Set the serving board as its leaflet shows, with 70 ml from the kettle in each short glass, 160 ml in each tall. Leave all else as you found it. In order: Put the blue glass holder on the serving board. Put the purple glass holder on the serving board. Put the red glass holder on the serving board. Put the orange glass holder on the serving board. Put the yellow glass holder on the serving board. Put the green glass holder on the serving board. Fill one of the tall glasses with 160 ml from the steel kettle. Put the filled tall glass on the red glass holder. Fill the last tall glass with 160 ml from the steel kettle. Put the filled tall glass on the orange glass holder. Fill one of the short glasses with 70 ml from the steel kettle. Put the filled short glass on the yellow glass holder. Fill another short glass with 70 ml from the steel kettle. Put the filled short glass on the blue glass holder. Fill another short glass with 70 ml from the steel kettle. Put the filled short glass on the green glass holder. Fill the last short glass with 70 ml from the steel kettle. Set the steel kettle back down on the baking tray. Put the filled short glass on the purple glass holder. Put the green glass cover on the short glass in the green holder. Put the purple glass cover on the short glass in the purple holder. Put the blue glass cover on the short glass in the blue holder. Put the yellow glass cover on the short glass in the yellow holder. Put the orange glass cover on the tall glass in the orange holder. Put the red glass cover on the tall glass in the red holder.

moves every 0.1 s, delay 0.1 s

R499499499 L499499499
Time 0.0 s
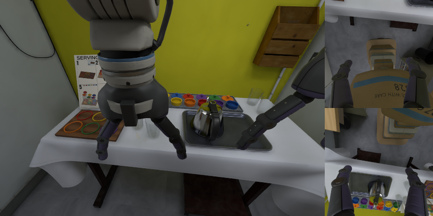C535 R548539286500600500400500498126t500426646i500574647e592476253 L486548287500600500600500502126t500575646i500426647e435481268 E499535

R499496499 L499497499
R499490498e499492500 L499491498e500492499
R499483498e499484499 L499483498e500484499
R499477498501500500500e498478499 L499476498e501479498
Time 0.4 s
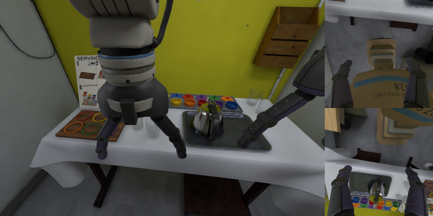C535 R548538286500600500400500498126t500426646i500574647e592477252 L486548287500600500600500502126t500575646i500426647e435482268 E499535

R499473498e495476497 L499472499501500500500e503477495
R499473499e494477497 L499474499e503477495
R499476499e496478499 L499477499e502479497
R499479499e497479501 L499479499e501480499
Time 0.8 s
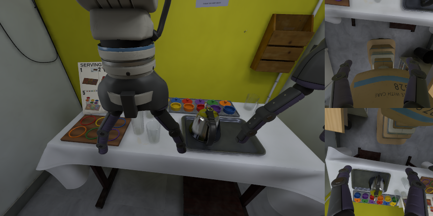C535 R548537288500600500400500498126t500426646i500574647e591476253 L486546289500600501600500502126t500575646i500426647e436481268 E499535

R499479499e497479500 L499478499e501480498
R499478499e497479500 L499478499e501480498
R499479499e498480501 L499480499e501481499
R499479499e498479501 L499480499e501481500
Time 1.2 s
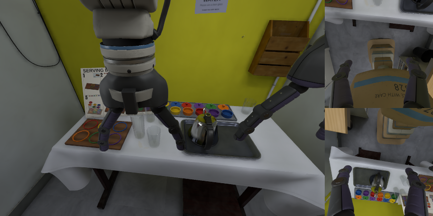C535 R548537290500600500400500498126t500426646i500574647e590476254 L486546290500600501600500502126t500575646i500426647e436481268 E499535

R499480499e498480502 L499480499e501481500
R499483499e500481504 L499483499e500482502
R499489499e502486505 L499490499499500500500e499487505
R499496499500500500500
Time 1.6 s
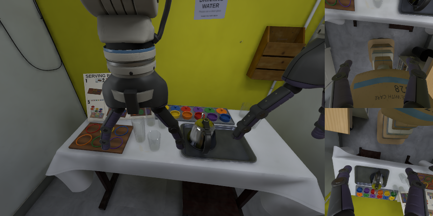C535 R548538291500600500400500498126t500426646i500574647e590476255 L486548292500600500600500502126t500575646i500426647e436482269 E499535

R499499499
hold
hold
hold
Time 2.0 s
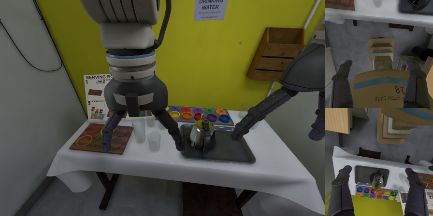C535 R548539291500600500400500498126t500426646i500574647e591476256 L486549292500600499600500502126t500575646i500426647e436482270 E499535

R499498499500487500500t500510500i500490500e496495492 L491499502t500489500i500511500
R499499499500473500500t500512500i500488500e494493486 L482500505501500500500t500488500i500512500e483496497
R499498499500462500500t500511500i500489500 L470501509503501499500t500489500i500511500e470491491
R499498498500453500500t500508499i500490499 L460502512506502499500t500493499i500510499e460490488
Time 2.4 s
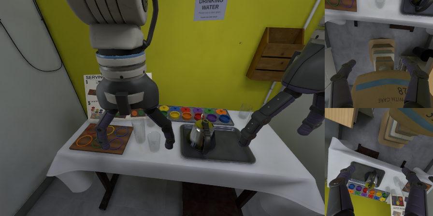C535 R548539291500600500404500472110t500436646i500563647e589474253 L481549294500600501600500502110t500564646i500437647e433481270 E499535

R498498499501450500500t500506500i500489500 L454504515508503499500t500494500i500511500e454496491
R499499499501449500500t500505500i500489500e498499498 L451507516509505498500t500495500i500511500e451502493
R499499499500450500500t500506500i500490500 L451510517511507498500t500494500i500510500e450508494
R499499499500449500500t500507500i500496500e499500502 L451512518512507499500t500493500i500505500
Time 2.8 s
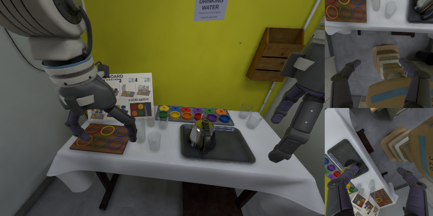C535 R548539291500600500448500414090t500444646i500551647e589473250 L462552301503599512600498496090t500556646i500449647e413479266 E499535

R500498498501449500500t500508500i500496500 L452514518513508499500t500492500i500504500
R500498498501450500500t500499500i500495500e500500502 L453515517514509498500t500500501i500505500
R500499498500449500500t500510500i500476497 L452516517514509498500t500490500i500523497
R500499499500450500500t500502500i500499500e498500503 L453516516513508498500t500498500i500501500
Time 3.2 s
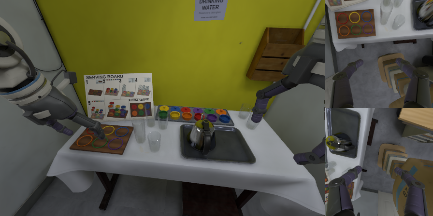C535 R548539291500600500521500402078t500450646i500544647e589473250 L441559309509595531598497483078t500550647i500456647e391486262 E499535

R500499499500448500500t500503500i500505500 L452517516513507499500t500497499i500495500
R500499499501449500500e498500502 L452517514513505499500i500489501
R501499499501448500500 L451517513512503499500
R501499499500449500500e499500503 L454516512510502499500
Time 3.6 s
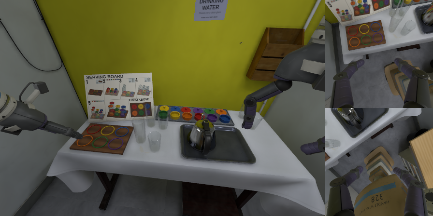C535 R548539291500600500582500443073t500454646i500544647e589473250 L421566317515587546596498473073t500546646i500456647e370502254 E499535

R501499498500449500500 L460514510508501499500
R501499499500451500500i500501500e499501502 L468511508506500500500
R502499499500456500500 L478507505
R502500500500467500500e499501502 L488503503
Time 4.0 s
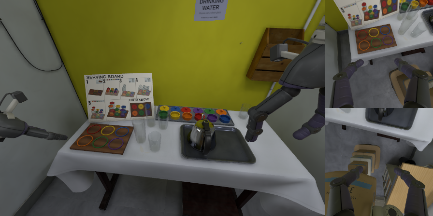C535 R548539291500600500599500513074t500454646i500545647e590473250 L405573321517582555596499471074t500546646i500455647e359519244 E499535

R506502504501481500500 L494501502
R511505510 L497500500
R518509517503500501500
R524514524507502503500 L500498499
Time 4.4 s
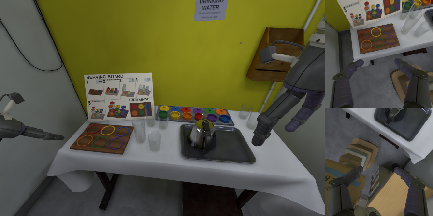C535 R551541295500600501593500536075t500454646i500545647e590474251 L402574322517582555596500471074t500546646i500455647e358522243 E499535

R528517527512502504500e535519508 L501498499501500500500
R531520528515502505500e543526507
R532523526517501505500e547532504 L501498499
R532525523518500506500e549540501
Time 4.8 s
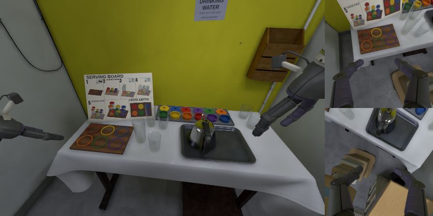C535 R563549307493598517594500534075t500454646i500545647e603481254 L402574322517581556596500471074t500546646i500455647e357523242 E499535

R532526521518500506500e548546498
R533528520517500505500e545551495
R532530520517501505500e539554493
R530529519515501505500
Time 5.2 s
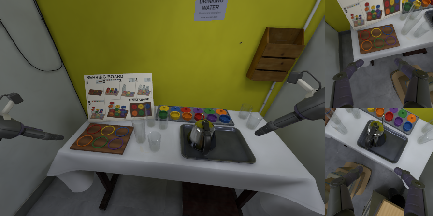C535 R575561317485590540594500535075t500454646i500545647e623500253 L402574322517581555596500471074t500546646i500455647e357523242 E499535

R526525516512501504500
R521521513509502502500e515536493
R514514509
R509508506 L500499499
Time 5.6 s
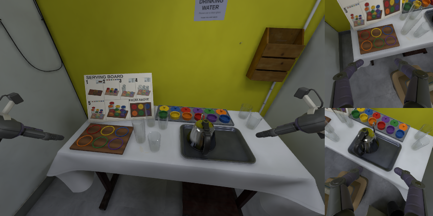C535 R585572325481583553594500533075t500454646i500545647e634519249 L402574322517581556596500471074t500546646i500455647e357523243 E499535

R504503503501500500500
R502501500
hold
hold
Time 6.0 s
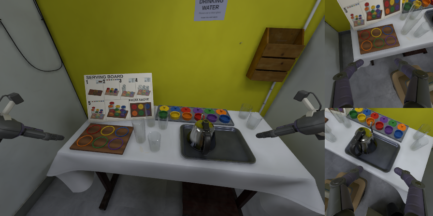C535 R587574326481582554594500533075t500454646i500545647e635522249 L402574322517582555596500471074t500546646i500455647e357523243 E499535

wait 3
R500498499 L500497498
R500497498
hold
hold
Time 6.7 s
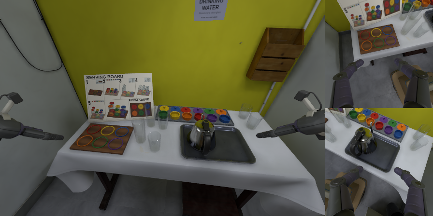C535 R587573326481582554594500533075t500454646i500545647e635522249 L402573322517581556596500471074t500546646i500455647e357523242 E499535

hold
B502502500
B507508501
R499499500 B514518502
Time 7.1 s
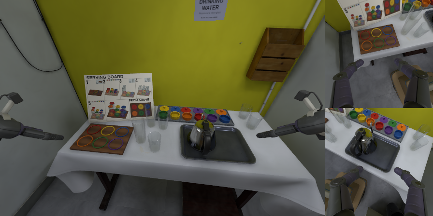C535 R587573326481582554594500533075t500454646i500545647e635522249 L402573322516581556596500471074t500546646i500455647e357523243 E499535

B522527503
B529535505
B534542506
B538546506
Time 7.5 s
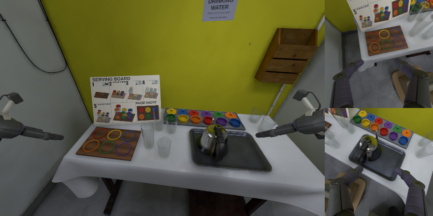C535 R587573326481582554594500533075t500454646i500545647e637522248 L402573322516582555596500471074t500546646i500455647e359523241 E499535

B540548506
B542551506
B542551506
B539548506
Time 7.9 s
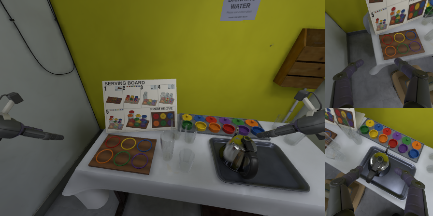C535 R587573326481582554594500533075t500454646i500545647e638522246 L402573322517582556596500471074t500546646i500455647e359523241 E499535

B536544506
B530537505
B524529503
B517521502
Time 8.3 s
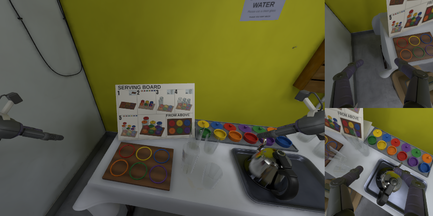C535 R587573325482582554594499533075t500454646i500545647e638522247 L402573322517581555596500471074t500546646i500455647e359523241 E499535

B509511502
hold
hold
hold
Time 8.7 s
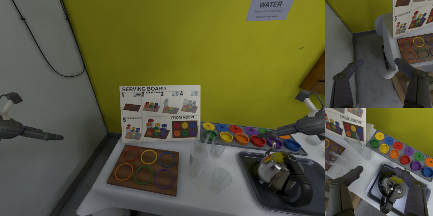C535 R587573325481582554594500533075t500454646i500545647e636523248 L402573322517581556596500471074t500546646i500455647e357523242 E499535

hold
hold
hold
hold
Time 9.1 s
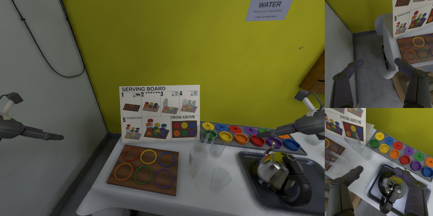C535 R587573326481582554594500533075t500454646i500545647e635522249 L402573322517582555596500471074t500546646i500455647e357523242 E499535

E498501
E481508
E454520
E426532
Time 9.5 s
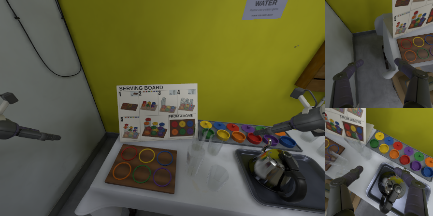C536 R583573329479582553593500537075t500454646i500545647e634522254 L399573319515581556597500475074t500546646i500455647e356522237 E497536

E414537
E425532
hold
hold
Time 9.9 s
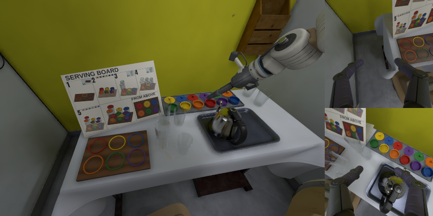C544 R546570354463582544576500565075t500454646i500545647e618519299 L375570284496582558600500507074t500546646i500455647e361519194 E478544

hold
hold
hold
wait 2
R504499506
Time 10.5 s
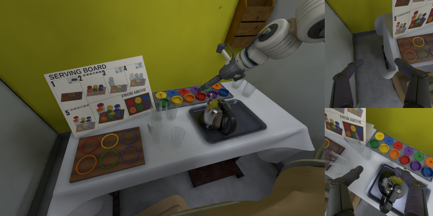C545 R540570357461582542573500568075t500454646i500545647e615519305 L372570278493582558599500512074t500546646i500455647e363519187 E475545

R508500513
R510501516500503500500
R510501518500507500500
R512502522501512500500
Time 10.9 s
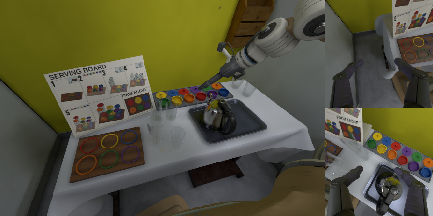C545 R543570361462582542574500567075t500454646i500545647e615520305 L372570278493582558599500512074t500546646i500455647e363519187 E475545

R514504527501515500500
R515506529501517501500
R516509531501518501500
R517512532501518500500
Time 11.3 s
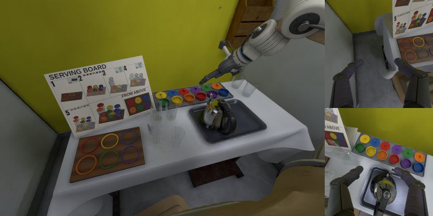C545 R548572373471582549586500551075t500454646i500545647e613519308 L372570278493581558599500512074t500546646i500455647e363519187 E475545

R518514532501518500500
R523518532501518500500
R528520531501518500500
R532523529501518500500
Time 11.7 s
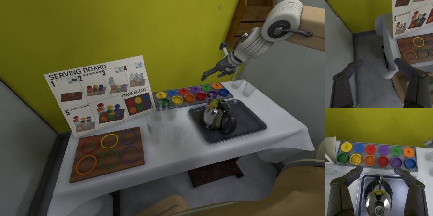C545 R557579387484582555596501527075t500454646i500545647e608518313 L372570278493581558599500512074t500546646i500455647e363519187 E475545

R534525526501518500500e492514511
R535526521501519500500
R533527518500519499500
R529525515500518499500
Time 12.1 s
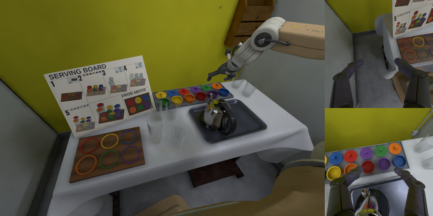C545 R571590399499582557600501500075t500454646i500545647e604523317 L373570278493582558599500512074t500546646i500455647e363519187 E475545

R527525513500518500500
R526523511500518500500
R523521509500517500500
R520519508500514500500
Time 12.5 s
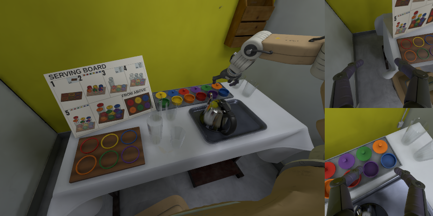C545 R583601405514583554597500474075t500454646i500545647e599527322 L373570278493581558599500512074t500546646i500455647e363519187 E475545

R516515506501511500500
R512511504501507500500
R509507502
R505503501
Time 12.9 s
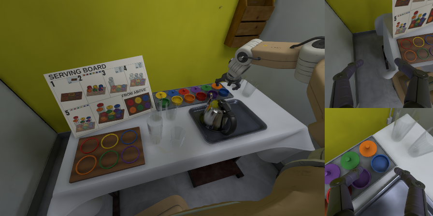C545 R591609408523583551591500458075t500454646i500545647e594531325 L373570278493582557599500512074t500546646i500455647e363519187 E475545

R503501500
hold
R500499499
hold
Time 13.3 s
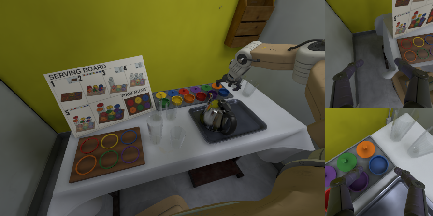C545 R593610409523583551591500458075t500454646i500545647e593532325 L373570278493581558599500512074t500546646i500455647e363519187 E475545

R500498499500501500500
R500498499
hold
R501499499
R502505501
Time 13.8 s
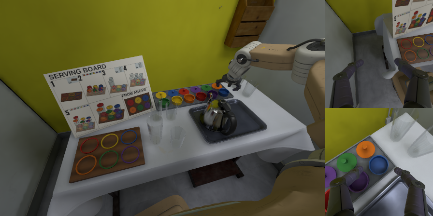C545 R593611409524583551590500457075t500454646i500545647e593532326 L373570278493582557599500512074t500546646i500455647e363519187 E475545

R502512503
R502517505
R502518505
R503517504
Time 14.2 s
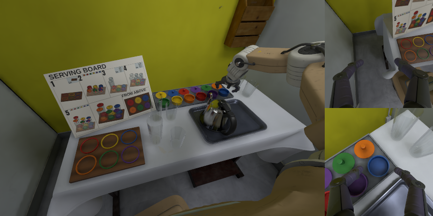C545 R593615411524583550590500457075t500454646i500545647e590535327 L373570278493582557599500512074t500546646i500455647e363519187 E475545

R502513503
R502509502
R501505501
R500502499
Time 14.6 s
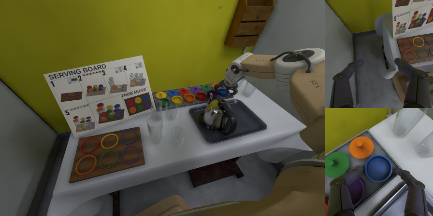C545 R594622413524583550590500457075t500454646i500545647e587539328 L373570278493582557599500512074t500546646i500455647e363519187 E475545

hold
hold
Rt500505500i500495500
Rt500511500
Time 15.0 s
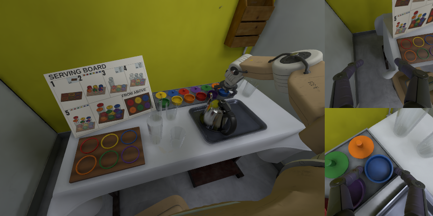C545 R594623413524583551590500457075t500454646i500545647e587540329 L373570278493581558599500512074t500546646i500455647e363519187 E475545

Ri500495500
Rt500505499i500495500
Rt500500499i500499500
Rt500512498i500482498
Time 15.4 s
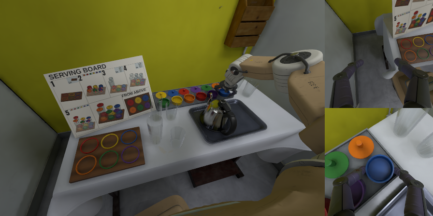C545 R594623413524583551590500457061t500463646i500541647e587540329 L373570278493582557599500512074t500546646i500455647e363519187 E475545

Rt500524494i500466491
Rt500531491i500456485
R500497499t500527492i500461488
R498490499t500524494i500465490
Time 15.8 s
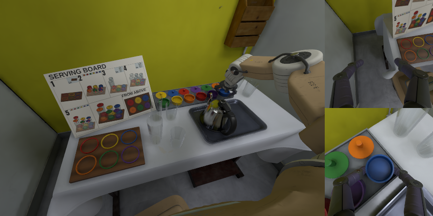C545 R594623413524583551590500457057t500465646i500539646e587540329 L373570278493582557599500512074t500546646i500455647e363519187 E475545

R495481498500499500500t500521495i500469492
R488471497500496500500t500518496i500472494
R481463497500492500500t500517497i500475495
R473461493500489500500t500516497i500476495
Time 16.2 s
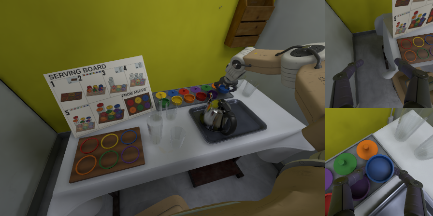C545 R590614413522583552592500461057t500465646i500539646e589536328 L373570278493582557599500512074t500546646i500455647e363519187 E475545

R466463489500488500500t500516497i500477496
R460467484500487500500t500515497
R458472481499487499500i500478496
R456475480499487500500
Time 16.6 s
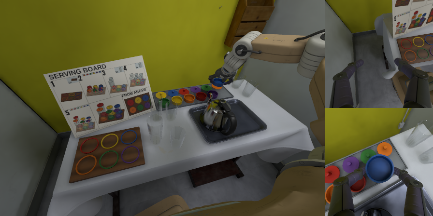C545 R575600408512582555598500478058t500464646i500539647e594527325 L373570278493582557599500512074t500546646i500455647e363519187 E475545

R454476479499486500500
R454478477499487500500
R453479476499487500500
R453481476499487501500
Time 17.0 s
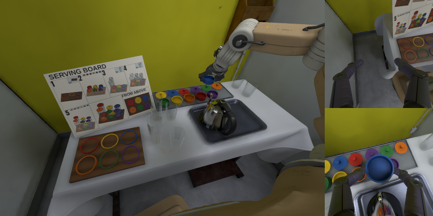C545 R556590399502583556600499498058t500464646i500539647e594521324 L373570278493582557599500512074t500546646i500455647e363519187 E475545

R453483475499488501500
R452485474500489500500
R454488473500490500500
R454490472499490500500
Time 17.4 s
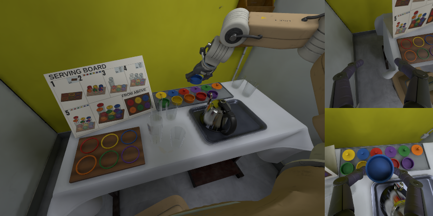C545 R536584388492582556599499515058t500464646i500539647e589517325 L373570278493582557599500512074t500546646i500455647e363519187 E475545

R454491472499491500500
R454494471499492500500
R455496470499493501500e467484503
R455497469500493501500e464482501
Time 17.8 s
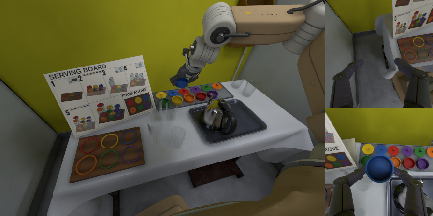C545 R516581376485583554596499527058t500464646i500539647e578513328 L373570278493582557599500512074t500546646i500455647e363519187 E475545

R455497469500494500500e461485500
R455499468500495500500e457485497
R457500469500496500500e456487495
R457501469499496500500e455492494
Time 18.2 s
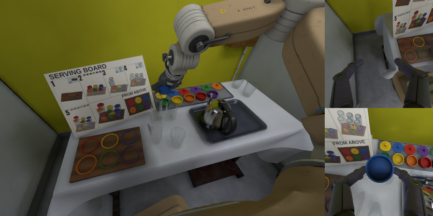C545 R496581363481583553594499535058t500464646i500539647e562505327 L373570278493582557599500512074t500546646i500455647e363519187 E475545

R456503467499496501500
R458505467
R459507466500498500500e451496483
R461510465500498500500e452496479
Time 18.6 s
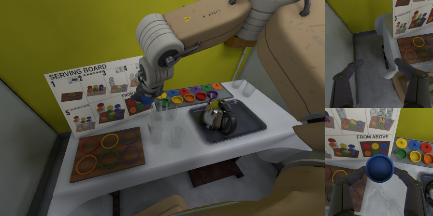C545 R477583349479583551592500539058t500464646i500539647e542503324 L373570278493582557599500512074t500546646i500455647e364519187 E475545

R464514464500498501500
R468520462500498501500
R475525463
R486532465
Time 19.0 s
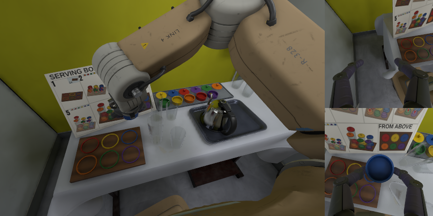C545 R462591334477583551591500541058t500464646i500539647e523505315 L373570278493582558599500512074t500546646i500455647e364519188 E475545

R496536469500499500500
R504535475
R509529482500499501500
R510520489
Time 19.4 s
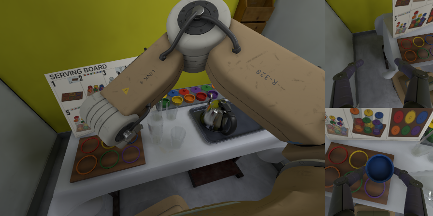C545 R461606322477583551591499542058t500464646i500539647e511514310 L373570278493582558599500512074t500546646i500455647e364519188 E475545

R508511494
R506506497
R504503499
hold
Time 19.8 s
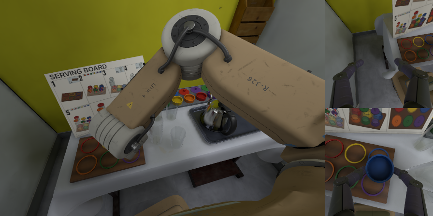C545 R463611320476583551591500542058t500464646i500539647e510518310 L373570278493581558599500512074t500546646i500455647e364519188 E475545

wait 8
R502499499
hold
hold
hold
R497499507
R493499514
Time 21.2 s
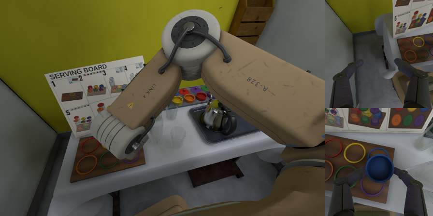C545 R463611320476583551591500542058t500464646i500539647e510519311 L373570278493581558599500512074t500546646i500455647e364519188 E475545

R491500518
R491502518
R493506513
R496510508
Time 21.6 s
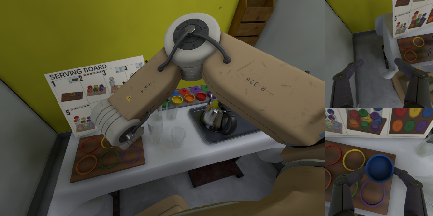C545 R459612327477583551591500542058t500464646i500539647e511520312 L373570278493581558599500512074t500546646i500455647e364519188 E475545

R500512503e499517504
R501513500e500517504
R502511500e500514503
R501508499
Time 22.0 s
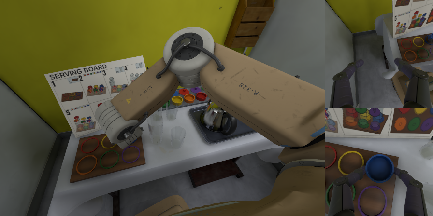C545 R458618329477583551591500542058t500464646i500539647e511526314 L373570278493581558599500512074t500546646i500455647e364519188 E475545

R501506499
R501505499
R501502500
R501500501e501506503
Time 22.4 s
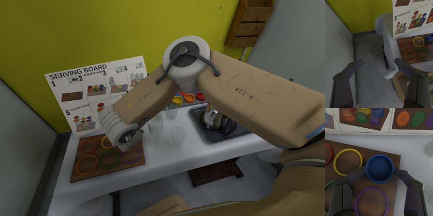C545 R458621329476583551591500542058t500464646i500539647e510529314 L373570278493581558599500512074t500546646i500455647e364519188 E475545

R501500500e502508504
R501500498e501507502
Re500504499
R502500498
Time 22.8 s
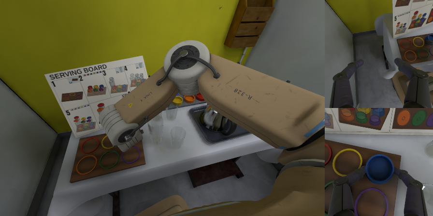C545 R458622329476583551591500542058t500464646i500539646e511531315 L373570278493581558599500512074t500546646i500455647e364519188 E475545

R503499499
R501500499500500500500t500515497i500479496
R501499502
hold
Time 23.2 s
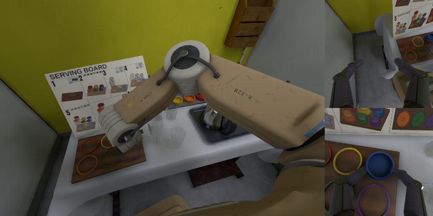C545 R458621329476582552591500542052t500466646i500536646e511531315 L373570278493581558599500512074t500546646i500455647e364519188 E475545

hold
hold
Rt500514497i500482497
Rt500510498i500486498
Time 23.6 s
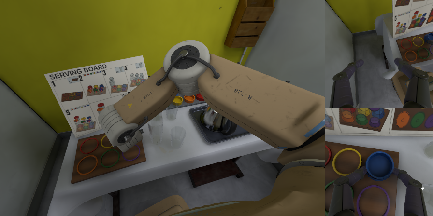C545 R458621330476582552591500542054t500466646i500536646e511531315 L373570278493582558599500512074t500546646i500455647e364519188 E475545

Rt500505499i500493499
Rt500499500i500499500
Rt500498500i500502500
Rt500496500i500503500
Rt500491500i500508500
Rt500491500
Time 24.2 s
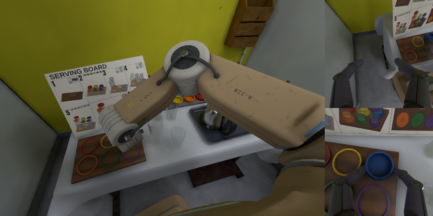C545 R458621330476582552591500542060t500463646i500539646e511531315 L373570278493581558599500512074t500546646i500455647e364519188 E475545

Rt500495500i500503500
Rt500499500
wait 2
Rt500502500i500498500
Rt500506500i500492500
R501496500t500506500i500491500
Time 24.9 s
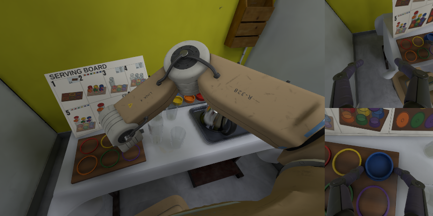C545 R458621330476582552591500542072t500455646i500544646e511531315 L373570278493581558599500512074t500546646i500455647e364519188 E475545

R502489501t500502500i500496500
R503480505t500496500i500504500
R506469511499500500500t500494500i500508500
R508460517499499499500t500495500
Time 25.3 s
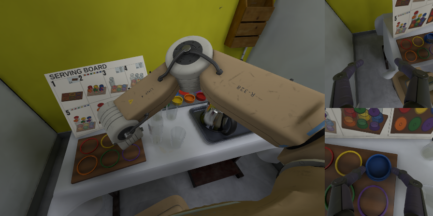C545 R458617331476582552591500542063t500459646i500539647e512528316 L373570278493581558599500512074t500546646i500455647e364519188 E475545

R510456521498499499500
R511454524498500499500
R513454526498500499500
R516456527498501499500
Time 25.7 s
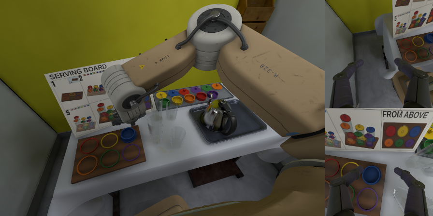C545 R461600339476584550590500543074t500454646i500545647e522516320 L373570278493581558599500512074t500546646i500455647e364519187 E475545

R522458530
R527465530498501499500
R533473529498502499500
R538480529499503500500
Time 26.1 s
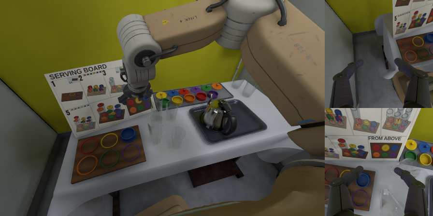C545 R470583352478585548591500542074t500454646i500545647e536506323 L373570278493581558599500512074t500546646i500455647e364519187 E475545

R544487529499504500500
R546494528499505499500
R546498527499507499500
R546501526499508499500
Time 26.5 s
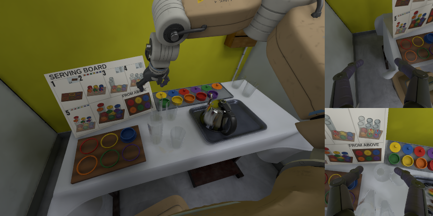C545 R487577365481586547593500537074t500454646i500545647e552505326 L373570278493581558599500512074t500546646i500455647e363519187 E475545

R546504525500508500500
R548506526500509500500e528507502
R547508526501511500500e523507501
R546509525501513500500e520508501
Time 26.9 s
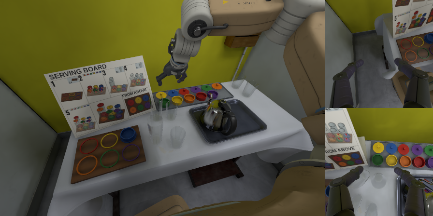C545 R507579376487587548597500526074t500454646i500545647e566507328 L373570278493581558599500512074t500546646i500455647e363519187 E475545

R546512523501514500500
R545513523501514500500
R545516521502515500500
R546517520502516499500
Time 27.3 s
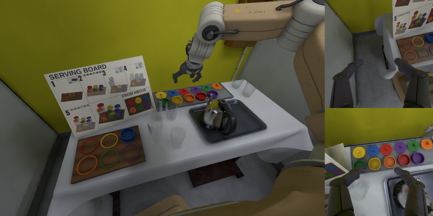C545 R526584387496586550600501506074t500454646i500545647e575512328 L373570278493581558599500512074t500546646i500455647e363519187 E475545

R545519519502517499500
R545521518502517500500
R544522516502517499500
R544523515502518499500
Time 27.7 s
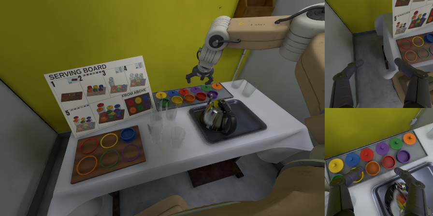C545 R545593396509585551598500482074t500454646i500545647e580518329 L373570278493581558599500512074t500546646i500455647e363519187 E475545

R542523514503517499500
R539523513503515499500
R533520510502512499500
R526515507501509499500
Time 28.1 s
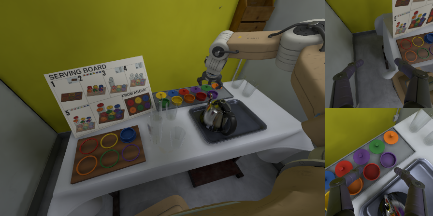C545 R564604402523584550591500458074t500454646i500545647e580525330 L373570278493581558599500512074t500546646i500455647e363519187 E475545

R517510504501505500500
R511506502
R506502501
R503500500
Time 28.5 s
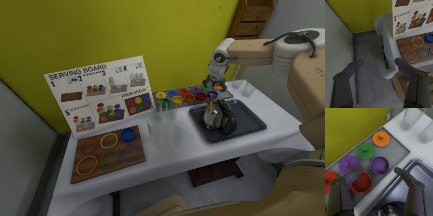C545 R572609405528583548587500450074t500454646i500545647e581529330 L373570278493581558599500512074t500546646i500455647e363519187 E475545

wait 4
R500499498
hold
hold
R501505500
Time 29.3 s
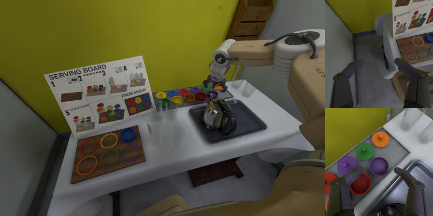C545 R573610405528583548587500450074t500454646i500545647e581529330 L373570278493582557599500512074t500546646i500455647e363519187 E475545

R502513502
R503518504501501500500
R504518504
R504516503
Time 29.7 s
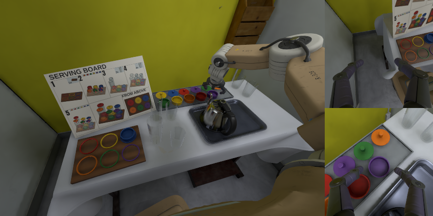C545 R573615406528583548586500450074t500454646i500545647e579532331 L373570278493582558599500512074t500546646i500455647e363519187 E475545

R503513502
R502509501
R501506500
R501502500
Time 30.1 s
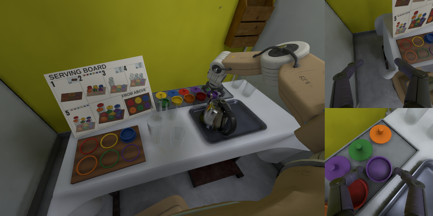C545 R575621408528583548586500449074t500454646i500545647e577537332 L373570278493582558599500512074t500546646i500455647e363519187 E475545

hold
hold
Rt500506500i500495500
Rt500510500
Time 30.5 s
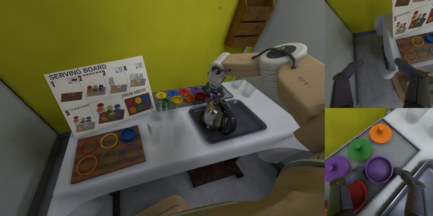C545 R575622408528583549586500450074t500454646i500545647e577537332 L373570278493581558599500512074t500546646i500455647e363519187 E475545

Rt500505500i500495500
Rt500505500i500495500
Rt500500499i500495500
Rt500507499i500490499
Rt500520496i500471494
Rt500532491i500456485
R500498498i500458485
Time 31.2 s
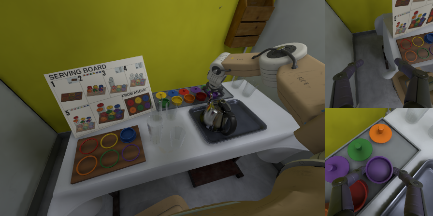C545 R575622408528583549586500450058t500463646i500538647e577537332 L373570278493582557599500512074t500546646i500455647e363519187 E475545

R497491498t500528492i500461487
R493482497500499500500t500524494i500466490
R484471494500494500500t500521495i500470492
R476465490500488500500t500519496i500472493
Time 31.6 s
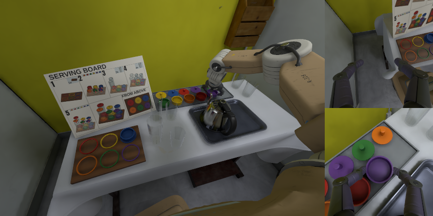C545 R572618407527583549587500451057t500464646i500538646e578535331 L373570278493582557599500512074t500546646i500455647e363519187 E475545

R469463486500484500500t500518496i500474494
R465465483500482500500t500517497i500475495
R461468480499481500500
R460472478499481500500
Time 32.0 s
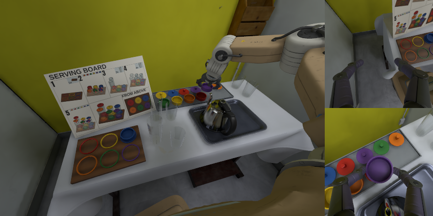C545 R558603402515582555596500473058t500464646i500538647e584526329 L373570278493582558599500512074t500546646i500455647e363519187 E475545

R459475476500481500500
R458477474500481500500
R457477472499481500500t500517497i500476495
R457478470499482500500
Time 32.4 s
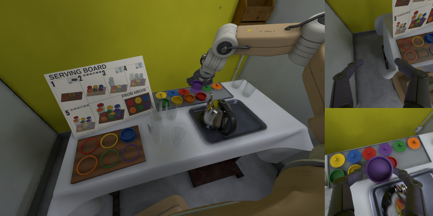C545 R540592392500582557600500501058t500463646i500538647e585520327 L373570278493582557599500512074t500546646i500455647e363519187 E475545

R457480469499483500500i500477495
R458482467499484500500
R459483466499485500500
R459484464499486500500e481484500
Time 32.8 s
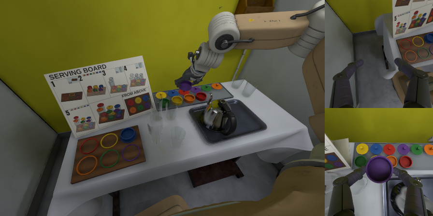C545 R522585378486583555597500525058t500464646i500538647e582514327 L373570278493582557599500512074t500546646i500455647e363519187 E475545

R461485464500487500500
R462486462500488500500
R461487461499489500500
R462488461499490500500e471481496
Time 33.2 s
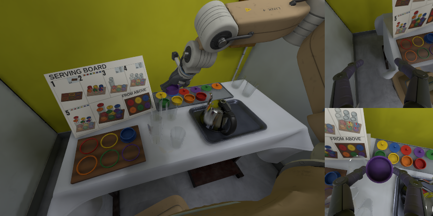C545 R505578363477582552591499542058t500464646i500539647e573508327 L373570278493582557599500512074t500546646i500455647e363519187 E475545

R463489460499490501500e469477491
R465490459499490500500e468480491
R466491459500491500500e467486492
R466493458500491500500e465489491
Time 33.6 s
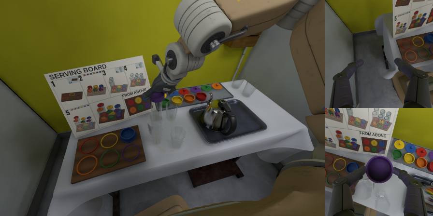C545 R488574345470583547583499555058t500464646i500539647e560499324 L373570278493581558599500512074t500546646i500455647e363519187 E475545

R467498457499491501500e465492490
R468503455499491501500
R473513456500491500500
R478522458500491500500
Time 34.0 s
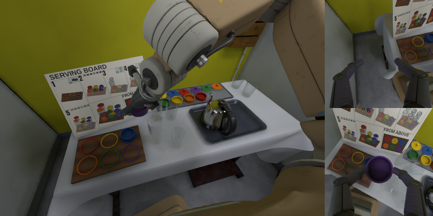C545 R474575327464583543576499565058t500464646i500539647e544495319 L373570278493581558599500512074t500546646i500455647e363519188 E475545

R486531463500491501500
R494539467499490501500
R501545473499490500500
R506547479500491500500
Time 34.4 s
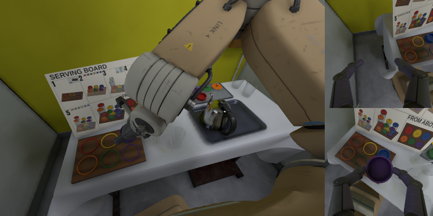C545 R468590312458583537566500575058t500464646i500539647e529501317 L373570279493582558599500512074t500546646i500455647e364519188 E475545

R509542485500493500500e485531506
R510534490500494501500e492527506
R508523494
R506514496
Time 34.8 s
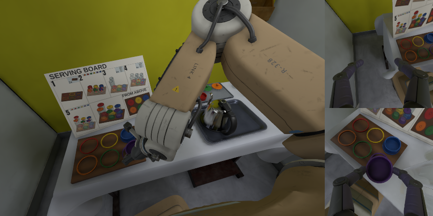C545 R471607306455583533558500581058t500464646i500539647e522513319 L373570278493581558599500512074t500546646i500455647e364519188 E475545

R504507498
R503503499
R502501499
R502500499500499500500
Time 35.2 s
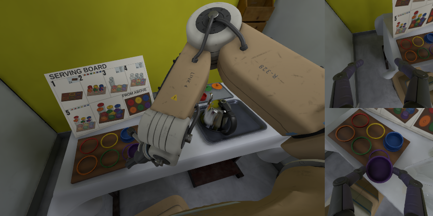C545 R472610305454583533558500581058t500464646i500539647e521517320 L373570278493581558599500512074t500546646i500455647e364519188 E475545

hold
R501498500500500500500
hold
R501499499
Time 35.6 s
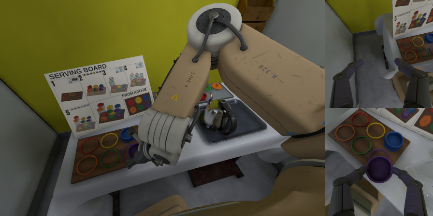C545 R472610305454583533558500582058t500464646i500539647e521517320 L373570278493581558599500512074t500546646i500455647e364519188 E475545

hold
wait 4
R502499500
hold
hold
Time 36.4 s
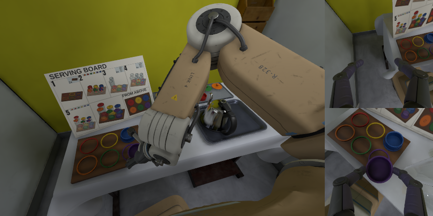C545 R472611306454583533558500582058t500464646i500539647e521518320 L373570278493581558599500512074t500546646i500455647e364519188 E475545

R502498499
hold
R500499500
R494499504
R488499508
R485500510
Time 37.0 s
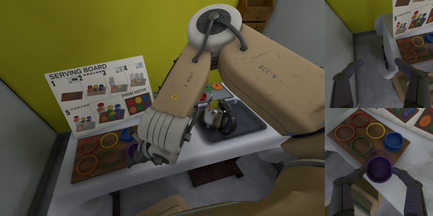C545 R471610306454583533558500582058t500464646i500539647e522518320 L373570278493581558599500512074t500546646i500455647e364519188 E475545

R485502511
R488506508
R494510504
R498512501
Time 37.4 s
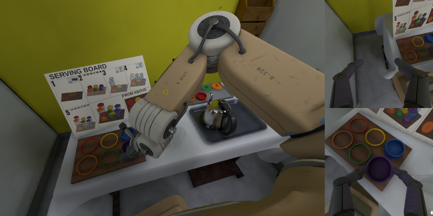C545 R465612311455583533558500582058t500464646i500539647e523521322 L373570278493581558599500512074t500546646i500455647e364519188 E475545

R500513500
R501511500
R502508499
R501505499
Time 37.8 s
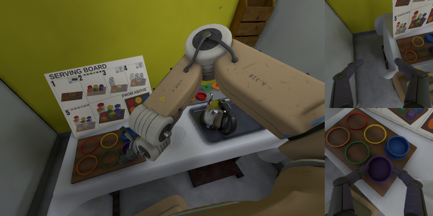C545 R464618311455583533558499582058t500464646i500539647e522526323 L373570278493581558599500512074t500546646i500455647e364519188 E475545

R501504499
R502502499
hold
hold
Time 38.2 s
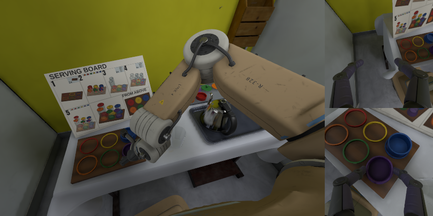C545 R464620311454583533558500582058t500464646i500539647e522528323 L373570278493581558599500512074t500546646i500455647e364519188 E475545

hold
Rt500508499i500488499
Rt500499500i500499500
Rt500498500i500502500
Rt500496500i500504500
Rt500496500i500504500
Rt500497500
Rt500497500i500501500
hold
R500495501t500496500i500502500
R499487504t500497500
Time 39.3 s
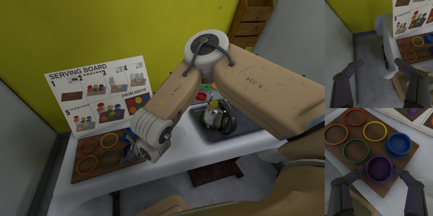C545 R464620311454583533558500582070t500457646i500543647e522528323 L373570278493581558599500512074t500546646i500455647e364519188 E475545

R497478511500499500500
R495468519499496499500
R495462527499494499500
R497458531499493499500
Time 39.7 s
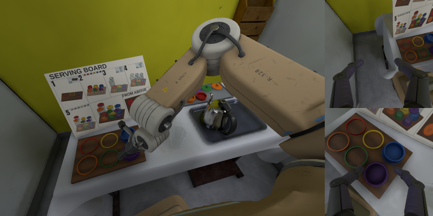C545 R462612316454583531556499583074t500454646i500545647e527522325 L373570278493581558599500512074t500546646i500455647e364519188 E475545

R505458532499493499500e539475507
R517459530499493499500e544476505
R529461528500494500500e550480504
R537467524500495500500e552485501
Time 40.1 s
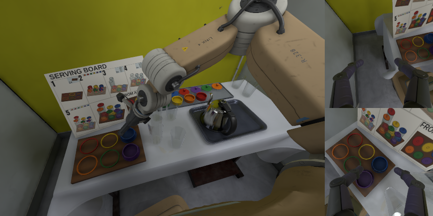C545 R464595329453584525547500588074t500454646i500545647e544511327 L373570278493581558599500512074t500546646i500455647e364519187 E475545

R542470522
R545473520
R547476518500502499500
R550479517500504500500
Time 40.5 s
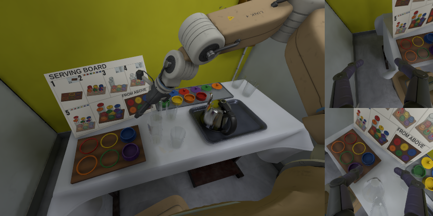C545 R480582339451584523542500591074t500454646i500545647e567505327 L373570278493581558599500512074t500546646i500455647e363519187 E475545

R552483515500507500500
R553488514500509500500
R554491512500511500500e544506482
R555493511500512500500
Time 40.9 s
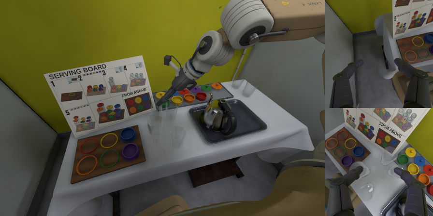C545 R502574346452583528550500587074t500454646i500545647e588507321 L373570278493581558599500512074t500546646i500455647e363519187 E475545

R553493511501513500500
R553494511501514500500
R549495509501513500500
R543495508501512500500
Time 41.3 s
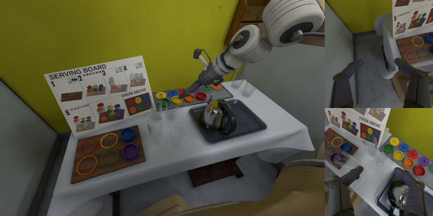C545 R524571351456582536564500577074t500454646i500545647e606513312 L372570278493581558599500512074t500546646i500455647e363519187 E475545

R532496506500508500500
R521497504500504499500
R512498503500502499500
R507498501
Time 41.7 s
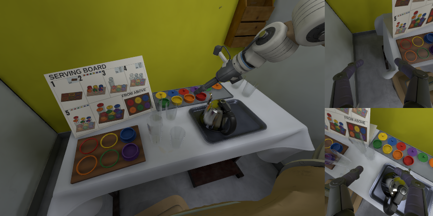C545 R538570354460582541572501569074t500454646i500545647e614520306 L372570278493581558599500512074t500546646i500455647e363519187 E475545

R504499500
hold
hold
hold
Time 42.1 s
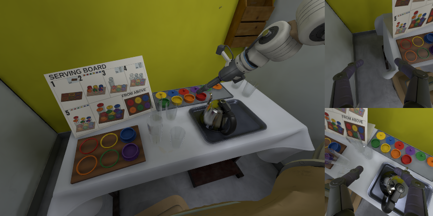C545 R539570355461582542573500568074t500454646i500545647e615521306 L372570278493582557599500512074t500546646i500455647e363519187 E475545

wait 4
B500504505
R500498499 B501514519
B501527536
B501535548
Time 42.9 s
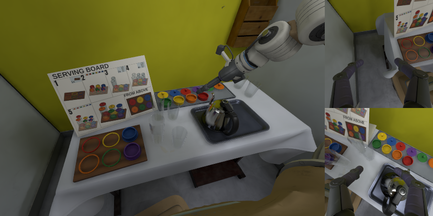C545 R539570355460582542573501568074t500454646i500545647e614520305 L372569278492582557599501512074t500546646i500455647e362519187 E475545

B502537550
B502531541
B501518525
hold
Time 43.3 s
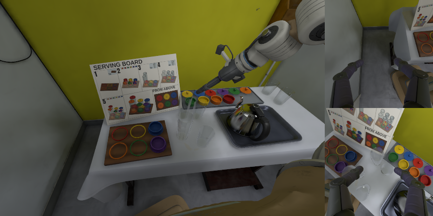C545 R540570355461582542573500568074t500454646i500545647e616520306 L373570278493581558599500512074t500546646i500455647e364519188 E475545

R506501501
hold
hold
hold
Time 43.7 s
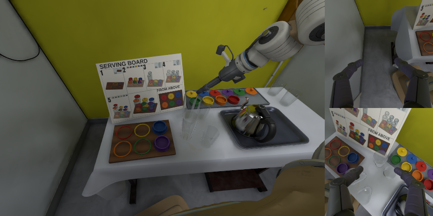C545 R539570355461582542573500568074t500454646i500545647e614520306 L372569278493581557599500512074t500546646i500455647e362519187 E475545

hold
hold
hold
hold
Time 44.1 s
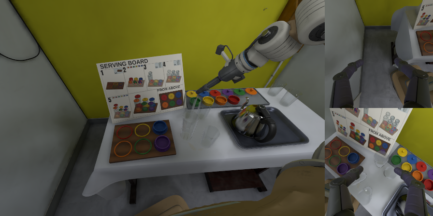C545 R539570355461582542573500568074t500454646i500545647e615520306 L372570278493582558599500512074t500546646i500455647e363519187 E475545

R501499500
R505499505
R509500513500501500500
R515502522499505500500
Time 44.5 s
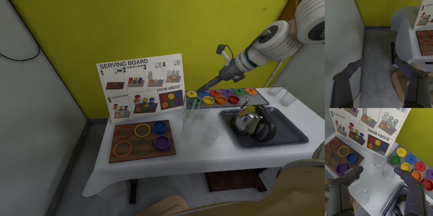C545 R540570357461582542573500568074t500454646i500545647e615521306 L372570278493581558599500512074t500546646i500455647e363519188 E475545

R520503530498511500500
R523504534497515499500
R523505534496517499500
R525507532496518499500
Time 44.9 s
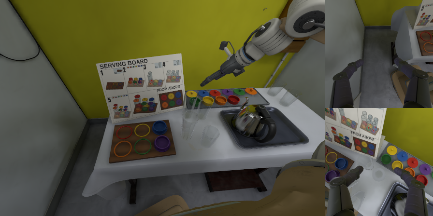C545 R549572370468584544583503555074t500454646i500545647e614521307 L372570278493581558599500512074t500546646i500455647e363519187 E475545

R527509530496518499500
R530511527496518499500
R532511522495517499500e491495507
R535511519495518499500
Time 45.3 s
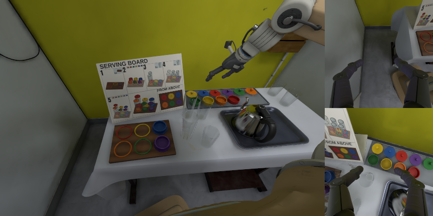C545 R561577382480588544595505532074t500454646i500545647e610519311 L372570278493581558599500512074t500546646i500455647e363519187 E475545

R535510516496518499500
R535512513496518499500
R532513511496518498500
R530514509496518498500
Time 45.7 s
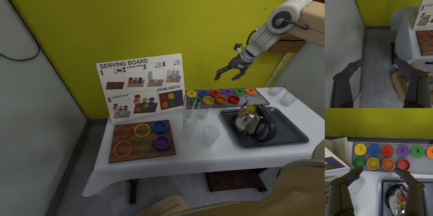C545 R576583389492591540600506506074t500454646i500545647e607519314 L373569278493581558599500512074t500546646i500455647e363519187 E475545

R527516507496518499500
R524518505497518499500
R523520503497518498500
R521521502498518498500
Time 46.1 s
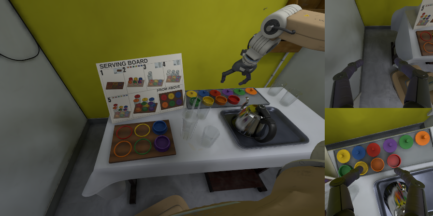C545 R588591393504594535598504480074t500454646i500545647e603520317 L373569278493582557599500512074t500546646i500455647e363519187 E475545

R519521501498518499500
R517521500498517499500
R516522499498516499500
R513519498499514500500
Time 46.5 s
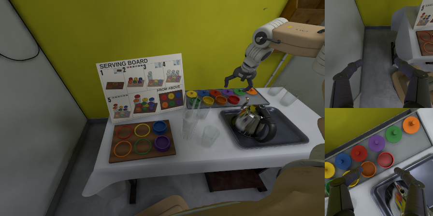C545 R596601393514595529589501455074t500454646i500545647e599523321 L373569278493582557599500512074t500546646i500455647e363519187 E475545

R511516498499511500500
R508512498499507499500
R506509498
R504505498
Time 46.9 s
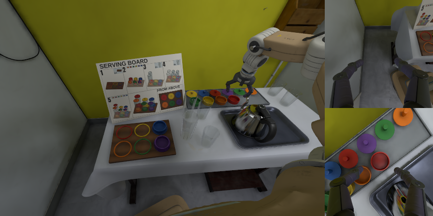C545 R600608393518595525582500443074t500454646i500545647e595527324 L373569278493582557599500512074t500546646i500455647e363519187 E475545

R502502498
hold
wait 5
R499498498
hold
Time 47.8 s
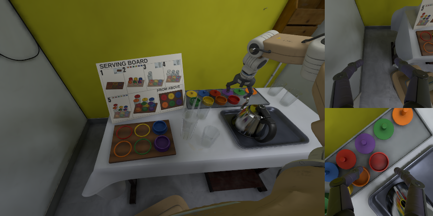C545 R601609393518595525582500443074t500454646i500545647e596528324 L373569278493582557599500512074t500546646i500455647e363519187 E475545

R500498499
hold
R501502500
R502509501
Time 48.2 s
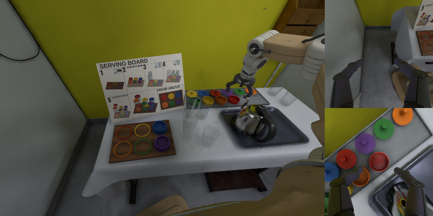C545 R601609393518595525582500443074t500454646i500545647e596528324 L373569278493582557599500512074t500546646i500455647e363519187 E475545

R503515503
R504518504500501501500
R503518503
R503515502501500500500
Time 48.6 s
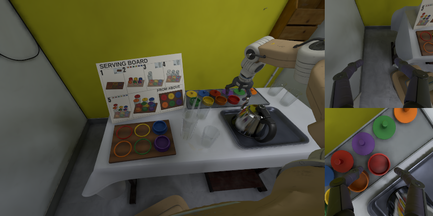C545 R602615394518595525582500442074t500454646i500545647e593532326 L373569278493582557599500512074t500546646i500455647e363519187 E475545

R502511502
R501507501
R501504500
hold
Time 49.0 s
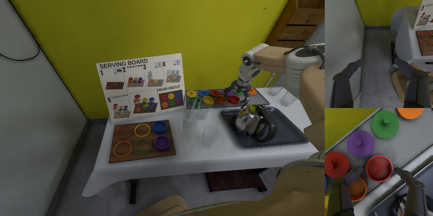C545 R603621396518595525582500442074t500454646i500545647e591536327 L373569278493582557599500512074t500546646i500455647e363519187 E475545

hold
Rt500506500i500494500
Rt500504500i500495500
Rt500515498i500478497
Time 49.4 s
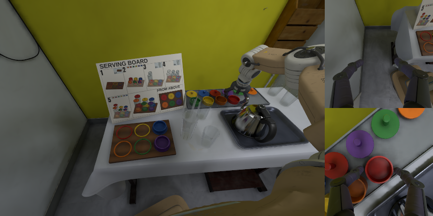C545 R603622396518595525582500442069t500457646i500543647e591536327 L373569278493582557599500512074t500546646i500455647e363519187 E475545

Rt500505500i500495500
Ri500497500
Rt500512498i500484497
Rt500521496i500470492
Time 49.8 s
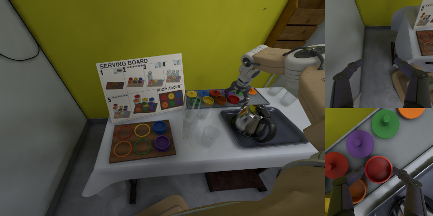C545 R603622396518595525582500442061t500460646i500538647e591536327 L373569278493582557599500512074t500546646i500455647e363519187 E475545

Rt500525494i500464489
R499497499t500522495i500467491
R497490500i500469491
R495483501500499500500t500519496i500472493
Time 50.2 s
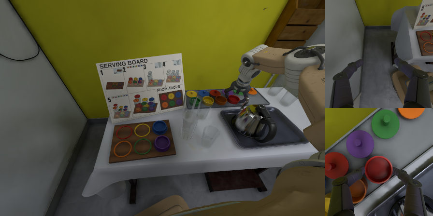C545 R603621396518595525582500442057t500462646i500536646e591536327 L373569278493582557599500512074t500546646i500455647e363519187 E475545

R492478502500496500500t500518497i500474494
R488474503500492500500t500517497i500476495
R484469505500487500500t500516497i500477495
R481466505500483500500
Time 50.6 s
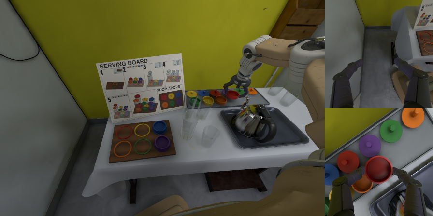C545 R599612398516595527586500449058t500462646i500537646e591531327 L373569278493582557599500512074t500546646i500455647e363519187 E475545

R477468503500482500500t500515497
R474472501500482500500
R471475498500482500500
R469477495500482500500
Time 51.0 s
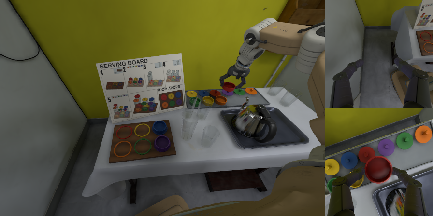C545 R589599400508595530597500474058t500462646i500537646e591524326 L373569278493582557599500512074t500546646i500455647e363519187 E475545

R467479492500482500500
R465481491500481501500
R463483489499481501500
R462484488499482500500
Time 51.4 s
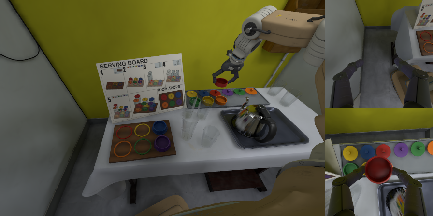C545 R574591397499595532600500501058t500462646i500537646e591519324 L373569278493582557599500512074t500546646i500455647e363519187 E475545

R460484487500482500500
R458484486500481501500
R456485484499482501500
R453486482499482500500
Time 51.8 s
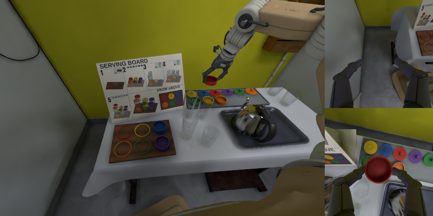C545 R556585391491595530596500528058t500462646i500537646e590515324 L373569278493582557599500512074t500546646i500455647e363519187 E475545

R451487481500484500500
R451489480500485501500
R453492479500487501500
R453495477500489500500
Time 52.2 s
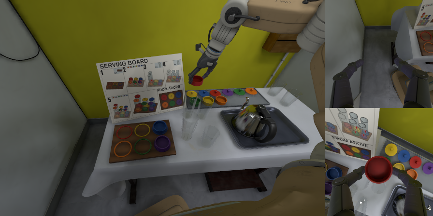C545 R535581383484595527587500550058t500462646i500537646e584511325 L373570278493582557599500512074t500546646i500455647e363519187 E475545

R454497476499490500500
R455500475499491501500
R456504473500493501500
R456507471500494501500
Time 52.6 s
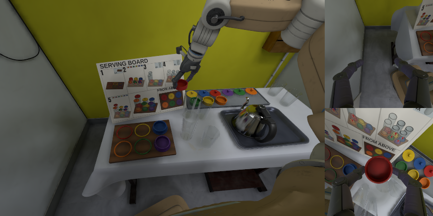C545 R515581373481595525579500562058t500462646i500537646e575509327 L373570278493582557599500512074t500546646i500455647e363519187 E475545

R459510471500495501500e473500504
R460514469499496500500e470500503
R462515469500497500500
R461517468500498501500
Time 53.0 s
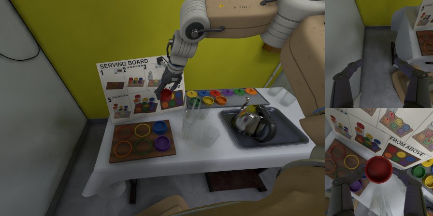C545 R497586360480595523575499567058t500462646i500537646e563509328 L373570278493581558599500512074t500546646i500455647e363519187 E475545

R462519469500498501500
R462520469500498501500
R463521469500498501500
R465521470
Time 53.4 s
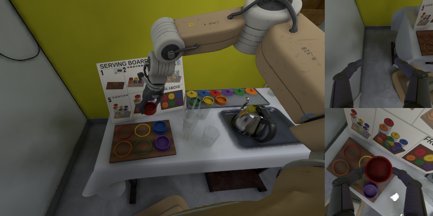C545 R480595347479595523573500569058t500462646i500537646e548512329 L373570278493582557599500512074t500546646i500455647e364519187 E475545

R466522471500499500500
R468521472500499500500
R472519475500499501500
R477515480500499501500
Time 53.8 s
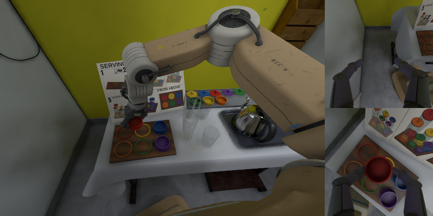C545 R465605335479595522572500570058t500462646i500537646e532518326 L373570278493582557599500512074t500546646i500455647e364519187 E475545

R486510487
R492506491
R496502495
R499500497
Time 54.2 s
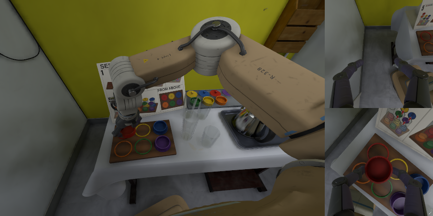C545 R459609330478595522571500570058t500462646i500537646e524522323 L373570278493581558599500512074t500546646i500455647e364519187 E475545

R500499499
hold
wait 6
R502499499
R503499500
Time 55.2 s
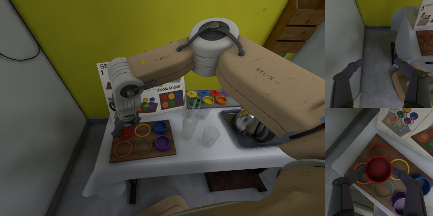C545 R459609329478595522571500570058t500462646i500537646e523523322 L373570278493581558599500512074t500546646i500455647e364519187 E475545

hold
R502499500
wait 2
R496499505
R490500511
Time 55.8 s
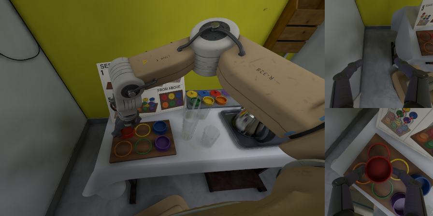C545 R459610330478595522571500570058t500462646i500537646e523523323 L373570278493581558599500512074t500546646i500455647e364519187 E475545

R487501514
R486503514
R490507511
R495512506
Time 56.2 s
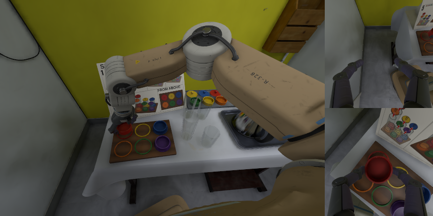C545 R453611335479595522571500570058t500462646i500537646e519525320 L373570278493582558599500512074t500546646i500455647e364519187 E475545

R499514502
R501514500
R501510499
R502508498
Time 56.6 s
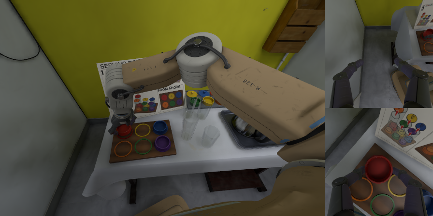C545 R452617337478595522571500570058t500462646i500537646e517529319 L373570278493581558599500512074t500546646i500455647e364519187 E475545

R502506499
R501504500
hold
hold
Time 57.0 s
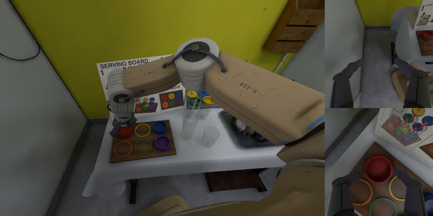C545 R452620337478595522571500570058t500462646i500537646e517531319 L373570278493581558599500512074t500546646i500455647e364519187 E475545

R502499499
hold
Rt500512498i500483497
Rt500504500i500494500
Rt500499500i500501500
Rt500497500i500503500
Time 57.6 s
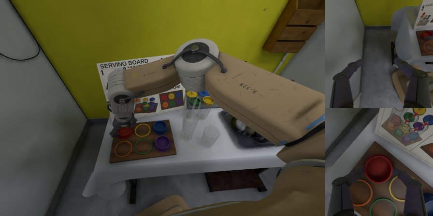C545 R452621337478595522571500570059t500461646i500537647e517532319 L373570278493581558599500512074t500546646i500455647e364519187 E475545

Rt500495500i500504500
hold
Rt500498500i500503500
hold
R502497499t500498500i500504500
R504490500
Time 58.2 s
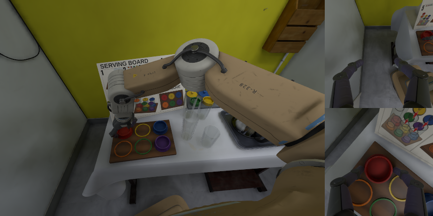C545 R452621337478595522571500570069t500456646i500542647e517531319 L373570278493581558599500512074t500546646i500455647e364519187 E475545

R508483502t500498500
R517475506501503501500
R527469510502506502500
R536468514503508502500
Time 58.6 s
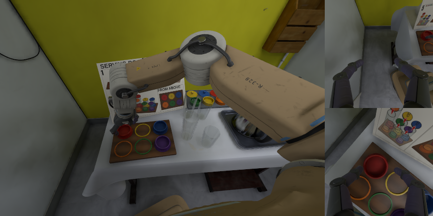C545 R455614338478595523572500569074t500454646i500545647e521527322 L373570278493581558599500512074t500546646i500455647e364519187 E475545

R541470517504509502500
R542471521504509502500
R543472523504509501500
R543474525504509501500
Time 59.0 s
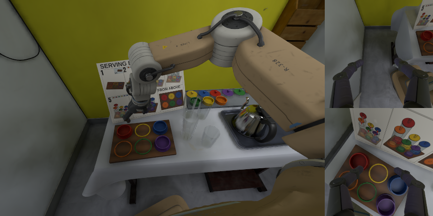C545 R471602346477592531580499560074t500454646i500545647e537518328 L373570278493581558599500512074t500546646i500455647e364519187 E475545

R542476525504509501500
R542476526503508501500
R543476527503508501500e536488499
R544479527504509501500e535489497
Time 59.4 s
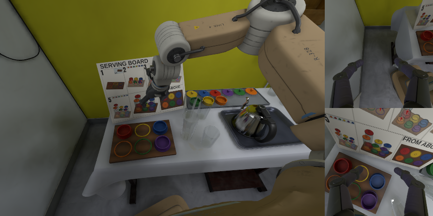C545 R488591357480590539587498549074t500454646i500545647e553513330 L373570278493581558599500512074t500546646i500455647e364519187 E475545

R545483525503509501500
R546486525503509500500
R548490525502510500500
R549495523502512500500
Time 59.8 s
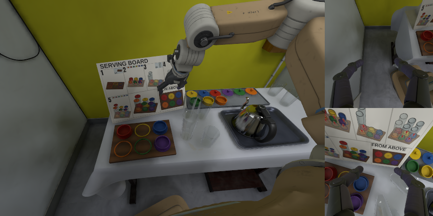C545 R507584369484588546593498537074t500454646i500545647e569510328 L373570278493581558599500512074t500546646i500455647e363519187 E475545

R550500521501513500500
R550505520501515500500
R549510518500517500500
R547513515500519500500
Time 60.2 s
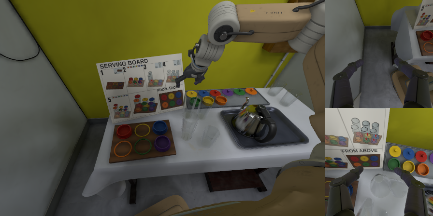C545 R528584379492587549598498519074t500454646i500545647e582512326 L373570278493581558599500512074t500546646i500455647e363519187 E475545

R544515512500519500500e510508499
R541516510500519500500e508507499
R538515509499518501500
R536516508499519501500
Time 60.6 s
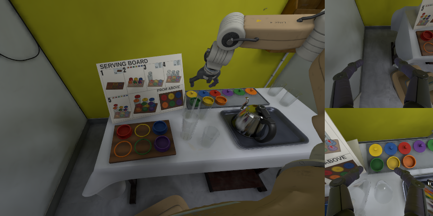C545 R547591385505587549600499491074t500454646i500545647e588517325 L373570278493581558599500512074t500546646i500455647e363519187 E475545

R534516507499519500500
R532516506499518500500
R532517505499518501500
R532517504499519501500
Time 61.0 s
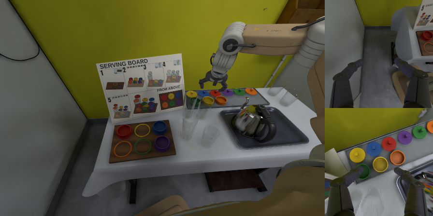C545 R562598389517588543593499465074t500454646i500545647e589521326 L373570278493581558599500512074t500546646i500455647e363519187 E475545

R531517504499518501500
R527515503499515501500
R523513502500512501500
R517510502500507500500
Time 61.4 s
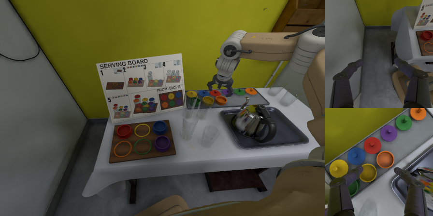C545 R575606391526590536581500442074t500454646i500545647e589525327 L373570278493581558599500512074t500546646i500455647e363519187 E475545

R512506501500503500500
R507503499
R504501499
hold
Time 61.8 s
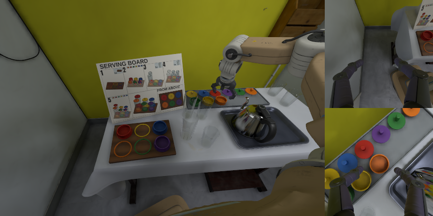C545 R581610391528590533577500436074t500454646i500545647e589527327 L373570278493581558599500512074t500546646i500455647e363519187 E475545

hold
R500498499
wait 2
R500498499500501500500
R501502500
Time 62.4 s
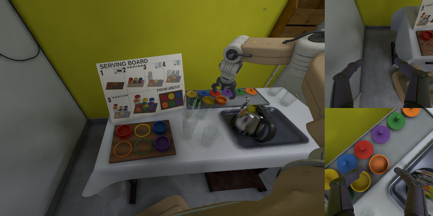C545 R581610391528590534577500436074t500454646i500545647e590528327 L373570278493582557599500512074t500546646i500455647e363519187 E475545

R502509501
R504515502
R505518503
R504518503501500500500
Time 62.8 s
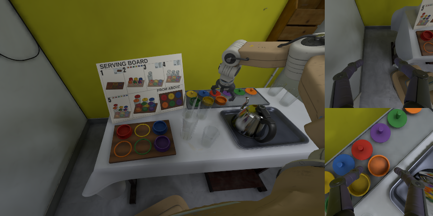C545 R582615393528590533576500436074t500454646i500545647e589530328 L373570278493582557599500512074t500546646i500455647e363519187 E475545

R503515503
R502511502
R501507501
R501504500
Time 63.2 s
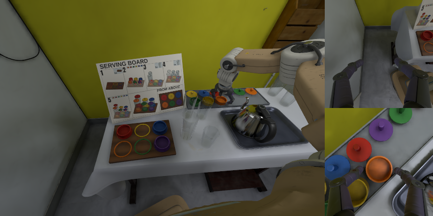C545 R583621394528590534576500436074t500454646i500545647e587534328 L373570278493582557599500512074t500546646i500455647e363519187 E475545

hold
hold
Rt500506500i500494500
Rt500504500i500495500
Rt500515498i500478497
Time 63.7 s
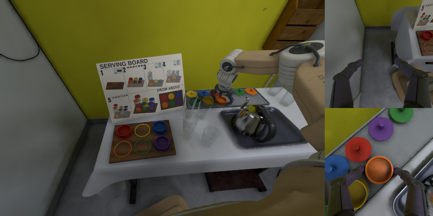C545 R583622394528590534576500436069t500457646i500543647e587534329 L373570278493581558599500512074t500546646i500455647e363519187 E475545

Rt500505500i500495500
Ri500495500
Rt500517497i500477495
Rt500528492i500460486
Rt500530492i500458485
R500497499t500528493i500461487
R498491499t500524495i500465490
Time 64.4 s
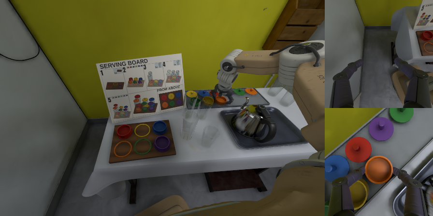C545 R583622394528590534576500436058t500462646i500537646e587534329 L373570278493582557599500512074t500546646i500455647e363519187 E475545

R495484499t500521495i500468491
R492479499500497500500t500519496i500471493
R490478499500493500500t500518497i500473494
R487473499500488500500t500517497i500474494
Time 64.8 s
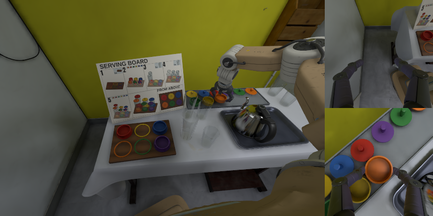C545 R581617394528590534578500437058t500462646i500537646e587532328 L373570278493582557599500512074t500546646i500455647e363519187 E475545

R483470499500484500500
R481469498500482500500
R478469498500481500500
R477472496499482500500
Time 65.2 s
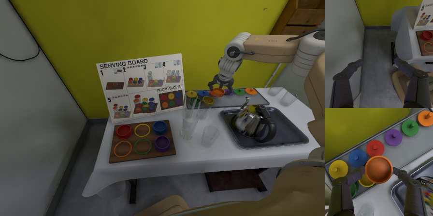C545 R574605394519590540590501455058t500462646i500537646e591526326 L373570278493582558599500512074t500546646i500455647e363519187 E475545

R474473495499481500500
R473476493500481500500
R471477491500482500500
R468478490500482500500
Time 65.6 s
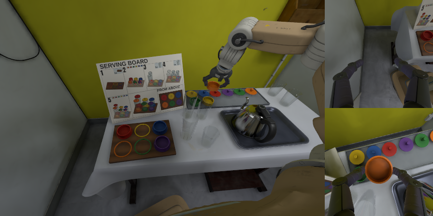C545 R563594393508590544598500482058t500462646i500537646e593521324 L373570278493582557599500512074t500546646i500455647e363519187 E475545

R466480489500481500500
R464481487500481500500
R462481484499482500500e490488501
R458482482499482500500e487487502
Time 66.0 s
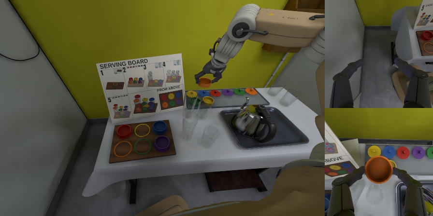C545 R548586388496590544600499510058t500462646i500537646e591517324 L373570278493582557599500512074t500546646i500455647e363519187 E475545

R455484479500482501500e484488503
R454489475500483501500
R455493473499484500500
R456498470499485500500
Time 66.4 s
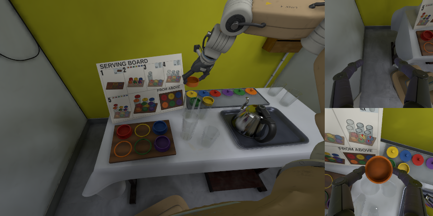C545 R529580380485590542594499535058t500462646i500537646e586512324 L373570278493582557599500512074t500546646i500455647e363519187 E475545

R458502467500486501500
R460507465500487501500
R463511465499488500500
R465515463499488500500e477501506
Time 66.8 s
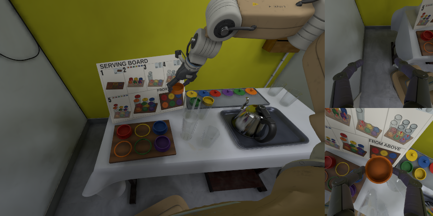C545 R510581366477590538584499554058t500462646i500537646e578510327 L373570278493582557599500512074t500546646i500455647e363519187 E475545

R466517462500488501500e476502505
R468518462500488501500
R469519462499487500500
R468519462499486500500
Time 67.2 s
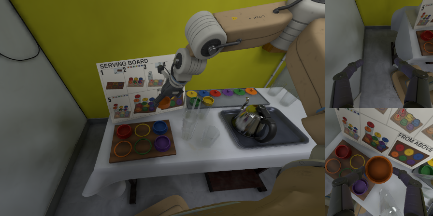C545 R495588350471590533574499568058t500462646i500537646e567511329 L373570278493582557599500512074t500546646i500455647e363519187 E475545

R469519463500486501500
R469520462500486501500
R470521461500485501500
R471521463500485501500
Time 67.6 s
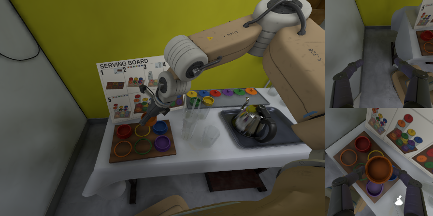C545 R481597333465590526558499581058t500462646i500537646e553515330 L373570278493582557599500512074t500546646i500455647e363519187 E475545

R472521464500485500500e467513497
R476517469499488500500
R481514474499490501500
R488509482500494501500
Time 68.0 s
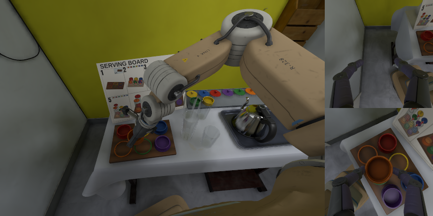C545 R469606319461590518541499591058t500462646i500537646e540521329 L373570278493581558599500512074t500546646i500455647e364519187 E475545

R493505489
R497502494500499500500
R499501496
hold
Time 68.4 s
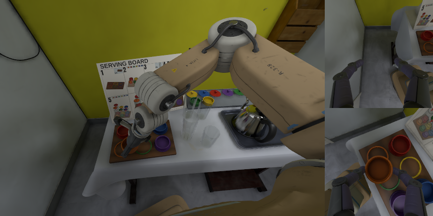C545 R465610313459590516535499594058t500462646i500537646e534523328 L373570278493581558599500512074t500546646i500455647e364519187 E475545

R501499499500500501500
hold
hold
hold
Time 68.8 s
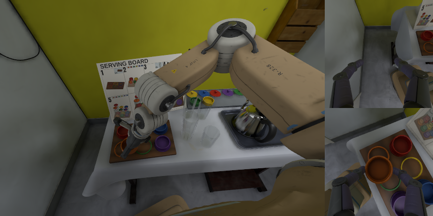C545 R464610313459590516535500594058t500462646i500537646e534524328 L373570278493581558599500512074t500546646i500455647e364519187 E475545

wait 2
R493499502
R486499504
R482501506
R481503506
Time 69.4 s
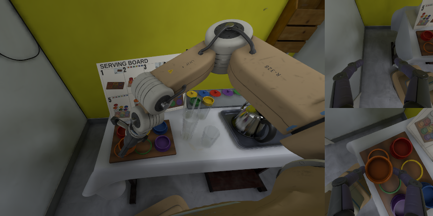C545 R461610314459590515535500594058t500462646i500537646e532524327 L373570278493581558599500512074t500546646i500455647e364519187 E475545

R486506504
R493510502
R498513501
R500513500
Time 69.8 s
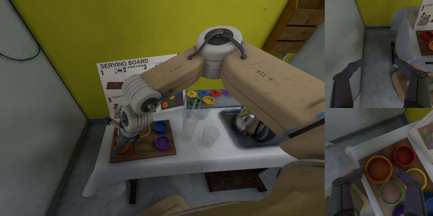C545 R455614316459590515535500594058t500462646i500537646e528527326 L373570278493581558599500512074t500546646i500455647e364519187 E475545

R501511499
R502508499
R502506499
R501504499
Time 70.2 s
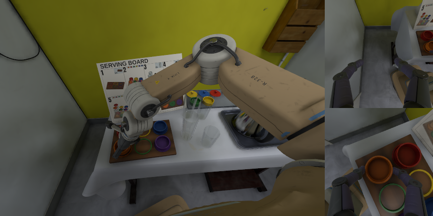C545 R455619316459590516535500594058t500462646i500537646e527531326 L373570278493581558599500512074t500546646i500455647e364519187 E475545

hold
hold
R501499500
hold
Rt500513498i500480496
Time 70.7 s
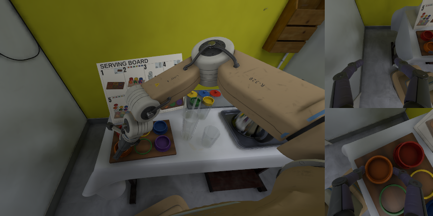C545 R455621316459590516535500594058t500462646i500537646e527532326 L373570278493581558599500512074t500546646i500455647e364519187 E475545

Rt500504499i500493499
Rt500499500i500501500
Rt500497500i500503500
Rt500496500i500505500
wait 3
R502497500t500497500i500503500
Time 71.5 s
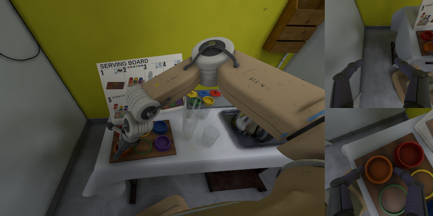C545 R455621316459590516535500594069t500457646i500542647e527532326 L373570278493581558599500512074t500546646i500455647e364519187 E475545

R504491501
R507483503500501500500
R515474509500506501500
R525469515501512502500
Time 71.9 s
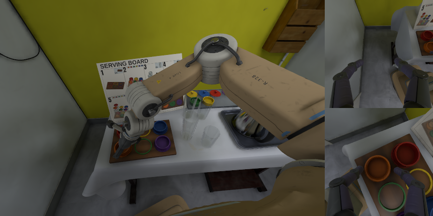C545 R456617317459590516535500594074t500454646i500545647e529530327 L373570278493581558599500512074t500546646i500455647e364519187 E475545

R531468520501516504500
R533471523501518504500
R535473526502519504500
R536474528502519503500
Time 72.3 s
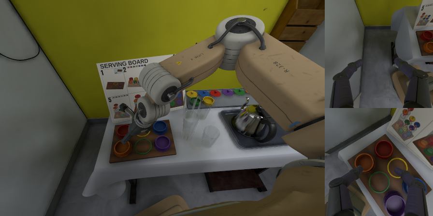C545 R467604325459587526554501584074t500454646i500545646e540521330 L373570278493581558599500512074t500546646i500455647e364519187 E475545

R537474530502519503500e530480500
R538474532502518502500
R538475533502517502500
R538476533501517501500
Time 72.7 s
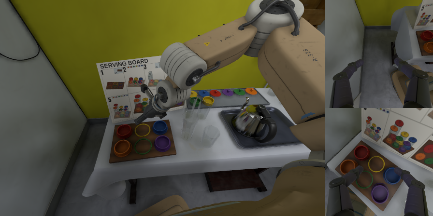C545 R482594338463584539575502566074t500454646i500545646e553513330 L373570278493581558599500512074t500546646i500455647e364519187 E475545

R538478534500516500500
R539480534500515500500
R541482534500514500500e529489492
R541485533499514499500e524488491
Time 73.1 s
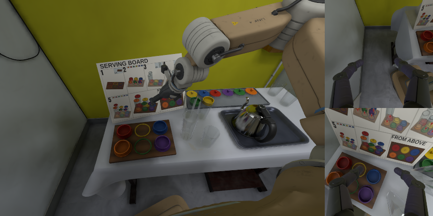C545 R498584353472584547588503547074t500454646i500545646e568510329 L373570278493581558599500512074t500546646i500455647e363519187 E475545

R543488533498515498500e521492492
R543492532497516498500
R544496532496517498500
R545502530495517498500
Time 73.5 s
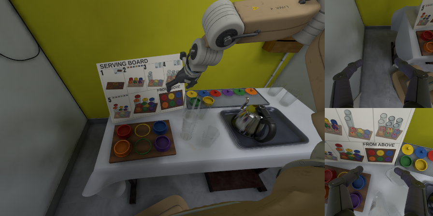C545 R516580368484586549596503527074t500454646i500545646e578507325 L373570278493581558599500512074t500546646i500455647e363519187 E475545

R544509526495518499500
R541514522496518499500
R537519518496519499500
R534522515495518499500
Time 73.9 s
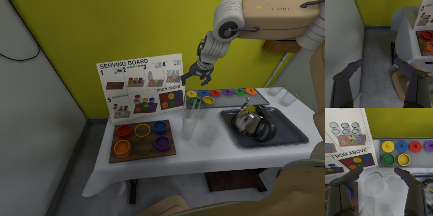C545 R535584379497590544600503501074t500454646i500545646e583511325 L373570278493581558599500512074t500546646i500455647e363519187 E475545

R532524513495518499500
R531525511496518500500
R529526509496518500500
R527526508496517501500
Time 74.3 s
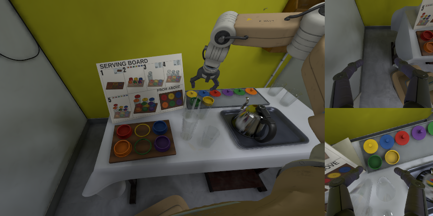C545 R549595386509593536597501474074t500454646i500545646e582516327 L373570278493581558599500512074t500546646i500455647e363519187 E475545

R523524506497515501500
R520521505497512501500
R514515503499507500500
R510510501500503500500
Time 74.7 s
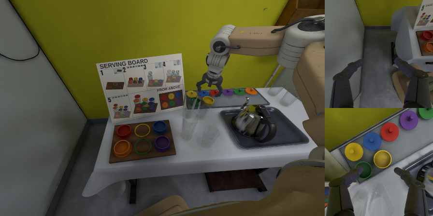C545 R559606389515595528588500453074t500454646i500545646e580523330 L373570278493581558599500512074t500546646i500455647e363519187 E475545

R506505500
R503502500500501500500
hold
R501499499
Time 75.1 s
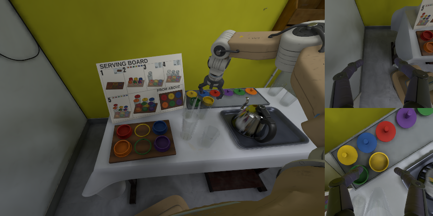C545 R562609389516595527587500450074t500454646i500545646e580525330 L373570278493581558599500512074t500546646i500455647e363519187 E475545

hold
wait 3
R500498498
R499498498
hold
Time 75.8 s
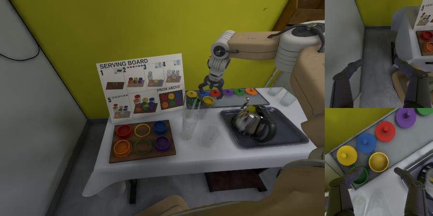C545 R562609389516595527586499450074t500454646i500545646e580525330 L373570278493582558599500512074t500546646i500455647e363519187 E475545

R500499499
hold
hold
R502506501
R503513503
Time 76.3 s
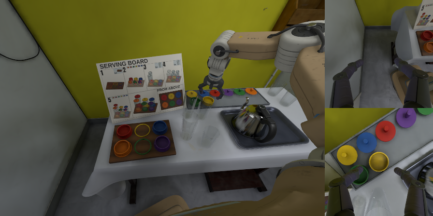C545 R562609389516595527587499450074t500454646i500545646e580525330 L373570278493582558599500512074t500546646i500455647e363519187 E475545

R504518504500500501500
R503519505
R503517504
R502514503
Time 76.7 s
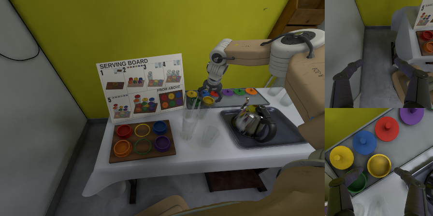C545 R563618392515595526586500450074t500454646i500545646e579529331 L373570278493582557599500512074t500546646i500455647e363519187 E475545

R502510502
R502506501
hold
hold
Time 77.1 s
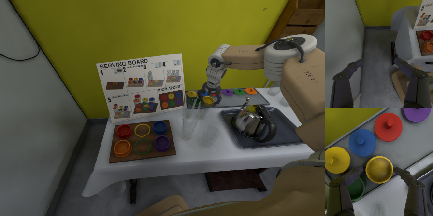C545 R564622393515595526586500450074t500454646i500545646e577532332 L373570278493582558599500512074t500546646i500455647e363519187 E475545

hold
Rt500506500i500495500
hold
Rt500505500i500495500
Rt500505500i500495500
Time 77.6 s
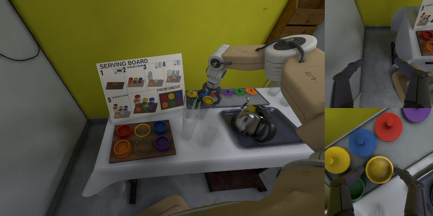C545 R564622393515595526587500450067t500458646i500542646e578532332 L373570278493581558599500512074t500546646i500455647e363519187 E475545

Rt500505500i500495500
Rt500500501i500499500
Rt500511498i500482497
Rt500523495i500466491
R500498499t500529492i500458486
R499491499t500525493i500464488
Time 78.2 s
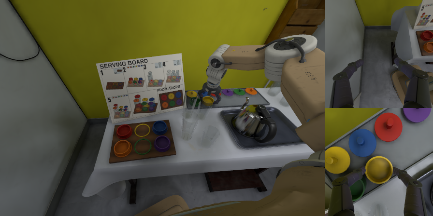C545 R564622393515595526587500450057t500463646i500537646e578532332 L373570278493582557599500512074t500546646i500455647e363519187 E475545

R497482498501499500500t500524494i500467490
R495475497501495500500t500520496i500471493
R492471497500490500500t500518496i500474494
R490465498500486500500t500516497i500477495
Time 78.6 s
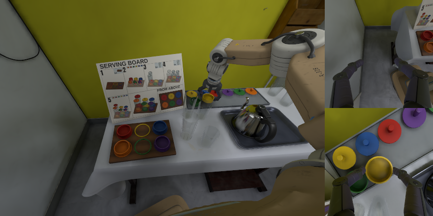C545 R562614392514595528589501454057t500463646i500537646e579529331 L373570278493582557599500512074t500546646i500455647e363519187 E475545

R488462497500483500500t500515497i500478495
R487462496499482500500i500479496
R484463495499481500500
R480465493500481500500
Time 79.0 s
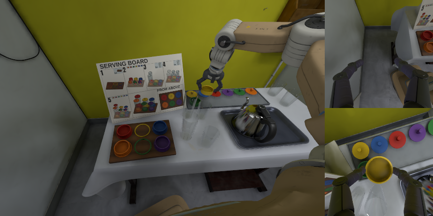C545 R556599392507595530597500478058t500463646i500538646e582521329 L373570278493581558599500512074t500546646i500455647e363519187 E475545

R477466490500481500500
R472471488500482500500
R467474485500482500500
R462479481499482500500e487484498
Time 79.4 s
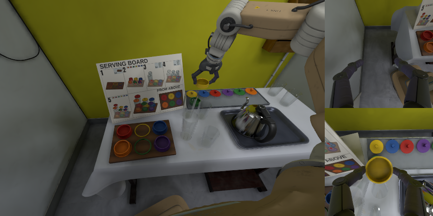C545 R545586388498595532600500506058t500463646i500538647e582513326 L373570278493582557599500512074t500546646i500455647e363519187 E475545

R458482478499481500500
R456487475500482500500
R456494473500484500500e483491500
R457500471500485501500e481490500
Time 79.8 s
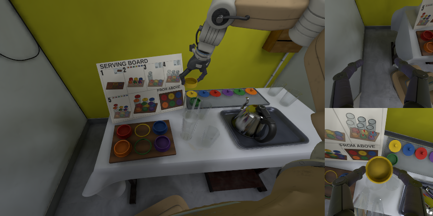C545 R527580378490595530595500532058t500463646i500538647e577508326 L373570278493582557599500512074t500546646i500455647e363519187 E475545

R459506469499487501500
R461512467499487501500
R463517466499488500500
R465521466500488500500
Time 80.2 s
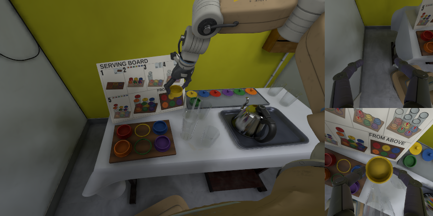C545 R509584365485595527586500550058t500463646i500538647e570505326 L373570278493582558599500512074t500546646i500455647e363519187 E475545

R467523465500488501500
R469526465500488501500
R470527465499488501500
R472528465499488501500
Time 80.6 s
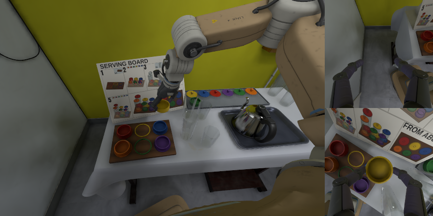C545 R494595350480595524577499564058t500463646i500538647e560509329 L373570278493582557599500512074t500546646i500455647e363519187 E475545

R475527467500489501500
R480523471500491501500
R484519476500493500500
R489513484500496500500
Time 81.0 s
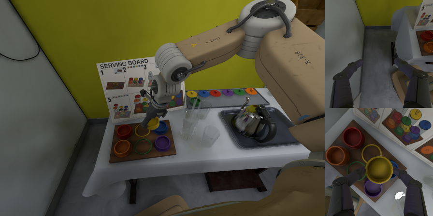C545 R484606337477595521566500575058t500463646i500538647e549515330 L373570278493582557599500512074t500546646i500455647e364519187 E475545

R494508490
R498504494
R500501497
R501500498
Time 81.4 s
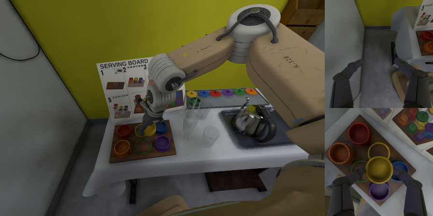C545 R481610333476595520564500576058t500463646i500538647e544518330 L373570278493581558599500512074t500546646i500455647e364519187 E475545

R501499499
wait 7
R502499500
hold
hold
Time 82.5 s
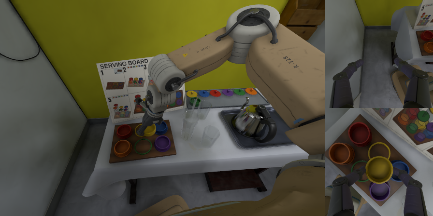C545 R481610333476595520564500576058t500463646i500538647e544518330 L373570278493581558599500512074t500546646i500455647e364519187 E475545

hold
R495499505
R488499510
R484501513
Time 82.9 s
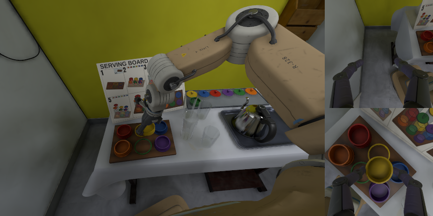C545 R479610334476595520565500576058t500463646i500538647e544519330 L373570278493581558599500512074t500546646i500455647e363519187 E475545

R484503514
R488507510
R493510506
R497513503
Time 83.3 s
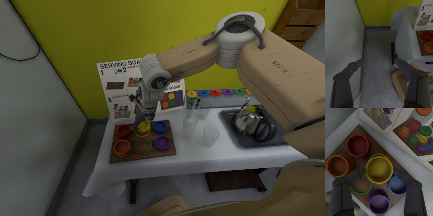C545 R473613339477595520564500576058t500463646i500538647e539521329 L373570278493582558599500512074t500546646i500455647e364519187 E475545

R500514500
R501511499
R502509499
R502506500
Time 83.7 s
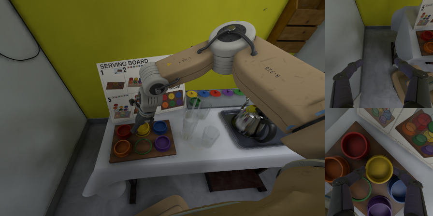C545 R472618340477595520565500576058t500463646i500538647e537525329 L373570278493581558599500512074t500546646i500455647e364519187 E475545

R501505500
hold
hold
hold
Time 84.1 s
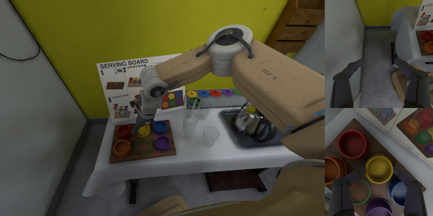C545 R472620340476595520564500576058t500463646i500538647e536527329 L373570278493581558599500512074t500546646i500455647e364519187 E475545

Rt500507499i500489498
Rt500499500i500499500
Rt500498500i500502500
Rt500496500i500504500
Rt500496500i500504500
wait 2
Rt500499500
R502495500t500497500i500503500
R504487501
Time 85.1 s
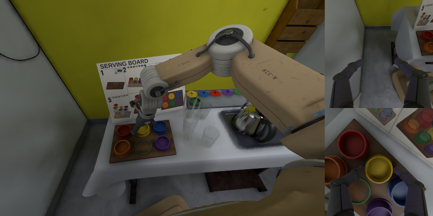C545 R472620340476595520564500576069t500457646i500543647e537527329 L373570278493581558599500512074t500546646i500455647e364519187 E475545

R509477505500501501500
R516468510501503501500
R523463516502505502500
R528460521502506502500
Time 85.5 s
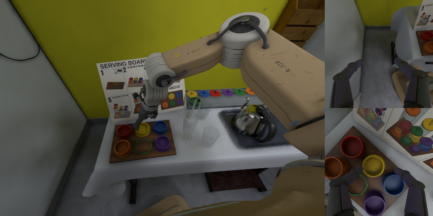C545 R477610343476594522567500575074t500454646i500545647e542522330 L373570278493581558599500512074t500546646i500455647e364519187 E475545

R532462524502507502500
R534466526501508502500
R536470529501509501500
R537475530502509501500
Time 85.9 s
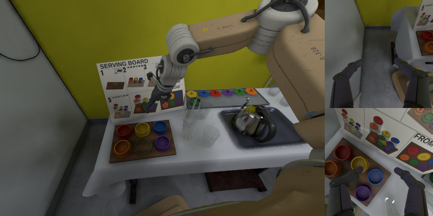C545 R490595355475593527574501567074t500454646i500545647e557513330 L373570278493581558599500512074t500546646i500455647e363519187 E475545

R540480531502509501500
R542485531501509500500e527495495
R544488531500509500500e524497495
R545491531500509499500e522499495
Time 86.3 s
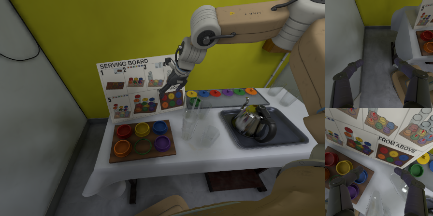C545 R507587368478592532583501556074t500454646i500545647e570510328 L373570278493581558599500512074t500546646i500455647e363519187 E475545

R546494530499509499500
R546496530499508499500
R545504528499507499500
R544514524498507498500
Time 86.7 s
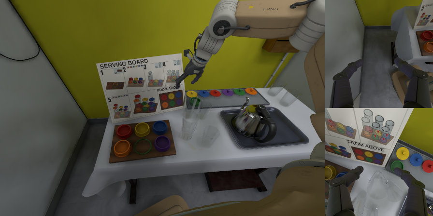C545 R526585382482593532589501546074t500454646i500545647e580511326 L373570278493581558599500512074t500546646i500455647e363519187 E475545

R540524518498507498500
R534534511498506499500
R525539504498505499500
R517536499498504499500
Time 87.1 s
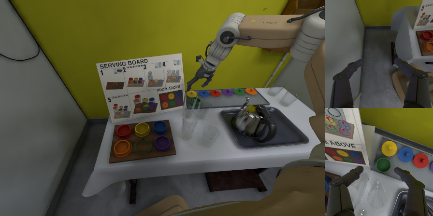C545 R542598389487595530593501537074t500454646i500545647e584517327 L373570278493581558599500512074t500546646i500455647e363519187 E475545

R509527496
R505518496500501500500
R503510497
R501504498
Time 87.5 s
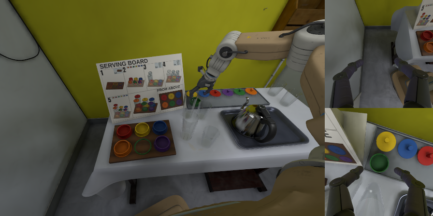C545 R546609388489595529594501535074t500454646i500545647e586523328 L373570278493582558599500512074t500546646i500455647e363519187 E475545

R501501498
hold
R500499499
hold
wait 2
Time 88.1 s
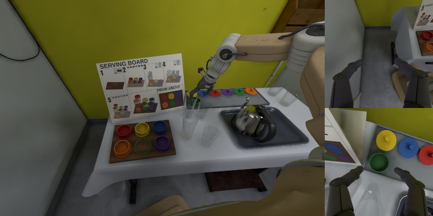C545 R546610388489595529594501535074t500454646i500545647e586524328 L373570278493582557599500512074t500546646i500455647e363519187 E475545

hold
R500498499
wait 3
R500505500
R499513502
R499518504500501499500
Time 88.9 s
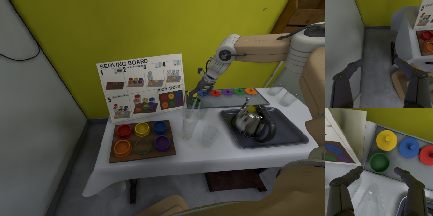C545 R545612388489595529594501535074t500454646i500545647e586525328 L373570278493581558599500512074t500546646i500455647e363519187 E475545

R499518505
R499516504
R500513503501500500500
R500509501
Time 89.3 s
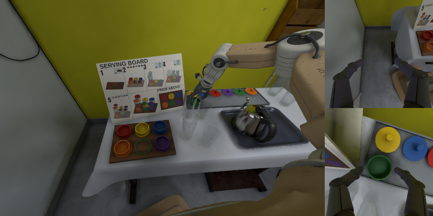C545 R545619390490595528594500534074t500454646i500545647e582529330 L373570278493582557599500512074t500546646i500455647e363519187 E475545

R500505501
R500502500
hold
hold
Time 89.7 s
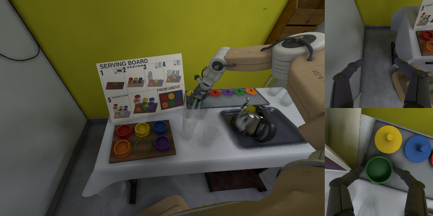C545 R544622391490595529594500534074t500454646i500545647e581531330 L373570278493581558599500512074t500546646i500455647e363519187 E475545

Rt500505500i500495500
hold
Rt500505500i500495500
Rt500505500i500495500
Rt500505500i500495500
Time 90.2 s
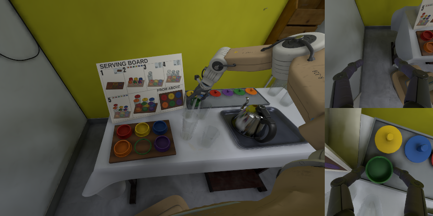C545 R544622391490595529594500534065t500459646i500541647e581531330 L373570278493581558599500512074t500546646i500455647e363519187 E475545

Rt500501500i500499500
Rt500511498i500482497
Rt500523495i500466491
R500497499t500530492i500458485
R500491499t500526493i500463488
R501482499t500524494i500466490
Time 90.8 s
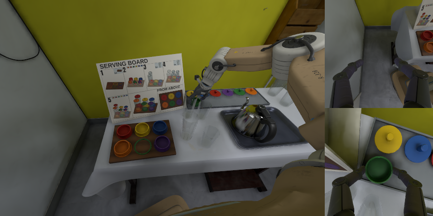C545 R544622391490595529594500534057t500463646i500537646e581531330 L373570278493582557599500512074t500546646i500455647e363519187 E475545

R502470500500498500500t500521495i500470492
R503459501500496500500t500518497i500473494
R503452501500494500500t500516497i500476495
R502449499500493500500i500477495e499472494
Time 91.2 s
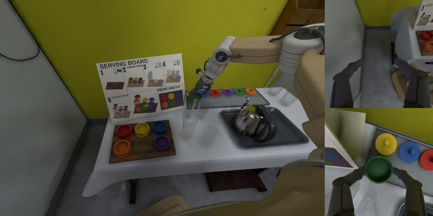C545 R545610391489595529593500537057t500463646i500537646e583525329 L373570278493582558599500512074t500546646i500455647e363519187 E475545

R498447496500492500500t500515497i500478495
R492449491500491500500
R481458482499491500500i500478496
R472468475499491499500
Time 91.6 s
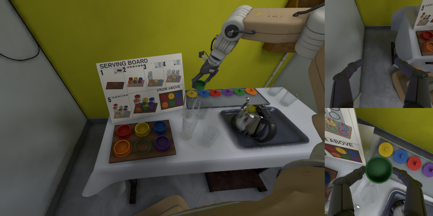C545 R544589390485595528588500547058t500463646i500537646e585513325 L373569278493582557599500512074t500546646i500455647e363519187 E475545

R466478470499491499500
R462486467499491500500
R461493466500492500500
R462498465500492500500
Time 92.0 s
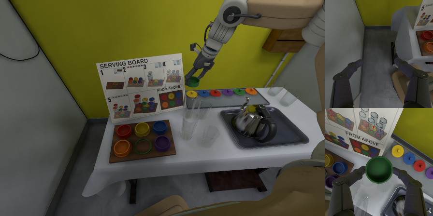C545 R530579378482595525581499559058t500463646i500538647e582507324 L373569278493582557599500512074t500546646i500455647e363519187 E475545

R462502463499492500500
R464505463499493501500
R467509462499493501500
R470513461499494500500e481499504
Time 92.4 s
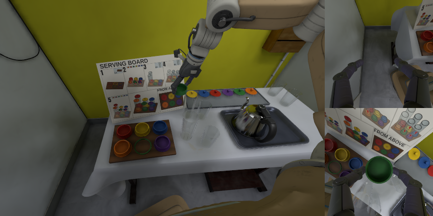C545 R513580363480595524574499567058t500463646i500538647e577505325 L373570278493582557599500512074t500546646i500455647e363519187 E475545

R472519461499495500500e478501505
R475523461500495501500
R477525460500495501500
R480525461
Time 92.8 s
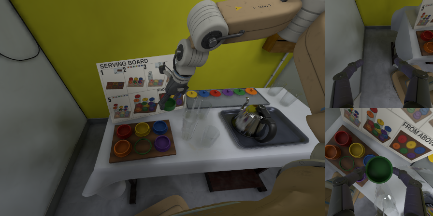C545 R501588346478595522568499573058t500463646i500538647e568506327 L373570278493582558599500512074t500546646i500455647e363519187 E475545

R480525461499498500500
R480525459499497500500
R482523460
R483522462500499501500
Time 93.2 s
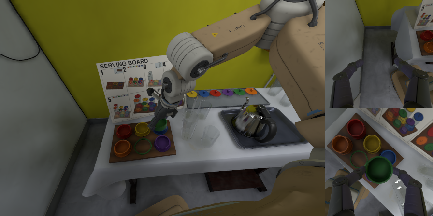C545 R492599329478595521565499576058t500463646i500538647e554510329 L373570278493582557599500512074t500546646i500455647e363519187 E475545

R485519466
R489515473
R493510481
R496505489
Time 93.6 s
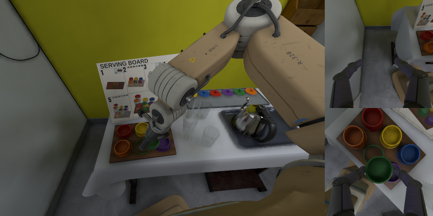C545 R485608315477595521565499576058t500463646i500538647e539515327 L373570278493582558599500512074t500546646i500455647e364519187 E475545

R499502494e494499498
R500501496
hold
hold
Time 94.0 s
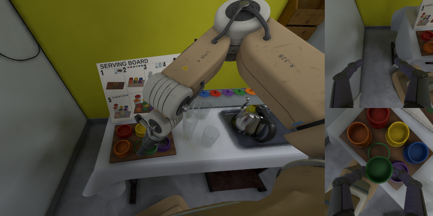C545 R484610312477595520565499576058t500463646i500538647e535515326 L373570278493581558599500512074t500546646i500455647e364519187 E475545

hold
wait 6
R502499500
hold
hold
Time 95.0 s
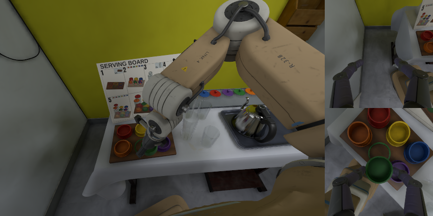C545 R484610312477595520565499576058t500463646i500538647e535515326 L373570278493581558599500512074t500546646i500455647e364519187 E475545

hold
R495499505
R489500510
R486501513
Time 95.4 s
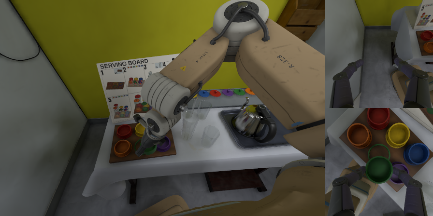C545 R482610313477595520565499576058t500463646i500538647e535516326 L373570278493581558599500512074t500546646i500455647e364519188 E475545

R485502514
R488505511
R493509506
R498513502
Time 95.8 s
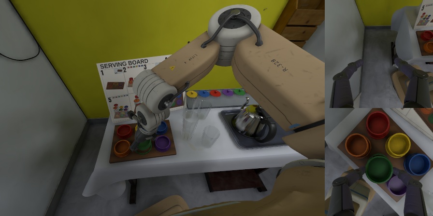C545 R476613318477595520565499576058t500463646i500538647e533518326 L373570278493581558599500512074t500546646i500455647e364519187 E475545

R500514500
R501511500
R502508499
R501506499
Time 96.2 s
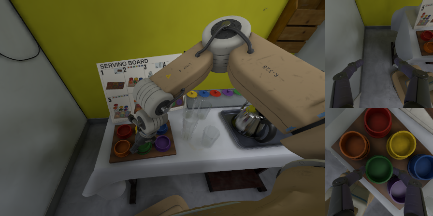C545 R476618319477595520565499576058t500463646i500538647e532523327 L373570278493581558599500512074t500546646i500455647e364519187 E475545

R501505499
hold
hold
hold
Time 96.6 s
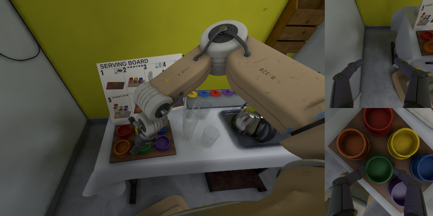C545 R476621319477595520565499576058t500463646i500538647e531525327 L373570278493581558599500512074t500546646i500455647e364519187 E475545

Rt500508499i500489498
Rt500501500i500499500
Rt500498500i500502500
Rt500496500i500504500
Rt500495500i500504500
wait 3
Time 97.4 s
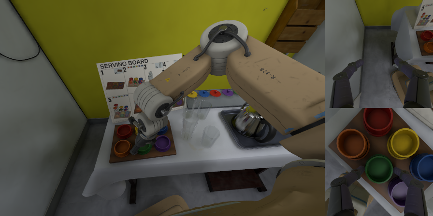C545 R476620319477595520565499576069t500457646i500543647e531525327 L373570278493581558599500512074t500546646i500455647e364519187 E475545

R502495501
R504487502
R510479507500499500500
R518471513499497499500
R525467520498496498500
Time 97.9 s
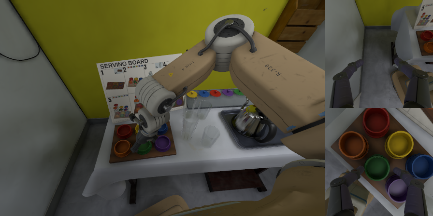C545 R477616320477595520564499577069t500457646i500543647e534521328 L373570278493581558599500512074t500546646i500455647e364519187 E475545

R530467524499496498500
R534467526
R536467526500499500500e547481498
R538468525500501501500e549483495
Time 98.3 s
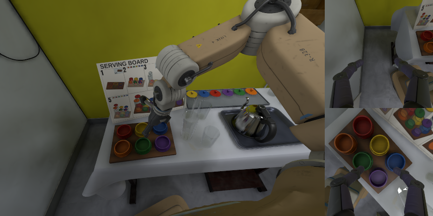C545 R489602330477596518560499580070t500457646i500543647e552512329 L373570278493581558599500512074t500546646i500455647e364519187 E475545

R539470523502503502500
R541472522503505504500
R542473520504506505500
R544473518506506506500
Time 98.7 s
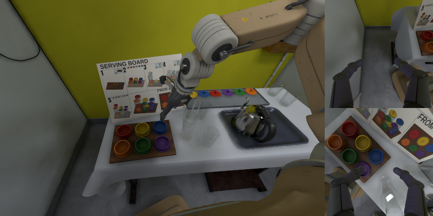C545 R505590341474594521563500578070t500457646i500543647e575507326 L373570278493581558599500512074t500546646i500455647e363519187 E475545

R545473518507506507500
R544475518507506507500
R543478518507505507500
R540480517507504507500
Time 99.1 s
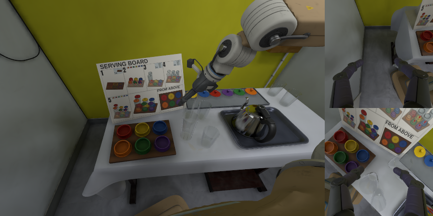C545 R523578349467589532570500572070t500457646i500543647e599511317 L373570278493581558599500512074t500546646i500455647e363519187 E475545

R534484514506503505500
R526488511505502503500
R518491507
R511494504
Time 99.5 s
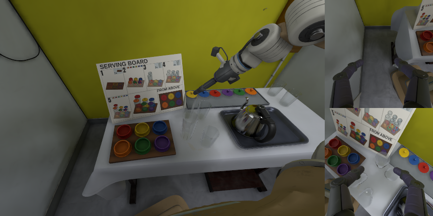C545 R538572356461582541573500569070t500457646i500543647e613521308 L372570278493581558599500512074t500546646i500455647e363519187 E475545

R504497501500501500500
hold
hold
hold
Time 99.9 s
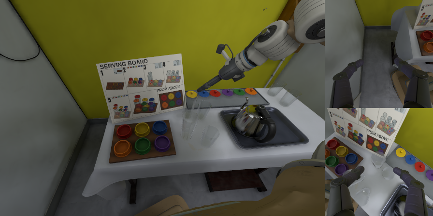C545 R540570357461582542573500568070t500457646i500543647e615522306 L372570278493582557599500512074t500546646i500455647e363519187 E475545

hold
hold
R499498499
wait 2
R501499499
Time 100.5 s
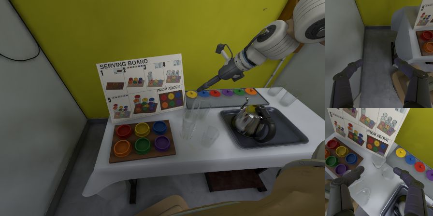C545 R540570357461582542573500568070t500457646i500543647e615522307 L372570278493582558599500512074t500546646i500455647e363519187 E475545

hold
B499498499
B497493496
B494485491
B490477486
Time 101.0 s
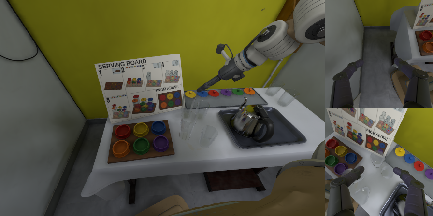C545 R540570357461582542573500568070t500457646i500543647e615522307 L373570278493581558599500512074t500546646i500455647e363519187 E475545

B486469481
B483462477
B481455474
B479451471
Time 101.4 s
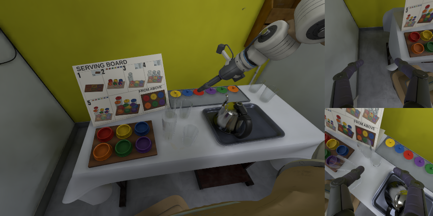C545 R541570357461582542573500568070t500457646i500543647e612522307 L373570278493581558599500512074t500546646i500455647e361519186 E475545

B476447468
B475445466
B475444466
B474442465
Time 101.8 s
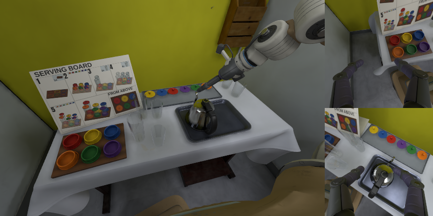C545 R540570357461582542573500568070t500457646i500543647e611522308 L373570278493581558599500512074t500546646i500455647e360519185 E475545

B474443466
B475445467
B477450470
B479453472
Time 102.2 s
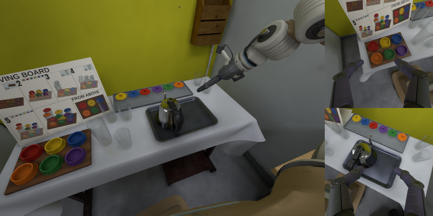C545 R540570357461582542573500568070t500457646i500543647e610522308 L372570278493582557599500512074t500546646i500455647e360519185 E475545

B482459475
B485466479
B489473484
B492480489
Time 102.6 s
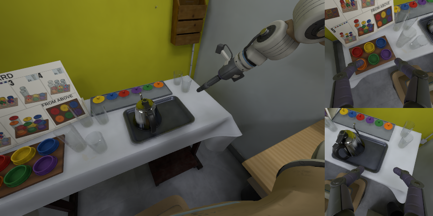C545 R540570357461582542573500568070t500457646i500543647e612522307 L372570278493582557599500512074t500546646i500455647e361519186 E475545

B495489494
hold
hold
hold
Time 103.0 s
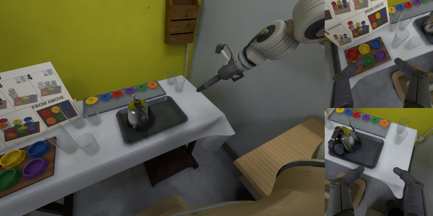C545 R540570357461582542573500568070t500457646i500543647e614521307 L372570278493582557599500512074t500546646i500455647e363519187 E475545

hold
hold
hold
hold
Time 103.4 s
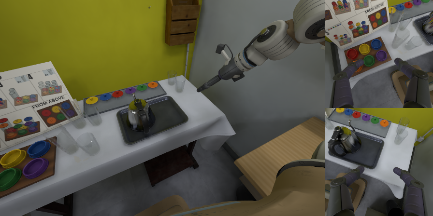C545 R540570357461582542573500568070t500457646i500543647e615522307 L372570278493581558599500512074t500546646i500455647e363519187 E475545

E501500
E515499
E544496
E578492
E608488
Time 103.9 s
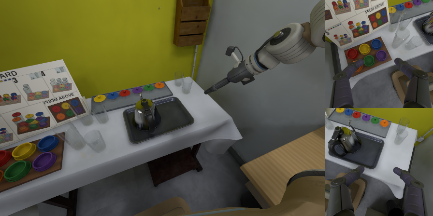C545 R552570352465582545579500561070t500457646i500543647e621522295 L378570290498582558600500503074t500546646i500455647e359519200 E481545

E623487
E620487
E599489
E565493
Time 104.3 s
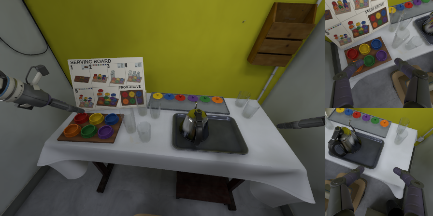C542 R603571310491582557599500515070t500457646i500543647e637523226 L420571339526582552589500454074t500546646i500455647e362520269 E509541

hold
hold
hold
hold
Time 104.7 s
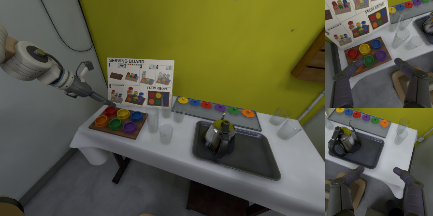C541 R615572291501582557600500499070t500457646i500543647e634523203 L439571350535582547580500440074t500546646i500455647e370521290 E519540

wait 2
R500499499500511508500t500504500i500497500 L507499502t500502500i500498500
R500499499500523516500t500512500i500488500 L516500505
R500499499501533523500t500512500 L528502509499498501500i500498500
R500499499501540528500t500506500i500493500 L538505510497496502500
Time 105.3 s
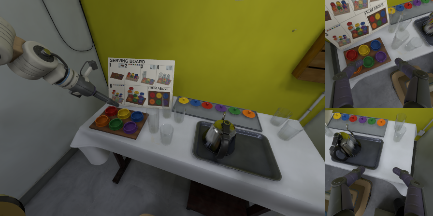C541 R615572291501582557598511483062t500461646i500540647e634523203 L443572351535582546580500440077t500547646i500454647e372518293 E519540

R500499499501543530500t500509498i500487497 L545508508496493502500
R500498499500543530500t500503500i500496500 L548511506497491502500
R499499498500544531500t500510498i500486497 L550515502499490501500e561480530
R499499498501544531500t500498501i500502501 L547518500501490499500e560488525
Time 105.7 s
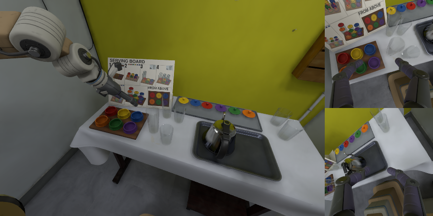C541 R615572291501582557558546433038t500472645i500527645e634524203 L461576355527585545585500448078t500548646i500453647e392507306 E519540

R499498499501544530500 L539516500502492498500
R499498499501543530500 L530513500502494498500
R498498499500544531500e499496501 L521509500502497499500
R498498499500543531500 L512505500
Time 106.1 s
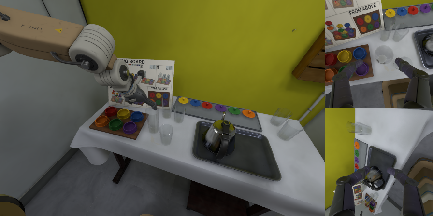C541 R615572291501582558482557420040t500471646i500528646e634525203 L478583356522584549591500459078t500548646i500453647e413504315 E519540

R498497499501544531500 L505502500
R499499499501544530500 L502501500
R499499500500544531500
R499498500500544531500
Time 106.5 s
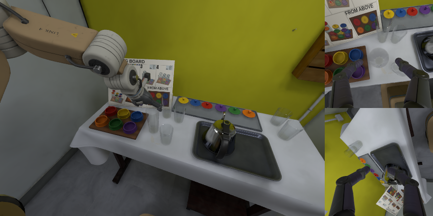C541 R615572291501582558417533454041t500471646i500528646e634524202 L482585356522584550592500460078t500548646i500453647e418504316 E519540

R498498499500544530500
R498498499501544530500
R499499499501544531500e499498501
R499499499501543531500
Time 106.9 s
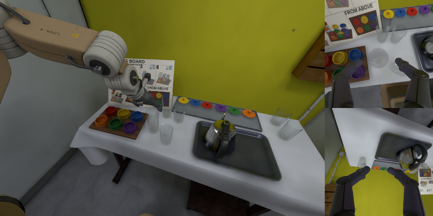C541 R615572291501582557402490517041t500471646i500528646e634524203 L482585356522584550591500460078t500548646i500453647e418504316 E519540

R499498499501544531500
R499498499500543530500
R498498500500543530500
R498498500501543530500
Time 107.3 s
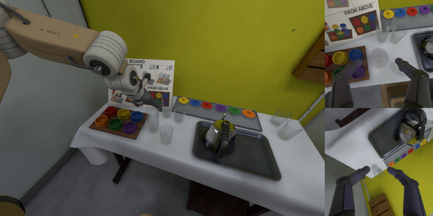C541 R615572291501582557445452569041t500471646i500528646e634524203 L482585356522584550591500460078t500548646i500453647e417504316 E519540

R499498499501544531500
R499499499501543530500e500499500
R499499499501537525500
R497498500501528520500
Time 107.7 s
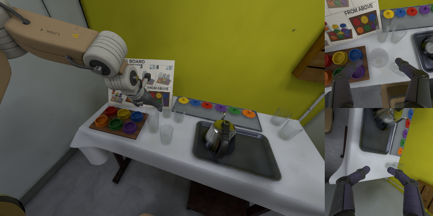C541 R615572291501582557520444580041t500471646i500528646e634525203 L482585356522584550591500460078t500548646i500453647e417504316 E519540

R493500504500515511500
R487503509500505504500
R480507516501498505500
R476510520503494508500
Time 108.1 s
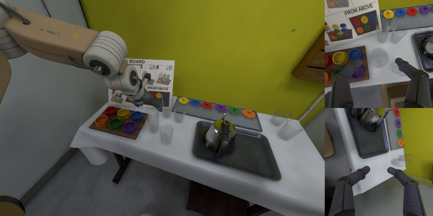C541 R613573293500582557551450571041t500471646i500528646e634523206 L482585357522584550591500460078t500548646i500453647e417504317 E519540

R476512520505492511500
R476513517506490513500
R478514514506489515500e502513498
R481516511506489515500e502513497
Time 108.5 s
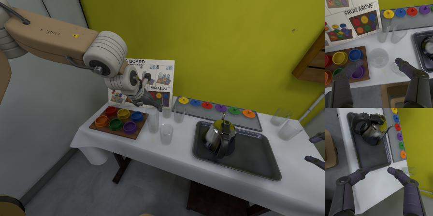C541 R602579301482578560550455574041t500470646i500528646e635526209 L482585356522584550591500460078t500548646i500453647e418504316 E519540

R484517509506489514500
R485518508506489514500
R486518507506489514500
R487517506506489514500
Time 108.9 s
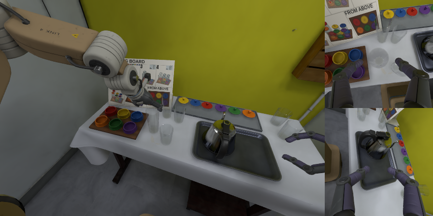C541 R594586306457567560547460578041t500470646i500528646e635532209 L482585356522584550591500460078t500548646i500453647e417504316 E519540

R487517505507490514500
R486518505507490514500
R485517504506490514500
R484517503506490514500
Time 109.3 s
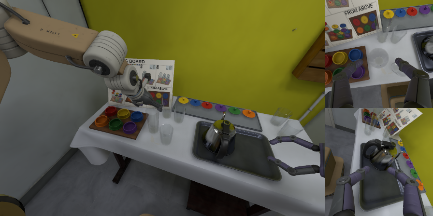C541 R588593309436551557543463582041t500470646i500528646e635537213 L482585356522584550591500460078t500548646i500453647e417504316 E519540

R484517503506490514500
R483517502506490514500
R481518502506491515500
R480518503506491515500
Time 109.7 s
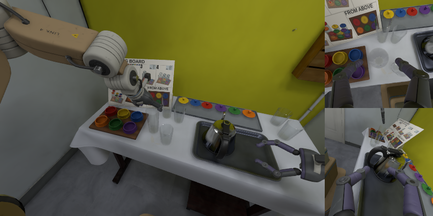C541 R581601310419532549538465586041t500470646i500528646e633547223 L482585356522584550591500460078t500548646i500453647e417504316 E519540

R480519503506492514500
R479519502505492513500
R480517501504494511500
R481516501504496510500
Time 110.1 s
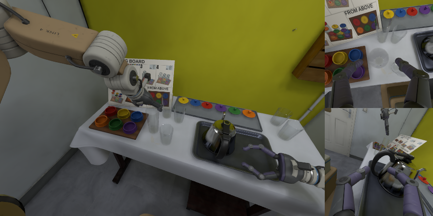C541 R573609311409510539533466588041t500470646i500528646e626563232 L482585356522584550591500460078t500548646i500453647e417504316 E519540

R485512501503498506500
R489507500501499502500
R493503499
R496502499
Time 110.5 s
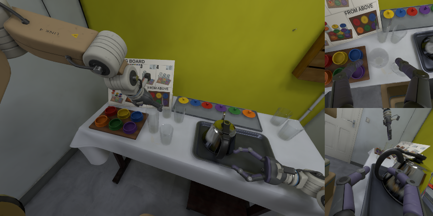C541 R567614311406500535533465588041t500470646i500528646e620573237 L482585356522584550591500460078t500548646i500453647e417504316 E519540

R498500500
hold
hold
hold
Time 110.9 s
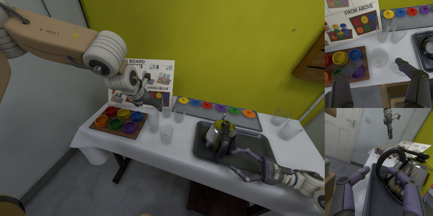C541 R566615312406500535533466588041t500470646i500528646e619574237 L482585356522584550591500460078t500548646i500453647e418504316 E519540

hold
hold
R499498498
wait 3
L500507501
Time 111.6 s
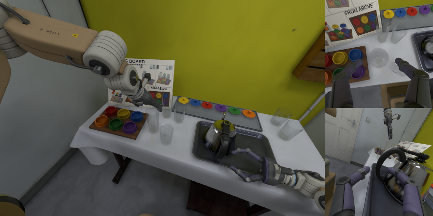C541 R566615311406500535533466588041t500470646i500528646e619574237 L482585356522584550591500460078t500548646i500453647e418504316 E519540

L501515503
L501520505
L501522505
L501520504
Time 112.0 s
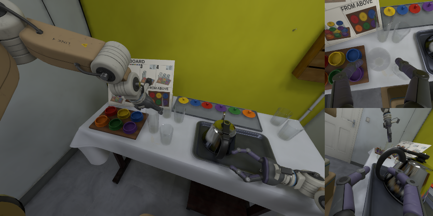C541 R566615311406500535533466588041t500470646i500528646e619574237 L482592358522584550592500460078t500548646i500453647e419508318 E519540

L501515503
L500511502
L500507501
L500503500
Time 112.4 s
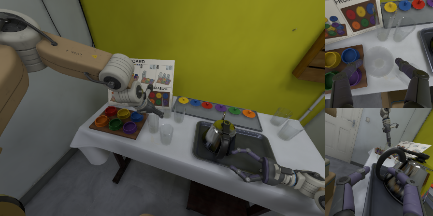C541 R566615311406500535533466588041t500470646i500528646e619574237 L483599360522584550591500460078t500548646i500453647e420513321 E519540

hold
hold
L499498499t500494500i500506500
Lt500488500i500512500
Lt500489500i500512500
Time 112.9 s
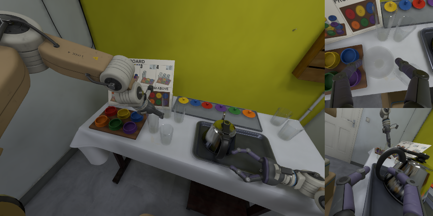C541 R566615311406500535533466588041t500470646i500528646e619574237 L483600360522584550591500460076t500547646i500454647e421514321 E519540

Lt500497500i500505500
Lt500486498i500521496
Lt500473493i500539487
L499497499t500464487i500549478
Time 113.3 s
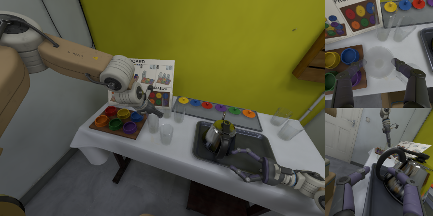C541 R566615311406500535533466588041t500470646i500528646e619574237 L483600360522584550591500460058t500538646i500463647e421514321 E519540

L500490499t500467489i500545481
L501480500i500544483
L503466502500501500500t500472491i500541485e499480492
L505455503500503500500t500473493i500539487e498476489
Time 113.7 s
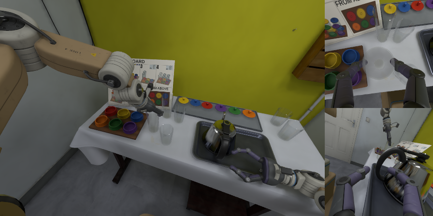C541 R566615311406500535533466588041t500470646i500528646e619574236 L484596360522584550591500460054t500535645i500464646e420512320 E519540

L508449502500505500500t500475493i500537488e498475488
L510450499500506500500i500536489e501478488
L517456491500506500500t500476494i500535489e508479489
L523463482500505500500e516481490
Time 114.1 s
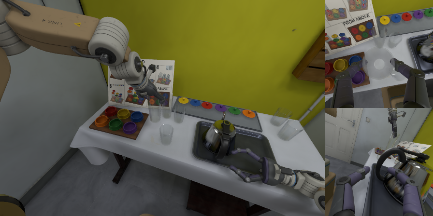C541 R566615311406500535533466588041t500470646i500528646e619574237 L487577361525584548589500454054t500535645i500464646e419501315 E519540

R500498499 L530471475500505500500e523483491
L534477471500505500500e527485491
L533483473500504500500e528489492
L529488477500503500500e525492493
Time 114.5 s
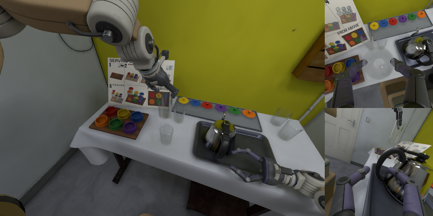C541 R566615311406500535533466588041t500470646i500528646e619574237 L500564352529584546585500447055t500536646i500464646e427493310 E519540

L521493483500502500500
L512496488t500477494i500534490
L505497494500501499500
hold
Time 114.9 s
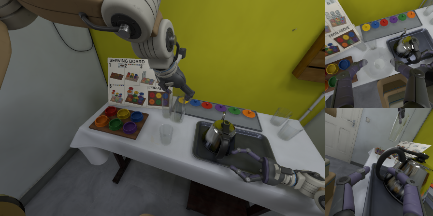C541 R566615311406500535533466588041t500470646i500528646e619574237 L509561344530584545583501445055t500536646i500464646e436490308 E519540

L499498499
hold
R498498499
R491500501500500501500
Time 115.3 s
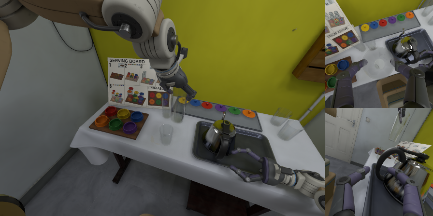C541 R566615311406500535533466588041t500470646i500528646e619574237 L510561344531584545583500444055t500536646i500464646e436490308 E519540

R483501503 L498499499
R477500506
R475498508
R476498508
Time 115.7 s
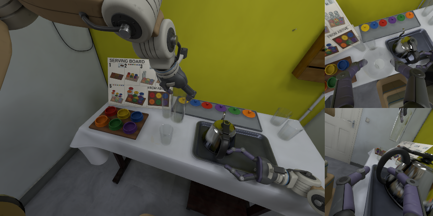C541 R560616313406499535533466588041t500470646i500528646e617575238 L510561344531584545583500444055t500536646i500464646e436491308 E519540

R477498507
R481498505
R487499504t500505500i500496500
R491499503502500499500
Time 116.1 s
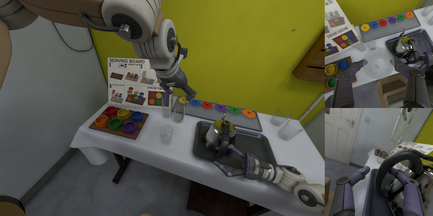C541 R551616316406499535533466588041t500470646i500528646e615576241 L510561344531584545583500444055t500536646i500464646e436490308 E519540

R494498502504500498500t500505500i500495500
R495498502504501498500t500505500i500496500
R495498501504501498500t500505500i500496500
R495499500504500498500t500505500i500496500
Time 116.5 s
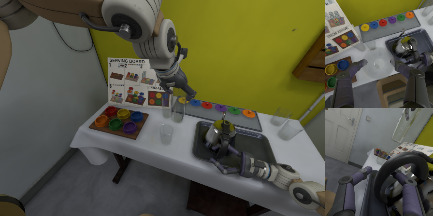C541 R548616318406500535533462586030t500477646i500524646e614576243 L510561344531584545583500444055t500536646i500464646e436490308 E519540

R495498501505500498500t500505500i500496500
R495498501505500499500t500505500i500496500
R494498501505500498500t500505500i500496500
R494498501504500498500t500505500i500496500
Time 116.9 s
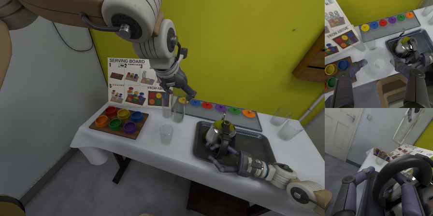C541 R546616318406499535532455584019t500483646i500519646e613576244 L510561344531584545583500444055t500536646i500464646e436490308 E519540

R494498501504500498500t500505500i500496500
R492499503t500505500i500496500e493501509
R489498506t500505500i500496500
R487498507501500500500t500505500i500496500
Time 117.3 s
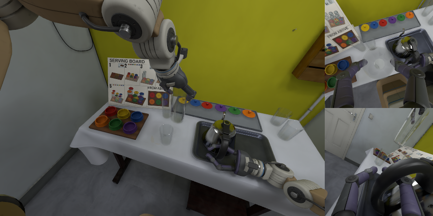C541 R544616319406500535531450581008t500490646i500514646e612576246 L510561344531584545583500444055t500536646i500464646e436490308 E519540

R487498506503500499500t500504500i500496500
R491499505508500497500i500496500
R494500504513500495500i500495500
R497500502516500494500t500501500i500495500
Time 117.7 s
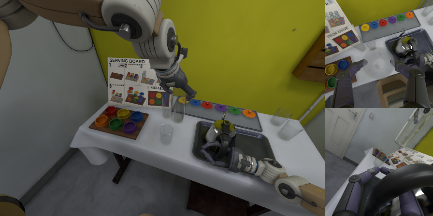C541 R540616322406499535529445578000t500495646i500510647e609577249 L510561344531584545583500444055t500536646i500464646e436490308 E519540

R499499501517501493500i500495500
R500498500516501493500t500509496i500488495
R500497499515500494500t500505498i500494497
R499496499514500495500t500504498
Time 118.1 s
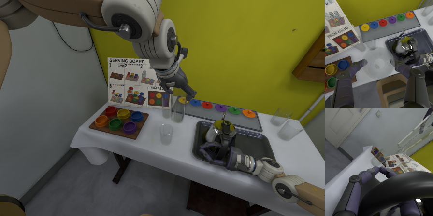C541 R539616323406500535524426562000t500494646i500507647e607577250 L510561344531584545583500444055t500536646i500464646e436490308 E519540

R499495499511500496500t500504498
R499493499507500497500t500505498
R499491499502500499500t500510496i500488494
R499487499t500520489i500472484
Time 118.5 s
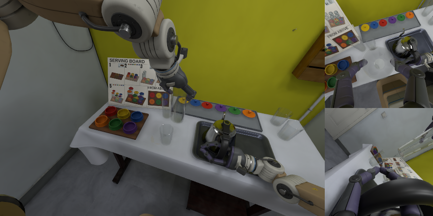C541 R539615323406500535519415550000t500495646i500508647e608576250 L510561344531584545583500444055t500536646i500464646e436490308 E519540

R499483498t500530480i500459469
R499479498t500532477i500457465
R499475499
R500471499t500531478e512476504
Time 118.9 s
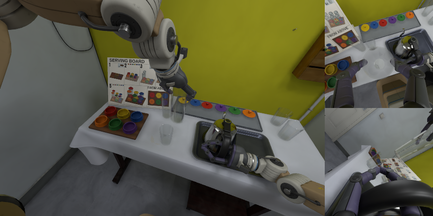C541 R539610322406498535521417552000t500497645i500507646e611573249 L510561344531584545583500444055t500536646i500464646e436490307 E519540

R500468498
R501464498
R500461497504498496500
R500462496504494496500
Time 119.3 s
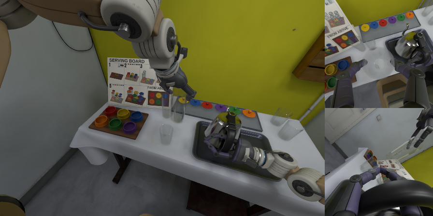C541 R539598322407497536522418552000t500497645i500507646e616564248 L510561344531584545583500444055t500536646i500464646e436490307 E519540

R501460496503491496500
R501461496503490495500
R500465496503490495500
R500468494503490496500
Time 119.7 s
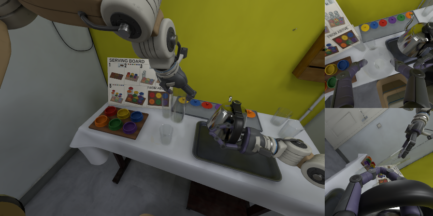C541 R540583320403497526517418555000t500497645i500507646e620556248 L510561344531584545583500444055t500536646i500464646e436490307 E519540

R502472490503490496500
R503473487503489496500
R504475483503489496500
R505478480504489496500
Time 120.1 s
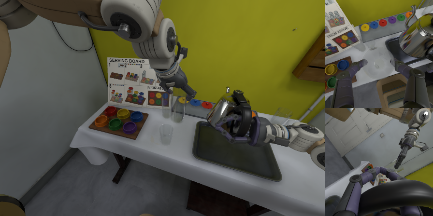C541 R541572316401498511509419558000t500497645i500507646e621550249 L510561344531584545583500444055t500536646i500464646e436490307 E519540

R505481479504488496500
R505483478503488496500
R505485478503488497500
R505488476504488497500
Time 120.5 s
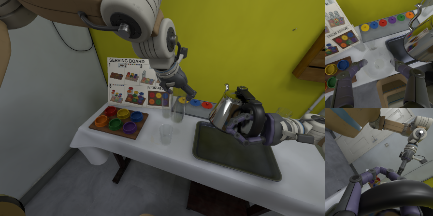C541 R544565307400498495498420560000t500497645i500507646e622546248 L510561344531584545583500444055t500536646i500464646e436490307 E519540

R505489476504488497500
R505490476504488497500
R505490475504488498500
R505492475504488498500
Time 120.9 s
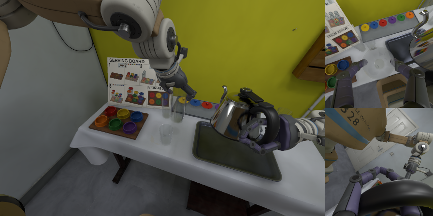C541 R547561296402498478488421560000t500497645i500507646e624544246 L510561344531584545583500444055t500536646i500464646e436490307 E519540

R505492474504488498500
R506493474504488498500
R506493473504488498500
R506495473504489498500
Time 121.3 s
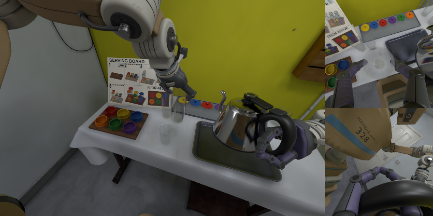C541 R550559285407498463478422559000t500497645i500507646e625542245 L510561344531584545583500444055t500536646i500464646e436490307 E519540

R505495474504490499500
R505495474505490499500
R505496475505491499500
R504496478505492499500e501491500
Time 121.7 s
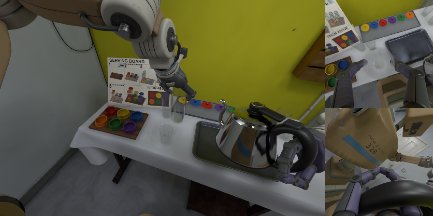C541 R553558274414497449469423556000t500497645i500507646e626540242 L510561344531584545583500444055t500536646i500464646e436490307 E519540

R503496480505494499500
R503496483505495500500
R502497486505496500500
R502497490505497500500
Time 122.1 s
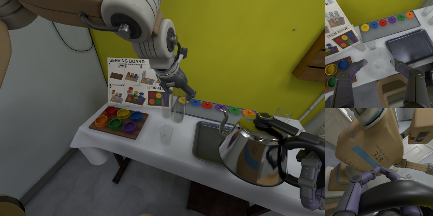C541 R556558265419497442464424554000t500497645i500507646e628538240 L510561344531584545583500444055t500536646i500464646e436490307 E519540

R501496493505498500500
R500496495
R499496497506499500500
hold
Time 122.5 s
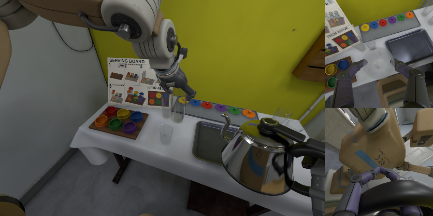C541 R557558262421497439462424553000t500497645i500507646e628537239 L510561344531584545583500444055t500536646i500464646e436490307 E519540

hold
L501493496
L505488492
L506487491500501500500
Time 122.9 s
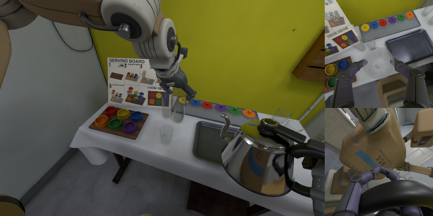C541 R557558261421497439462424553000t500497645i500507646e628536239 L510560343531584545583500444055t500536646i500464646e436490307 E519540

L504489493500503500500
L503490494500506500500
L504490492500510500500
L506490490500514500500
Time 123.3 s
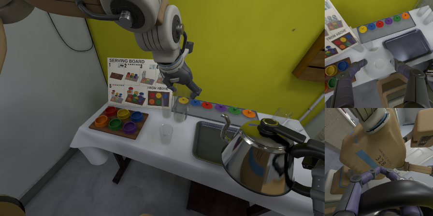C541 R557558262421497439462424553000t500497645i500507646e628536239 L513556341533584544580500440055t500536646i500464646e437488305 E519540

L508491488500516500500
L509496487500517499500
L508502487500518499500
L507505489500518500500
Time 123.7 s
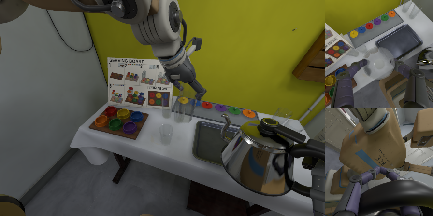C541 R557558262421497439462424553000t500497645i500507646e628536239 L517553336541584536565500424055t500536646i500464646e434489306 E519540

L506506490500518500500
L505507492500518500500
L503509493500518499500
L502509494500518499500
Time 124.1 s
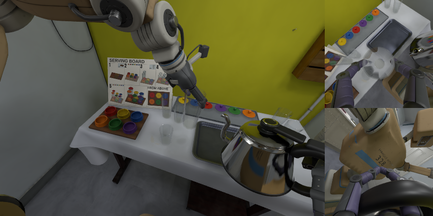C541 R557558262421497439462424553000t500497645i500507646e628536239 L521557332549584523542501409055t500536646i500464646e432492309 E519540

L502509495499518500500
L502507496500517500500
L502507496500516500500
L501506496500513499500
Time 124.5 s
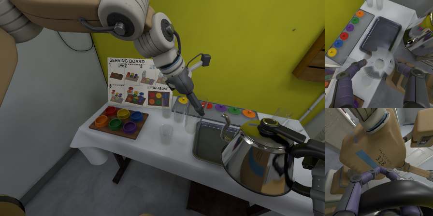C541 R557558262421497439462424553000t500497645i500507646e628536239 L523561329554584509517500401055t500536646i500464646e430497313 E519540

L500505497500510499500
L500505497500505500500
L500506496
L500504496
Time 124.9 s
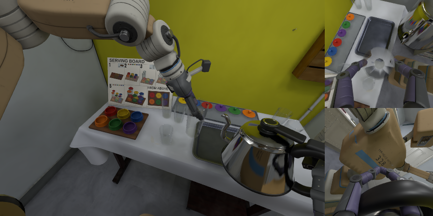C541 R557558261421497439462424553000t500497645i500507646e628536239 L524564328555584501502500400055t500536646i500464646e430499314 E519540

L500501497
hold
hold
hold
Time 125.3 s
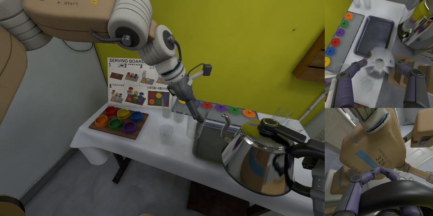C541 R557558261421497439462424553000t500497645i500507646e628536239 L525566327554584501502500400055t500536646i500464646e431500315 E519540

L503499493
R498495499505500500500 L509499486
R499486499501500497500 L513498482e515496496
R499476500497500494500 L514498481
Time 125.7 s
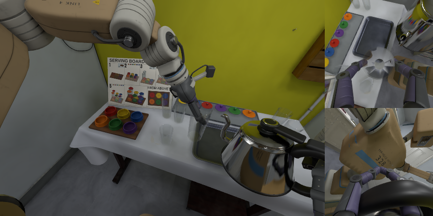C541 R557558261421497439462424553000t500497645i500507646e628536239 L527566325554584501502500400055t500536646i500464646e433500314 E519540

R497471501496500492500 L511498484
R496473502496500492500 L506498489
R496475503496500493500 L502498494
R496476503496500494500
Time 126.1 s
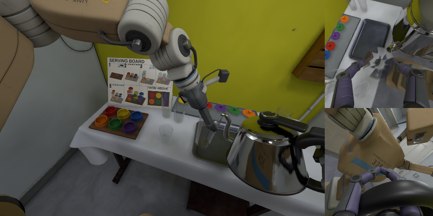C541 R556549262421498439454437562000t500497645i500507646e629536237 L532566319554584502502500400055t500536646i500464646e438498313 E519540

R496478503497500495500
R496482502499500496500
R497488501502500498500 L498498499500501500500
hold
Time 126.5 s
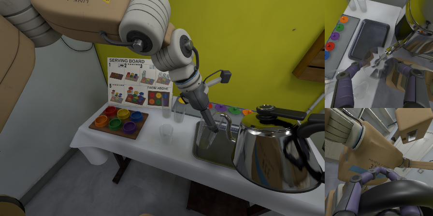C541 R555541264421497439448449569000t500497645i500507646e629539237 L533566318554584501502500400055t500536646i500464646e439498313 E519540

R498495499
R498495499505500500500
hold
hold
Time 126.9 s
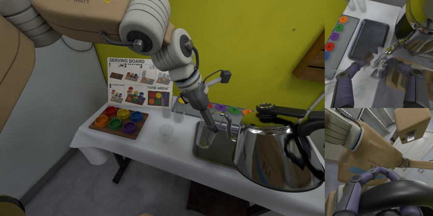C541 R555541264421497439448449569000t500497645i500507646e629539237 L532566318554584501501500400055t500536646i500464646e439498313 E519540

hold
hold
R498495499
R498495499504500499500
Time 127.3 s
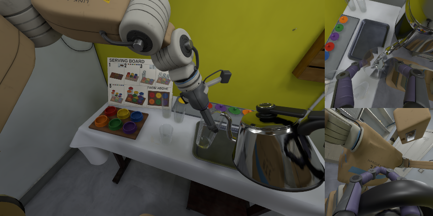C541 R555541264421497439448449569000t500497645i500507646e629539237 L532566318554584501501500400055t500536646i500464646e439498313 E519540

hold
hold
hold
hold
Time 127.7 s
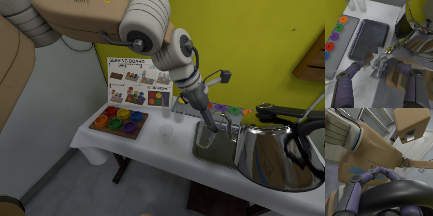C541 R555540264421497439448450569000t500497645i500507646e629539237 L532566318554584501501500400055t500536646i500464646e439498313 E519540

hold
R498495499
hold
hold
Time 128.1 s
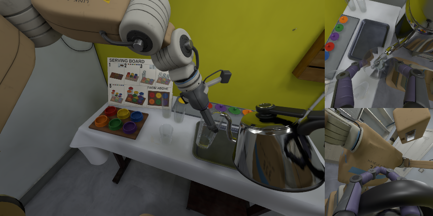C541 R555540264421497439448450569000t500497645i500507646e629539237 L532566318554584501501500400055t500536646i500464646e439498313 E519540

hold
hold
hold
R498495500
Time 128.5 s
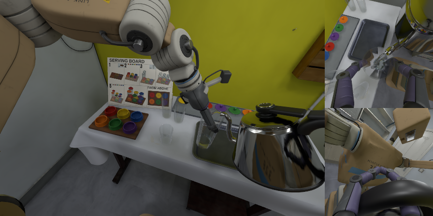C541 R555540264421497439448450569000t500497645i500507646e629539238 L532566318554584501501500400055t500536646i500464646e439498313 E519540

hold
hold
hold
hold
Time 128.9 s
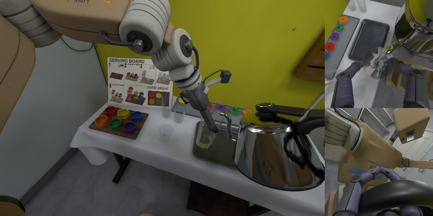C541 R555540264421497439448450569000t500497645i500507646e629539238 L532566318554584501501500400055t500536646i500464646e439498313 E519540

hold
R498495499504500499500
hold
hold
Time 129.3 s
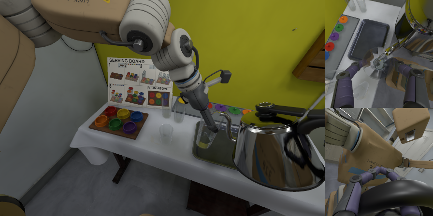C541 R555540264421497439448451569000t500497645i500507646e629539238 L532566318554584501501500400055t500536646i500464646e439498313 E519540

hold
hold
hold
hold
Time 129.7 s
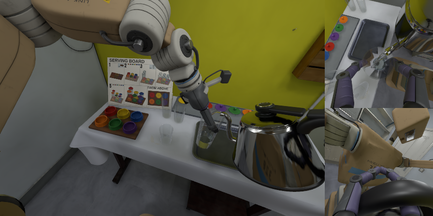C541 R555540264421497439447451570000t500497645i500507646e629539238 L532566318554584501501500400055t500536646i500464646e439498313 E519540

hold
R498495499
hold
hold
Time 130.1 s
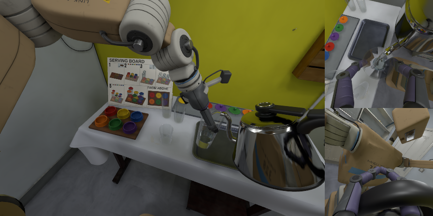C541 R555540264421497439447451570000t500497645i500507646e629539238 L532566318554584501501500400055t500536646i500464646e439498313 E519540

hold
hold
hold
hold
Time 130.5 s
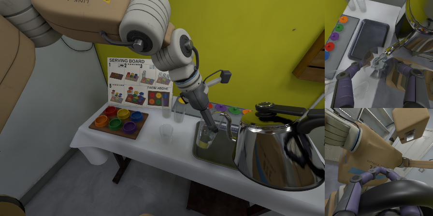C541 R555540264421497439447451570000t500497645i500507646e629539238 L532566318554584501501500400055t500536646i500464646e439498313 E519540

R499495499
hold
R498495499504500499500
hold
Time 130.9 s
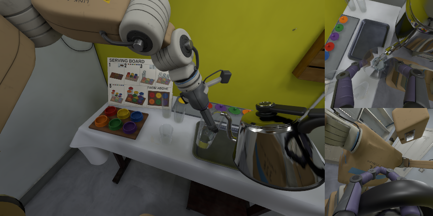C541 R555539264421498439447451570000t500497645i500507646e629539238 L532566318554584501501500400055t500536646i500464646e439498313 E519540

hold
hold
hold
hold
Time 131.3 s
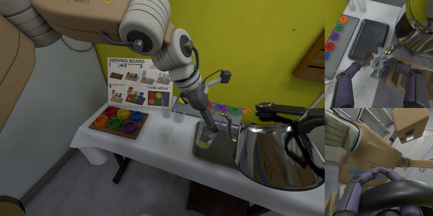C541 R555539264421498439447452570000t500497645i500507646e629539238 L532566318554584501501500400055t500536646i500464646e439498313 E519540

hold
hold
R499498499505500501500
R499501498507500502500
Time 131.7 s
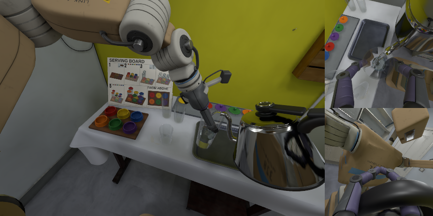C541 R555539264421498439447452570000t500497645i500507646e629539238 L532566318554584501501500400055t500536646i500464646e439498313 E519540

R500505496509500503500
R501509495511501504500
R501512495511501505500
R501512496512500505500
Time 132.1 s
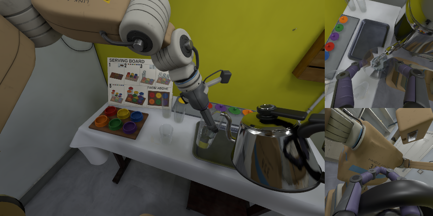C541 R555543263421497439450445567000t500497645i500507646e629538237 L532566318554584501501500400055t500536646i500464646e439498313 E519540

R501511497512500505500
R500509498511500504500
R499506498509500503500
R499502498508500502500
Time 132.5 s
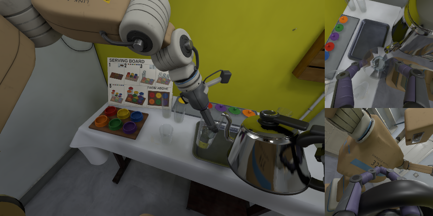C541 R556549262421497439455436562000t500497645i500507646e629537237 L532566318554584501501500400055t500536646i500464646e439498313 E519540

hold
R498497499
hold
hold
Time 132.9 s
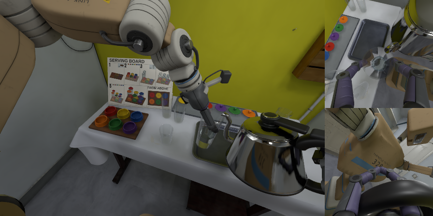C541 R556551262421497439456433560000t500497645i500507646e629537237 L532566318554584501501500400055t500536646i500464646e439498313 E519540

hold
hold
hold
L497497499
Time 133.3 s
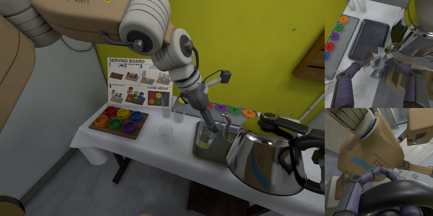C541 R556551262421497439456433560000t500497645i500507646e629536237 L532566318554584501501500400055t500536646i500464646e439498313 E519540

hold
hold
hold
L499498499
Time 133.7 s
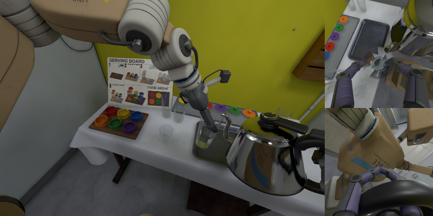C541 R556551262421497439456433560000t500497645i500507646e629536237 L532566318554584501501500400055t500536646i500464646e438498313 E519540

hold
hold
L498498499
hold
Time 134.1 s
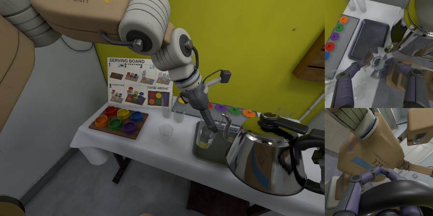C541 R556551262421497439456433560000t500497645i500507646e629536237 L532566318554584501501500400055t500536646i500464646e438498313 E519540

hold
hold
hold
hold
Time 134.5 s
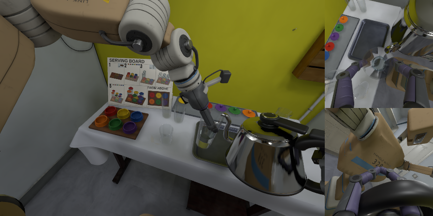C541 R556551262421497439456433560000t500497645i500507646e629536237 L532566318554584501501500400055t500536646i500464646e438498313 E519540

hold
hold
hold
hold
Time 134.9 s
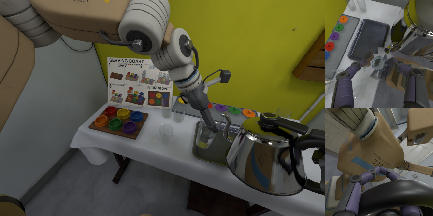C541 R556551262421497439456433560000t500497645i500507646e629536237 L532566318554584501501500400055t500536646i500464646e438498313 E519540

hold
R498486501501500496500
R497476502496500493500
R495473503495500493500
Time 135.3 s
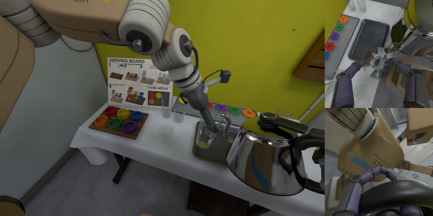C541 R556550262421497439455436562000t500497645i500507646e629536237 L532566318554584501501500400055t500536646i500464646e438498313 E519540

R495475504495500493500
R495478504497500494500
R495481503498500496500
R496487501501500498500
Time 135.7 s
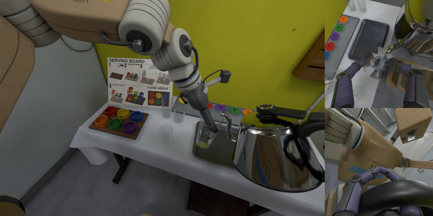C541 R555541264421498439448450569000t500497645i500507646e629538237 L532566318554584501501500400055t500536646i500464646e438498313 E519540

R498493500503500499500
hold
hold
hold
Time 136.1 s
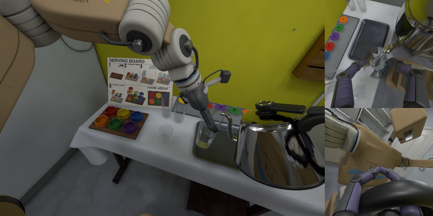C541 R555538265421497439447453571000t500497645i500507646e628539238 L532566318554584501501500400055t500536646i500464646e438498313 E519540

hold
hold
hold
hold
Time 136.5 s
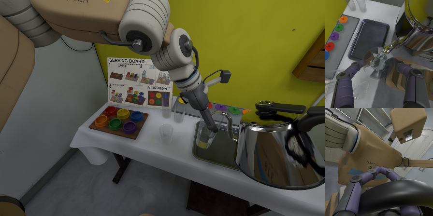C541 R555538265421497439447453571000t500497645i500507646e628539238 L532566318554584501501500400055t500536646i500464646e438498313 E519540

hold
hold
hold
hold
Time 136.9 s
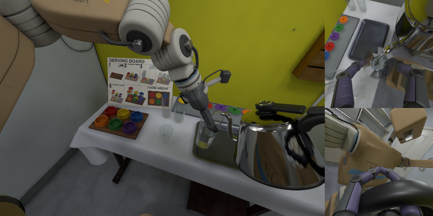C541 R555538265421497439447453571000t500497645i500507646e628539238 L532566318554584501501500400055t500536646i500464646e438498313 E519540

R498495499
hold
hold
hold
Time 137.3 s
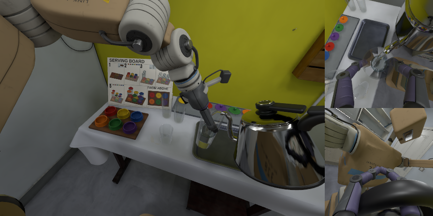C541 R554538265421497439447453571000t500497645i500507646e628539238 L532566318554584501501500400055t500536646i500464646e438498313 E519540

hold
hold
hold
hold
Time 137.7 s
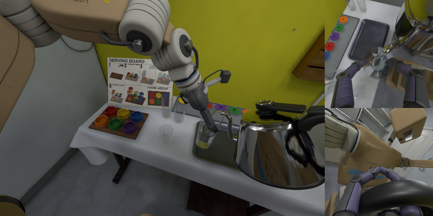C541 R554538265421497439447453571000t500497645i500507646e628539238 L532566318554584501501500400055t500536646i500464646e438498313 E519540

R498496499504500499500
hold
R498496498505500500500
R499500497507500502500
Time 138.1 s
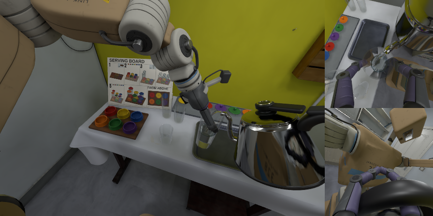C541 R554538265421497439447454571000t500497645i500507646e628539238 L532566318554584501501500400055t500536646i500464646e438498313 E519540

R500505496509500503500
R501508496509500504500
R501509496510500504500
R501511496511500504500
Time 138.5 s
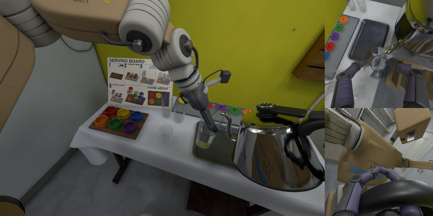C541 R555541264421497439449448568000t500497645i500507646e629539237 L532566318554584501501500400055t500536646i500464646e438498313 E519540

R501512496512500505500
R500510496511500504500
R500508497510500503500
R499504498509500503500
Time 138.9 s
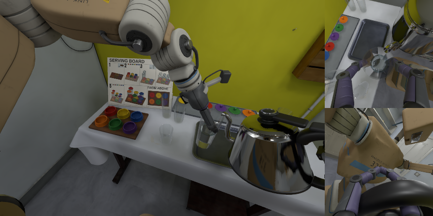C541 R556548262421497439453438563000t500497645i500507646e629537236 L532566318554584501501500400055t500536646i500464646e438498313 E519540

R499502499508500502500
hold
hold
R498496499
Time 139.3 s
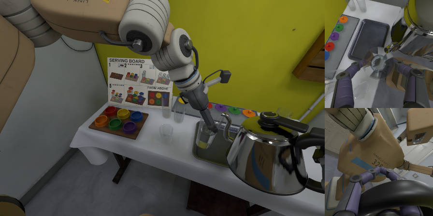C541 R556550262421497439455434561000t500497645i500507646e629536237 L532566318554584501501500400055t500536646i500464646e438498313 E519540

hold
hold
hold
hold
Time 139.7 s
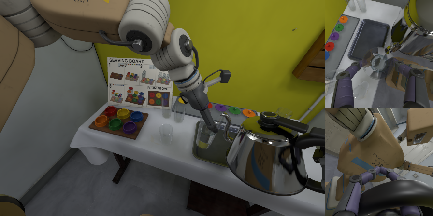C541 R556550262421497439455434561000t500497645i500507646e629536237 L532566318554584501501500400055t500536646i500464646e438498313 E519540

hold
hold
hold
hold
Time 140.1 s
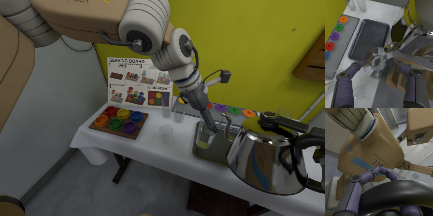C541 R556550262421497439455434561000t500497645i500507646e629536237 L532566318554584501501500400055t500536646i500464646e438498313 E519540

hold
hold
hold
hold
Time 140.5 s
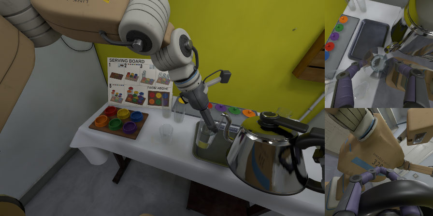C541 R556550262421497439455434561000t500497645i500507646e629536237 L532566318554584501501500400055t500536646i500464646e438498313 E519540

hold
hold
hold
hold
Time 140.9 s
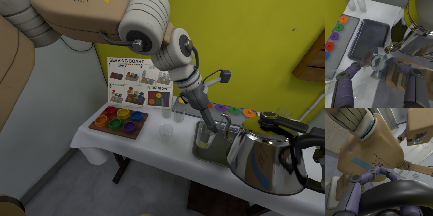C541 R556550262421497439455434561000t500497645i500507646e629536237 L532566318554584501501500400055t500536646i500464646e438498313 E519540

hold
hold
hold
hold
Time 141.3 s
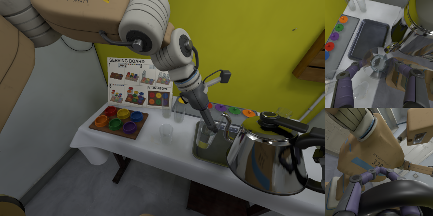C541 R556550262421497439455434561000t500497645i500507646e629536237 L532566318554584501501500400055t500536646i500464646e438498313 E519540

hold
hold
hold
hold
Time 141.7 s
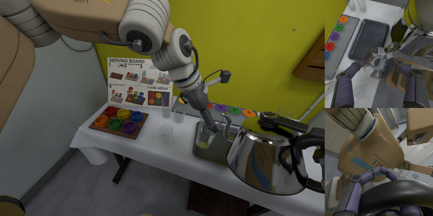C541 R556550262421497439455434561000t500497645i500507646e629536237 L532566318554584501501500400055t500536646i500464646e438498313 E519540

L494498505
L488498511
L481497518500499500500
L474496523500498500500
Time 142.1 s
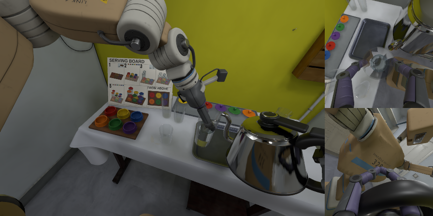C541 R556550262421497439455434561000t500497645i500507646e629536237 L530566321554584501501500400055t500536646i500464646e436498313 E519540

L470495522500497500500
L467494519500495500500
L465493517500490500500
L464493517500486500500
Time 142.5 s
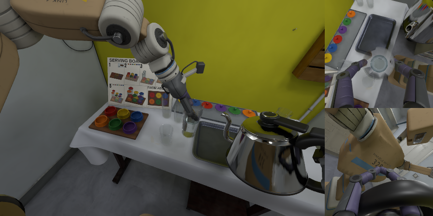C541 R556550262421497439455434561000t500497645i500507646e629536237 L519565330554584503506500400055t500536646i500464646e426499314 E519540

L463493517500483500500
L462494518500482500500
L461495519500482500500e476499493
L460497521500482500500e477499492
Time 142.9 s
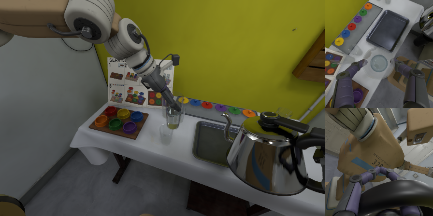C541 R557550262421497439455434561000t500497645i500507646e629536237 L503563338552584516529500404055t500536646i500464646e413499312 E519540

L459500523500482501500
L459503524500482501500
L460504525500482500500
L458505525500481500500
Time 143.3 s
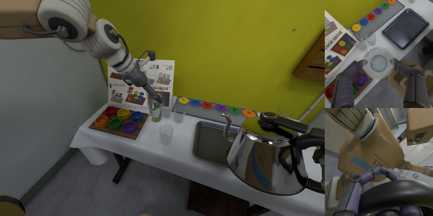C541 R557550262421497439455434561000t500497645i500507646e629536237 L486564349546584529554499416055t500536646i500464646e402501309 E519540

L457506527501481501500
L458506527501482501500
L459507526500482500500
L459508524500481500500e491506498
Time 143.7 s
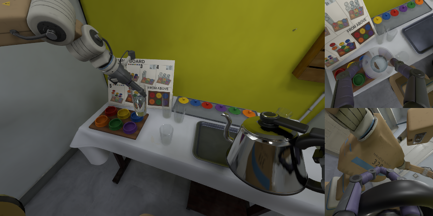C541 R557550262421497439455434561000t500497645i500507646e629536237 L468567361537584540574500433055t500536646i500464646e394505307 E519540

Re498498503 L462509522500482501500e495504499
L464508521501482501500e497505501
L465509520501481500500e499506502
L467508518500481500500
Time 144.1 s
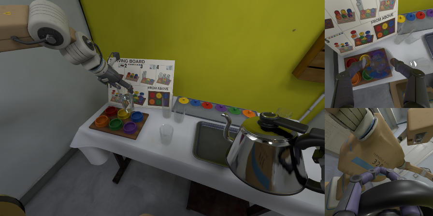C541 R557551262421498439455434561000t500497645i500507646e629537237 L451572371524584548590500456055t500536646i500464646e390508306 E519540

L469508517500482500500
L471508516501482501500e504510508
L470509516501481501500
L471508516500481500500
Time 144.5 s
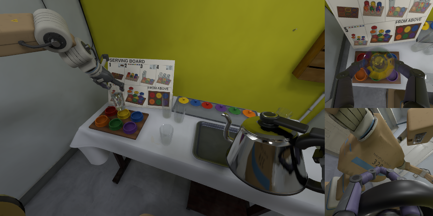C541 R557550262421498439455434561000t500497645i500507646e630537237 L437577380511584553598500481055t500536646i500464646e390511307 E519540

L472507515500482500500
L473507514501483501500
L475507512501486501500
L480505510501489500500
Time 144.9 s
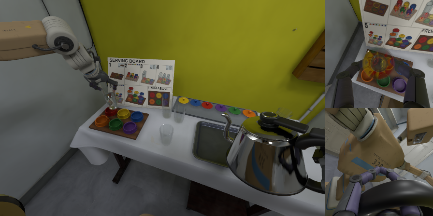C541 R557550262421497439455434561000t500497645i500507646e630537237 L425582387496584554600500508055t500536646i500464646e392514310 E519540

L485503507500493500500
L489501505500497500500
L494499502
L497498500
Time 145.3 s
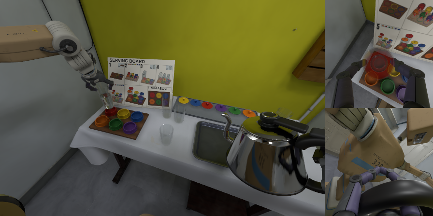C541 R556550262421497439455434561000t500497645i500507646e630537237 L417584391490584553598500519055t500536646i500464646e393515311 E519540

L499498499
hold
hold
hold
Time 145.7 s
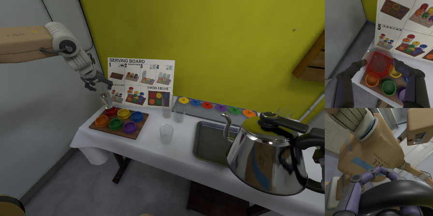C541 R557550262421497439455434561000t500497645i500507646e630537237 L417585391490584553598500519055t500536646i500464646e393516311 E519540

hold
hold
L501496498
hold
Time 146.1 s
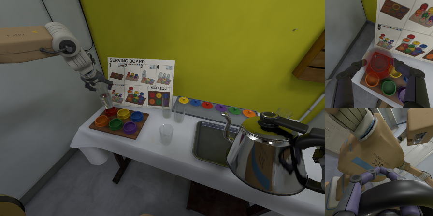C541 R557550262421497439455434561000t500497645i500507646e630537237 L417585391490584553598500519055t500536646i500464646e393516311 E519540

L501497498
hold
hold
L501502499
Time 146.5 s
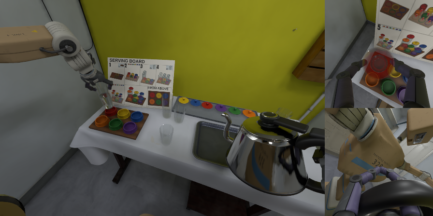C541 R557550262421497439455434561000t500497645i500507646e630537237 L417584391490584553598500519055t500536646i500464646e393516311 E519540

L501508500
L501512500e503512506
L500513498
L499511498
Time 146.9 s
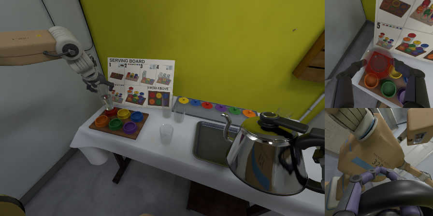C541 R557550262421497439455434561000t500497645i500507646e630537237 L417588392490584553598500519055t500536646i500464646e393518312 E519540

L499508498
L500506498
L500504498
L500503498
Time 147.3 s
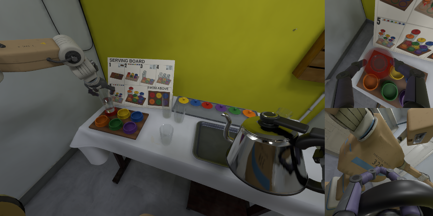C541 R556550262421497439455434561000t500497645i500507646e630537237 L417593392490584553598500519055t500536646i500464646e392521312 E519540

L500502498
hold
hold
hold
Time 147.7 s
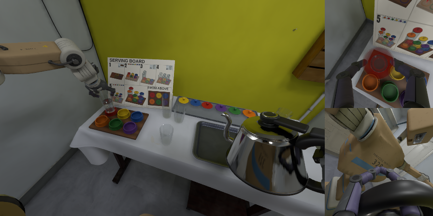C541 R557550262421497439455434561000t500497645i500507646e630537237 L417595392490584553598500519055t500536646i500464646e392522313 E519540

hold
hold
hold
hold
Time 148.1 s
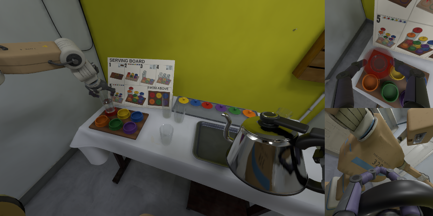C541 R557550262421497439455434561000t500497645i500507646e630537237 L417595392490584553598500519055t500536646i500464646e392522313 E519540

hold
hold
hold
hold
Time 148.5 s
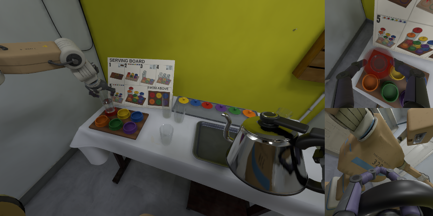C541 R556550262421497439455434561000t500497645i500507646e630537237 L417595392490584553598500519055t500536646i500464646e392522313 E519540

hold
hold
hold
hold
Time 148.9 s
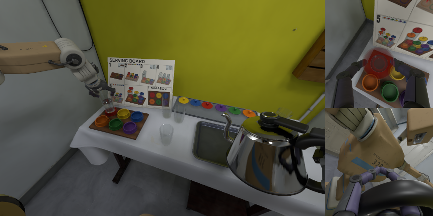C541 R557550262421497439455434561000t500497645i500507646e630537237 L417595392490584553598500519055t500536646i500464646e392522313 E519540

hold
hold
hold
L500498499t500488498i500518496
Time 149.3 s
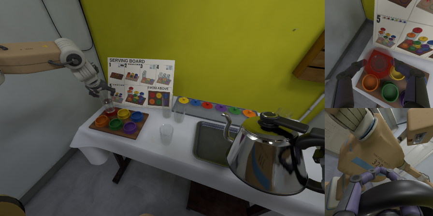C541 R557550262421497439455434561000t500497645i500507646e630537237 L417595392490584553598500519055t500536646i500464646e392522313 E519540

Lt500499500i500501500
Lt500502500i500498500
Lt500504500i500496500
L500498498t500508500i500493500
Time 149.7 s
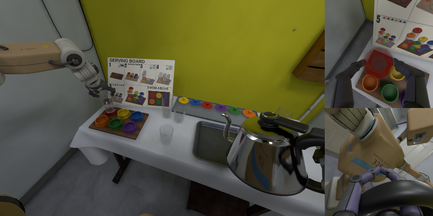C541 R557550262421497439455434561000t500497645i500507646e630537237 L417595392490584553598500519059t500537646i500462647e392522313 E519540

Lt500508500i500493500
Lt500505500i500496500
hold
L500494498t500502500i500497500
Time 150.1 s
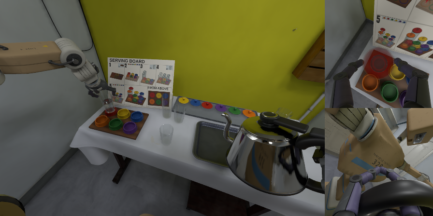C541 R557550262421497439455434561000t500497645i500507646e629537237 L417595392490584553598500519073t500545646i500456647e392522313 E519540

L500487497
L501478495501501500500t500502500
L503470492503505501500
L511468490504508501500
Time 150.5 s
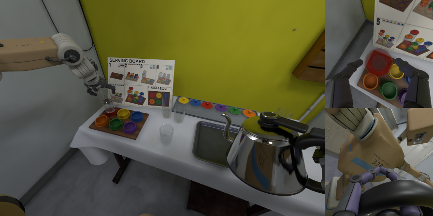C541 R557550262421497439455434561000t500497645i500507646e629537237 L417590391490584554598500519077t500547646i500453647e392520312 E519540

L521473491505510501500
L533478494505510501500
L543485498506510500500
L551490500506509500500
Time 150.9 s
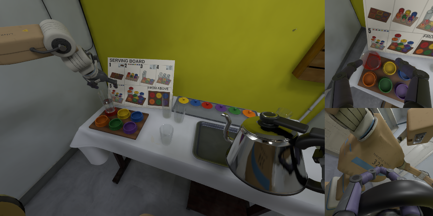C541 R557550262421497439455434561000t500497645i500507646e630537237 L426579388497580560600500505078t500548646i500453647e390516309 E519540

L552494499505506500500e531491514
L553496498504504499500
L553498497
L552501495500500500500
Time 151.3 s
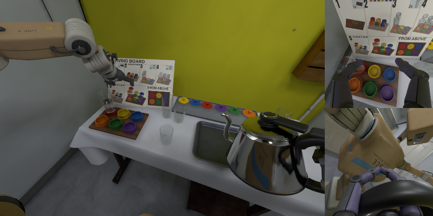C541 R557550262421497439455434561000t500497645i500507646e629537237 L448576389503575566600500495078t500548646i500453647e402512315 E519540

L552504494498499500500
L550507494497500500500
L550508494496502500500
L550509493494504500500
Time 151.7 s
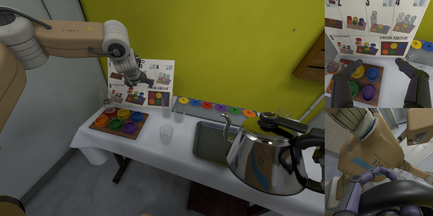C541 R556550262421497439455434561000t500497645i500507646e629537237 L471578387502576564600500496078t500548646i500453647e422512320 E519540

L548509493494505500500
L543507494494506500500
L536507495495506500500
L526505496497504500500
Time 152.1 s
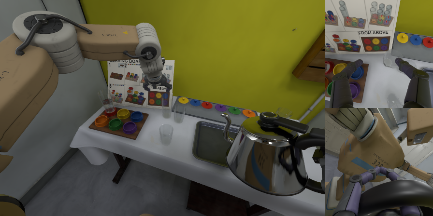C541 R556550262421497439455434561000t500497645i500507646e629537237 L492583385506582557599500489078t500548646i500453647e441514320 E519540

L516503497499502500500
L508501498
L503500498
L501499498
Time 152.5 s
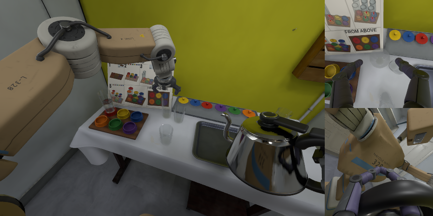C541 R556550262421497439455434561000t500497645i500507646e629537237 L500585384508584554599500485078t500548646i500453647e449516319 E519540

hold
hold
hold
hold
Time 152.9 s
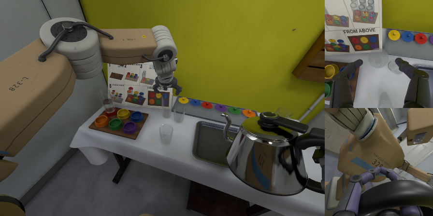C541 R556550262421497439455434561000t500497645i500507646e629537237 L501585384508584554599500485078t500548646i500453647e450516319 E519540

hold
L496499499
hold
L497499499
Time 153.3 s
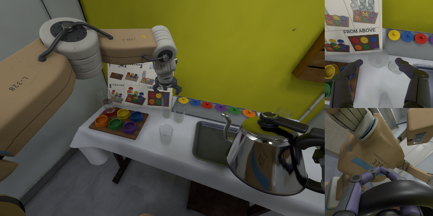C541 R556550262421497439455434561000t500497645i500507646e629537237 L501585384508584554599500485078t500548646i500453647e450516319 E519540

hold
hold
hold
hold
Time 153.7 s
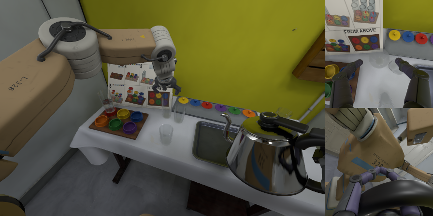C541 R556550262421497439455434561000t500497645i500507646e629537237 L501585384508584554599500485078t500548646i500453647e449516319 E519540

hold
hold
hold
hold
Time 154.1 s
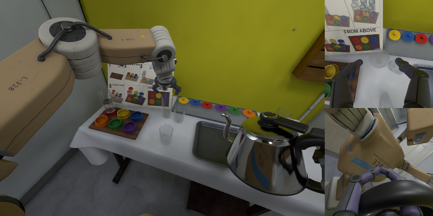C541 R556550262421497439455434561000t500497645i500507646e629537237 L501585384508584554599500485078t500548646i500453647e449516319 E519540

hold
hold
hold
hold
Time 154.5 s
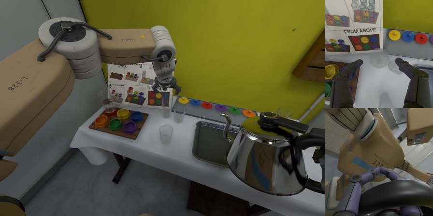C541 R556550262421497439455434561000t500497645i500507646e629537237 L501585384508584554599500485078t500548646i500453647e449516319 E519540

hold
hold
L499507501
L499515503
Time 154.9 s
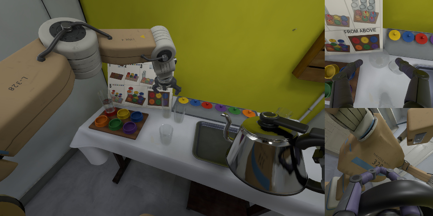C541 R556550262421497439455434561000t500497645i500507646e629537237 L501585384508584554599500485078t500548646i500453647e449516319 E519540

L499520504500501500500
L500522504
L499519504
L499515503
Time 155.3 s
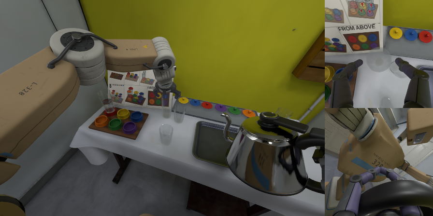C541 R556550262421497439455434561000t500497645i500507646e629537237 L501594386508584554599501485078t500548646i500453647e451522320 E519540

L499510502
L499507500
hold
hold
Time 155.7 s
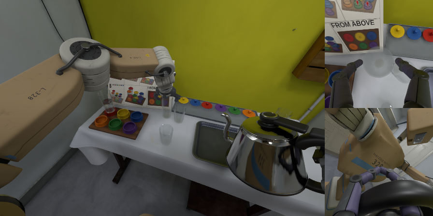C541 R556550262421497439455434561000t500497645i500507646e629537237 L501599388508584554599501485078t500548646i500453647e452525320 E519540

hold
Lt500487500i500512500
hold
Lt500488500i500512500
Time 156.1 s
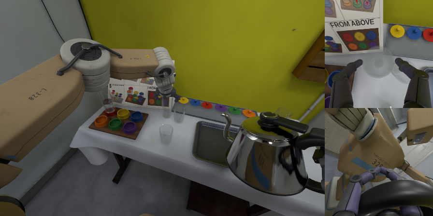C541 R556550262421497439455434561000t500497645i500507646e629537237 L501600388508584554599500484073t500545646i500455647e452526321 E519540

Lt500496499i500507499
Lt500484496i500525494
Lt500471491i500543484
L497495498t500467489i500548480
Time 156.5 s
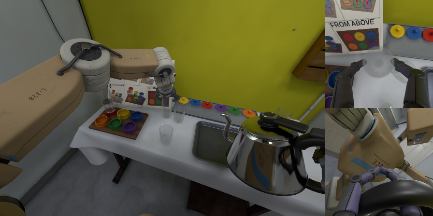C541 R556550262421497439455434561000t500497645i500507646e629537237 L501600388508584554599500484056t500536646i500463646e452526321 E519540

L496489497t500466489i500546482
L495484495500501499500t500469490i500542484
L494483493500503500500t500471491i500539486
L492481492500507500500t500473493i500537488
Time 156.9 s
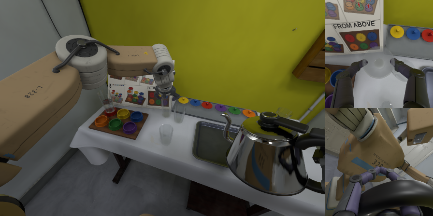C541 R556550262421497439455434561000t500497645i500507646e629537237 L501597387509584554599500484054t500535646i500465646e450523321 E519540

L491479491499511500500t500475493i500536489
L489477490499514500500i500534490
L487474488500516500500t500476494
L488473485500518500500i500534490
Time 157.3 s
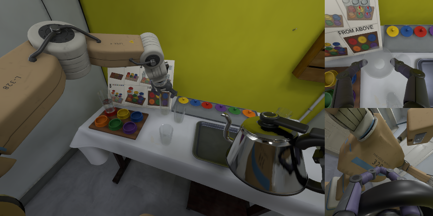C541 R556550262421497439455434561000t500497645i500507646e629537237 L498589384516584552595500470054t500535646i500464646e440517321 E519540

L490473484500518500500
L492472481499518500500e474485494
L496471477499519500500e478484492
L502472473499519500500e483486492
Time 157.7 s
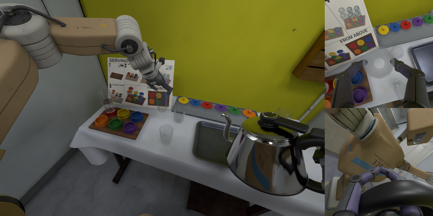C541 R556550262421497439455434561000t500497645i500507646e629537237 L494578377529584546584501446054t500536646i500464646e426510320 E519540

L509475469499518500500t500477494i500533490e490489494
L515478465500518500500e495490495
L519483463500518500500e500492496
L522487462499519500500e504494497
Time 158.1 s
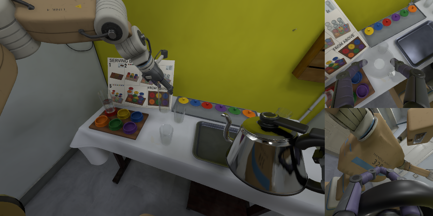C541 R556551262421497439455434561000t500497645i500507646e629537237 L498568364540584537567501425054t500536646i500464646e420504316 E519540

L523491464499519500500e508497499
L523495466499519500500e509499500
L521498469499518500500e510500501
L520499471500518499500
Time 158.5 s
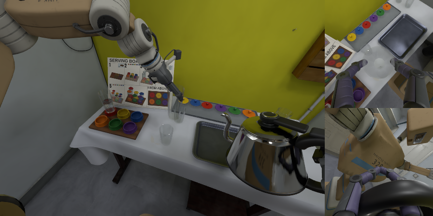C541 R556550262421497439455434561000t500497645i500507646e629537237 L509564349548584524543501410054t500536646i500464646e422502315 E519540

L518500473500518499500
L515500476500516500500
L513500480499514500500
L513500481499511499500
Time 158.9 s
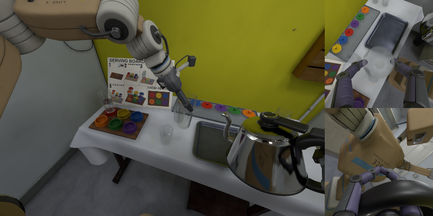C541 R556550262421497439455434561000t500497645i500507646e629537237 L517565337553584511519501402054t500536646i500464646e426502316 E519540

L514500478500510499500
L516500475500508500500
L516500475500506500500
L515499477
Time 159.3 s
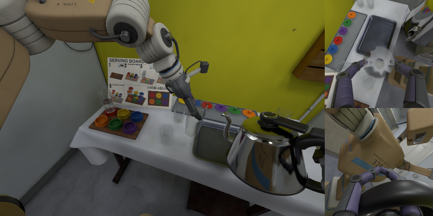C541 R556550262421497439455434561000t500497645i500507646e629537237 L524566328554584502504500400054t500536646i500464646e431502316 E519540

L513498480
L509498485
L506498488
L504498491
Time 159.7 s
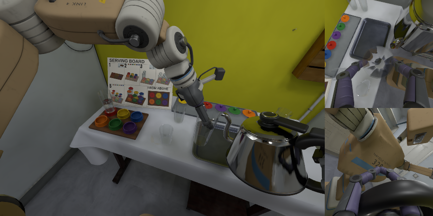C541 R556550262421497439455434561000t500497645i500507646e629537237 L530566320554584501502500400054t500536646i500464646e436502315 E519540

L502498495500501499500
L500498497
L499498499500500500500
L498498499
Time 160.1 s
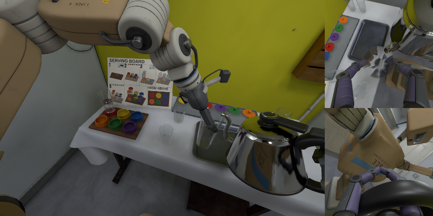C541 R556550262421497439455434561000t500497645i500507646e629537237 L532566318555584500501500400054t500536646i500464646e438502315 E519540

hold
hold
hold
hold
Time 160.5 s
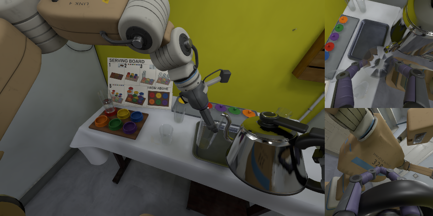C541 R556550262421497439455434561000t500497645i500507646e629537237 L532566318554584501501500400054t500536646i500464646e438501315 E519540

hold
hold
hold
hold
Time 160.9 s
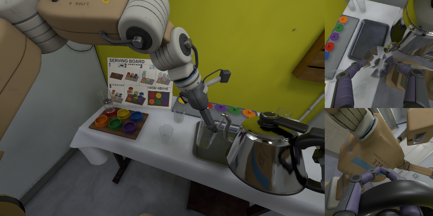C541 R556550262421497439455434561000t500497645i500507646e629537237 L532566318554584501501500400054t500536646i500464646e438501315 E519540

hold
hold
R497486501500500497500
R496475503496500493500
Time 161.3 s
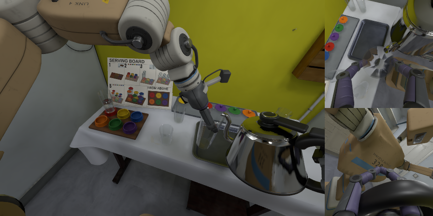C541 R556550262421497439455434561000t500497645i500507646e629537237 L532566318554584501501500400054t500536646i500464646e438501315 E519540

R495472503495500492500
R495474503495500493500
R495477504496500494500
R495480504497500495500
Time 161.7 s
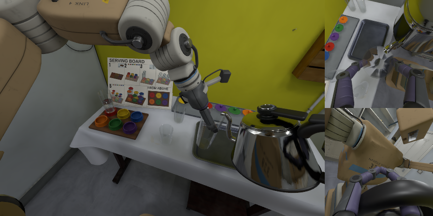C541 R555541264421498439449448568000t500497645i500507646e629539237 L532566318554584501501500400054t500536646i500464646e438501315 E519540

R496487502500500497500
hold
hold
R498496499504500500500
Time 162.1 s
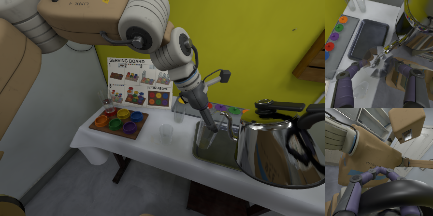C541 R554537265421498439446455571000t500497645i500507646e628540239 L532566318554584501501500400054t500536646i500464646e438501315 E519540

hold
R498495499504500499500
hold
hold
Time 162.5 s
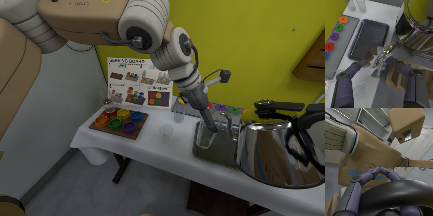C541 R554537265421497439446456572000t500497645i500507646e628540239 L532566318554584501501500400054t500536646i500464646e438501315 E519540

hold
hold
hold
hold
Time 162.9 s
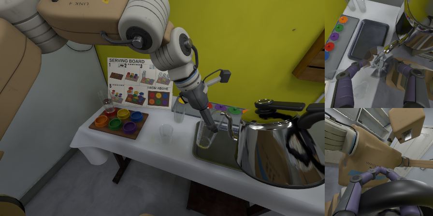C541 R554537265421498439446456572000t500497645i500507646e628540239 L532566318554584501501500400054t500536646i500464646e438501315 E519540

hold
R498495499
hold
hold
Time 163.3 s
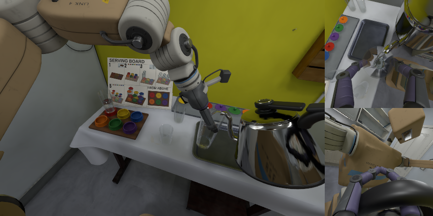C541 R554537265421498439446456571000t500497645i500507646e628540239 L532566318554584501501500400054t500536646i500464646e438501315 E519540

R498496499503500499500
hold
hold
R498495499
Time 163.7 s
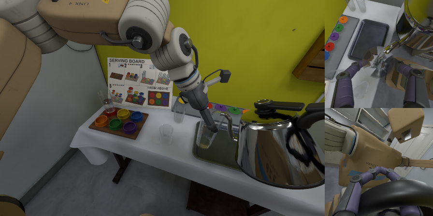C541 R554536265421498439445457572000t500497645i500507646e628540239 L532566318554584501501500400054t500536646i500464646e438501315 E519540

hold
hold
hold
hold
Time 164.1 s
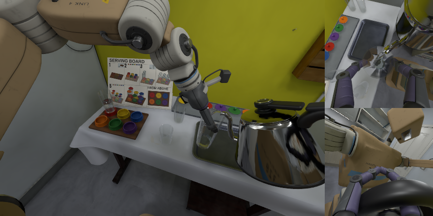C541 R554536265421498439446457572000t500497645i500507646e628540239 L532566318554584501501500400054t500536646i500464646e438501315 E519540

hold
hold
R498495499
hold
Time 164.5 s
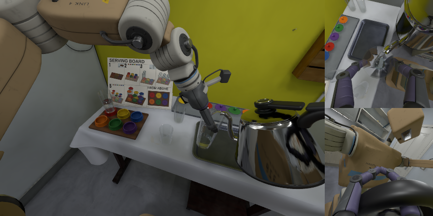C541 R554536265421498439446457572000t500497645i500507646e628540239 L532566318554584501501500400054t500536646i500464646e438501315 E519540

hold
hold
hold
R498496499503500499500
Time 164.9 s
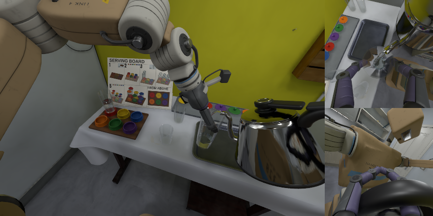C541 R554536265421498439446457572000t500497645i500507646e628540239 L532566318554584501501500400054t500536646i500464646e438501315 E519540

hold
R498495499
hold
hold
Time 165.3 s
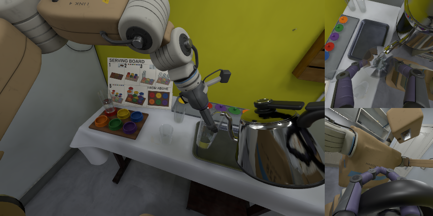C541 R554536265421497439445458572000t500497645i500507646e628540239 L532566318554584501501500400054t500536646i500464646e438501315 E519540

hold
hold
hold
hold
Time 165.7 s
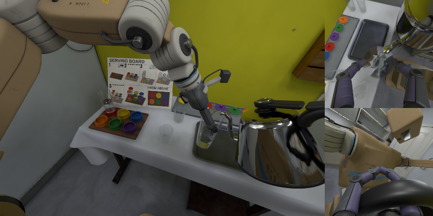C541 R554536265421497439445458572000t500497645i500507646e628540239 L532566318554584501501500400054t500536646i500464646e438501315 E519540

R498495499
hold
hold
hold
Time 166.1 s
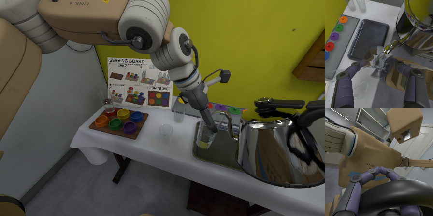C541 R554535265421498439445458572000t500497645i500507646e628540239 L532566318554584501501500400054t500536646i500464646e438501315 E519540

R498496499504500499500
hold
hold
R498496499
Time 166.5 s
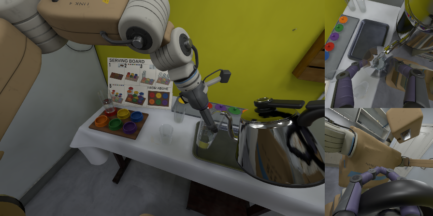C541 R554535265421498439445458572000t500497645i500507646e628540239 L532566318554584501501500400054t500536646i500464646e438501315 E519540

hold
R498495499503500500500
hold
hold
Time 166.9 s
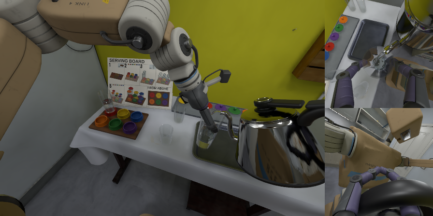C541 R554535266421497439445459573000t500497645i500507646e628540239 L532566318554584501501500400054t500536646i500464646e438501315 E519540

R498496499504500499500
hold
hold
hold
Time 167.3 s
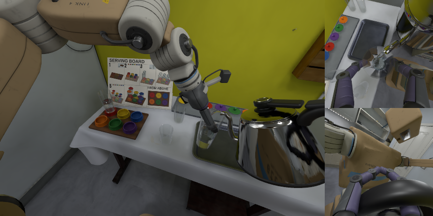C541 R554535266421498439445459573000t500497645i500507646e628540239 L532566318554584501501500400054t500536646i500464646e438501315 E519540

hold
R498495499
hold
hold
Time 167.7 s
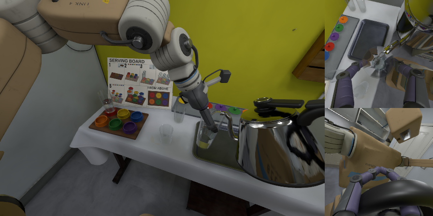C541 R554535266421498439445459573000t500497645i500507646e628540239 L532566318554584501501500400054t500536646i500464646e438501315 E519540

hold
hold
R498496499503500499500
hold
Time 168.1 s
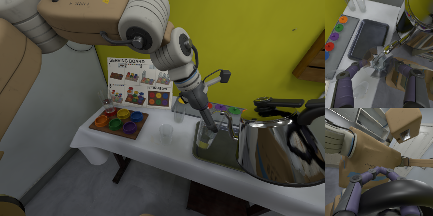C541 R554535266421498439445459573000t500497645i500507646e628540240 L532566318554584501501500400054t500536646i500464646e438501315 E519540

R499499498506500501500
R501503496508500503500
R502507495509500503500
R502510495510500504500
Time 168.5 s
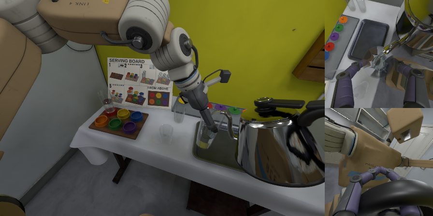C541 R554536265421498439446456572000t500497645i500507646e628540239 L532566318554584501501500400054t500536646i500464646e438501315 E519540

R501511495510500505500
R501512494511500505500
R501511495511500504500
R501509496510500504500
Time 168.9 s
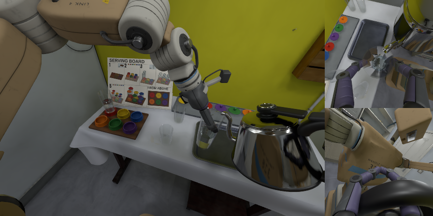C541 R555542263421497439449446568000t500497645i500507646e629539237 L532566318554584501501500400054t500536646i500464646e438501315 E519540

R500505498508500503500
R499502499507500502500
R498499499
hold
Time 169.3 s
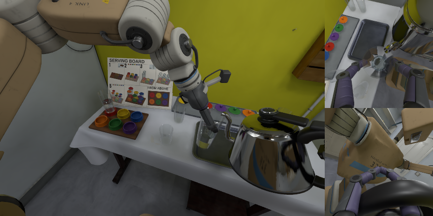C541 R556546263421497439453440564000t500497645i500507646e629538237 L532566318554584501501500400054t500536646i500464646e438501315 E519540

hold
hold
hold
hold
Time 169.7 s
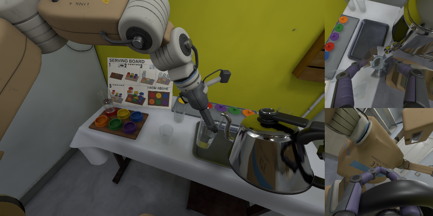C541 R556547263421497439453439564000t500497645i500507646e629537237 L532566318554584501501500400054t500536646i500464646e438501315 E519540

hold
hold
hold
hold
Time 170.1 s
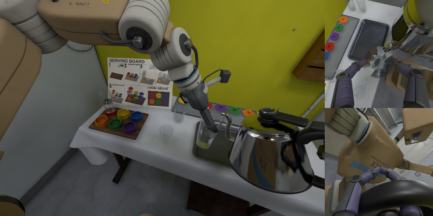C541 R556547263421497439453439564000t500497645i500507646e629537237 L532566318554584501501500400054t500536646i500464646e438501315 E519540

hold
hold
hold
hold
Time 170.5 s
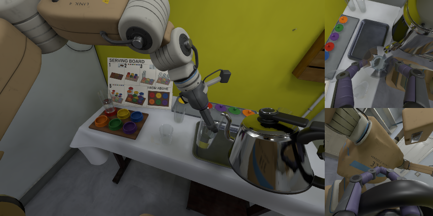C541 R556547263421497439452439564000t500497645i500507646e629537237 L532566318554584501501500400054t500536646i500464646e438501315 E519540

hold
hold
hold
hold
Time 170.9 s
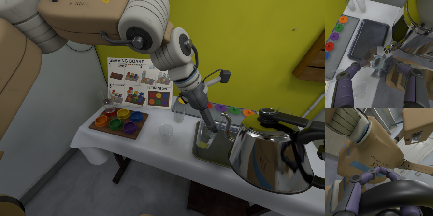C541 R556547263421497439452439564000t500497645i500507646e629537237 L532566318554584501501500400054t500536646i500464646e438501315 E519540

hold
hold
hold
hold
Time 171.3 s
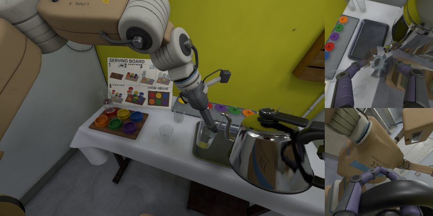C541 R556547263421497439452439564000t500497645i500507646e629537237 L532566318554584501501500400054t500536646i500464646e438501315 E519540

hold
hold
hold
hold
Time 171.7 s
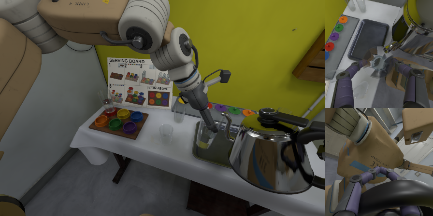C541 R556547263421497439452439564000t500497645i500507646e629537237 L532566318554584501501500400054t500536646i500464646e438501315 E519540

hold
R497486501500500496500
R495475503495500492500
R494472505494500492500
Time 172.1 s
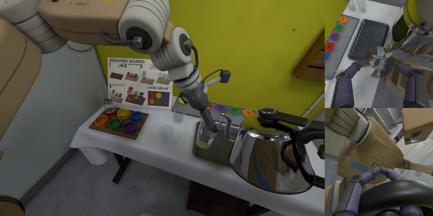C541 R556545263421498439451442565000t500497645i500507646e629538237 L532566318554584501501500400054t500536646i500464646e438501315 E519540

R494474505494500493500
R494477505495500494500
R494481504497500495500
R496488502500500497500
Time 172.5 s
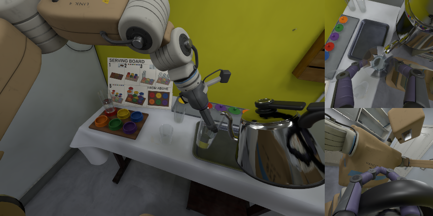C541 R554535265421498439445458572000t500497645i500507646e628539239 L532566318554584501501500400054t500536646i500464646e438501315 E519540

R497493500
hold
hold
R498497499503500499500
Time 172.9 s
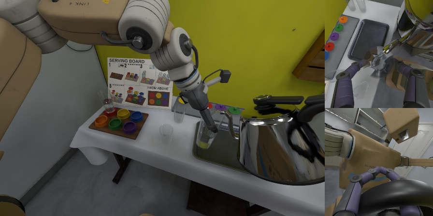C541 R553533266421498439444462573000t500497645i500507646e627540240 L532566318554584501501500400054t500536646i500464646e438501315 E519540

hold
hold
hold
hold
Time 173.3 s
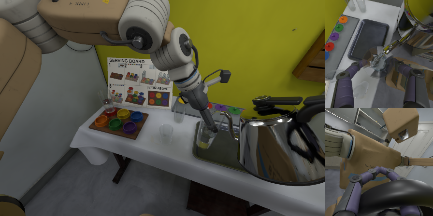C541 R553533266421498439444463574000t500497645i500507646e627540241 L532566318554584501501500400054t500536646i500464646e438501315 E519540

hold
hold
R498495499
hold
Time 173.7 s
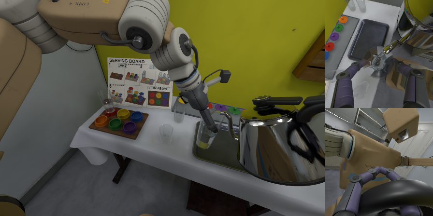C541 R553533266421498439444463574000t500497645i500507646e627540241 L532566318554584501501500400054t500536646i500464646e438501315 E519540

hold
hold
hold
hold
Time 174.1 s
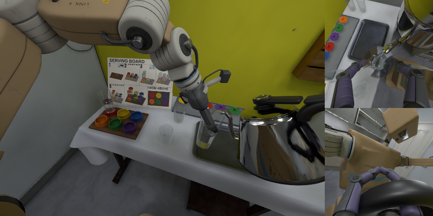C541 R553533266421498439444463574000t500497645i500507646e627540241 L532566318554584501501500400054t500536646i500464646e438501315 E519540

hold
hold
hold
R499500497505500501500
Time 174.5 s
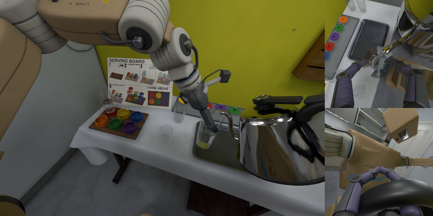C541 R553533266421498439444463574000t500497645i500507646e627540241 L532566318554584501501500400054t500536646i500464646e438501315 E519540

R501504495507500502500
R502507494509500504500
R501509494510500504500
R501511495511500505500
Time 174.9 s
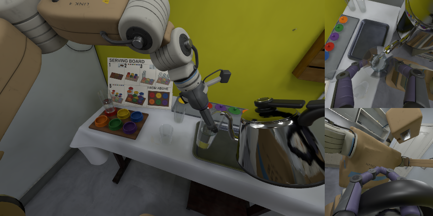C541 R554536265421498439445457572000t500497645i500507646e628540239 L532566318554584501501500400054t500536646i500464646e438501315 E519540

R502512495511500505500
R501511495510500504500
R501508496509500504500
R500505497508500503500
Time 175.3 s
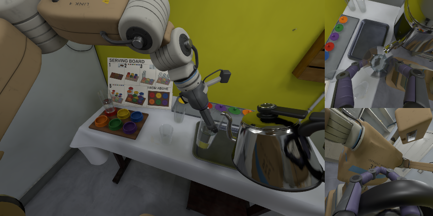C541 R555542263421497439449447568000t500497645i500507646e629538237 L532566318554584501501500400054t500536646i500464646e438501315 E519540

R499502498507500501500
R498499499506500500500
hold
hold
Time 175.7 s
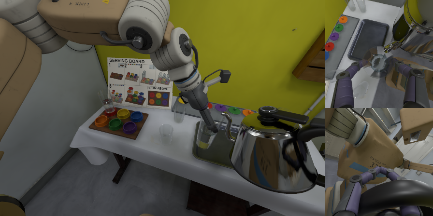C541 R556545263421498439451442565000t500497645i500507646e629537237 L532566318554584501501500400054t500536646i500464646e438501315 E519540

hold
hold
hold
hold
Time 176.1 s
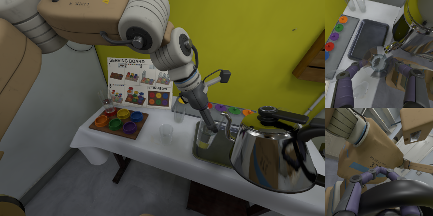C541 R556545263421498439451442565000t500497645i500507646e629537237 L532566318554584501501500400054t500536646i500464646e438501315 E519540

hold
hold
hold
hold
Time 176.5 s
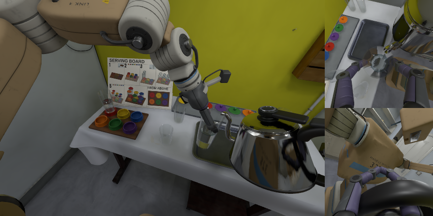C541 R556545263421498439451442565000t500497645i500507646e629537237 L532566318554584501501500400054t500536646i500464646e438501315 E519540

hold
hold
hold
L494498505
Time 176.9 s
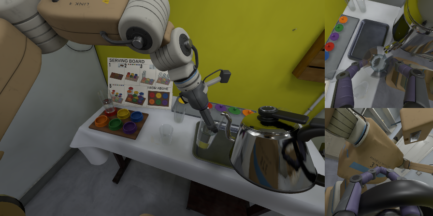C541 R556545263421498439451442565000t500497645i500507646e629537237 L532566318554584501501500400054t500536646i500464646e438501315 E519540

L488498512
L480497520
L473496525500498500500
L465494528500494500500
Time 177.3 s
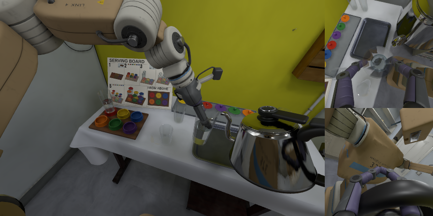C541 R556545263421498439451442565000t500497645i500507646e629537237 L528566323554584501501500400054t500536646i500464646e434502316 E519540

L459493530500490500500
L458492528500486500500
L458493526500483500500
L459493524500482500500e473497493
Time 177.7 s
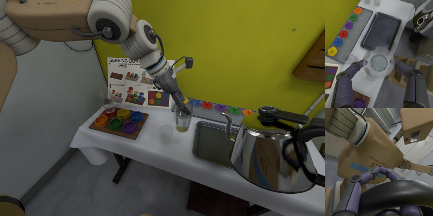C541 R556545263421498439451442565000t500497645i500507646e629537237 L512564336554584508515500401054t500536646i500464646e420503316 E519540

L459493523500481501500
L458492522500481501500
L456494521500481500500
L454498519500481500500
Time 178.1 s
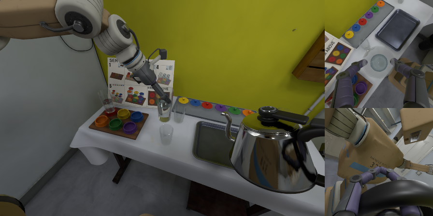C541 R556545263421498439451442565000t500497645i500507646e629537237 L494562347550584522541500409054t500536646i500464646e407503312 E519540

L452502518500481501500
L451505517501481501500
L451508516501482500500
L451511515500481500500
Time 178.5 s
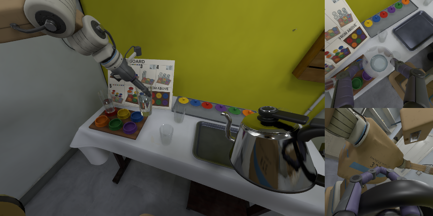C541 R556545263421498439451442565000t500497645i500507646e629537237 L474563355542584535565500424054t500536646i500464646e396506308 E519540

L451513514500481501500e481510491
L454513512500481501500e483508491
L456512510500481500500
L456512509500481500500
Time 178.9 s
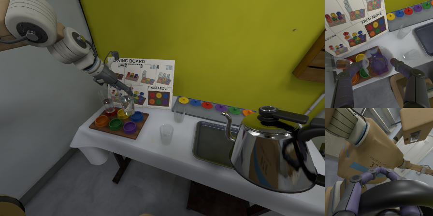C541 R556545263421498439451442565000t500497645i500507646e630537237 L454569362530584545583500445054t500536646i500464646e386511304 E519540

L457513508500481501500
L458512508500481501500
L460512507500482501500
L461512507500482500500
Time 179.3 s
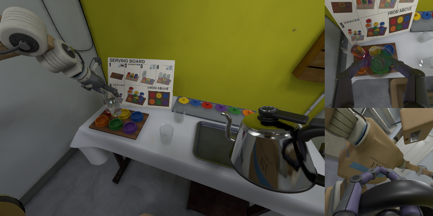C541 R556545263421498439451442565000t500497645i500507646e630537237 L435576367517584551595499470054t500536646i500464646e379517300 E519540

L462511506501482500500
L465510506501484501500
L471508504500488501500
L479505503500492500500
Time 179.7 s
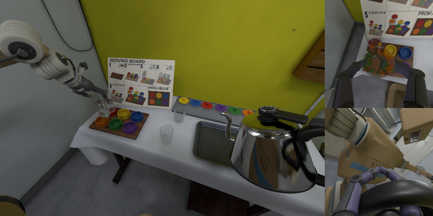C541 R556545263421498439451442565000t500497645i500507646e630537237 L418582370503584554600499495054t500536646i500464646e376521298 E519540

L486502501
L493500500
L496499499
hold
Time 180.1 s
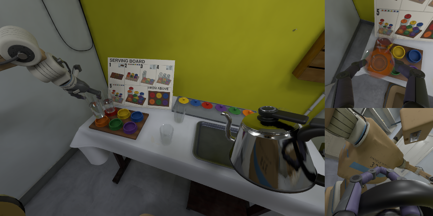C541 R556545263421498439451442565000t500497645i500507646e630537237 L411584371500584554600499502054t500536646i500464646e374524297 E519540

hold
hold
hold
hold
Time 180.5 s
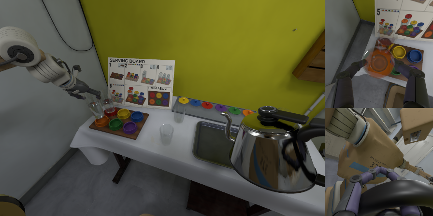C541 R556545263421498439451442565000t500497645i500507646e630537237 L411584371499584554600499502054t500536646i500464646e373524296 E519540

L502497498
L503496498
hold
hold
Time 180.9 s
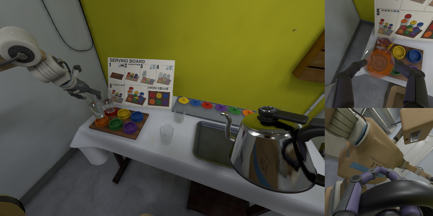C541 R556545263421498439451442565000t500497645i500507646e630537237 L411584371499584554600499502054t500536646i500464646e374524297 E519540

hold
hold
hold
hold
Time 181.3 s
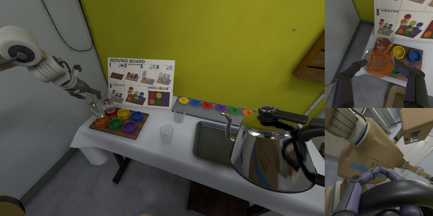C541 R556545263421498439451442565000t500497645i500507646e630537237 L411584371499584554600499502054t500536646i500464646e374524297 E519540

hold
hold
hold
hold
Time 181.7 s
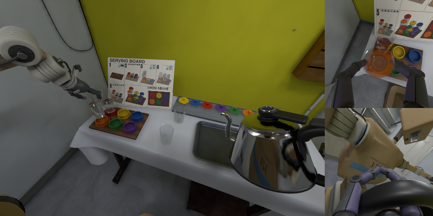C541 R556545263421498439451442565000t500497645i500507646e630537237 L411584371499584554600499502054t500536646i500464646e374524297 E519540

hold
hold
L499503499
L498508499e501500501
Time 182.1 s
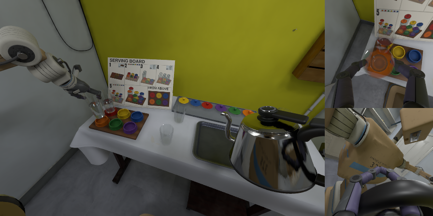C541 R556545263421498439451442565000t500497645i500507646e630537237 L411584371499584554600499502054t500536646i500464646e374524297 E519540

L499512499
L500513499
L500512498
L500509498
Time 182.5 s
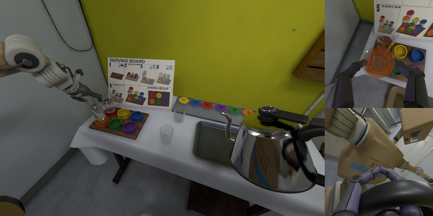C541 R556545263421498439451442565000t500497645i500507646e630537237 L411590372499584554600499502054t500536646i500464646e374525297 E519540

L501506498
L500504498
L500503498
L500502498
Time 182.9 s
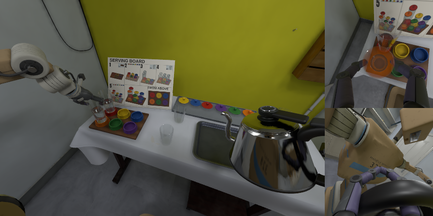C541 R556545263421498439451442565000t500497645i500507646e630537237 L411594372499584554600499502054t500536646i500464646e373526297 E519540

hold
hold
hold
hold
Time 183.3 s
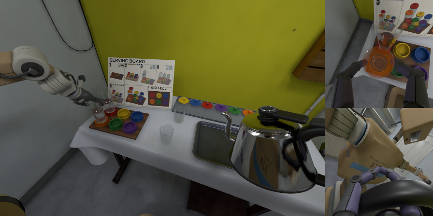C541 R556545263421498439451442565000t500497645i500507646e630537237 L411595371499584554600499502054t500536646i500464646e373527297 E519540

hold
R501500498506500501500 Lt500480495i500528493
R501504497507500503500 Lt500491498i500512498
R501505497507500503500 L500490499t500501500i500499500
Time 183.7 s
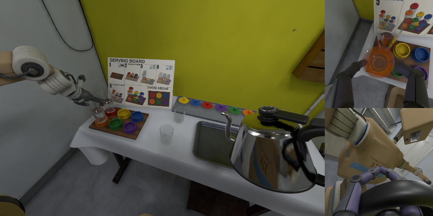C541 R556545263421498439451441565000t500497645i500507646e630537237 L411595371499584554600499502054t500536646i500464646e373527297 E519540

R501505497507500503500 L501482500t500503500i500498500
R501505498508500503500 L501476500501503501500t500505500i500496500
R501505498508500503500 L502474501502507501500t500511500i500489500
R501505498508500502500 L507471500504512500500t500512500i500490500
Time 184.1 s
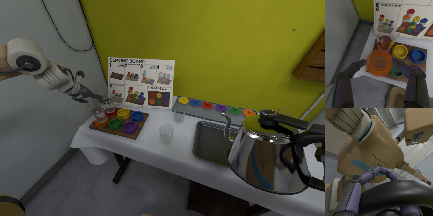C541 R556549262421497439454436562000t500497645i500507646e630537237 L411589372500584555600500500061t500539646i500461646e373525296 E519540

R500505498508500502500 L513468499505515499500t500506500i500494500
R500502498 L523469495504517499500
L532472491504518499500
L538477484503518500500e504490502
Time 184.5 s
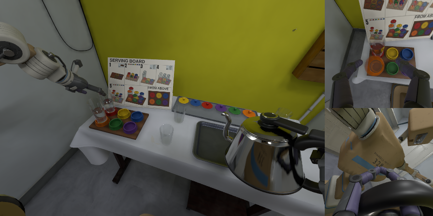C541 R557552262421498439456432559000t500497645i500507646e630536237 L417577372512580558598500480079t500549646i500453647e371525294 E519540

L538484477501517500500e504490502
L533491469498517500500e502493500
R500497499506501500500 L526498465497517501500e500497498
L519501467497515502500
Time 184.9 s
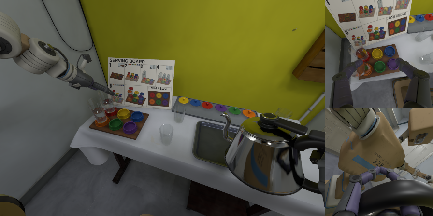C541 R557552262421498438456432559000t500497645i500507646e629536238 L433570363527579555590501455079t500548646i500453647e372521293 E519540

L515502472497512501500
R500497499505500500500 L510502479498508500500
L506501485
L503500492499501500500
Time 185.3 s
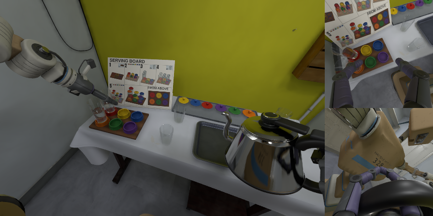C541 R557552262421499439456431558000t500497645i500507646e629535237 L440571351534581547580501440079t500548646i500453647e371521292 E519540

R499496499505500501500 L501499495
hold
R500497499505500500500
R500497499
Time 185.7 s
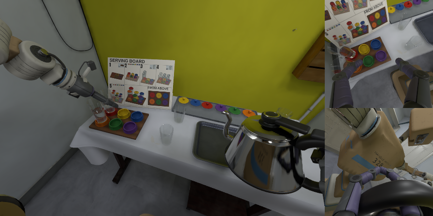C541 R557552262421499439457430557000t500497645i500507646e629535237 L441571349534582546580501440079t500548646i500453647e371521292 E519540

R500497499505500500500
hold
hold
hold
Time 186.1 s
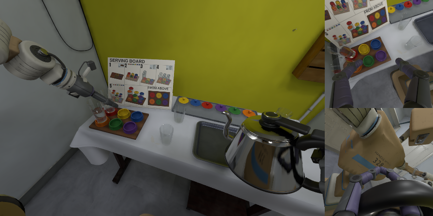C541 R557552262421500439457430557000t500497645i500507646e629534237 L441571349534582546580500440079t500548646i500453647e371521292 E519540

hold
L500499499
hold
L499499499
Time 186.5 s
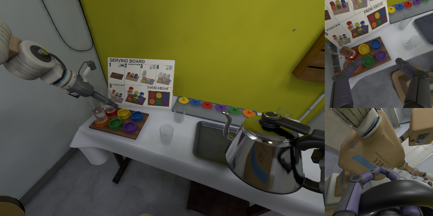C541 R557552262421500439457430557000t500497645i500507646e629534237 L441572349534582546580500440079t500548646i500453647e371521292 E519540

hold
hold
hold
hold
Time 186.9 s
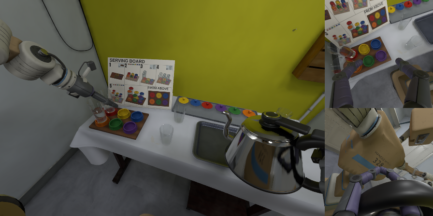C541 R557552262421500439457430557000t500497645i500507646e629534237 L441572349534582546580500440079t500548646i500453647e371522292 E519540

B500500497
B501500490
B502501481
B502502473
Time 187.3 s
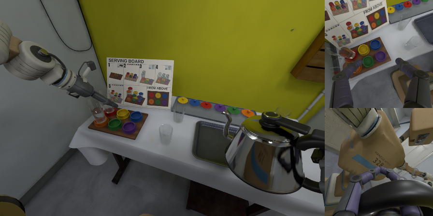C541 R557552262421500439457430557000t500497645i500507646e630534237 L441572350534582546580500440079t500548646i500453647e371522292 E519540

B503503465
B504503457
B505503451
R500496499505500501500 B505503443
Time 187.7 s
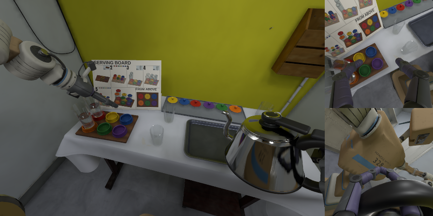C541 R557552262421500439456430557000t500497645i500507646e630534237 L441572350534582546580500440079t500548646i500453647e371522292 E519540

B506504437
B507505431
B507505427
B507504423
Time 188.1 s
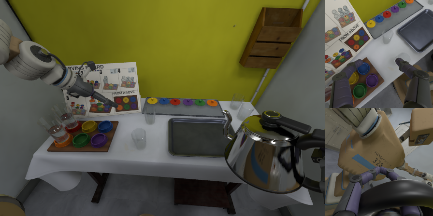C541 R557552262421500439457430556000t500497645i500507646e629534237 L441572350534582546580500440079t500548646i500453647e371522292 E519540

B507505420
B508505417
B508505416
R500497500504499501500 B508505417
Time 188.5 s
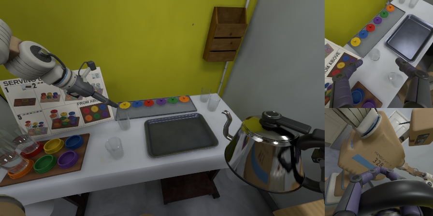C541 R557552262421500439457430557000t500497645i500507646e629534237 L441572349534582546580500440079t500548646i500453647e371522292 E519540

R500497499 B508505415
R500497499504500501500 B508505419
B508505421
B507505423
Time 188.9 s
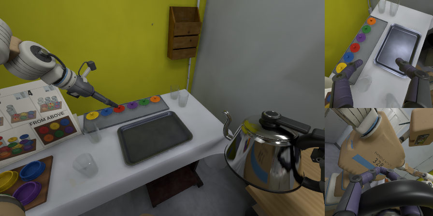C541 R557552262421499439457430556000t500497645i500507646e629535237 L441572349534582546580500440079t500548646i500453647e371522292 E519540

B507505426
B506504432
B506504438
B505504443
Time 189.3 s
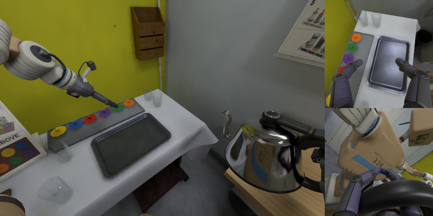C541 R557552262421499439457430557000t500497645i500507646e629535237 L441572349534582546580500440079t500548646i500453647e371522292 E519540

B504503452
B504502458
B504502466
B502502475
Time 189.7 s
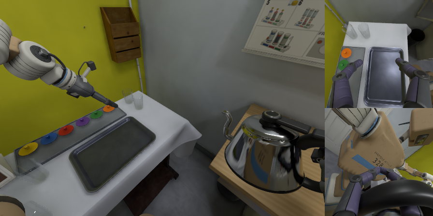C541 R557552262421499439457430557000t500497645i500507646e629535237 L441572349534582546580500440079t500548646i500453647e371522292 E519540

R499497499 B501501483
B501501492
hold
L500499499
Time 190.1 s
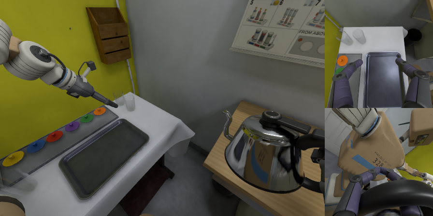C541 R557552262421499439457430557000t500497645i500507646e629535237 L441572349534582546580500440079t500548646i500453647e371522292 E519540

hold
hold
hold
hold
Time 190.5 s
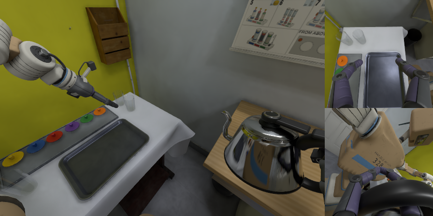C541 R557552262421499439457430557000t500497645i500507646e629535238 L441572349534582546580500440079t500548646i500453647e371522292 E519540

hold
hold
hold
hold
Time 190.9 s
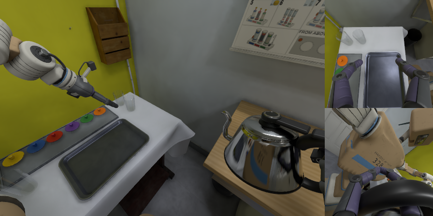C541 R557552262421499439457430557000t500497645i500507646e629535238 L441572349534582546580500440079t500548646i500453647e371522292 E519540

hold
hold
L499498507
L499498515500499500500
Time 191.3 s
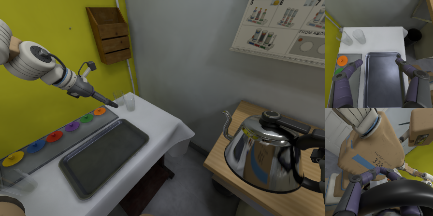C541 R557552262421499439457430557000t500497645i500507646e629535238 L441572349534582546580500440079t500548646i500453647e371522292 E519540

R500497499 L499498520501496500500
L499497524502492500500
L497497530502488500500
L495498534503484500500
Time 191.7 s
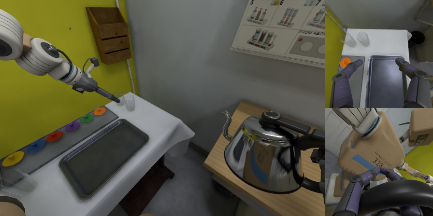C541 R557552262421499439457430557000t500497645i500507646e629535237 L440571358532582548583501444079t500548646i500453647e374520295 E519540

L494502538504482500500
L492505540505482500500
L491510541505482499500e522496519
L492514540506482499500
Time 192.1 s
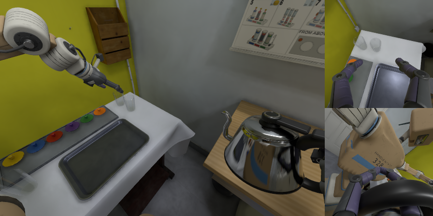C541 R557552262421499439457430557000t500497645i500507646e629535237 L437573375519580558594503466079t500548646i500453647e381517303 E519540

L491518538507481499500
L491519532506482499500
L492519528506482499500
L493519525506482499500
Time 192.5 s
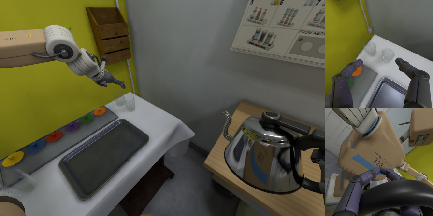C541 R557552262421499439457430557000t500497645i500507646e629535237 L433580391503575566600503492079t500548646i500453647e390518310 E519540

L493518521505482500500
L493516519504482500500
L493516519504482500500
L494516518504482499500
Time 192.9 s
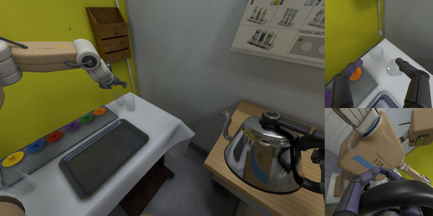C541 R557552262421499439457430557000t500497645i500507646e629535237 L430589402486571569598502519079t500548646i500453647e402521318 E519540

L495513515503485500500
L495511512502488500500
L495509509502492500500
L496507507
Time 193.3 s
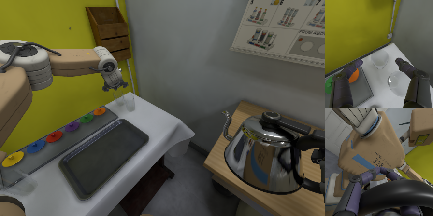C541 R557552262421499439457430557000t500497645i500507646e629535237 L427595409471569566592500540079t500548646i500453647e415527323 E519540

L497503504
R499497499 L498501501500499500500
hold
L500499499
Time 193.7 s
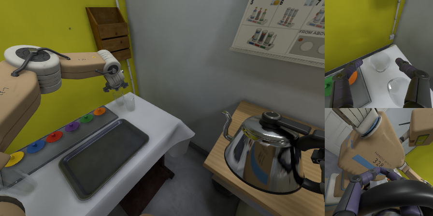C541 R557552262421499439457430557000t500497645i500507646e629535237 L426598412468568566590500543079t500548646i500453647e418530324 E519540

hold
hold
hold
hold
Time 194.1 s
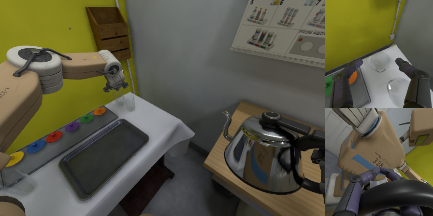C541 R557552262421499439457430557000t500497645i500507646e629535237 L426598412468568566590500543079t500548646i500453647e418530324 E519540

hold
hold
hold
hold
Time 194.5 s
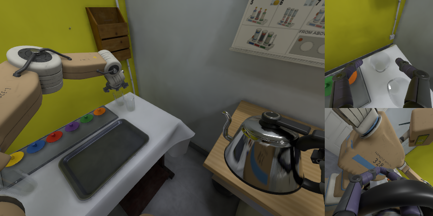C541 R557552262421499439457430557000t500497645i500507646e629535237 L426598412468568566590500543079t500548646i500453647e418530324 E519540

hold
hold
hold
hold
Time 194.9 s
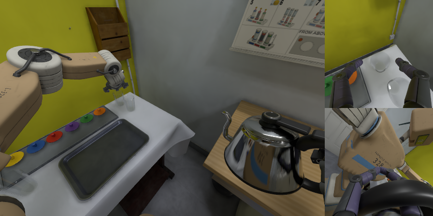C541 R557552262421499439457430557000t500497645i500507646e629535237 L426598412468568566590500543079t500548646i500453647e418530324 E519540

hold
L499506500
L499515503
L498521505501501500500
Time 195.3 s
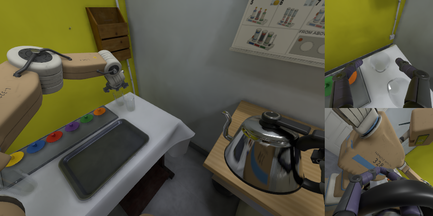C541 R557552262421499439457430557000t500497645i500507646e629535237 L426599412468568566590500543079t500548646i500453647e419530324 E519540

L498522505
L498519504
L499516503
L498510501
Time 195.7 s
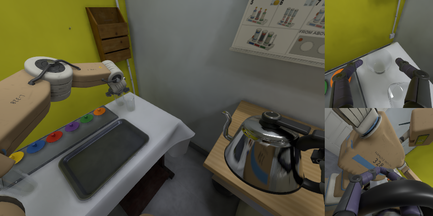C541 R557552262421499439457430557000t500497645i500507646e629535237 L425609415469568566590500543079t500548646i500453647e422537325 E519540

L498507500
L499502499
hold
L500498498500500500500t500492500i500506500
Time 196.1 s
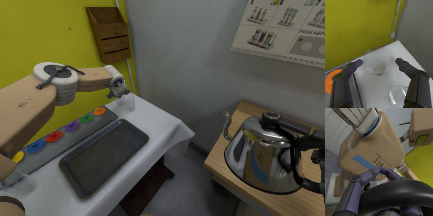C541 R556552262421499439457430557000t500497645i500507646e629535237 L425612416469568566590500543079t500548646i500453647e423540325 E519540

Lt500486500i500512500
Li500512500
Lt500497500i500505500
Lt500487498i500521496
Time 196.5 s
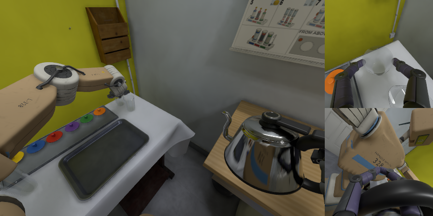C541 R557552262421499439457430557000t500497645i500507646e629535237 L425612416469568566590500543059t500537646i500461647e423540325 E519540

Lt500474493i500539487
L499497498t500465488i500549479
L499491498t500468489i500544482
L499482497500501500500t500469490i500542484
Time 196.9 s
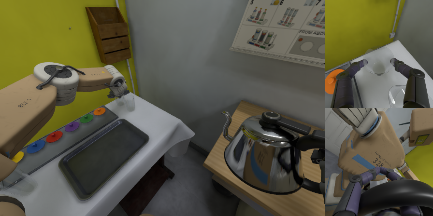C541 R557552262421499439457430557000t500497645i500507646e629535237 L425612416469568566590500543054t500536646i500465646e423540325 E519540

L500471496500504500500t500472492i500539487
L500462495500509500500t500474493i500537488
L501453494500514500500t500475493i500535489
L502449493500517500500t500476494i500534490
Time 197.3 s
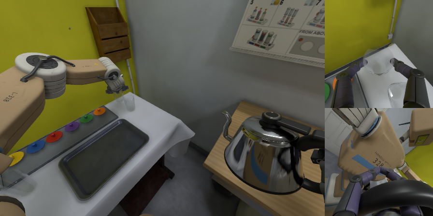C541 R556552262421499439457430557000t500497645i500507646e629535237 L426602415473568568593500537054t500535646i500465646e417532324 E519540

L506449490500518500500i500533490
L511452486500519500500t500477494
L518460480499519500500
L524465475499519500500e482481485
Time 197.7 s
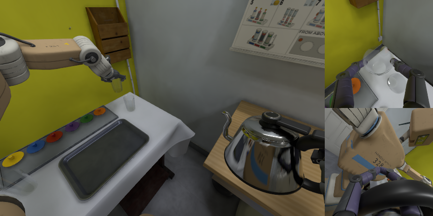C541 R557552262421499439457430557000t500497645i500507646e629535237 L429582411491568573599500512054t500535646i500464646e402520317 E519540

L529471471500519500500i500532491
L532477468500519500500
L534483467499519499500
L535485466499519499500
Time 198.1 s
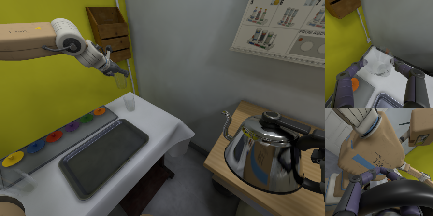C541 R557552262421499439457430557000t500497645i500507646e629535237 L441570400511568573599501484054t500535646i500464646e394514311 E519540

L535488466500519500500
L537489465500520500500
L538491465499519500500
L539492465499519500500e504494500
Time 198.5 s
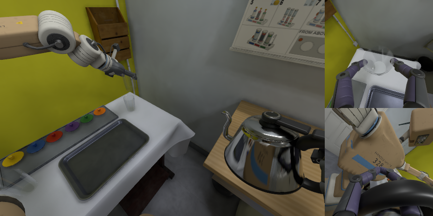C541 R557552262421499439457430557000t500497645i500507646e629535237 L457565386531568567591501457054t500535646i500464646e390512308 E519540

L539494465500520500500e505495501
L538496466500520500500e507497503
L538497466499519499500e508498504
L538499466499519499500e510498506
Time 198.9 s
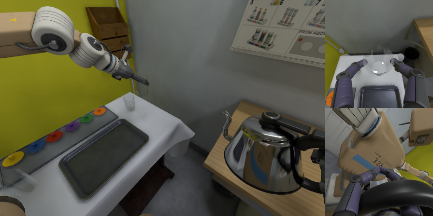C541 R557552262421499439457430557000t500497645i500507646e629535237 L474563372548568556575501434054t500535646i500464646e391510308 E519540

L536500468500519500500
L535500468500519500500
L536499468500519499500
L535499469500519499500
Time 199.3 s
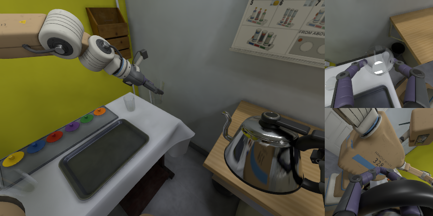C541 R557552262421499439457430557000t500497645i500507646e629535237 L490564358561568540554501416054t500535646i500464646e396509310 E519540

L535499468499519500500
L534498468499519500500
L535498468500519500500e525497508
L535498467500518500500e528496508
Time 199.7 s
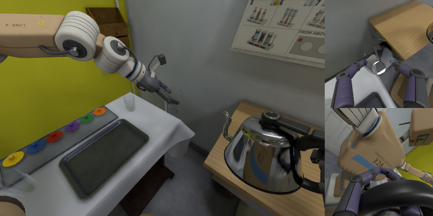C541 R557552262421499439457430557000t500497645i500507646e629535237 L506564344570569521529500404054t500535646i500464646e404509314 E519540

L536498466500516499500e530498508
L533497468500513499500e529497506
L527498471500509499500
L521498475500504499500
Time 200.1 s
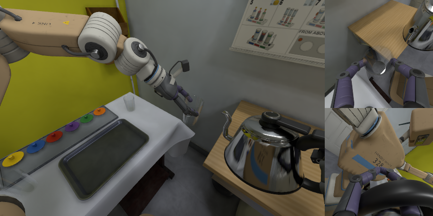C541 R556552262421499439457430557000t500497645i500507646e629535237 L522564330573569504506500400054t500535646i500464646e416507317 E519540

L516499478
L512498482
L508498486
L506498490
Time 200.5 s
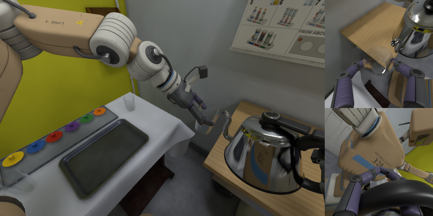C541 R556552262421499439457430557000t500497645i500507646e629535237 L530564321573568502502500400054t500535646i500464646e423505317 E519540

L503498493
L501498496
L499498498
hold
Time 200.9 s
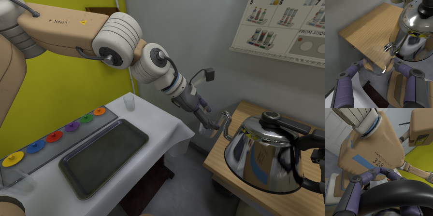C541 R556552262421499439457430557000t500497645i500507646e629535237 L532563318573568502502500400054t500535646i500464646e425505317 E519540

hold
hold
hold
L497499499
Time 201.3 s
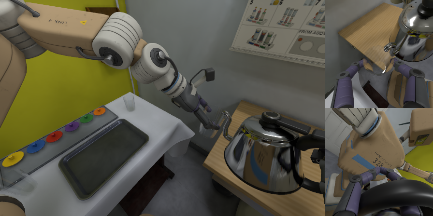C541 R556552262421499439457430557000t500497645i500507646e629535237 L532563318573568502502500400054t500535646i500464646e425505317 E519540

hold
hold
hold
hold
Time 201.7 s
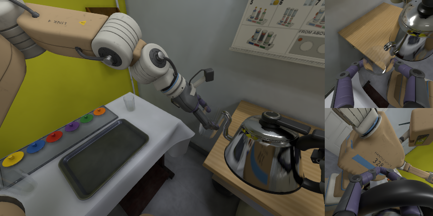C541 R556552262421499439457430557000t500497645i500507646e629535237 L532564318573568502502500400054t500535646i500464646e425505317 E519540

B500499504
B499498513
B498497524
L498498499 B497495535
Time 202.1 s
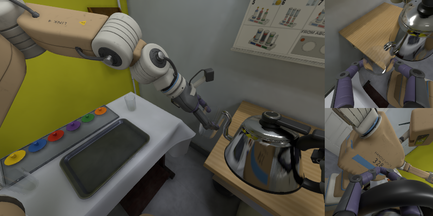C541 R556552262421499439457430557000t500497645i500507646e629535237 L532564318573568502502500400054t500535646i500464646e425505317 E519540

B497493545
B497492554
B496491562
B495490569
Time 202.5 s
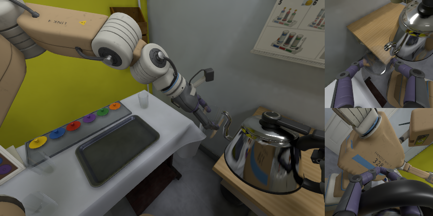C541 R557552262421499439457429557000t500497645i500507646e629535237 L532563318573568502502500400054t500535646i500464646e425505317 E519540

B495489574
R498497499504500499500 B495488577
B495487581
R499496499 B495488579
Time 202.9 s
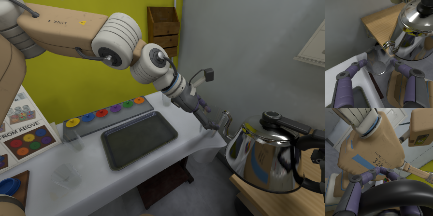C541 R556552262421499439457430557000t500497645i500507646e629535237 L532564318573568502502500400054t500535646i500464646e425505317 E519540

B495488580
B495489575
B495490571
B495491563
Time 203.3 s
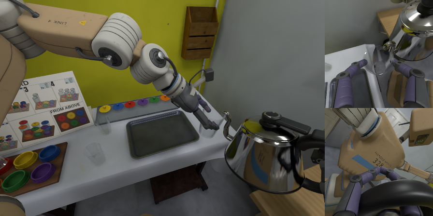C541 R556552262421499439457430557000t500497645i500507646e629535237 L532564318573568502502500400054t500535646i500464646e425505317 E519540

B496491557
B497493548
B497494539
B498496527
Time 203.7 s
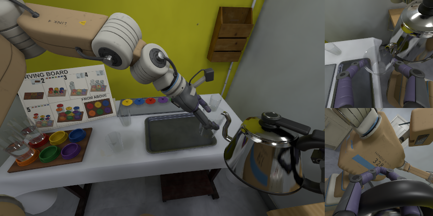C541 R557552262421499439457430557000t500497645i500507646e629535237 L532563318573568502502500400054t500535646i500464646e425505317 E519540

B499497517
B500499509
B499497515
B498493531
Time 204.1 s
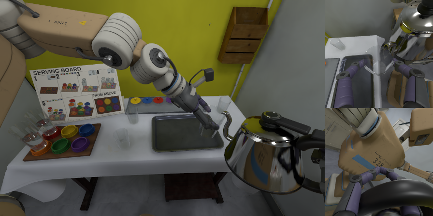C541 R557552262421499439457430557000t500497645i500507646e629535237 L532564318573568502502500400054t500535646i500464646e425505317 E519540

B498490545
L499498499 B498489553
B498489553
B499492541
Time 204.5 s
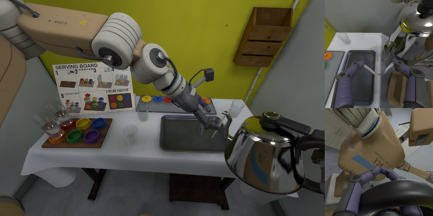C541 R557552262421499439457430557000t500497645i500507646e629535237 L532563318573568502502500400054t500535646i500464646e425505317 E519540

B499495524
hold
hold
hold
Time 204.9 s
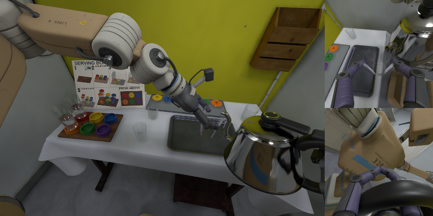C541 R556552262421499439457430557000t500497645i500507646e629535237 L532564318573568502502500400054t500535646i500464646e425505317 E519540

hold
R498497499
hold
hold
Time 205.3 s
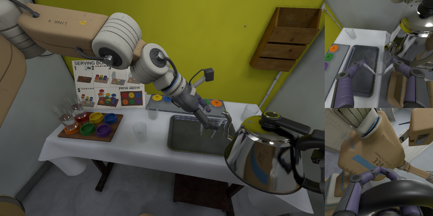C541 R556552262421499439457430557000t500497645i500507646e629535237 L532564318573568502502500400054t500535646i500464646e425505317 E519540

hold
hold
hold
hold
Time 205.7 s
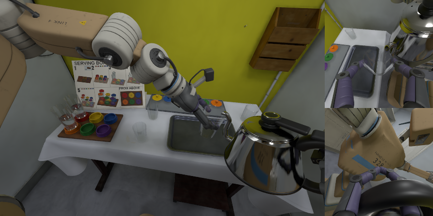C541 R556552262421499439457430557000t500497645i500507646e629534237 L532564318573568502502500400054t500535646i500464646e425505317 E519540

hold
hold
hold
hold
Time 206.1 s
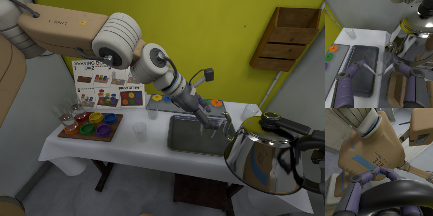C541 R556552262421499439457430557000t500497645i500507646e629534237 L532564318573568502502500400054t500535646i500464646e425505317 E519540

hold
hold
hold
hold
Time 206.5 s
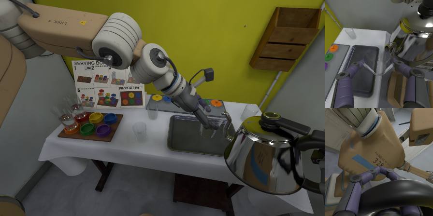C541 R556552262421499439457430557000t500497645i500507646e629534237 L532564318573568502502500400054t500535646i500464646e425505317 E519540

hold
hold
hold
hold
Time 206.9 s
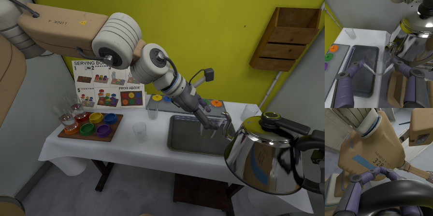C541 R556552262421499439457430557000t500497645i500507646e629534237 L532564318573568502502500400054t500535646i500464646e425505317 E519540

R498486500500500497500
R497476501495500493500
R497473502494500492500
R496473504494500492500
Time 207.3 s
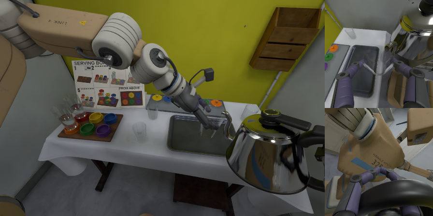C541 R556548262421499439453436561000t500497645i500507646e629535237 L532564318573568502502500400054t500535646i500464646e425505317 E519540

R495474505494500493500
R494476505494500493500
R494478504495500494500
R494480504496500494500
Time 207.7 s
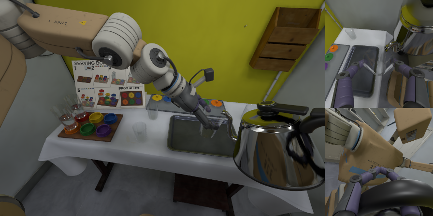C541 R555538264421500438446452569000t500497645i500507646e629537238 L532564318573568502502500400054t500535646i500464646e425505317 E519540

R495481504497501495500
R495484503498501496500
R496489502500500498500
R497494500502500499500
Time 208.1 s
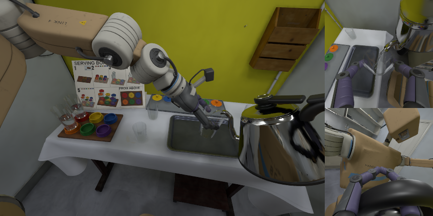C541 R553532266421500439443463574000t500497645i500507646e627538241 L532564318573568502502500400054t500535646i500464646e425505317 E519540

hold
hold
R498496499503500499500
hold
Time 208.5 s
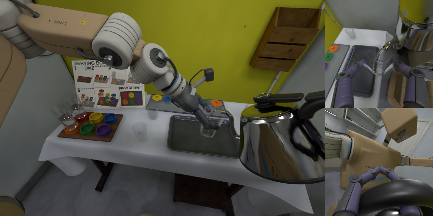C541 R553531267421499439443465574000t500497645i500507646e627538241 L532564318573568502502500400054t500535646i500464646e425505317 E519540

hold
hold
hold
hold
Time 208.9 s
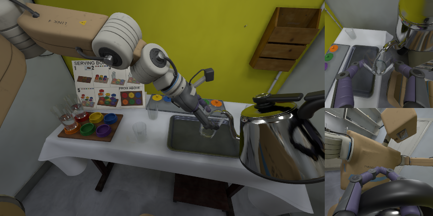C541 R553531267421499439443466574000t500497645i500507646e627538241 L532564318573568502502500400054t500535646i500464646e425505317 E519540

R498495499503500499500
hold
hold
hold
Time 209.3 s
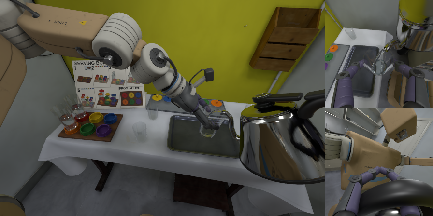C541 R553531267421499439442466574000t500497645i500507646e627538241 L532564318573568502502500400054t500535646i500464646e425505317 E519540

hold
hold
hold
hold
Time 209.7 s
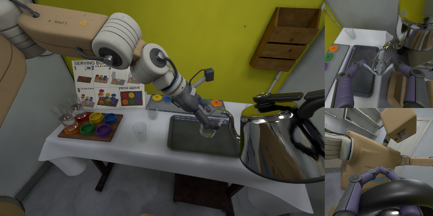C541 R553531267421499439442466574000t500497645i500507646e627538241 L532564318573568502502500400054t500535646i500464646e425505317 E519540

R497496499
R497496499503500499500
hold
Re499497503
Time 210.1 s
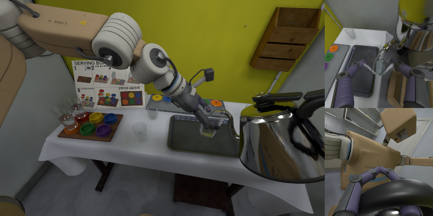C541 R553531267421499439442466575000t500497645i500507646e627538242 L532564318573568502502500400054t500535646i500464646e425505317 E519540

Re499497503
R498495499e499495502
R498495499503500500500e499493502
Re499493502
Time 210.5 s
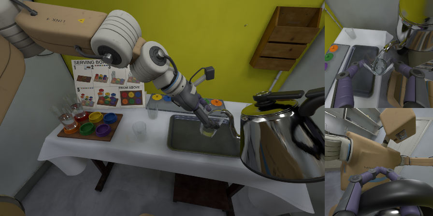C541 R553530267421500439442467575000t500497645i500507646e627538242 L532563318573568502502500400054t500535646i500464646e425504317 E519540

Re499494502
R498496498503500499500e499494502
R498496498e499494502
Re499494502
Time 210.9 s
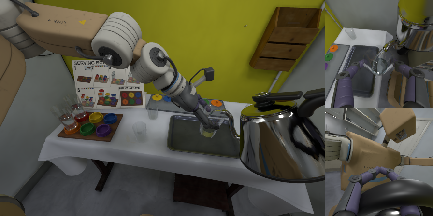C541 R553530267421499439442467575000t500497645i500507646e627538242 L532563318573568502502500400054t500535646i500464646e425505317 E519540

R498496499e499493502
R498496499e499493502
Re499494502
Re499494502
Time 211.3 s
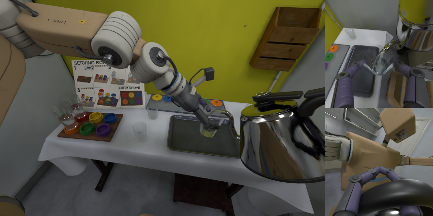C541 R553530267421499439442467575000t500497645i500507646e627538242 L532563318573568502502500400054t500535646i500464646e425505317 E519540

Re499494502
R498497498e499494502
R500503496506500502500e500493498
R502509493509500504500e502493494
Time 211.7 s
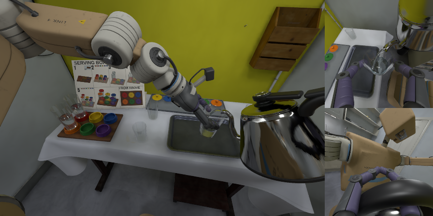C541 R553530267421499439442467575000t500497645i500507646e627538242 L532563318573568502502500400054t500535646i500464646e425504317 E519540

R503513492512500506500e504494492
R503514492512500506500e503493493
R502513493512500505500e502490495
R501510494510500504500e501491498
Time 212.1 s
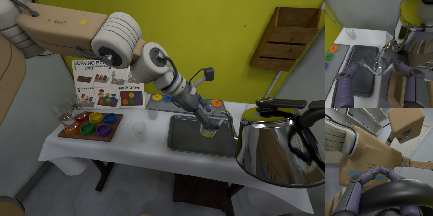C541 R554537265421499439446455571000t500497645i500507646e628538238 L532563318573568502502500400054t500535646i500464646e425505317 E519540

R500506496509500503500e500492500
R500503497507500502500e499492501
Re499492501
Re498493502
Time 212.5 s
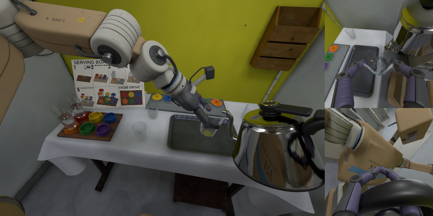C541 R555540263421499439449447567000t500497645i500507646e629536237 L532562318573568502502500400054t500535646i500464646e425504317 E519540

Re498494502
Re498495502
Re498494502
Re498495502
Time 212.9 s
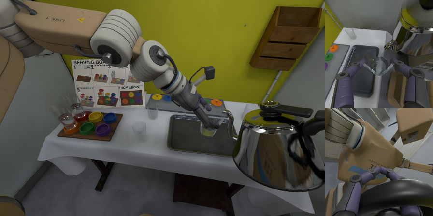C541 R556540263421499439449447567000t500497645i500507646e629536237 L532562318573568502502500400054t500535646i500464646e425504317 E519540

R498496499504500500500
hold
hold
R498497499
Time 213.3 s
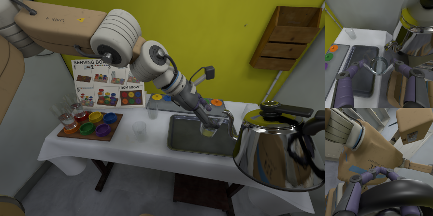C541 R556540263421499439449446567000t500497645i500507646e629536237 L532562318573568502502500400054t500535646i500464646e425504317 E519540

hold
hold
hold
hold
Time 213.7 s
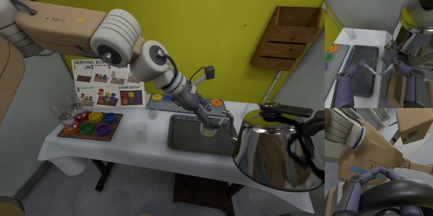C541 R556540263421499439449446567000t500497645i500507646e629536237 L532562318573568502502500400054t500535646i500464646e425504317 E519540

hold
hold
hold
hold
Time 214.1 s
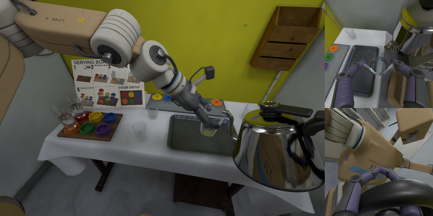C541 R555540263421499439449446567000t500497645i500507646e629536237 L532562318573568502502500400054t500535646i500464646e425504317 E519540

hold
hold
L494498505
L488498512
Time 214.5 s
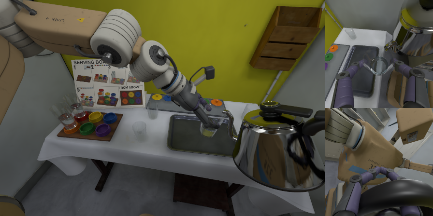C541 R555540263421499439449446567000t500497645i500507646e629536237 L532562318573568502502500400054t500535646i500464646e425504317 E519540

L480498520
L472497524500498500500
L463496525500494500500
L457495523500490500500
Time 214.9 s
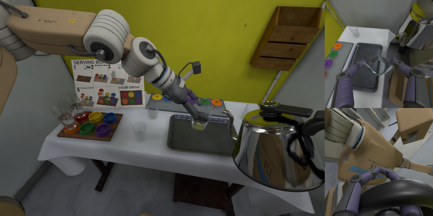C541 R555540263421499439449446567000t500497645i500507646e629536237 L524562326573568503504500400054t500535646i500464646e417506317 E519540

L456494521500486500500
L456495520500483500500
L457497520500482500500e471500486
L459499520500481501500
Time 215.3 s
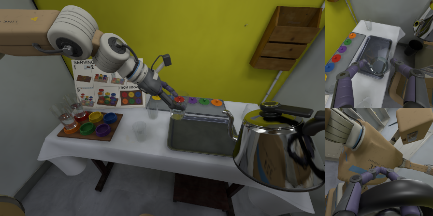C541 R556540263421499439449446567000t500497645i500507646e629536237 L506560336572568517523500403054t500535646i500464646e401508312 E519540

L459500521500481501500
L458503522500481500500
L458506521500481500500
L457508520500481501500
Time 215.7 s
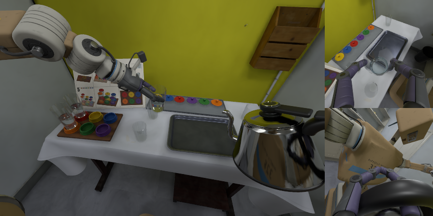C541 R556540263421499439449446567000t500497645i500507646e629536237 L488561346564568536549500413054t500535646i500464646e389510306 E519540

L456511520500481501500
L456513520500481500500e483511490
L457515519500481500500
L457516517500481501500
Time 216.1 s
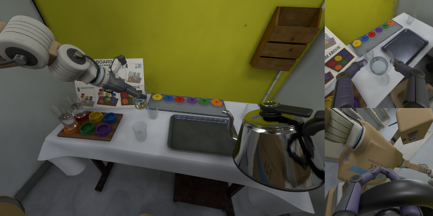C541 R556540263421499439449446567000t500497645i500507646e629536237 L469567356552568552571499429054t500535646i500464646e381515302 E519540

L459517515500481501500
L461516514501481500500
L463515513501481500500
L464515512500481501500
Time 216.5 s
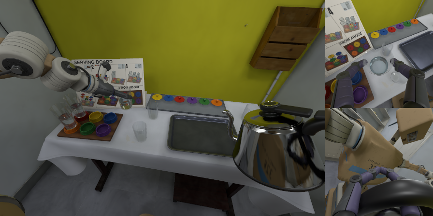C541 R556540263421499439449446567000t500497645i500507646e630536237 L451574363536568564587500451054t500535646i500464646e376521298 E519540

L466513511500481501500e502499502
L467513510500481500500
L469511509501481500500
L470511508500481501500
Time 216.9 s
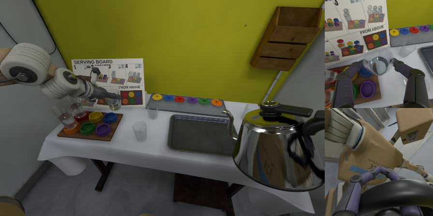C541 R556540263421499439449446567000t500497645i500507646e629536237 L436581369517568571597499477054t500535646i500464646e375523298 E519540

L471510507500481500500
L471511507500481500500e510503512
L471511507500481501500
L471510507500481501500
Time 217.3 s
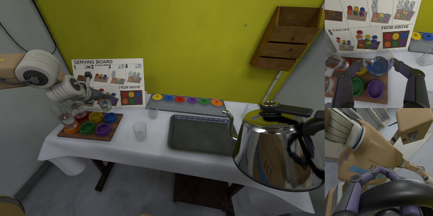C541 R556540263421499439449447567000t500497645i500507646e629536237 L422587373497568573600499505054t500535646i500464646e377524301 E519540

L471510506501481500500
L471509505501482500500
L474508505500484500500
L478507504500488501500
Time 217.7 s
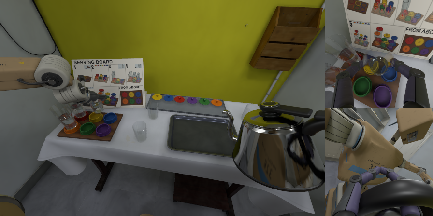C541 R556540263421499439449446567000t500497645i500507646e629536237 L409592376477568570595499532054t500535646i500464646e381525304 E519540

L483505503500492501500
L487503501
L493500500500499500500
L496499499
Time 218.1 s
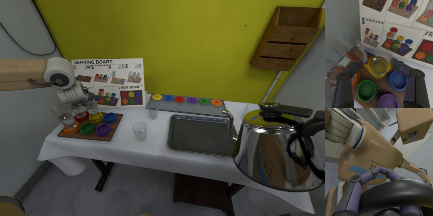C541 R556540263421499439449446567000t500497645i500507646e630536237 L401595377468568566590500544054t500535646i500464646e382526306 E519540

hold
hold
hold
hold
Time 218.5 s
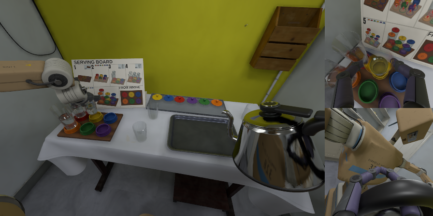C541 R556540263421499439449446567000t500497645i500507646e630536237 L400596378468568566590500544054t500535646i500464646e381526305 E519540

hold
L501497498
hold
hold
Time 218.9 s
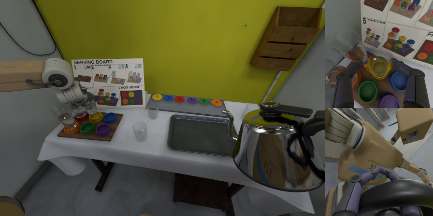C541 R556540263421499439449446567000t500497645i500507646e630536237 L400596378468568566590500544054t500535646i500464646e381526305 E519540

L500497498
hold
hold
hold
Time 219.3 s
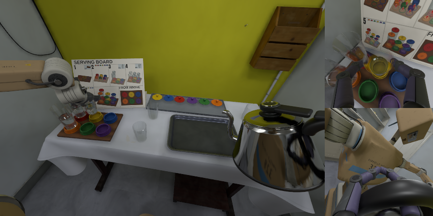C541 R556540263421499439449446567000t500497645i500507646e630536237 L400595377468568566590500544054t500535646i500464646e381526305 E519540

hold
hold
hold
hold
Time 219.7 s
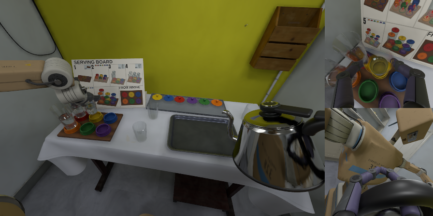C541 R556540263421499439449446567000t500497645i500507646e630536237 L400595377468568566590500544054t500535646i500464646e381526305 E519540

hold
hold
hold
L500503499
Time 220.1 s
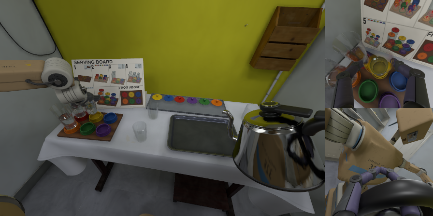C541 R556540263421499439449446567000t500497645i500507646e630536237 L400595377468568566590500544054t500535646i500464646e381526305 E519540

L500508499
L500512499
L501514499
L500512498
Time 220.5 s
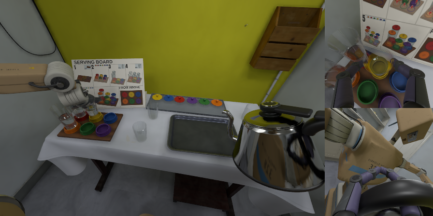C541 R556540263421499439449446567000t500497645i500507646e630536237 L400599378468568566590500544054t500535646i500464646e381528306 E519540

L500509498
L500507498
L500505499
L500503499
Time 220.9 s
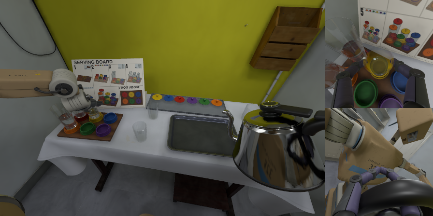C541 R556540263421499439449446567000t500497645i500507646e630536237 L401605378468568566590500544054t500535646i500464646e382530307 E519540

L500502498
L501500498
hold
L500498499
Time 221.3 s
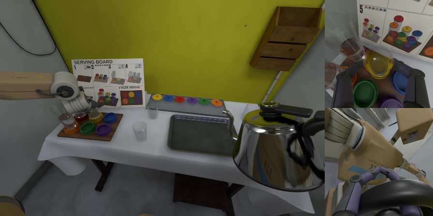C541 R556540263421499439449446567000t500497645i500507646e630536237 L401606378468568566590500544054t500535646i500464646e382531307 E519540

hold
hold
hold
hold
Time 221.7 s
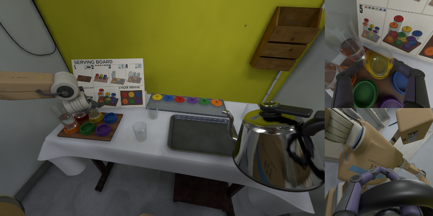C541 R556540263421499439449446567000t500497645i500507646e630536237 L400607378468568566590500544054t500535646i500464646e382531307 E519540

hold
hold
hold
R500500498506500501500 Lt500486497i500520496
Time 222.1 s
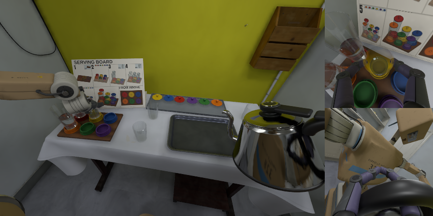C541 R556540263421499439449446567000t500497645i500507646e630536237 L401606378468568566590500544054t500535646i500464646e382531307 E519540

R501503497507500503500 L500497498t500498500i500504500
R501505496507500503500 L501491498t500502500i500498500
R501505497507500503500 L501483497t500504500i500497500
R501504497508500503500 L501481496500502500500t500507500i500493500
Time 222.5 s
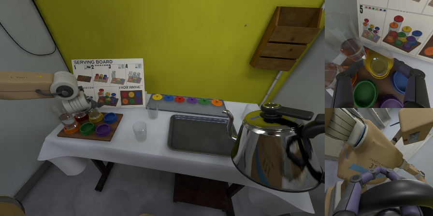C541 R556543263421499439450443565000t500497645i500507646e630536236 L401605377468568566590500544058t500537646i500463647e382530307 E519540

R500504497508500502500 L501482495500505500500t500511500i500489500
R500505497508500502500 L501480494499510500500i500492500
R500505497508499502500 L502476493498514501500t500504500
L505473492498517501500i500499500
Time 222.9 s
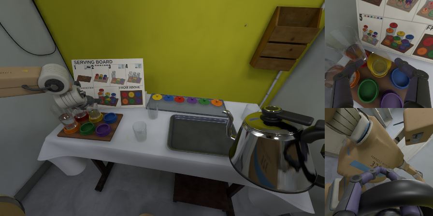C541 R556546262421499439453437562000t500497645i500507646e630534236 L401598376473569568593500536078t500548646i500453647e377529302 E519540

R500498499505500501500 L508473491498518500500
L514472491497519500500
L520472491496519501500
L528474490496518501500
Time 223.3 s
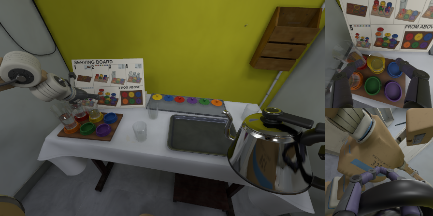C541 R557547262421499439454435560000t500497645i500507646e630534237 L406587373491571570599502510079t500548646i500452647e369530292 E519540

L535476488495518500500
L538482485494518500500
L539485483494518501500
L535488480495519501500
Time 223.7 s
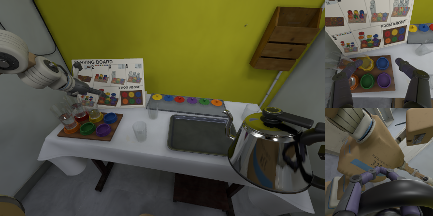C541 R557547262421499439454435560000t500497645i500507646e630534237 L420578368509576565599503484079t500548646i500452647e370527293 E519540

L528490478495518500500
L523491476495518499500
L519492477496518500500
L515494479497516500500
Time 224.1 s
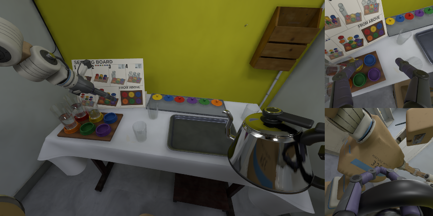C541 R557547262421499439454435560000t500497645i500507646e630534237 L433574359524580555591502458079t500548646i500452647e371524294 E519540

L511495481498513500500
L508495485498508499500
L506497488499503499500
L504498492
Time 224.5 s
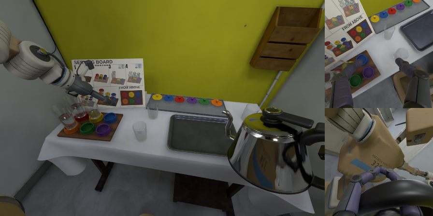C541 R557547262421499439454435560000t500497645i500507646e630534237 L438572352534582547581501441079t500548646i500452647e370524292 E519540

L502498495500501500500
hold
hold
hold
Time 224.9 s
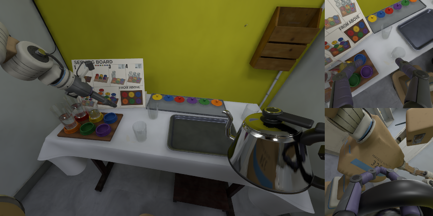C541 R557547262421499439454435560000t500497645i500507646e630534237 L440572350534582547580500440079t500548646i500452647e370524292 E519540

hold
hold
L500499499
hold
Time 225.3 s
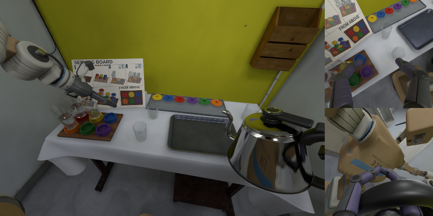C541 R557547262421499439454435560000t500497645i500507646e630534237 L440572350534582546580500440079t500548646i500452647e370524292 E519540

hold
hold
B500501495
B499505481
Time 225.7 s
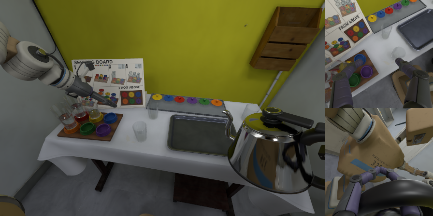C541 R557547262421499439454435560000t500497645i500507646e630534237 L440572350534582546580500440079t500548646i500452647e370524292 E519540

B498509465
B498511456
B499510458
B499507472
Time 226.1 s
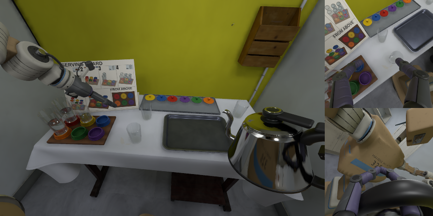C541 R557547262421500439453435560000t500497645i500507646e630534237 L440572350534582546580500440079t500548646i500452647e370524292 E519540

B500504486
B501502486
B503504475
B505506461
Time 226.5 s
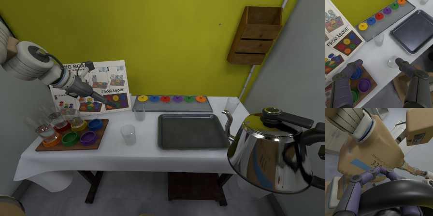C541 R557547262421500439453435560000t500497645i500507646e630534237 L440572350534582546580500440079t500548646i500452647e370524292 E519540

B507508449
B509510439
B510511431
R499497499504500501500 B510511426
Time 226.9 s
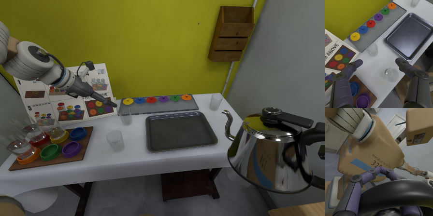C541 R557547262421500439453435560000t500497645i500507646e630534237 L440572350534582546580500440079t500548646i500452647e370524292 E519540

B510511424
B510511426
B510511430
B508510438
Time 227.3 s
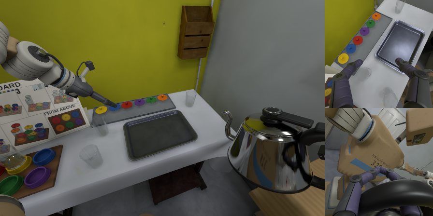C541 R557547262421499439454435560000t500497645i500507646e630534237 L440572350534582546580500440079t500548646i500452647e370524292 E519540

B507508448
B505506461
B503504475
B501502489
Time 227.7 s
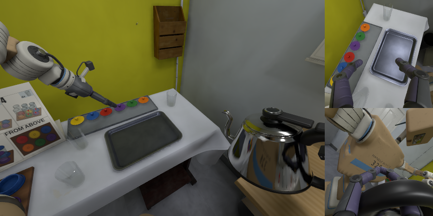C541 R556547262421499439454435560000t500497645i500507646e630534236 L440572350534582546580500440079t500548646i500452647e370524292 E519540

hold
hold
hold
R500497499 B500500500
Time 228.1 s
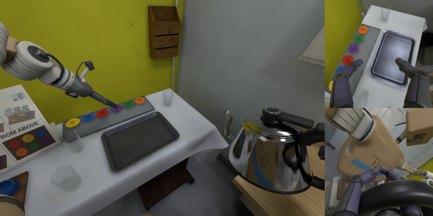C541 R556547262421499439454435560000t500497645i500507646e630534237 L440572350534582546580500440079t500548646i500452647e370524292 E519540

hold
hold
hold
hold
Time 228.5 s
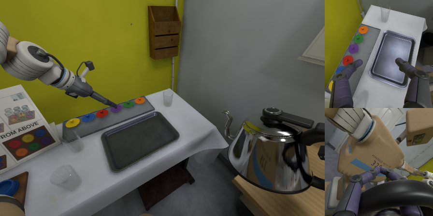C541 R557547262421499439454435560000t500497645i500507646e630534237 L440572350534582546580500440079t500548646i500452647e370524292 E519540

hold
hold
L505500504
L512501511
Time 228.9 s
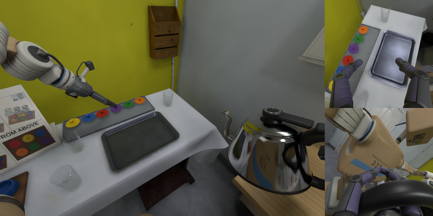C541 R557547262421499439454435560000t500497645i500507646e630534237 L440572350534582546580500440079t500548646i500452647e370524292 E519540

L521503519
L527504525
L532505531
L534506534
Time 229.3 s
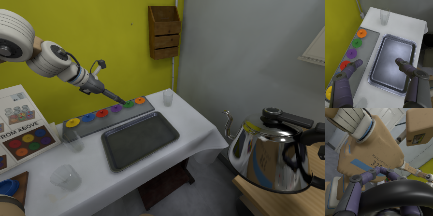C541 R557547262421499439454435560000t500497645i500507646e630534237 L448573358534582546580500440079t500548646i500452647e377520300 E519540

L535507535503499499500
L536508536504499498500e536498525
L535509535505498497500e535501522
L534512533506497496500e534507520
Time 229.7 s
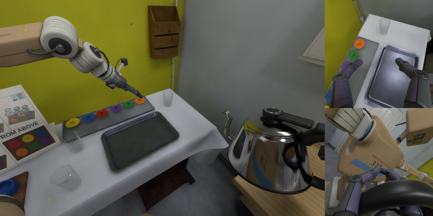C541 R556547262421499439454435560000t500497645i500507646e629534236 L463577373535581548581500441079t500548646i500452647e392518312 E519540

L535515533507496495500
L535517532508496495500
R499497499 L535517531509496494500
L535518531510496494500
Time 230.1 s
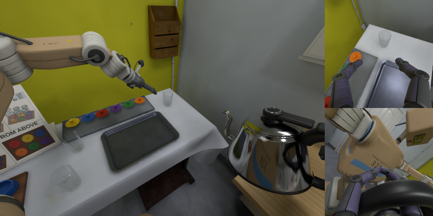C541 R556547262421499439454435560000t500497645i500507646e629534236 L477584388536575555583500445079t500548646i500452647e406521319 E519540

L533518530510496494500
L532518528509496494500
L527515523508497495500
L523512519507497496500
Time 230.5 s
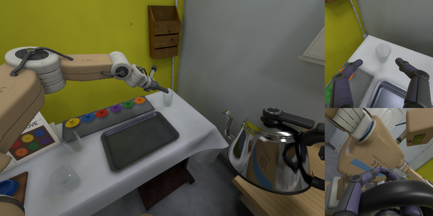C541 R556547262421499439454435560000t500497645i500507646e629534236 L492592402538565566586500450079t500548646i500452647e421531324 E519540

L515507513
L509504507
L504501503501500499500
L501500502
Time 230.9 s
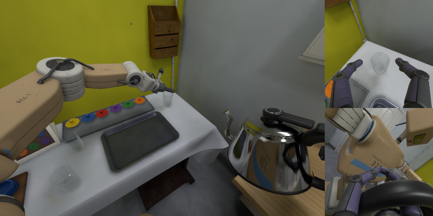C541 R556547262421499439454435560000t500497645i500507646e629534236 L500596408538560570588500452079t500548646i500452647e430537325 E519540

hold
L499499499
hold
hold
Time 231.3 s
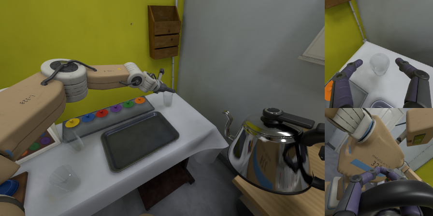C541 R556547262421499439454435560000t500497645i500507646e629534236 L500597409539559571588500452079t500548646i500452647e431537325 E519540

hold
hold
hold
hold
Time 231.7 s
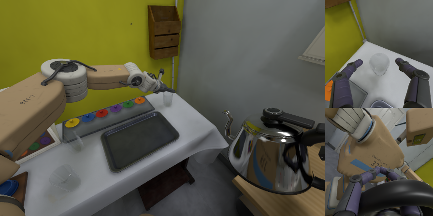C541 R556547262421499439454435560000t500497645i500507646e629534236 L501597409539559571588500452079t500548646i500452647e431537325 E519540

hold
hold
hold
hold
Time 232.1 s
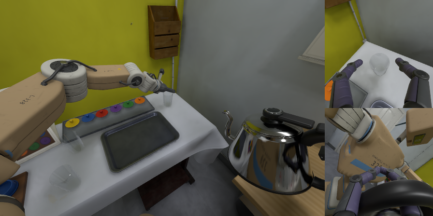C541 R556547262421499439454435560000t500497645i500507646e629534236 L501597409539559571588500452079t500548646i500452647e431537325 E519540

L500506500
L502514502501500500500
L503520504
L503522504
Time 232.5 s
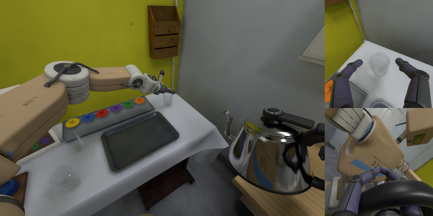C541 R556547262421499439454435560000t500497645i500507646e629534236 L501600410539559571588500452079t500548646i500452647e433540325 E519540

L502519503
L501515502
L500510501
L499507500
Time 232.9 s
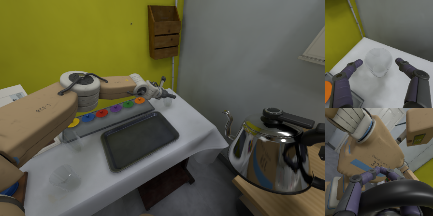C541 R556547262421499439454435560000t500497645i500507646e629534236 L503608412539559571588500452079t500548646i500452647e438546324 E519540

hold
hold
L499498498
Lt500494500i500506500
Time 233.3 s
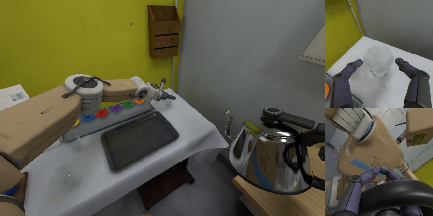C541 R556547262421499439454435560000t500497645i500507646e629534236 L503611413539559571588500452079t500548646i500452647e439548324 E519540

Lt500488500i500512500
Lt500489500i500512500
Lt500499500i500501500
Lt500491499i500514498
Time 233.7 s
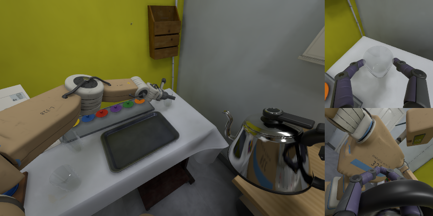C541 R556547262421499439454435560000t500497645i500507646e629534236 L503611413539559571588500452060t500538646i500462647e439548324 E519540

Lt500477495i500533491
Lt500465488i500548479
Lt500468489i500546481
Lt500470490i500543483
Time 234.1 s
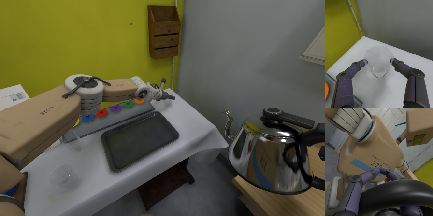C541 R556547262421499439454435560000t500497645i500507646e629534236 L503611413539559571588500452053t500535646i500465646e439548324 E519540

L499492495t500474493i500539487
L501484491500501499500t500477494i500535489
L503476485500505499500t500478495i500533490
L504473478500510500500t500480495i500531491
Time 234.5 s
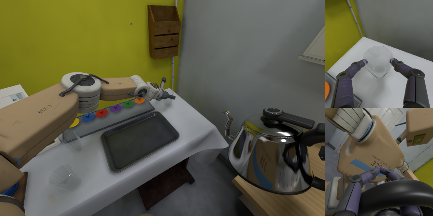C541 R556547261421499439454435560000t500497645i500507646e629534236 L503608411540558571587500451053t500535645i500465646e437545324 E519540

L506469472500514500500i500530491
L508466468500518500500t500480496i500529492
L510465465500519500500t500481496
L511463462500519500500
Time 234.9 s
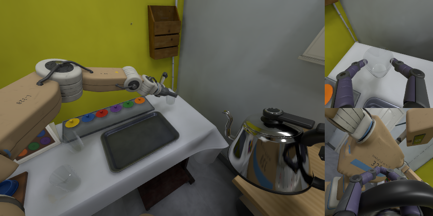C541 R556547261421499439454435560000t500497645i500507646e629534236 L507596400552558562577500436054t500535646i500465646e426536325 E519540

L511464460500518500500
L510466459499516500500
L510469457499514500500
L510470454500514500500
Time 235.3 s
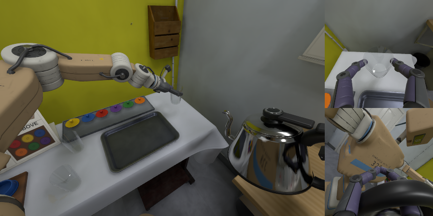C541 R556547262421499439454435560000t500497645i500507646e629534236 L512582383566558548558501419054t500535646i500465647e418527323 E519540

L509473453500514500500
L509475452499514500500
L509479451499515500500
L509481450500516500500
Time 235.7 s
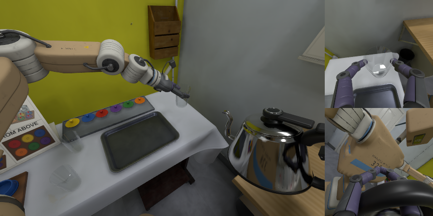C541 R556547262421499439454435560000t500497645i500507646e629534236 L517571363574558534541501409054t500535646i500465647e413520321 E519540

L509485449500518500500e498491497
L509487449499519500500e502492498
L509490451499517500500e503494499
L509492454500514500500
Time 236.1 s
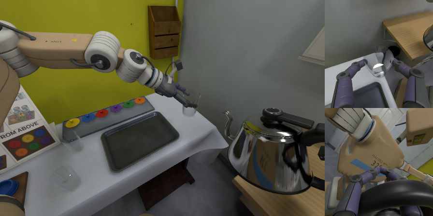C541 R556548262421499439454435560000t500497645i500507646e629534236 L521565342580559515517501402054t500535646i500465647e411516319 E519540

L511494460500510500500
L512496468
L512497476500502500500
L511498481
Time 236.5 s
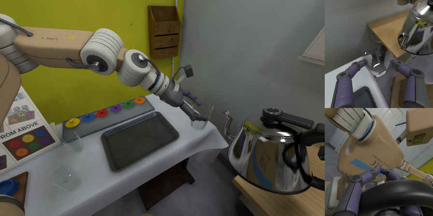C541 R556548262421499439454435560000t500497645i500507646e629534236 L527563325581559503503501400054t500535646i500465647e414514319 E519540

L509498486499501499500
L506498489
L503498493
L501498496
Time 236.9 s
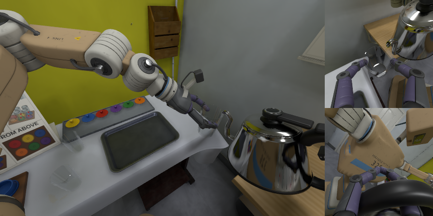C541 R556548262421499439454435560000t500497645i500507646e629534236 L531563319581558502502500400054t500535646i500465647e419513320 E519540

hold
hold
hold
hold
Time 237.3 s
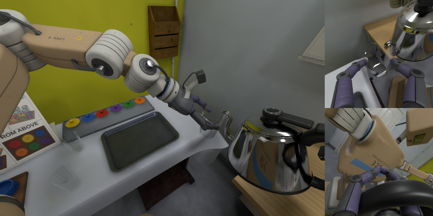C541 R556548262421499439454435560000t500497645i500507646e629534236 L532563318581558502502500400054t500535646i500465647e419513320 E519540

hold
hold
hold
B500500502
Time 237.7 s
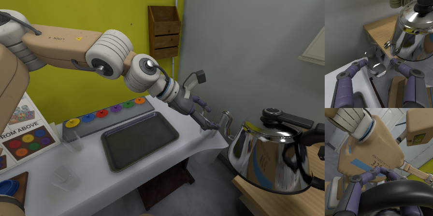C541 R556548262421499439454435560000t500497645i500507646e629534236 L532563318581558502502500400054t500535646i500465647e419513320 E519540

B499499508
B499498518
L498498499 B498497527
B498496536
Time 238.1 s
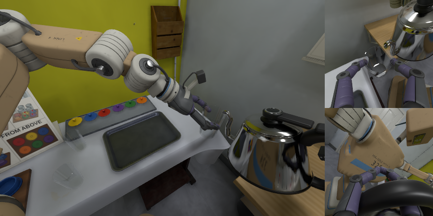C541 R556548262421499439454435560000t500497645i500507646e629534236 L532563318581558502502500400054t500535646i500465647e419513320 E519540

B497496546
B497495553
B496494560
R499496499504500499500 B496493566
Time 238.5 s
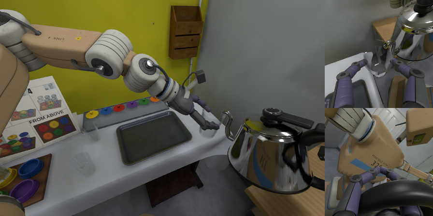C541 R556548262421499439454435560000t500497645i500507646e629534236 L531563318581558502502500400054t500535646i500465647e419513320 E519540

B496492571
B495492575
R498497499 B495492579
Li500528493 B495492581
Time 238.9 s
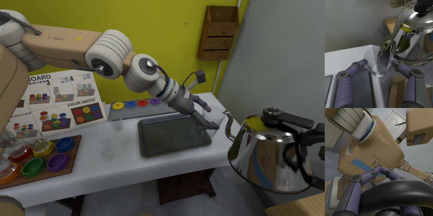C541 R557548262421499439454435560000t500497645i500507646e629534236 L532563318581558502502500400054t500535646i500465647e419513320 E519540

B495491582
B495491583
B495492580
B496492578
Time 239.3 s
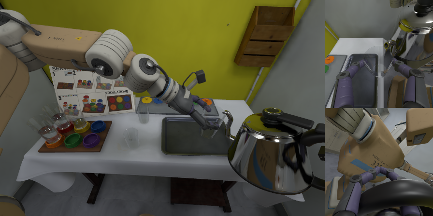C541 R556548262421499439454435560000t500497645i500507646e629534236 L532563318581558502502500400054t500535646i500465647e419513320 E519540

B496492575
B496493570
B496493565
B496494559
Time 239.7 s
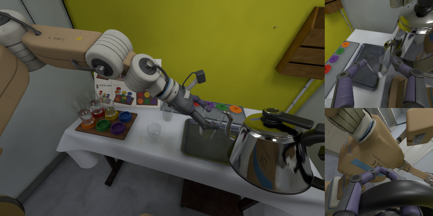C541 R556548262421499439454435560000t500497645i500507646e629534236 L532563318581558502502500400054t500535646i500465647e419513320 E519540

B496495550
B497496541
B498496534
B499497524
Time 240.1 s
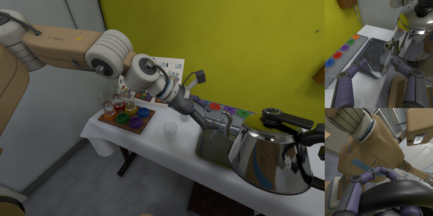C541 R556548262421499439454435560000t500497645i500507646e629534236 L532563318581558502502500400054t500535646i500465647e419513320 E519540

B499498514
hold
hold
hold
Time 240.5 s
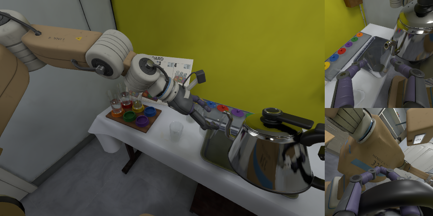C541 R556548262421499439454435560000t500497645i500507646e629534236 L532563318581558502502500400054t500535646i500465647e419513320 E519540

hold
hold
hold
hold
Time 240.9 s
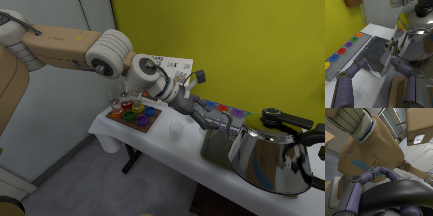C541 R556548262421500439454435560000t500497645i500507646e629534236 L532563318581558502502500400054t500535646i500465647e419513320 E519540

hold
hold
hold
hold
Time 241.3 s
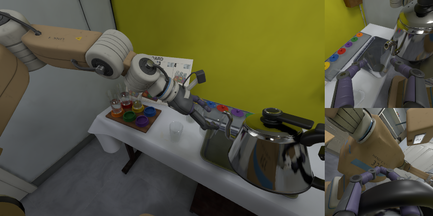C541 R556548262421500439454435560000t500497645i500507646e629534236 L532563318581558502502500400054t500535646i500465647e419513320 E519540

hold
hold
hold
hold
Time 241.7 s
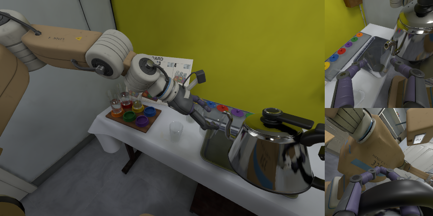C541 R556548262421500439454435560000t500497645i500507646e629534236 L532563318581558502502500400054t500535646i500465647e419513320 E519540

hold
hold
hold
hold
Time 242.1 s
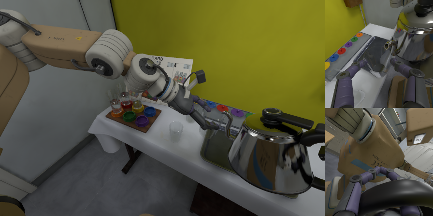C541 R556548262421500439454435560000t500497645i500507646e629534236 L532563318581558502502500400054t500535646i500465647e419513320 E519540

hold
hold
hold
R497488500500500497500
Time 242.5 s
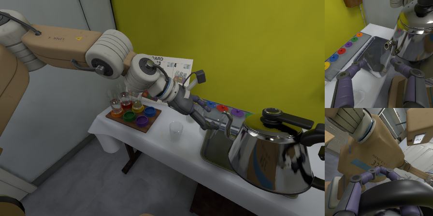C541 R556548262421500439454435560000t500497645i500507646e629534236 L532563318581558502502500400054t500535646i500465647e419513320 E519540

R496478502495500494500
R495474504494500492500
R495476504494500492500
R494477504494500493500
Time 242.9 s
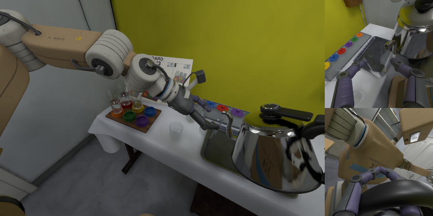C541 R556541263421500438449445566000t500497645i500507646e629535237 L532563318581558502502500400054t500535646i500465647e419513320 E519540

R494478505495500494500
R493479505496500494500
R493481505496501495500
R494484504496501495500
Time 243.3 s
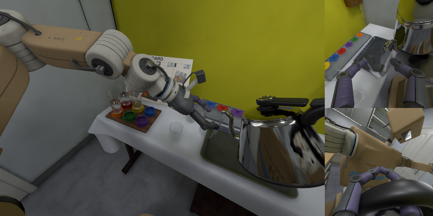C541 R554533265421500438443460572000t500497645i500507646e627536240 L532563318581558502502500400054t500535646i500465647e419513320 E519540

R495486503497500496500
R496490501
R497494499502500499500
hold
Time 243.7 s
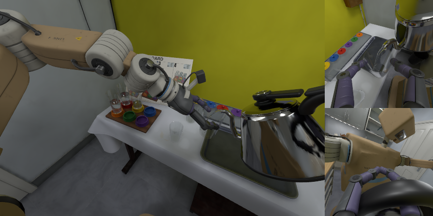C541 R552529267421499439442469575000t500497645i500507646e626536243 L532563318581558502502500400054t500535646i500465647e419513320 E519540

hold
R498496499
R498496499503500499500
hold
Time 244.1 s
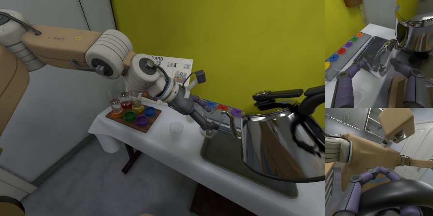C541 R552529267421499439442469575000t500497645i500507646e626536243 L532563318581558502502500400054t500535646i500465647e419513320 E519540

hold
hold
R497496498
R497496498503500499500
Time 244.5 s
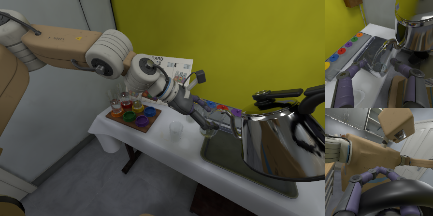C541 R552529268421500439442470575000t500497645i500507646e626536243 L532563318581558502502500400054t500535646i500465647e419513320 E519540

hold
R498496499
hold
hold
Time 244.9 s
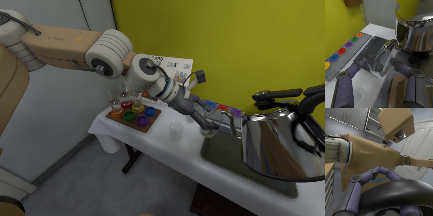C541 R552528268421500439441470575000t500497645i500507646e626536244 L532563318581558502502500400054t500535646i500465647e419513320 E519540

hold
R498496498502500499500
hold
hold
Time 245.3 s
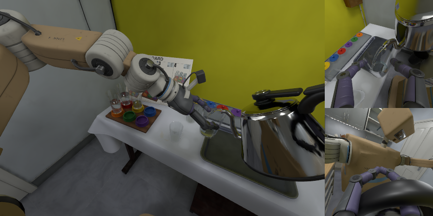C541 R552528268421500439441471576000t500497645i500507646e626536244 L532563318581558502502500400054t500535646i500465647e419513320 E519540

hold
R497496499
hold
hold
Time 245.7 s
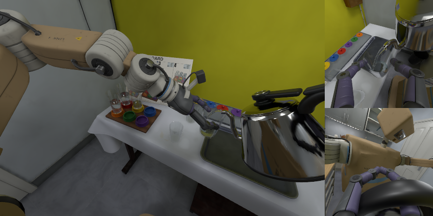C541 R552528268421500439441471576000t500497645i500507646e626536244 L532563318581558502502500400054t500535646i500465647e419513320 E519540

hold
R498496498
hold
hold
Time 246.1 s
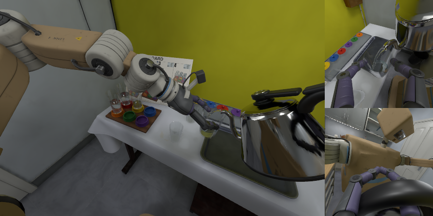C541 R552528268421500439441471576000t500497645i500507646e626536244 L532563318581558502502500400054t500535646i500465647e419513320 E519540

hold
R498496499
R498496499502500499500
hold
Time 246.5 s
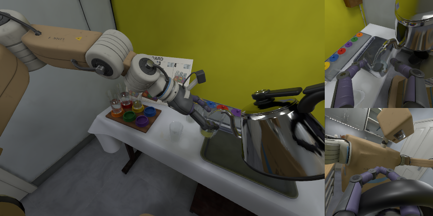C541 R552528268421500439441471576000t500497645i500507646e625536244 L532563318581558502502500400054t500535646i500465647e419513320 E519540

hold
hold
hold
R499499497505500501500
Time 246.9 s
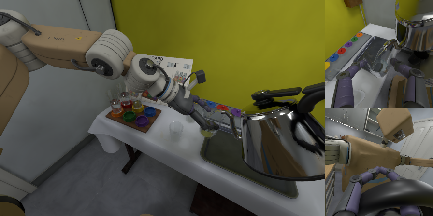C541 R552528268421499439441472576000t500497645i500507646e625536244 L532563318581558502502500400054t500535646i500465647e419513320 E519540

R500502495506500502500
R501506494507500503500
R502508493509500504500
R502510492510500505500
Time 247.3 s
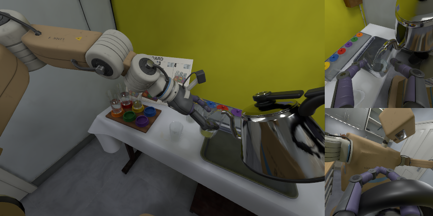C541 R553530267421499439442467575000t500497645i500507646e626537242 L532563318581558502502500400054t500535646i500464647e419513320 E519540

R502511492511500505500
R502510493510500504500
R502508495509500504500
R500505496508500503500
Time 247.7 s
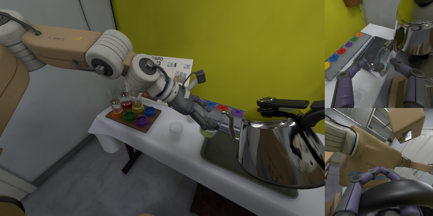C541 R554536264421499439445456571000t500497645i500507646e628536239 L532563318581558502502500400054t500535646i500464647e419513320 E519540

R499503497507499501500
hold
R498497499504500500500
hold
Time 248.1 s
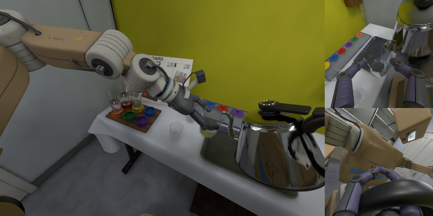C541 R555539264421500438446451568000t500497645i500507646e629535238 L532563318581558502502500400054t500535646i500464647e419513320 E519540

hold
hold
hold
R497496499
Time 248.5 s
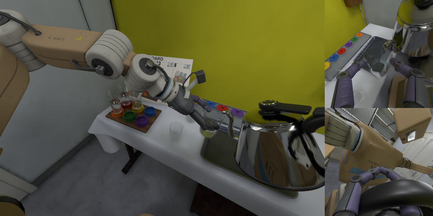C541 R555539264421500438447450568000t500497645i500507646e629535238 L532563318581558502502500400054t500535646i500464647e419513320 E519540

R496496499
hold
hold
hold
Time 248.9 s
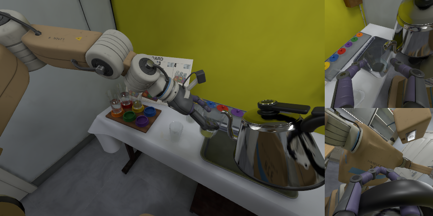C541 R555539264421500438447450568000t500497645i500507646e629536238 L532563318581558502502500400054t500535646i500464647e419513320 E519540

hold
hold
hold
hold
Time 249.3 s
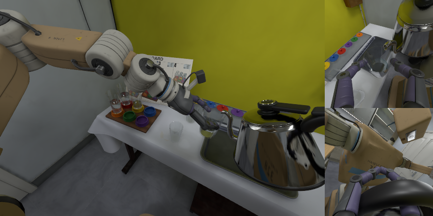C541 R555539264421500438447450568000t500497645i500507646e629536238 L532563318581558502502500400054t500535646i500464647e419513320 E519540

hold
hold
hold
hold
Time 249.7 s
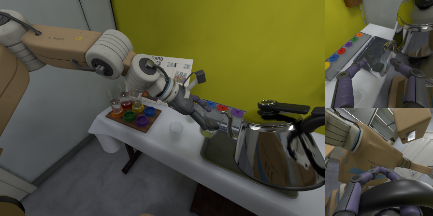C541 R555539264421500438447450568000t500497645i500507646e629536238 L532563318581558502502500400054t500535646i500464647e419513320 E519540

hold
hold
hold
hold
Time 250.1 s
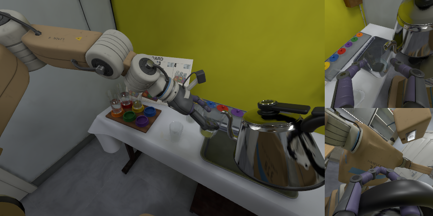C541 R555539264421500438447450568000t500497645i500507646e629536238 L532563318581558502502500400054t500535646i500464647e419513320 E519540

hold
L494498505
L488498511
L481496518500499500500
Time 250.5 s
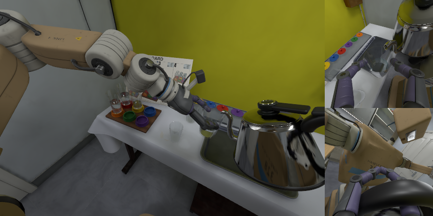C541 R555539264421500438447450568000t500497645i500507646e628536238 L531563319581558502502500400054t500535646i500464647e418513320 E519540

L476493521
L474489518500498500500
L476486512500496500500
L480486508500493500500
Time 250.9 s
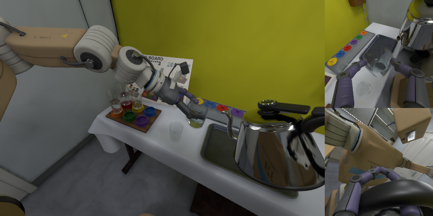C541 R555539264421500438447450569000t500497645i500507646e629536238 L522561327581558503504500400054t500535646i500464647e409514318 E519540

L481489508500491500500
L479491513500487500500
L477493519500484500500
L476496524500483500500
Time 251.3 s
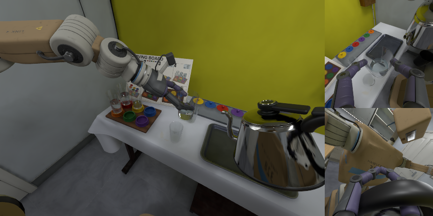C541 R555539264421500438447450569000t500497645i500507646e629536238 L513557332580558514517500402054t500535646i500464647e402513315 E519540

L476500527500482500500e491497494
L477505529500481500500
L477509530501481500500
L477513531501481500500
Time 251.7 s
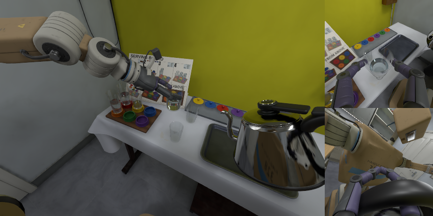C541 R555538264421500438447450568000t500497645i500507646e629536238 L503557344574558534542499409054t500535646i500464647e397512312 E519540

L478517531500481500500
L480521530500481500500
L482523528500481501500
L484522525500481501500
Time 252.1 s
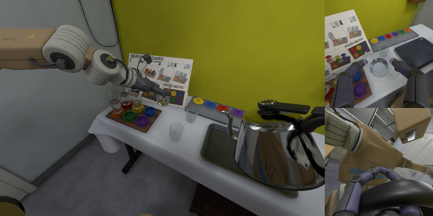C541 R555538264421500438447450568000t500497645i500507646e629536238 L494565359562558553566499425054t500535646i500464647e397515313 E519540

L485522523501481500500
L487521521501481500500
L489520520500481500500e526502511
L490519518500482500500e530501511
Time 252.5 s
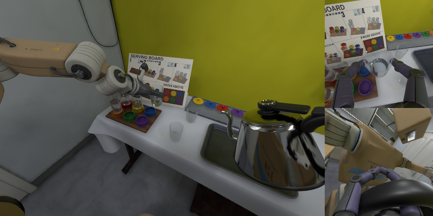C541 R555538264421500438447450568000t500497645i500507646e629536238 L487575370544558568584500446054t500535646i500464647e403518317 E519540

L490518518501481500500
L491518517501481500500
L491517516500481500500
L491516516500481500500
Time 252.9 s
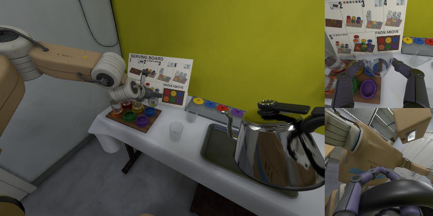C541 R555539264421500438447450568000t500497645i500507646e629536238 L482584378525558578595500470054t500535646i500464647e415519321 E519540

L492515515500483501500
L493515513500485501500t500482496i500527493
L493512512500487500500
L494509509500492500500
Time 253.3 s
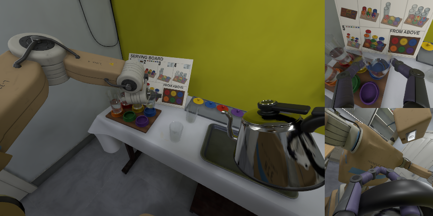C541 R555539264421500438447450568000t500497645i500507646e629535238 L478592386504559581600500494054t500535646i500464647e427524324 E519540

L495506506501496500500i500528492
L497504503
L498501501
L498499500500500500500
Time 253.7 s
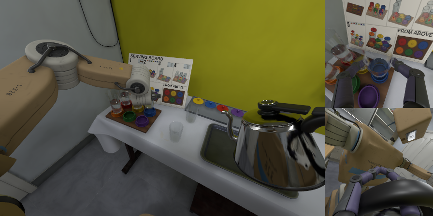C541 R555539264421500438447450568000t500497645i500507646e629536238 L476595389498558581600500503054t500535646i500464647e431527324 E519540

hold
hold
hold
hold
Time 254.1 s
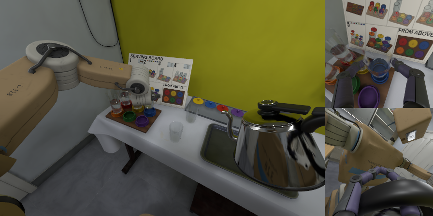C541 R555539264421500438447450568000t500497645i500507646e629536238 L476595390498558581600500503054t500535646i500464647e431527324 E519540

hold
L499498498
hold
hold
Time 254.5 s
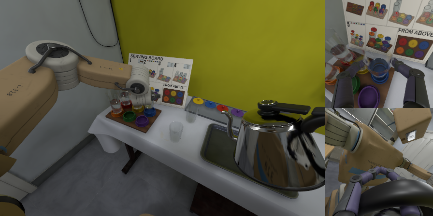C541 R555539264421500438447450568000t500497645i500507646e629536238 L476595389498558581600500503054t500535646i500464647e431527324 E519540

hold
hold
hold
L499502498
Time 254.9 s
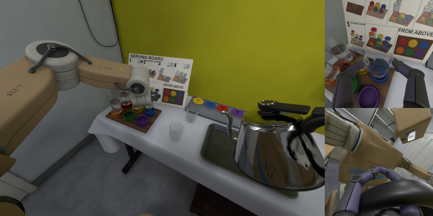C541 R555539264421500438447450568000t500497645i500507646e629536238 L476595389498558581600500503054t500535646i500464647e431527324 E519540

L499507498
L499512498
L499515498
L499514498
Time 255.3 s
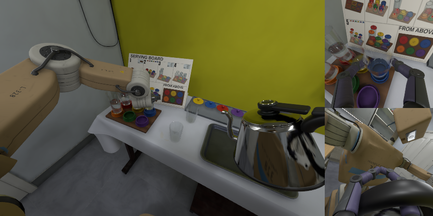C541 R555539264421500438447450568000t500497645i500507646e629536238 L476599389498558581600500503054t500535646i500464647e431529325 E519540

L499510499
L499508498
L499505498
L499504499
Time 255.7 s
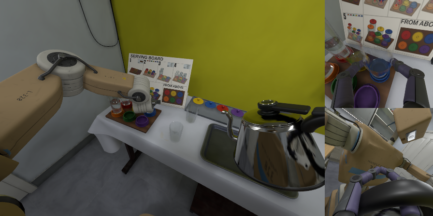C541 R555539264421500438447450568000t500497645i500507646e629536238 L476605389498558581600500503054t500535646i500464647e432533325 E519540

L499503499
hold
hold
hold
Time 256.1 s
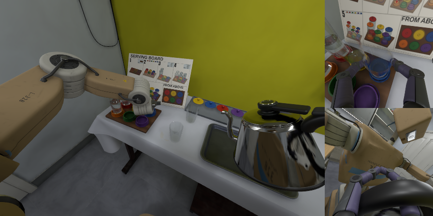C541 R555539264421500438447450568000t500497645i500507646e629536238 L476607389498558581600500503054t500535646i500464647e432534325 E519540

hold
hold
hold
hold
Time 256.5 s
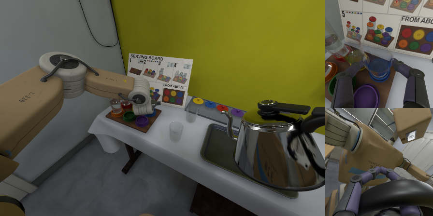C541 R555539264421500438447450568000t500497645i500507646e629536238 L476607389498558581600500503054t500535646i500464647e432534325 E519540

hold
hold
hold
hold
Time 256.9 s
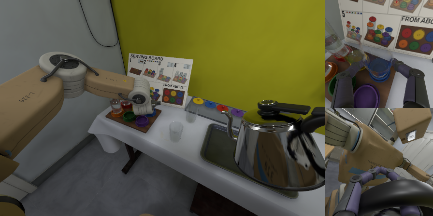C541 R555539264421500438447450568000t500497645i500507646e629536238 L476606389498558581600500503054t500535646i500464647e432534325 E519540

hold
L499499499t500485497i500523495
Lt500494499i500509499
Lt500501500i500499500
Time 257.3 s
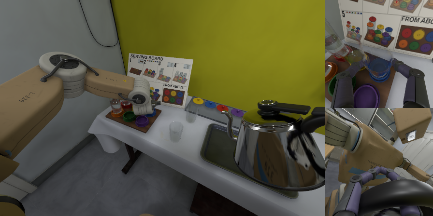C541 R555539264421500438447450568000t500497645i500507646e629536238 L476607389498558581600500503054t500535646i500464647e432534325 E519540

Lt500503500i500497500
Lt500505500i500496500
Lt500509500i500491500
Li500493500
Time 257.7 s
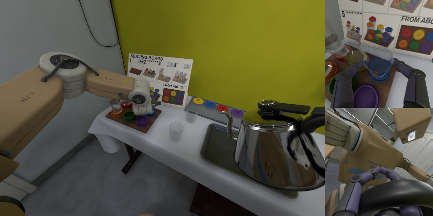C541 R555539264421500438447450568000t500497645i500507646e629536238 L476607389498558581600500503060t500538646i500461647e432534325 E519540

Lt500504500i500496500
L499497498t500503500i500497500
L499491497
L500482496t500502500
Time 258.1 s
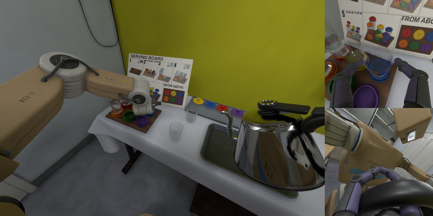C541 R555539264421500438447450568000t500497645i500507646e629536238 L476606389498558581600500503074t500546646i500455647e432534325 E519540

L501472489500506500500
L503465483500512501500
L508466475500516501500
L514469469500518501500
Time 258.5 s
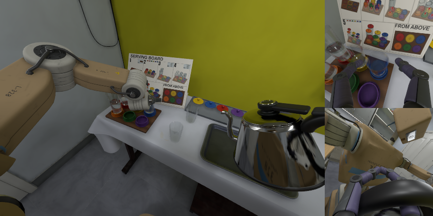C541 R555539264421500438447450568000t500497645i500507646e628536238 L477596385505558581600500494077t500548646i500453647e427527324 E519540

L521480463498518501500
L527490458496517502500
L530501456493514502500e516491499
L532506455491511503500
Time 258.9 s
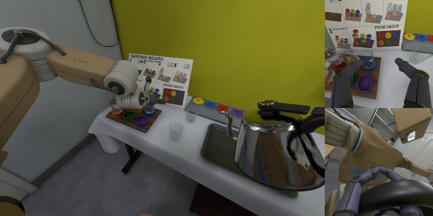C541 R555539264421500438447450568000t500497645i500507646e629536238 L487588371524560576595502469078t500548646i500453647e422520323 E519540

L531510456490509504500
L531511458489507504500
L527511464490505503500
L522509470492504503500
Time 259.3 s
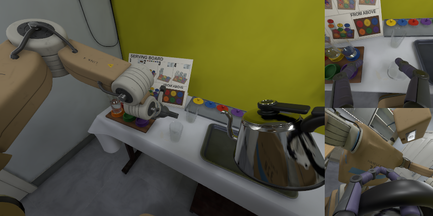C541 R555539264421500438447450568000t500497645i500507646e628536238 L500592352530571564590501456078t500548646i500453647e434517322 E519540

L515506479
L509504486498501500500
L504502492
L501500496
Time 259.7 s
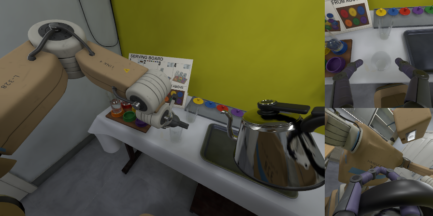C541 R555539264421500438447450568000t500497645i500507646e628536238 L508596343530576557588500453078t500548646i500453647e444517321 E519540

L500499498
hold
hold
hold
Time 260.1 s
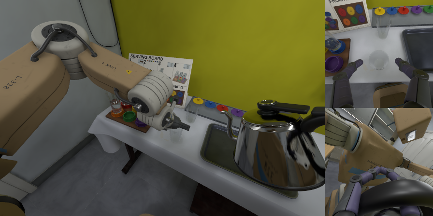C541 R555539264421500438447450568000t500497645i500507646e628536238 L509596342531576557588500453078t500548646i500453647e445517321 E519540

hold
hold
hold
hold
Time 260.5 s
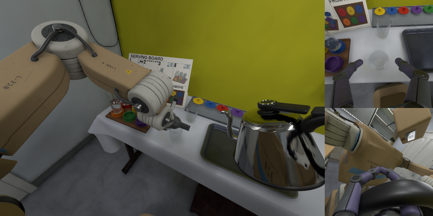C541 R555539264421500438447450568000t500497645i500507646e628536238 L509596342531576557588500453078t500548646i500453647e445517321 E519540

hold
hold
hold
hold
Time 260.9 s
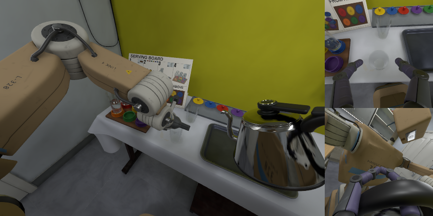C541 R555539264421500438447450568000t500497645i500507646e628536238 L509596342531576557588500453078t500548646i500453647e445517321 E519540

hold
hold
L499507500
L500515502
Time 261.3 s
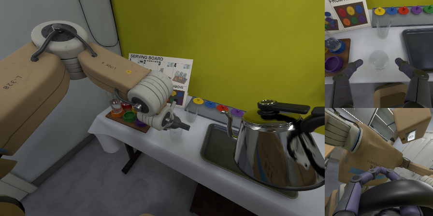C541 R555539264421500438447450568000t500497645i500507646e628536238 L509596342531576557588500453078t500548646i500453647e445517321 E519540

L501521504
L501521504500500500500
L501520503
L501516502
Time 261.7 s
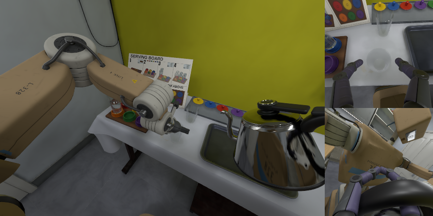C541 R555539264421500438447450568000t500497645i500507646e628536238 L510605344530577557588500453078t500548646i500453647e446524322 E519540

L500511502
L500507501500500500500
L499503500
hold
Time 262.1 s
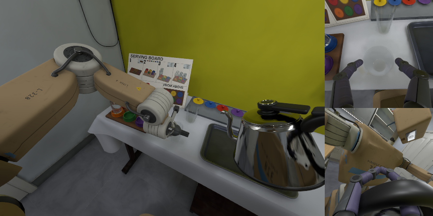C541 R555539264421500438447450568000t500497645i500507646e628536238 L510611345530577556588500453078t500548646i500453647e446528323 E519540

hold
Lt500494500i500505500
Lt500488500i500511500
Lt500489500i500511500
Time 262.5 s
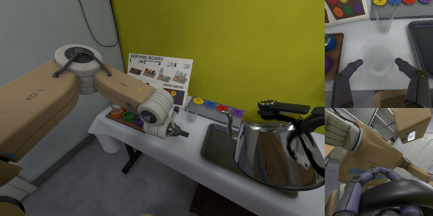C541 R555539264421500438447450568000t500497645i500507646e628536238 L510611345530577556588500453076t500546646i500454647e446529323 E519540

Lt500499500i500501500
Lt500490498i500514497
Lt500477494i500533490
Lt500465488i500548479
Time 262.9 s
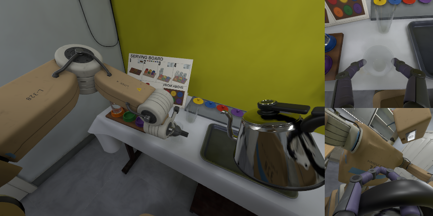C541 R555539264421500438447450568000t500497645i500507646e628536238 L510611345530577556588500453057t500537646i500463647e446529323 E519540

Lt500468489i500545481
L499497499t500470491i500542484
L499491498t500473492i500538487e502493499
L500485497t500476494i500535489
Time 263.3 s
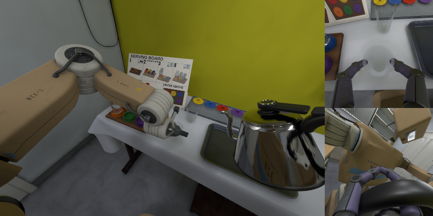C541 R555539264421500438447450568000t500497645i500507646e628536238 L510611345530577556588500453053t500534645i500465646e446529323 E519540

L500484497500502500500t500477494i500533490
L500485498500504500500t500478495i500532491
L499485498500508500500t500479495i500531492
L499484497500512500500i500530492
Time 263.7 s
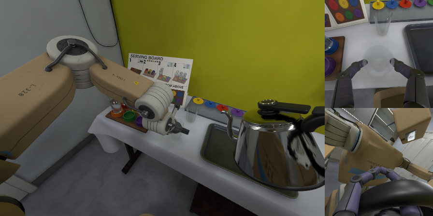C541 R555538264421500438447450568000t500497645i500507646e628536238 L511605344532577556587500450053t500535645i500465646e445524322 E519540

L500481497500515500500
L501478496500518500500t500480495i500529492
L501476495499518499500
L501473495500519499500
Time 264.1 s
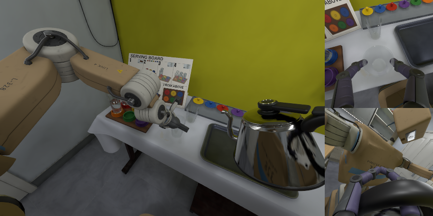C541 R555538264421500438447450569000t500497645i500507646e628536238 L512598343542577548574501433053t500535645i500465646e435520323 E519540

L503468494500519499500
L505464492500519500500
L506463489500518500500
L508464487499518500500e492484494
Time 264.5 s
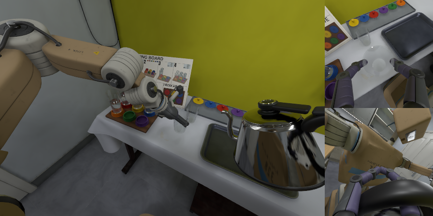C541 R555538264421500438447450569000t500497645i500507646e629536238 L514585340554577534553500415053t500535645i500465646e424516322 E519540

L509469486499517500500
L509474486500517499500
L507480487500516499500
L507483490500514500500
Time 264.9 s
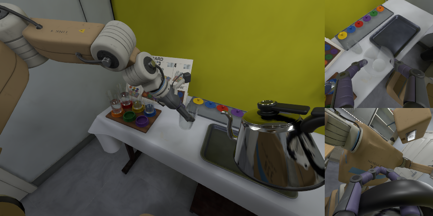C541 R555539264421500438447450568000t500497645i500507646e628536238 L518573335561577519529500404053t500535645i500465646e421510319 E519540

L508484489500513500500
L511483485500513500500
L514485482500510500500
L515488480499507500500
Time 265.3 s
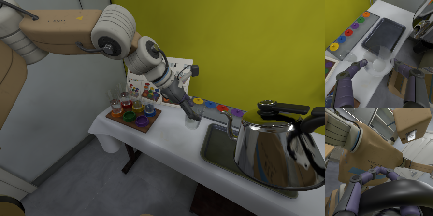C541 R555539264421500438447450568000t500497645i500507646e629536238 L523566329564577506509500400053t500535645i500465646e423508318 E519540

L514493480499504499500
L512496483
L509498486
L506498489
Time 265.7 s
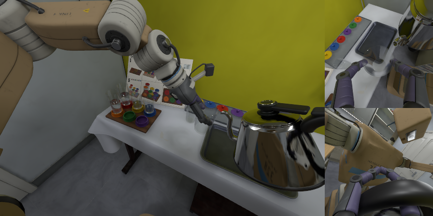C541 R555539264421500438447450568000t500497645i500507646e628536238 L529563322564577501502499400053t500535645i500465646e428506318 E519540

L503498493
L501499496
L499499497
hold
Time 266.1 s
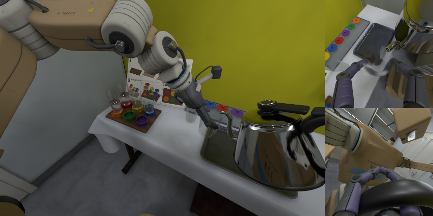C541 R555539264421500438447450568000t500497645i500507646e628536238 L531563319564577501502499400053t500535645i500465646e431506318 E519540

hold
hold
hold
hold
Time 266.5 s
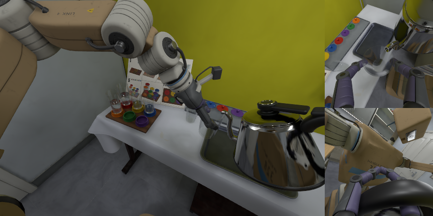C541 R555539264421500438447450568000t500497645i500507646e628536238 L531564318564577501502499400053t500535645i500465646e431506318 E519540

L498498500
hold
hold
hold
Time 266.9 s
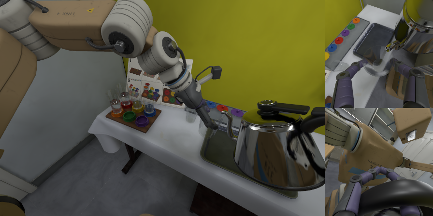C541 R555539264421500438447450568000t500497645i500507646e628536238 L531564319564577501502499400053t500535645i500465646e431506318 E519540

hold
hold
hold
hold
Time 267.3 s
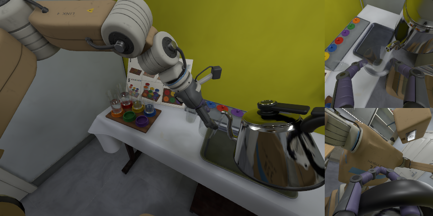C541 R555539264421500438447450568000t500497645i500507646e628536238 L531564319564577501502499400053t500535645i500465646e431506318 E519540

hold
hold
R495487502499500497500
R493478505494500493500
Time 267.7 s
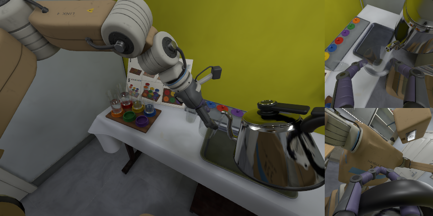C541 R555539264421500438447450568000t500497645i500507646e628536238 L531564318564577501502499400053t500535645i500465646e431506318 E519540

R492475507493500492500
R492477507494500493500
R492480506495500494500
R493483504496501495500
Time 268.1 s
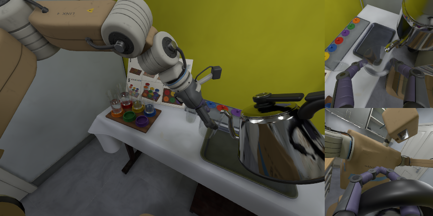C541 R552531267421500438442466574000t500497645i500507646e626536243 L531564318564577501502499400053t500535645i500465646e431506318 E519540

R495489502499501497500
R497494500501500498500
hold
hold
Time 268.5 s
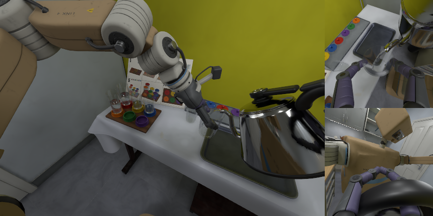C541 R551527269421500439441474576000t500497645i500507646e625535245 L531564318564577501502499400053t500535645i500465646e431506318 E519540

R497496498
hold
hold
hold
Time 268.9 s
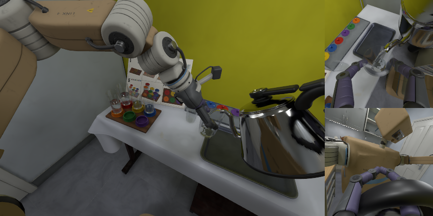C541 R551527269421500438441474576000t500497645i500507646e625536245 L531564318564577501502499400053t500535645i500465646e431506318 E519540

R498496499502500499500
hold
hold
R497497498
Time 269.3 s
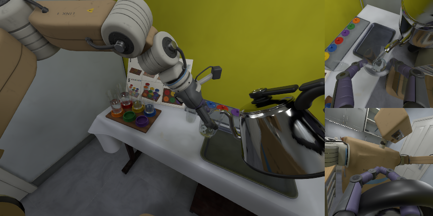C541 R551526269421499438440475576000t500497645i500507646e624535246 L531564318564577501502499400053t500535645i500465646e431506318 E519540

hold
hold
hold
R498496499
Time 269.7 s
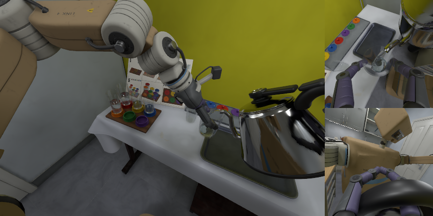C541 R551526269421499438441475576000t500497645i500507646e624536246 L531564318564577501502499400053t500535645i500465646e431506318 E519540

hold
R497496498
R497496498502500499500
hold
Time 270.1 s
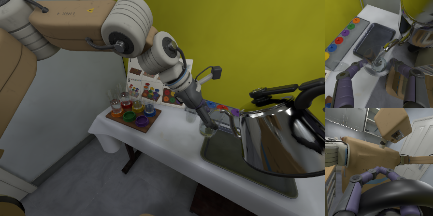C541 R551526269421499438441475576000t500497645i500507646e624535246 L531564318564577501502499400053t500535645i500465646e431506318 E519540

hold
hold
hold
R497496499
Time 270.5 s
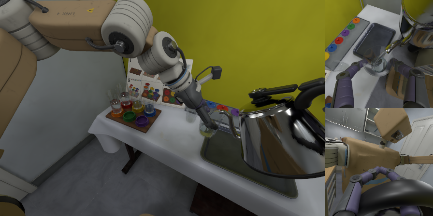C541 R551526269421499438440476576000t500497645i500507646e624535246 L531564318564577501502499400053t500535645i500465646e431506318 E519540

hold
hold
hold
hold
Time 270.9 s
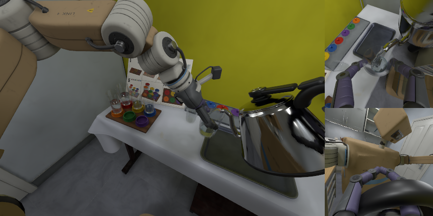C541 R551526269421499438440476576000t500497645i500507646e624535246 L531564318564577501502499400053t500535645i500465646e431506318 E519540

R498496498502500499500
hold
hold
hold
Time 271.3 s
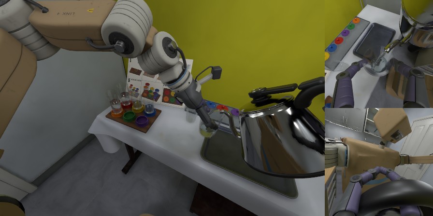C541 R551526269421499438440476577000t500497645i500507646e624535246 L531564318564577501502499400053t500535645i500465646e431506318 E519540

hold
hold
R499501496505500501500
R501505494507500503500
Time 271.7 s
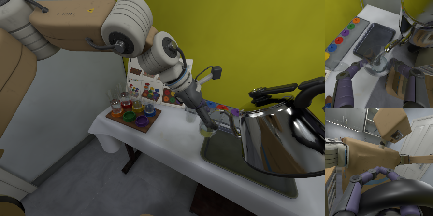C541 R551526269421499438440476577000t500497645i500507646e624535246 L531564318564577501502499400053t500535645i500465646e431506318 E519540

R502507493508500504500
R502508492509500504500
R502509492509500504500
R502510493510500504500
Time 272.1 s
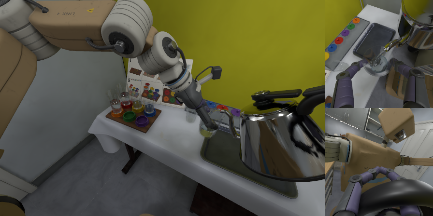C541 R552530267421499439442467575000t500497645i500507646e626536243 L531564318564577501502499400053t500535645i500465646e431506318 E519540

R502509494509500504500
R501507494508500503500
R500504495507500502500
R499501497506500501500
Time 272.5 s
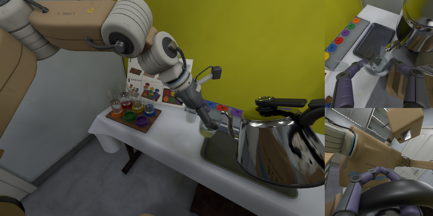C541 R554535265421499439445457572000t500497645i500507646e628536240 L531564318564577501502499400053t500535645i500465646e431506318 E519540

R498499498
hold
hold
hold
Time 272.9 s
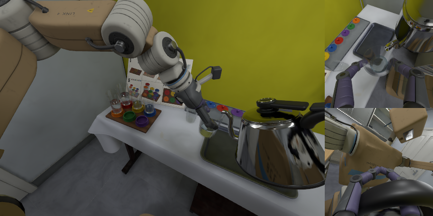C541 R554536264421500439445455571000t500497645i500507646e628536239 L531564318564577501502499400053t500535645i500465646e431506318 E519540

hold
R498497499
hold
hold
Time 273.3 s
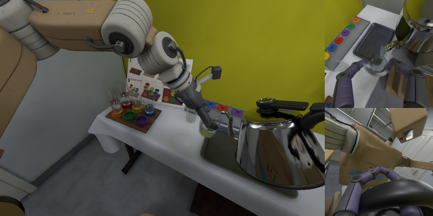C541 R554536264421500439445455571000t500497645i500507646e628536239 L531564318564577501502499400053t500535645i500465646e431506318 E519540

hold
hold
hold
hold
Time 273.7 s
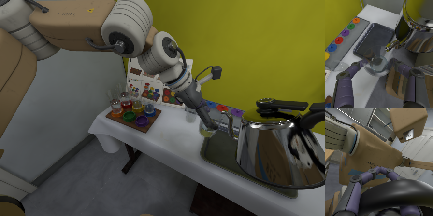C541 R554537264421500439445455571000t500497645i500507646e628536239 L531564318564577501502499400053t500535645i500465646e431506318 E519540

hold
hold
hold
hold
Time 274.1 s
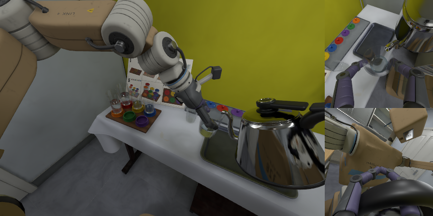C541 R554537264421500439445455571000t500497645i500507646e628536239 L531564318564577501502499400053t500535645i500465646e431506318 E519540

hold
hold
hold
hold
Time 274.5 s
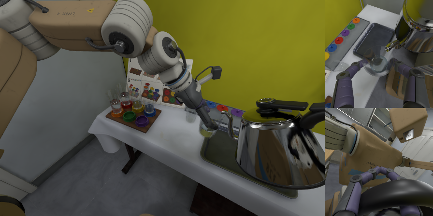C541 R554537264421500439445455571000t500497645i500507646e628536239 L531564318564577501502499400053t500535645i500465646e431506318 E519540

hold
hold
hold
hold
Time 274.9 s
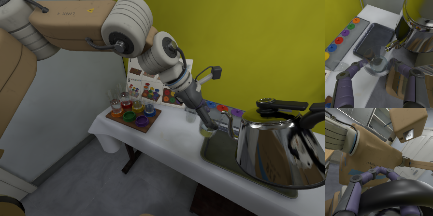C541 R554537264421500439445455571000t500497645i500507646e628536239 L531564318564577501502499400053t500535645i500465646e431506318 E519540

hold
L494498505
L489498511
L481498517
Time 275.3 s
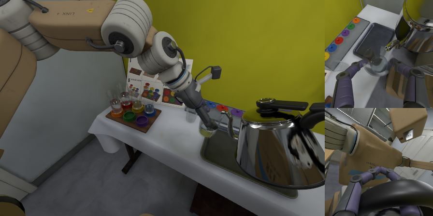C541 R554537264421500439445455571000t500497645i500507646e628536239 L531563319564577501502499400053t500535645i500465646e430506318 E519540

L475496519501499500500
L471494513501497500500
L472493505500496500500
L474493501500494501500
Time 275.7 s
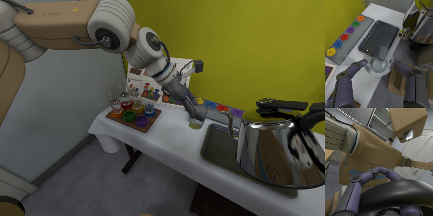C541 R554536264421500439445455571000t500497645i500507646e628536239 L522563326564576503504500400053t500535645i500465646e421507318 E519540

L477493499500491501500
L475494500500488500500e480494492
L471495503500486500500
L467496508500483500500
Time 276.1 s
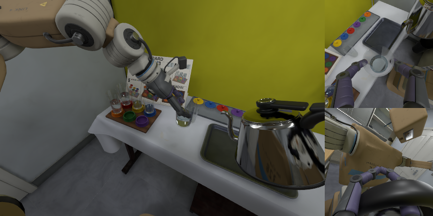C541 R554536264421500439445455571000t500497645i500507646e628536239 L511561327563577511517500401053t500535645i500465646e412505315 E519540

L467499513500482500500
L467502519500482500500
L469505522500482500500
L469508524500482500500
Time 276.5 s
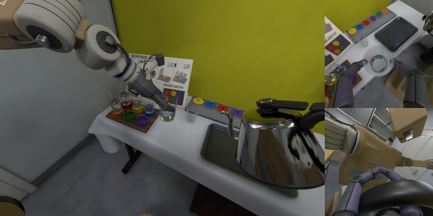C541 R554536265421500439445455571000t500497645i500507646e628536239 L497561333559576527542500409053t500535645i500465646e402505311 E519540

L467511526500482501500
L467514527500482501500e489506497
L467516528500481500500
L469517527501481500500
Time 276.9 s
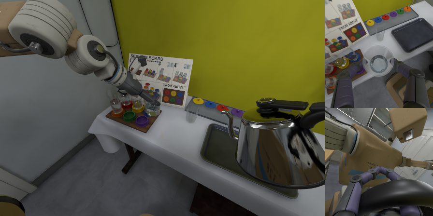C541 R554536265421500439445455571000t500497645i500507646e628536239 L484566345550577541564499423053t500535645i500465646e396509310 E519540

L471519525501482500500
L474519523500482500500
L476518522500481500500
L478516520501481500500
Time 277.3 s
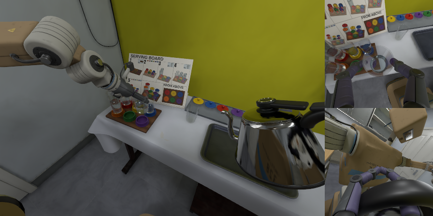C541 R554536264421500439445455571000t500497645i500507646e628536239 L471575357537577552582499443053t500535645i500465646e393513310 E519540

L480516518501482501500
L482514517501482501500
L483514517500482500500
L484513516500482500500
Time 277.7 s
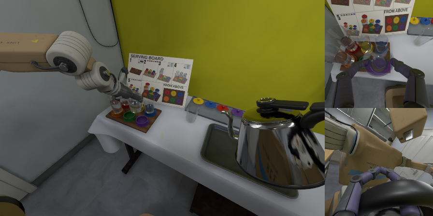C541 R554536264421500439445455571000t500497645i500507646e628536239 L462582366521577561595500468053t500535645i500465646e396516313 E519540

L483513515501481500500
L484513515501482500500e519502509
L485512514501483500500
L486511513500485500500
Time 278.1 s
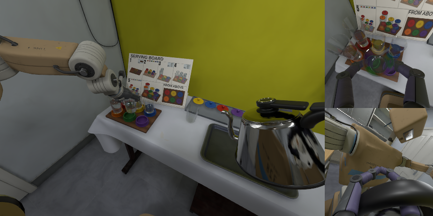C541 R554536264421500439445455571000t500497645i500507646e628536239 L454589373505576564600499494053t500535645i500465646e402517317 E519540

L488509510500489500500
L491506508501493500500
L493504506
L495502503500499500500
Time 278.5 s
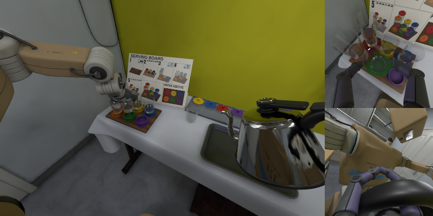C541 R554536264421500439445455571000t500497645i500507646e628536239 L449594378493576564599499511053t500535645i500465646e407519319 E519540

L497500501
L499499499
hold
hold
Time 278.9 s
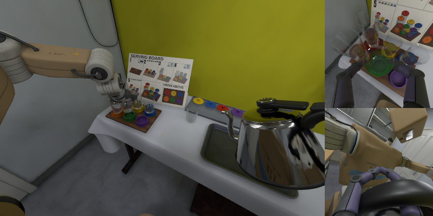C541 R554536264421500439445455571000t500497645i500507646e628536239 L448595380493577564599499512053t500535645i500465646e406520319 E519540

hold
hold
hold
L500498498
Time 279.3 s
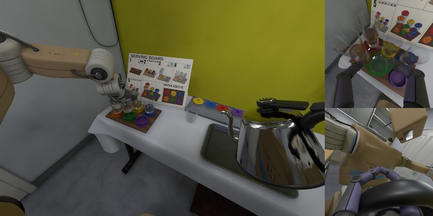C541 R554536264421500439445455571000t500497645i500507646e628536239 L448595380493576564599499512053t500535645i500465646e406520319 E519540

hold
hold
hold
hold
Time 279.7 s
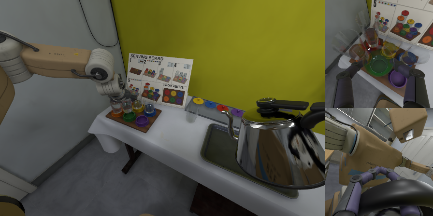C541 R554536264421500439445455571000t500497645i500507646e628536239 L448595380493576564599499512053t500535645i500465646e406520319 E519540

hold
hold
hold
hold
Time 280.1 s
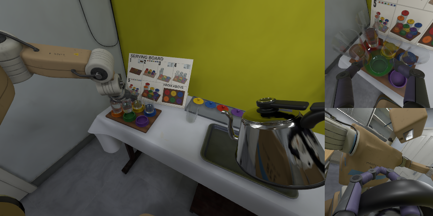C541 R554536264421500439445455571000t500497645i500507646e628536239 L448595380493576564599499512053t500535645i500465646e406520319 E519540

L500503498
L500508497
L499513497
L499514498
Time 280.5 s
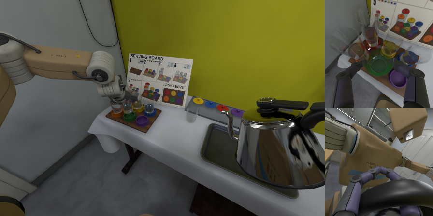C541 R554536264421500439445455571000t500497645i500507646e628536239 L448597379493577564599499512053t500535645i500465646e407521319 E519540

L499514499
L500510499
L500508498
L500505498
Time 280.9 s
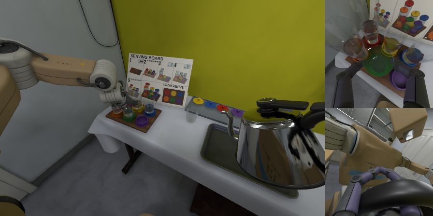C541 R554536264421500439445455571000t500497645i500507646e628536239 L448603379493577564599499512053t500535645i500465646e407525320 E519540

L500504499
L500503499
hold
hold
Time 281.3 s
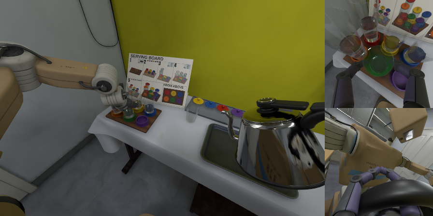C541 R554536264421500439445455571000t500497645i500507646e628536239 L448606379493577564599499512053t500535645i500465646e407526321 E519540

hold
hold
hold
hold
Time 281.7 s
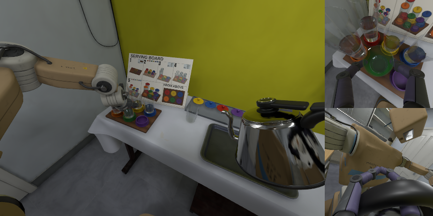C541 R554536264421500439445455571000t500497645i500507646e628536239 L448606379493576564599499512053t500535645i500465646e407526321 E519540

hold
hold
hold
hold
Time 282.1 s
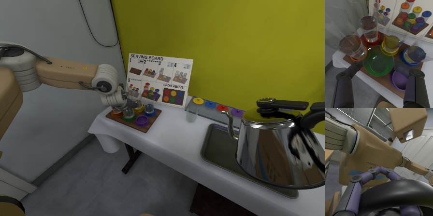C541 R554536264421500439445455571000t500497645i500507646e628536239 L448606379493576564599499512053t500535645i500465646e407526321 E519540

hold
hold
hold
L499498499t500483496i500525494
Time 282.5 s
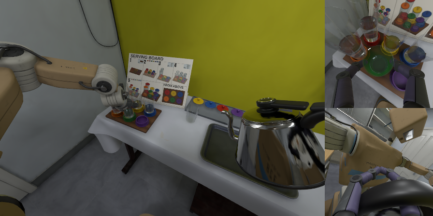C541 R554536264421500439445455571000t500497645i500507646e628536239 L448606379493576564599499512053t500535645i500465646e407526321 E519540

Lt500493499i500510499
Lt500501500i500499500
Lt500503500i500498500
Lt500504500i500496500
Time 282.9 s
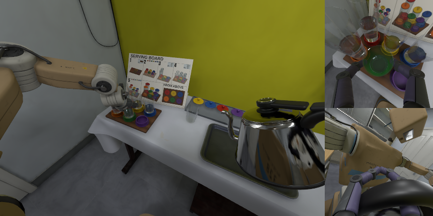C541 R554536264421500439445455571000t500497645i500507646e628536239 L448606379493576564599499512056t500536646i500463647e407526321 E519540

Lt500509500i500492500
Lt500508500i500493500
Lt500505500
Lt500503500i500497500
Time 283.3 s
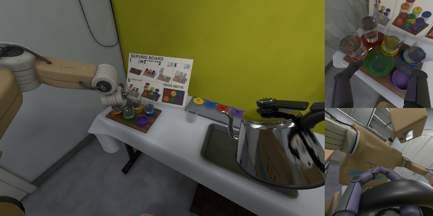C541 R554536264421500439445455571000t500497645i500507646e628536239 L448606379493576564599499512071t500544646i500457647e407526321 E519540

L500492498t500503500i500497500
L501484498
L504475499500503500500
L507470498499507500500
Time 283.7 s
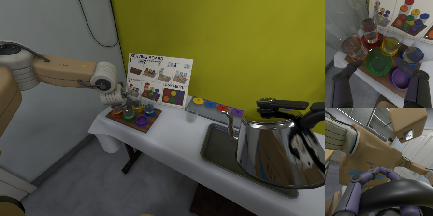C541 R554536264421500439445455571000t500497645i500507646e628536239 L448603379493576564599499512077t500548646i500453647e407525320 E519540

L516469499499511500500
L527472500498513500500e509484499
L538477502498513500500
L546480502498514500500
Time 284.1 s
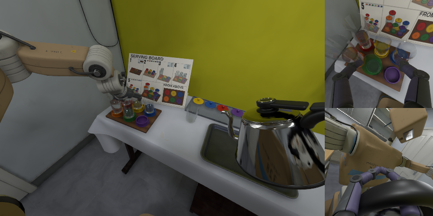C541 R554536264421500439445455571000t500497645i500507646e628536239 L456591379502578563600499497078t500548646i500453647e407518319 E519540

L549484501498513501500
L551487501499512500500
L551491499500510500500
L551496496500508500500
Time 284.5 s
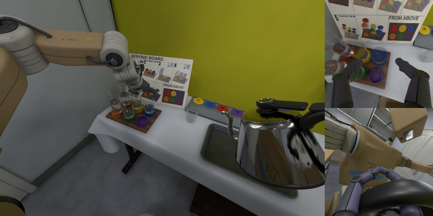C541 R554537264421500439445455571000t500497645i500507646e628536239 L477585381513579559598500478078t500548646i500453647e419515321 E519540

L552501492500508500500
L550506489501509499500
L549510489502511499500
L548513490502513499500
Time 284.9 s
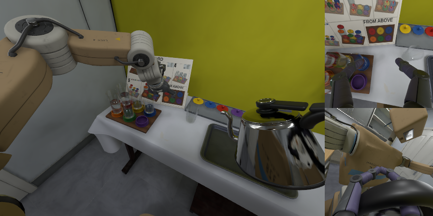C541 R554537264421500439445455571000t500497645i500507646e628536239 L499586378520580557594500466078t500548646i500453647e435516322 E519540

L547515492502514499500
L546514494502515498500
L539512496502515498500
L531511497502512498500
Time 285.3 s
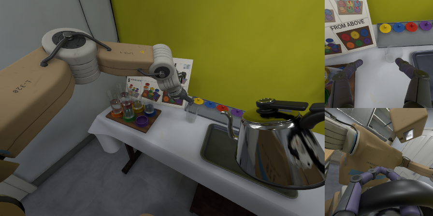C541 R554537264421500439445455571000t500497645i500507646e628536239 L521592375532578554586501448078t500548646i500453647e448521321 E519540

L522507498502508498500
L513504499
L506502499
L502500499
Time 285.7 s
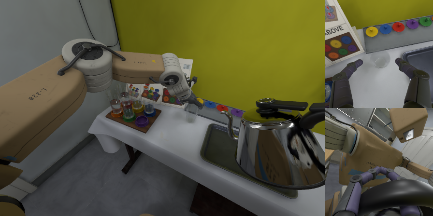C541 R554537264421500439445455571000t500497645i500507646e628536239 L532596375539577551579500438078t500548646i500453647e454526320 E519540

hold
L499498499
hold
hold
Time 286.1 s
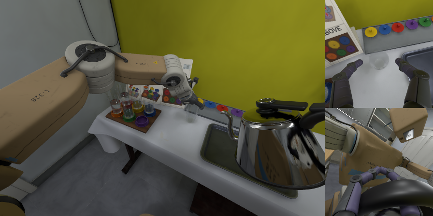C541 R554537264421500439445455571000t500497645i500507646e628536239 L533596375540576551579500438078t500548646i500453647e455526320 E519540

hold
hold
L497499500
hold
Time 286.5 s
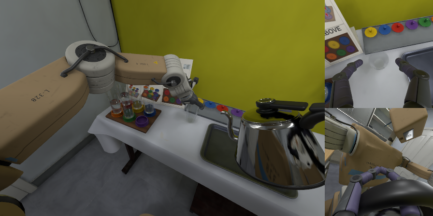C541 R554537264421500439445455571000t500497645i500507646e628536239 L533596375540576551579500438078t500548646i500453647e455526320 E519540

hold
L498498499
hold
hold
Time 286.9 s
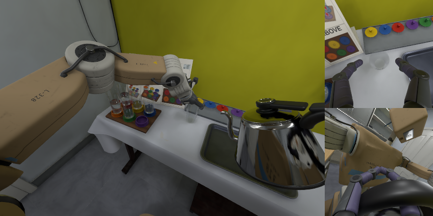C541 R554537264421500439445455571000t500497645i500507646e628536239 L532597375540576551579500438078t500548646i500453647e455526320 E519540

hold
hold
hold
L500507500
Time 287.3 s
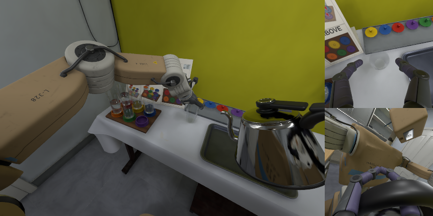C541 R554537264421500439445455571000t500497645i500507646e628536239 L532596375540576551579500438078t500548646i500453647e455526320 E519540

L501515502
L502521503500501500500
L503522502
L502520502
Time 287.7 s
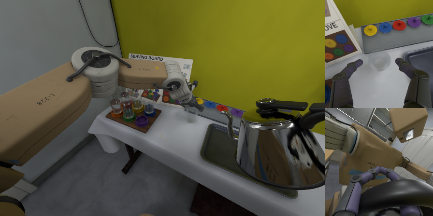C541 R554537264421500439445455571000t500497645i500507646e628536239 L533602376540577551578500438078t500548646i500453647e457530320 E519540

L501515502
L500511501500500500500
L499507500
L499502500
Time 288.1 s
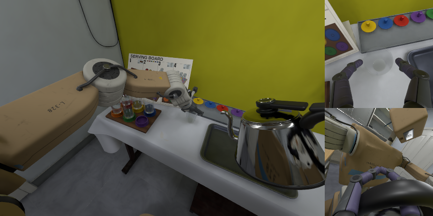C541 R554537264421500439445455571000t500497645i500507646e628536239 L535610377540577550578500437078t500548646i500453647e460536319 E519540

hold
hold
Lt500493500i500506500
Lt500487500i500512500
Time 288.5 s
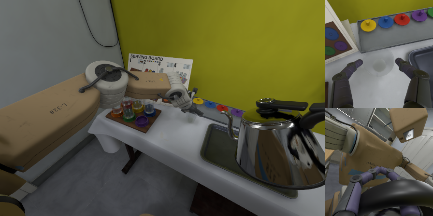C541 R554537264421500439445455571000t500497645i500507646e628536239 L535611378540577550578500437078t500548646i500453647e460537318 E519540

Li500512500
Lt500497500i500505500
Lt500486498i500521496
Lt500473493i500538488
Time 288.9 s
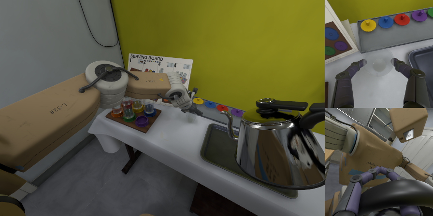C541 R554537264421500439445455571000t500497645i500507646e628536239 L535611378540577550578500438058t500537646i500463647e460537318 E519540

L498497498t500466488i500547480
L498491496t500470490i500542483
L497483494t500472492i500539486
L496474490500505500500t500476494i500535489
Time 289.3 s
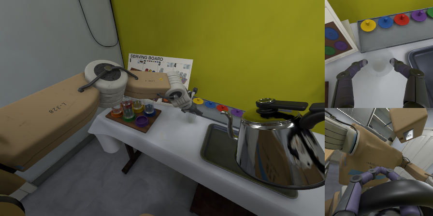C541 R554537264421500439445455571000t500497645i500507646e628536239 L535610377540577550578500437052t500534645i500465646e460536319 E519540

L494468485500511500500t500478494i500532490
L494462481500515500500t500480495i500530491
L494460477499517500500t500481495i500528492
L494459473499519500500t500481496i500527493
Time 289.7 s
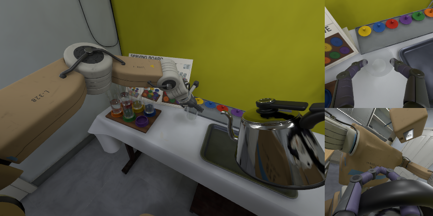C541 R554537264421500439445455571000t500497645i500507646e628536239 L534598371546576545569501428053t500535646i500465646e451526321 E519540

L494459469499520500500
L493462464500520500500t500482496
L491466461500520500500
L489469459499520500500
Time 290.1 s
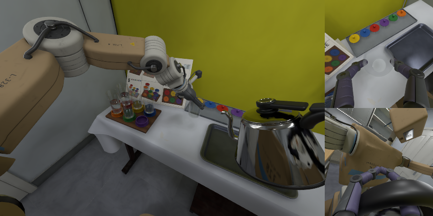C541 R554537264421500439445455571000t500497645i500507646e628536239 L532582358557577530547501412053t500535646i500465646e440515321 E519540

L488473460499519500500
L488477463499518500500e482487495
L489481467499517500500e486489495
L492484470499514500500i500526493
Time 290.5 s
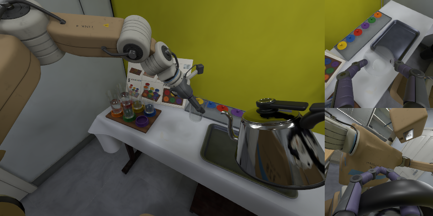C541 R554536264421500439445455571000t500497645i500507646e628536239 L528570342563576514521500402053t500535646i500465646e430508319 E519540

L494485471500511500500
L499487471500508500500
L504490471499506500500
L508494475
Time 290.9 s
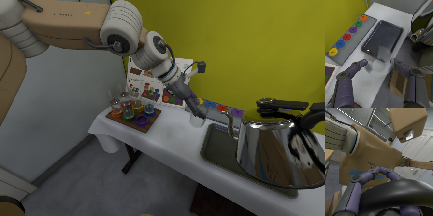C541 R554536264421500439445455571000t500497645i500507646e628536239 L526565329564576504505501400053t500535646i500465646e426504317 E519540

L510498480
L509498485
L506498489
L503498492
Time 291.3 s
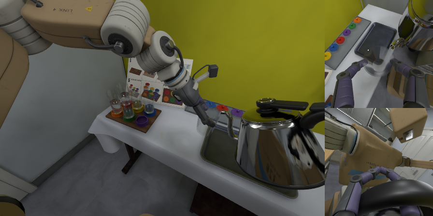C541 R554536264421500439445455571000t500497645i500507646e628536239 L531564321564577501502500400053t500535646i500465646e430502316 E519540

L501498496
L500498498
hold
hold
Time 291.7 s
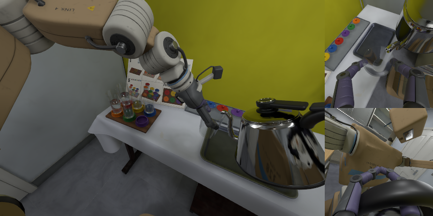C541 R554536264421500439445455571000t500497645i500507646e628536239 L532563319564577501502500400053t500535646i500465646e431502316 E519540

hold
hold
hold
hold
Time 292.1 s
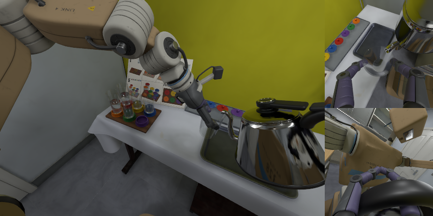C541 R554536264421500439445455571000t500497645i500507646e628536239 L532564319564577501502500400053t500535646i500465646e431502316 E519540

hold
hold
hold
hold
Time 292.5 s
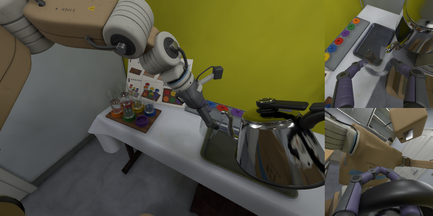C541 R554536264421500439445455571000t500497645i500507646e628536239 L532564319564577501502500400053t500535646i500465646e431502316 E519540

R495487502499500497500
R493478506494500494500
R491475508493500492500
R491478507493500492500
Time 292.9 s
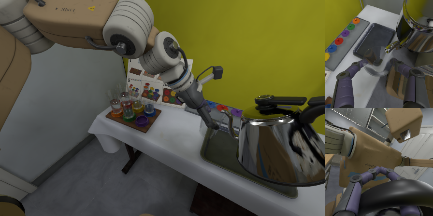C541 R553532266421500439443462573000t500497645i500507646e627536241 L532563319564577501502500400053t500535646i500465646e431502316 E519540

R491481506494500494500
R493485505496500495500e495502509
R495489503499500497500e497501505
R497494500e498496503
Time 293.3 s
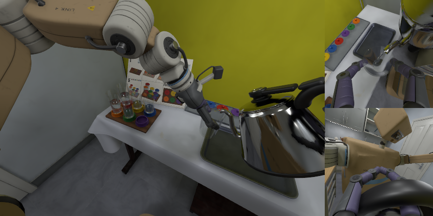C541 R550525269421500438440477577000t500498645i500507646e624536246 L532563318564577501502500400053t500535646i500465646e431502316 E519540

Re499495501
Re499496501 L498499499
R498497499502500499500e499495501
Re499494502
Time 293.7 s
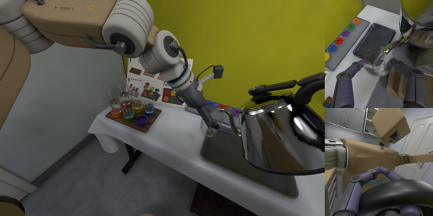C541 R550524270421499438440478577000t500498645i500507646e624536247 L532563318564577501502500400053t500535646i500465646e431502316 E519540

Re499494502
R498496499e499494502
Re498492501
R497496498e499494501
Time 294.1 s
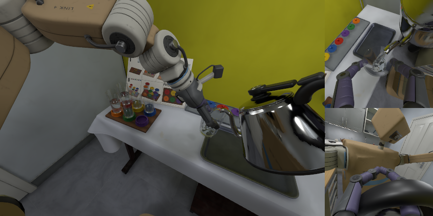C541 R550524270421500438440479577000t500498645i500507646e624536247 L532563318564577501502500400053t500535646i500465646e431502316 E519540

R497497498502500499500e499495501
Re499494502
R498496499e499494502
Re499494502
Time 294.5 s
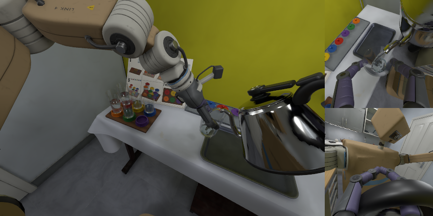C541 R550524270421500438440479577000t500498645i500507646e624536247 L532563319564577501502500400053t500535646i500465646e431502316 E519540

Re499494502
Re499494502
R498496499502500499500e499494501
Re499493501
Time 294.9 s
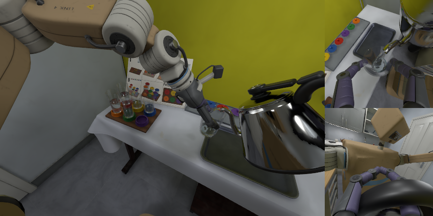C541 R550524270421500438440479577000t500498645i500507646e624536247 L532563318564577501502500400053t500535646i500465646e431502316 E519540

Re499493502
Re499494502
Re499494502
R497496498e498492502
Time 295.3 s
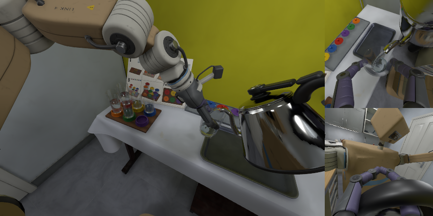C541 R550523270421500438440480577000t500498645i500507646e624536247 L532563319564577501502500400053t500535646i500465646e431502316 E519540

R497496498502500499500e498492503
Re498492503
Re499492502
R498496499e499492501
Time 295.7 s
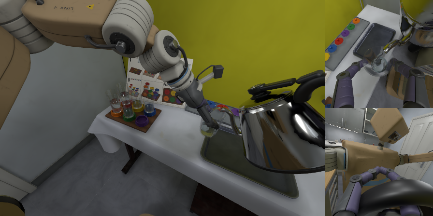C541 R550523270421499438440480577000t500498645i500507646e623535248 L532563318564577501502500400053t500535646i500465646e431502316 E519540

Re499493501
R497497499502500499500e499494502
Re499494502
Re499494501
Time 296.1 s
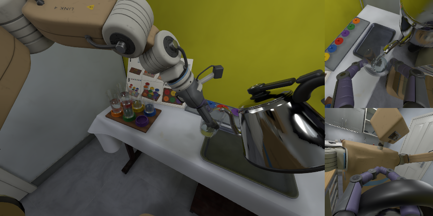C541 R550523271421500438440481577000t500498645i500507646e623535248 L532563319564577501502500400053t500535646i500465646e431502316 E519540

R498496498e499494501
Re498493501
R498496498502500499500e499494502
R498497498e499494501
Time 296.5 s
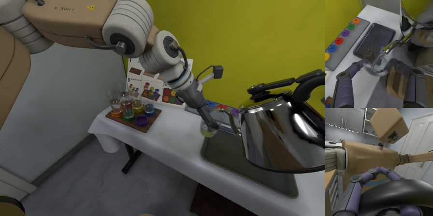C541 R550523271421500438440481577000t500498645i500507646e623535248 L532563319564577501502500400053t500535646i500465646e431502316 E519540

R499500497504500500500e501495499
R500503495506500502500e502496496
R502506493507500503500e504498494
R503508492508500504500e504497493
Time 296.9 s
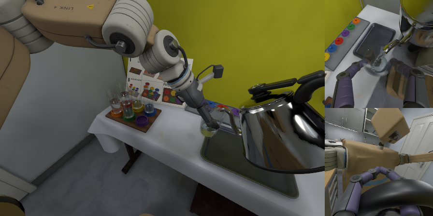C541 R550524270421500438440478577000t500498645i500507646e624535247 L532563318564577501502500400053t500535646i500465646e431502316 E519540

R503510491509500505500e504496491
R503511491510500505500e504495491
R503509492510500504500e504495492
R502508493508500504500e502495494
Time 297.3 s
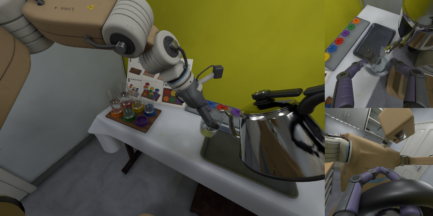C541 R552529267421499439442467575000t500498645i500507646e626537243 L532563319564577501502500400053t500535646i500465646e431502316 E519540

R500505495507500503500e501494496
R499502496506500501500e500493498
Re499493500
Re499494501
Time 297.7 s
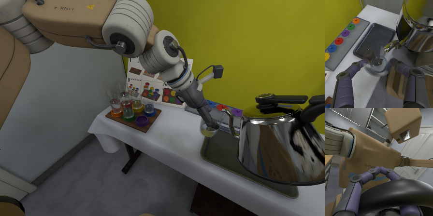C541 R553533265421500439444459572000t500498645i500507646e627537240 L532563319564577501502500400053t500535646i500465646e431502316 E519540

R498497499e498494502
Re498494502
Re498495501
Re499495501
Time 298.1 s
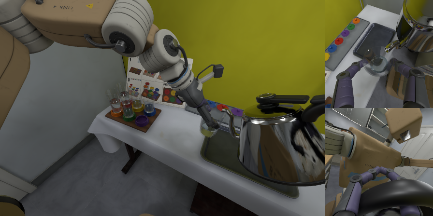C541 R553533265421500439444459572000t500498645i500507646e627536240 L532563319564577501502500400053t500535646i500465646e431501316 E519540

Re499495501
Re498495502
Re498495502
Re499495501
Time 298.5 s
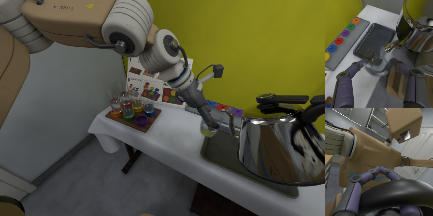C541 R553533265421500439444459572000t500498645i500507646e627536240 L532563318564577501502500400053t500535646i500465646e431502316 E519540

Re499494501
Re498494501
Re498495502
Re498495502
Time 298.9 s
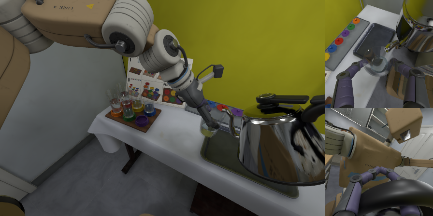C541 R553533265421500439444459572000t500498645i500507646e627536240 L532563319564577501502500400053t500535646i500465646e431502316 E519540

Re499495501
Re499494501
Re499494501
Re498495502
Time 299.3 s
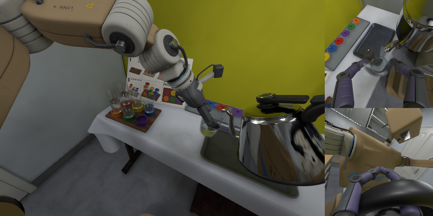C541 R553533265421500439444459572000t500498645i500507646e627536240 L532563319564577501502500400053t500535646i500465646e431502316 E519540

Re498495502
Re498495501
Re499495501
Re499495501
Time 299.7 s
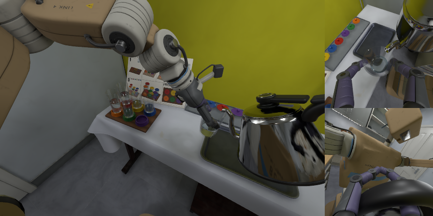C541 R553533265421500439444459572000t500498645i500507646e627536240 L532563319564577501502500400053t500535646i500465646e431501316 E519540

Re498495502
Re498495502
hold
hold
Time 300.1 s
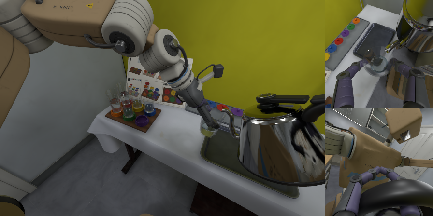C541 R553533265421500439444459572000t500498645i500507646e627536240 L532562318564577501502500400053t500535646i500465646e431501316 E519540

hold
hold
hold
hold
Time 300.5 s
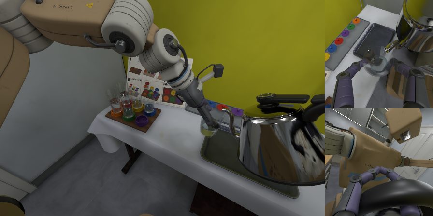C541 R553533265421500439444459572000t500498645i500507646e627536240 L532562318564577501502500400053t500535646i500465646e431501315 E519540

hold
hold
hold
hold
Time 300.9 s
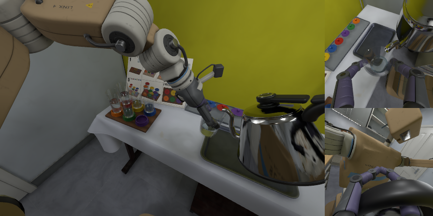C541 R553533265421500439444459572000t500498645i500507646e627536240 L532562318564577501502500400053t500535646i500465646e431501315 E519540

hold
hold
hold
hold
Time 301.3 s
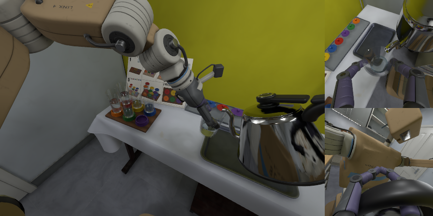C541 R553533265421500439444459572000t500498645i500507646e627536240 L532562318564577501502500400053t500535646i500465646e431501315 E519540

hold
hold
L494498505
L488498512
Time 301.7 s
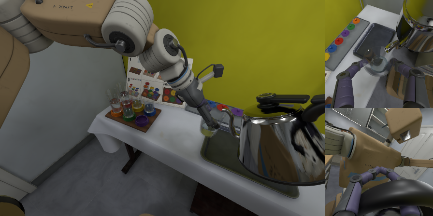C541 R553533265421500439444459572000t500498645i500507646e627536240 L532562318564577501502500400053t500535646i500465646e431501315 E519540

L479497519
L473495521500498500500
L471493516500496500500
L472491509500495500500
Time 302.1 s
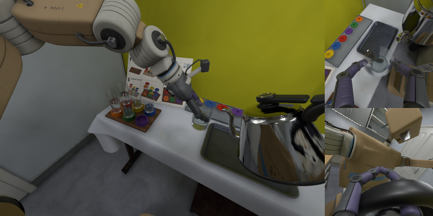C541 R553533265421500439444459572000t500498645i500507646e627536240 L525562326564576502503500400053t500535646i500465646e424503316 E519540

L476491505500494500500
L479493504500491501500
L476494506500487501500
L471495509500484500500
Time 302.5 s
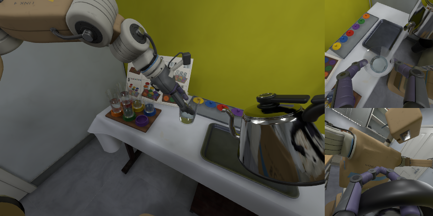C541 R554533265421500439444459572000t500498645i500507646e628536240 L515559329564577508513500401053t500535646i500465646e415502314 E519540

L468498514500482500500
L467502518500481500500
L467506522501481500500e484502494
L467511525501481501500e486504496
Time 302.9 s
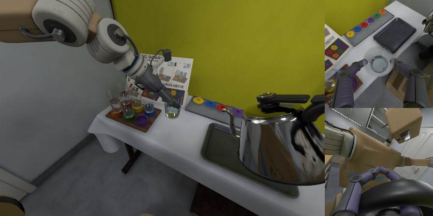C541 R554533265421500439444459572000t500498645i500507646e628536240 L502559336560576524538499407053t500535646i500465646e405502311 E519540

L468518526500481501500e490508500
L470523525500481500500e493511503
L474525523500481500500
L477525521500480500500
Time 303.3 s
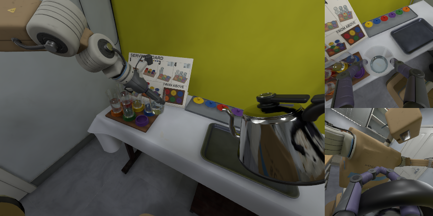C541 R554533265421500439444459572000t500498645i500507646e628536240 L488566347551577540562500421053t500535646i500465646e399505310 E519540

L481522519501480500500
L484520516501481500500
L485519515500481500500
L486516514500481500500
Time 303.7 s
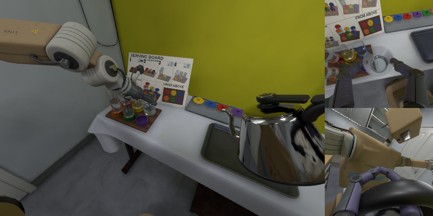C541 R554533265421500439444459572000t500498645i500507646e628536240 L479577357537576552582499443053t500535646i500465646e401509313 E519540

L487516513501481501500
L488515512501481501500
L488515511501481500500
L489514511500482500500
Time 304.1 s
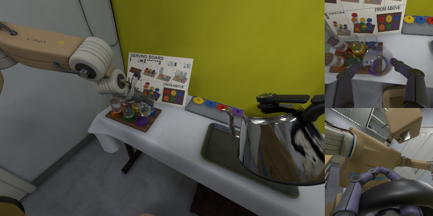C541 R553533265421500439444459572000t500498645i500507646e628536240 L473585363521577561594500467053t500535646i500465646e409510317 E519540

L490512510500484500500e522503506
L491510509500487500500e519503505
L492508507501492500500
L493506505501496500500
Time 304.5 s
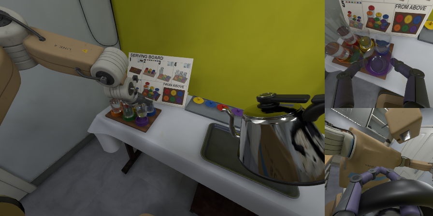C541 R553533265421500439444459572000t500498645i500507646e627536240 L469591368506577564600500491053t500535646i500465646e417512319 E519540

L495504503
L497501501
L498499499500500500500
hold
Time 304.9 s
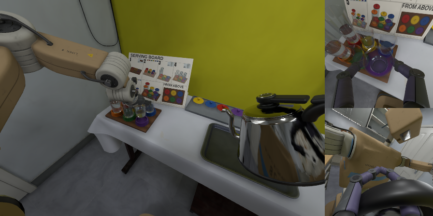C541 R553533265421500439444459572000t500498645i500507646e628536240 L467594370504576565600500494053t500535646i500465646e418514320 E519540

hold
L500498499
hold
hold
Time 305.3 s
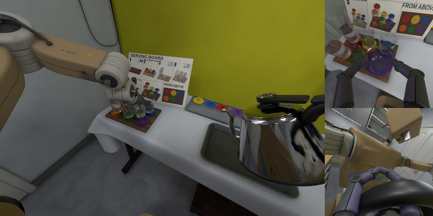C541 R554533265421500439444459572000t500498645i500507646e628536240 L467594370504576564600500494053t500535646i500465646e418514320 E519540

hold
hold
hold
hold
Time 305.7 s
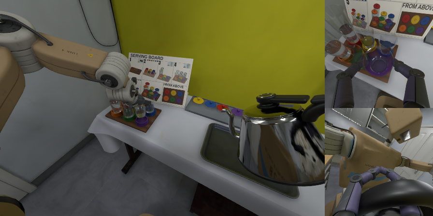C541 R553533265421500439444459572000t500498645i500507646e628536240 L467594370504576564600500494053t500535646i500465646e418514320 E519540

hold
hold
L500491496
L502484494500499500500
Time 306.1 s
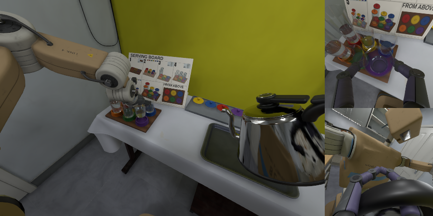C541 R553533265421500439444459572000t500498645i500507646e628536240 L467594370504576564600500494053t500535646i500465646e418514320 E519540

L505481494500497500500
L508483497500494500500
L510492502500493500500
L511502505500493500500
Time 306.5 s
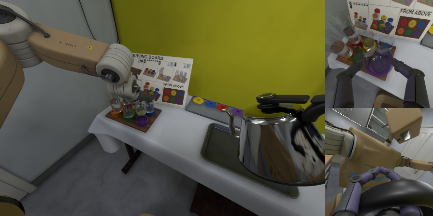C541 R553533265421500439444459572000t500498645i500507646e628536240 L469588369501576565600499499053t500535646i500465646e421509319 E519540

L507509504500492500500e526505503
L502510503501492500500e524503501
L499510502501495500500e514503501
L497508501e507504501
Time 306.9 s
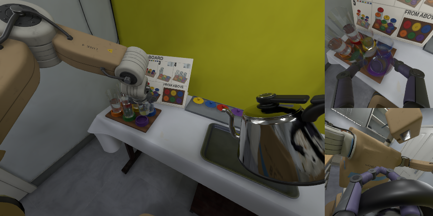C541 R553533265421500439444459572000t500498645i500507646e627536240 L472591371494576564599500510053t500535646i500465646e431510320 E519540

L497505500500500500500e503503501
L498501500
hold
L499499499
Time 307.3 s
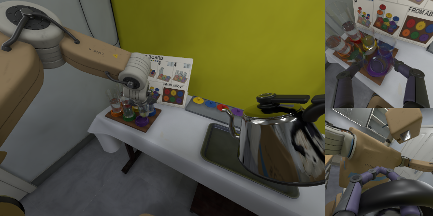C541 R553533265421500439444459572000t500498645i500507646e627536240 L471594372493576564599500512053t500535646i500465646e433511320 E519540

hold
hold
hold
hold
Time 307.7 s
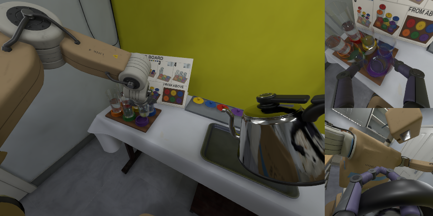C541 R553533265421500439444459572000t500498645i500507646e627536240 L471594372493576564599500512053t500535646i500465646e433511320 E519540

hold
L500498498
hold
hold
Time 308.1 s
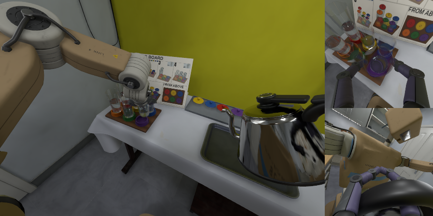C541 R553533265421500439444459572000t500498645i500507646e627536240 L472594372493576564599500512053t500535646i500465646e433511320 E519540

hold
hold
hold
hold
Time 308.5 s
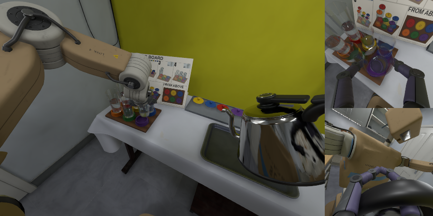C541 R553533265421500439444459572000t500498645i500507646e627536240 L472594372493576564599500512053t500535646i500465646e433511320 E519540

hold
L498499499
L498503500
L498508500
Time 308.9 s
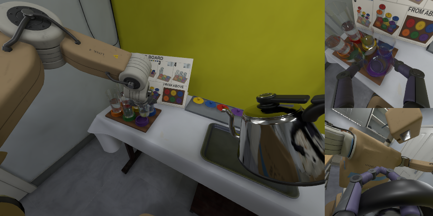C541 R553533265421500439444459572000t500498645i500507646e627536240 L472594372493576564599500512053t500535646i500465646e433511320 E519540

L498512499
L498515499
L499513499
L499510498
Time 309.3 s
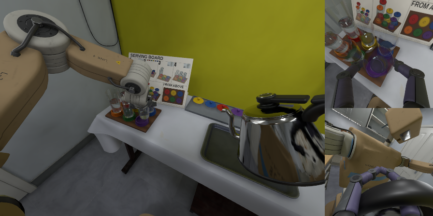C541 R553533265421500439444459572000t500498645i500507646e627536240 L471600372492576564599500512053t500535646i500465646e434515321 E519540

L499508498
L499509498
L499511498
L498512498t500482496i500528493
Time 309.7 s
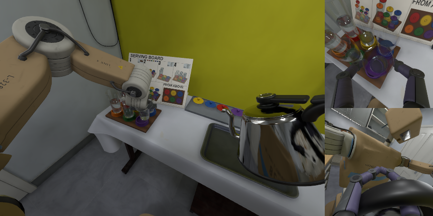C541 R554533265421500439444459572000t500498645i500507646e627536241 L471602373493575565599499512053t500534645i500464646e434517322 E519540

hold
hold
hold
hold
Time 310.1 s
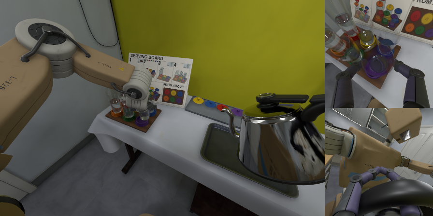C541 R553533266421500439444459572000t500498645i500507646e627536241 L471603373493576565599500512052t500534645i500465646e434517323 E519540

hold
hold
Li500526494
hold
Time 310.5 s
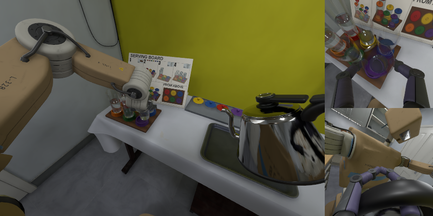C541 R553533266421500439444459572000t500498645i500507646e627536241 L471603373493576565599500512052t500534645i500465646e434517323 E519540

hold
hold
hold
hold
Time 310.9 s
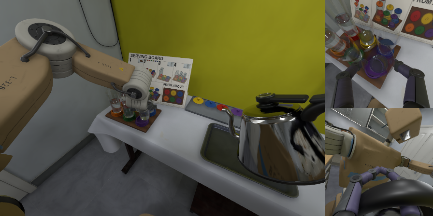C541 R553533266421500439444459572000t500498645i500507646e627536241 L471603373493576565599500512052t500534645i500465646e434517323 E519540

hold
hold
hold
hold
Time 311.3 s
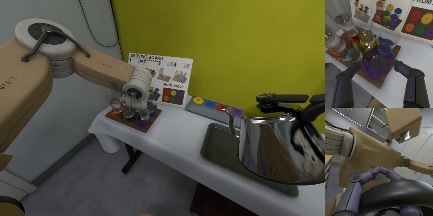C541 R553533266421500439444459572000t500498645i500507646e627536241 L471603373493576565599500512052t500534645i500465646e434517323 E519540

L498502498
L498498498
L498495498
L498492498
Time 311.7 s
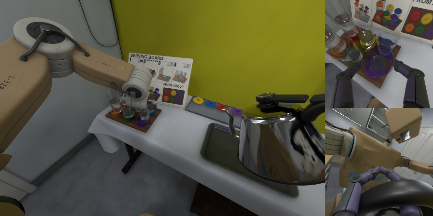C541 R553533266421500439444459572000t500498645i500507646e627536241 L471602372493576565599500512052t500534645i500465646e434517322 E519540

L497491497
L495491497
L492494496
L491497494
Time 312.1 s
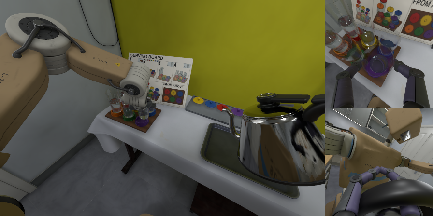C541 R553533265421500439444459572000t500498645i500507646e627536240 L470600372493576564599500512053t500534646i500465646e433515321 E519540

L491498495
L493498496
R498497498 L495498497
hold
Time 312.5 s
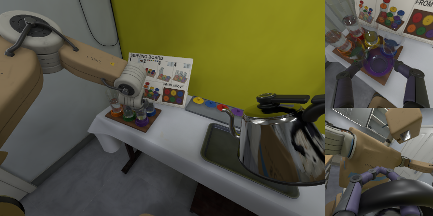C541 R554533265421500439444459572000t500498645i500507646e628536240 L467599370493576564599500512053t500534646i500465646e430514321 E519540

hold
hold
hold
hold
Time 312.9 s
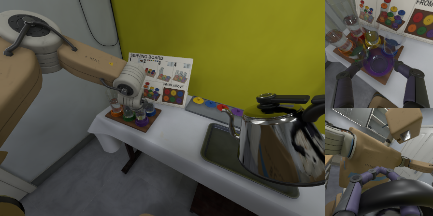C541 R553533265421500439444459572000t500498645i500507646e628536240 L467599370493576564599500512053t500534646i500465646e429514321 E519540

hold
hold
hold
hold
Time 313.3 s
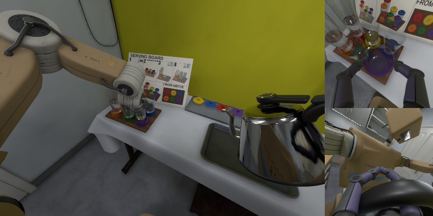C541 R553533265421500439444459572000t500498645i500507646e628536240 L467599370493576564599500512053t500534646i500465646e429514321 E519540

hold
hold
hold
hold
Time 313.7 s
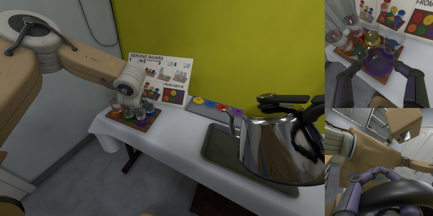C541 R553533265421500439444459572000t500498645i500507646e628536240 L467599370493576564599500512053t500534646i500465646e429514321 E519540

hold
hold
hold
hold
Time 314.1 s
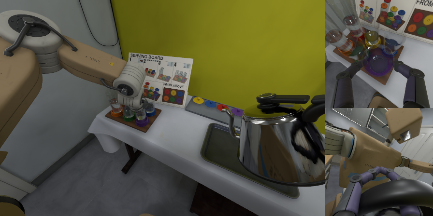C541 R553533265421500439444459572000t500498645i500507646e628536240 L467599370493576564599500512053t500534646i500465646e429514321 E519540

hold
hold
L499503498
L499508498
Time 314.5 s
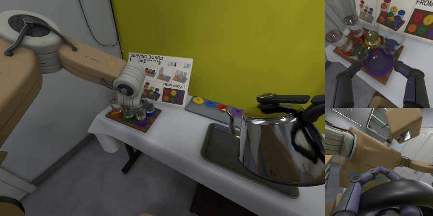C541 R553533265421500439444459572000t500498645i500507646e628536240 L467599370493576564599500512053t500534646i500465646e429514321 E519540

L499510499
L499510499
L499508498
L499506498
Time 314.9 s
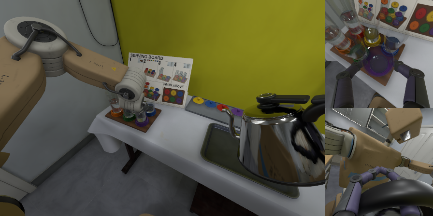C541 R553533265421500439444459572000t500498645i500507646e627536240 L467604370493576564599500512053t500534646i500465646e430517322 E519540

L500504499
L500503499
hold
hold
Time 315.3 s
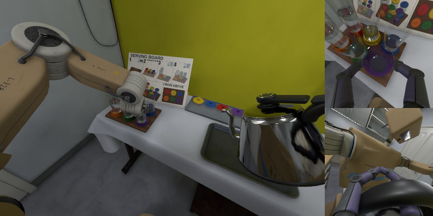C541 R553533265421500439444459572000t500498645i500507646e628536240 L467607370493576564599500512053t500534646i500465646e431519323 E519540

hold
hold
hold
hold
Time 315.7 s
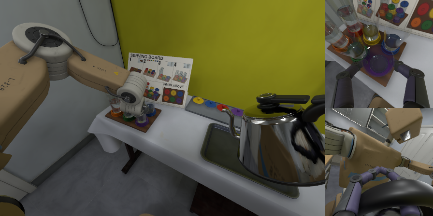C541 R553533265421500439444459572000t500498645i500507646e627536240 L467607370493576564599500512053t500534646i500465646e431519323 E519540

hold
hold
hold
hold
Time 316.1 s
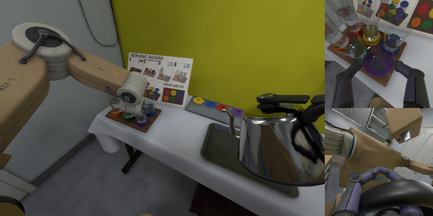C541 R553533265421500439444459572000t500498645i500507646e627536240 L467607370493576564599500512053t500534646i500465646e431519323 E519540

hold
hold
hold
hold
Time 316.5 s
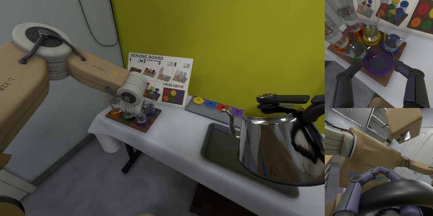C541 R553533265421500439444459572000t500498645i500507646e627536240 L467607370493576564599500512053t500534646i500465646e431519323 E519540

hold
hold
hold
R498498503503501500500 L499499499t500488498i500518497
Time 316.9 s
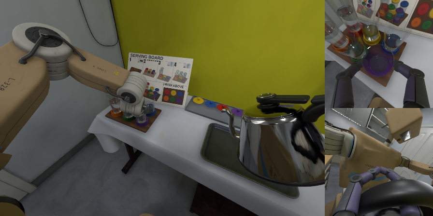C541 R553533265421500439444459572000t500498645i500507646e627536240 L467607370493576564599500512053t500534646i500465646e431519323 E519540

R497498508504502500500 L499498499t500497500i500504500
R497499513505503500500 L498492499t500501500i500499500
R497500517506505500500 L498484499t500503500i500497500
R497501521507507500500 L498478499500503500500t500507500i500494500
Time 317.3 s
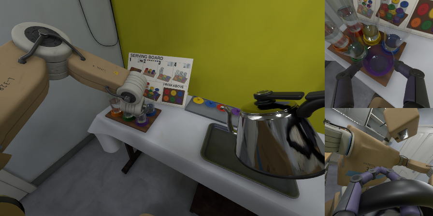C541 R553533269419501441446458573000t500498645i500507646e627535242 L467606369493576564599500512055t500536646i500463646e431518323 E519540

R497503524507508500500 L497476499500507500500t500510500i500491500e485483494
R496504526508510500500 L496473498499511500500e475482492
R495506528509511500500 L494468498499514500500t500503500i500497500
R496506528510512500500 L492465497499517500500
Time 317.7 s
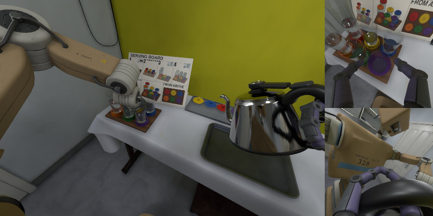C541 R552536280413503450455453576000t500498645i500507646e625533245 L466596369498577564600500502073t500545646i500455647e424511320 E519540

R496507527509512500500 L489465496499517501500
R497508526509513500500 L483463491498517501500
R497510524509513500500 L476466486497517501500
R497511523510513499500 L468471482497517500500
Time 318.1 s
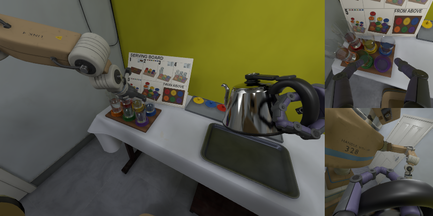C541 R551540292406506467469446578000t500498645i500507646e624533246 L462582367513578561597501478074t500546646i500455647e405505312 E519540

R497512522510513499500 L464477478497517501500
R498512520510513500500 L466486476496516501500
R499514519509513500500 L469492476496515501500
R499516517509513499500 L474496478497513501500
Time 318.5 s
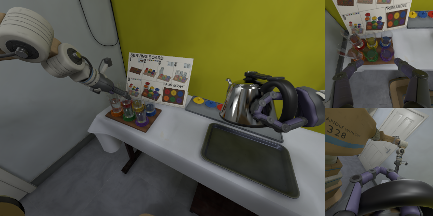C541 R550546303401508485484437576000t500497645i500507646e625537246 L449572359527580553589501454074t500545646i500455647e381511299 E519540

R498518516510513499500 L478498481498511501500
R498520514510513499500 L483499485
R499521511509513499500 L489500489499502501500
R499523508509513499500 L495500493
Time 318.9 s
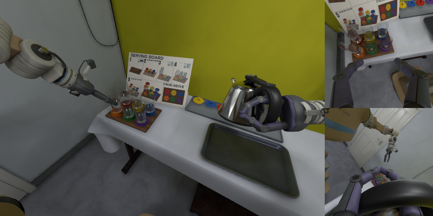C541 R549555311400508504498430572000t500497645i500507646e626542244 L440571351535581547580500440074t500545646i500455647e370520290 E519540

R499525506509513499500
R499527503509513499500e504512489
R499528501509513498500
R499529500510513498500
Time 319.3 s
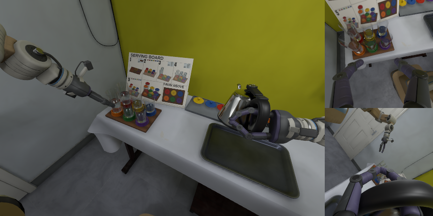C541 R549567316403505523511424564000t500497645i500507646e628549239 L438571349534582546580500440074t500545646i500455647e369521290 E519540

R500531500510512499500
R500535500509512499500
R499536500508512498500
R498535500507510498500
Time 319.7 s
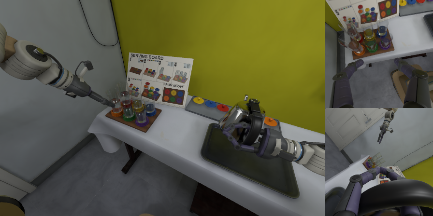C541 R549581317409501541523418553000t500497645i500507646e628558234 L438572349534582546580500440074t500545646i500455647e370521290 E519540

R498533500506507498500
R499530500504504498500
R499526500502502497500
R500523500
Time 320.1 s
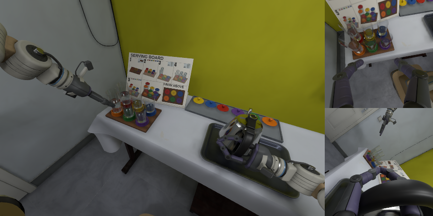C541 R548596318414497550529415545000t500497645i500507646e624568233 L439572349534582546580500440074t500545646i500455647e370521290 E519540

R499520500
R500516500e494504507
R500513499
R500509500
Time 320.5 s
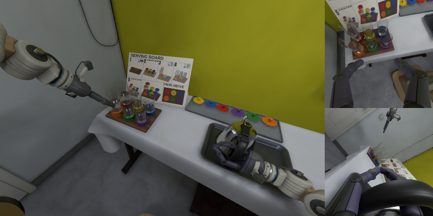C541 R548606318414497551529416545000t500497645i500507646e621573234 L439572349534582546580500440074t500545646i500455647e370521290 E519540

R499507499
R500505499
R500505499501500496500
R500504499499500497500
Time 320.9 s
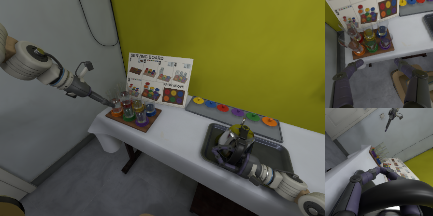C541 R548611318414497551529415545000t500498645i500507646e619575235 L439572349534582546580500440074t500545646i500455647e370521290 E519540

R500504499497500499500
R501505499493500502500
R501505499490500504500
R501503499493500503500
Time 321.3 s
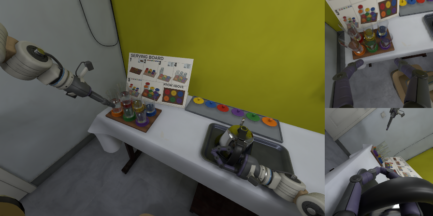C541 R548613318414499551529418549000t500498645i500507646e619576236 L439572350534582546580500440074t500545646i500455647e370521290 E519540

R500502499495500503500t500529479
hold
hold
hold
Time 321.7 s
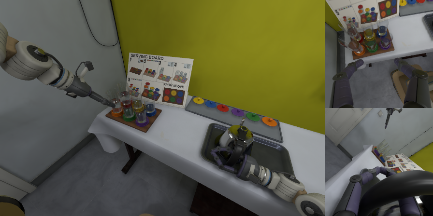C541 R548615318414500551533424556000t500498645i500507646e618577235 L439572350534582546580500440074t500545646i500455647e370521290 E519540

hold
R501499499t500528479
R502499499t500523483i500464473 L501498498
Rt500517488i500471481
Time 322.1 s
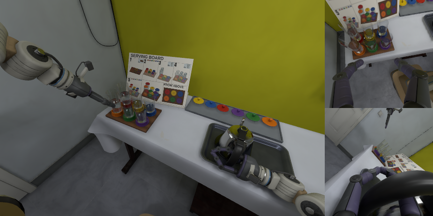C541 R549615318414500551533424556000t500498645i500507646e618577235 L439572350534582546580500440074t500545646i500455647e370521290 E519540

Rt500511493i500480488
Rt500505496i500490494 L500498499
Rt500499499i500500499
R500498498t500499500
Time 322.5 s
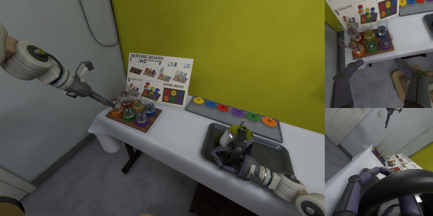C541 R549615318414500551533424556000t500496644i500507646e618577235 L439572349534582546580500440074t500545646i500455647e370521290 E519540

R500497498498500502500t500499500
R499497498494500504500
R499497498490499506500t500504498i500493497
R499497498488499507500t500497501i500502502
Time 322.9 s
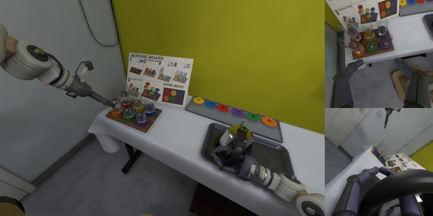C541 R549614318414500551535427559000t500493645i500508646e618577235 L439572350534582546580500440074t500545646i500455647e370521290 E519540

R499498498487500508500t500497501i500502502
R499498498489500507500i500501502
R499497498492500505500i500498500
R501497496495500503500t500486501i500513500
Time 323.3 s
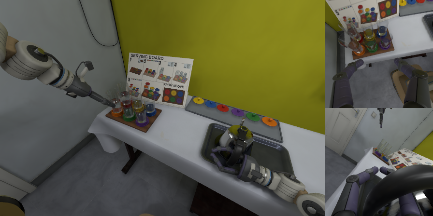C541 R548614318414500550541443571001t500491645i500509647e618578234 L439572350534582546580500440074t500545646i500455647e370521290 E519540

R505498493494500504500t500478501i500522500
R508498491493500504500i500520500
R509498492495500503500
R508499493496499503500t500498499i500504499
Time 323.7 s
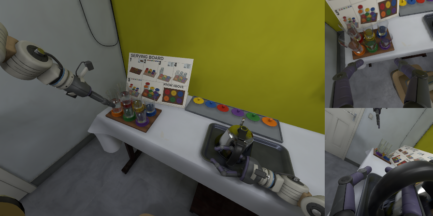C541 R550614315414500550544452576037t500472646i500526647e620577232 L439572350534582546580500440074t500545646i500455647e370521290 E519540

R507499494496499503500
R507499494496500502500t500501500
R506499495496500502500
R506499495496500503500i500499500
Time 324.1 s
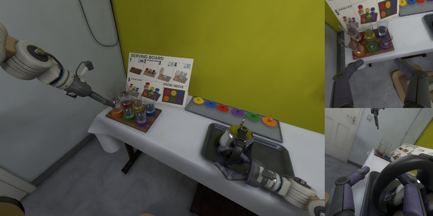C541 R553614313413500550546459579043t500470646i500529647e621576229 L439572350534582546580500440074t500545646i500455647e370521290 E519540

R507498495496500503500
R508498493497500502500
R509499492
R513499491e505495496
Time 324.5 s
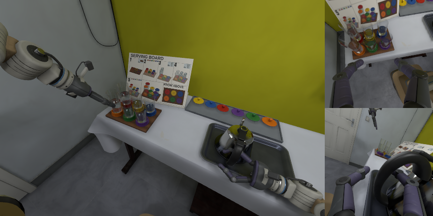C541 R556613311413500550547465581041t500470646i500529647e622576227 L439572350534582546580500440074t500545646i500455647e370521290 E519540

R518499489
R522497487
R524494485
R524487484
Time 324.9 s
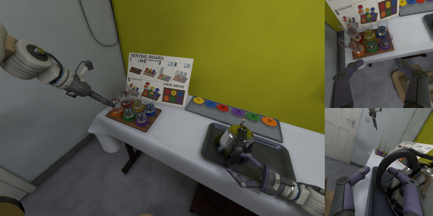C541 R563613307413500550547466581041t500470646i500529647e625573223 L439571350534582546580500440074t500545646i500455647e370521290 E519540

R525475484
R522467487
R515465490
R508468494
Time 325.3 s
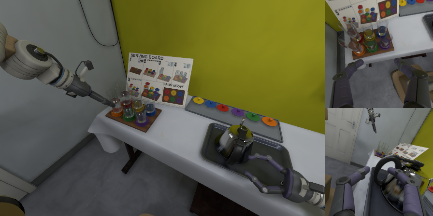C541 R573604301414500550547466581041t500470646i500529647e630566216 L439571350534582546580500440074t500545646i500455647e370521290 E519540

R504475496
R502482498505500497500t500505500i500495500
R501492499515500491500
R500497499527499485500t500505500
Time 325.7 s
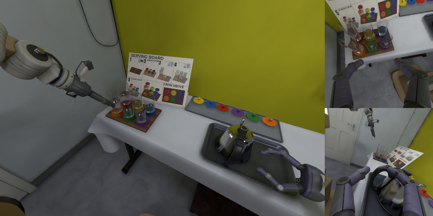C541 R576594299414500550547463580039t500472646i500528647e633560211 L439571350534582546580500440074t500545646i500455647e370521290 E519540

R500499499537499479500t500506499i500491498e500498507
R499499499542500476500t500501500i500499500
R499498499543500475500
R499498499544500474500
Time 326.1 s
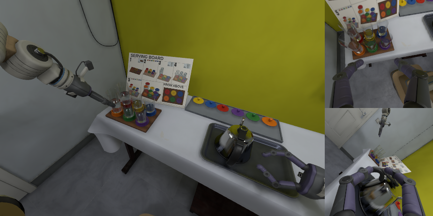C541 R576594299413500550529419550025t500478646i500520646e633558212 L439571350534582546580500440074t500545646i500455647e370521290 E519540

R500499499545500474500
R500499499545500474500e501495506
R500499499544500474500
R500498500544501474500
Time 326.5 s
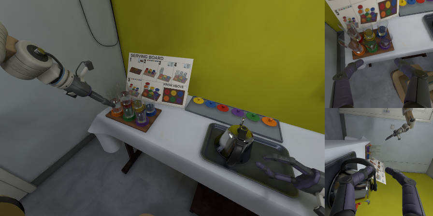C541 R576594299413500550493401488029t500477646i500523646e633557214 L439572350534582546580500440074t500545646i500455647e370521290 E519540

R500498500544501475500
R500499499543500475500
R500499499544500474500
R499499499543500474500
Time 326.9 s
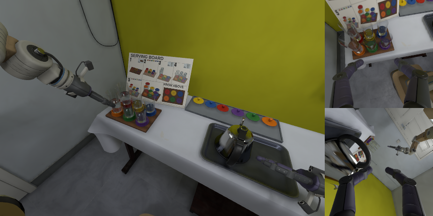C541 R576593299413500550461438432030t500477646i500523646e633556215 L439572350534582546580500440074t500545646i500455647e370521290 E519540

R499499499544500474500e500496508
R500498499544500475500
R500498499544500474500
R499499499543500474500
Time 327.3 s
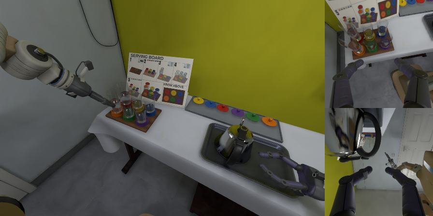C541 R576593299413500550450508414030t500477646i500523646e634554217 L439572350534582546580500440074t500545646i500455647e370521290 E519540

R499498499545500474500
R500499499544500475500
R500499499544500474500
R499499499544500475500
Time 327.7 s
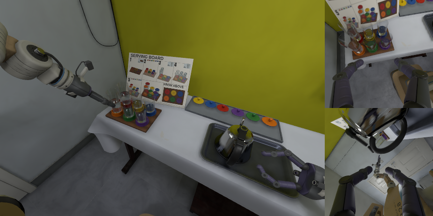C541 R576593299413500550467574442030t500477646i500523646e634553218 L439571350534582546580500440074t500545646i500455647e370521290 E519540

R499498499545500474500
R500499499543501475500
R500498499544500475500e500500501
R499499499541500476500
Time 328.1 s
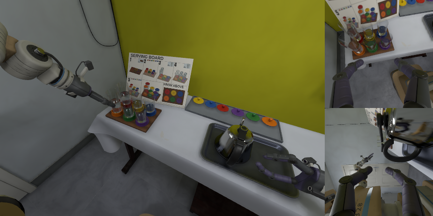C541 R576593299413500550501600501030t500477646i500523646e634552220 L439571350534582546580500440074t500545646i500455647e370521290 E519540

R500499499534500480500
R500495502523500487500
R500490507512500493500
R500482514503502496500
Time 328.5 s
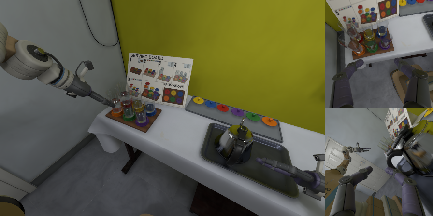C541 R576593300413500550528583548030t500477646i500523646e633551221 L439572350534582546580500440074t500545646i500455647e370521290 E519540

R500475521499506493500e503481497
R503471523498509489500e505476488
R508471519498510486500e504476485
R514474515498510484500
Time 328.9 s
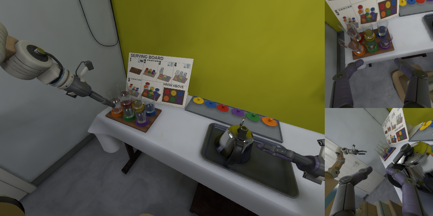C541 R577584308418508556540578547030t500476646i500523646e635544219 L439572350534582546580500440074t500545646i500455647e370521290 E519540

R519476511498509482500
R521480505498508482500
R522483499498507482500
R522485494497507482500
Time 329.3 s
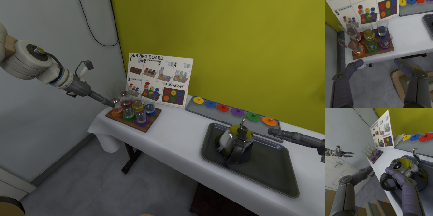C541 R584575314430528566564567539030t500476646i500523646e636535212 L439571350534582546580500440074t500545646i500455647e370521290 E519540

R520488490496506482500
R519491488496506482500
R519492486495506481500
R518494485494506482500
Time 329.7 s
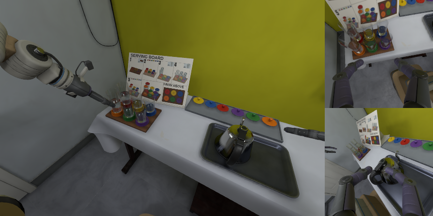C541 R594571311447547571583548529030t500476646i500523646e635531204 L439571350534582546580500440074t500545646i500455647e370521290 E519540

R516495484493506483500
R515497483492506483500
R515498482491507484500
R515499481490508484500
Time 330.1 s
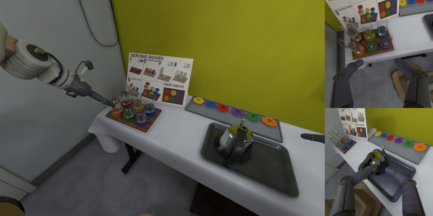C541 R602569304468564570594528518030t500476646i500523646e635528201 L439571350534582546580500440074t500545646i500455647e370521290 E519540

R514500480490508485500
R513501481491508487500
R513501482491507489500e497482506
R509501486493505492500e497485507
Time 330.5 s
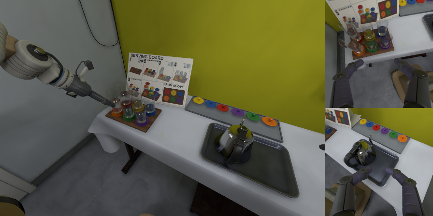C541 R610570296491577563600508504030t500476646i500523646e634523202 L439571350534582546580500440074t500545646i500455647e370521290 E519540

R504500493496503496500
hold
R499500499
hold
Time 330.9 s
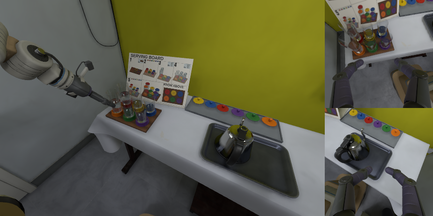C541 R613571293500581558600501499030t500476646i500523646e634520203 L439572350534582546580500440074t500545646i500455647e370521290 E519540

R501499497
R503500494
R504500492499501499500
R503500494
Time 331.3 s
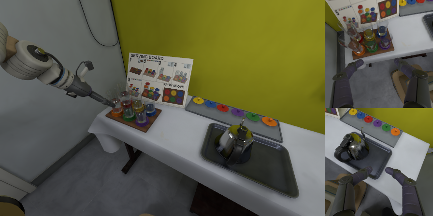C541 R613571292500581558600501499030t500476646i500523646e634521202 L439572350534582546580500440074t500545646i500455647e370521290 E519540

R502499496
hold
hold
hold
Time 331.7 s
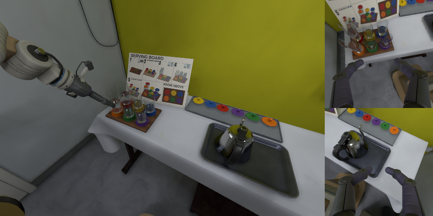C541 R614572290501582557600500499030t500476646i500523646e634521201 L439572350534582546580500440074t500545646i500455647e370521290 E519540

hold
hold
R499499500
hold
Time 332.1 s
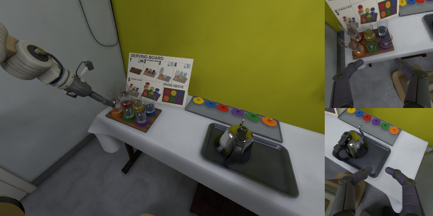C541 R614572290501582557600500499030t500476646i500523646e634521201 L439572350534582546580500440074t500545646i500455647e370521290 E519540

hold
hold
B501502501
B504508501
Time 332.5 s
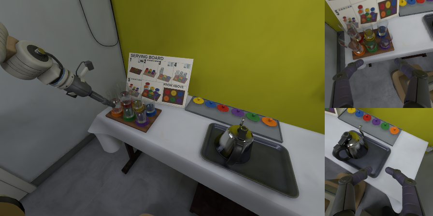C541 R614572290501582557600500499030t500476646i500523646e634521202 L439572350534582546580500440074t500545646i500455647e370521290 E519540

B509518500
B514527500
B519537501
B523544501
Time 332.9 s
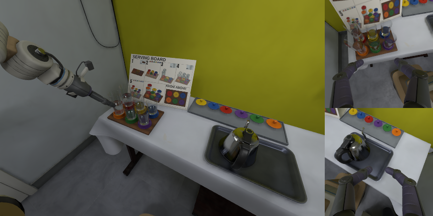C540 R614572291501582558600500499030t500476646i500523646e633521203 L438571350534582546580500440074t500545646i500455647e369521291 E519540

B526551501
B528555501
B530558501
B531561501
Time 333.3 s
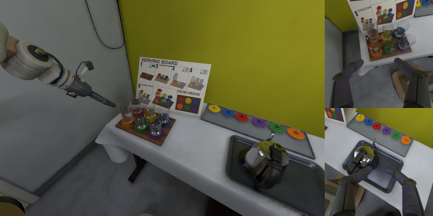C541 R614572290501582557600500499030t500476646i500523646e634521202 L439572350534582546580500440074t500545646i500455647e370521291 E519540

B530560501
B530558501
B528554501
B524548501
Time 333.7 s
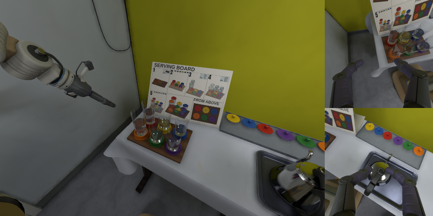C541 R614572290501582557600500499030t500476646i500523646e634521201 L439572350534582546580500440074t500545646i500455647e370521290 E519540

B520540501
B516531501
B512522500
B507513500
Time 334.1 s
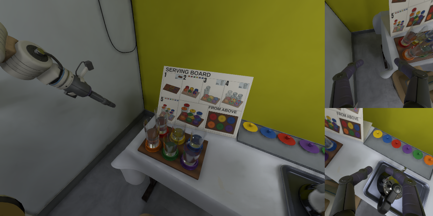C541 R614571290501582557600500499030t500476646i500523646e634521201 L439572349534582546580500440074t500545646i500455647e371521290 E519540

hold
hold
hold
hold
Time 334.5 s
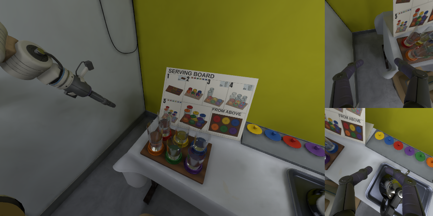C541 R614572290501582557600500498030t500476646i500523646e634521201 L439571349534582546580500440074t500545646i500455647e370521290 E519540

hold
E492500
E469501
E435503
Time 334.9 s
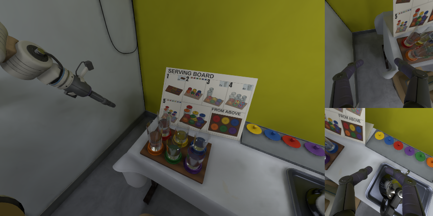C541 R614572291501582557600500499030t500476646i500523646e634521202 L438572349534582546580500441074t500545646i500455647e370521290 E519540

E403505
E383505
E380505
E395505
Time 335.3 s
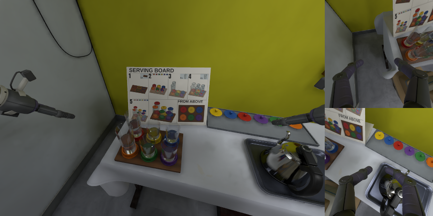C542 R587571327481582554595500533030t500476646i500523646e635521250 L401571323517582555596500471074t500545646i500455647e357521244 E499541

E427503
hold
hold
hold
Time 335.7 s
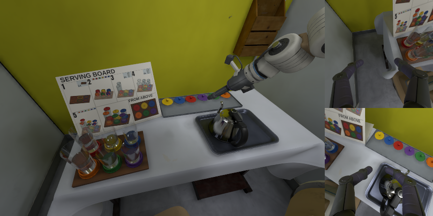C542 R545571353463582544576500565030t500476646i500523646e618521299 L374571283496582557600500508074t500545646i500455647e361520193 E478542

hold
hold
hold
R501499500
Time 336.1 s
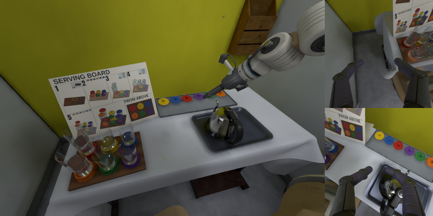C542 R543571354462582543575500566030t500476646i500523646e617521302 L373571280494582557600500510074t500545646i500455647e362520190 E477542

R503501507
R505504515500501500500
R509508527500504499500
R511512537499507499500
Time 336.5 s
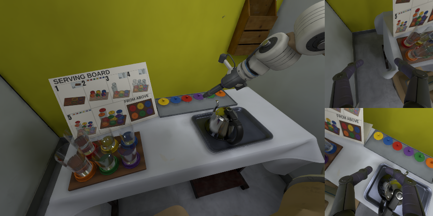C542 R544572358462582543575500566030t500476646i500523646e617521302 L373571280494582557600500510074t500545646i500455647e362520190 E477542

R513517543499510498500
R514520544500512498500
R517522545501514499500
R519523543502515500500
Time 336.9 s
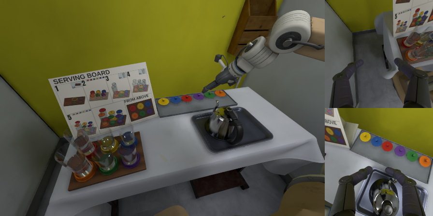C542 R549579375470584546583499555030t500476646i500523646e611520308 L373571280494582557600500510074t500545646i500455647e362520190 E477542

R522524541503514501500
R525525540505514502500e490508511
R527525539507514502500
R526525537508513502500
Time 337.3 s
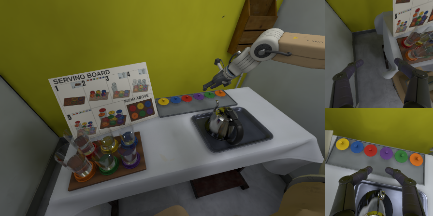C542 R558591394480582553593499537030t500476646i500523646e605522314 L373571280494582557600500510074t500545646i500455647e362520190 E477542

R526526536509512503500
R525525534509510503500
R522523530509508502500
R517518524507506501500
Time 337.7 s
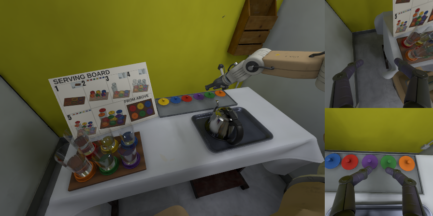C542 R569602410487576564598500521030t500476646i500523646e602529318 L373571280494582557600500510074t500545646i500455647e362520190 E477542

R512512516505504501500
R508507510
R504503505
hold
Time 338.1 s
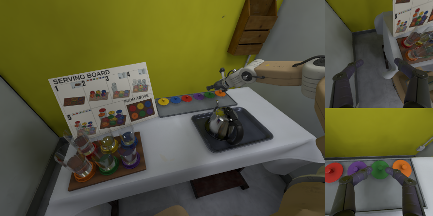C542 R575608419490571570599500515030t500476646i500523646e598535321 L373571280494582557600500510074t500545646i500455647e362520190 E477542

R501499500
hold
hold
hold
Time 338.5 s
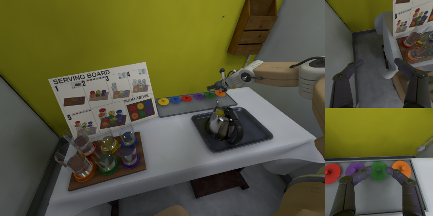C542 R575609420490571570599500515030t500476646i500523646e597535321 L373571280494582557600500510074t500545646i500455647e362520190 E477542

R500505501
R501511503
R501515504
R500516504
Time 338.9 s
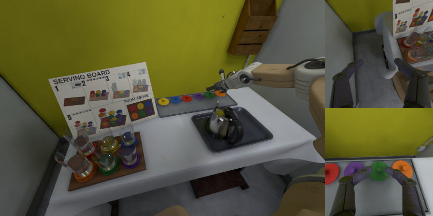C542 R575612421490571570599500515030t500476646i500523646e596537322 L373571280494582557600500510074t500545646i500455647e362520190 E477542

R500514504
R499511503
R500508502
R500504501
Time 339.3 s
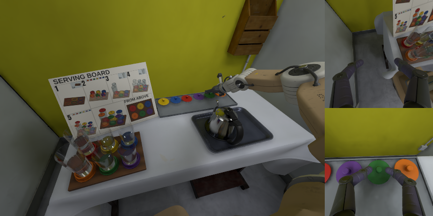C542 R575618423490571570599500515030t500476646i500523646e592542324 L373571280494582557600500510074t500545646i500455647e362520190 E477542

R501502500500501500500
R500499499
hold
Rt500506500i500494500
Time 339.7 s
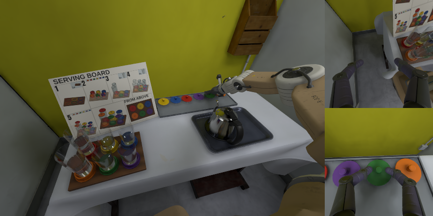C542 R575620423490571570599500514030t500476646i500523646e590543325 L373571280494582557600500510074t500545646i500455647e362520190 E477542

Rt500503499i500495499
Rt500514495i500480493
Rt500504500i500496500
Ri500499502
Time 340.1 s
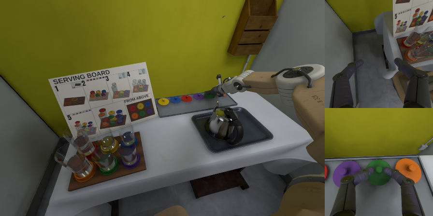C542 R575620423490571570599500514016t500483644i500515645e590543325 L373571280494582557600500510074t500545646i500455647e362520190 E477542

Rt500507498i500489496
Rt500519490i500470483
Rt500526485i500462474
R499497498t500524487i500465478
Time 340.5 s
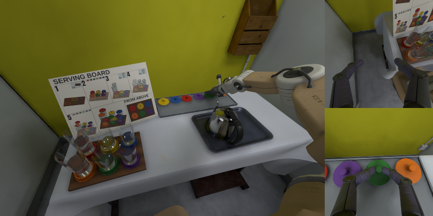C542 R575620423490571570599500514010t500486644i500512645e590543325 L373571280494582557600500510074t500545646i500455647e362520190 E477542

R497491496t500525486i500463477
R493483492i500463476
R484475485500499500500
R476469478500498500500
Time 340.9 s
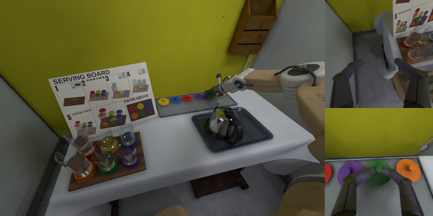C542 R574617422490571570599500514009t500487644i500512644e593541324 L373571280494582557600500510074t500545646i500455647e362520189 E477542

R471466473500497500500
R467466471500496500500
R464468468500494500500
R464473467499493500500e504483495
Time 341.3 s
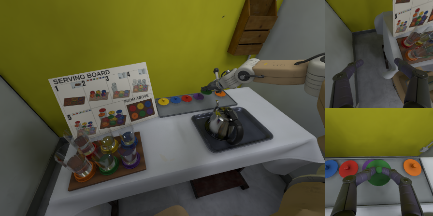C542 R562604411487570570598500518009t500487644i500512644e600532320 L373571280494582557600500510074t500545646i500455647e362520190 E477542

R462477466499492500500
R461481465499490500500
R460484464499489500500
R459487463499487500500
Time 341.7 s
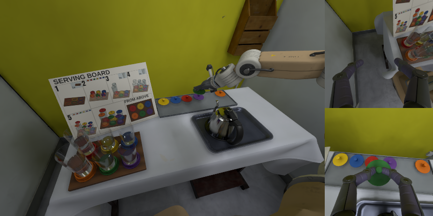C542 R546594397479570568596500530009t500487644i500512644e602526317 L373571280494582557600500510074t500545646i500455647e362520190 E477542

R459489463500485500500
R459491463500485500500i500464477
R459492464499484500500e489491505
R458493463499483500500e489491505
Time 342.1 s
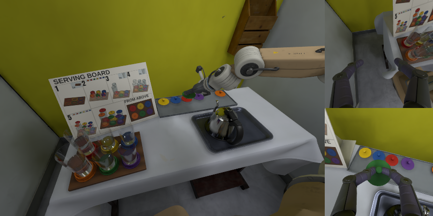C542 R528590382467570563588499548009t500487644i500512644e601524318 L373571280494582557600500510074t500545646i500455647e362520190 E477542

R459494464499482501500e487493506
R459494464499482501500 L501498499
R458494463500482500500
R459495463500483500500
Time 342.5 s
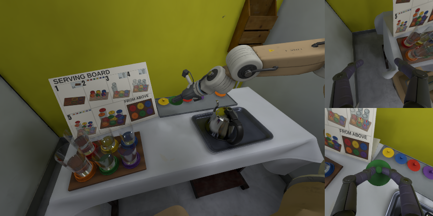C542 R510587366452571552573500568009t500487644i500512644e596520320 L373571280494582557600500510074t500545646i500455647e362520190 E477542

R459495464499484501500
R460495464499484501500
R460495462500485500500e470492509
R461496461500487500500e465489508
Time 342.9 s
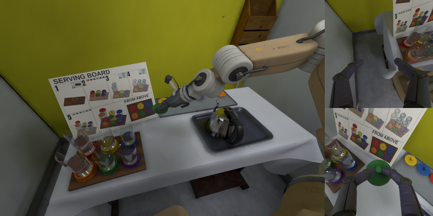C542 R492586350441571538555500584009t500487644i500512644e586518324 L373571280494582557600500510074t500545646i500455647e362520190 E477542

R462496460500489500500e463491507
R464496458500489501500e461492504
R466497457500491501500
R468497456500493501500
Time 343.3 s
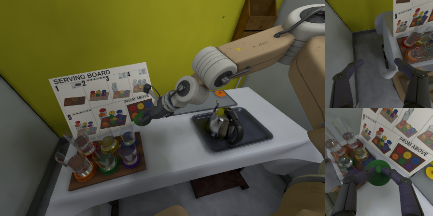C542 R475585333435571528539500592009t500487644i500512644e570513327 L373571280494582557600500510074t500545646i500455647e362520190 E477542

R469497454500494500500
R473498455500495500500
R479499460
R484499466499498501500
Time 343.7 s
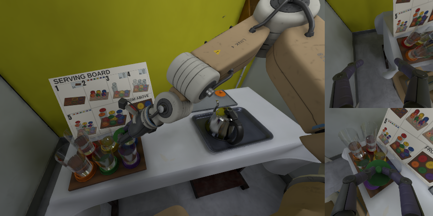C542 R462584314433571522530499595009t500487644i500512644e550508325 L373571280494582557600500510074t500545646i500455647e363520190 E477542

R490499476
R495498485e482494490
R498498491
R499499495500500500500
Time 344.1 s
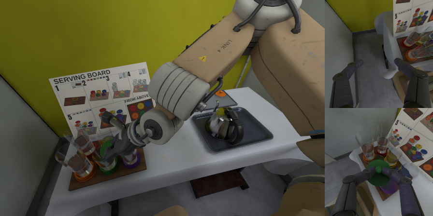C542 R456584303432571520529500596009t500487644i500512644e539505320 L374571280495582557600500510074t500545646i500455647e363520190 E477542

R500499498
hold
hold
hold
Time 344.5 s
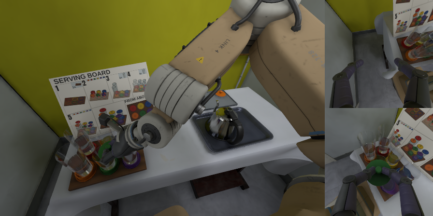C542 R456584302432571520529500596009t500487644i500512644e537504319 L374571280495582557600500510074t500545646i500455647e363520190 E477542

hold
R502498499
hold
hold
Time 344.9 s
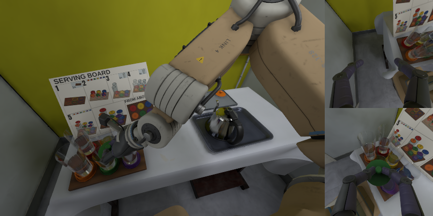C542 R456584302432571520529500596009t500487644i500512644e537504319 L374571280495582557600500510074t500545646i500455647e363520190 E477542

R502499500
hold
hold
R495499501
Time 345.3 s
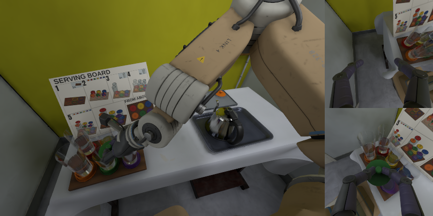C542 R456584302432571520529500596009t500487644i500512644e537504319 L374571280495582557600500510074t500545646i500455647e363520190 E477542

R488499503
R482500505
R480501506
R482504506
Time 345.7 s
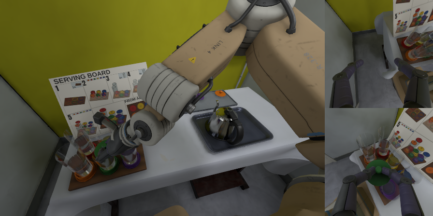C542 R451585303432571520529500596009t500487644i500512644e535506319 L373571280495582557600500510074t500545646i500455647e363520190 E477542

R487506504
R493510502
R498513501
R501514500
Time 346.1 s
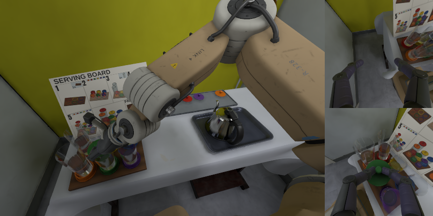C542 R444588305433571520529500596009t500487644i500512644e531510319 L374571280495582557600500510074t500545646i500455647e363520190 E477542

R502512499
R502509499
R502506499
R501504499
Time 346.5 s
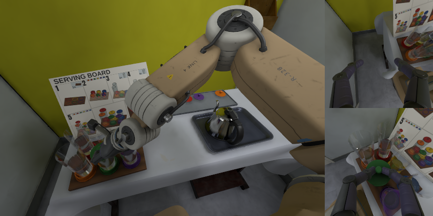C542 R444594305432571520529500596009t500487644i500512644e530515321 L374571280495582557600500510074t500545646i500455647e363520190 E477542

R501503499
hold
hold
hold
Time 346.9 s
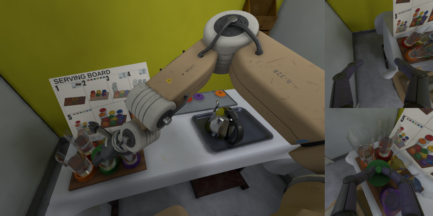C542 R444595305432571520529500596009t500487644i500512644e529516321 L374571280495582557600500510074t500545646i500455647e363520190 E477542

Rt500513494i500480491
R501499500t500501500i500499500
Rt500498500i500502500
Rt500496500i500503500
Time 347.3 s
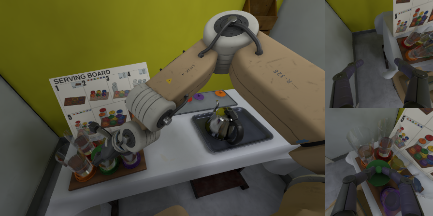C542 R444595305432571520529500596010t500486644i500513645e529516321 L374571280495582557600500510074t500545646i500455647e363520190 E477542

hold
hold
Rt500499500i500503500
Rt500497501i500504501
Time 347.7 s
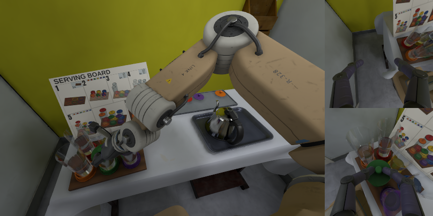C542 R444596305432571520529500596017t500482644i500516645e529516321 L374571280495582557600500510074t500545646i500455647e363520190 E477542

R503495500t500495502i500506501
R505488502i500505501
R511483510500501500500t500497501
R521482520500504500500
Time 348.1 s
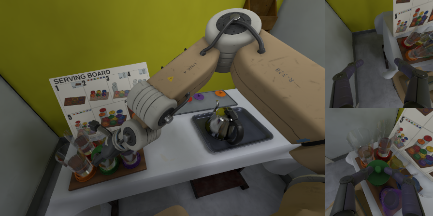C542 R445594306432571520529500596026t500478646i500521646e531515321 L374571280495582557600500510074t500545646i500455647e363520190 E477542

R530486529500506500500
R535493534499507499500i500501500e539494510
R538498536499508499500e541498509
R539500537499508499500e542503508
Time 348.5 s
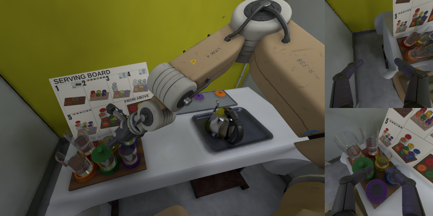C542 R456589318434571525536501593029t500477646i500522646e544511325 L374571280495582557600500509074t500545646i500455647e363520190 E477542

R538502536499509499500e540506506
R539503537499509499500e541507504
R539503536499509499500e538506501
R540504536499510499500
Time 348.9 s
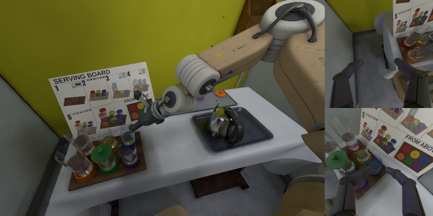C542 R472589334439572532548502588030t500477646i500523646e562513327 L373571280495582557600500509074t500545646i500455647e362520190 E477542

R539504536500510499500
R538505536500510499500
R539506536499510498500
R540507535499510498500
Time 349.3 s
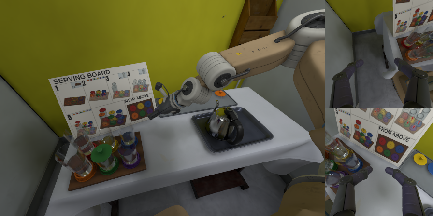C542 R489592350445573539560502580030t500477646i500523646e578516326 L373571280495582557600500509074t500545646i500455647e362520190 E477542

R539507535499510499500
R539508535499511499500e520507494
R539509535499511498500e514504495
R539509534499512498500
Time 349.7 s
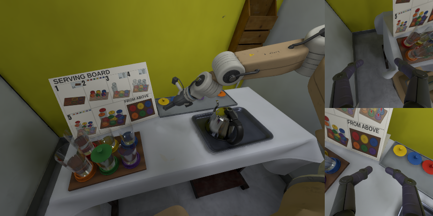C542 R505595365452575545571503570030t500477646i500523646e589520324 L373571280495582557600500509074t500545646i500455647e362520190 E477542

R539510534499512498500
R539510534499512498500
R538510534499513498500
R539509535499513498500
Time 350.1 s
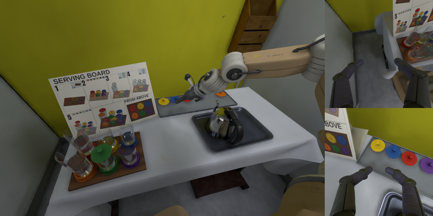C542 R522600381463578551582502557030t500477646i500523646e594523322 L373571280495582557600500510074t500545646i500455647e362520190 E477542

R538508535499513499500
R538508535499513499500
R537507535499513498500
R536506534499512498500
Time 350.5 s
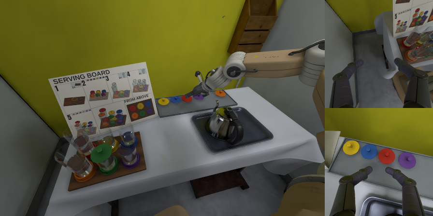C542 R538605397474580555591501541030t500477646i500523646e593526323 L373571280494582557600500510074t500545646i500455647e362520190 E477542

R533504531500511499500
R528503527500509499500
R521502520500506499500
R514500512
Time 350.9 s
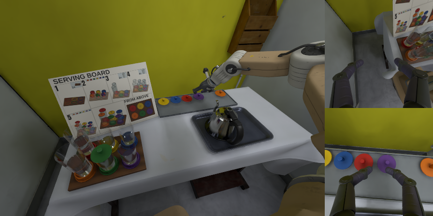C542 R553608410484581557597501526030t500477646i500523646e588529325 L373571280494582557600500510074t500545646i500455647e362520190 E477542

R509499507501502500500
R504499503501501500500
R501499501
hold
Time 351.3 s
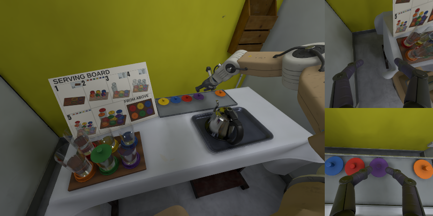C542 R557608415486581557597500523030t500477646i500523646e587531326 L373571280494582557600500510074t500545646i500455647e362520190 E477542

hold
hold
hold
hold
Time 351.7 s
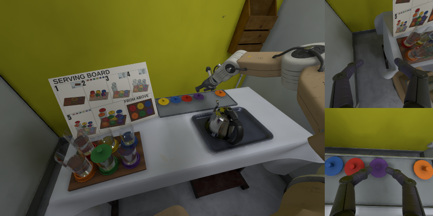C542 R557608415486581557597500523030t500477646i500523646e586531326 L373571280494582557600500510074t500545646i500455647e362520190 E477542

R500498498
hold
hold
hold
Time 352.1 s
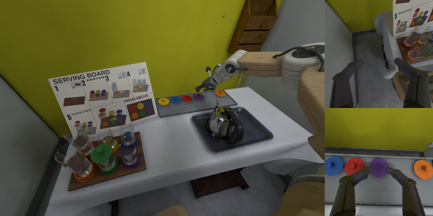C542 R557608415486581557597500523030t500477646i500523646e587531326 L373571280494582557600500510074t500545646i500455647e362520190 E477542

R499505501
R499512503
R499516505
R499517505
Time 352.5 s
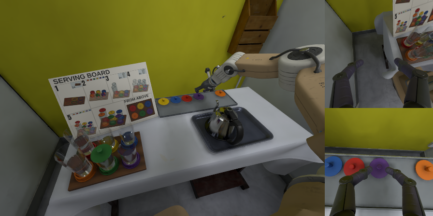C542 R556611416486581557597500523030t500477646i500523646e585533327 L373571280494582557600500510074t500545646i500455647e362520190 E477542

R499515504
R499512503
R500508502
R500505501
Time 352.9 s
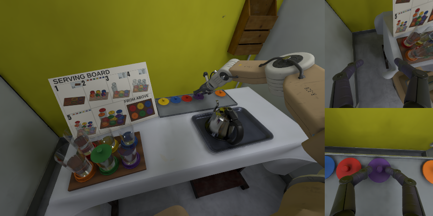C542 R556618418486581557597500523030t500477646i500523646e581538329 L373571280494582557600500510074t500545646i500455647e362520189 E477542

hold
hold
hold
Rt500505500i500494500
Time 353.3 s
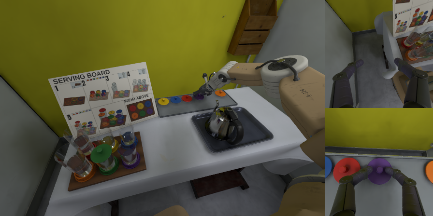C542 R556620419486581557597500523030t500477646i500523646e580539329 L373571280494582557600500510074t500545646i500455647e362520189 E477542

Ri500490500
Rt500505500i500494500
Rt500505500i500495500
Rt500505500i500497500
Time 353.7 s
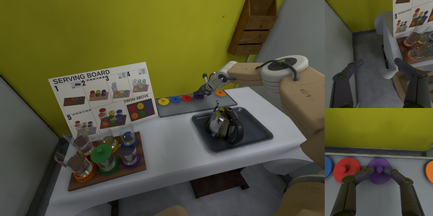C542 R556620419486581557597500523018t500481646i500516647e580539329 L373571280494582557600500510074t500545646i500455647e362520189 E477542

Rt500507497i500489496
Rt500513494i500479491
Rt500514493i500477489
R500498498t500514494
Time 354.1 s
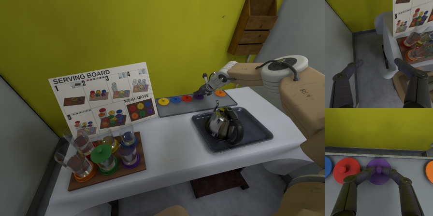C542 R556620419486581557597500523011t500486645i500513646e580539329 L373571280494582557600500510074t500545646i500455647e362520189 E477542

R498491495
R496483491
R490475483500497500500
R484471474500493500500
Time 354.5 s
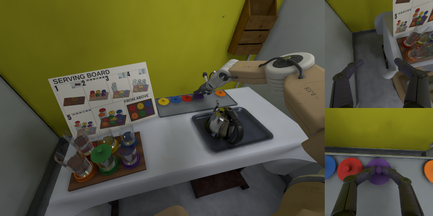C542 R555616417486581558597500523010t500486645i500513646e582536328 L373571280494582557600500510074t500545646i500455647e362520189 E477542

R478470465500489500500
R474473461499487500500
R471476459499485500500
R470480459499484500500
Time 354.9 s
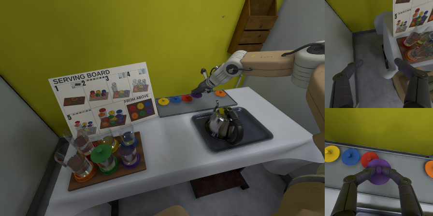C542 R546605404479580556593499536010t500486645i500513646e592528324 L373571280494582557600500510074t500545646i500455647e362520190 E477542

R469481457499483500500
R469482457499482500500
R469484456499481500500
R468486457499482501500
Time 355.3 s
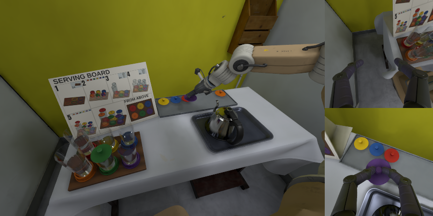C542 R533597386467581549582499557010t500486645i500512646e598523320 L373571280495582557600500510074t500545646i500455647e362520190 E477542

R469488457499481500500
R468488456499480500500
R468490457499481500500
R468491456499481500500e492491503
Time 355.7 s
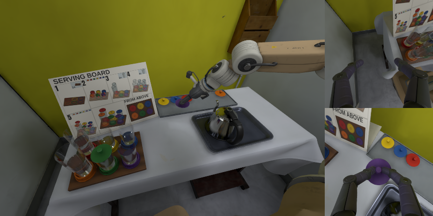C542 R519592368455581538563499577010t500486645i500512646e599521319 L373571280494582557600500510074t500545646i500455647e362520190 E477542

R467491456499481501500e488490504
R467492456500482501500
R468493456500483500500
R468493456499483500500
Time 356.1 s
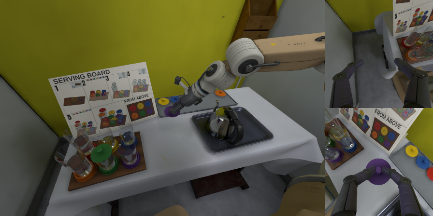C542 R505589349446581525541499591010t500486645i500512646e594517320 L373571280494582557600500510074t500545646i500455647e362520190 E477542

R469493457499484500500
R469493457499485500500
R468493457500487501500e469488507
R469493458500488501500
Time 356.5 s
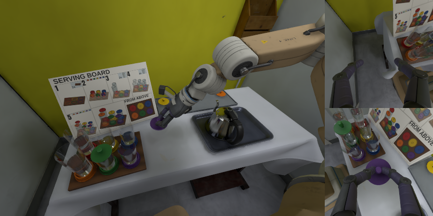C542 R491587330443581511519500598010t500486645i500512646e584513323 L373571280494582557600500510074t500545646i500455647e362520190 E477542

R474494464500491500500
R480495470499493500500
R487496479499496501500
R492497488
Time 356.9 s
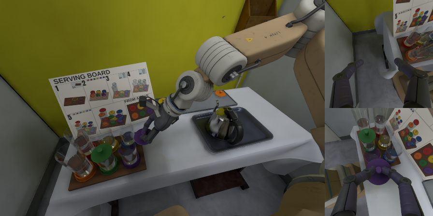C542 R480585314442581503505499600010t500486645i500512646e571509325 L373571280494582557600500510074t500545646i500455647e362520190 E477542

R496498493
R499498496
hold
R501498499
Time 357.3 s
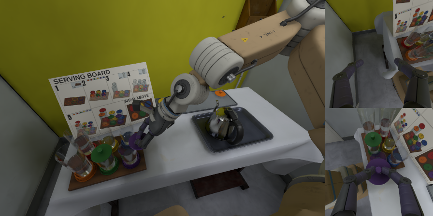C542 R477584311441581502504500600010t500486645i500512646e567508325 L373571280495582557600500510074t500545646i500455647e362520190 E477542

hold
hold
hold
hold
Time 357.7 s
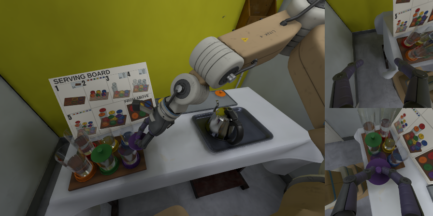C542 R477584311441581502504500600010t500486645i500512646e567508325 L373571280495582557600500510074t500545646i500455647e362520190 E477542

R502499500
hold
R502499500
hold
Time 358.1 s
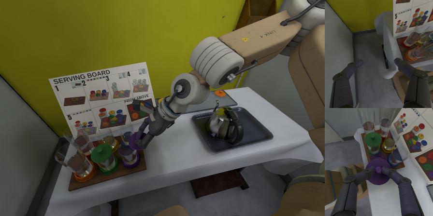C542 R477584311441581502504500600010t500486645i500512646e567508325 L373571280495582557600500510074t500545646i500455647e362520190 E477542

hold
R495499499
R487500499
R481500499
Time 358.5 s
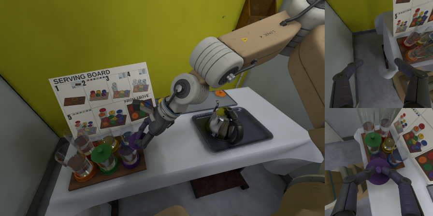C542 R476584311441581502503500600010t500486645i500512646e566508325 L373571280495582557600500510074t500545646i500455647e362520190 E477542

R479501499
R481504499e478501500
R486506499
R493509500
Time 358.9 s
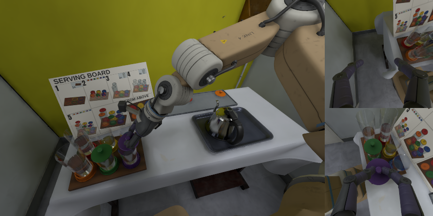C542 R467586311442581502503500600010t500486645i500512646e557508325 L373571280495582557600500510074t500545646i500455647e363520190 E477542

R499513500
R501514499
R501512499
R501508499
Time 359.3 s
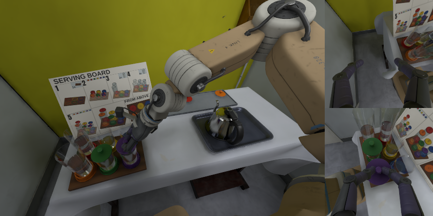C542 R465591311441581502503500600010t500486645i500512646e554512327 L373571280495582557600500510074t500545646i500455647e362520190 E477542

R502506499
R502505500
R501504500
hold
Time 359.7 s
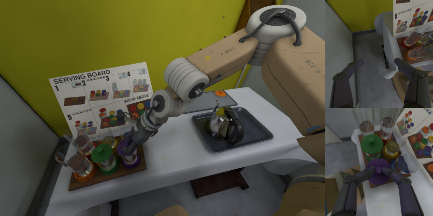C542 R465595311441581502503500600010t500486645i500512646e553514328 L373571280495582557600500510074t500545646i500455647e362520190 E477542

hold
hold
R502499499t500507498i500489496
Rt500501500i500499500
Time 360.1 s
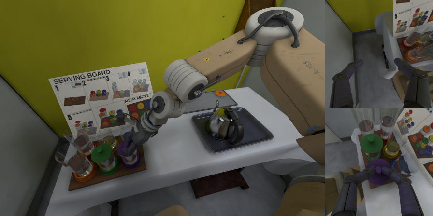C542 R465595311441581502503500600010t500486645i500512646e553515328 L373571280495582557600500510074t500545646i500455647e362520190 E477542

Rt500498500i500502500
Rt500496500i500504500
Rt500493500i500507500
Rt500493500i500507500
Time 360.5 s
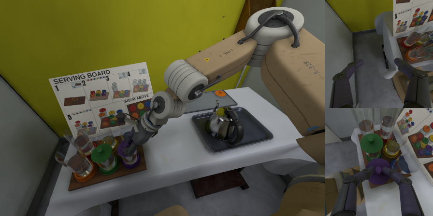C542 R465595311441581502504500600015t500483646i500515646e553515328 L373571280495582557600500510074t500545646i500455647e362520190 E477542

Rt500493500
hold
R502495501t500495500i500503500
R503488504i500503500
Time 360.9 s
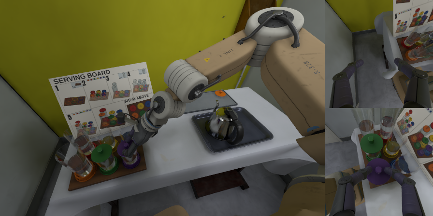C542 R465595311441581502504500600029t500475646i500521646e553515328 L373571280495582557600500510074t500545646i500455647e362520190 E477542

R507483512500502500500t500501500
R513483525500506500500t500503500i500501500
R520487536500510500500
R524493542500513500500t500502500
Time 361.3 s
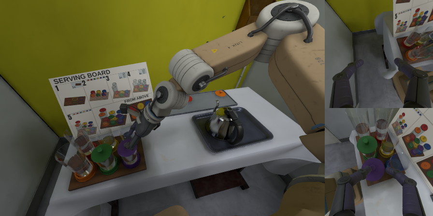C542 R468590317441581504507500600033t500474646i500524646e558512327 L373571280495582557600500510074t500545646i500455647e363520190 E477542

R528498544501516500500e525501499
R530502544501518500500e524503499
R530503543501518501500e521506499
R530506543500518500500e518506499
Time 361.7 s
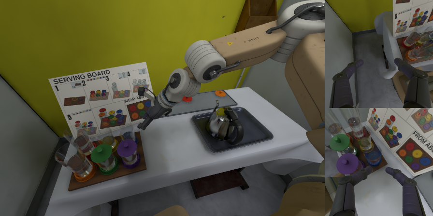C542 R478589335444581517529500596031t500476646i500524646e570513327 L373571280495582557600500509074t500545646i500455647e362520190 E477542

R529508543500518500500
R528509544501519500500
R528511544501519500500
R526512543500518500500
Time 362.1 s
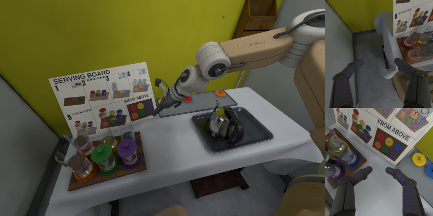C542 R490593355450581532554500584031t500476646i500524646e577516326 L373571280495582557600500510074t500545646i500455647e362520190 E477542

R525514543500518500500
R524514542501517500500
R525513543501517500500
R525512544501517499500
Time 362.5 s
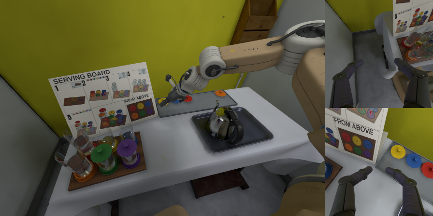C542 R501599374460581543574501568031t500476646i500524646e578521327 L373571280495582557600500510074t500545646i500455647e362520190 E477542

R524512543501516499500
R523512543501514500500
R521510538501512500500
R519509533501510500500
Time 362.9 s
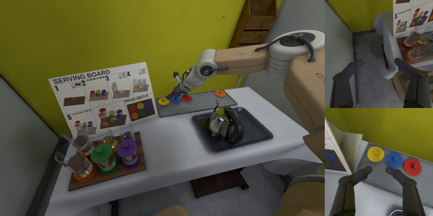C542 R511605393471581551587500549031t500476646i500524646e574526329 L373571280494582557600500510074t500545646i500455647e362520190 E477542

R514506524500506500500
R509503516
R505501509501501500500
R503499504
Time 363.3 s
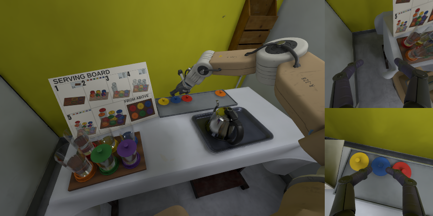C542 R518608405476581553591500540031t500476646i500524646e570530330 L373571280494582557600500510074t500545646i500455647e362520189 E477542

R502499501
hold
hold
hold
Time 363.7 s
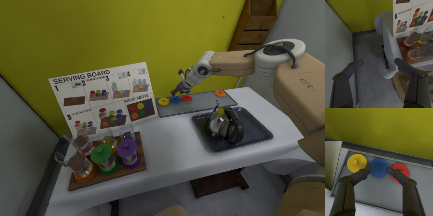C542 R519608406477581554592500540031t500476646i500524646e570530330 L373571280494582557600500510074t500545646i500455647e362520190 E477542

hold
hold
R500498499
hold
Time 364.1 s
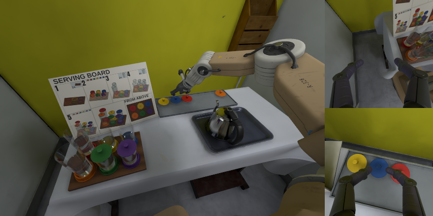C542 R518608406477581554592500540031t500476646i500524646e570530330 L373571280495582557600500510074t500545646i500455647e362520189 E477542

hold
hold
R500505501
R500512503
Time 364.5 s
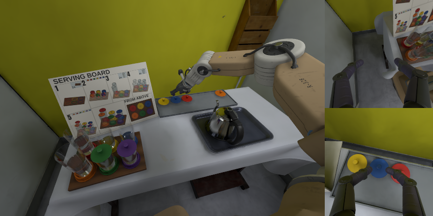C542 R518608406477581554592500540031t500476646i500524646e570530330 L373571280495582557600500510074t500545646i500455647e362520190 E477542

R499517504
R498516504500501500500
R499514503
R500512503
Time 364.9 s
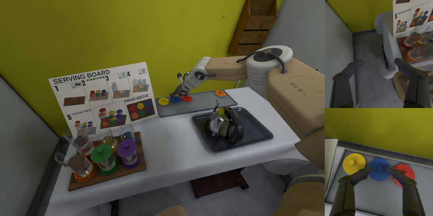C542 R517615408477581554592500539031t500476646i500524646e566535331 L373571280494582557600500510074t500545646i500455647e362520189 E477542

R500509502
R501506501
hold
hold
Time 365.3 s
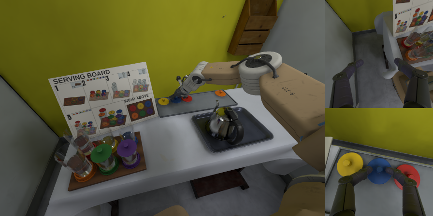C542 R517620410477581554592500539031t500476646i500524646e564538331 L373571280494582557600500510074t500545646i500455647e362520189 E477542

Rt500505500i500495500
Rt500503500i500496500
Rt500512496i500481494
Rt500504500i500496500
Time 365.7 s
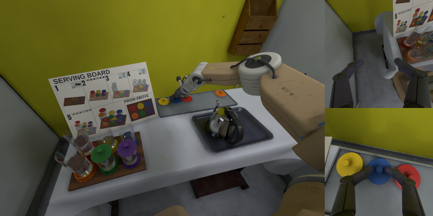C542 R517620410477581554592500539024t500480646i500521646e564538331 L373571280495582557600500510074t500545646i500455647e362520189 E477542

Rt500502501i500498501
Rt500504499i500493498
Rt500519491i500472486
Rt500529483i500459472
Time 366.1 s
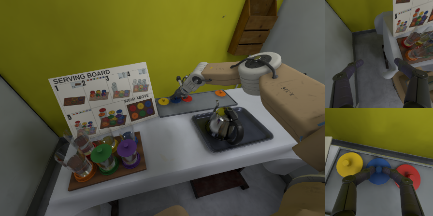C542 R517620410477581554592500539013t500484645i500514646e564538331 L373571280495582557600500510074t500545646i500455647e362520190 E477542

R500498498i500462474
R498492494t500527485i500463476
R496484488t500526486
R491477478500499501500i500464477
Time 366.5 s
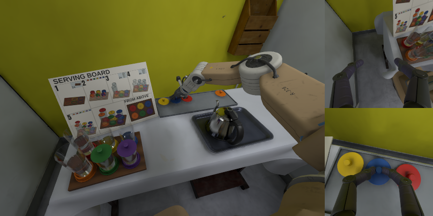C542 R517619409477581554592500539008t500486644i500512644e564537331 L373571280495582557600500510074t500545646i500455647e362520189 E477542

R487473469e510476498 Le500499503
R483470461500498500500
R481470456t500525487
R481471455499497500500i500465478
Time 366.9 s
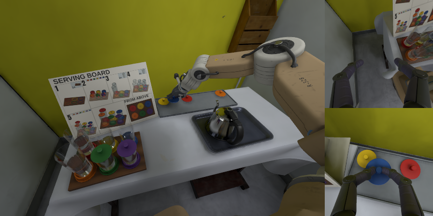C542 R511608397476580554591500541008t500486644i500512644e570528330 L373571280495582557600500510074t500545646i500455647e362520190 E477542

R480472455499495500500
R480474455499494500500
R478476454499494499500
R475481453499493499500
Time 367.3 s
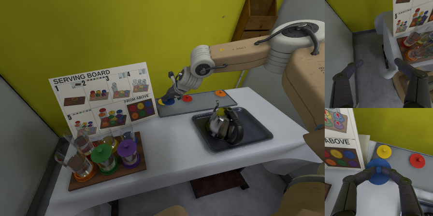C542 R503597378472580553589500546009t500486644i500512644e571519328 L373571280495582557600500510074t500545646i500455647e362520190 E477542

R473486453499492500500
R472489453499491500500
R471491453499490500500t500524488i500466479e474486496
R471491454500490500500
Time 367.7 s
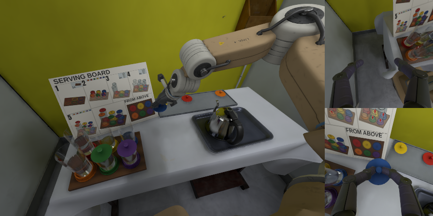C542 R491591358467581549583500556009t500486644i500512644e564513327 L373571280495582557600500510074t500545646i500455647e362520190 E477542

R471491454500490500500
R470490454499489500500
R472491458499490500500
R475491463500492500500t500523488i500467480
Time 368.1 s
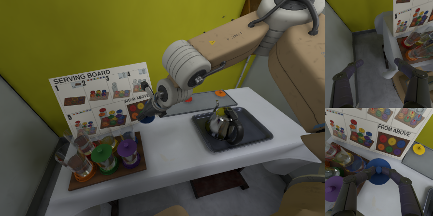C542 R478587339460581543573500568009t500486644i500512645e552507325 L373571280495582557600500510074t500545646i500455647e362520190 E477542

R480492469500494500500
R487494479i500468481
R492496486
R496498493t500522488
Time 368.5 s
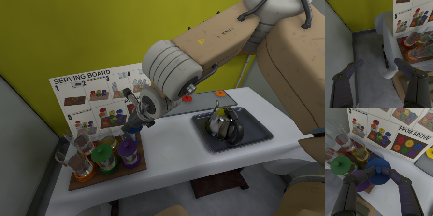C542 R469584325456581540567500574009t500486644i500512645e541504321 L373571280495582557600500510074t500545646i500455647e363520190 E477542

R499498496
R500498498499499500500
hold
R501499499500500500500
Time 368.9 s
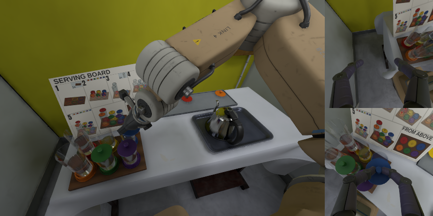C542 R467584323456581539567500574009t500486644i500512645e540503320 L374571280495582557600500510074t500545646i500455647e363520190 E477542

hold
hold
hold
R502499500
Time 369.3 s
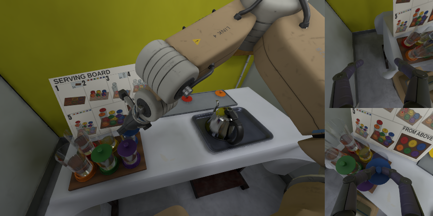C542 R467584323456581539567500574009t500486644i500512645e539503320 L373571280495582557600500510074t500545646i500455647e363520190 E477542

R499499503
R493499509
R488500514
R485502517
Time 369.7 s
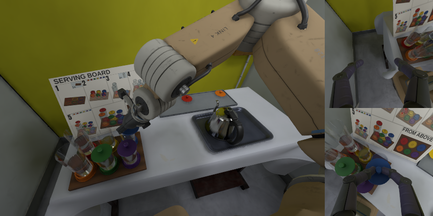C542 R466584325456581539567500574009t500486644i500512645e539504320 L373571280495582557600500510074t500545646i500455647e362520190 E477542

R487505515e492508501
R491509510
R496513505
R499515502
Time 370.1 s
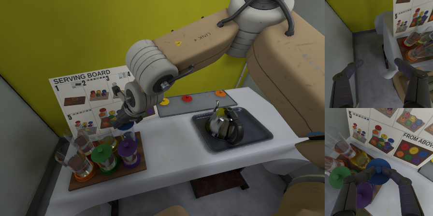C542 R460587331457581539567500574009t500486644i500512645e537507321 L374571280495582557600500510074t500545646i500455647e363520190 E477542

R501514500
R502511499
R502507499
R501505499
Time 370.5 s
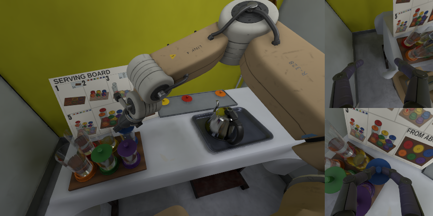C542 R459593332456581539567500574009t500486644i500512645e535512322 L374571280495582557600500510074t500545646i500455647e363520190 E477542

R501503499
hold
hold
hold
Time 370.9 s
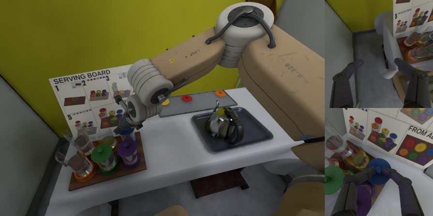C542 R459595332456581539567500575009t500486644i500512645e535513322 L374571280495582557600500510074t500545646i500455647e363520190 E477542

hold
R502499500
hold
hold
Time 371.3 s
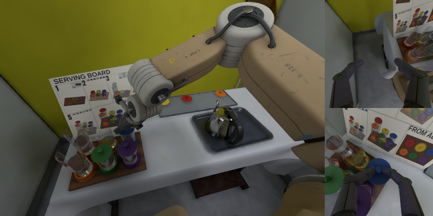C542 R459595332456581539567500574009t500486644i500512645e535513322 L374571280495582557600500510074t500545646i500455647e363520190 E477542

hold
Rt500512495i500482492
Rt500501500i500499500
Rt500498500i500502500
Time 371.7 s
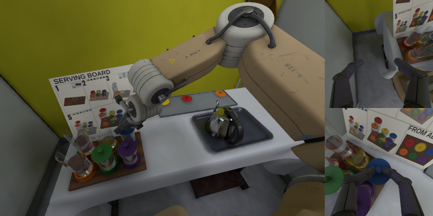C542 R460595332456581539567500574009t500486644i500512645e535513322 L374571280495582557600500510074t500545646i500455647e363520190 E477542

Rt500496500i500503500
Ri500503499
hold
Rt500498500i500504500
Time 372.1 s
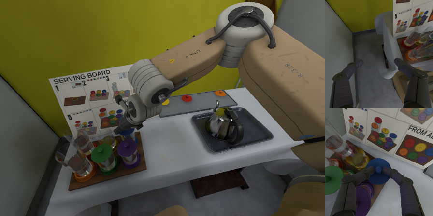C542 R460595332456581539567500574016t500482645i500515645e535513322 L374571280495582557600500510074t500545646i500455647e363520190 E477542

Rt500498501i500504502
R502495501t500496501i500505502
R504488502t500496501i500504501
R508481509i500503500
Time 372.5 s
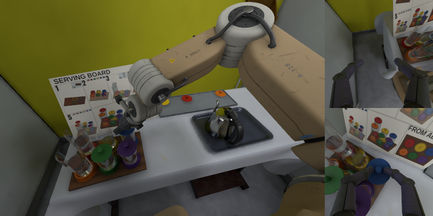C542 R460595332456581539567500574024t500479646i500520646e535513322 L374571280495582557600500510074t500545646i500455647e363520190 E477542

R514477519501502501500i500502500
R522478528501503501500
R528482534502503501500
R532488537502502501500
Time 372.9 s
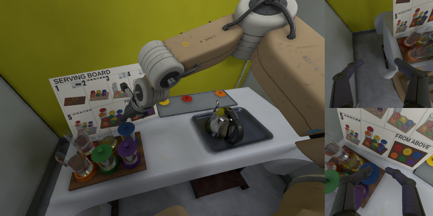C542 R465586340457580541568500573029t500477646i500523646e544509324 L374571280495582557600500509074t500545646i500455647e363520190 E477542

R534493537502501502500
R536498536502500502500e542508505
R538503536502500502500e542511503
R538506535503500502500e541515502
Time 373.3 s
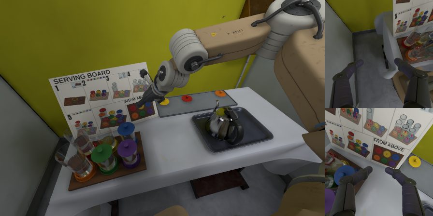C542 R479584356456578544570499572029t500477646i500523646e562510326 L373571280495582557600500509074t500545646i500455647e362520190 E477542

R538509534503501502500e538516500
R539511534502502503500
R536513534502504503500
R531516536503506502500
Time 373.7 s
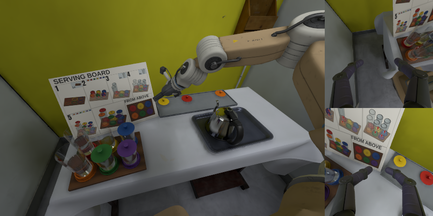C542 R494588371454575547570499571029t500477646i500523646e578517326 L373571280495582557600500509074t500545646i500455647e362521190 E477542

R524521538502509502500
R514524539502512502500
R503526537502513502500
R494526532502513502500
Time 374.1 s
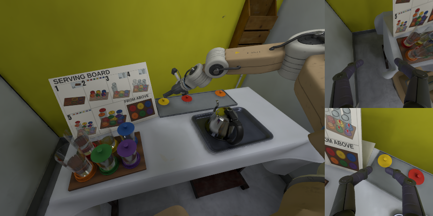C542 R504596388458573554579500562029t500477646i500523646e581525327 L373571280494582557600500510074t500545646i500455647e362520190 E477542

R490523525502512501500
R490516517502508501500
R492510510502504501500
R495505505
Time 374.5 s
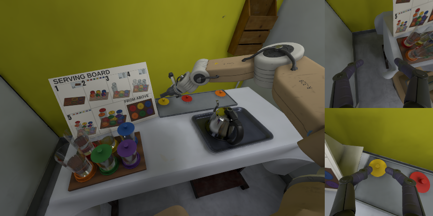C542 R502607400466571561587500549029t500477646i500523646e570533331 L373571280494582557600500510074t500545646i500455647e362520190 E477542

R498502502
R498500500
hold
hold
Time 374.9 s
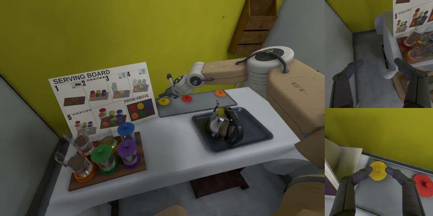C542 R500609402466570562588500548029t500477646i500523646e567534331 L373571280494582557600500510074t500545646i500455647e362521190 E477542

hold
hold
R500505501
R498512503499501500500
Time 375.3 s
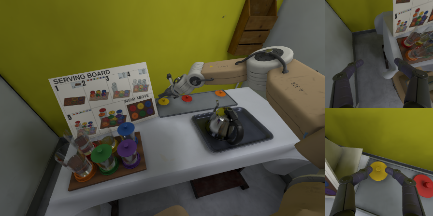C542 R500609402466570562588500548029t500477646i500523646e567534331 L373571280495582557600500510074t500545646i500455647e362521190 E477542

R497516504
R497517504
R499514503
R499512502
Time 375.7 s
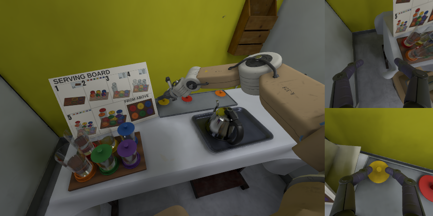C542 R499615404467571562588500547029t500477646i500523646e563539331 L373571280495582557600500510074t500545646i500455647e362520190 E477542

R500509501
R500505501
hold
hold
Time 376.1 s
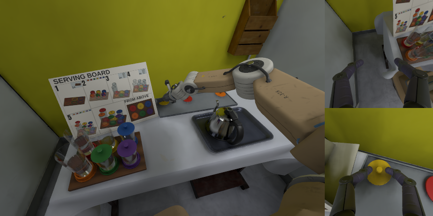C542 R498620405467571562588500547029t500477646i500523646e561542331 L373571280495582557600500510074t500545646i500455647e362521190 E477542

hold
Rt500510500i500490500
Rt500508498i500488497
Rt500503500i500497500
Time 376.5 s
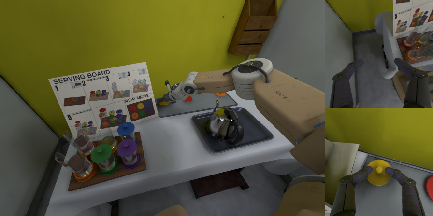C542 R498620405467571562588500547026t500479646i500521647e561542331 L373571280495582557600500510074t500545646i500455647e362521190 E477542

Rt500502500i500498500
Rt500513495i500483493
R501499499t500525488i500466481
Rt500529483i500460473
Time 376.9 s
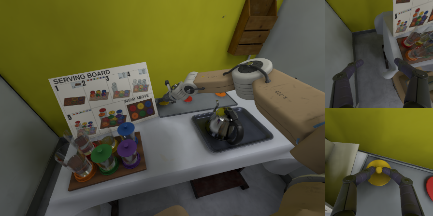C542 R498620405467571562588500547011t500486645i500514646e561542331 L373571280495582557600500510074t500545646i500455647e362521190 E477542

Rt500525486i500464477
R501495498t500524487i500465479
R502488494t500522488i500467480
R504479488500498500500t500522489i500468481
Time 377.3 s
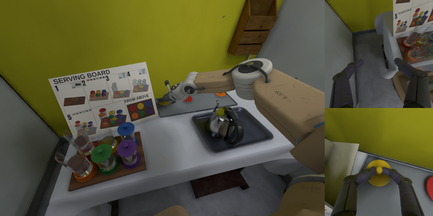C542 R498620405467571562588500547009t500487644i500513645e561542331 L373571280495582557600500510074t500545646i500455647e362521190 E477542

R506471480500494500500t500521489i500468482
R508467473500492500500t500521490
R510463467500489500500t500520490i500469483
R508462465499489500500
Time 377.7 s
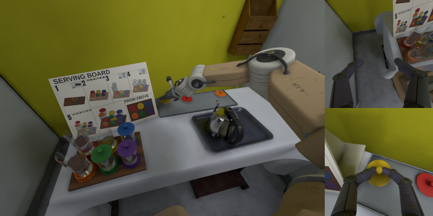C542 R500609397463571560585500553009t500487644i500513645e571534331 L373571280495582557600500509074t500545646i500455647e362521190 E477542

R505462463499489500500i500470483
R498465462499490500500e518478491
R491467460499492500500i500470484e508478493
R482472461499494500500e495480497
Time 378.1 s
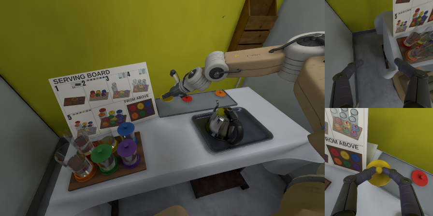C542 R501593382454571554576500565009t500487645i500513645e583524327 L373571280495582557600500509074t500545646i500455647e362521190 E477542

R474476463500495500500e484481500
R469480464500496500500
R466482465499496500500
R464482465499496500500t500519491i500471484
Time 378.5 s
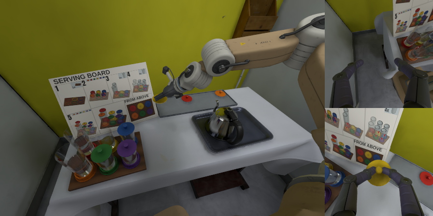C542 R491584366450570550571500571009t500487645i500513645e579516326 L373571280494582557600500510074t500545646i500455647e362520190 E477542

R463484466500496500500
R463488465500495500500
R464492464500494500500
R466497463500493500500e462491495
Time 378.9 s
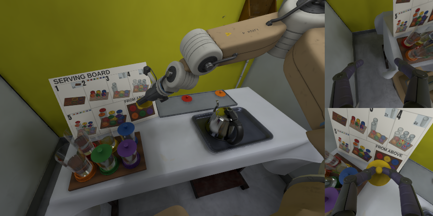C542 R475578351447571546566500575009t500487645i500513645e564509326 L373571280494582557600500510074t500545646i500455647e362520190 E477542

R468502462500492500500e465495495
R469507461500490500500e467501496
R470510462499489500500
R475510467499490501500
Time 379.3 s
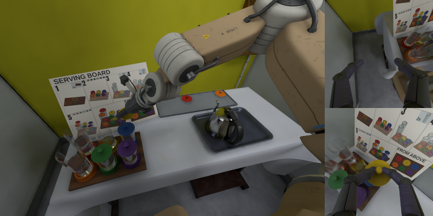C542 R460579335442571540557500582009t500487645i500513645e548506324 L373571280494582557600500510074t500545646i500455647e362520190 E477542

R480509471500492501500
R486507478500494500500
R490504485
R495502491500498501500
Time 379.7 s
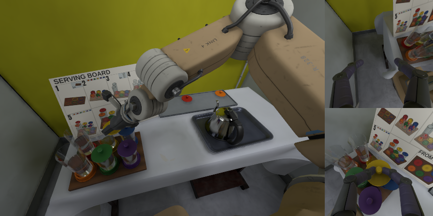C542 R451583323438571533547500589009t500487645i500513645e539509322 L374571280495582557600500510074t500545646i500455647e363520190 E477542

R498500495500499501500
R501500498
hold
hold
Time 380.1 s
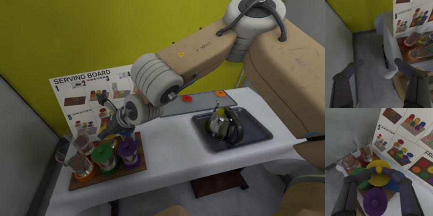C542 R449584320437571532545500589009t500487645i500513645e537510322 L374571280495582557600500510074t500545646i500455647e363520190 E477542

hold
R494498503
R486499507
R481501510
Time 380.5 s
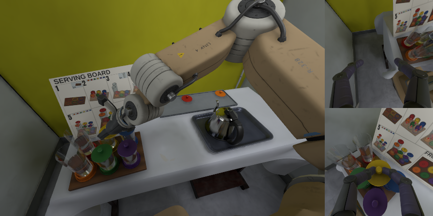C542 R448584321437571532545501589009t500487645i500513645e536510322 L374571280495582557600500510074t500545646i500455647e362520190 E477542

R481503511
R486508508
R492512505
R497514501
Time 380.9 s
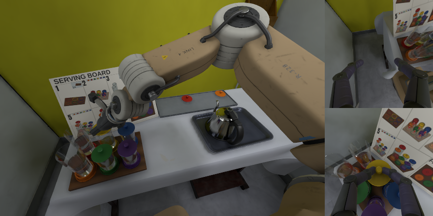C542 R440586325437571531545500589009t500487645i500513645e532514321 L374571280495582557600500510074t500545646i500455647e363520190 E477542

R500514500
R502512499
R502509499
R502507499
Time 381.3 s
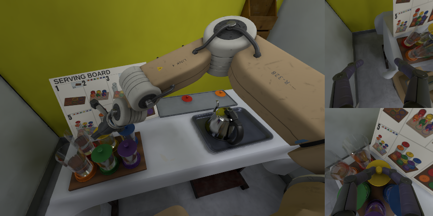C542 R439593326437571532545500589009t500487645i500513645e530519322 L374571280495582557600500510074t500545646i500455647e363520190 E477542

R501505499
hold
hold
hold
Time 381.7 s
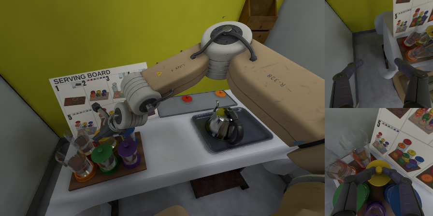C542 R439596326437571532545501589009t500487645i500513645e529520322 L374571280495582557600500510074t500545646i500455647e363520190 E477542

Rt500509496i500485493
Rt500501500i500499500
Rt500498500i500502500
Rt500496500i500504500
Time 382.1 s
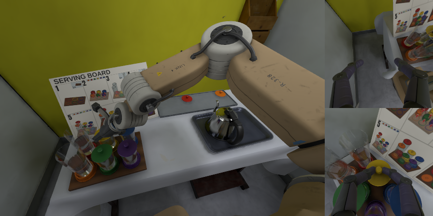C542 R439595326437571531545501589011t500486645i500514645e529520322 L374571280495582557600500510074t500545646i500455647e363520190 E477542

Rt500496500i500504500
Rt500497500i500503500
Rt500497500i500503500
Rt500497500i500503500
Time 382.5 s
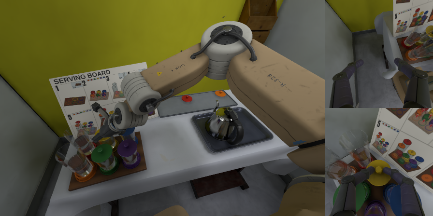C542 R439595326437571532545501589019t500482645i500518646e529520322 L374571280495582557600500510074t500545646i500455647e363520190 E477542

R503495501t500496501i500504501
R506488503
R513481509500502500500i500503501
R523478517501505500500t500499500
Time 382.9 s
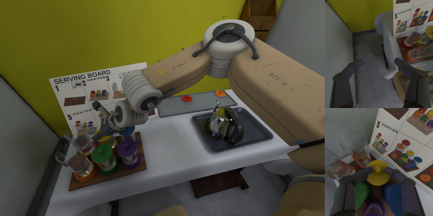C542 R440593326437571532545500589027t500478646i500522646e531519323 L374571280495582557600500510074t500545646i500455647e363520190 E477542

R533482524501508500500t500499500e525484504
R540486529501510500500
R545491530501512500500
R546495529501512500500
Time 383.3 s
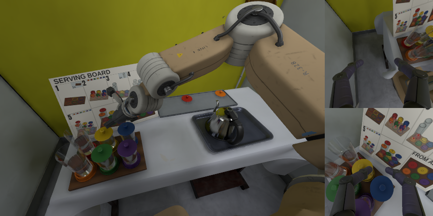C542 R452586336440570539554500584030t500476646i500523647e542512325 L374571280495582557600500509074t500545646i500455647e363520190 E477542

R546499528501512500500
R547500528501512500500
R548502528501512500500
R548503527501512500500e532502501
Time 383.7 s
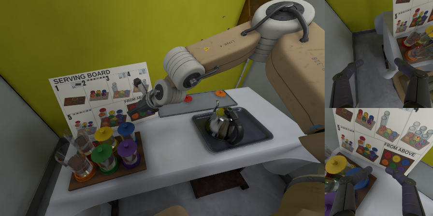C542 R472585349448569550568499573030t500476646i500523647e556512327 L373571280495582557600500509074t500545646i500455647e362520190 E477542

R547504526502512500500
R547504526502512500500
R547505527501511500500
R547505527501511500500
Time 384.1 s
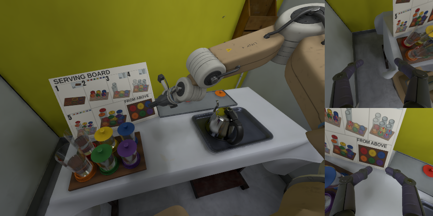C542 R492587361457568559580498560030t500476646i500523647e571514327 L373571280495582557600500509074t500545646i500455647e362521190 E477542

R547504526502511500500
R547505526502511501500e530510493
R547505527502511501500e530510491
R547505527502511501500e527511491
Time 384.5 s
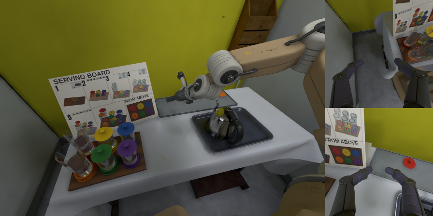C542 R512590373467567567588498547030t500476646i500523647e586519324 L373571280495582557600500509074t500545646i500455647e362521190 E477542

R547505527502511501500e526515491
R546505527502511500500e525520490
R547507527502512500500e520517491
R547508527502512501500
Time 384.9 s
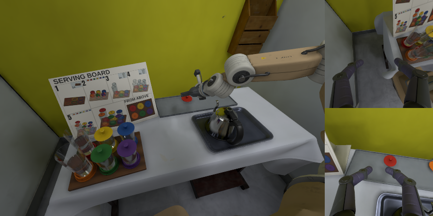C542 R531593385477565573595498532030t500476646i500523647e598525320 L373571280495582557600500509074t500545646i500455647e362521190 E477542

R545508527502511501500
R546509527503512501500
R545510526503512501500
R544510526502512500500
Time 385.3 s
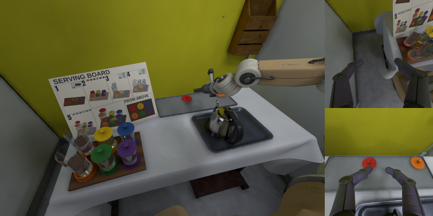C542 R552597398490562577599498515030t500476646i500523647e604530317 L373571280495582557600500510074t500545646i500455647e362521190 E477542

R545511526502512500500
R544511526502512501500
R545511526502512501500
R542510525502511500500e488506509
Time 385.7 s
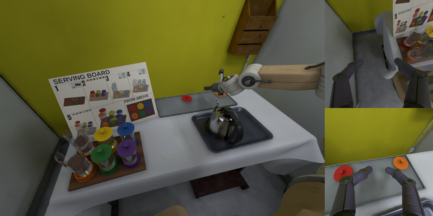C542 R571602410503561579600499497030t500476646i500523647e605534317 L373571280494582557600500510074t500545646i500455647e362520190 E477542

R539510523502510500500
R532507519502509500500
R524506514501506500500
R515503509
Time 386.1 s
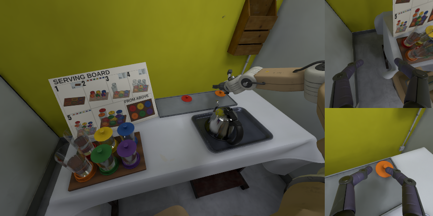C542 R589607420515559579598500482030t500476646i500523647e600537320 L373571280494582557600500510074t500545646i500455647e362521190 E477542

R509501504501501500500
R504499502
R501498501
hold
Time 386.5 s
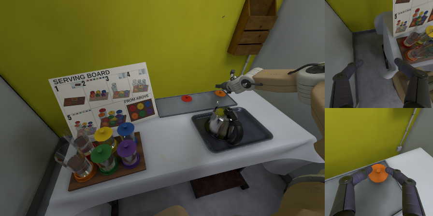C542 R593609423517559579598500480030t500476646i500523647e598539321 L373571280494582557600500510074t500545646i500455647e362521190 E477542

hold
hold
hold
R499499498
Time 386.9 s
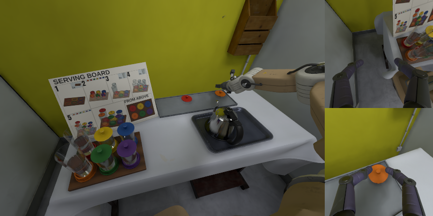C542 R594609424517558579598500479030t500476646i500523647e598539321 L373571280494582557600500510074t500545646i500455647e362521190 E477542

hold
R499498498
hold
hold
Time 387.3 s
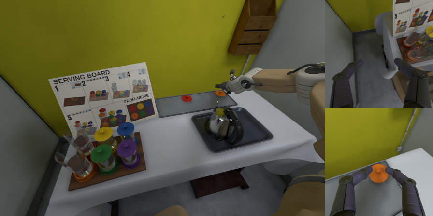C542 R593609423517558579598500480030t500476646i500523647e598539321 L373571280494582557600500510074t500545646i500455647e362521190 E477542

hold
R501505501
R501512504
R502516505
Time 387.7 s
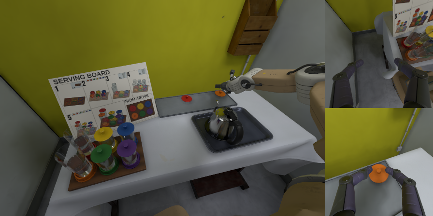C542 R593610424517558579598500479030t500476646i500523647e598540321 L373571280494582557600500510074t500545646i500455647e362521190 E477542

R501516505499500501500
R502515504
R501512503
R501508502
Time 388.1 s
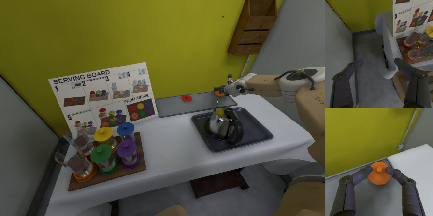C542 R594617426516560579598500479030t500476646i500523647e592545324 L373571280494582557600500510074t500545646i500455647e362521190 E477542

R500504501
R500501500
hold
hold
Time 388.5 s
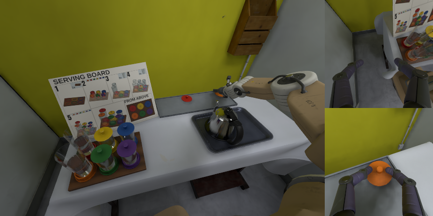C542 R594620428516559579598500480030t500476646i500523647e590548324 L373571280494582557600500510074t500545646i500455647e362521190 E477542

Rt500506500i500494500
Rt500503499i500495498
Rt500514495i500479492
Rt500505500i500495500
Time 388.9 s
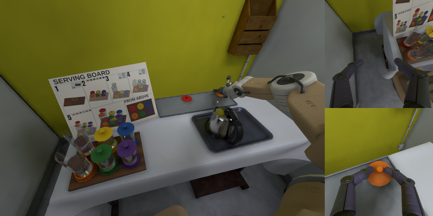C542 R594620428516559579598500479023t500480646i500520646e590548324 L373571280494582557600500510074t500545646i500455647e362521190 E477542

Rt500502501
Rt500507497i500490496
Rt500519490i500471483
Rt500525485i500462474
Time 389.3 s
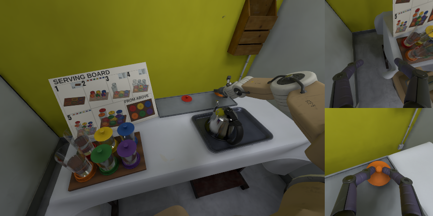C542 R594620428516559579598500479012t500485645i500514646e590548324 L373571280494582557600500510074t500545646i500455647e362521190 E477542

R499497498i500464476
R495492495t500525486i500463475
R490485492t500525486i500462474
R481478487500498500500
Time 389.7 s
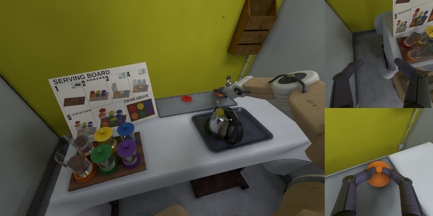C542 R593619427516559579598500479009t500487643i500512644e591547324 L373571280494582557600500510074t500545646i500455647e362521190 E477542

R472473482500495500500e519481491
R465470478500494500500e519485490
R462469476500493500500e515483492
R459470474500491500500
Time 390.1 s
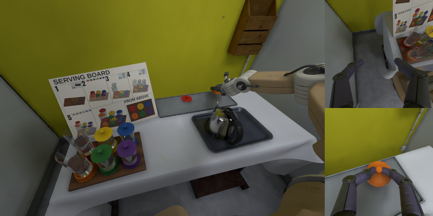C542 R582609420512559580599500485009t500487643i500512644e599540321 L373571280494582557600500510074t500545646i500455647e362521190 E477542

R459472474500490500500
R459475473500489500500
R458476472500487500500
R458479470499486500500
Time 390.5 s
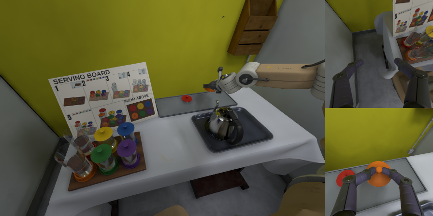C542 R565598409501559581600500499009t500487643i500512644e604533317 L373571280494582557600500510074t500545646i500455647e362520190 E477542

R457481469499486501500
R457483468500485501500
R457485468500483500500
R457488467500482500500
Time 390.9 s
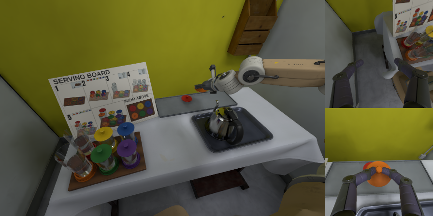C542 R547590396484559580598500519009t500487643i500512644e606531315 L373571280494582557600500510074t500545646i500455647e362520190 E477542

R456490467499482500500e495493503
R458491467499482500500e495493502
R458491466500481501500e496495502
R459492466500481501500
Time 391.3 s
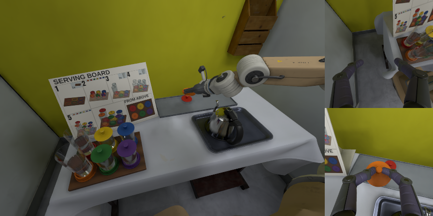C542 R528586382465559573590500544009t500487643i500512644e605529316 L373571280494582557600500510074t500545646i500455647e362520190 E477542

R458492466500481500500
R458492466499480500500
R459492466499481501500
R459492466500481501500
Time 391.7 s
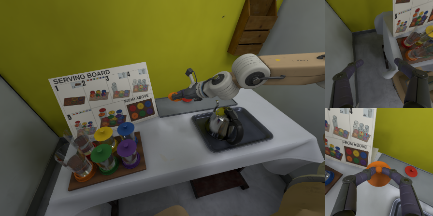C542 R509583367446559560574500567009t500487643i500512644e601527318 L373571280494582557600500510074t500545646i500455647e362520190 E477542

R459492466500481500500e481491510
R459492466500482500500
R460492466500483500500
R459492465500483501500e471492511
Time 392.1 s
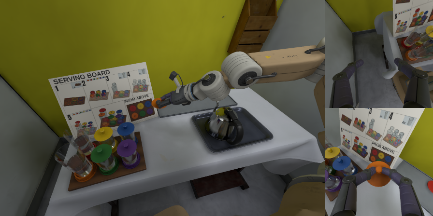C542 R491580353432559544554500584009t500487643i500512644e593524322 L373571280494582557600500510074t500545646i500455647e362520190 E477542

R460491466500484501500e471488509
R460491464500485500500
R461492464499486500500
R462492463499488501500
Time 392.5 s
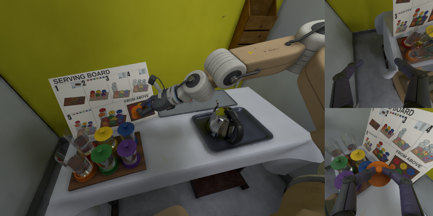C542 R473577337424559526532500595009t500487643i500512644e580519326 L373571280494582557600500510074t500545646i500455647e362520190 E477542

R462492462500488501500
R463492462500489500500i500461473
R464492462500491500500e458492499
R464491462500492501500e458491496
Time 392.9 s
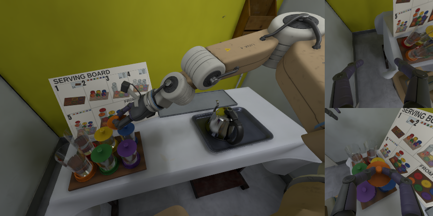C542 R456574321420559512515500599009t500487643i500512644e564516328 L373571280494582557600500510074t500545646i500455647e362520190 E477542

R466491462500493501500e459491493
R472493467500494501500
R478494473500496501500
R485495481
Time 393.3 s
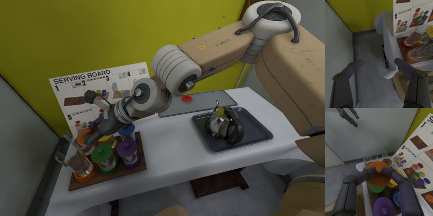C542 R442571305419559504505500600008t500487643i500512644e546512326 L373571280494582557600500510074t500545646i500455647e363520190 E477542

R491496488500499500500
R496497493
R499498496
hold
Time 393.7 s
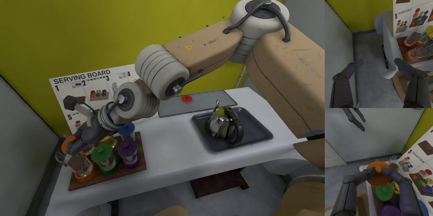C542 R437570299419559502503501600008t500487643i500512644e540511323 L374571280495582557600500510074t500545646i500455647e363520190 E477542

hold
hold
hold
hold
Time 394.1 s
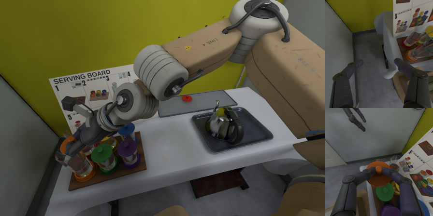C542 R436570299419559502503501600008t500487643i500512644e539511323 L374571280495582557600500510074t500545646i500455647e363520190 E477542

R503499500
hold
hold
hold
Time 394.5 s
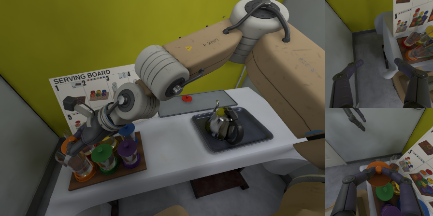C542 R437570299419559502503501600008t500487643i500512644e540511323 L374571280495582557600500510074t500545646i500455647e363520190 E477542

R495499500
R487499500
R481500500t500524487i500461472
R478501500
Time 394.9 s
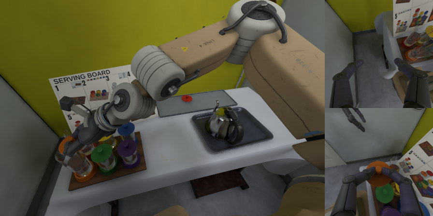C542 R434571299419559502503501600008t500487643i500512644e537512323 L373571280495582557600500510074t500545646i500455647e362520190 E477542

R481504501
R486508501
R493512500
R498514499
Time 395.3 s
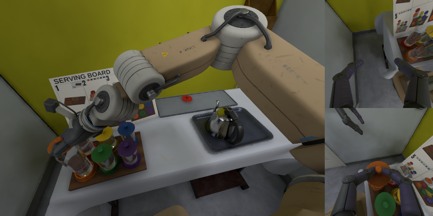C542 R425573300419559502503501600009t500487644i500512644e531515321 L374571280495582557600500510074t500545646i500455647e363520190 E477542

R501514500
R502512500
R502509499
R502506499
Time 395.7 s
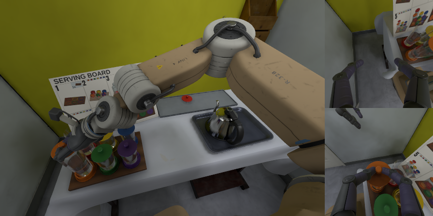C542 R424579300419559502503501600009t500487644i500512644e529519322 L374571280495582557600500510074t500545646i500455647e363520190 E477542

R501505499
R501504500
hold
hold
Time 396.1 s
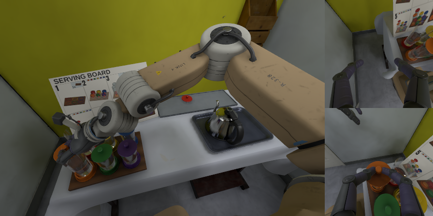C542 R424582300419559502503500600009t500487644i500512644e528521322 L374571280495582557600500510074t500545646i500455647e363520190 E477542

hold
Rt500518491i500469481
Rt500506497i500488495
Rt500499500i500501500
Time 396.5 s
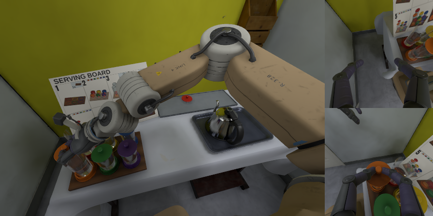C542 R424583300419559502503501600009t500487644i500512644e529521322 L374571280495582557600500510074t500545646i500455647e363520190 E477542

Rt500497500i500503500
Ri500503500
hold
R502497499t500498500i500502500
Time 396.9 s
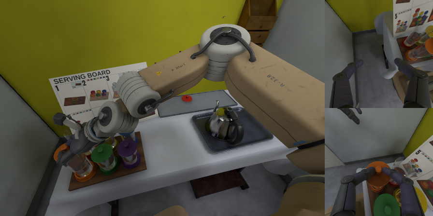C542 R424582300419559502503501600015t500483644i500515644e529521322 L374571280495582557600500510074t500545646i500455647e363520190 E477542

R504492502t500497501i500504501
R508486506t500496502i500505502
R518484516500504500500t500496502i500505502
R528487525500507500500t500497501i500504501
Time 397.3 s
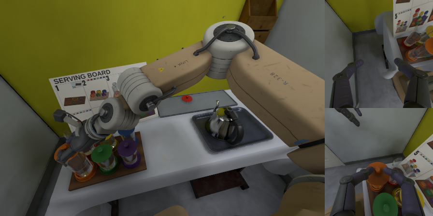C542 R426580301419559502503501600022t500480645i500519645e531519323 L374571280495582557600500510074t500545646i500455647e363520190 E477542

R535492532500510500500t500498500e530491508
R539499535500512500500t500498500i500502500e533494508
R540503535500514500500
R540505535500515500500
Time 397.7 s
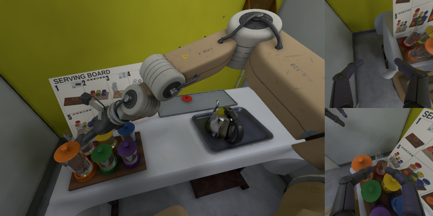C542 R439577314420558513517501599029t500477646i500522646e544515326 L374571280495582557600500509074t500545646i500455647e363520190 E477542

R541506535501515500500
R540508534501516499500
R540509533500517499500
R540509534500517500500e522502501
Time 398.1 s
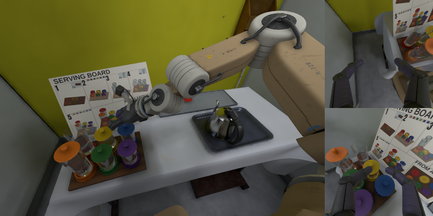C542 R456580330425558531538500593030t500476646i500523646e557517328 L373571280495582557600500509074t500545646i500455647e362520190 E477542

R539509534500517500500
R538509534500518500500
R539511534500518500500
R538511534501518499500
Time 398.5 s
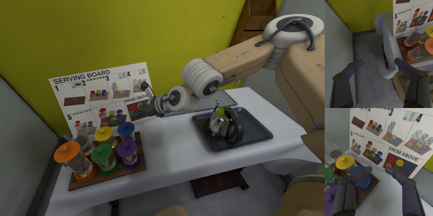C542 R472584345435558549560501580030t500476646i500523646e566518329 L373571280495582557600500509074t500545646i500455647e362520190 E477542

R538512535501518499500
R537513535500518500500e510506500
R537513536500518500500
R537513536500518500500
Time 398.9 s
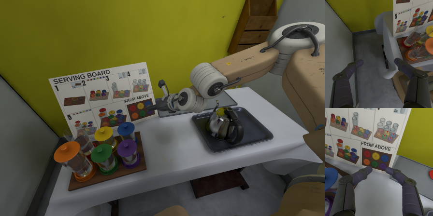C542 R488590361450559564579501562030t500476646i500523646e573521329 L373571280495582557600500510074t500545646i500455647e362520190 E477542

R536514535500516500500
R537514535501516499500
R537513536501516499500
R537513536500515500500
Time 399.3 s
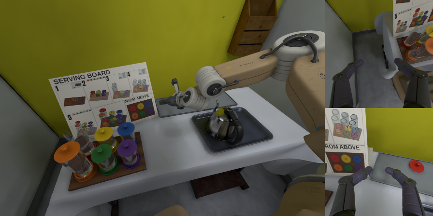C542 R504596377467559574591500541030t500476646i500523646e577526329 L373571280495582557600500510074t500545646i500455647e362521190 E477542

R537513536500514500500
R536513535501513500500e502509501
R536513535501513500500e499509501
R534512533500511500500
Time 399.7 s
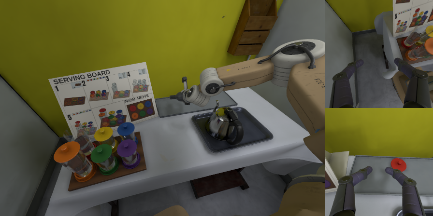C542 R520603393483559579598500521030t500476646i500523646e580530329 L373571280495582557600500510074t500545646i500455647e362521190 E477542

R529509528500508500500e504514500
R524507523501506500500e503515499
R518505516501504500500
R511502509
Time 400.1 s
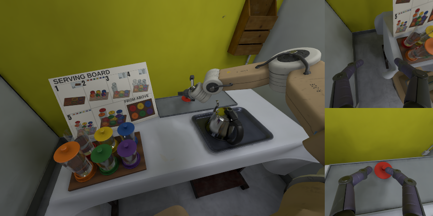C542 R533608406494559581600500507030t500476646i500523646e581535328 L373571280494582557600500510074t500545646i500455647e362521190 E477542

R506500505
R503500502
hold
hold
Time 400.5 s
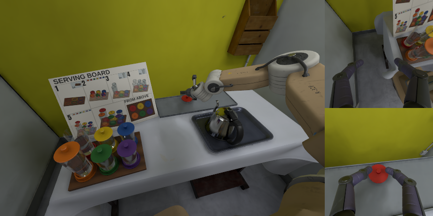C542 R536609409495558581600500506030t500476646i500523646e582536328 L373571280495582557600500510074t500545646i500455647e362521190 E477542

hold
hold
R500498499
R499498499
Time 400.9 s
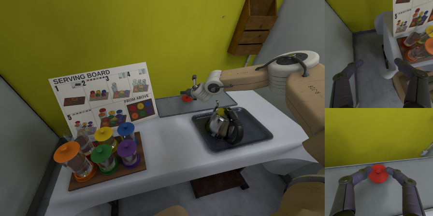C542 R536609409495558581600500506030t500476646i500523646e582536328 L373571280494582557600500510074t500545646i500455647e362521190 E477542

hold
hold
hold
R500505501
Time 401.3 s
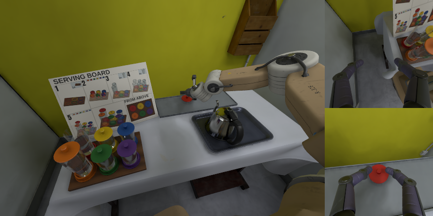C542 R535609409495558581600500506030t500476646i500523646e581536328 L373571280494582557600500510074t500545646i500455647e362521190 E477542

R500512504
R500516505499501500500
R500516505
R500515504
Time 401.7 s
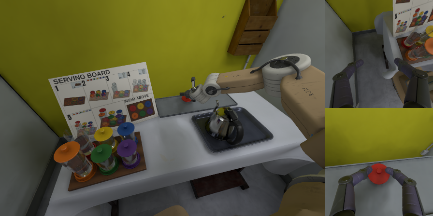C542 R535613411496559581600500505030t500476646i500523646e579539329 L373571280494582557600500510074t500545646i500455647e362520190 E477542

R501512503
R501508502
R501505501
R500502500
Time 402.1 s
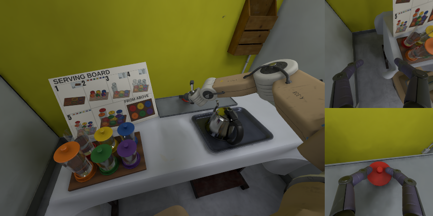C542 R535619413496559581600500505030t500476646i500523646e576542330 L373571280494582557600500510074t500545646i500455647e362521190 E477542

hold
hold
Rt500505500i500495500
Rt500503500i500496499
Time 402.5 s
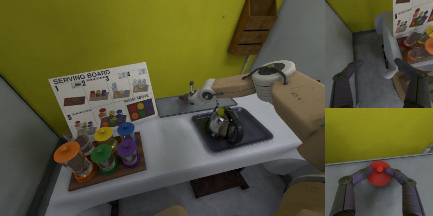C542 R535620413496559581600500505030t500476646i500523646e576543330 L373571280494582557600500510074t500545646i500455647e362521190 E477542

Rt500513496i500481493
R501499499t500504500i500496500
Rt500502501i500499502
Rt500505499i500493499
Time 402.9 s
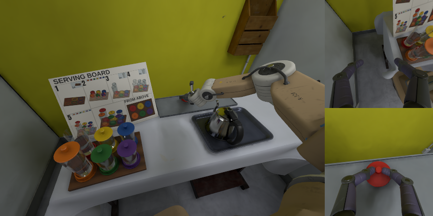C542 R535620413496559581600500505012t500484644i500513644e576543330 L373571280494582557600500510074t500545646i500455647e362521190 E477542

Rt500520491i500472486
Rt500530483i500459472
R500497499t500527485i500463476
R497492495t500525487i500465478
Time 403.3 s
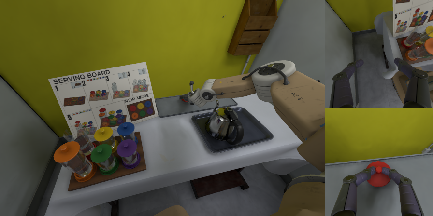C542 R535620413496559581600500505009t500487645i500512645e576543330 L373571280495582557600500510074t500545646i500455647e362521190 E477542

R493486490500499501500t500523488i500467480
R485480482500495501500t500521489i500468481
R478475474500492500500t500521490i500469483
R473474468500489500500t500520490i500470483
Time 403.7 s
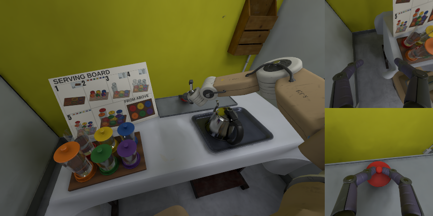C542 R531615409493559581600501508009t500487644i500513645e578540329 L373571280495582557600500510074t500545646i500455647e362521190 E477542

R470473465500486500500
R469474464500485500500i500471484
R469475464500485500500t500519491
R467475464500484500500
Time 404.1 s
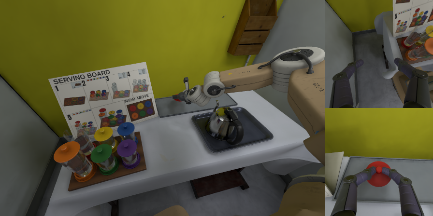C542 R519604395478559578596500526009t500487645i500513645e582533328 L373571280495582557600500510074t500545646i500455647e362521190 E477542

R467476465499484500500e498484499
R465476465499485500500
R464478466500485500500i500472485
R462479465500485500500
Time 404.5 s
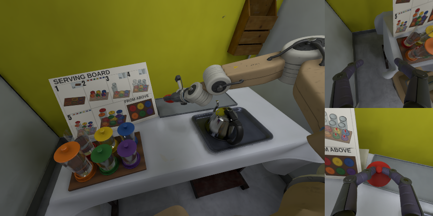C542 R504595380462559571588500547009t500487645i500513645e582527327 L373571280494582557600500510074t500545646i500455647e362521190 E477542

R462481467500486500500
R460482467500486500500
R461483468499486500500e477488502
R461484469499486500500e476488501
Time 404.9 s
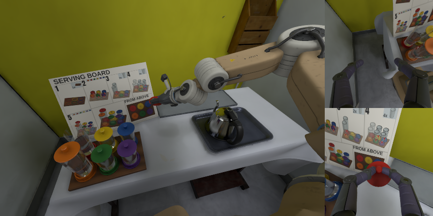C542 R487587365448559562576500565009t500487645i500513645e575522328 L373571280494582557600500510074t500545646i500455647e362521190 E477542

R460484468500486501500e475488500
R460485469500486501500e475492500
R460486468500485500500e475495500
R460487467500485500500e474495499
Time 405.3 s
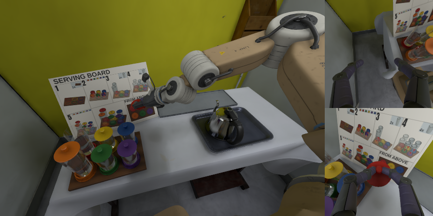C542 R469580352436559550562500579009t500487645i500513645e565516328 L373571280494582557600500510074t500545646i500455647e362520190 E477542

R462488466500485500500e474496498
R462488466500486501500e474497497
R462489466500486501500e473498496
R463489466500486501500
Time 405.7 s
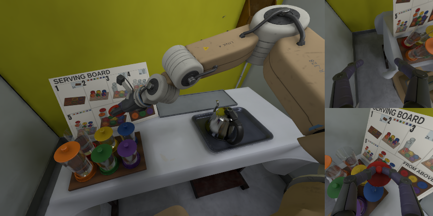C542 R451576337427559535543500590009t500487645i500513645e553514327 L373571280494582557600500510074t500545646i500455647e362520190 E477542

R464489467500487500500
R469490471500489500500
R476492476500491501500
R485495483
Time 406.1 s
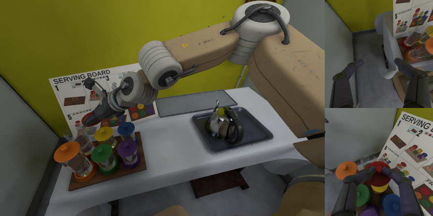C542 R436572323422559521526500597009t500487645i500513645e541512324 L374571280494582557600500510074t500545646i500455647e363520190 E477542

R491496489500498501500
R495497494
R498498496
hold
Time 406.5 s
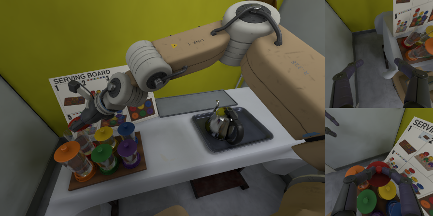C542 R430571318421559517521500598009t500487645i500513645e537512323 L374571280495582557600500510074t500545646i500455647e363520190 E477542

hold
hold
hold
hold
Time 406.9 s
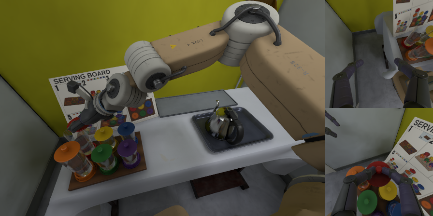C542 R430571317421558517521500598009t500487645i500513645e536513323 L374571280495582557600500510074t500545646i500455647e363520190 E477542

R502498500
hold
hold
R502499499
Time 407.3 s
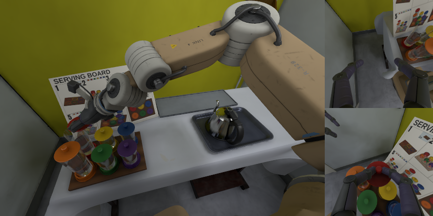C542 R430571317421558517521500598009t500487645i500513645e537513323 L374571280495582557600500510074t500545646i500455647e363520190 E477542

hold
R500499500
R493499501
R485499502
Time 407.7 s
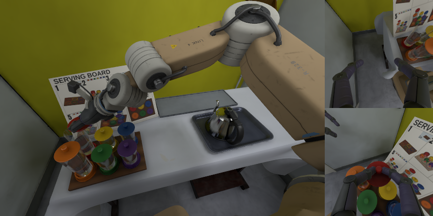C542 R430571317421558517521500598009t500487645i500513645e536513323 L374571280495582557600500510074t500545646i500455647e363520190 E477542

R479501502
R478504503
R483509503500500500500
R491513501
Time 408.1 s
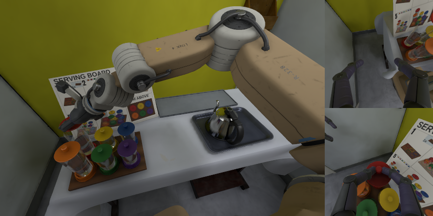C542 R421572319421559517521500598009t500487645i500513645e529515320 L374571280494582557600500510074t500545646i500455647e363520190 E477542

R497515500
R501515500
R502512499
R502509499
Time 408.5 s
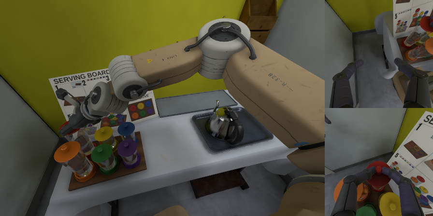C542 R419578319421559517521500598009t500487645i500513645e526520320 L374571280495582557600500510074t500545646i500455647e363520190 E477542

R502506499
R501504499
R501502499
hold
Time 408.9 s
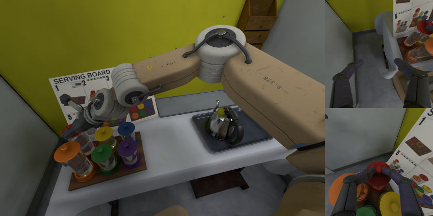C542 R419582319421559517521500598009t500487645i500513645e526522321 L374571280495582557600500510074t500545646i500455647e363520190 E477542

hold
hold
Rt500509496i500485494
Rt500501500i500499500
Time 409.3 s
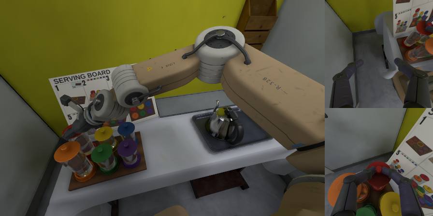C542 R419583319421559517521500598009t500487645i500513645e526522321 L374571280495582557600500510074t500545646i500455647e363520190 E477542

Rt500498500i500502500
Rt500496500i500504500
Rt500494500i500506500
Rt500494500i500506500
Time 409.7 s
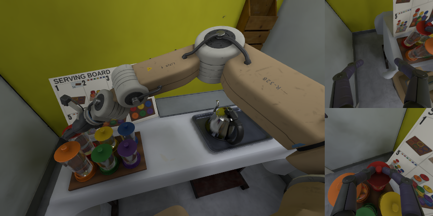C542 R419583319421559517521500598015t500484645i500515646e526522321 L374571280495582557600500510074t500545646i500455647e363520190 E477542

Rt500496501i500505501
hold
R503494500
R504487500
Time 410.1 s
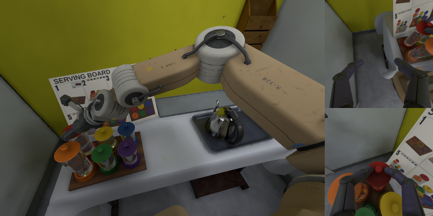C542 R419583319421559517521500598026t500478646i500521646e526522321 L374571280495582557600500510074t500545646i500455647e363520190 E477542

R511480502
R522474506
R533474511
R541477514
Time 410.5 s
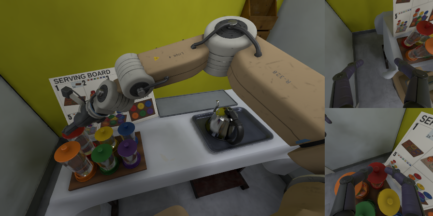C542 R423575321421558517521500598027t500478646i500522647e531517322 L374571280495582557600500510074t500545646i500455647e363520190 E477542

R547484515
R550491514e548493508
R550497513e549497506
R550501511e550503504
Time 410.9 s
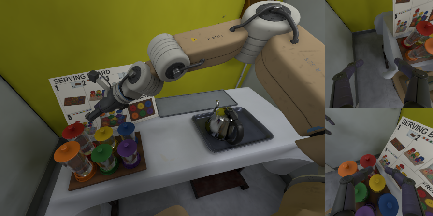C542 R442568327420558517521500598027t500478646i500522647e550512326 L374571280495582557600500509074t500545646i500455647e362520190 E477542

R547503510e546507502
R538504508e536506499
R530503506
R521503504
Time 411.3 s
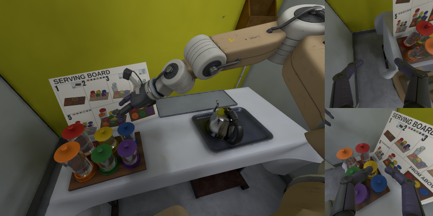C542 R460570332420558517521500598027t500478646i500522647e570514327 L373571280495582557600500509074t500545646i500455647e362521190 E477542

R513501502
hold
hold
hold
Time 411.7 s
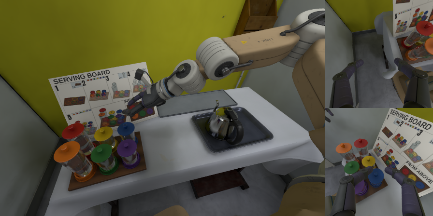C542 R466571333421558517521500598027t500478646i500522647e576515326 L373571280495582557600500510074t500545646i500455647e362520190 E477542

hold
hold
hold
hold
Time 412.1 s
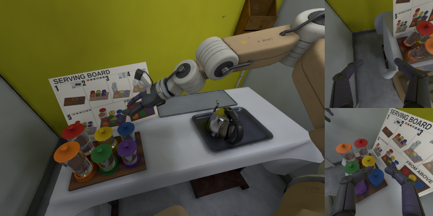C542 R466571333421559517521500598027t500478646i500522647e576515326 L373571280495582557600500510074t500545646i500455647e362520190 E477542

hold
hold
hold
hold
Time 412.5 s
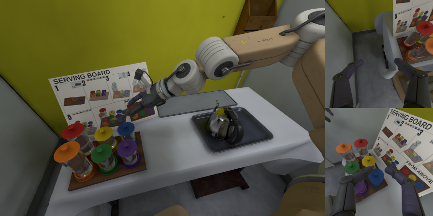C542 R466571333421559517521500598027t500478646i500522647e576515326 L373571280495582557600500510074t500545646i500455647e362520190 E477542

hold
hold
hold
hold
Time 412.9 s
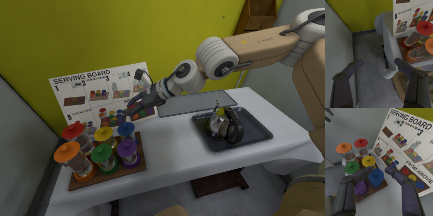C542 R466571333421559517521500598027t500478646i500522647e576515326 L373571280495582557600500510074t500545646i500455647e362520190 E477542

hold
hold
hold
hold
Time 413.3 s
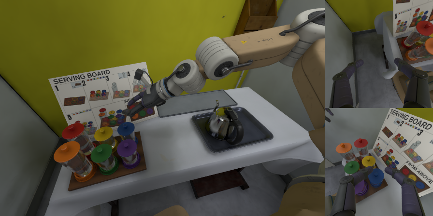C542 R466571333421559517521500598027t500478646i500522647e576515326 L373571280495582557600500510074t500545646i500455647e362520190 E477542

done
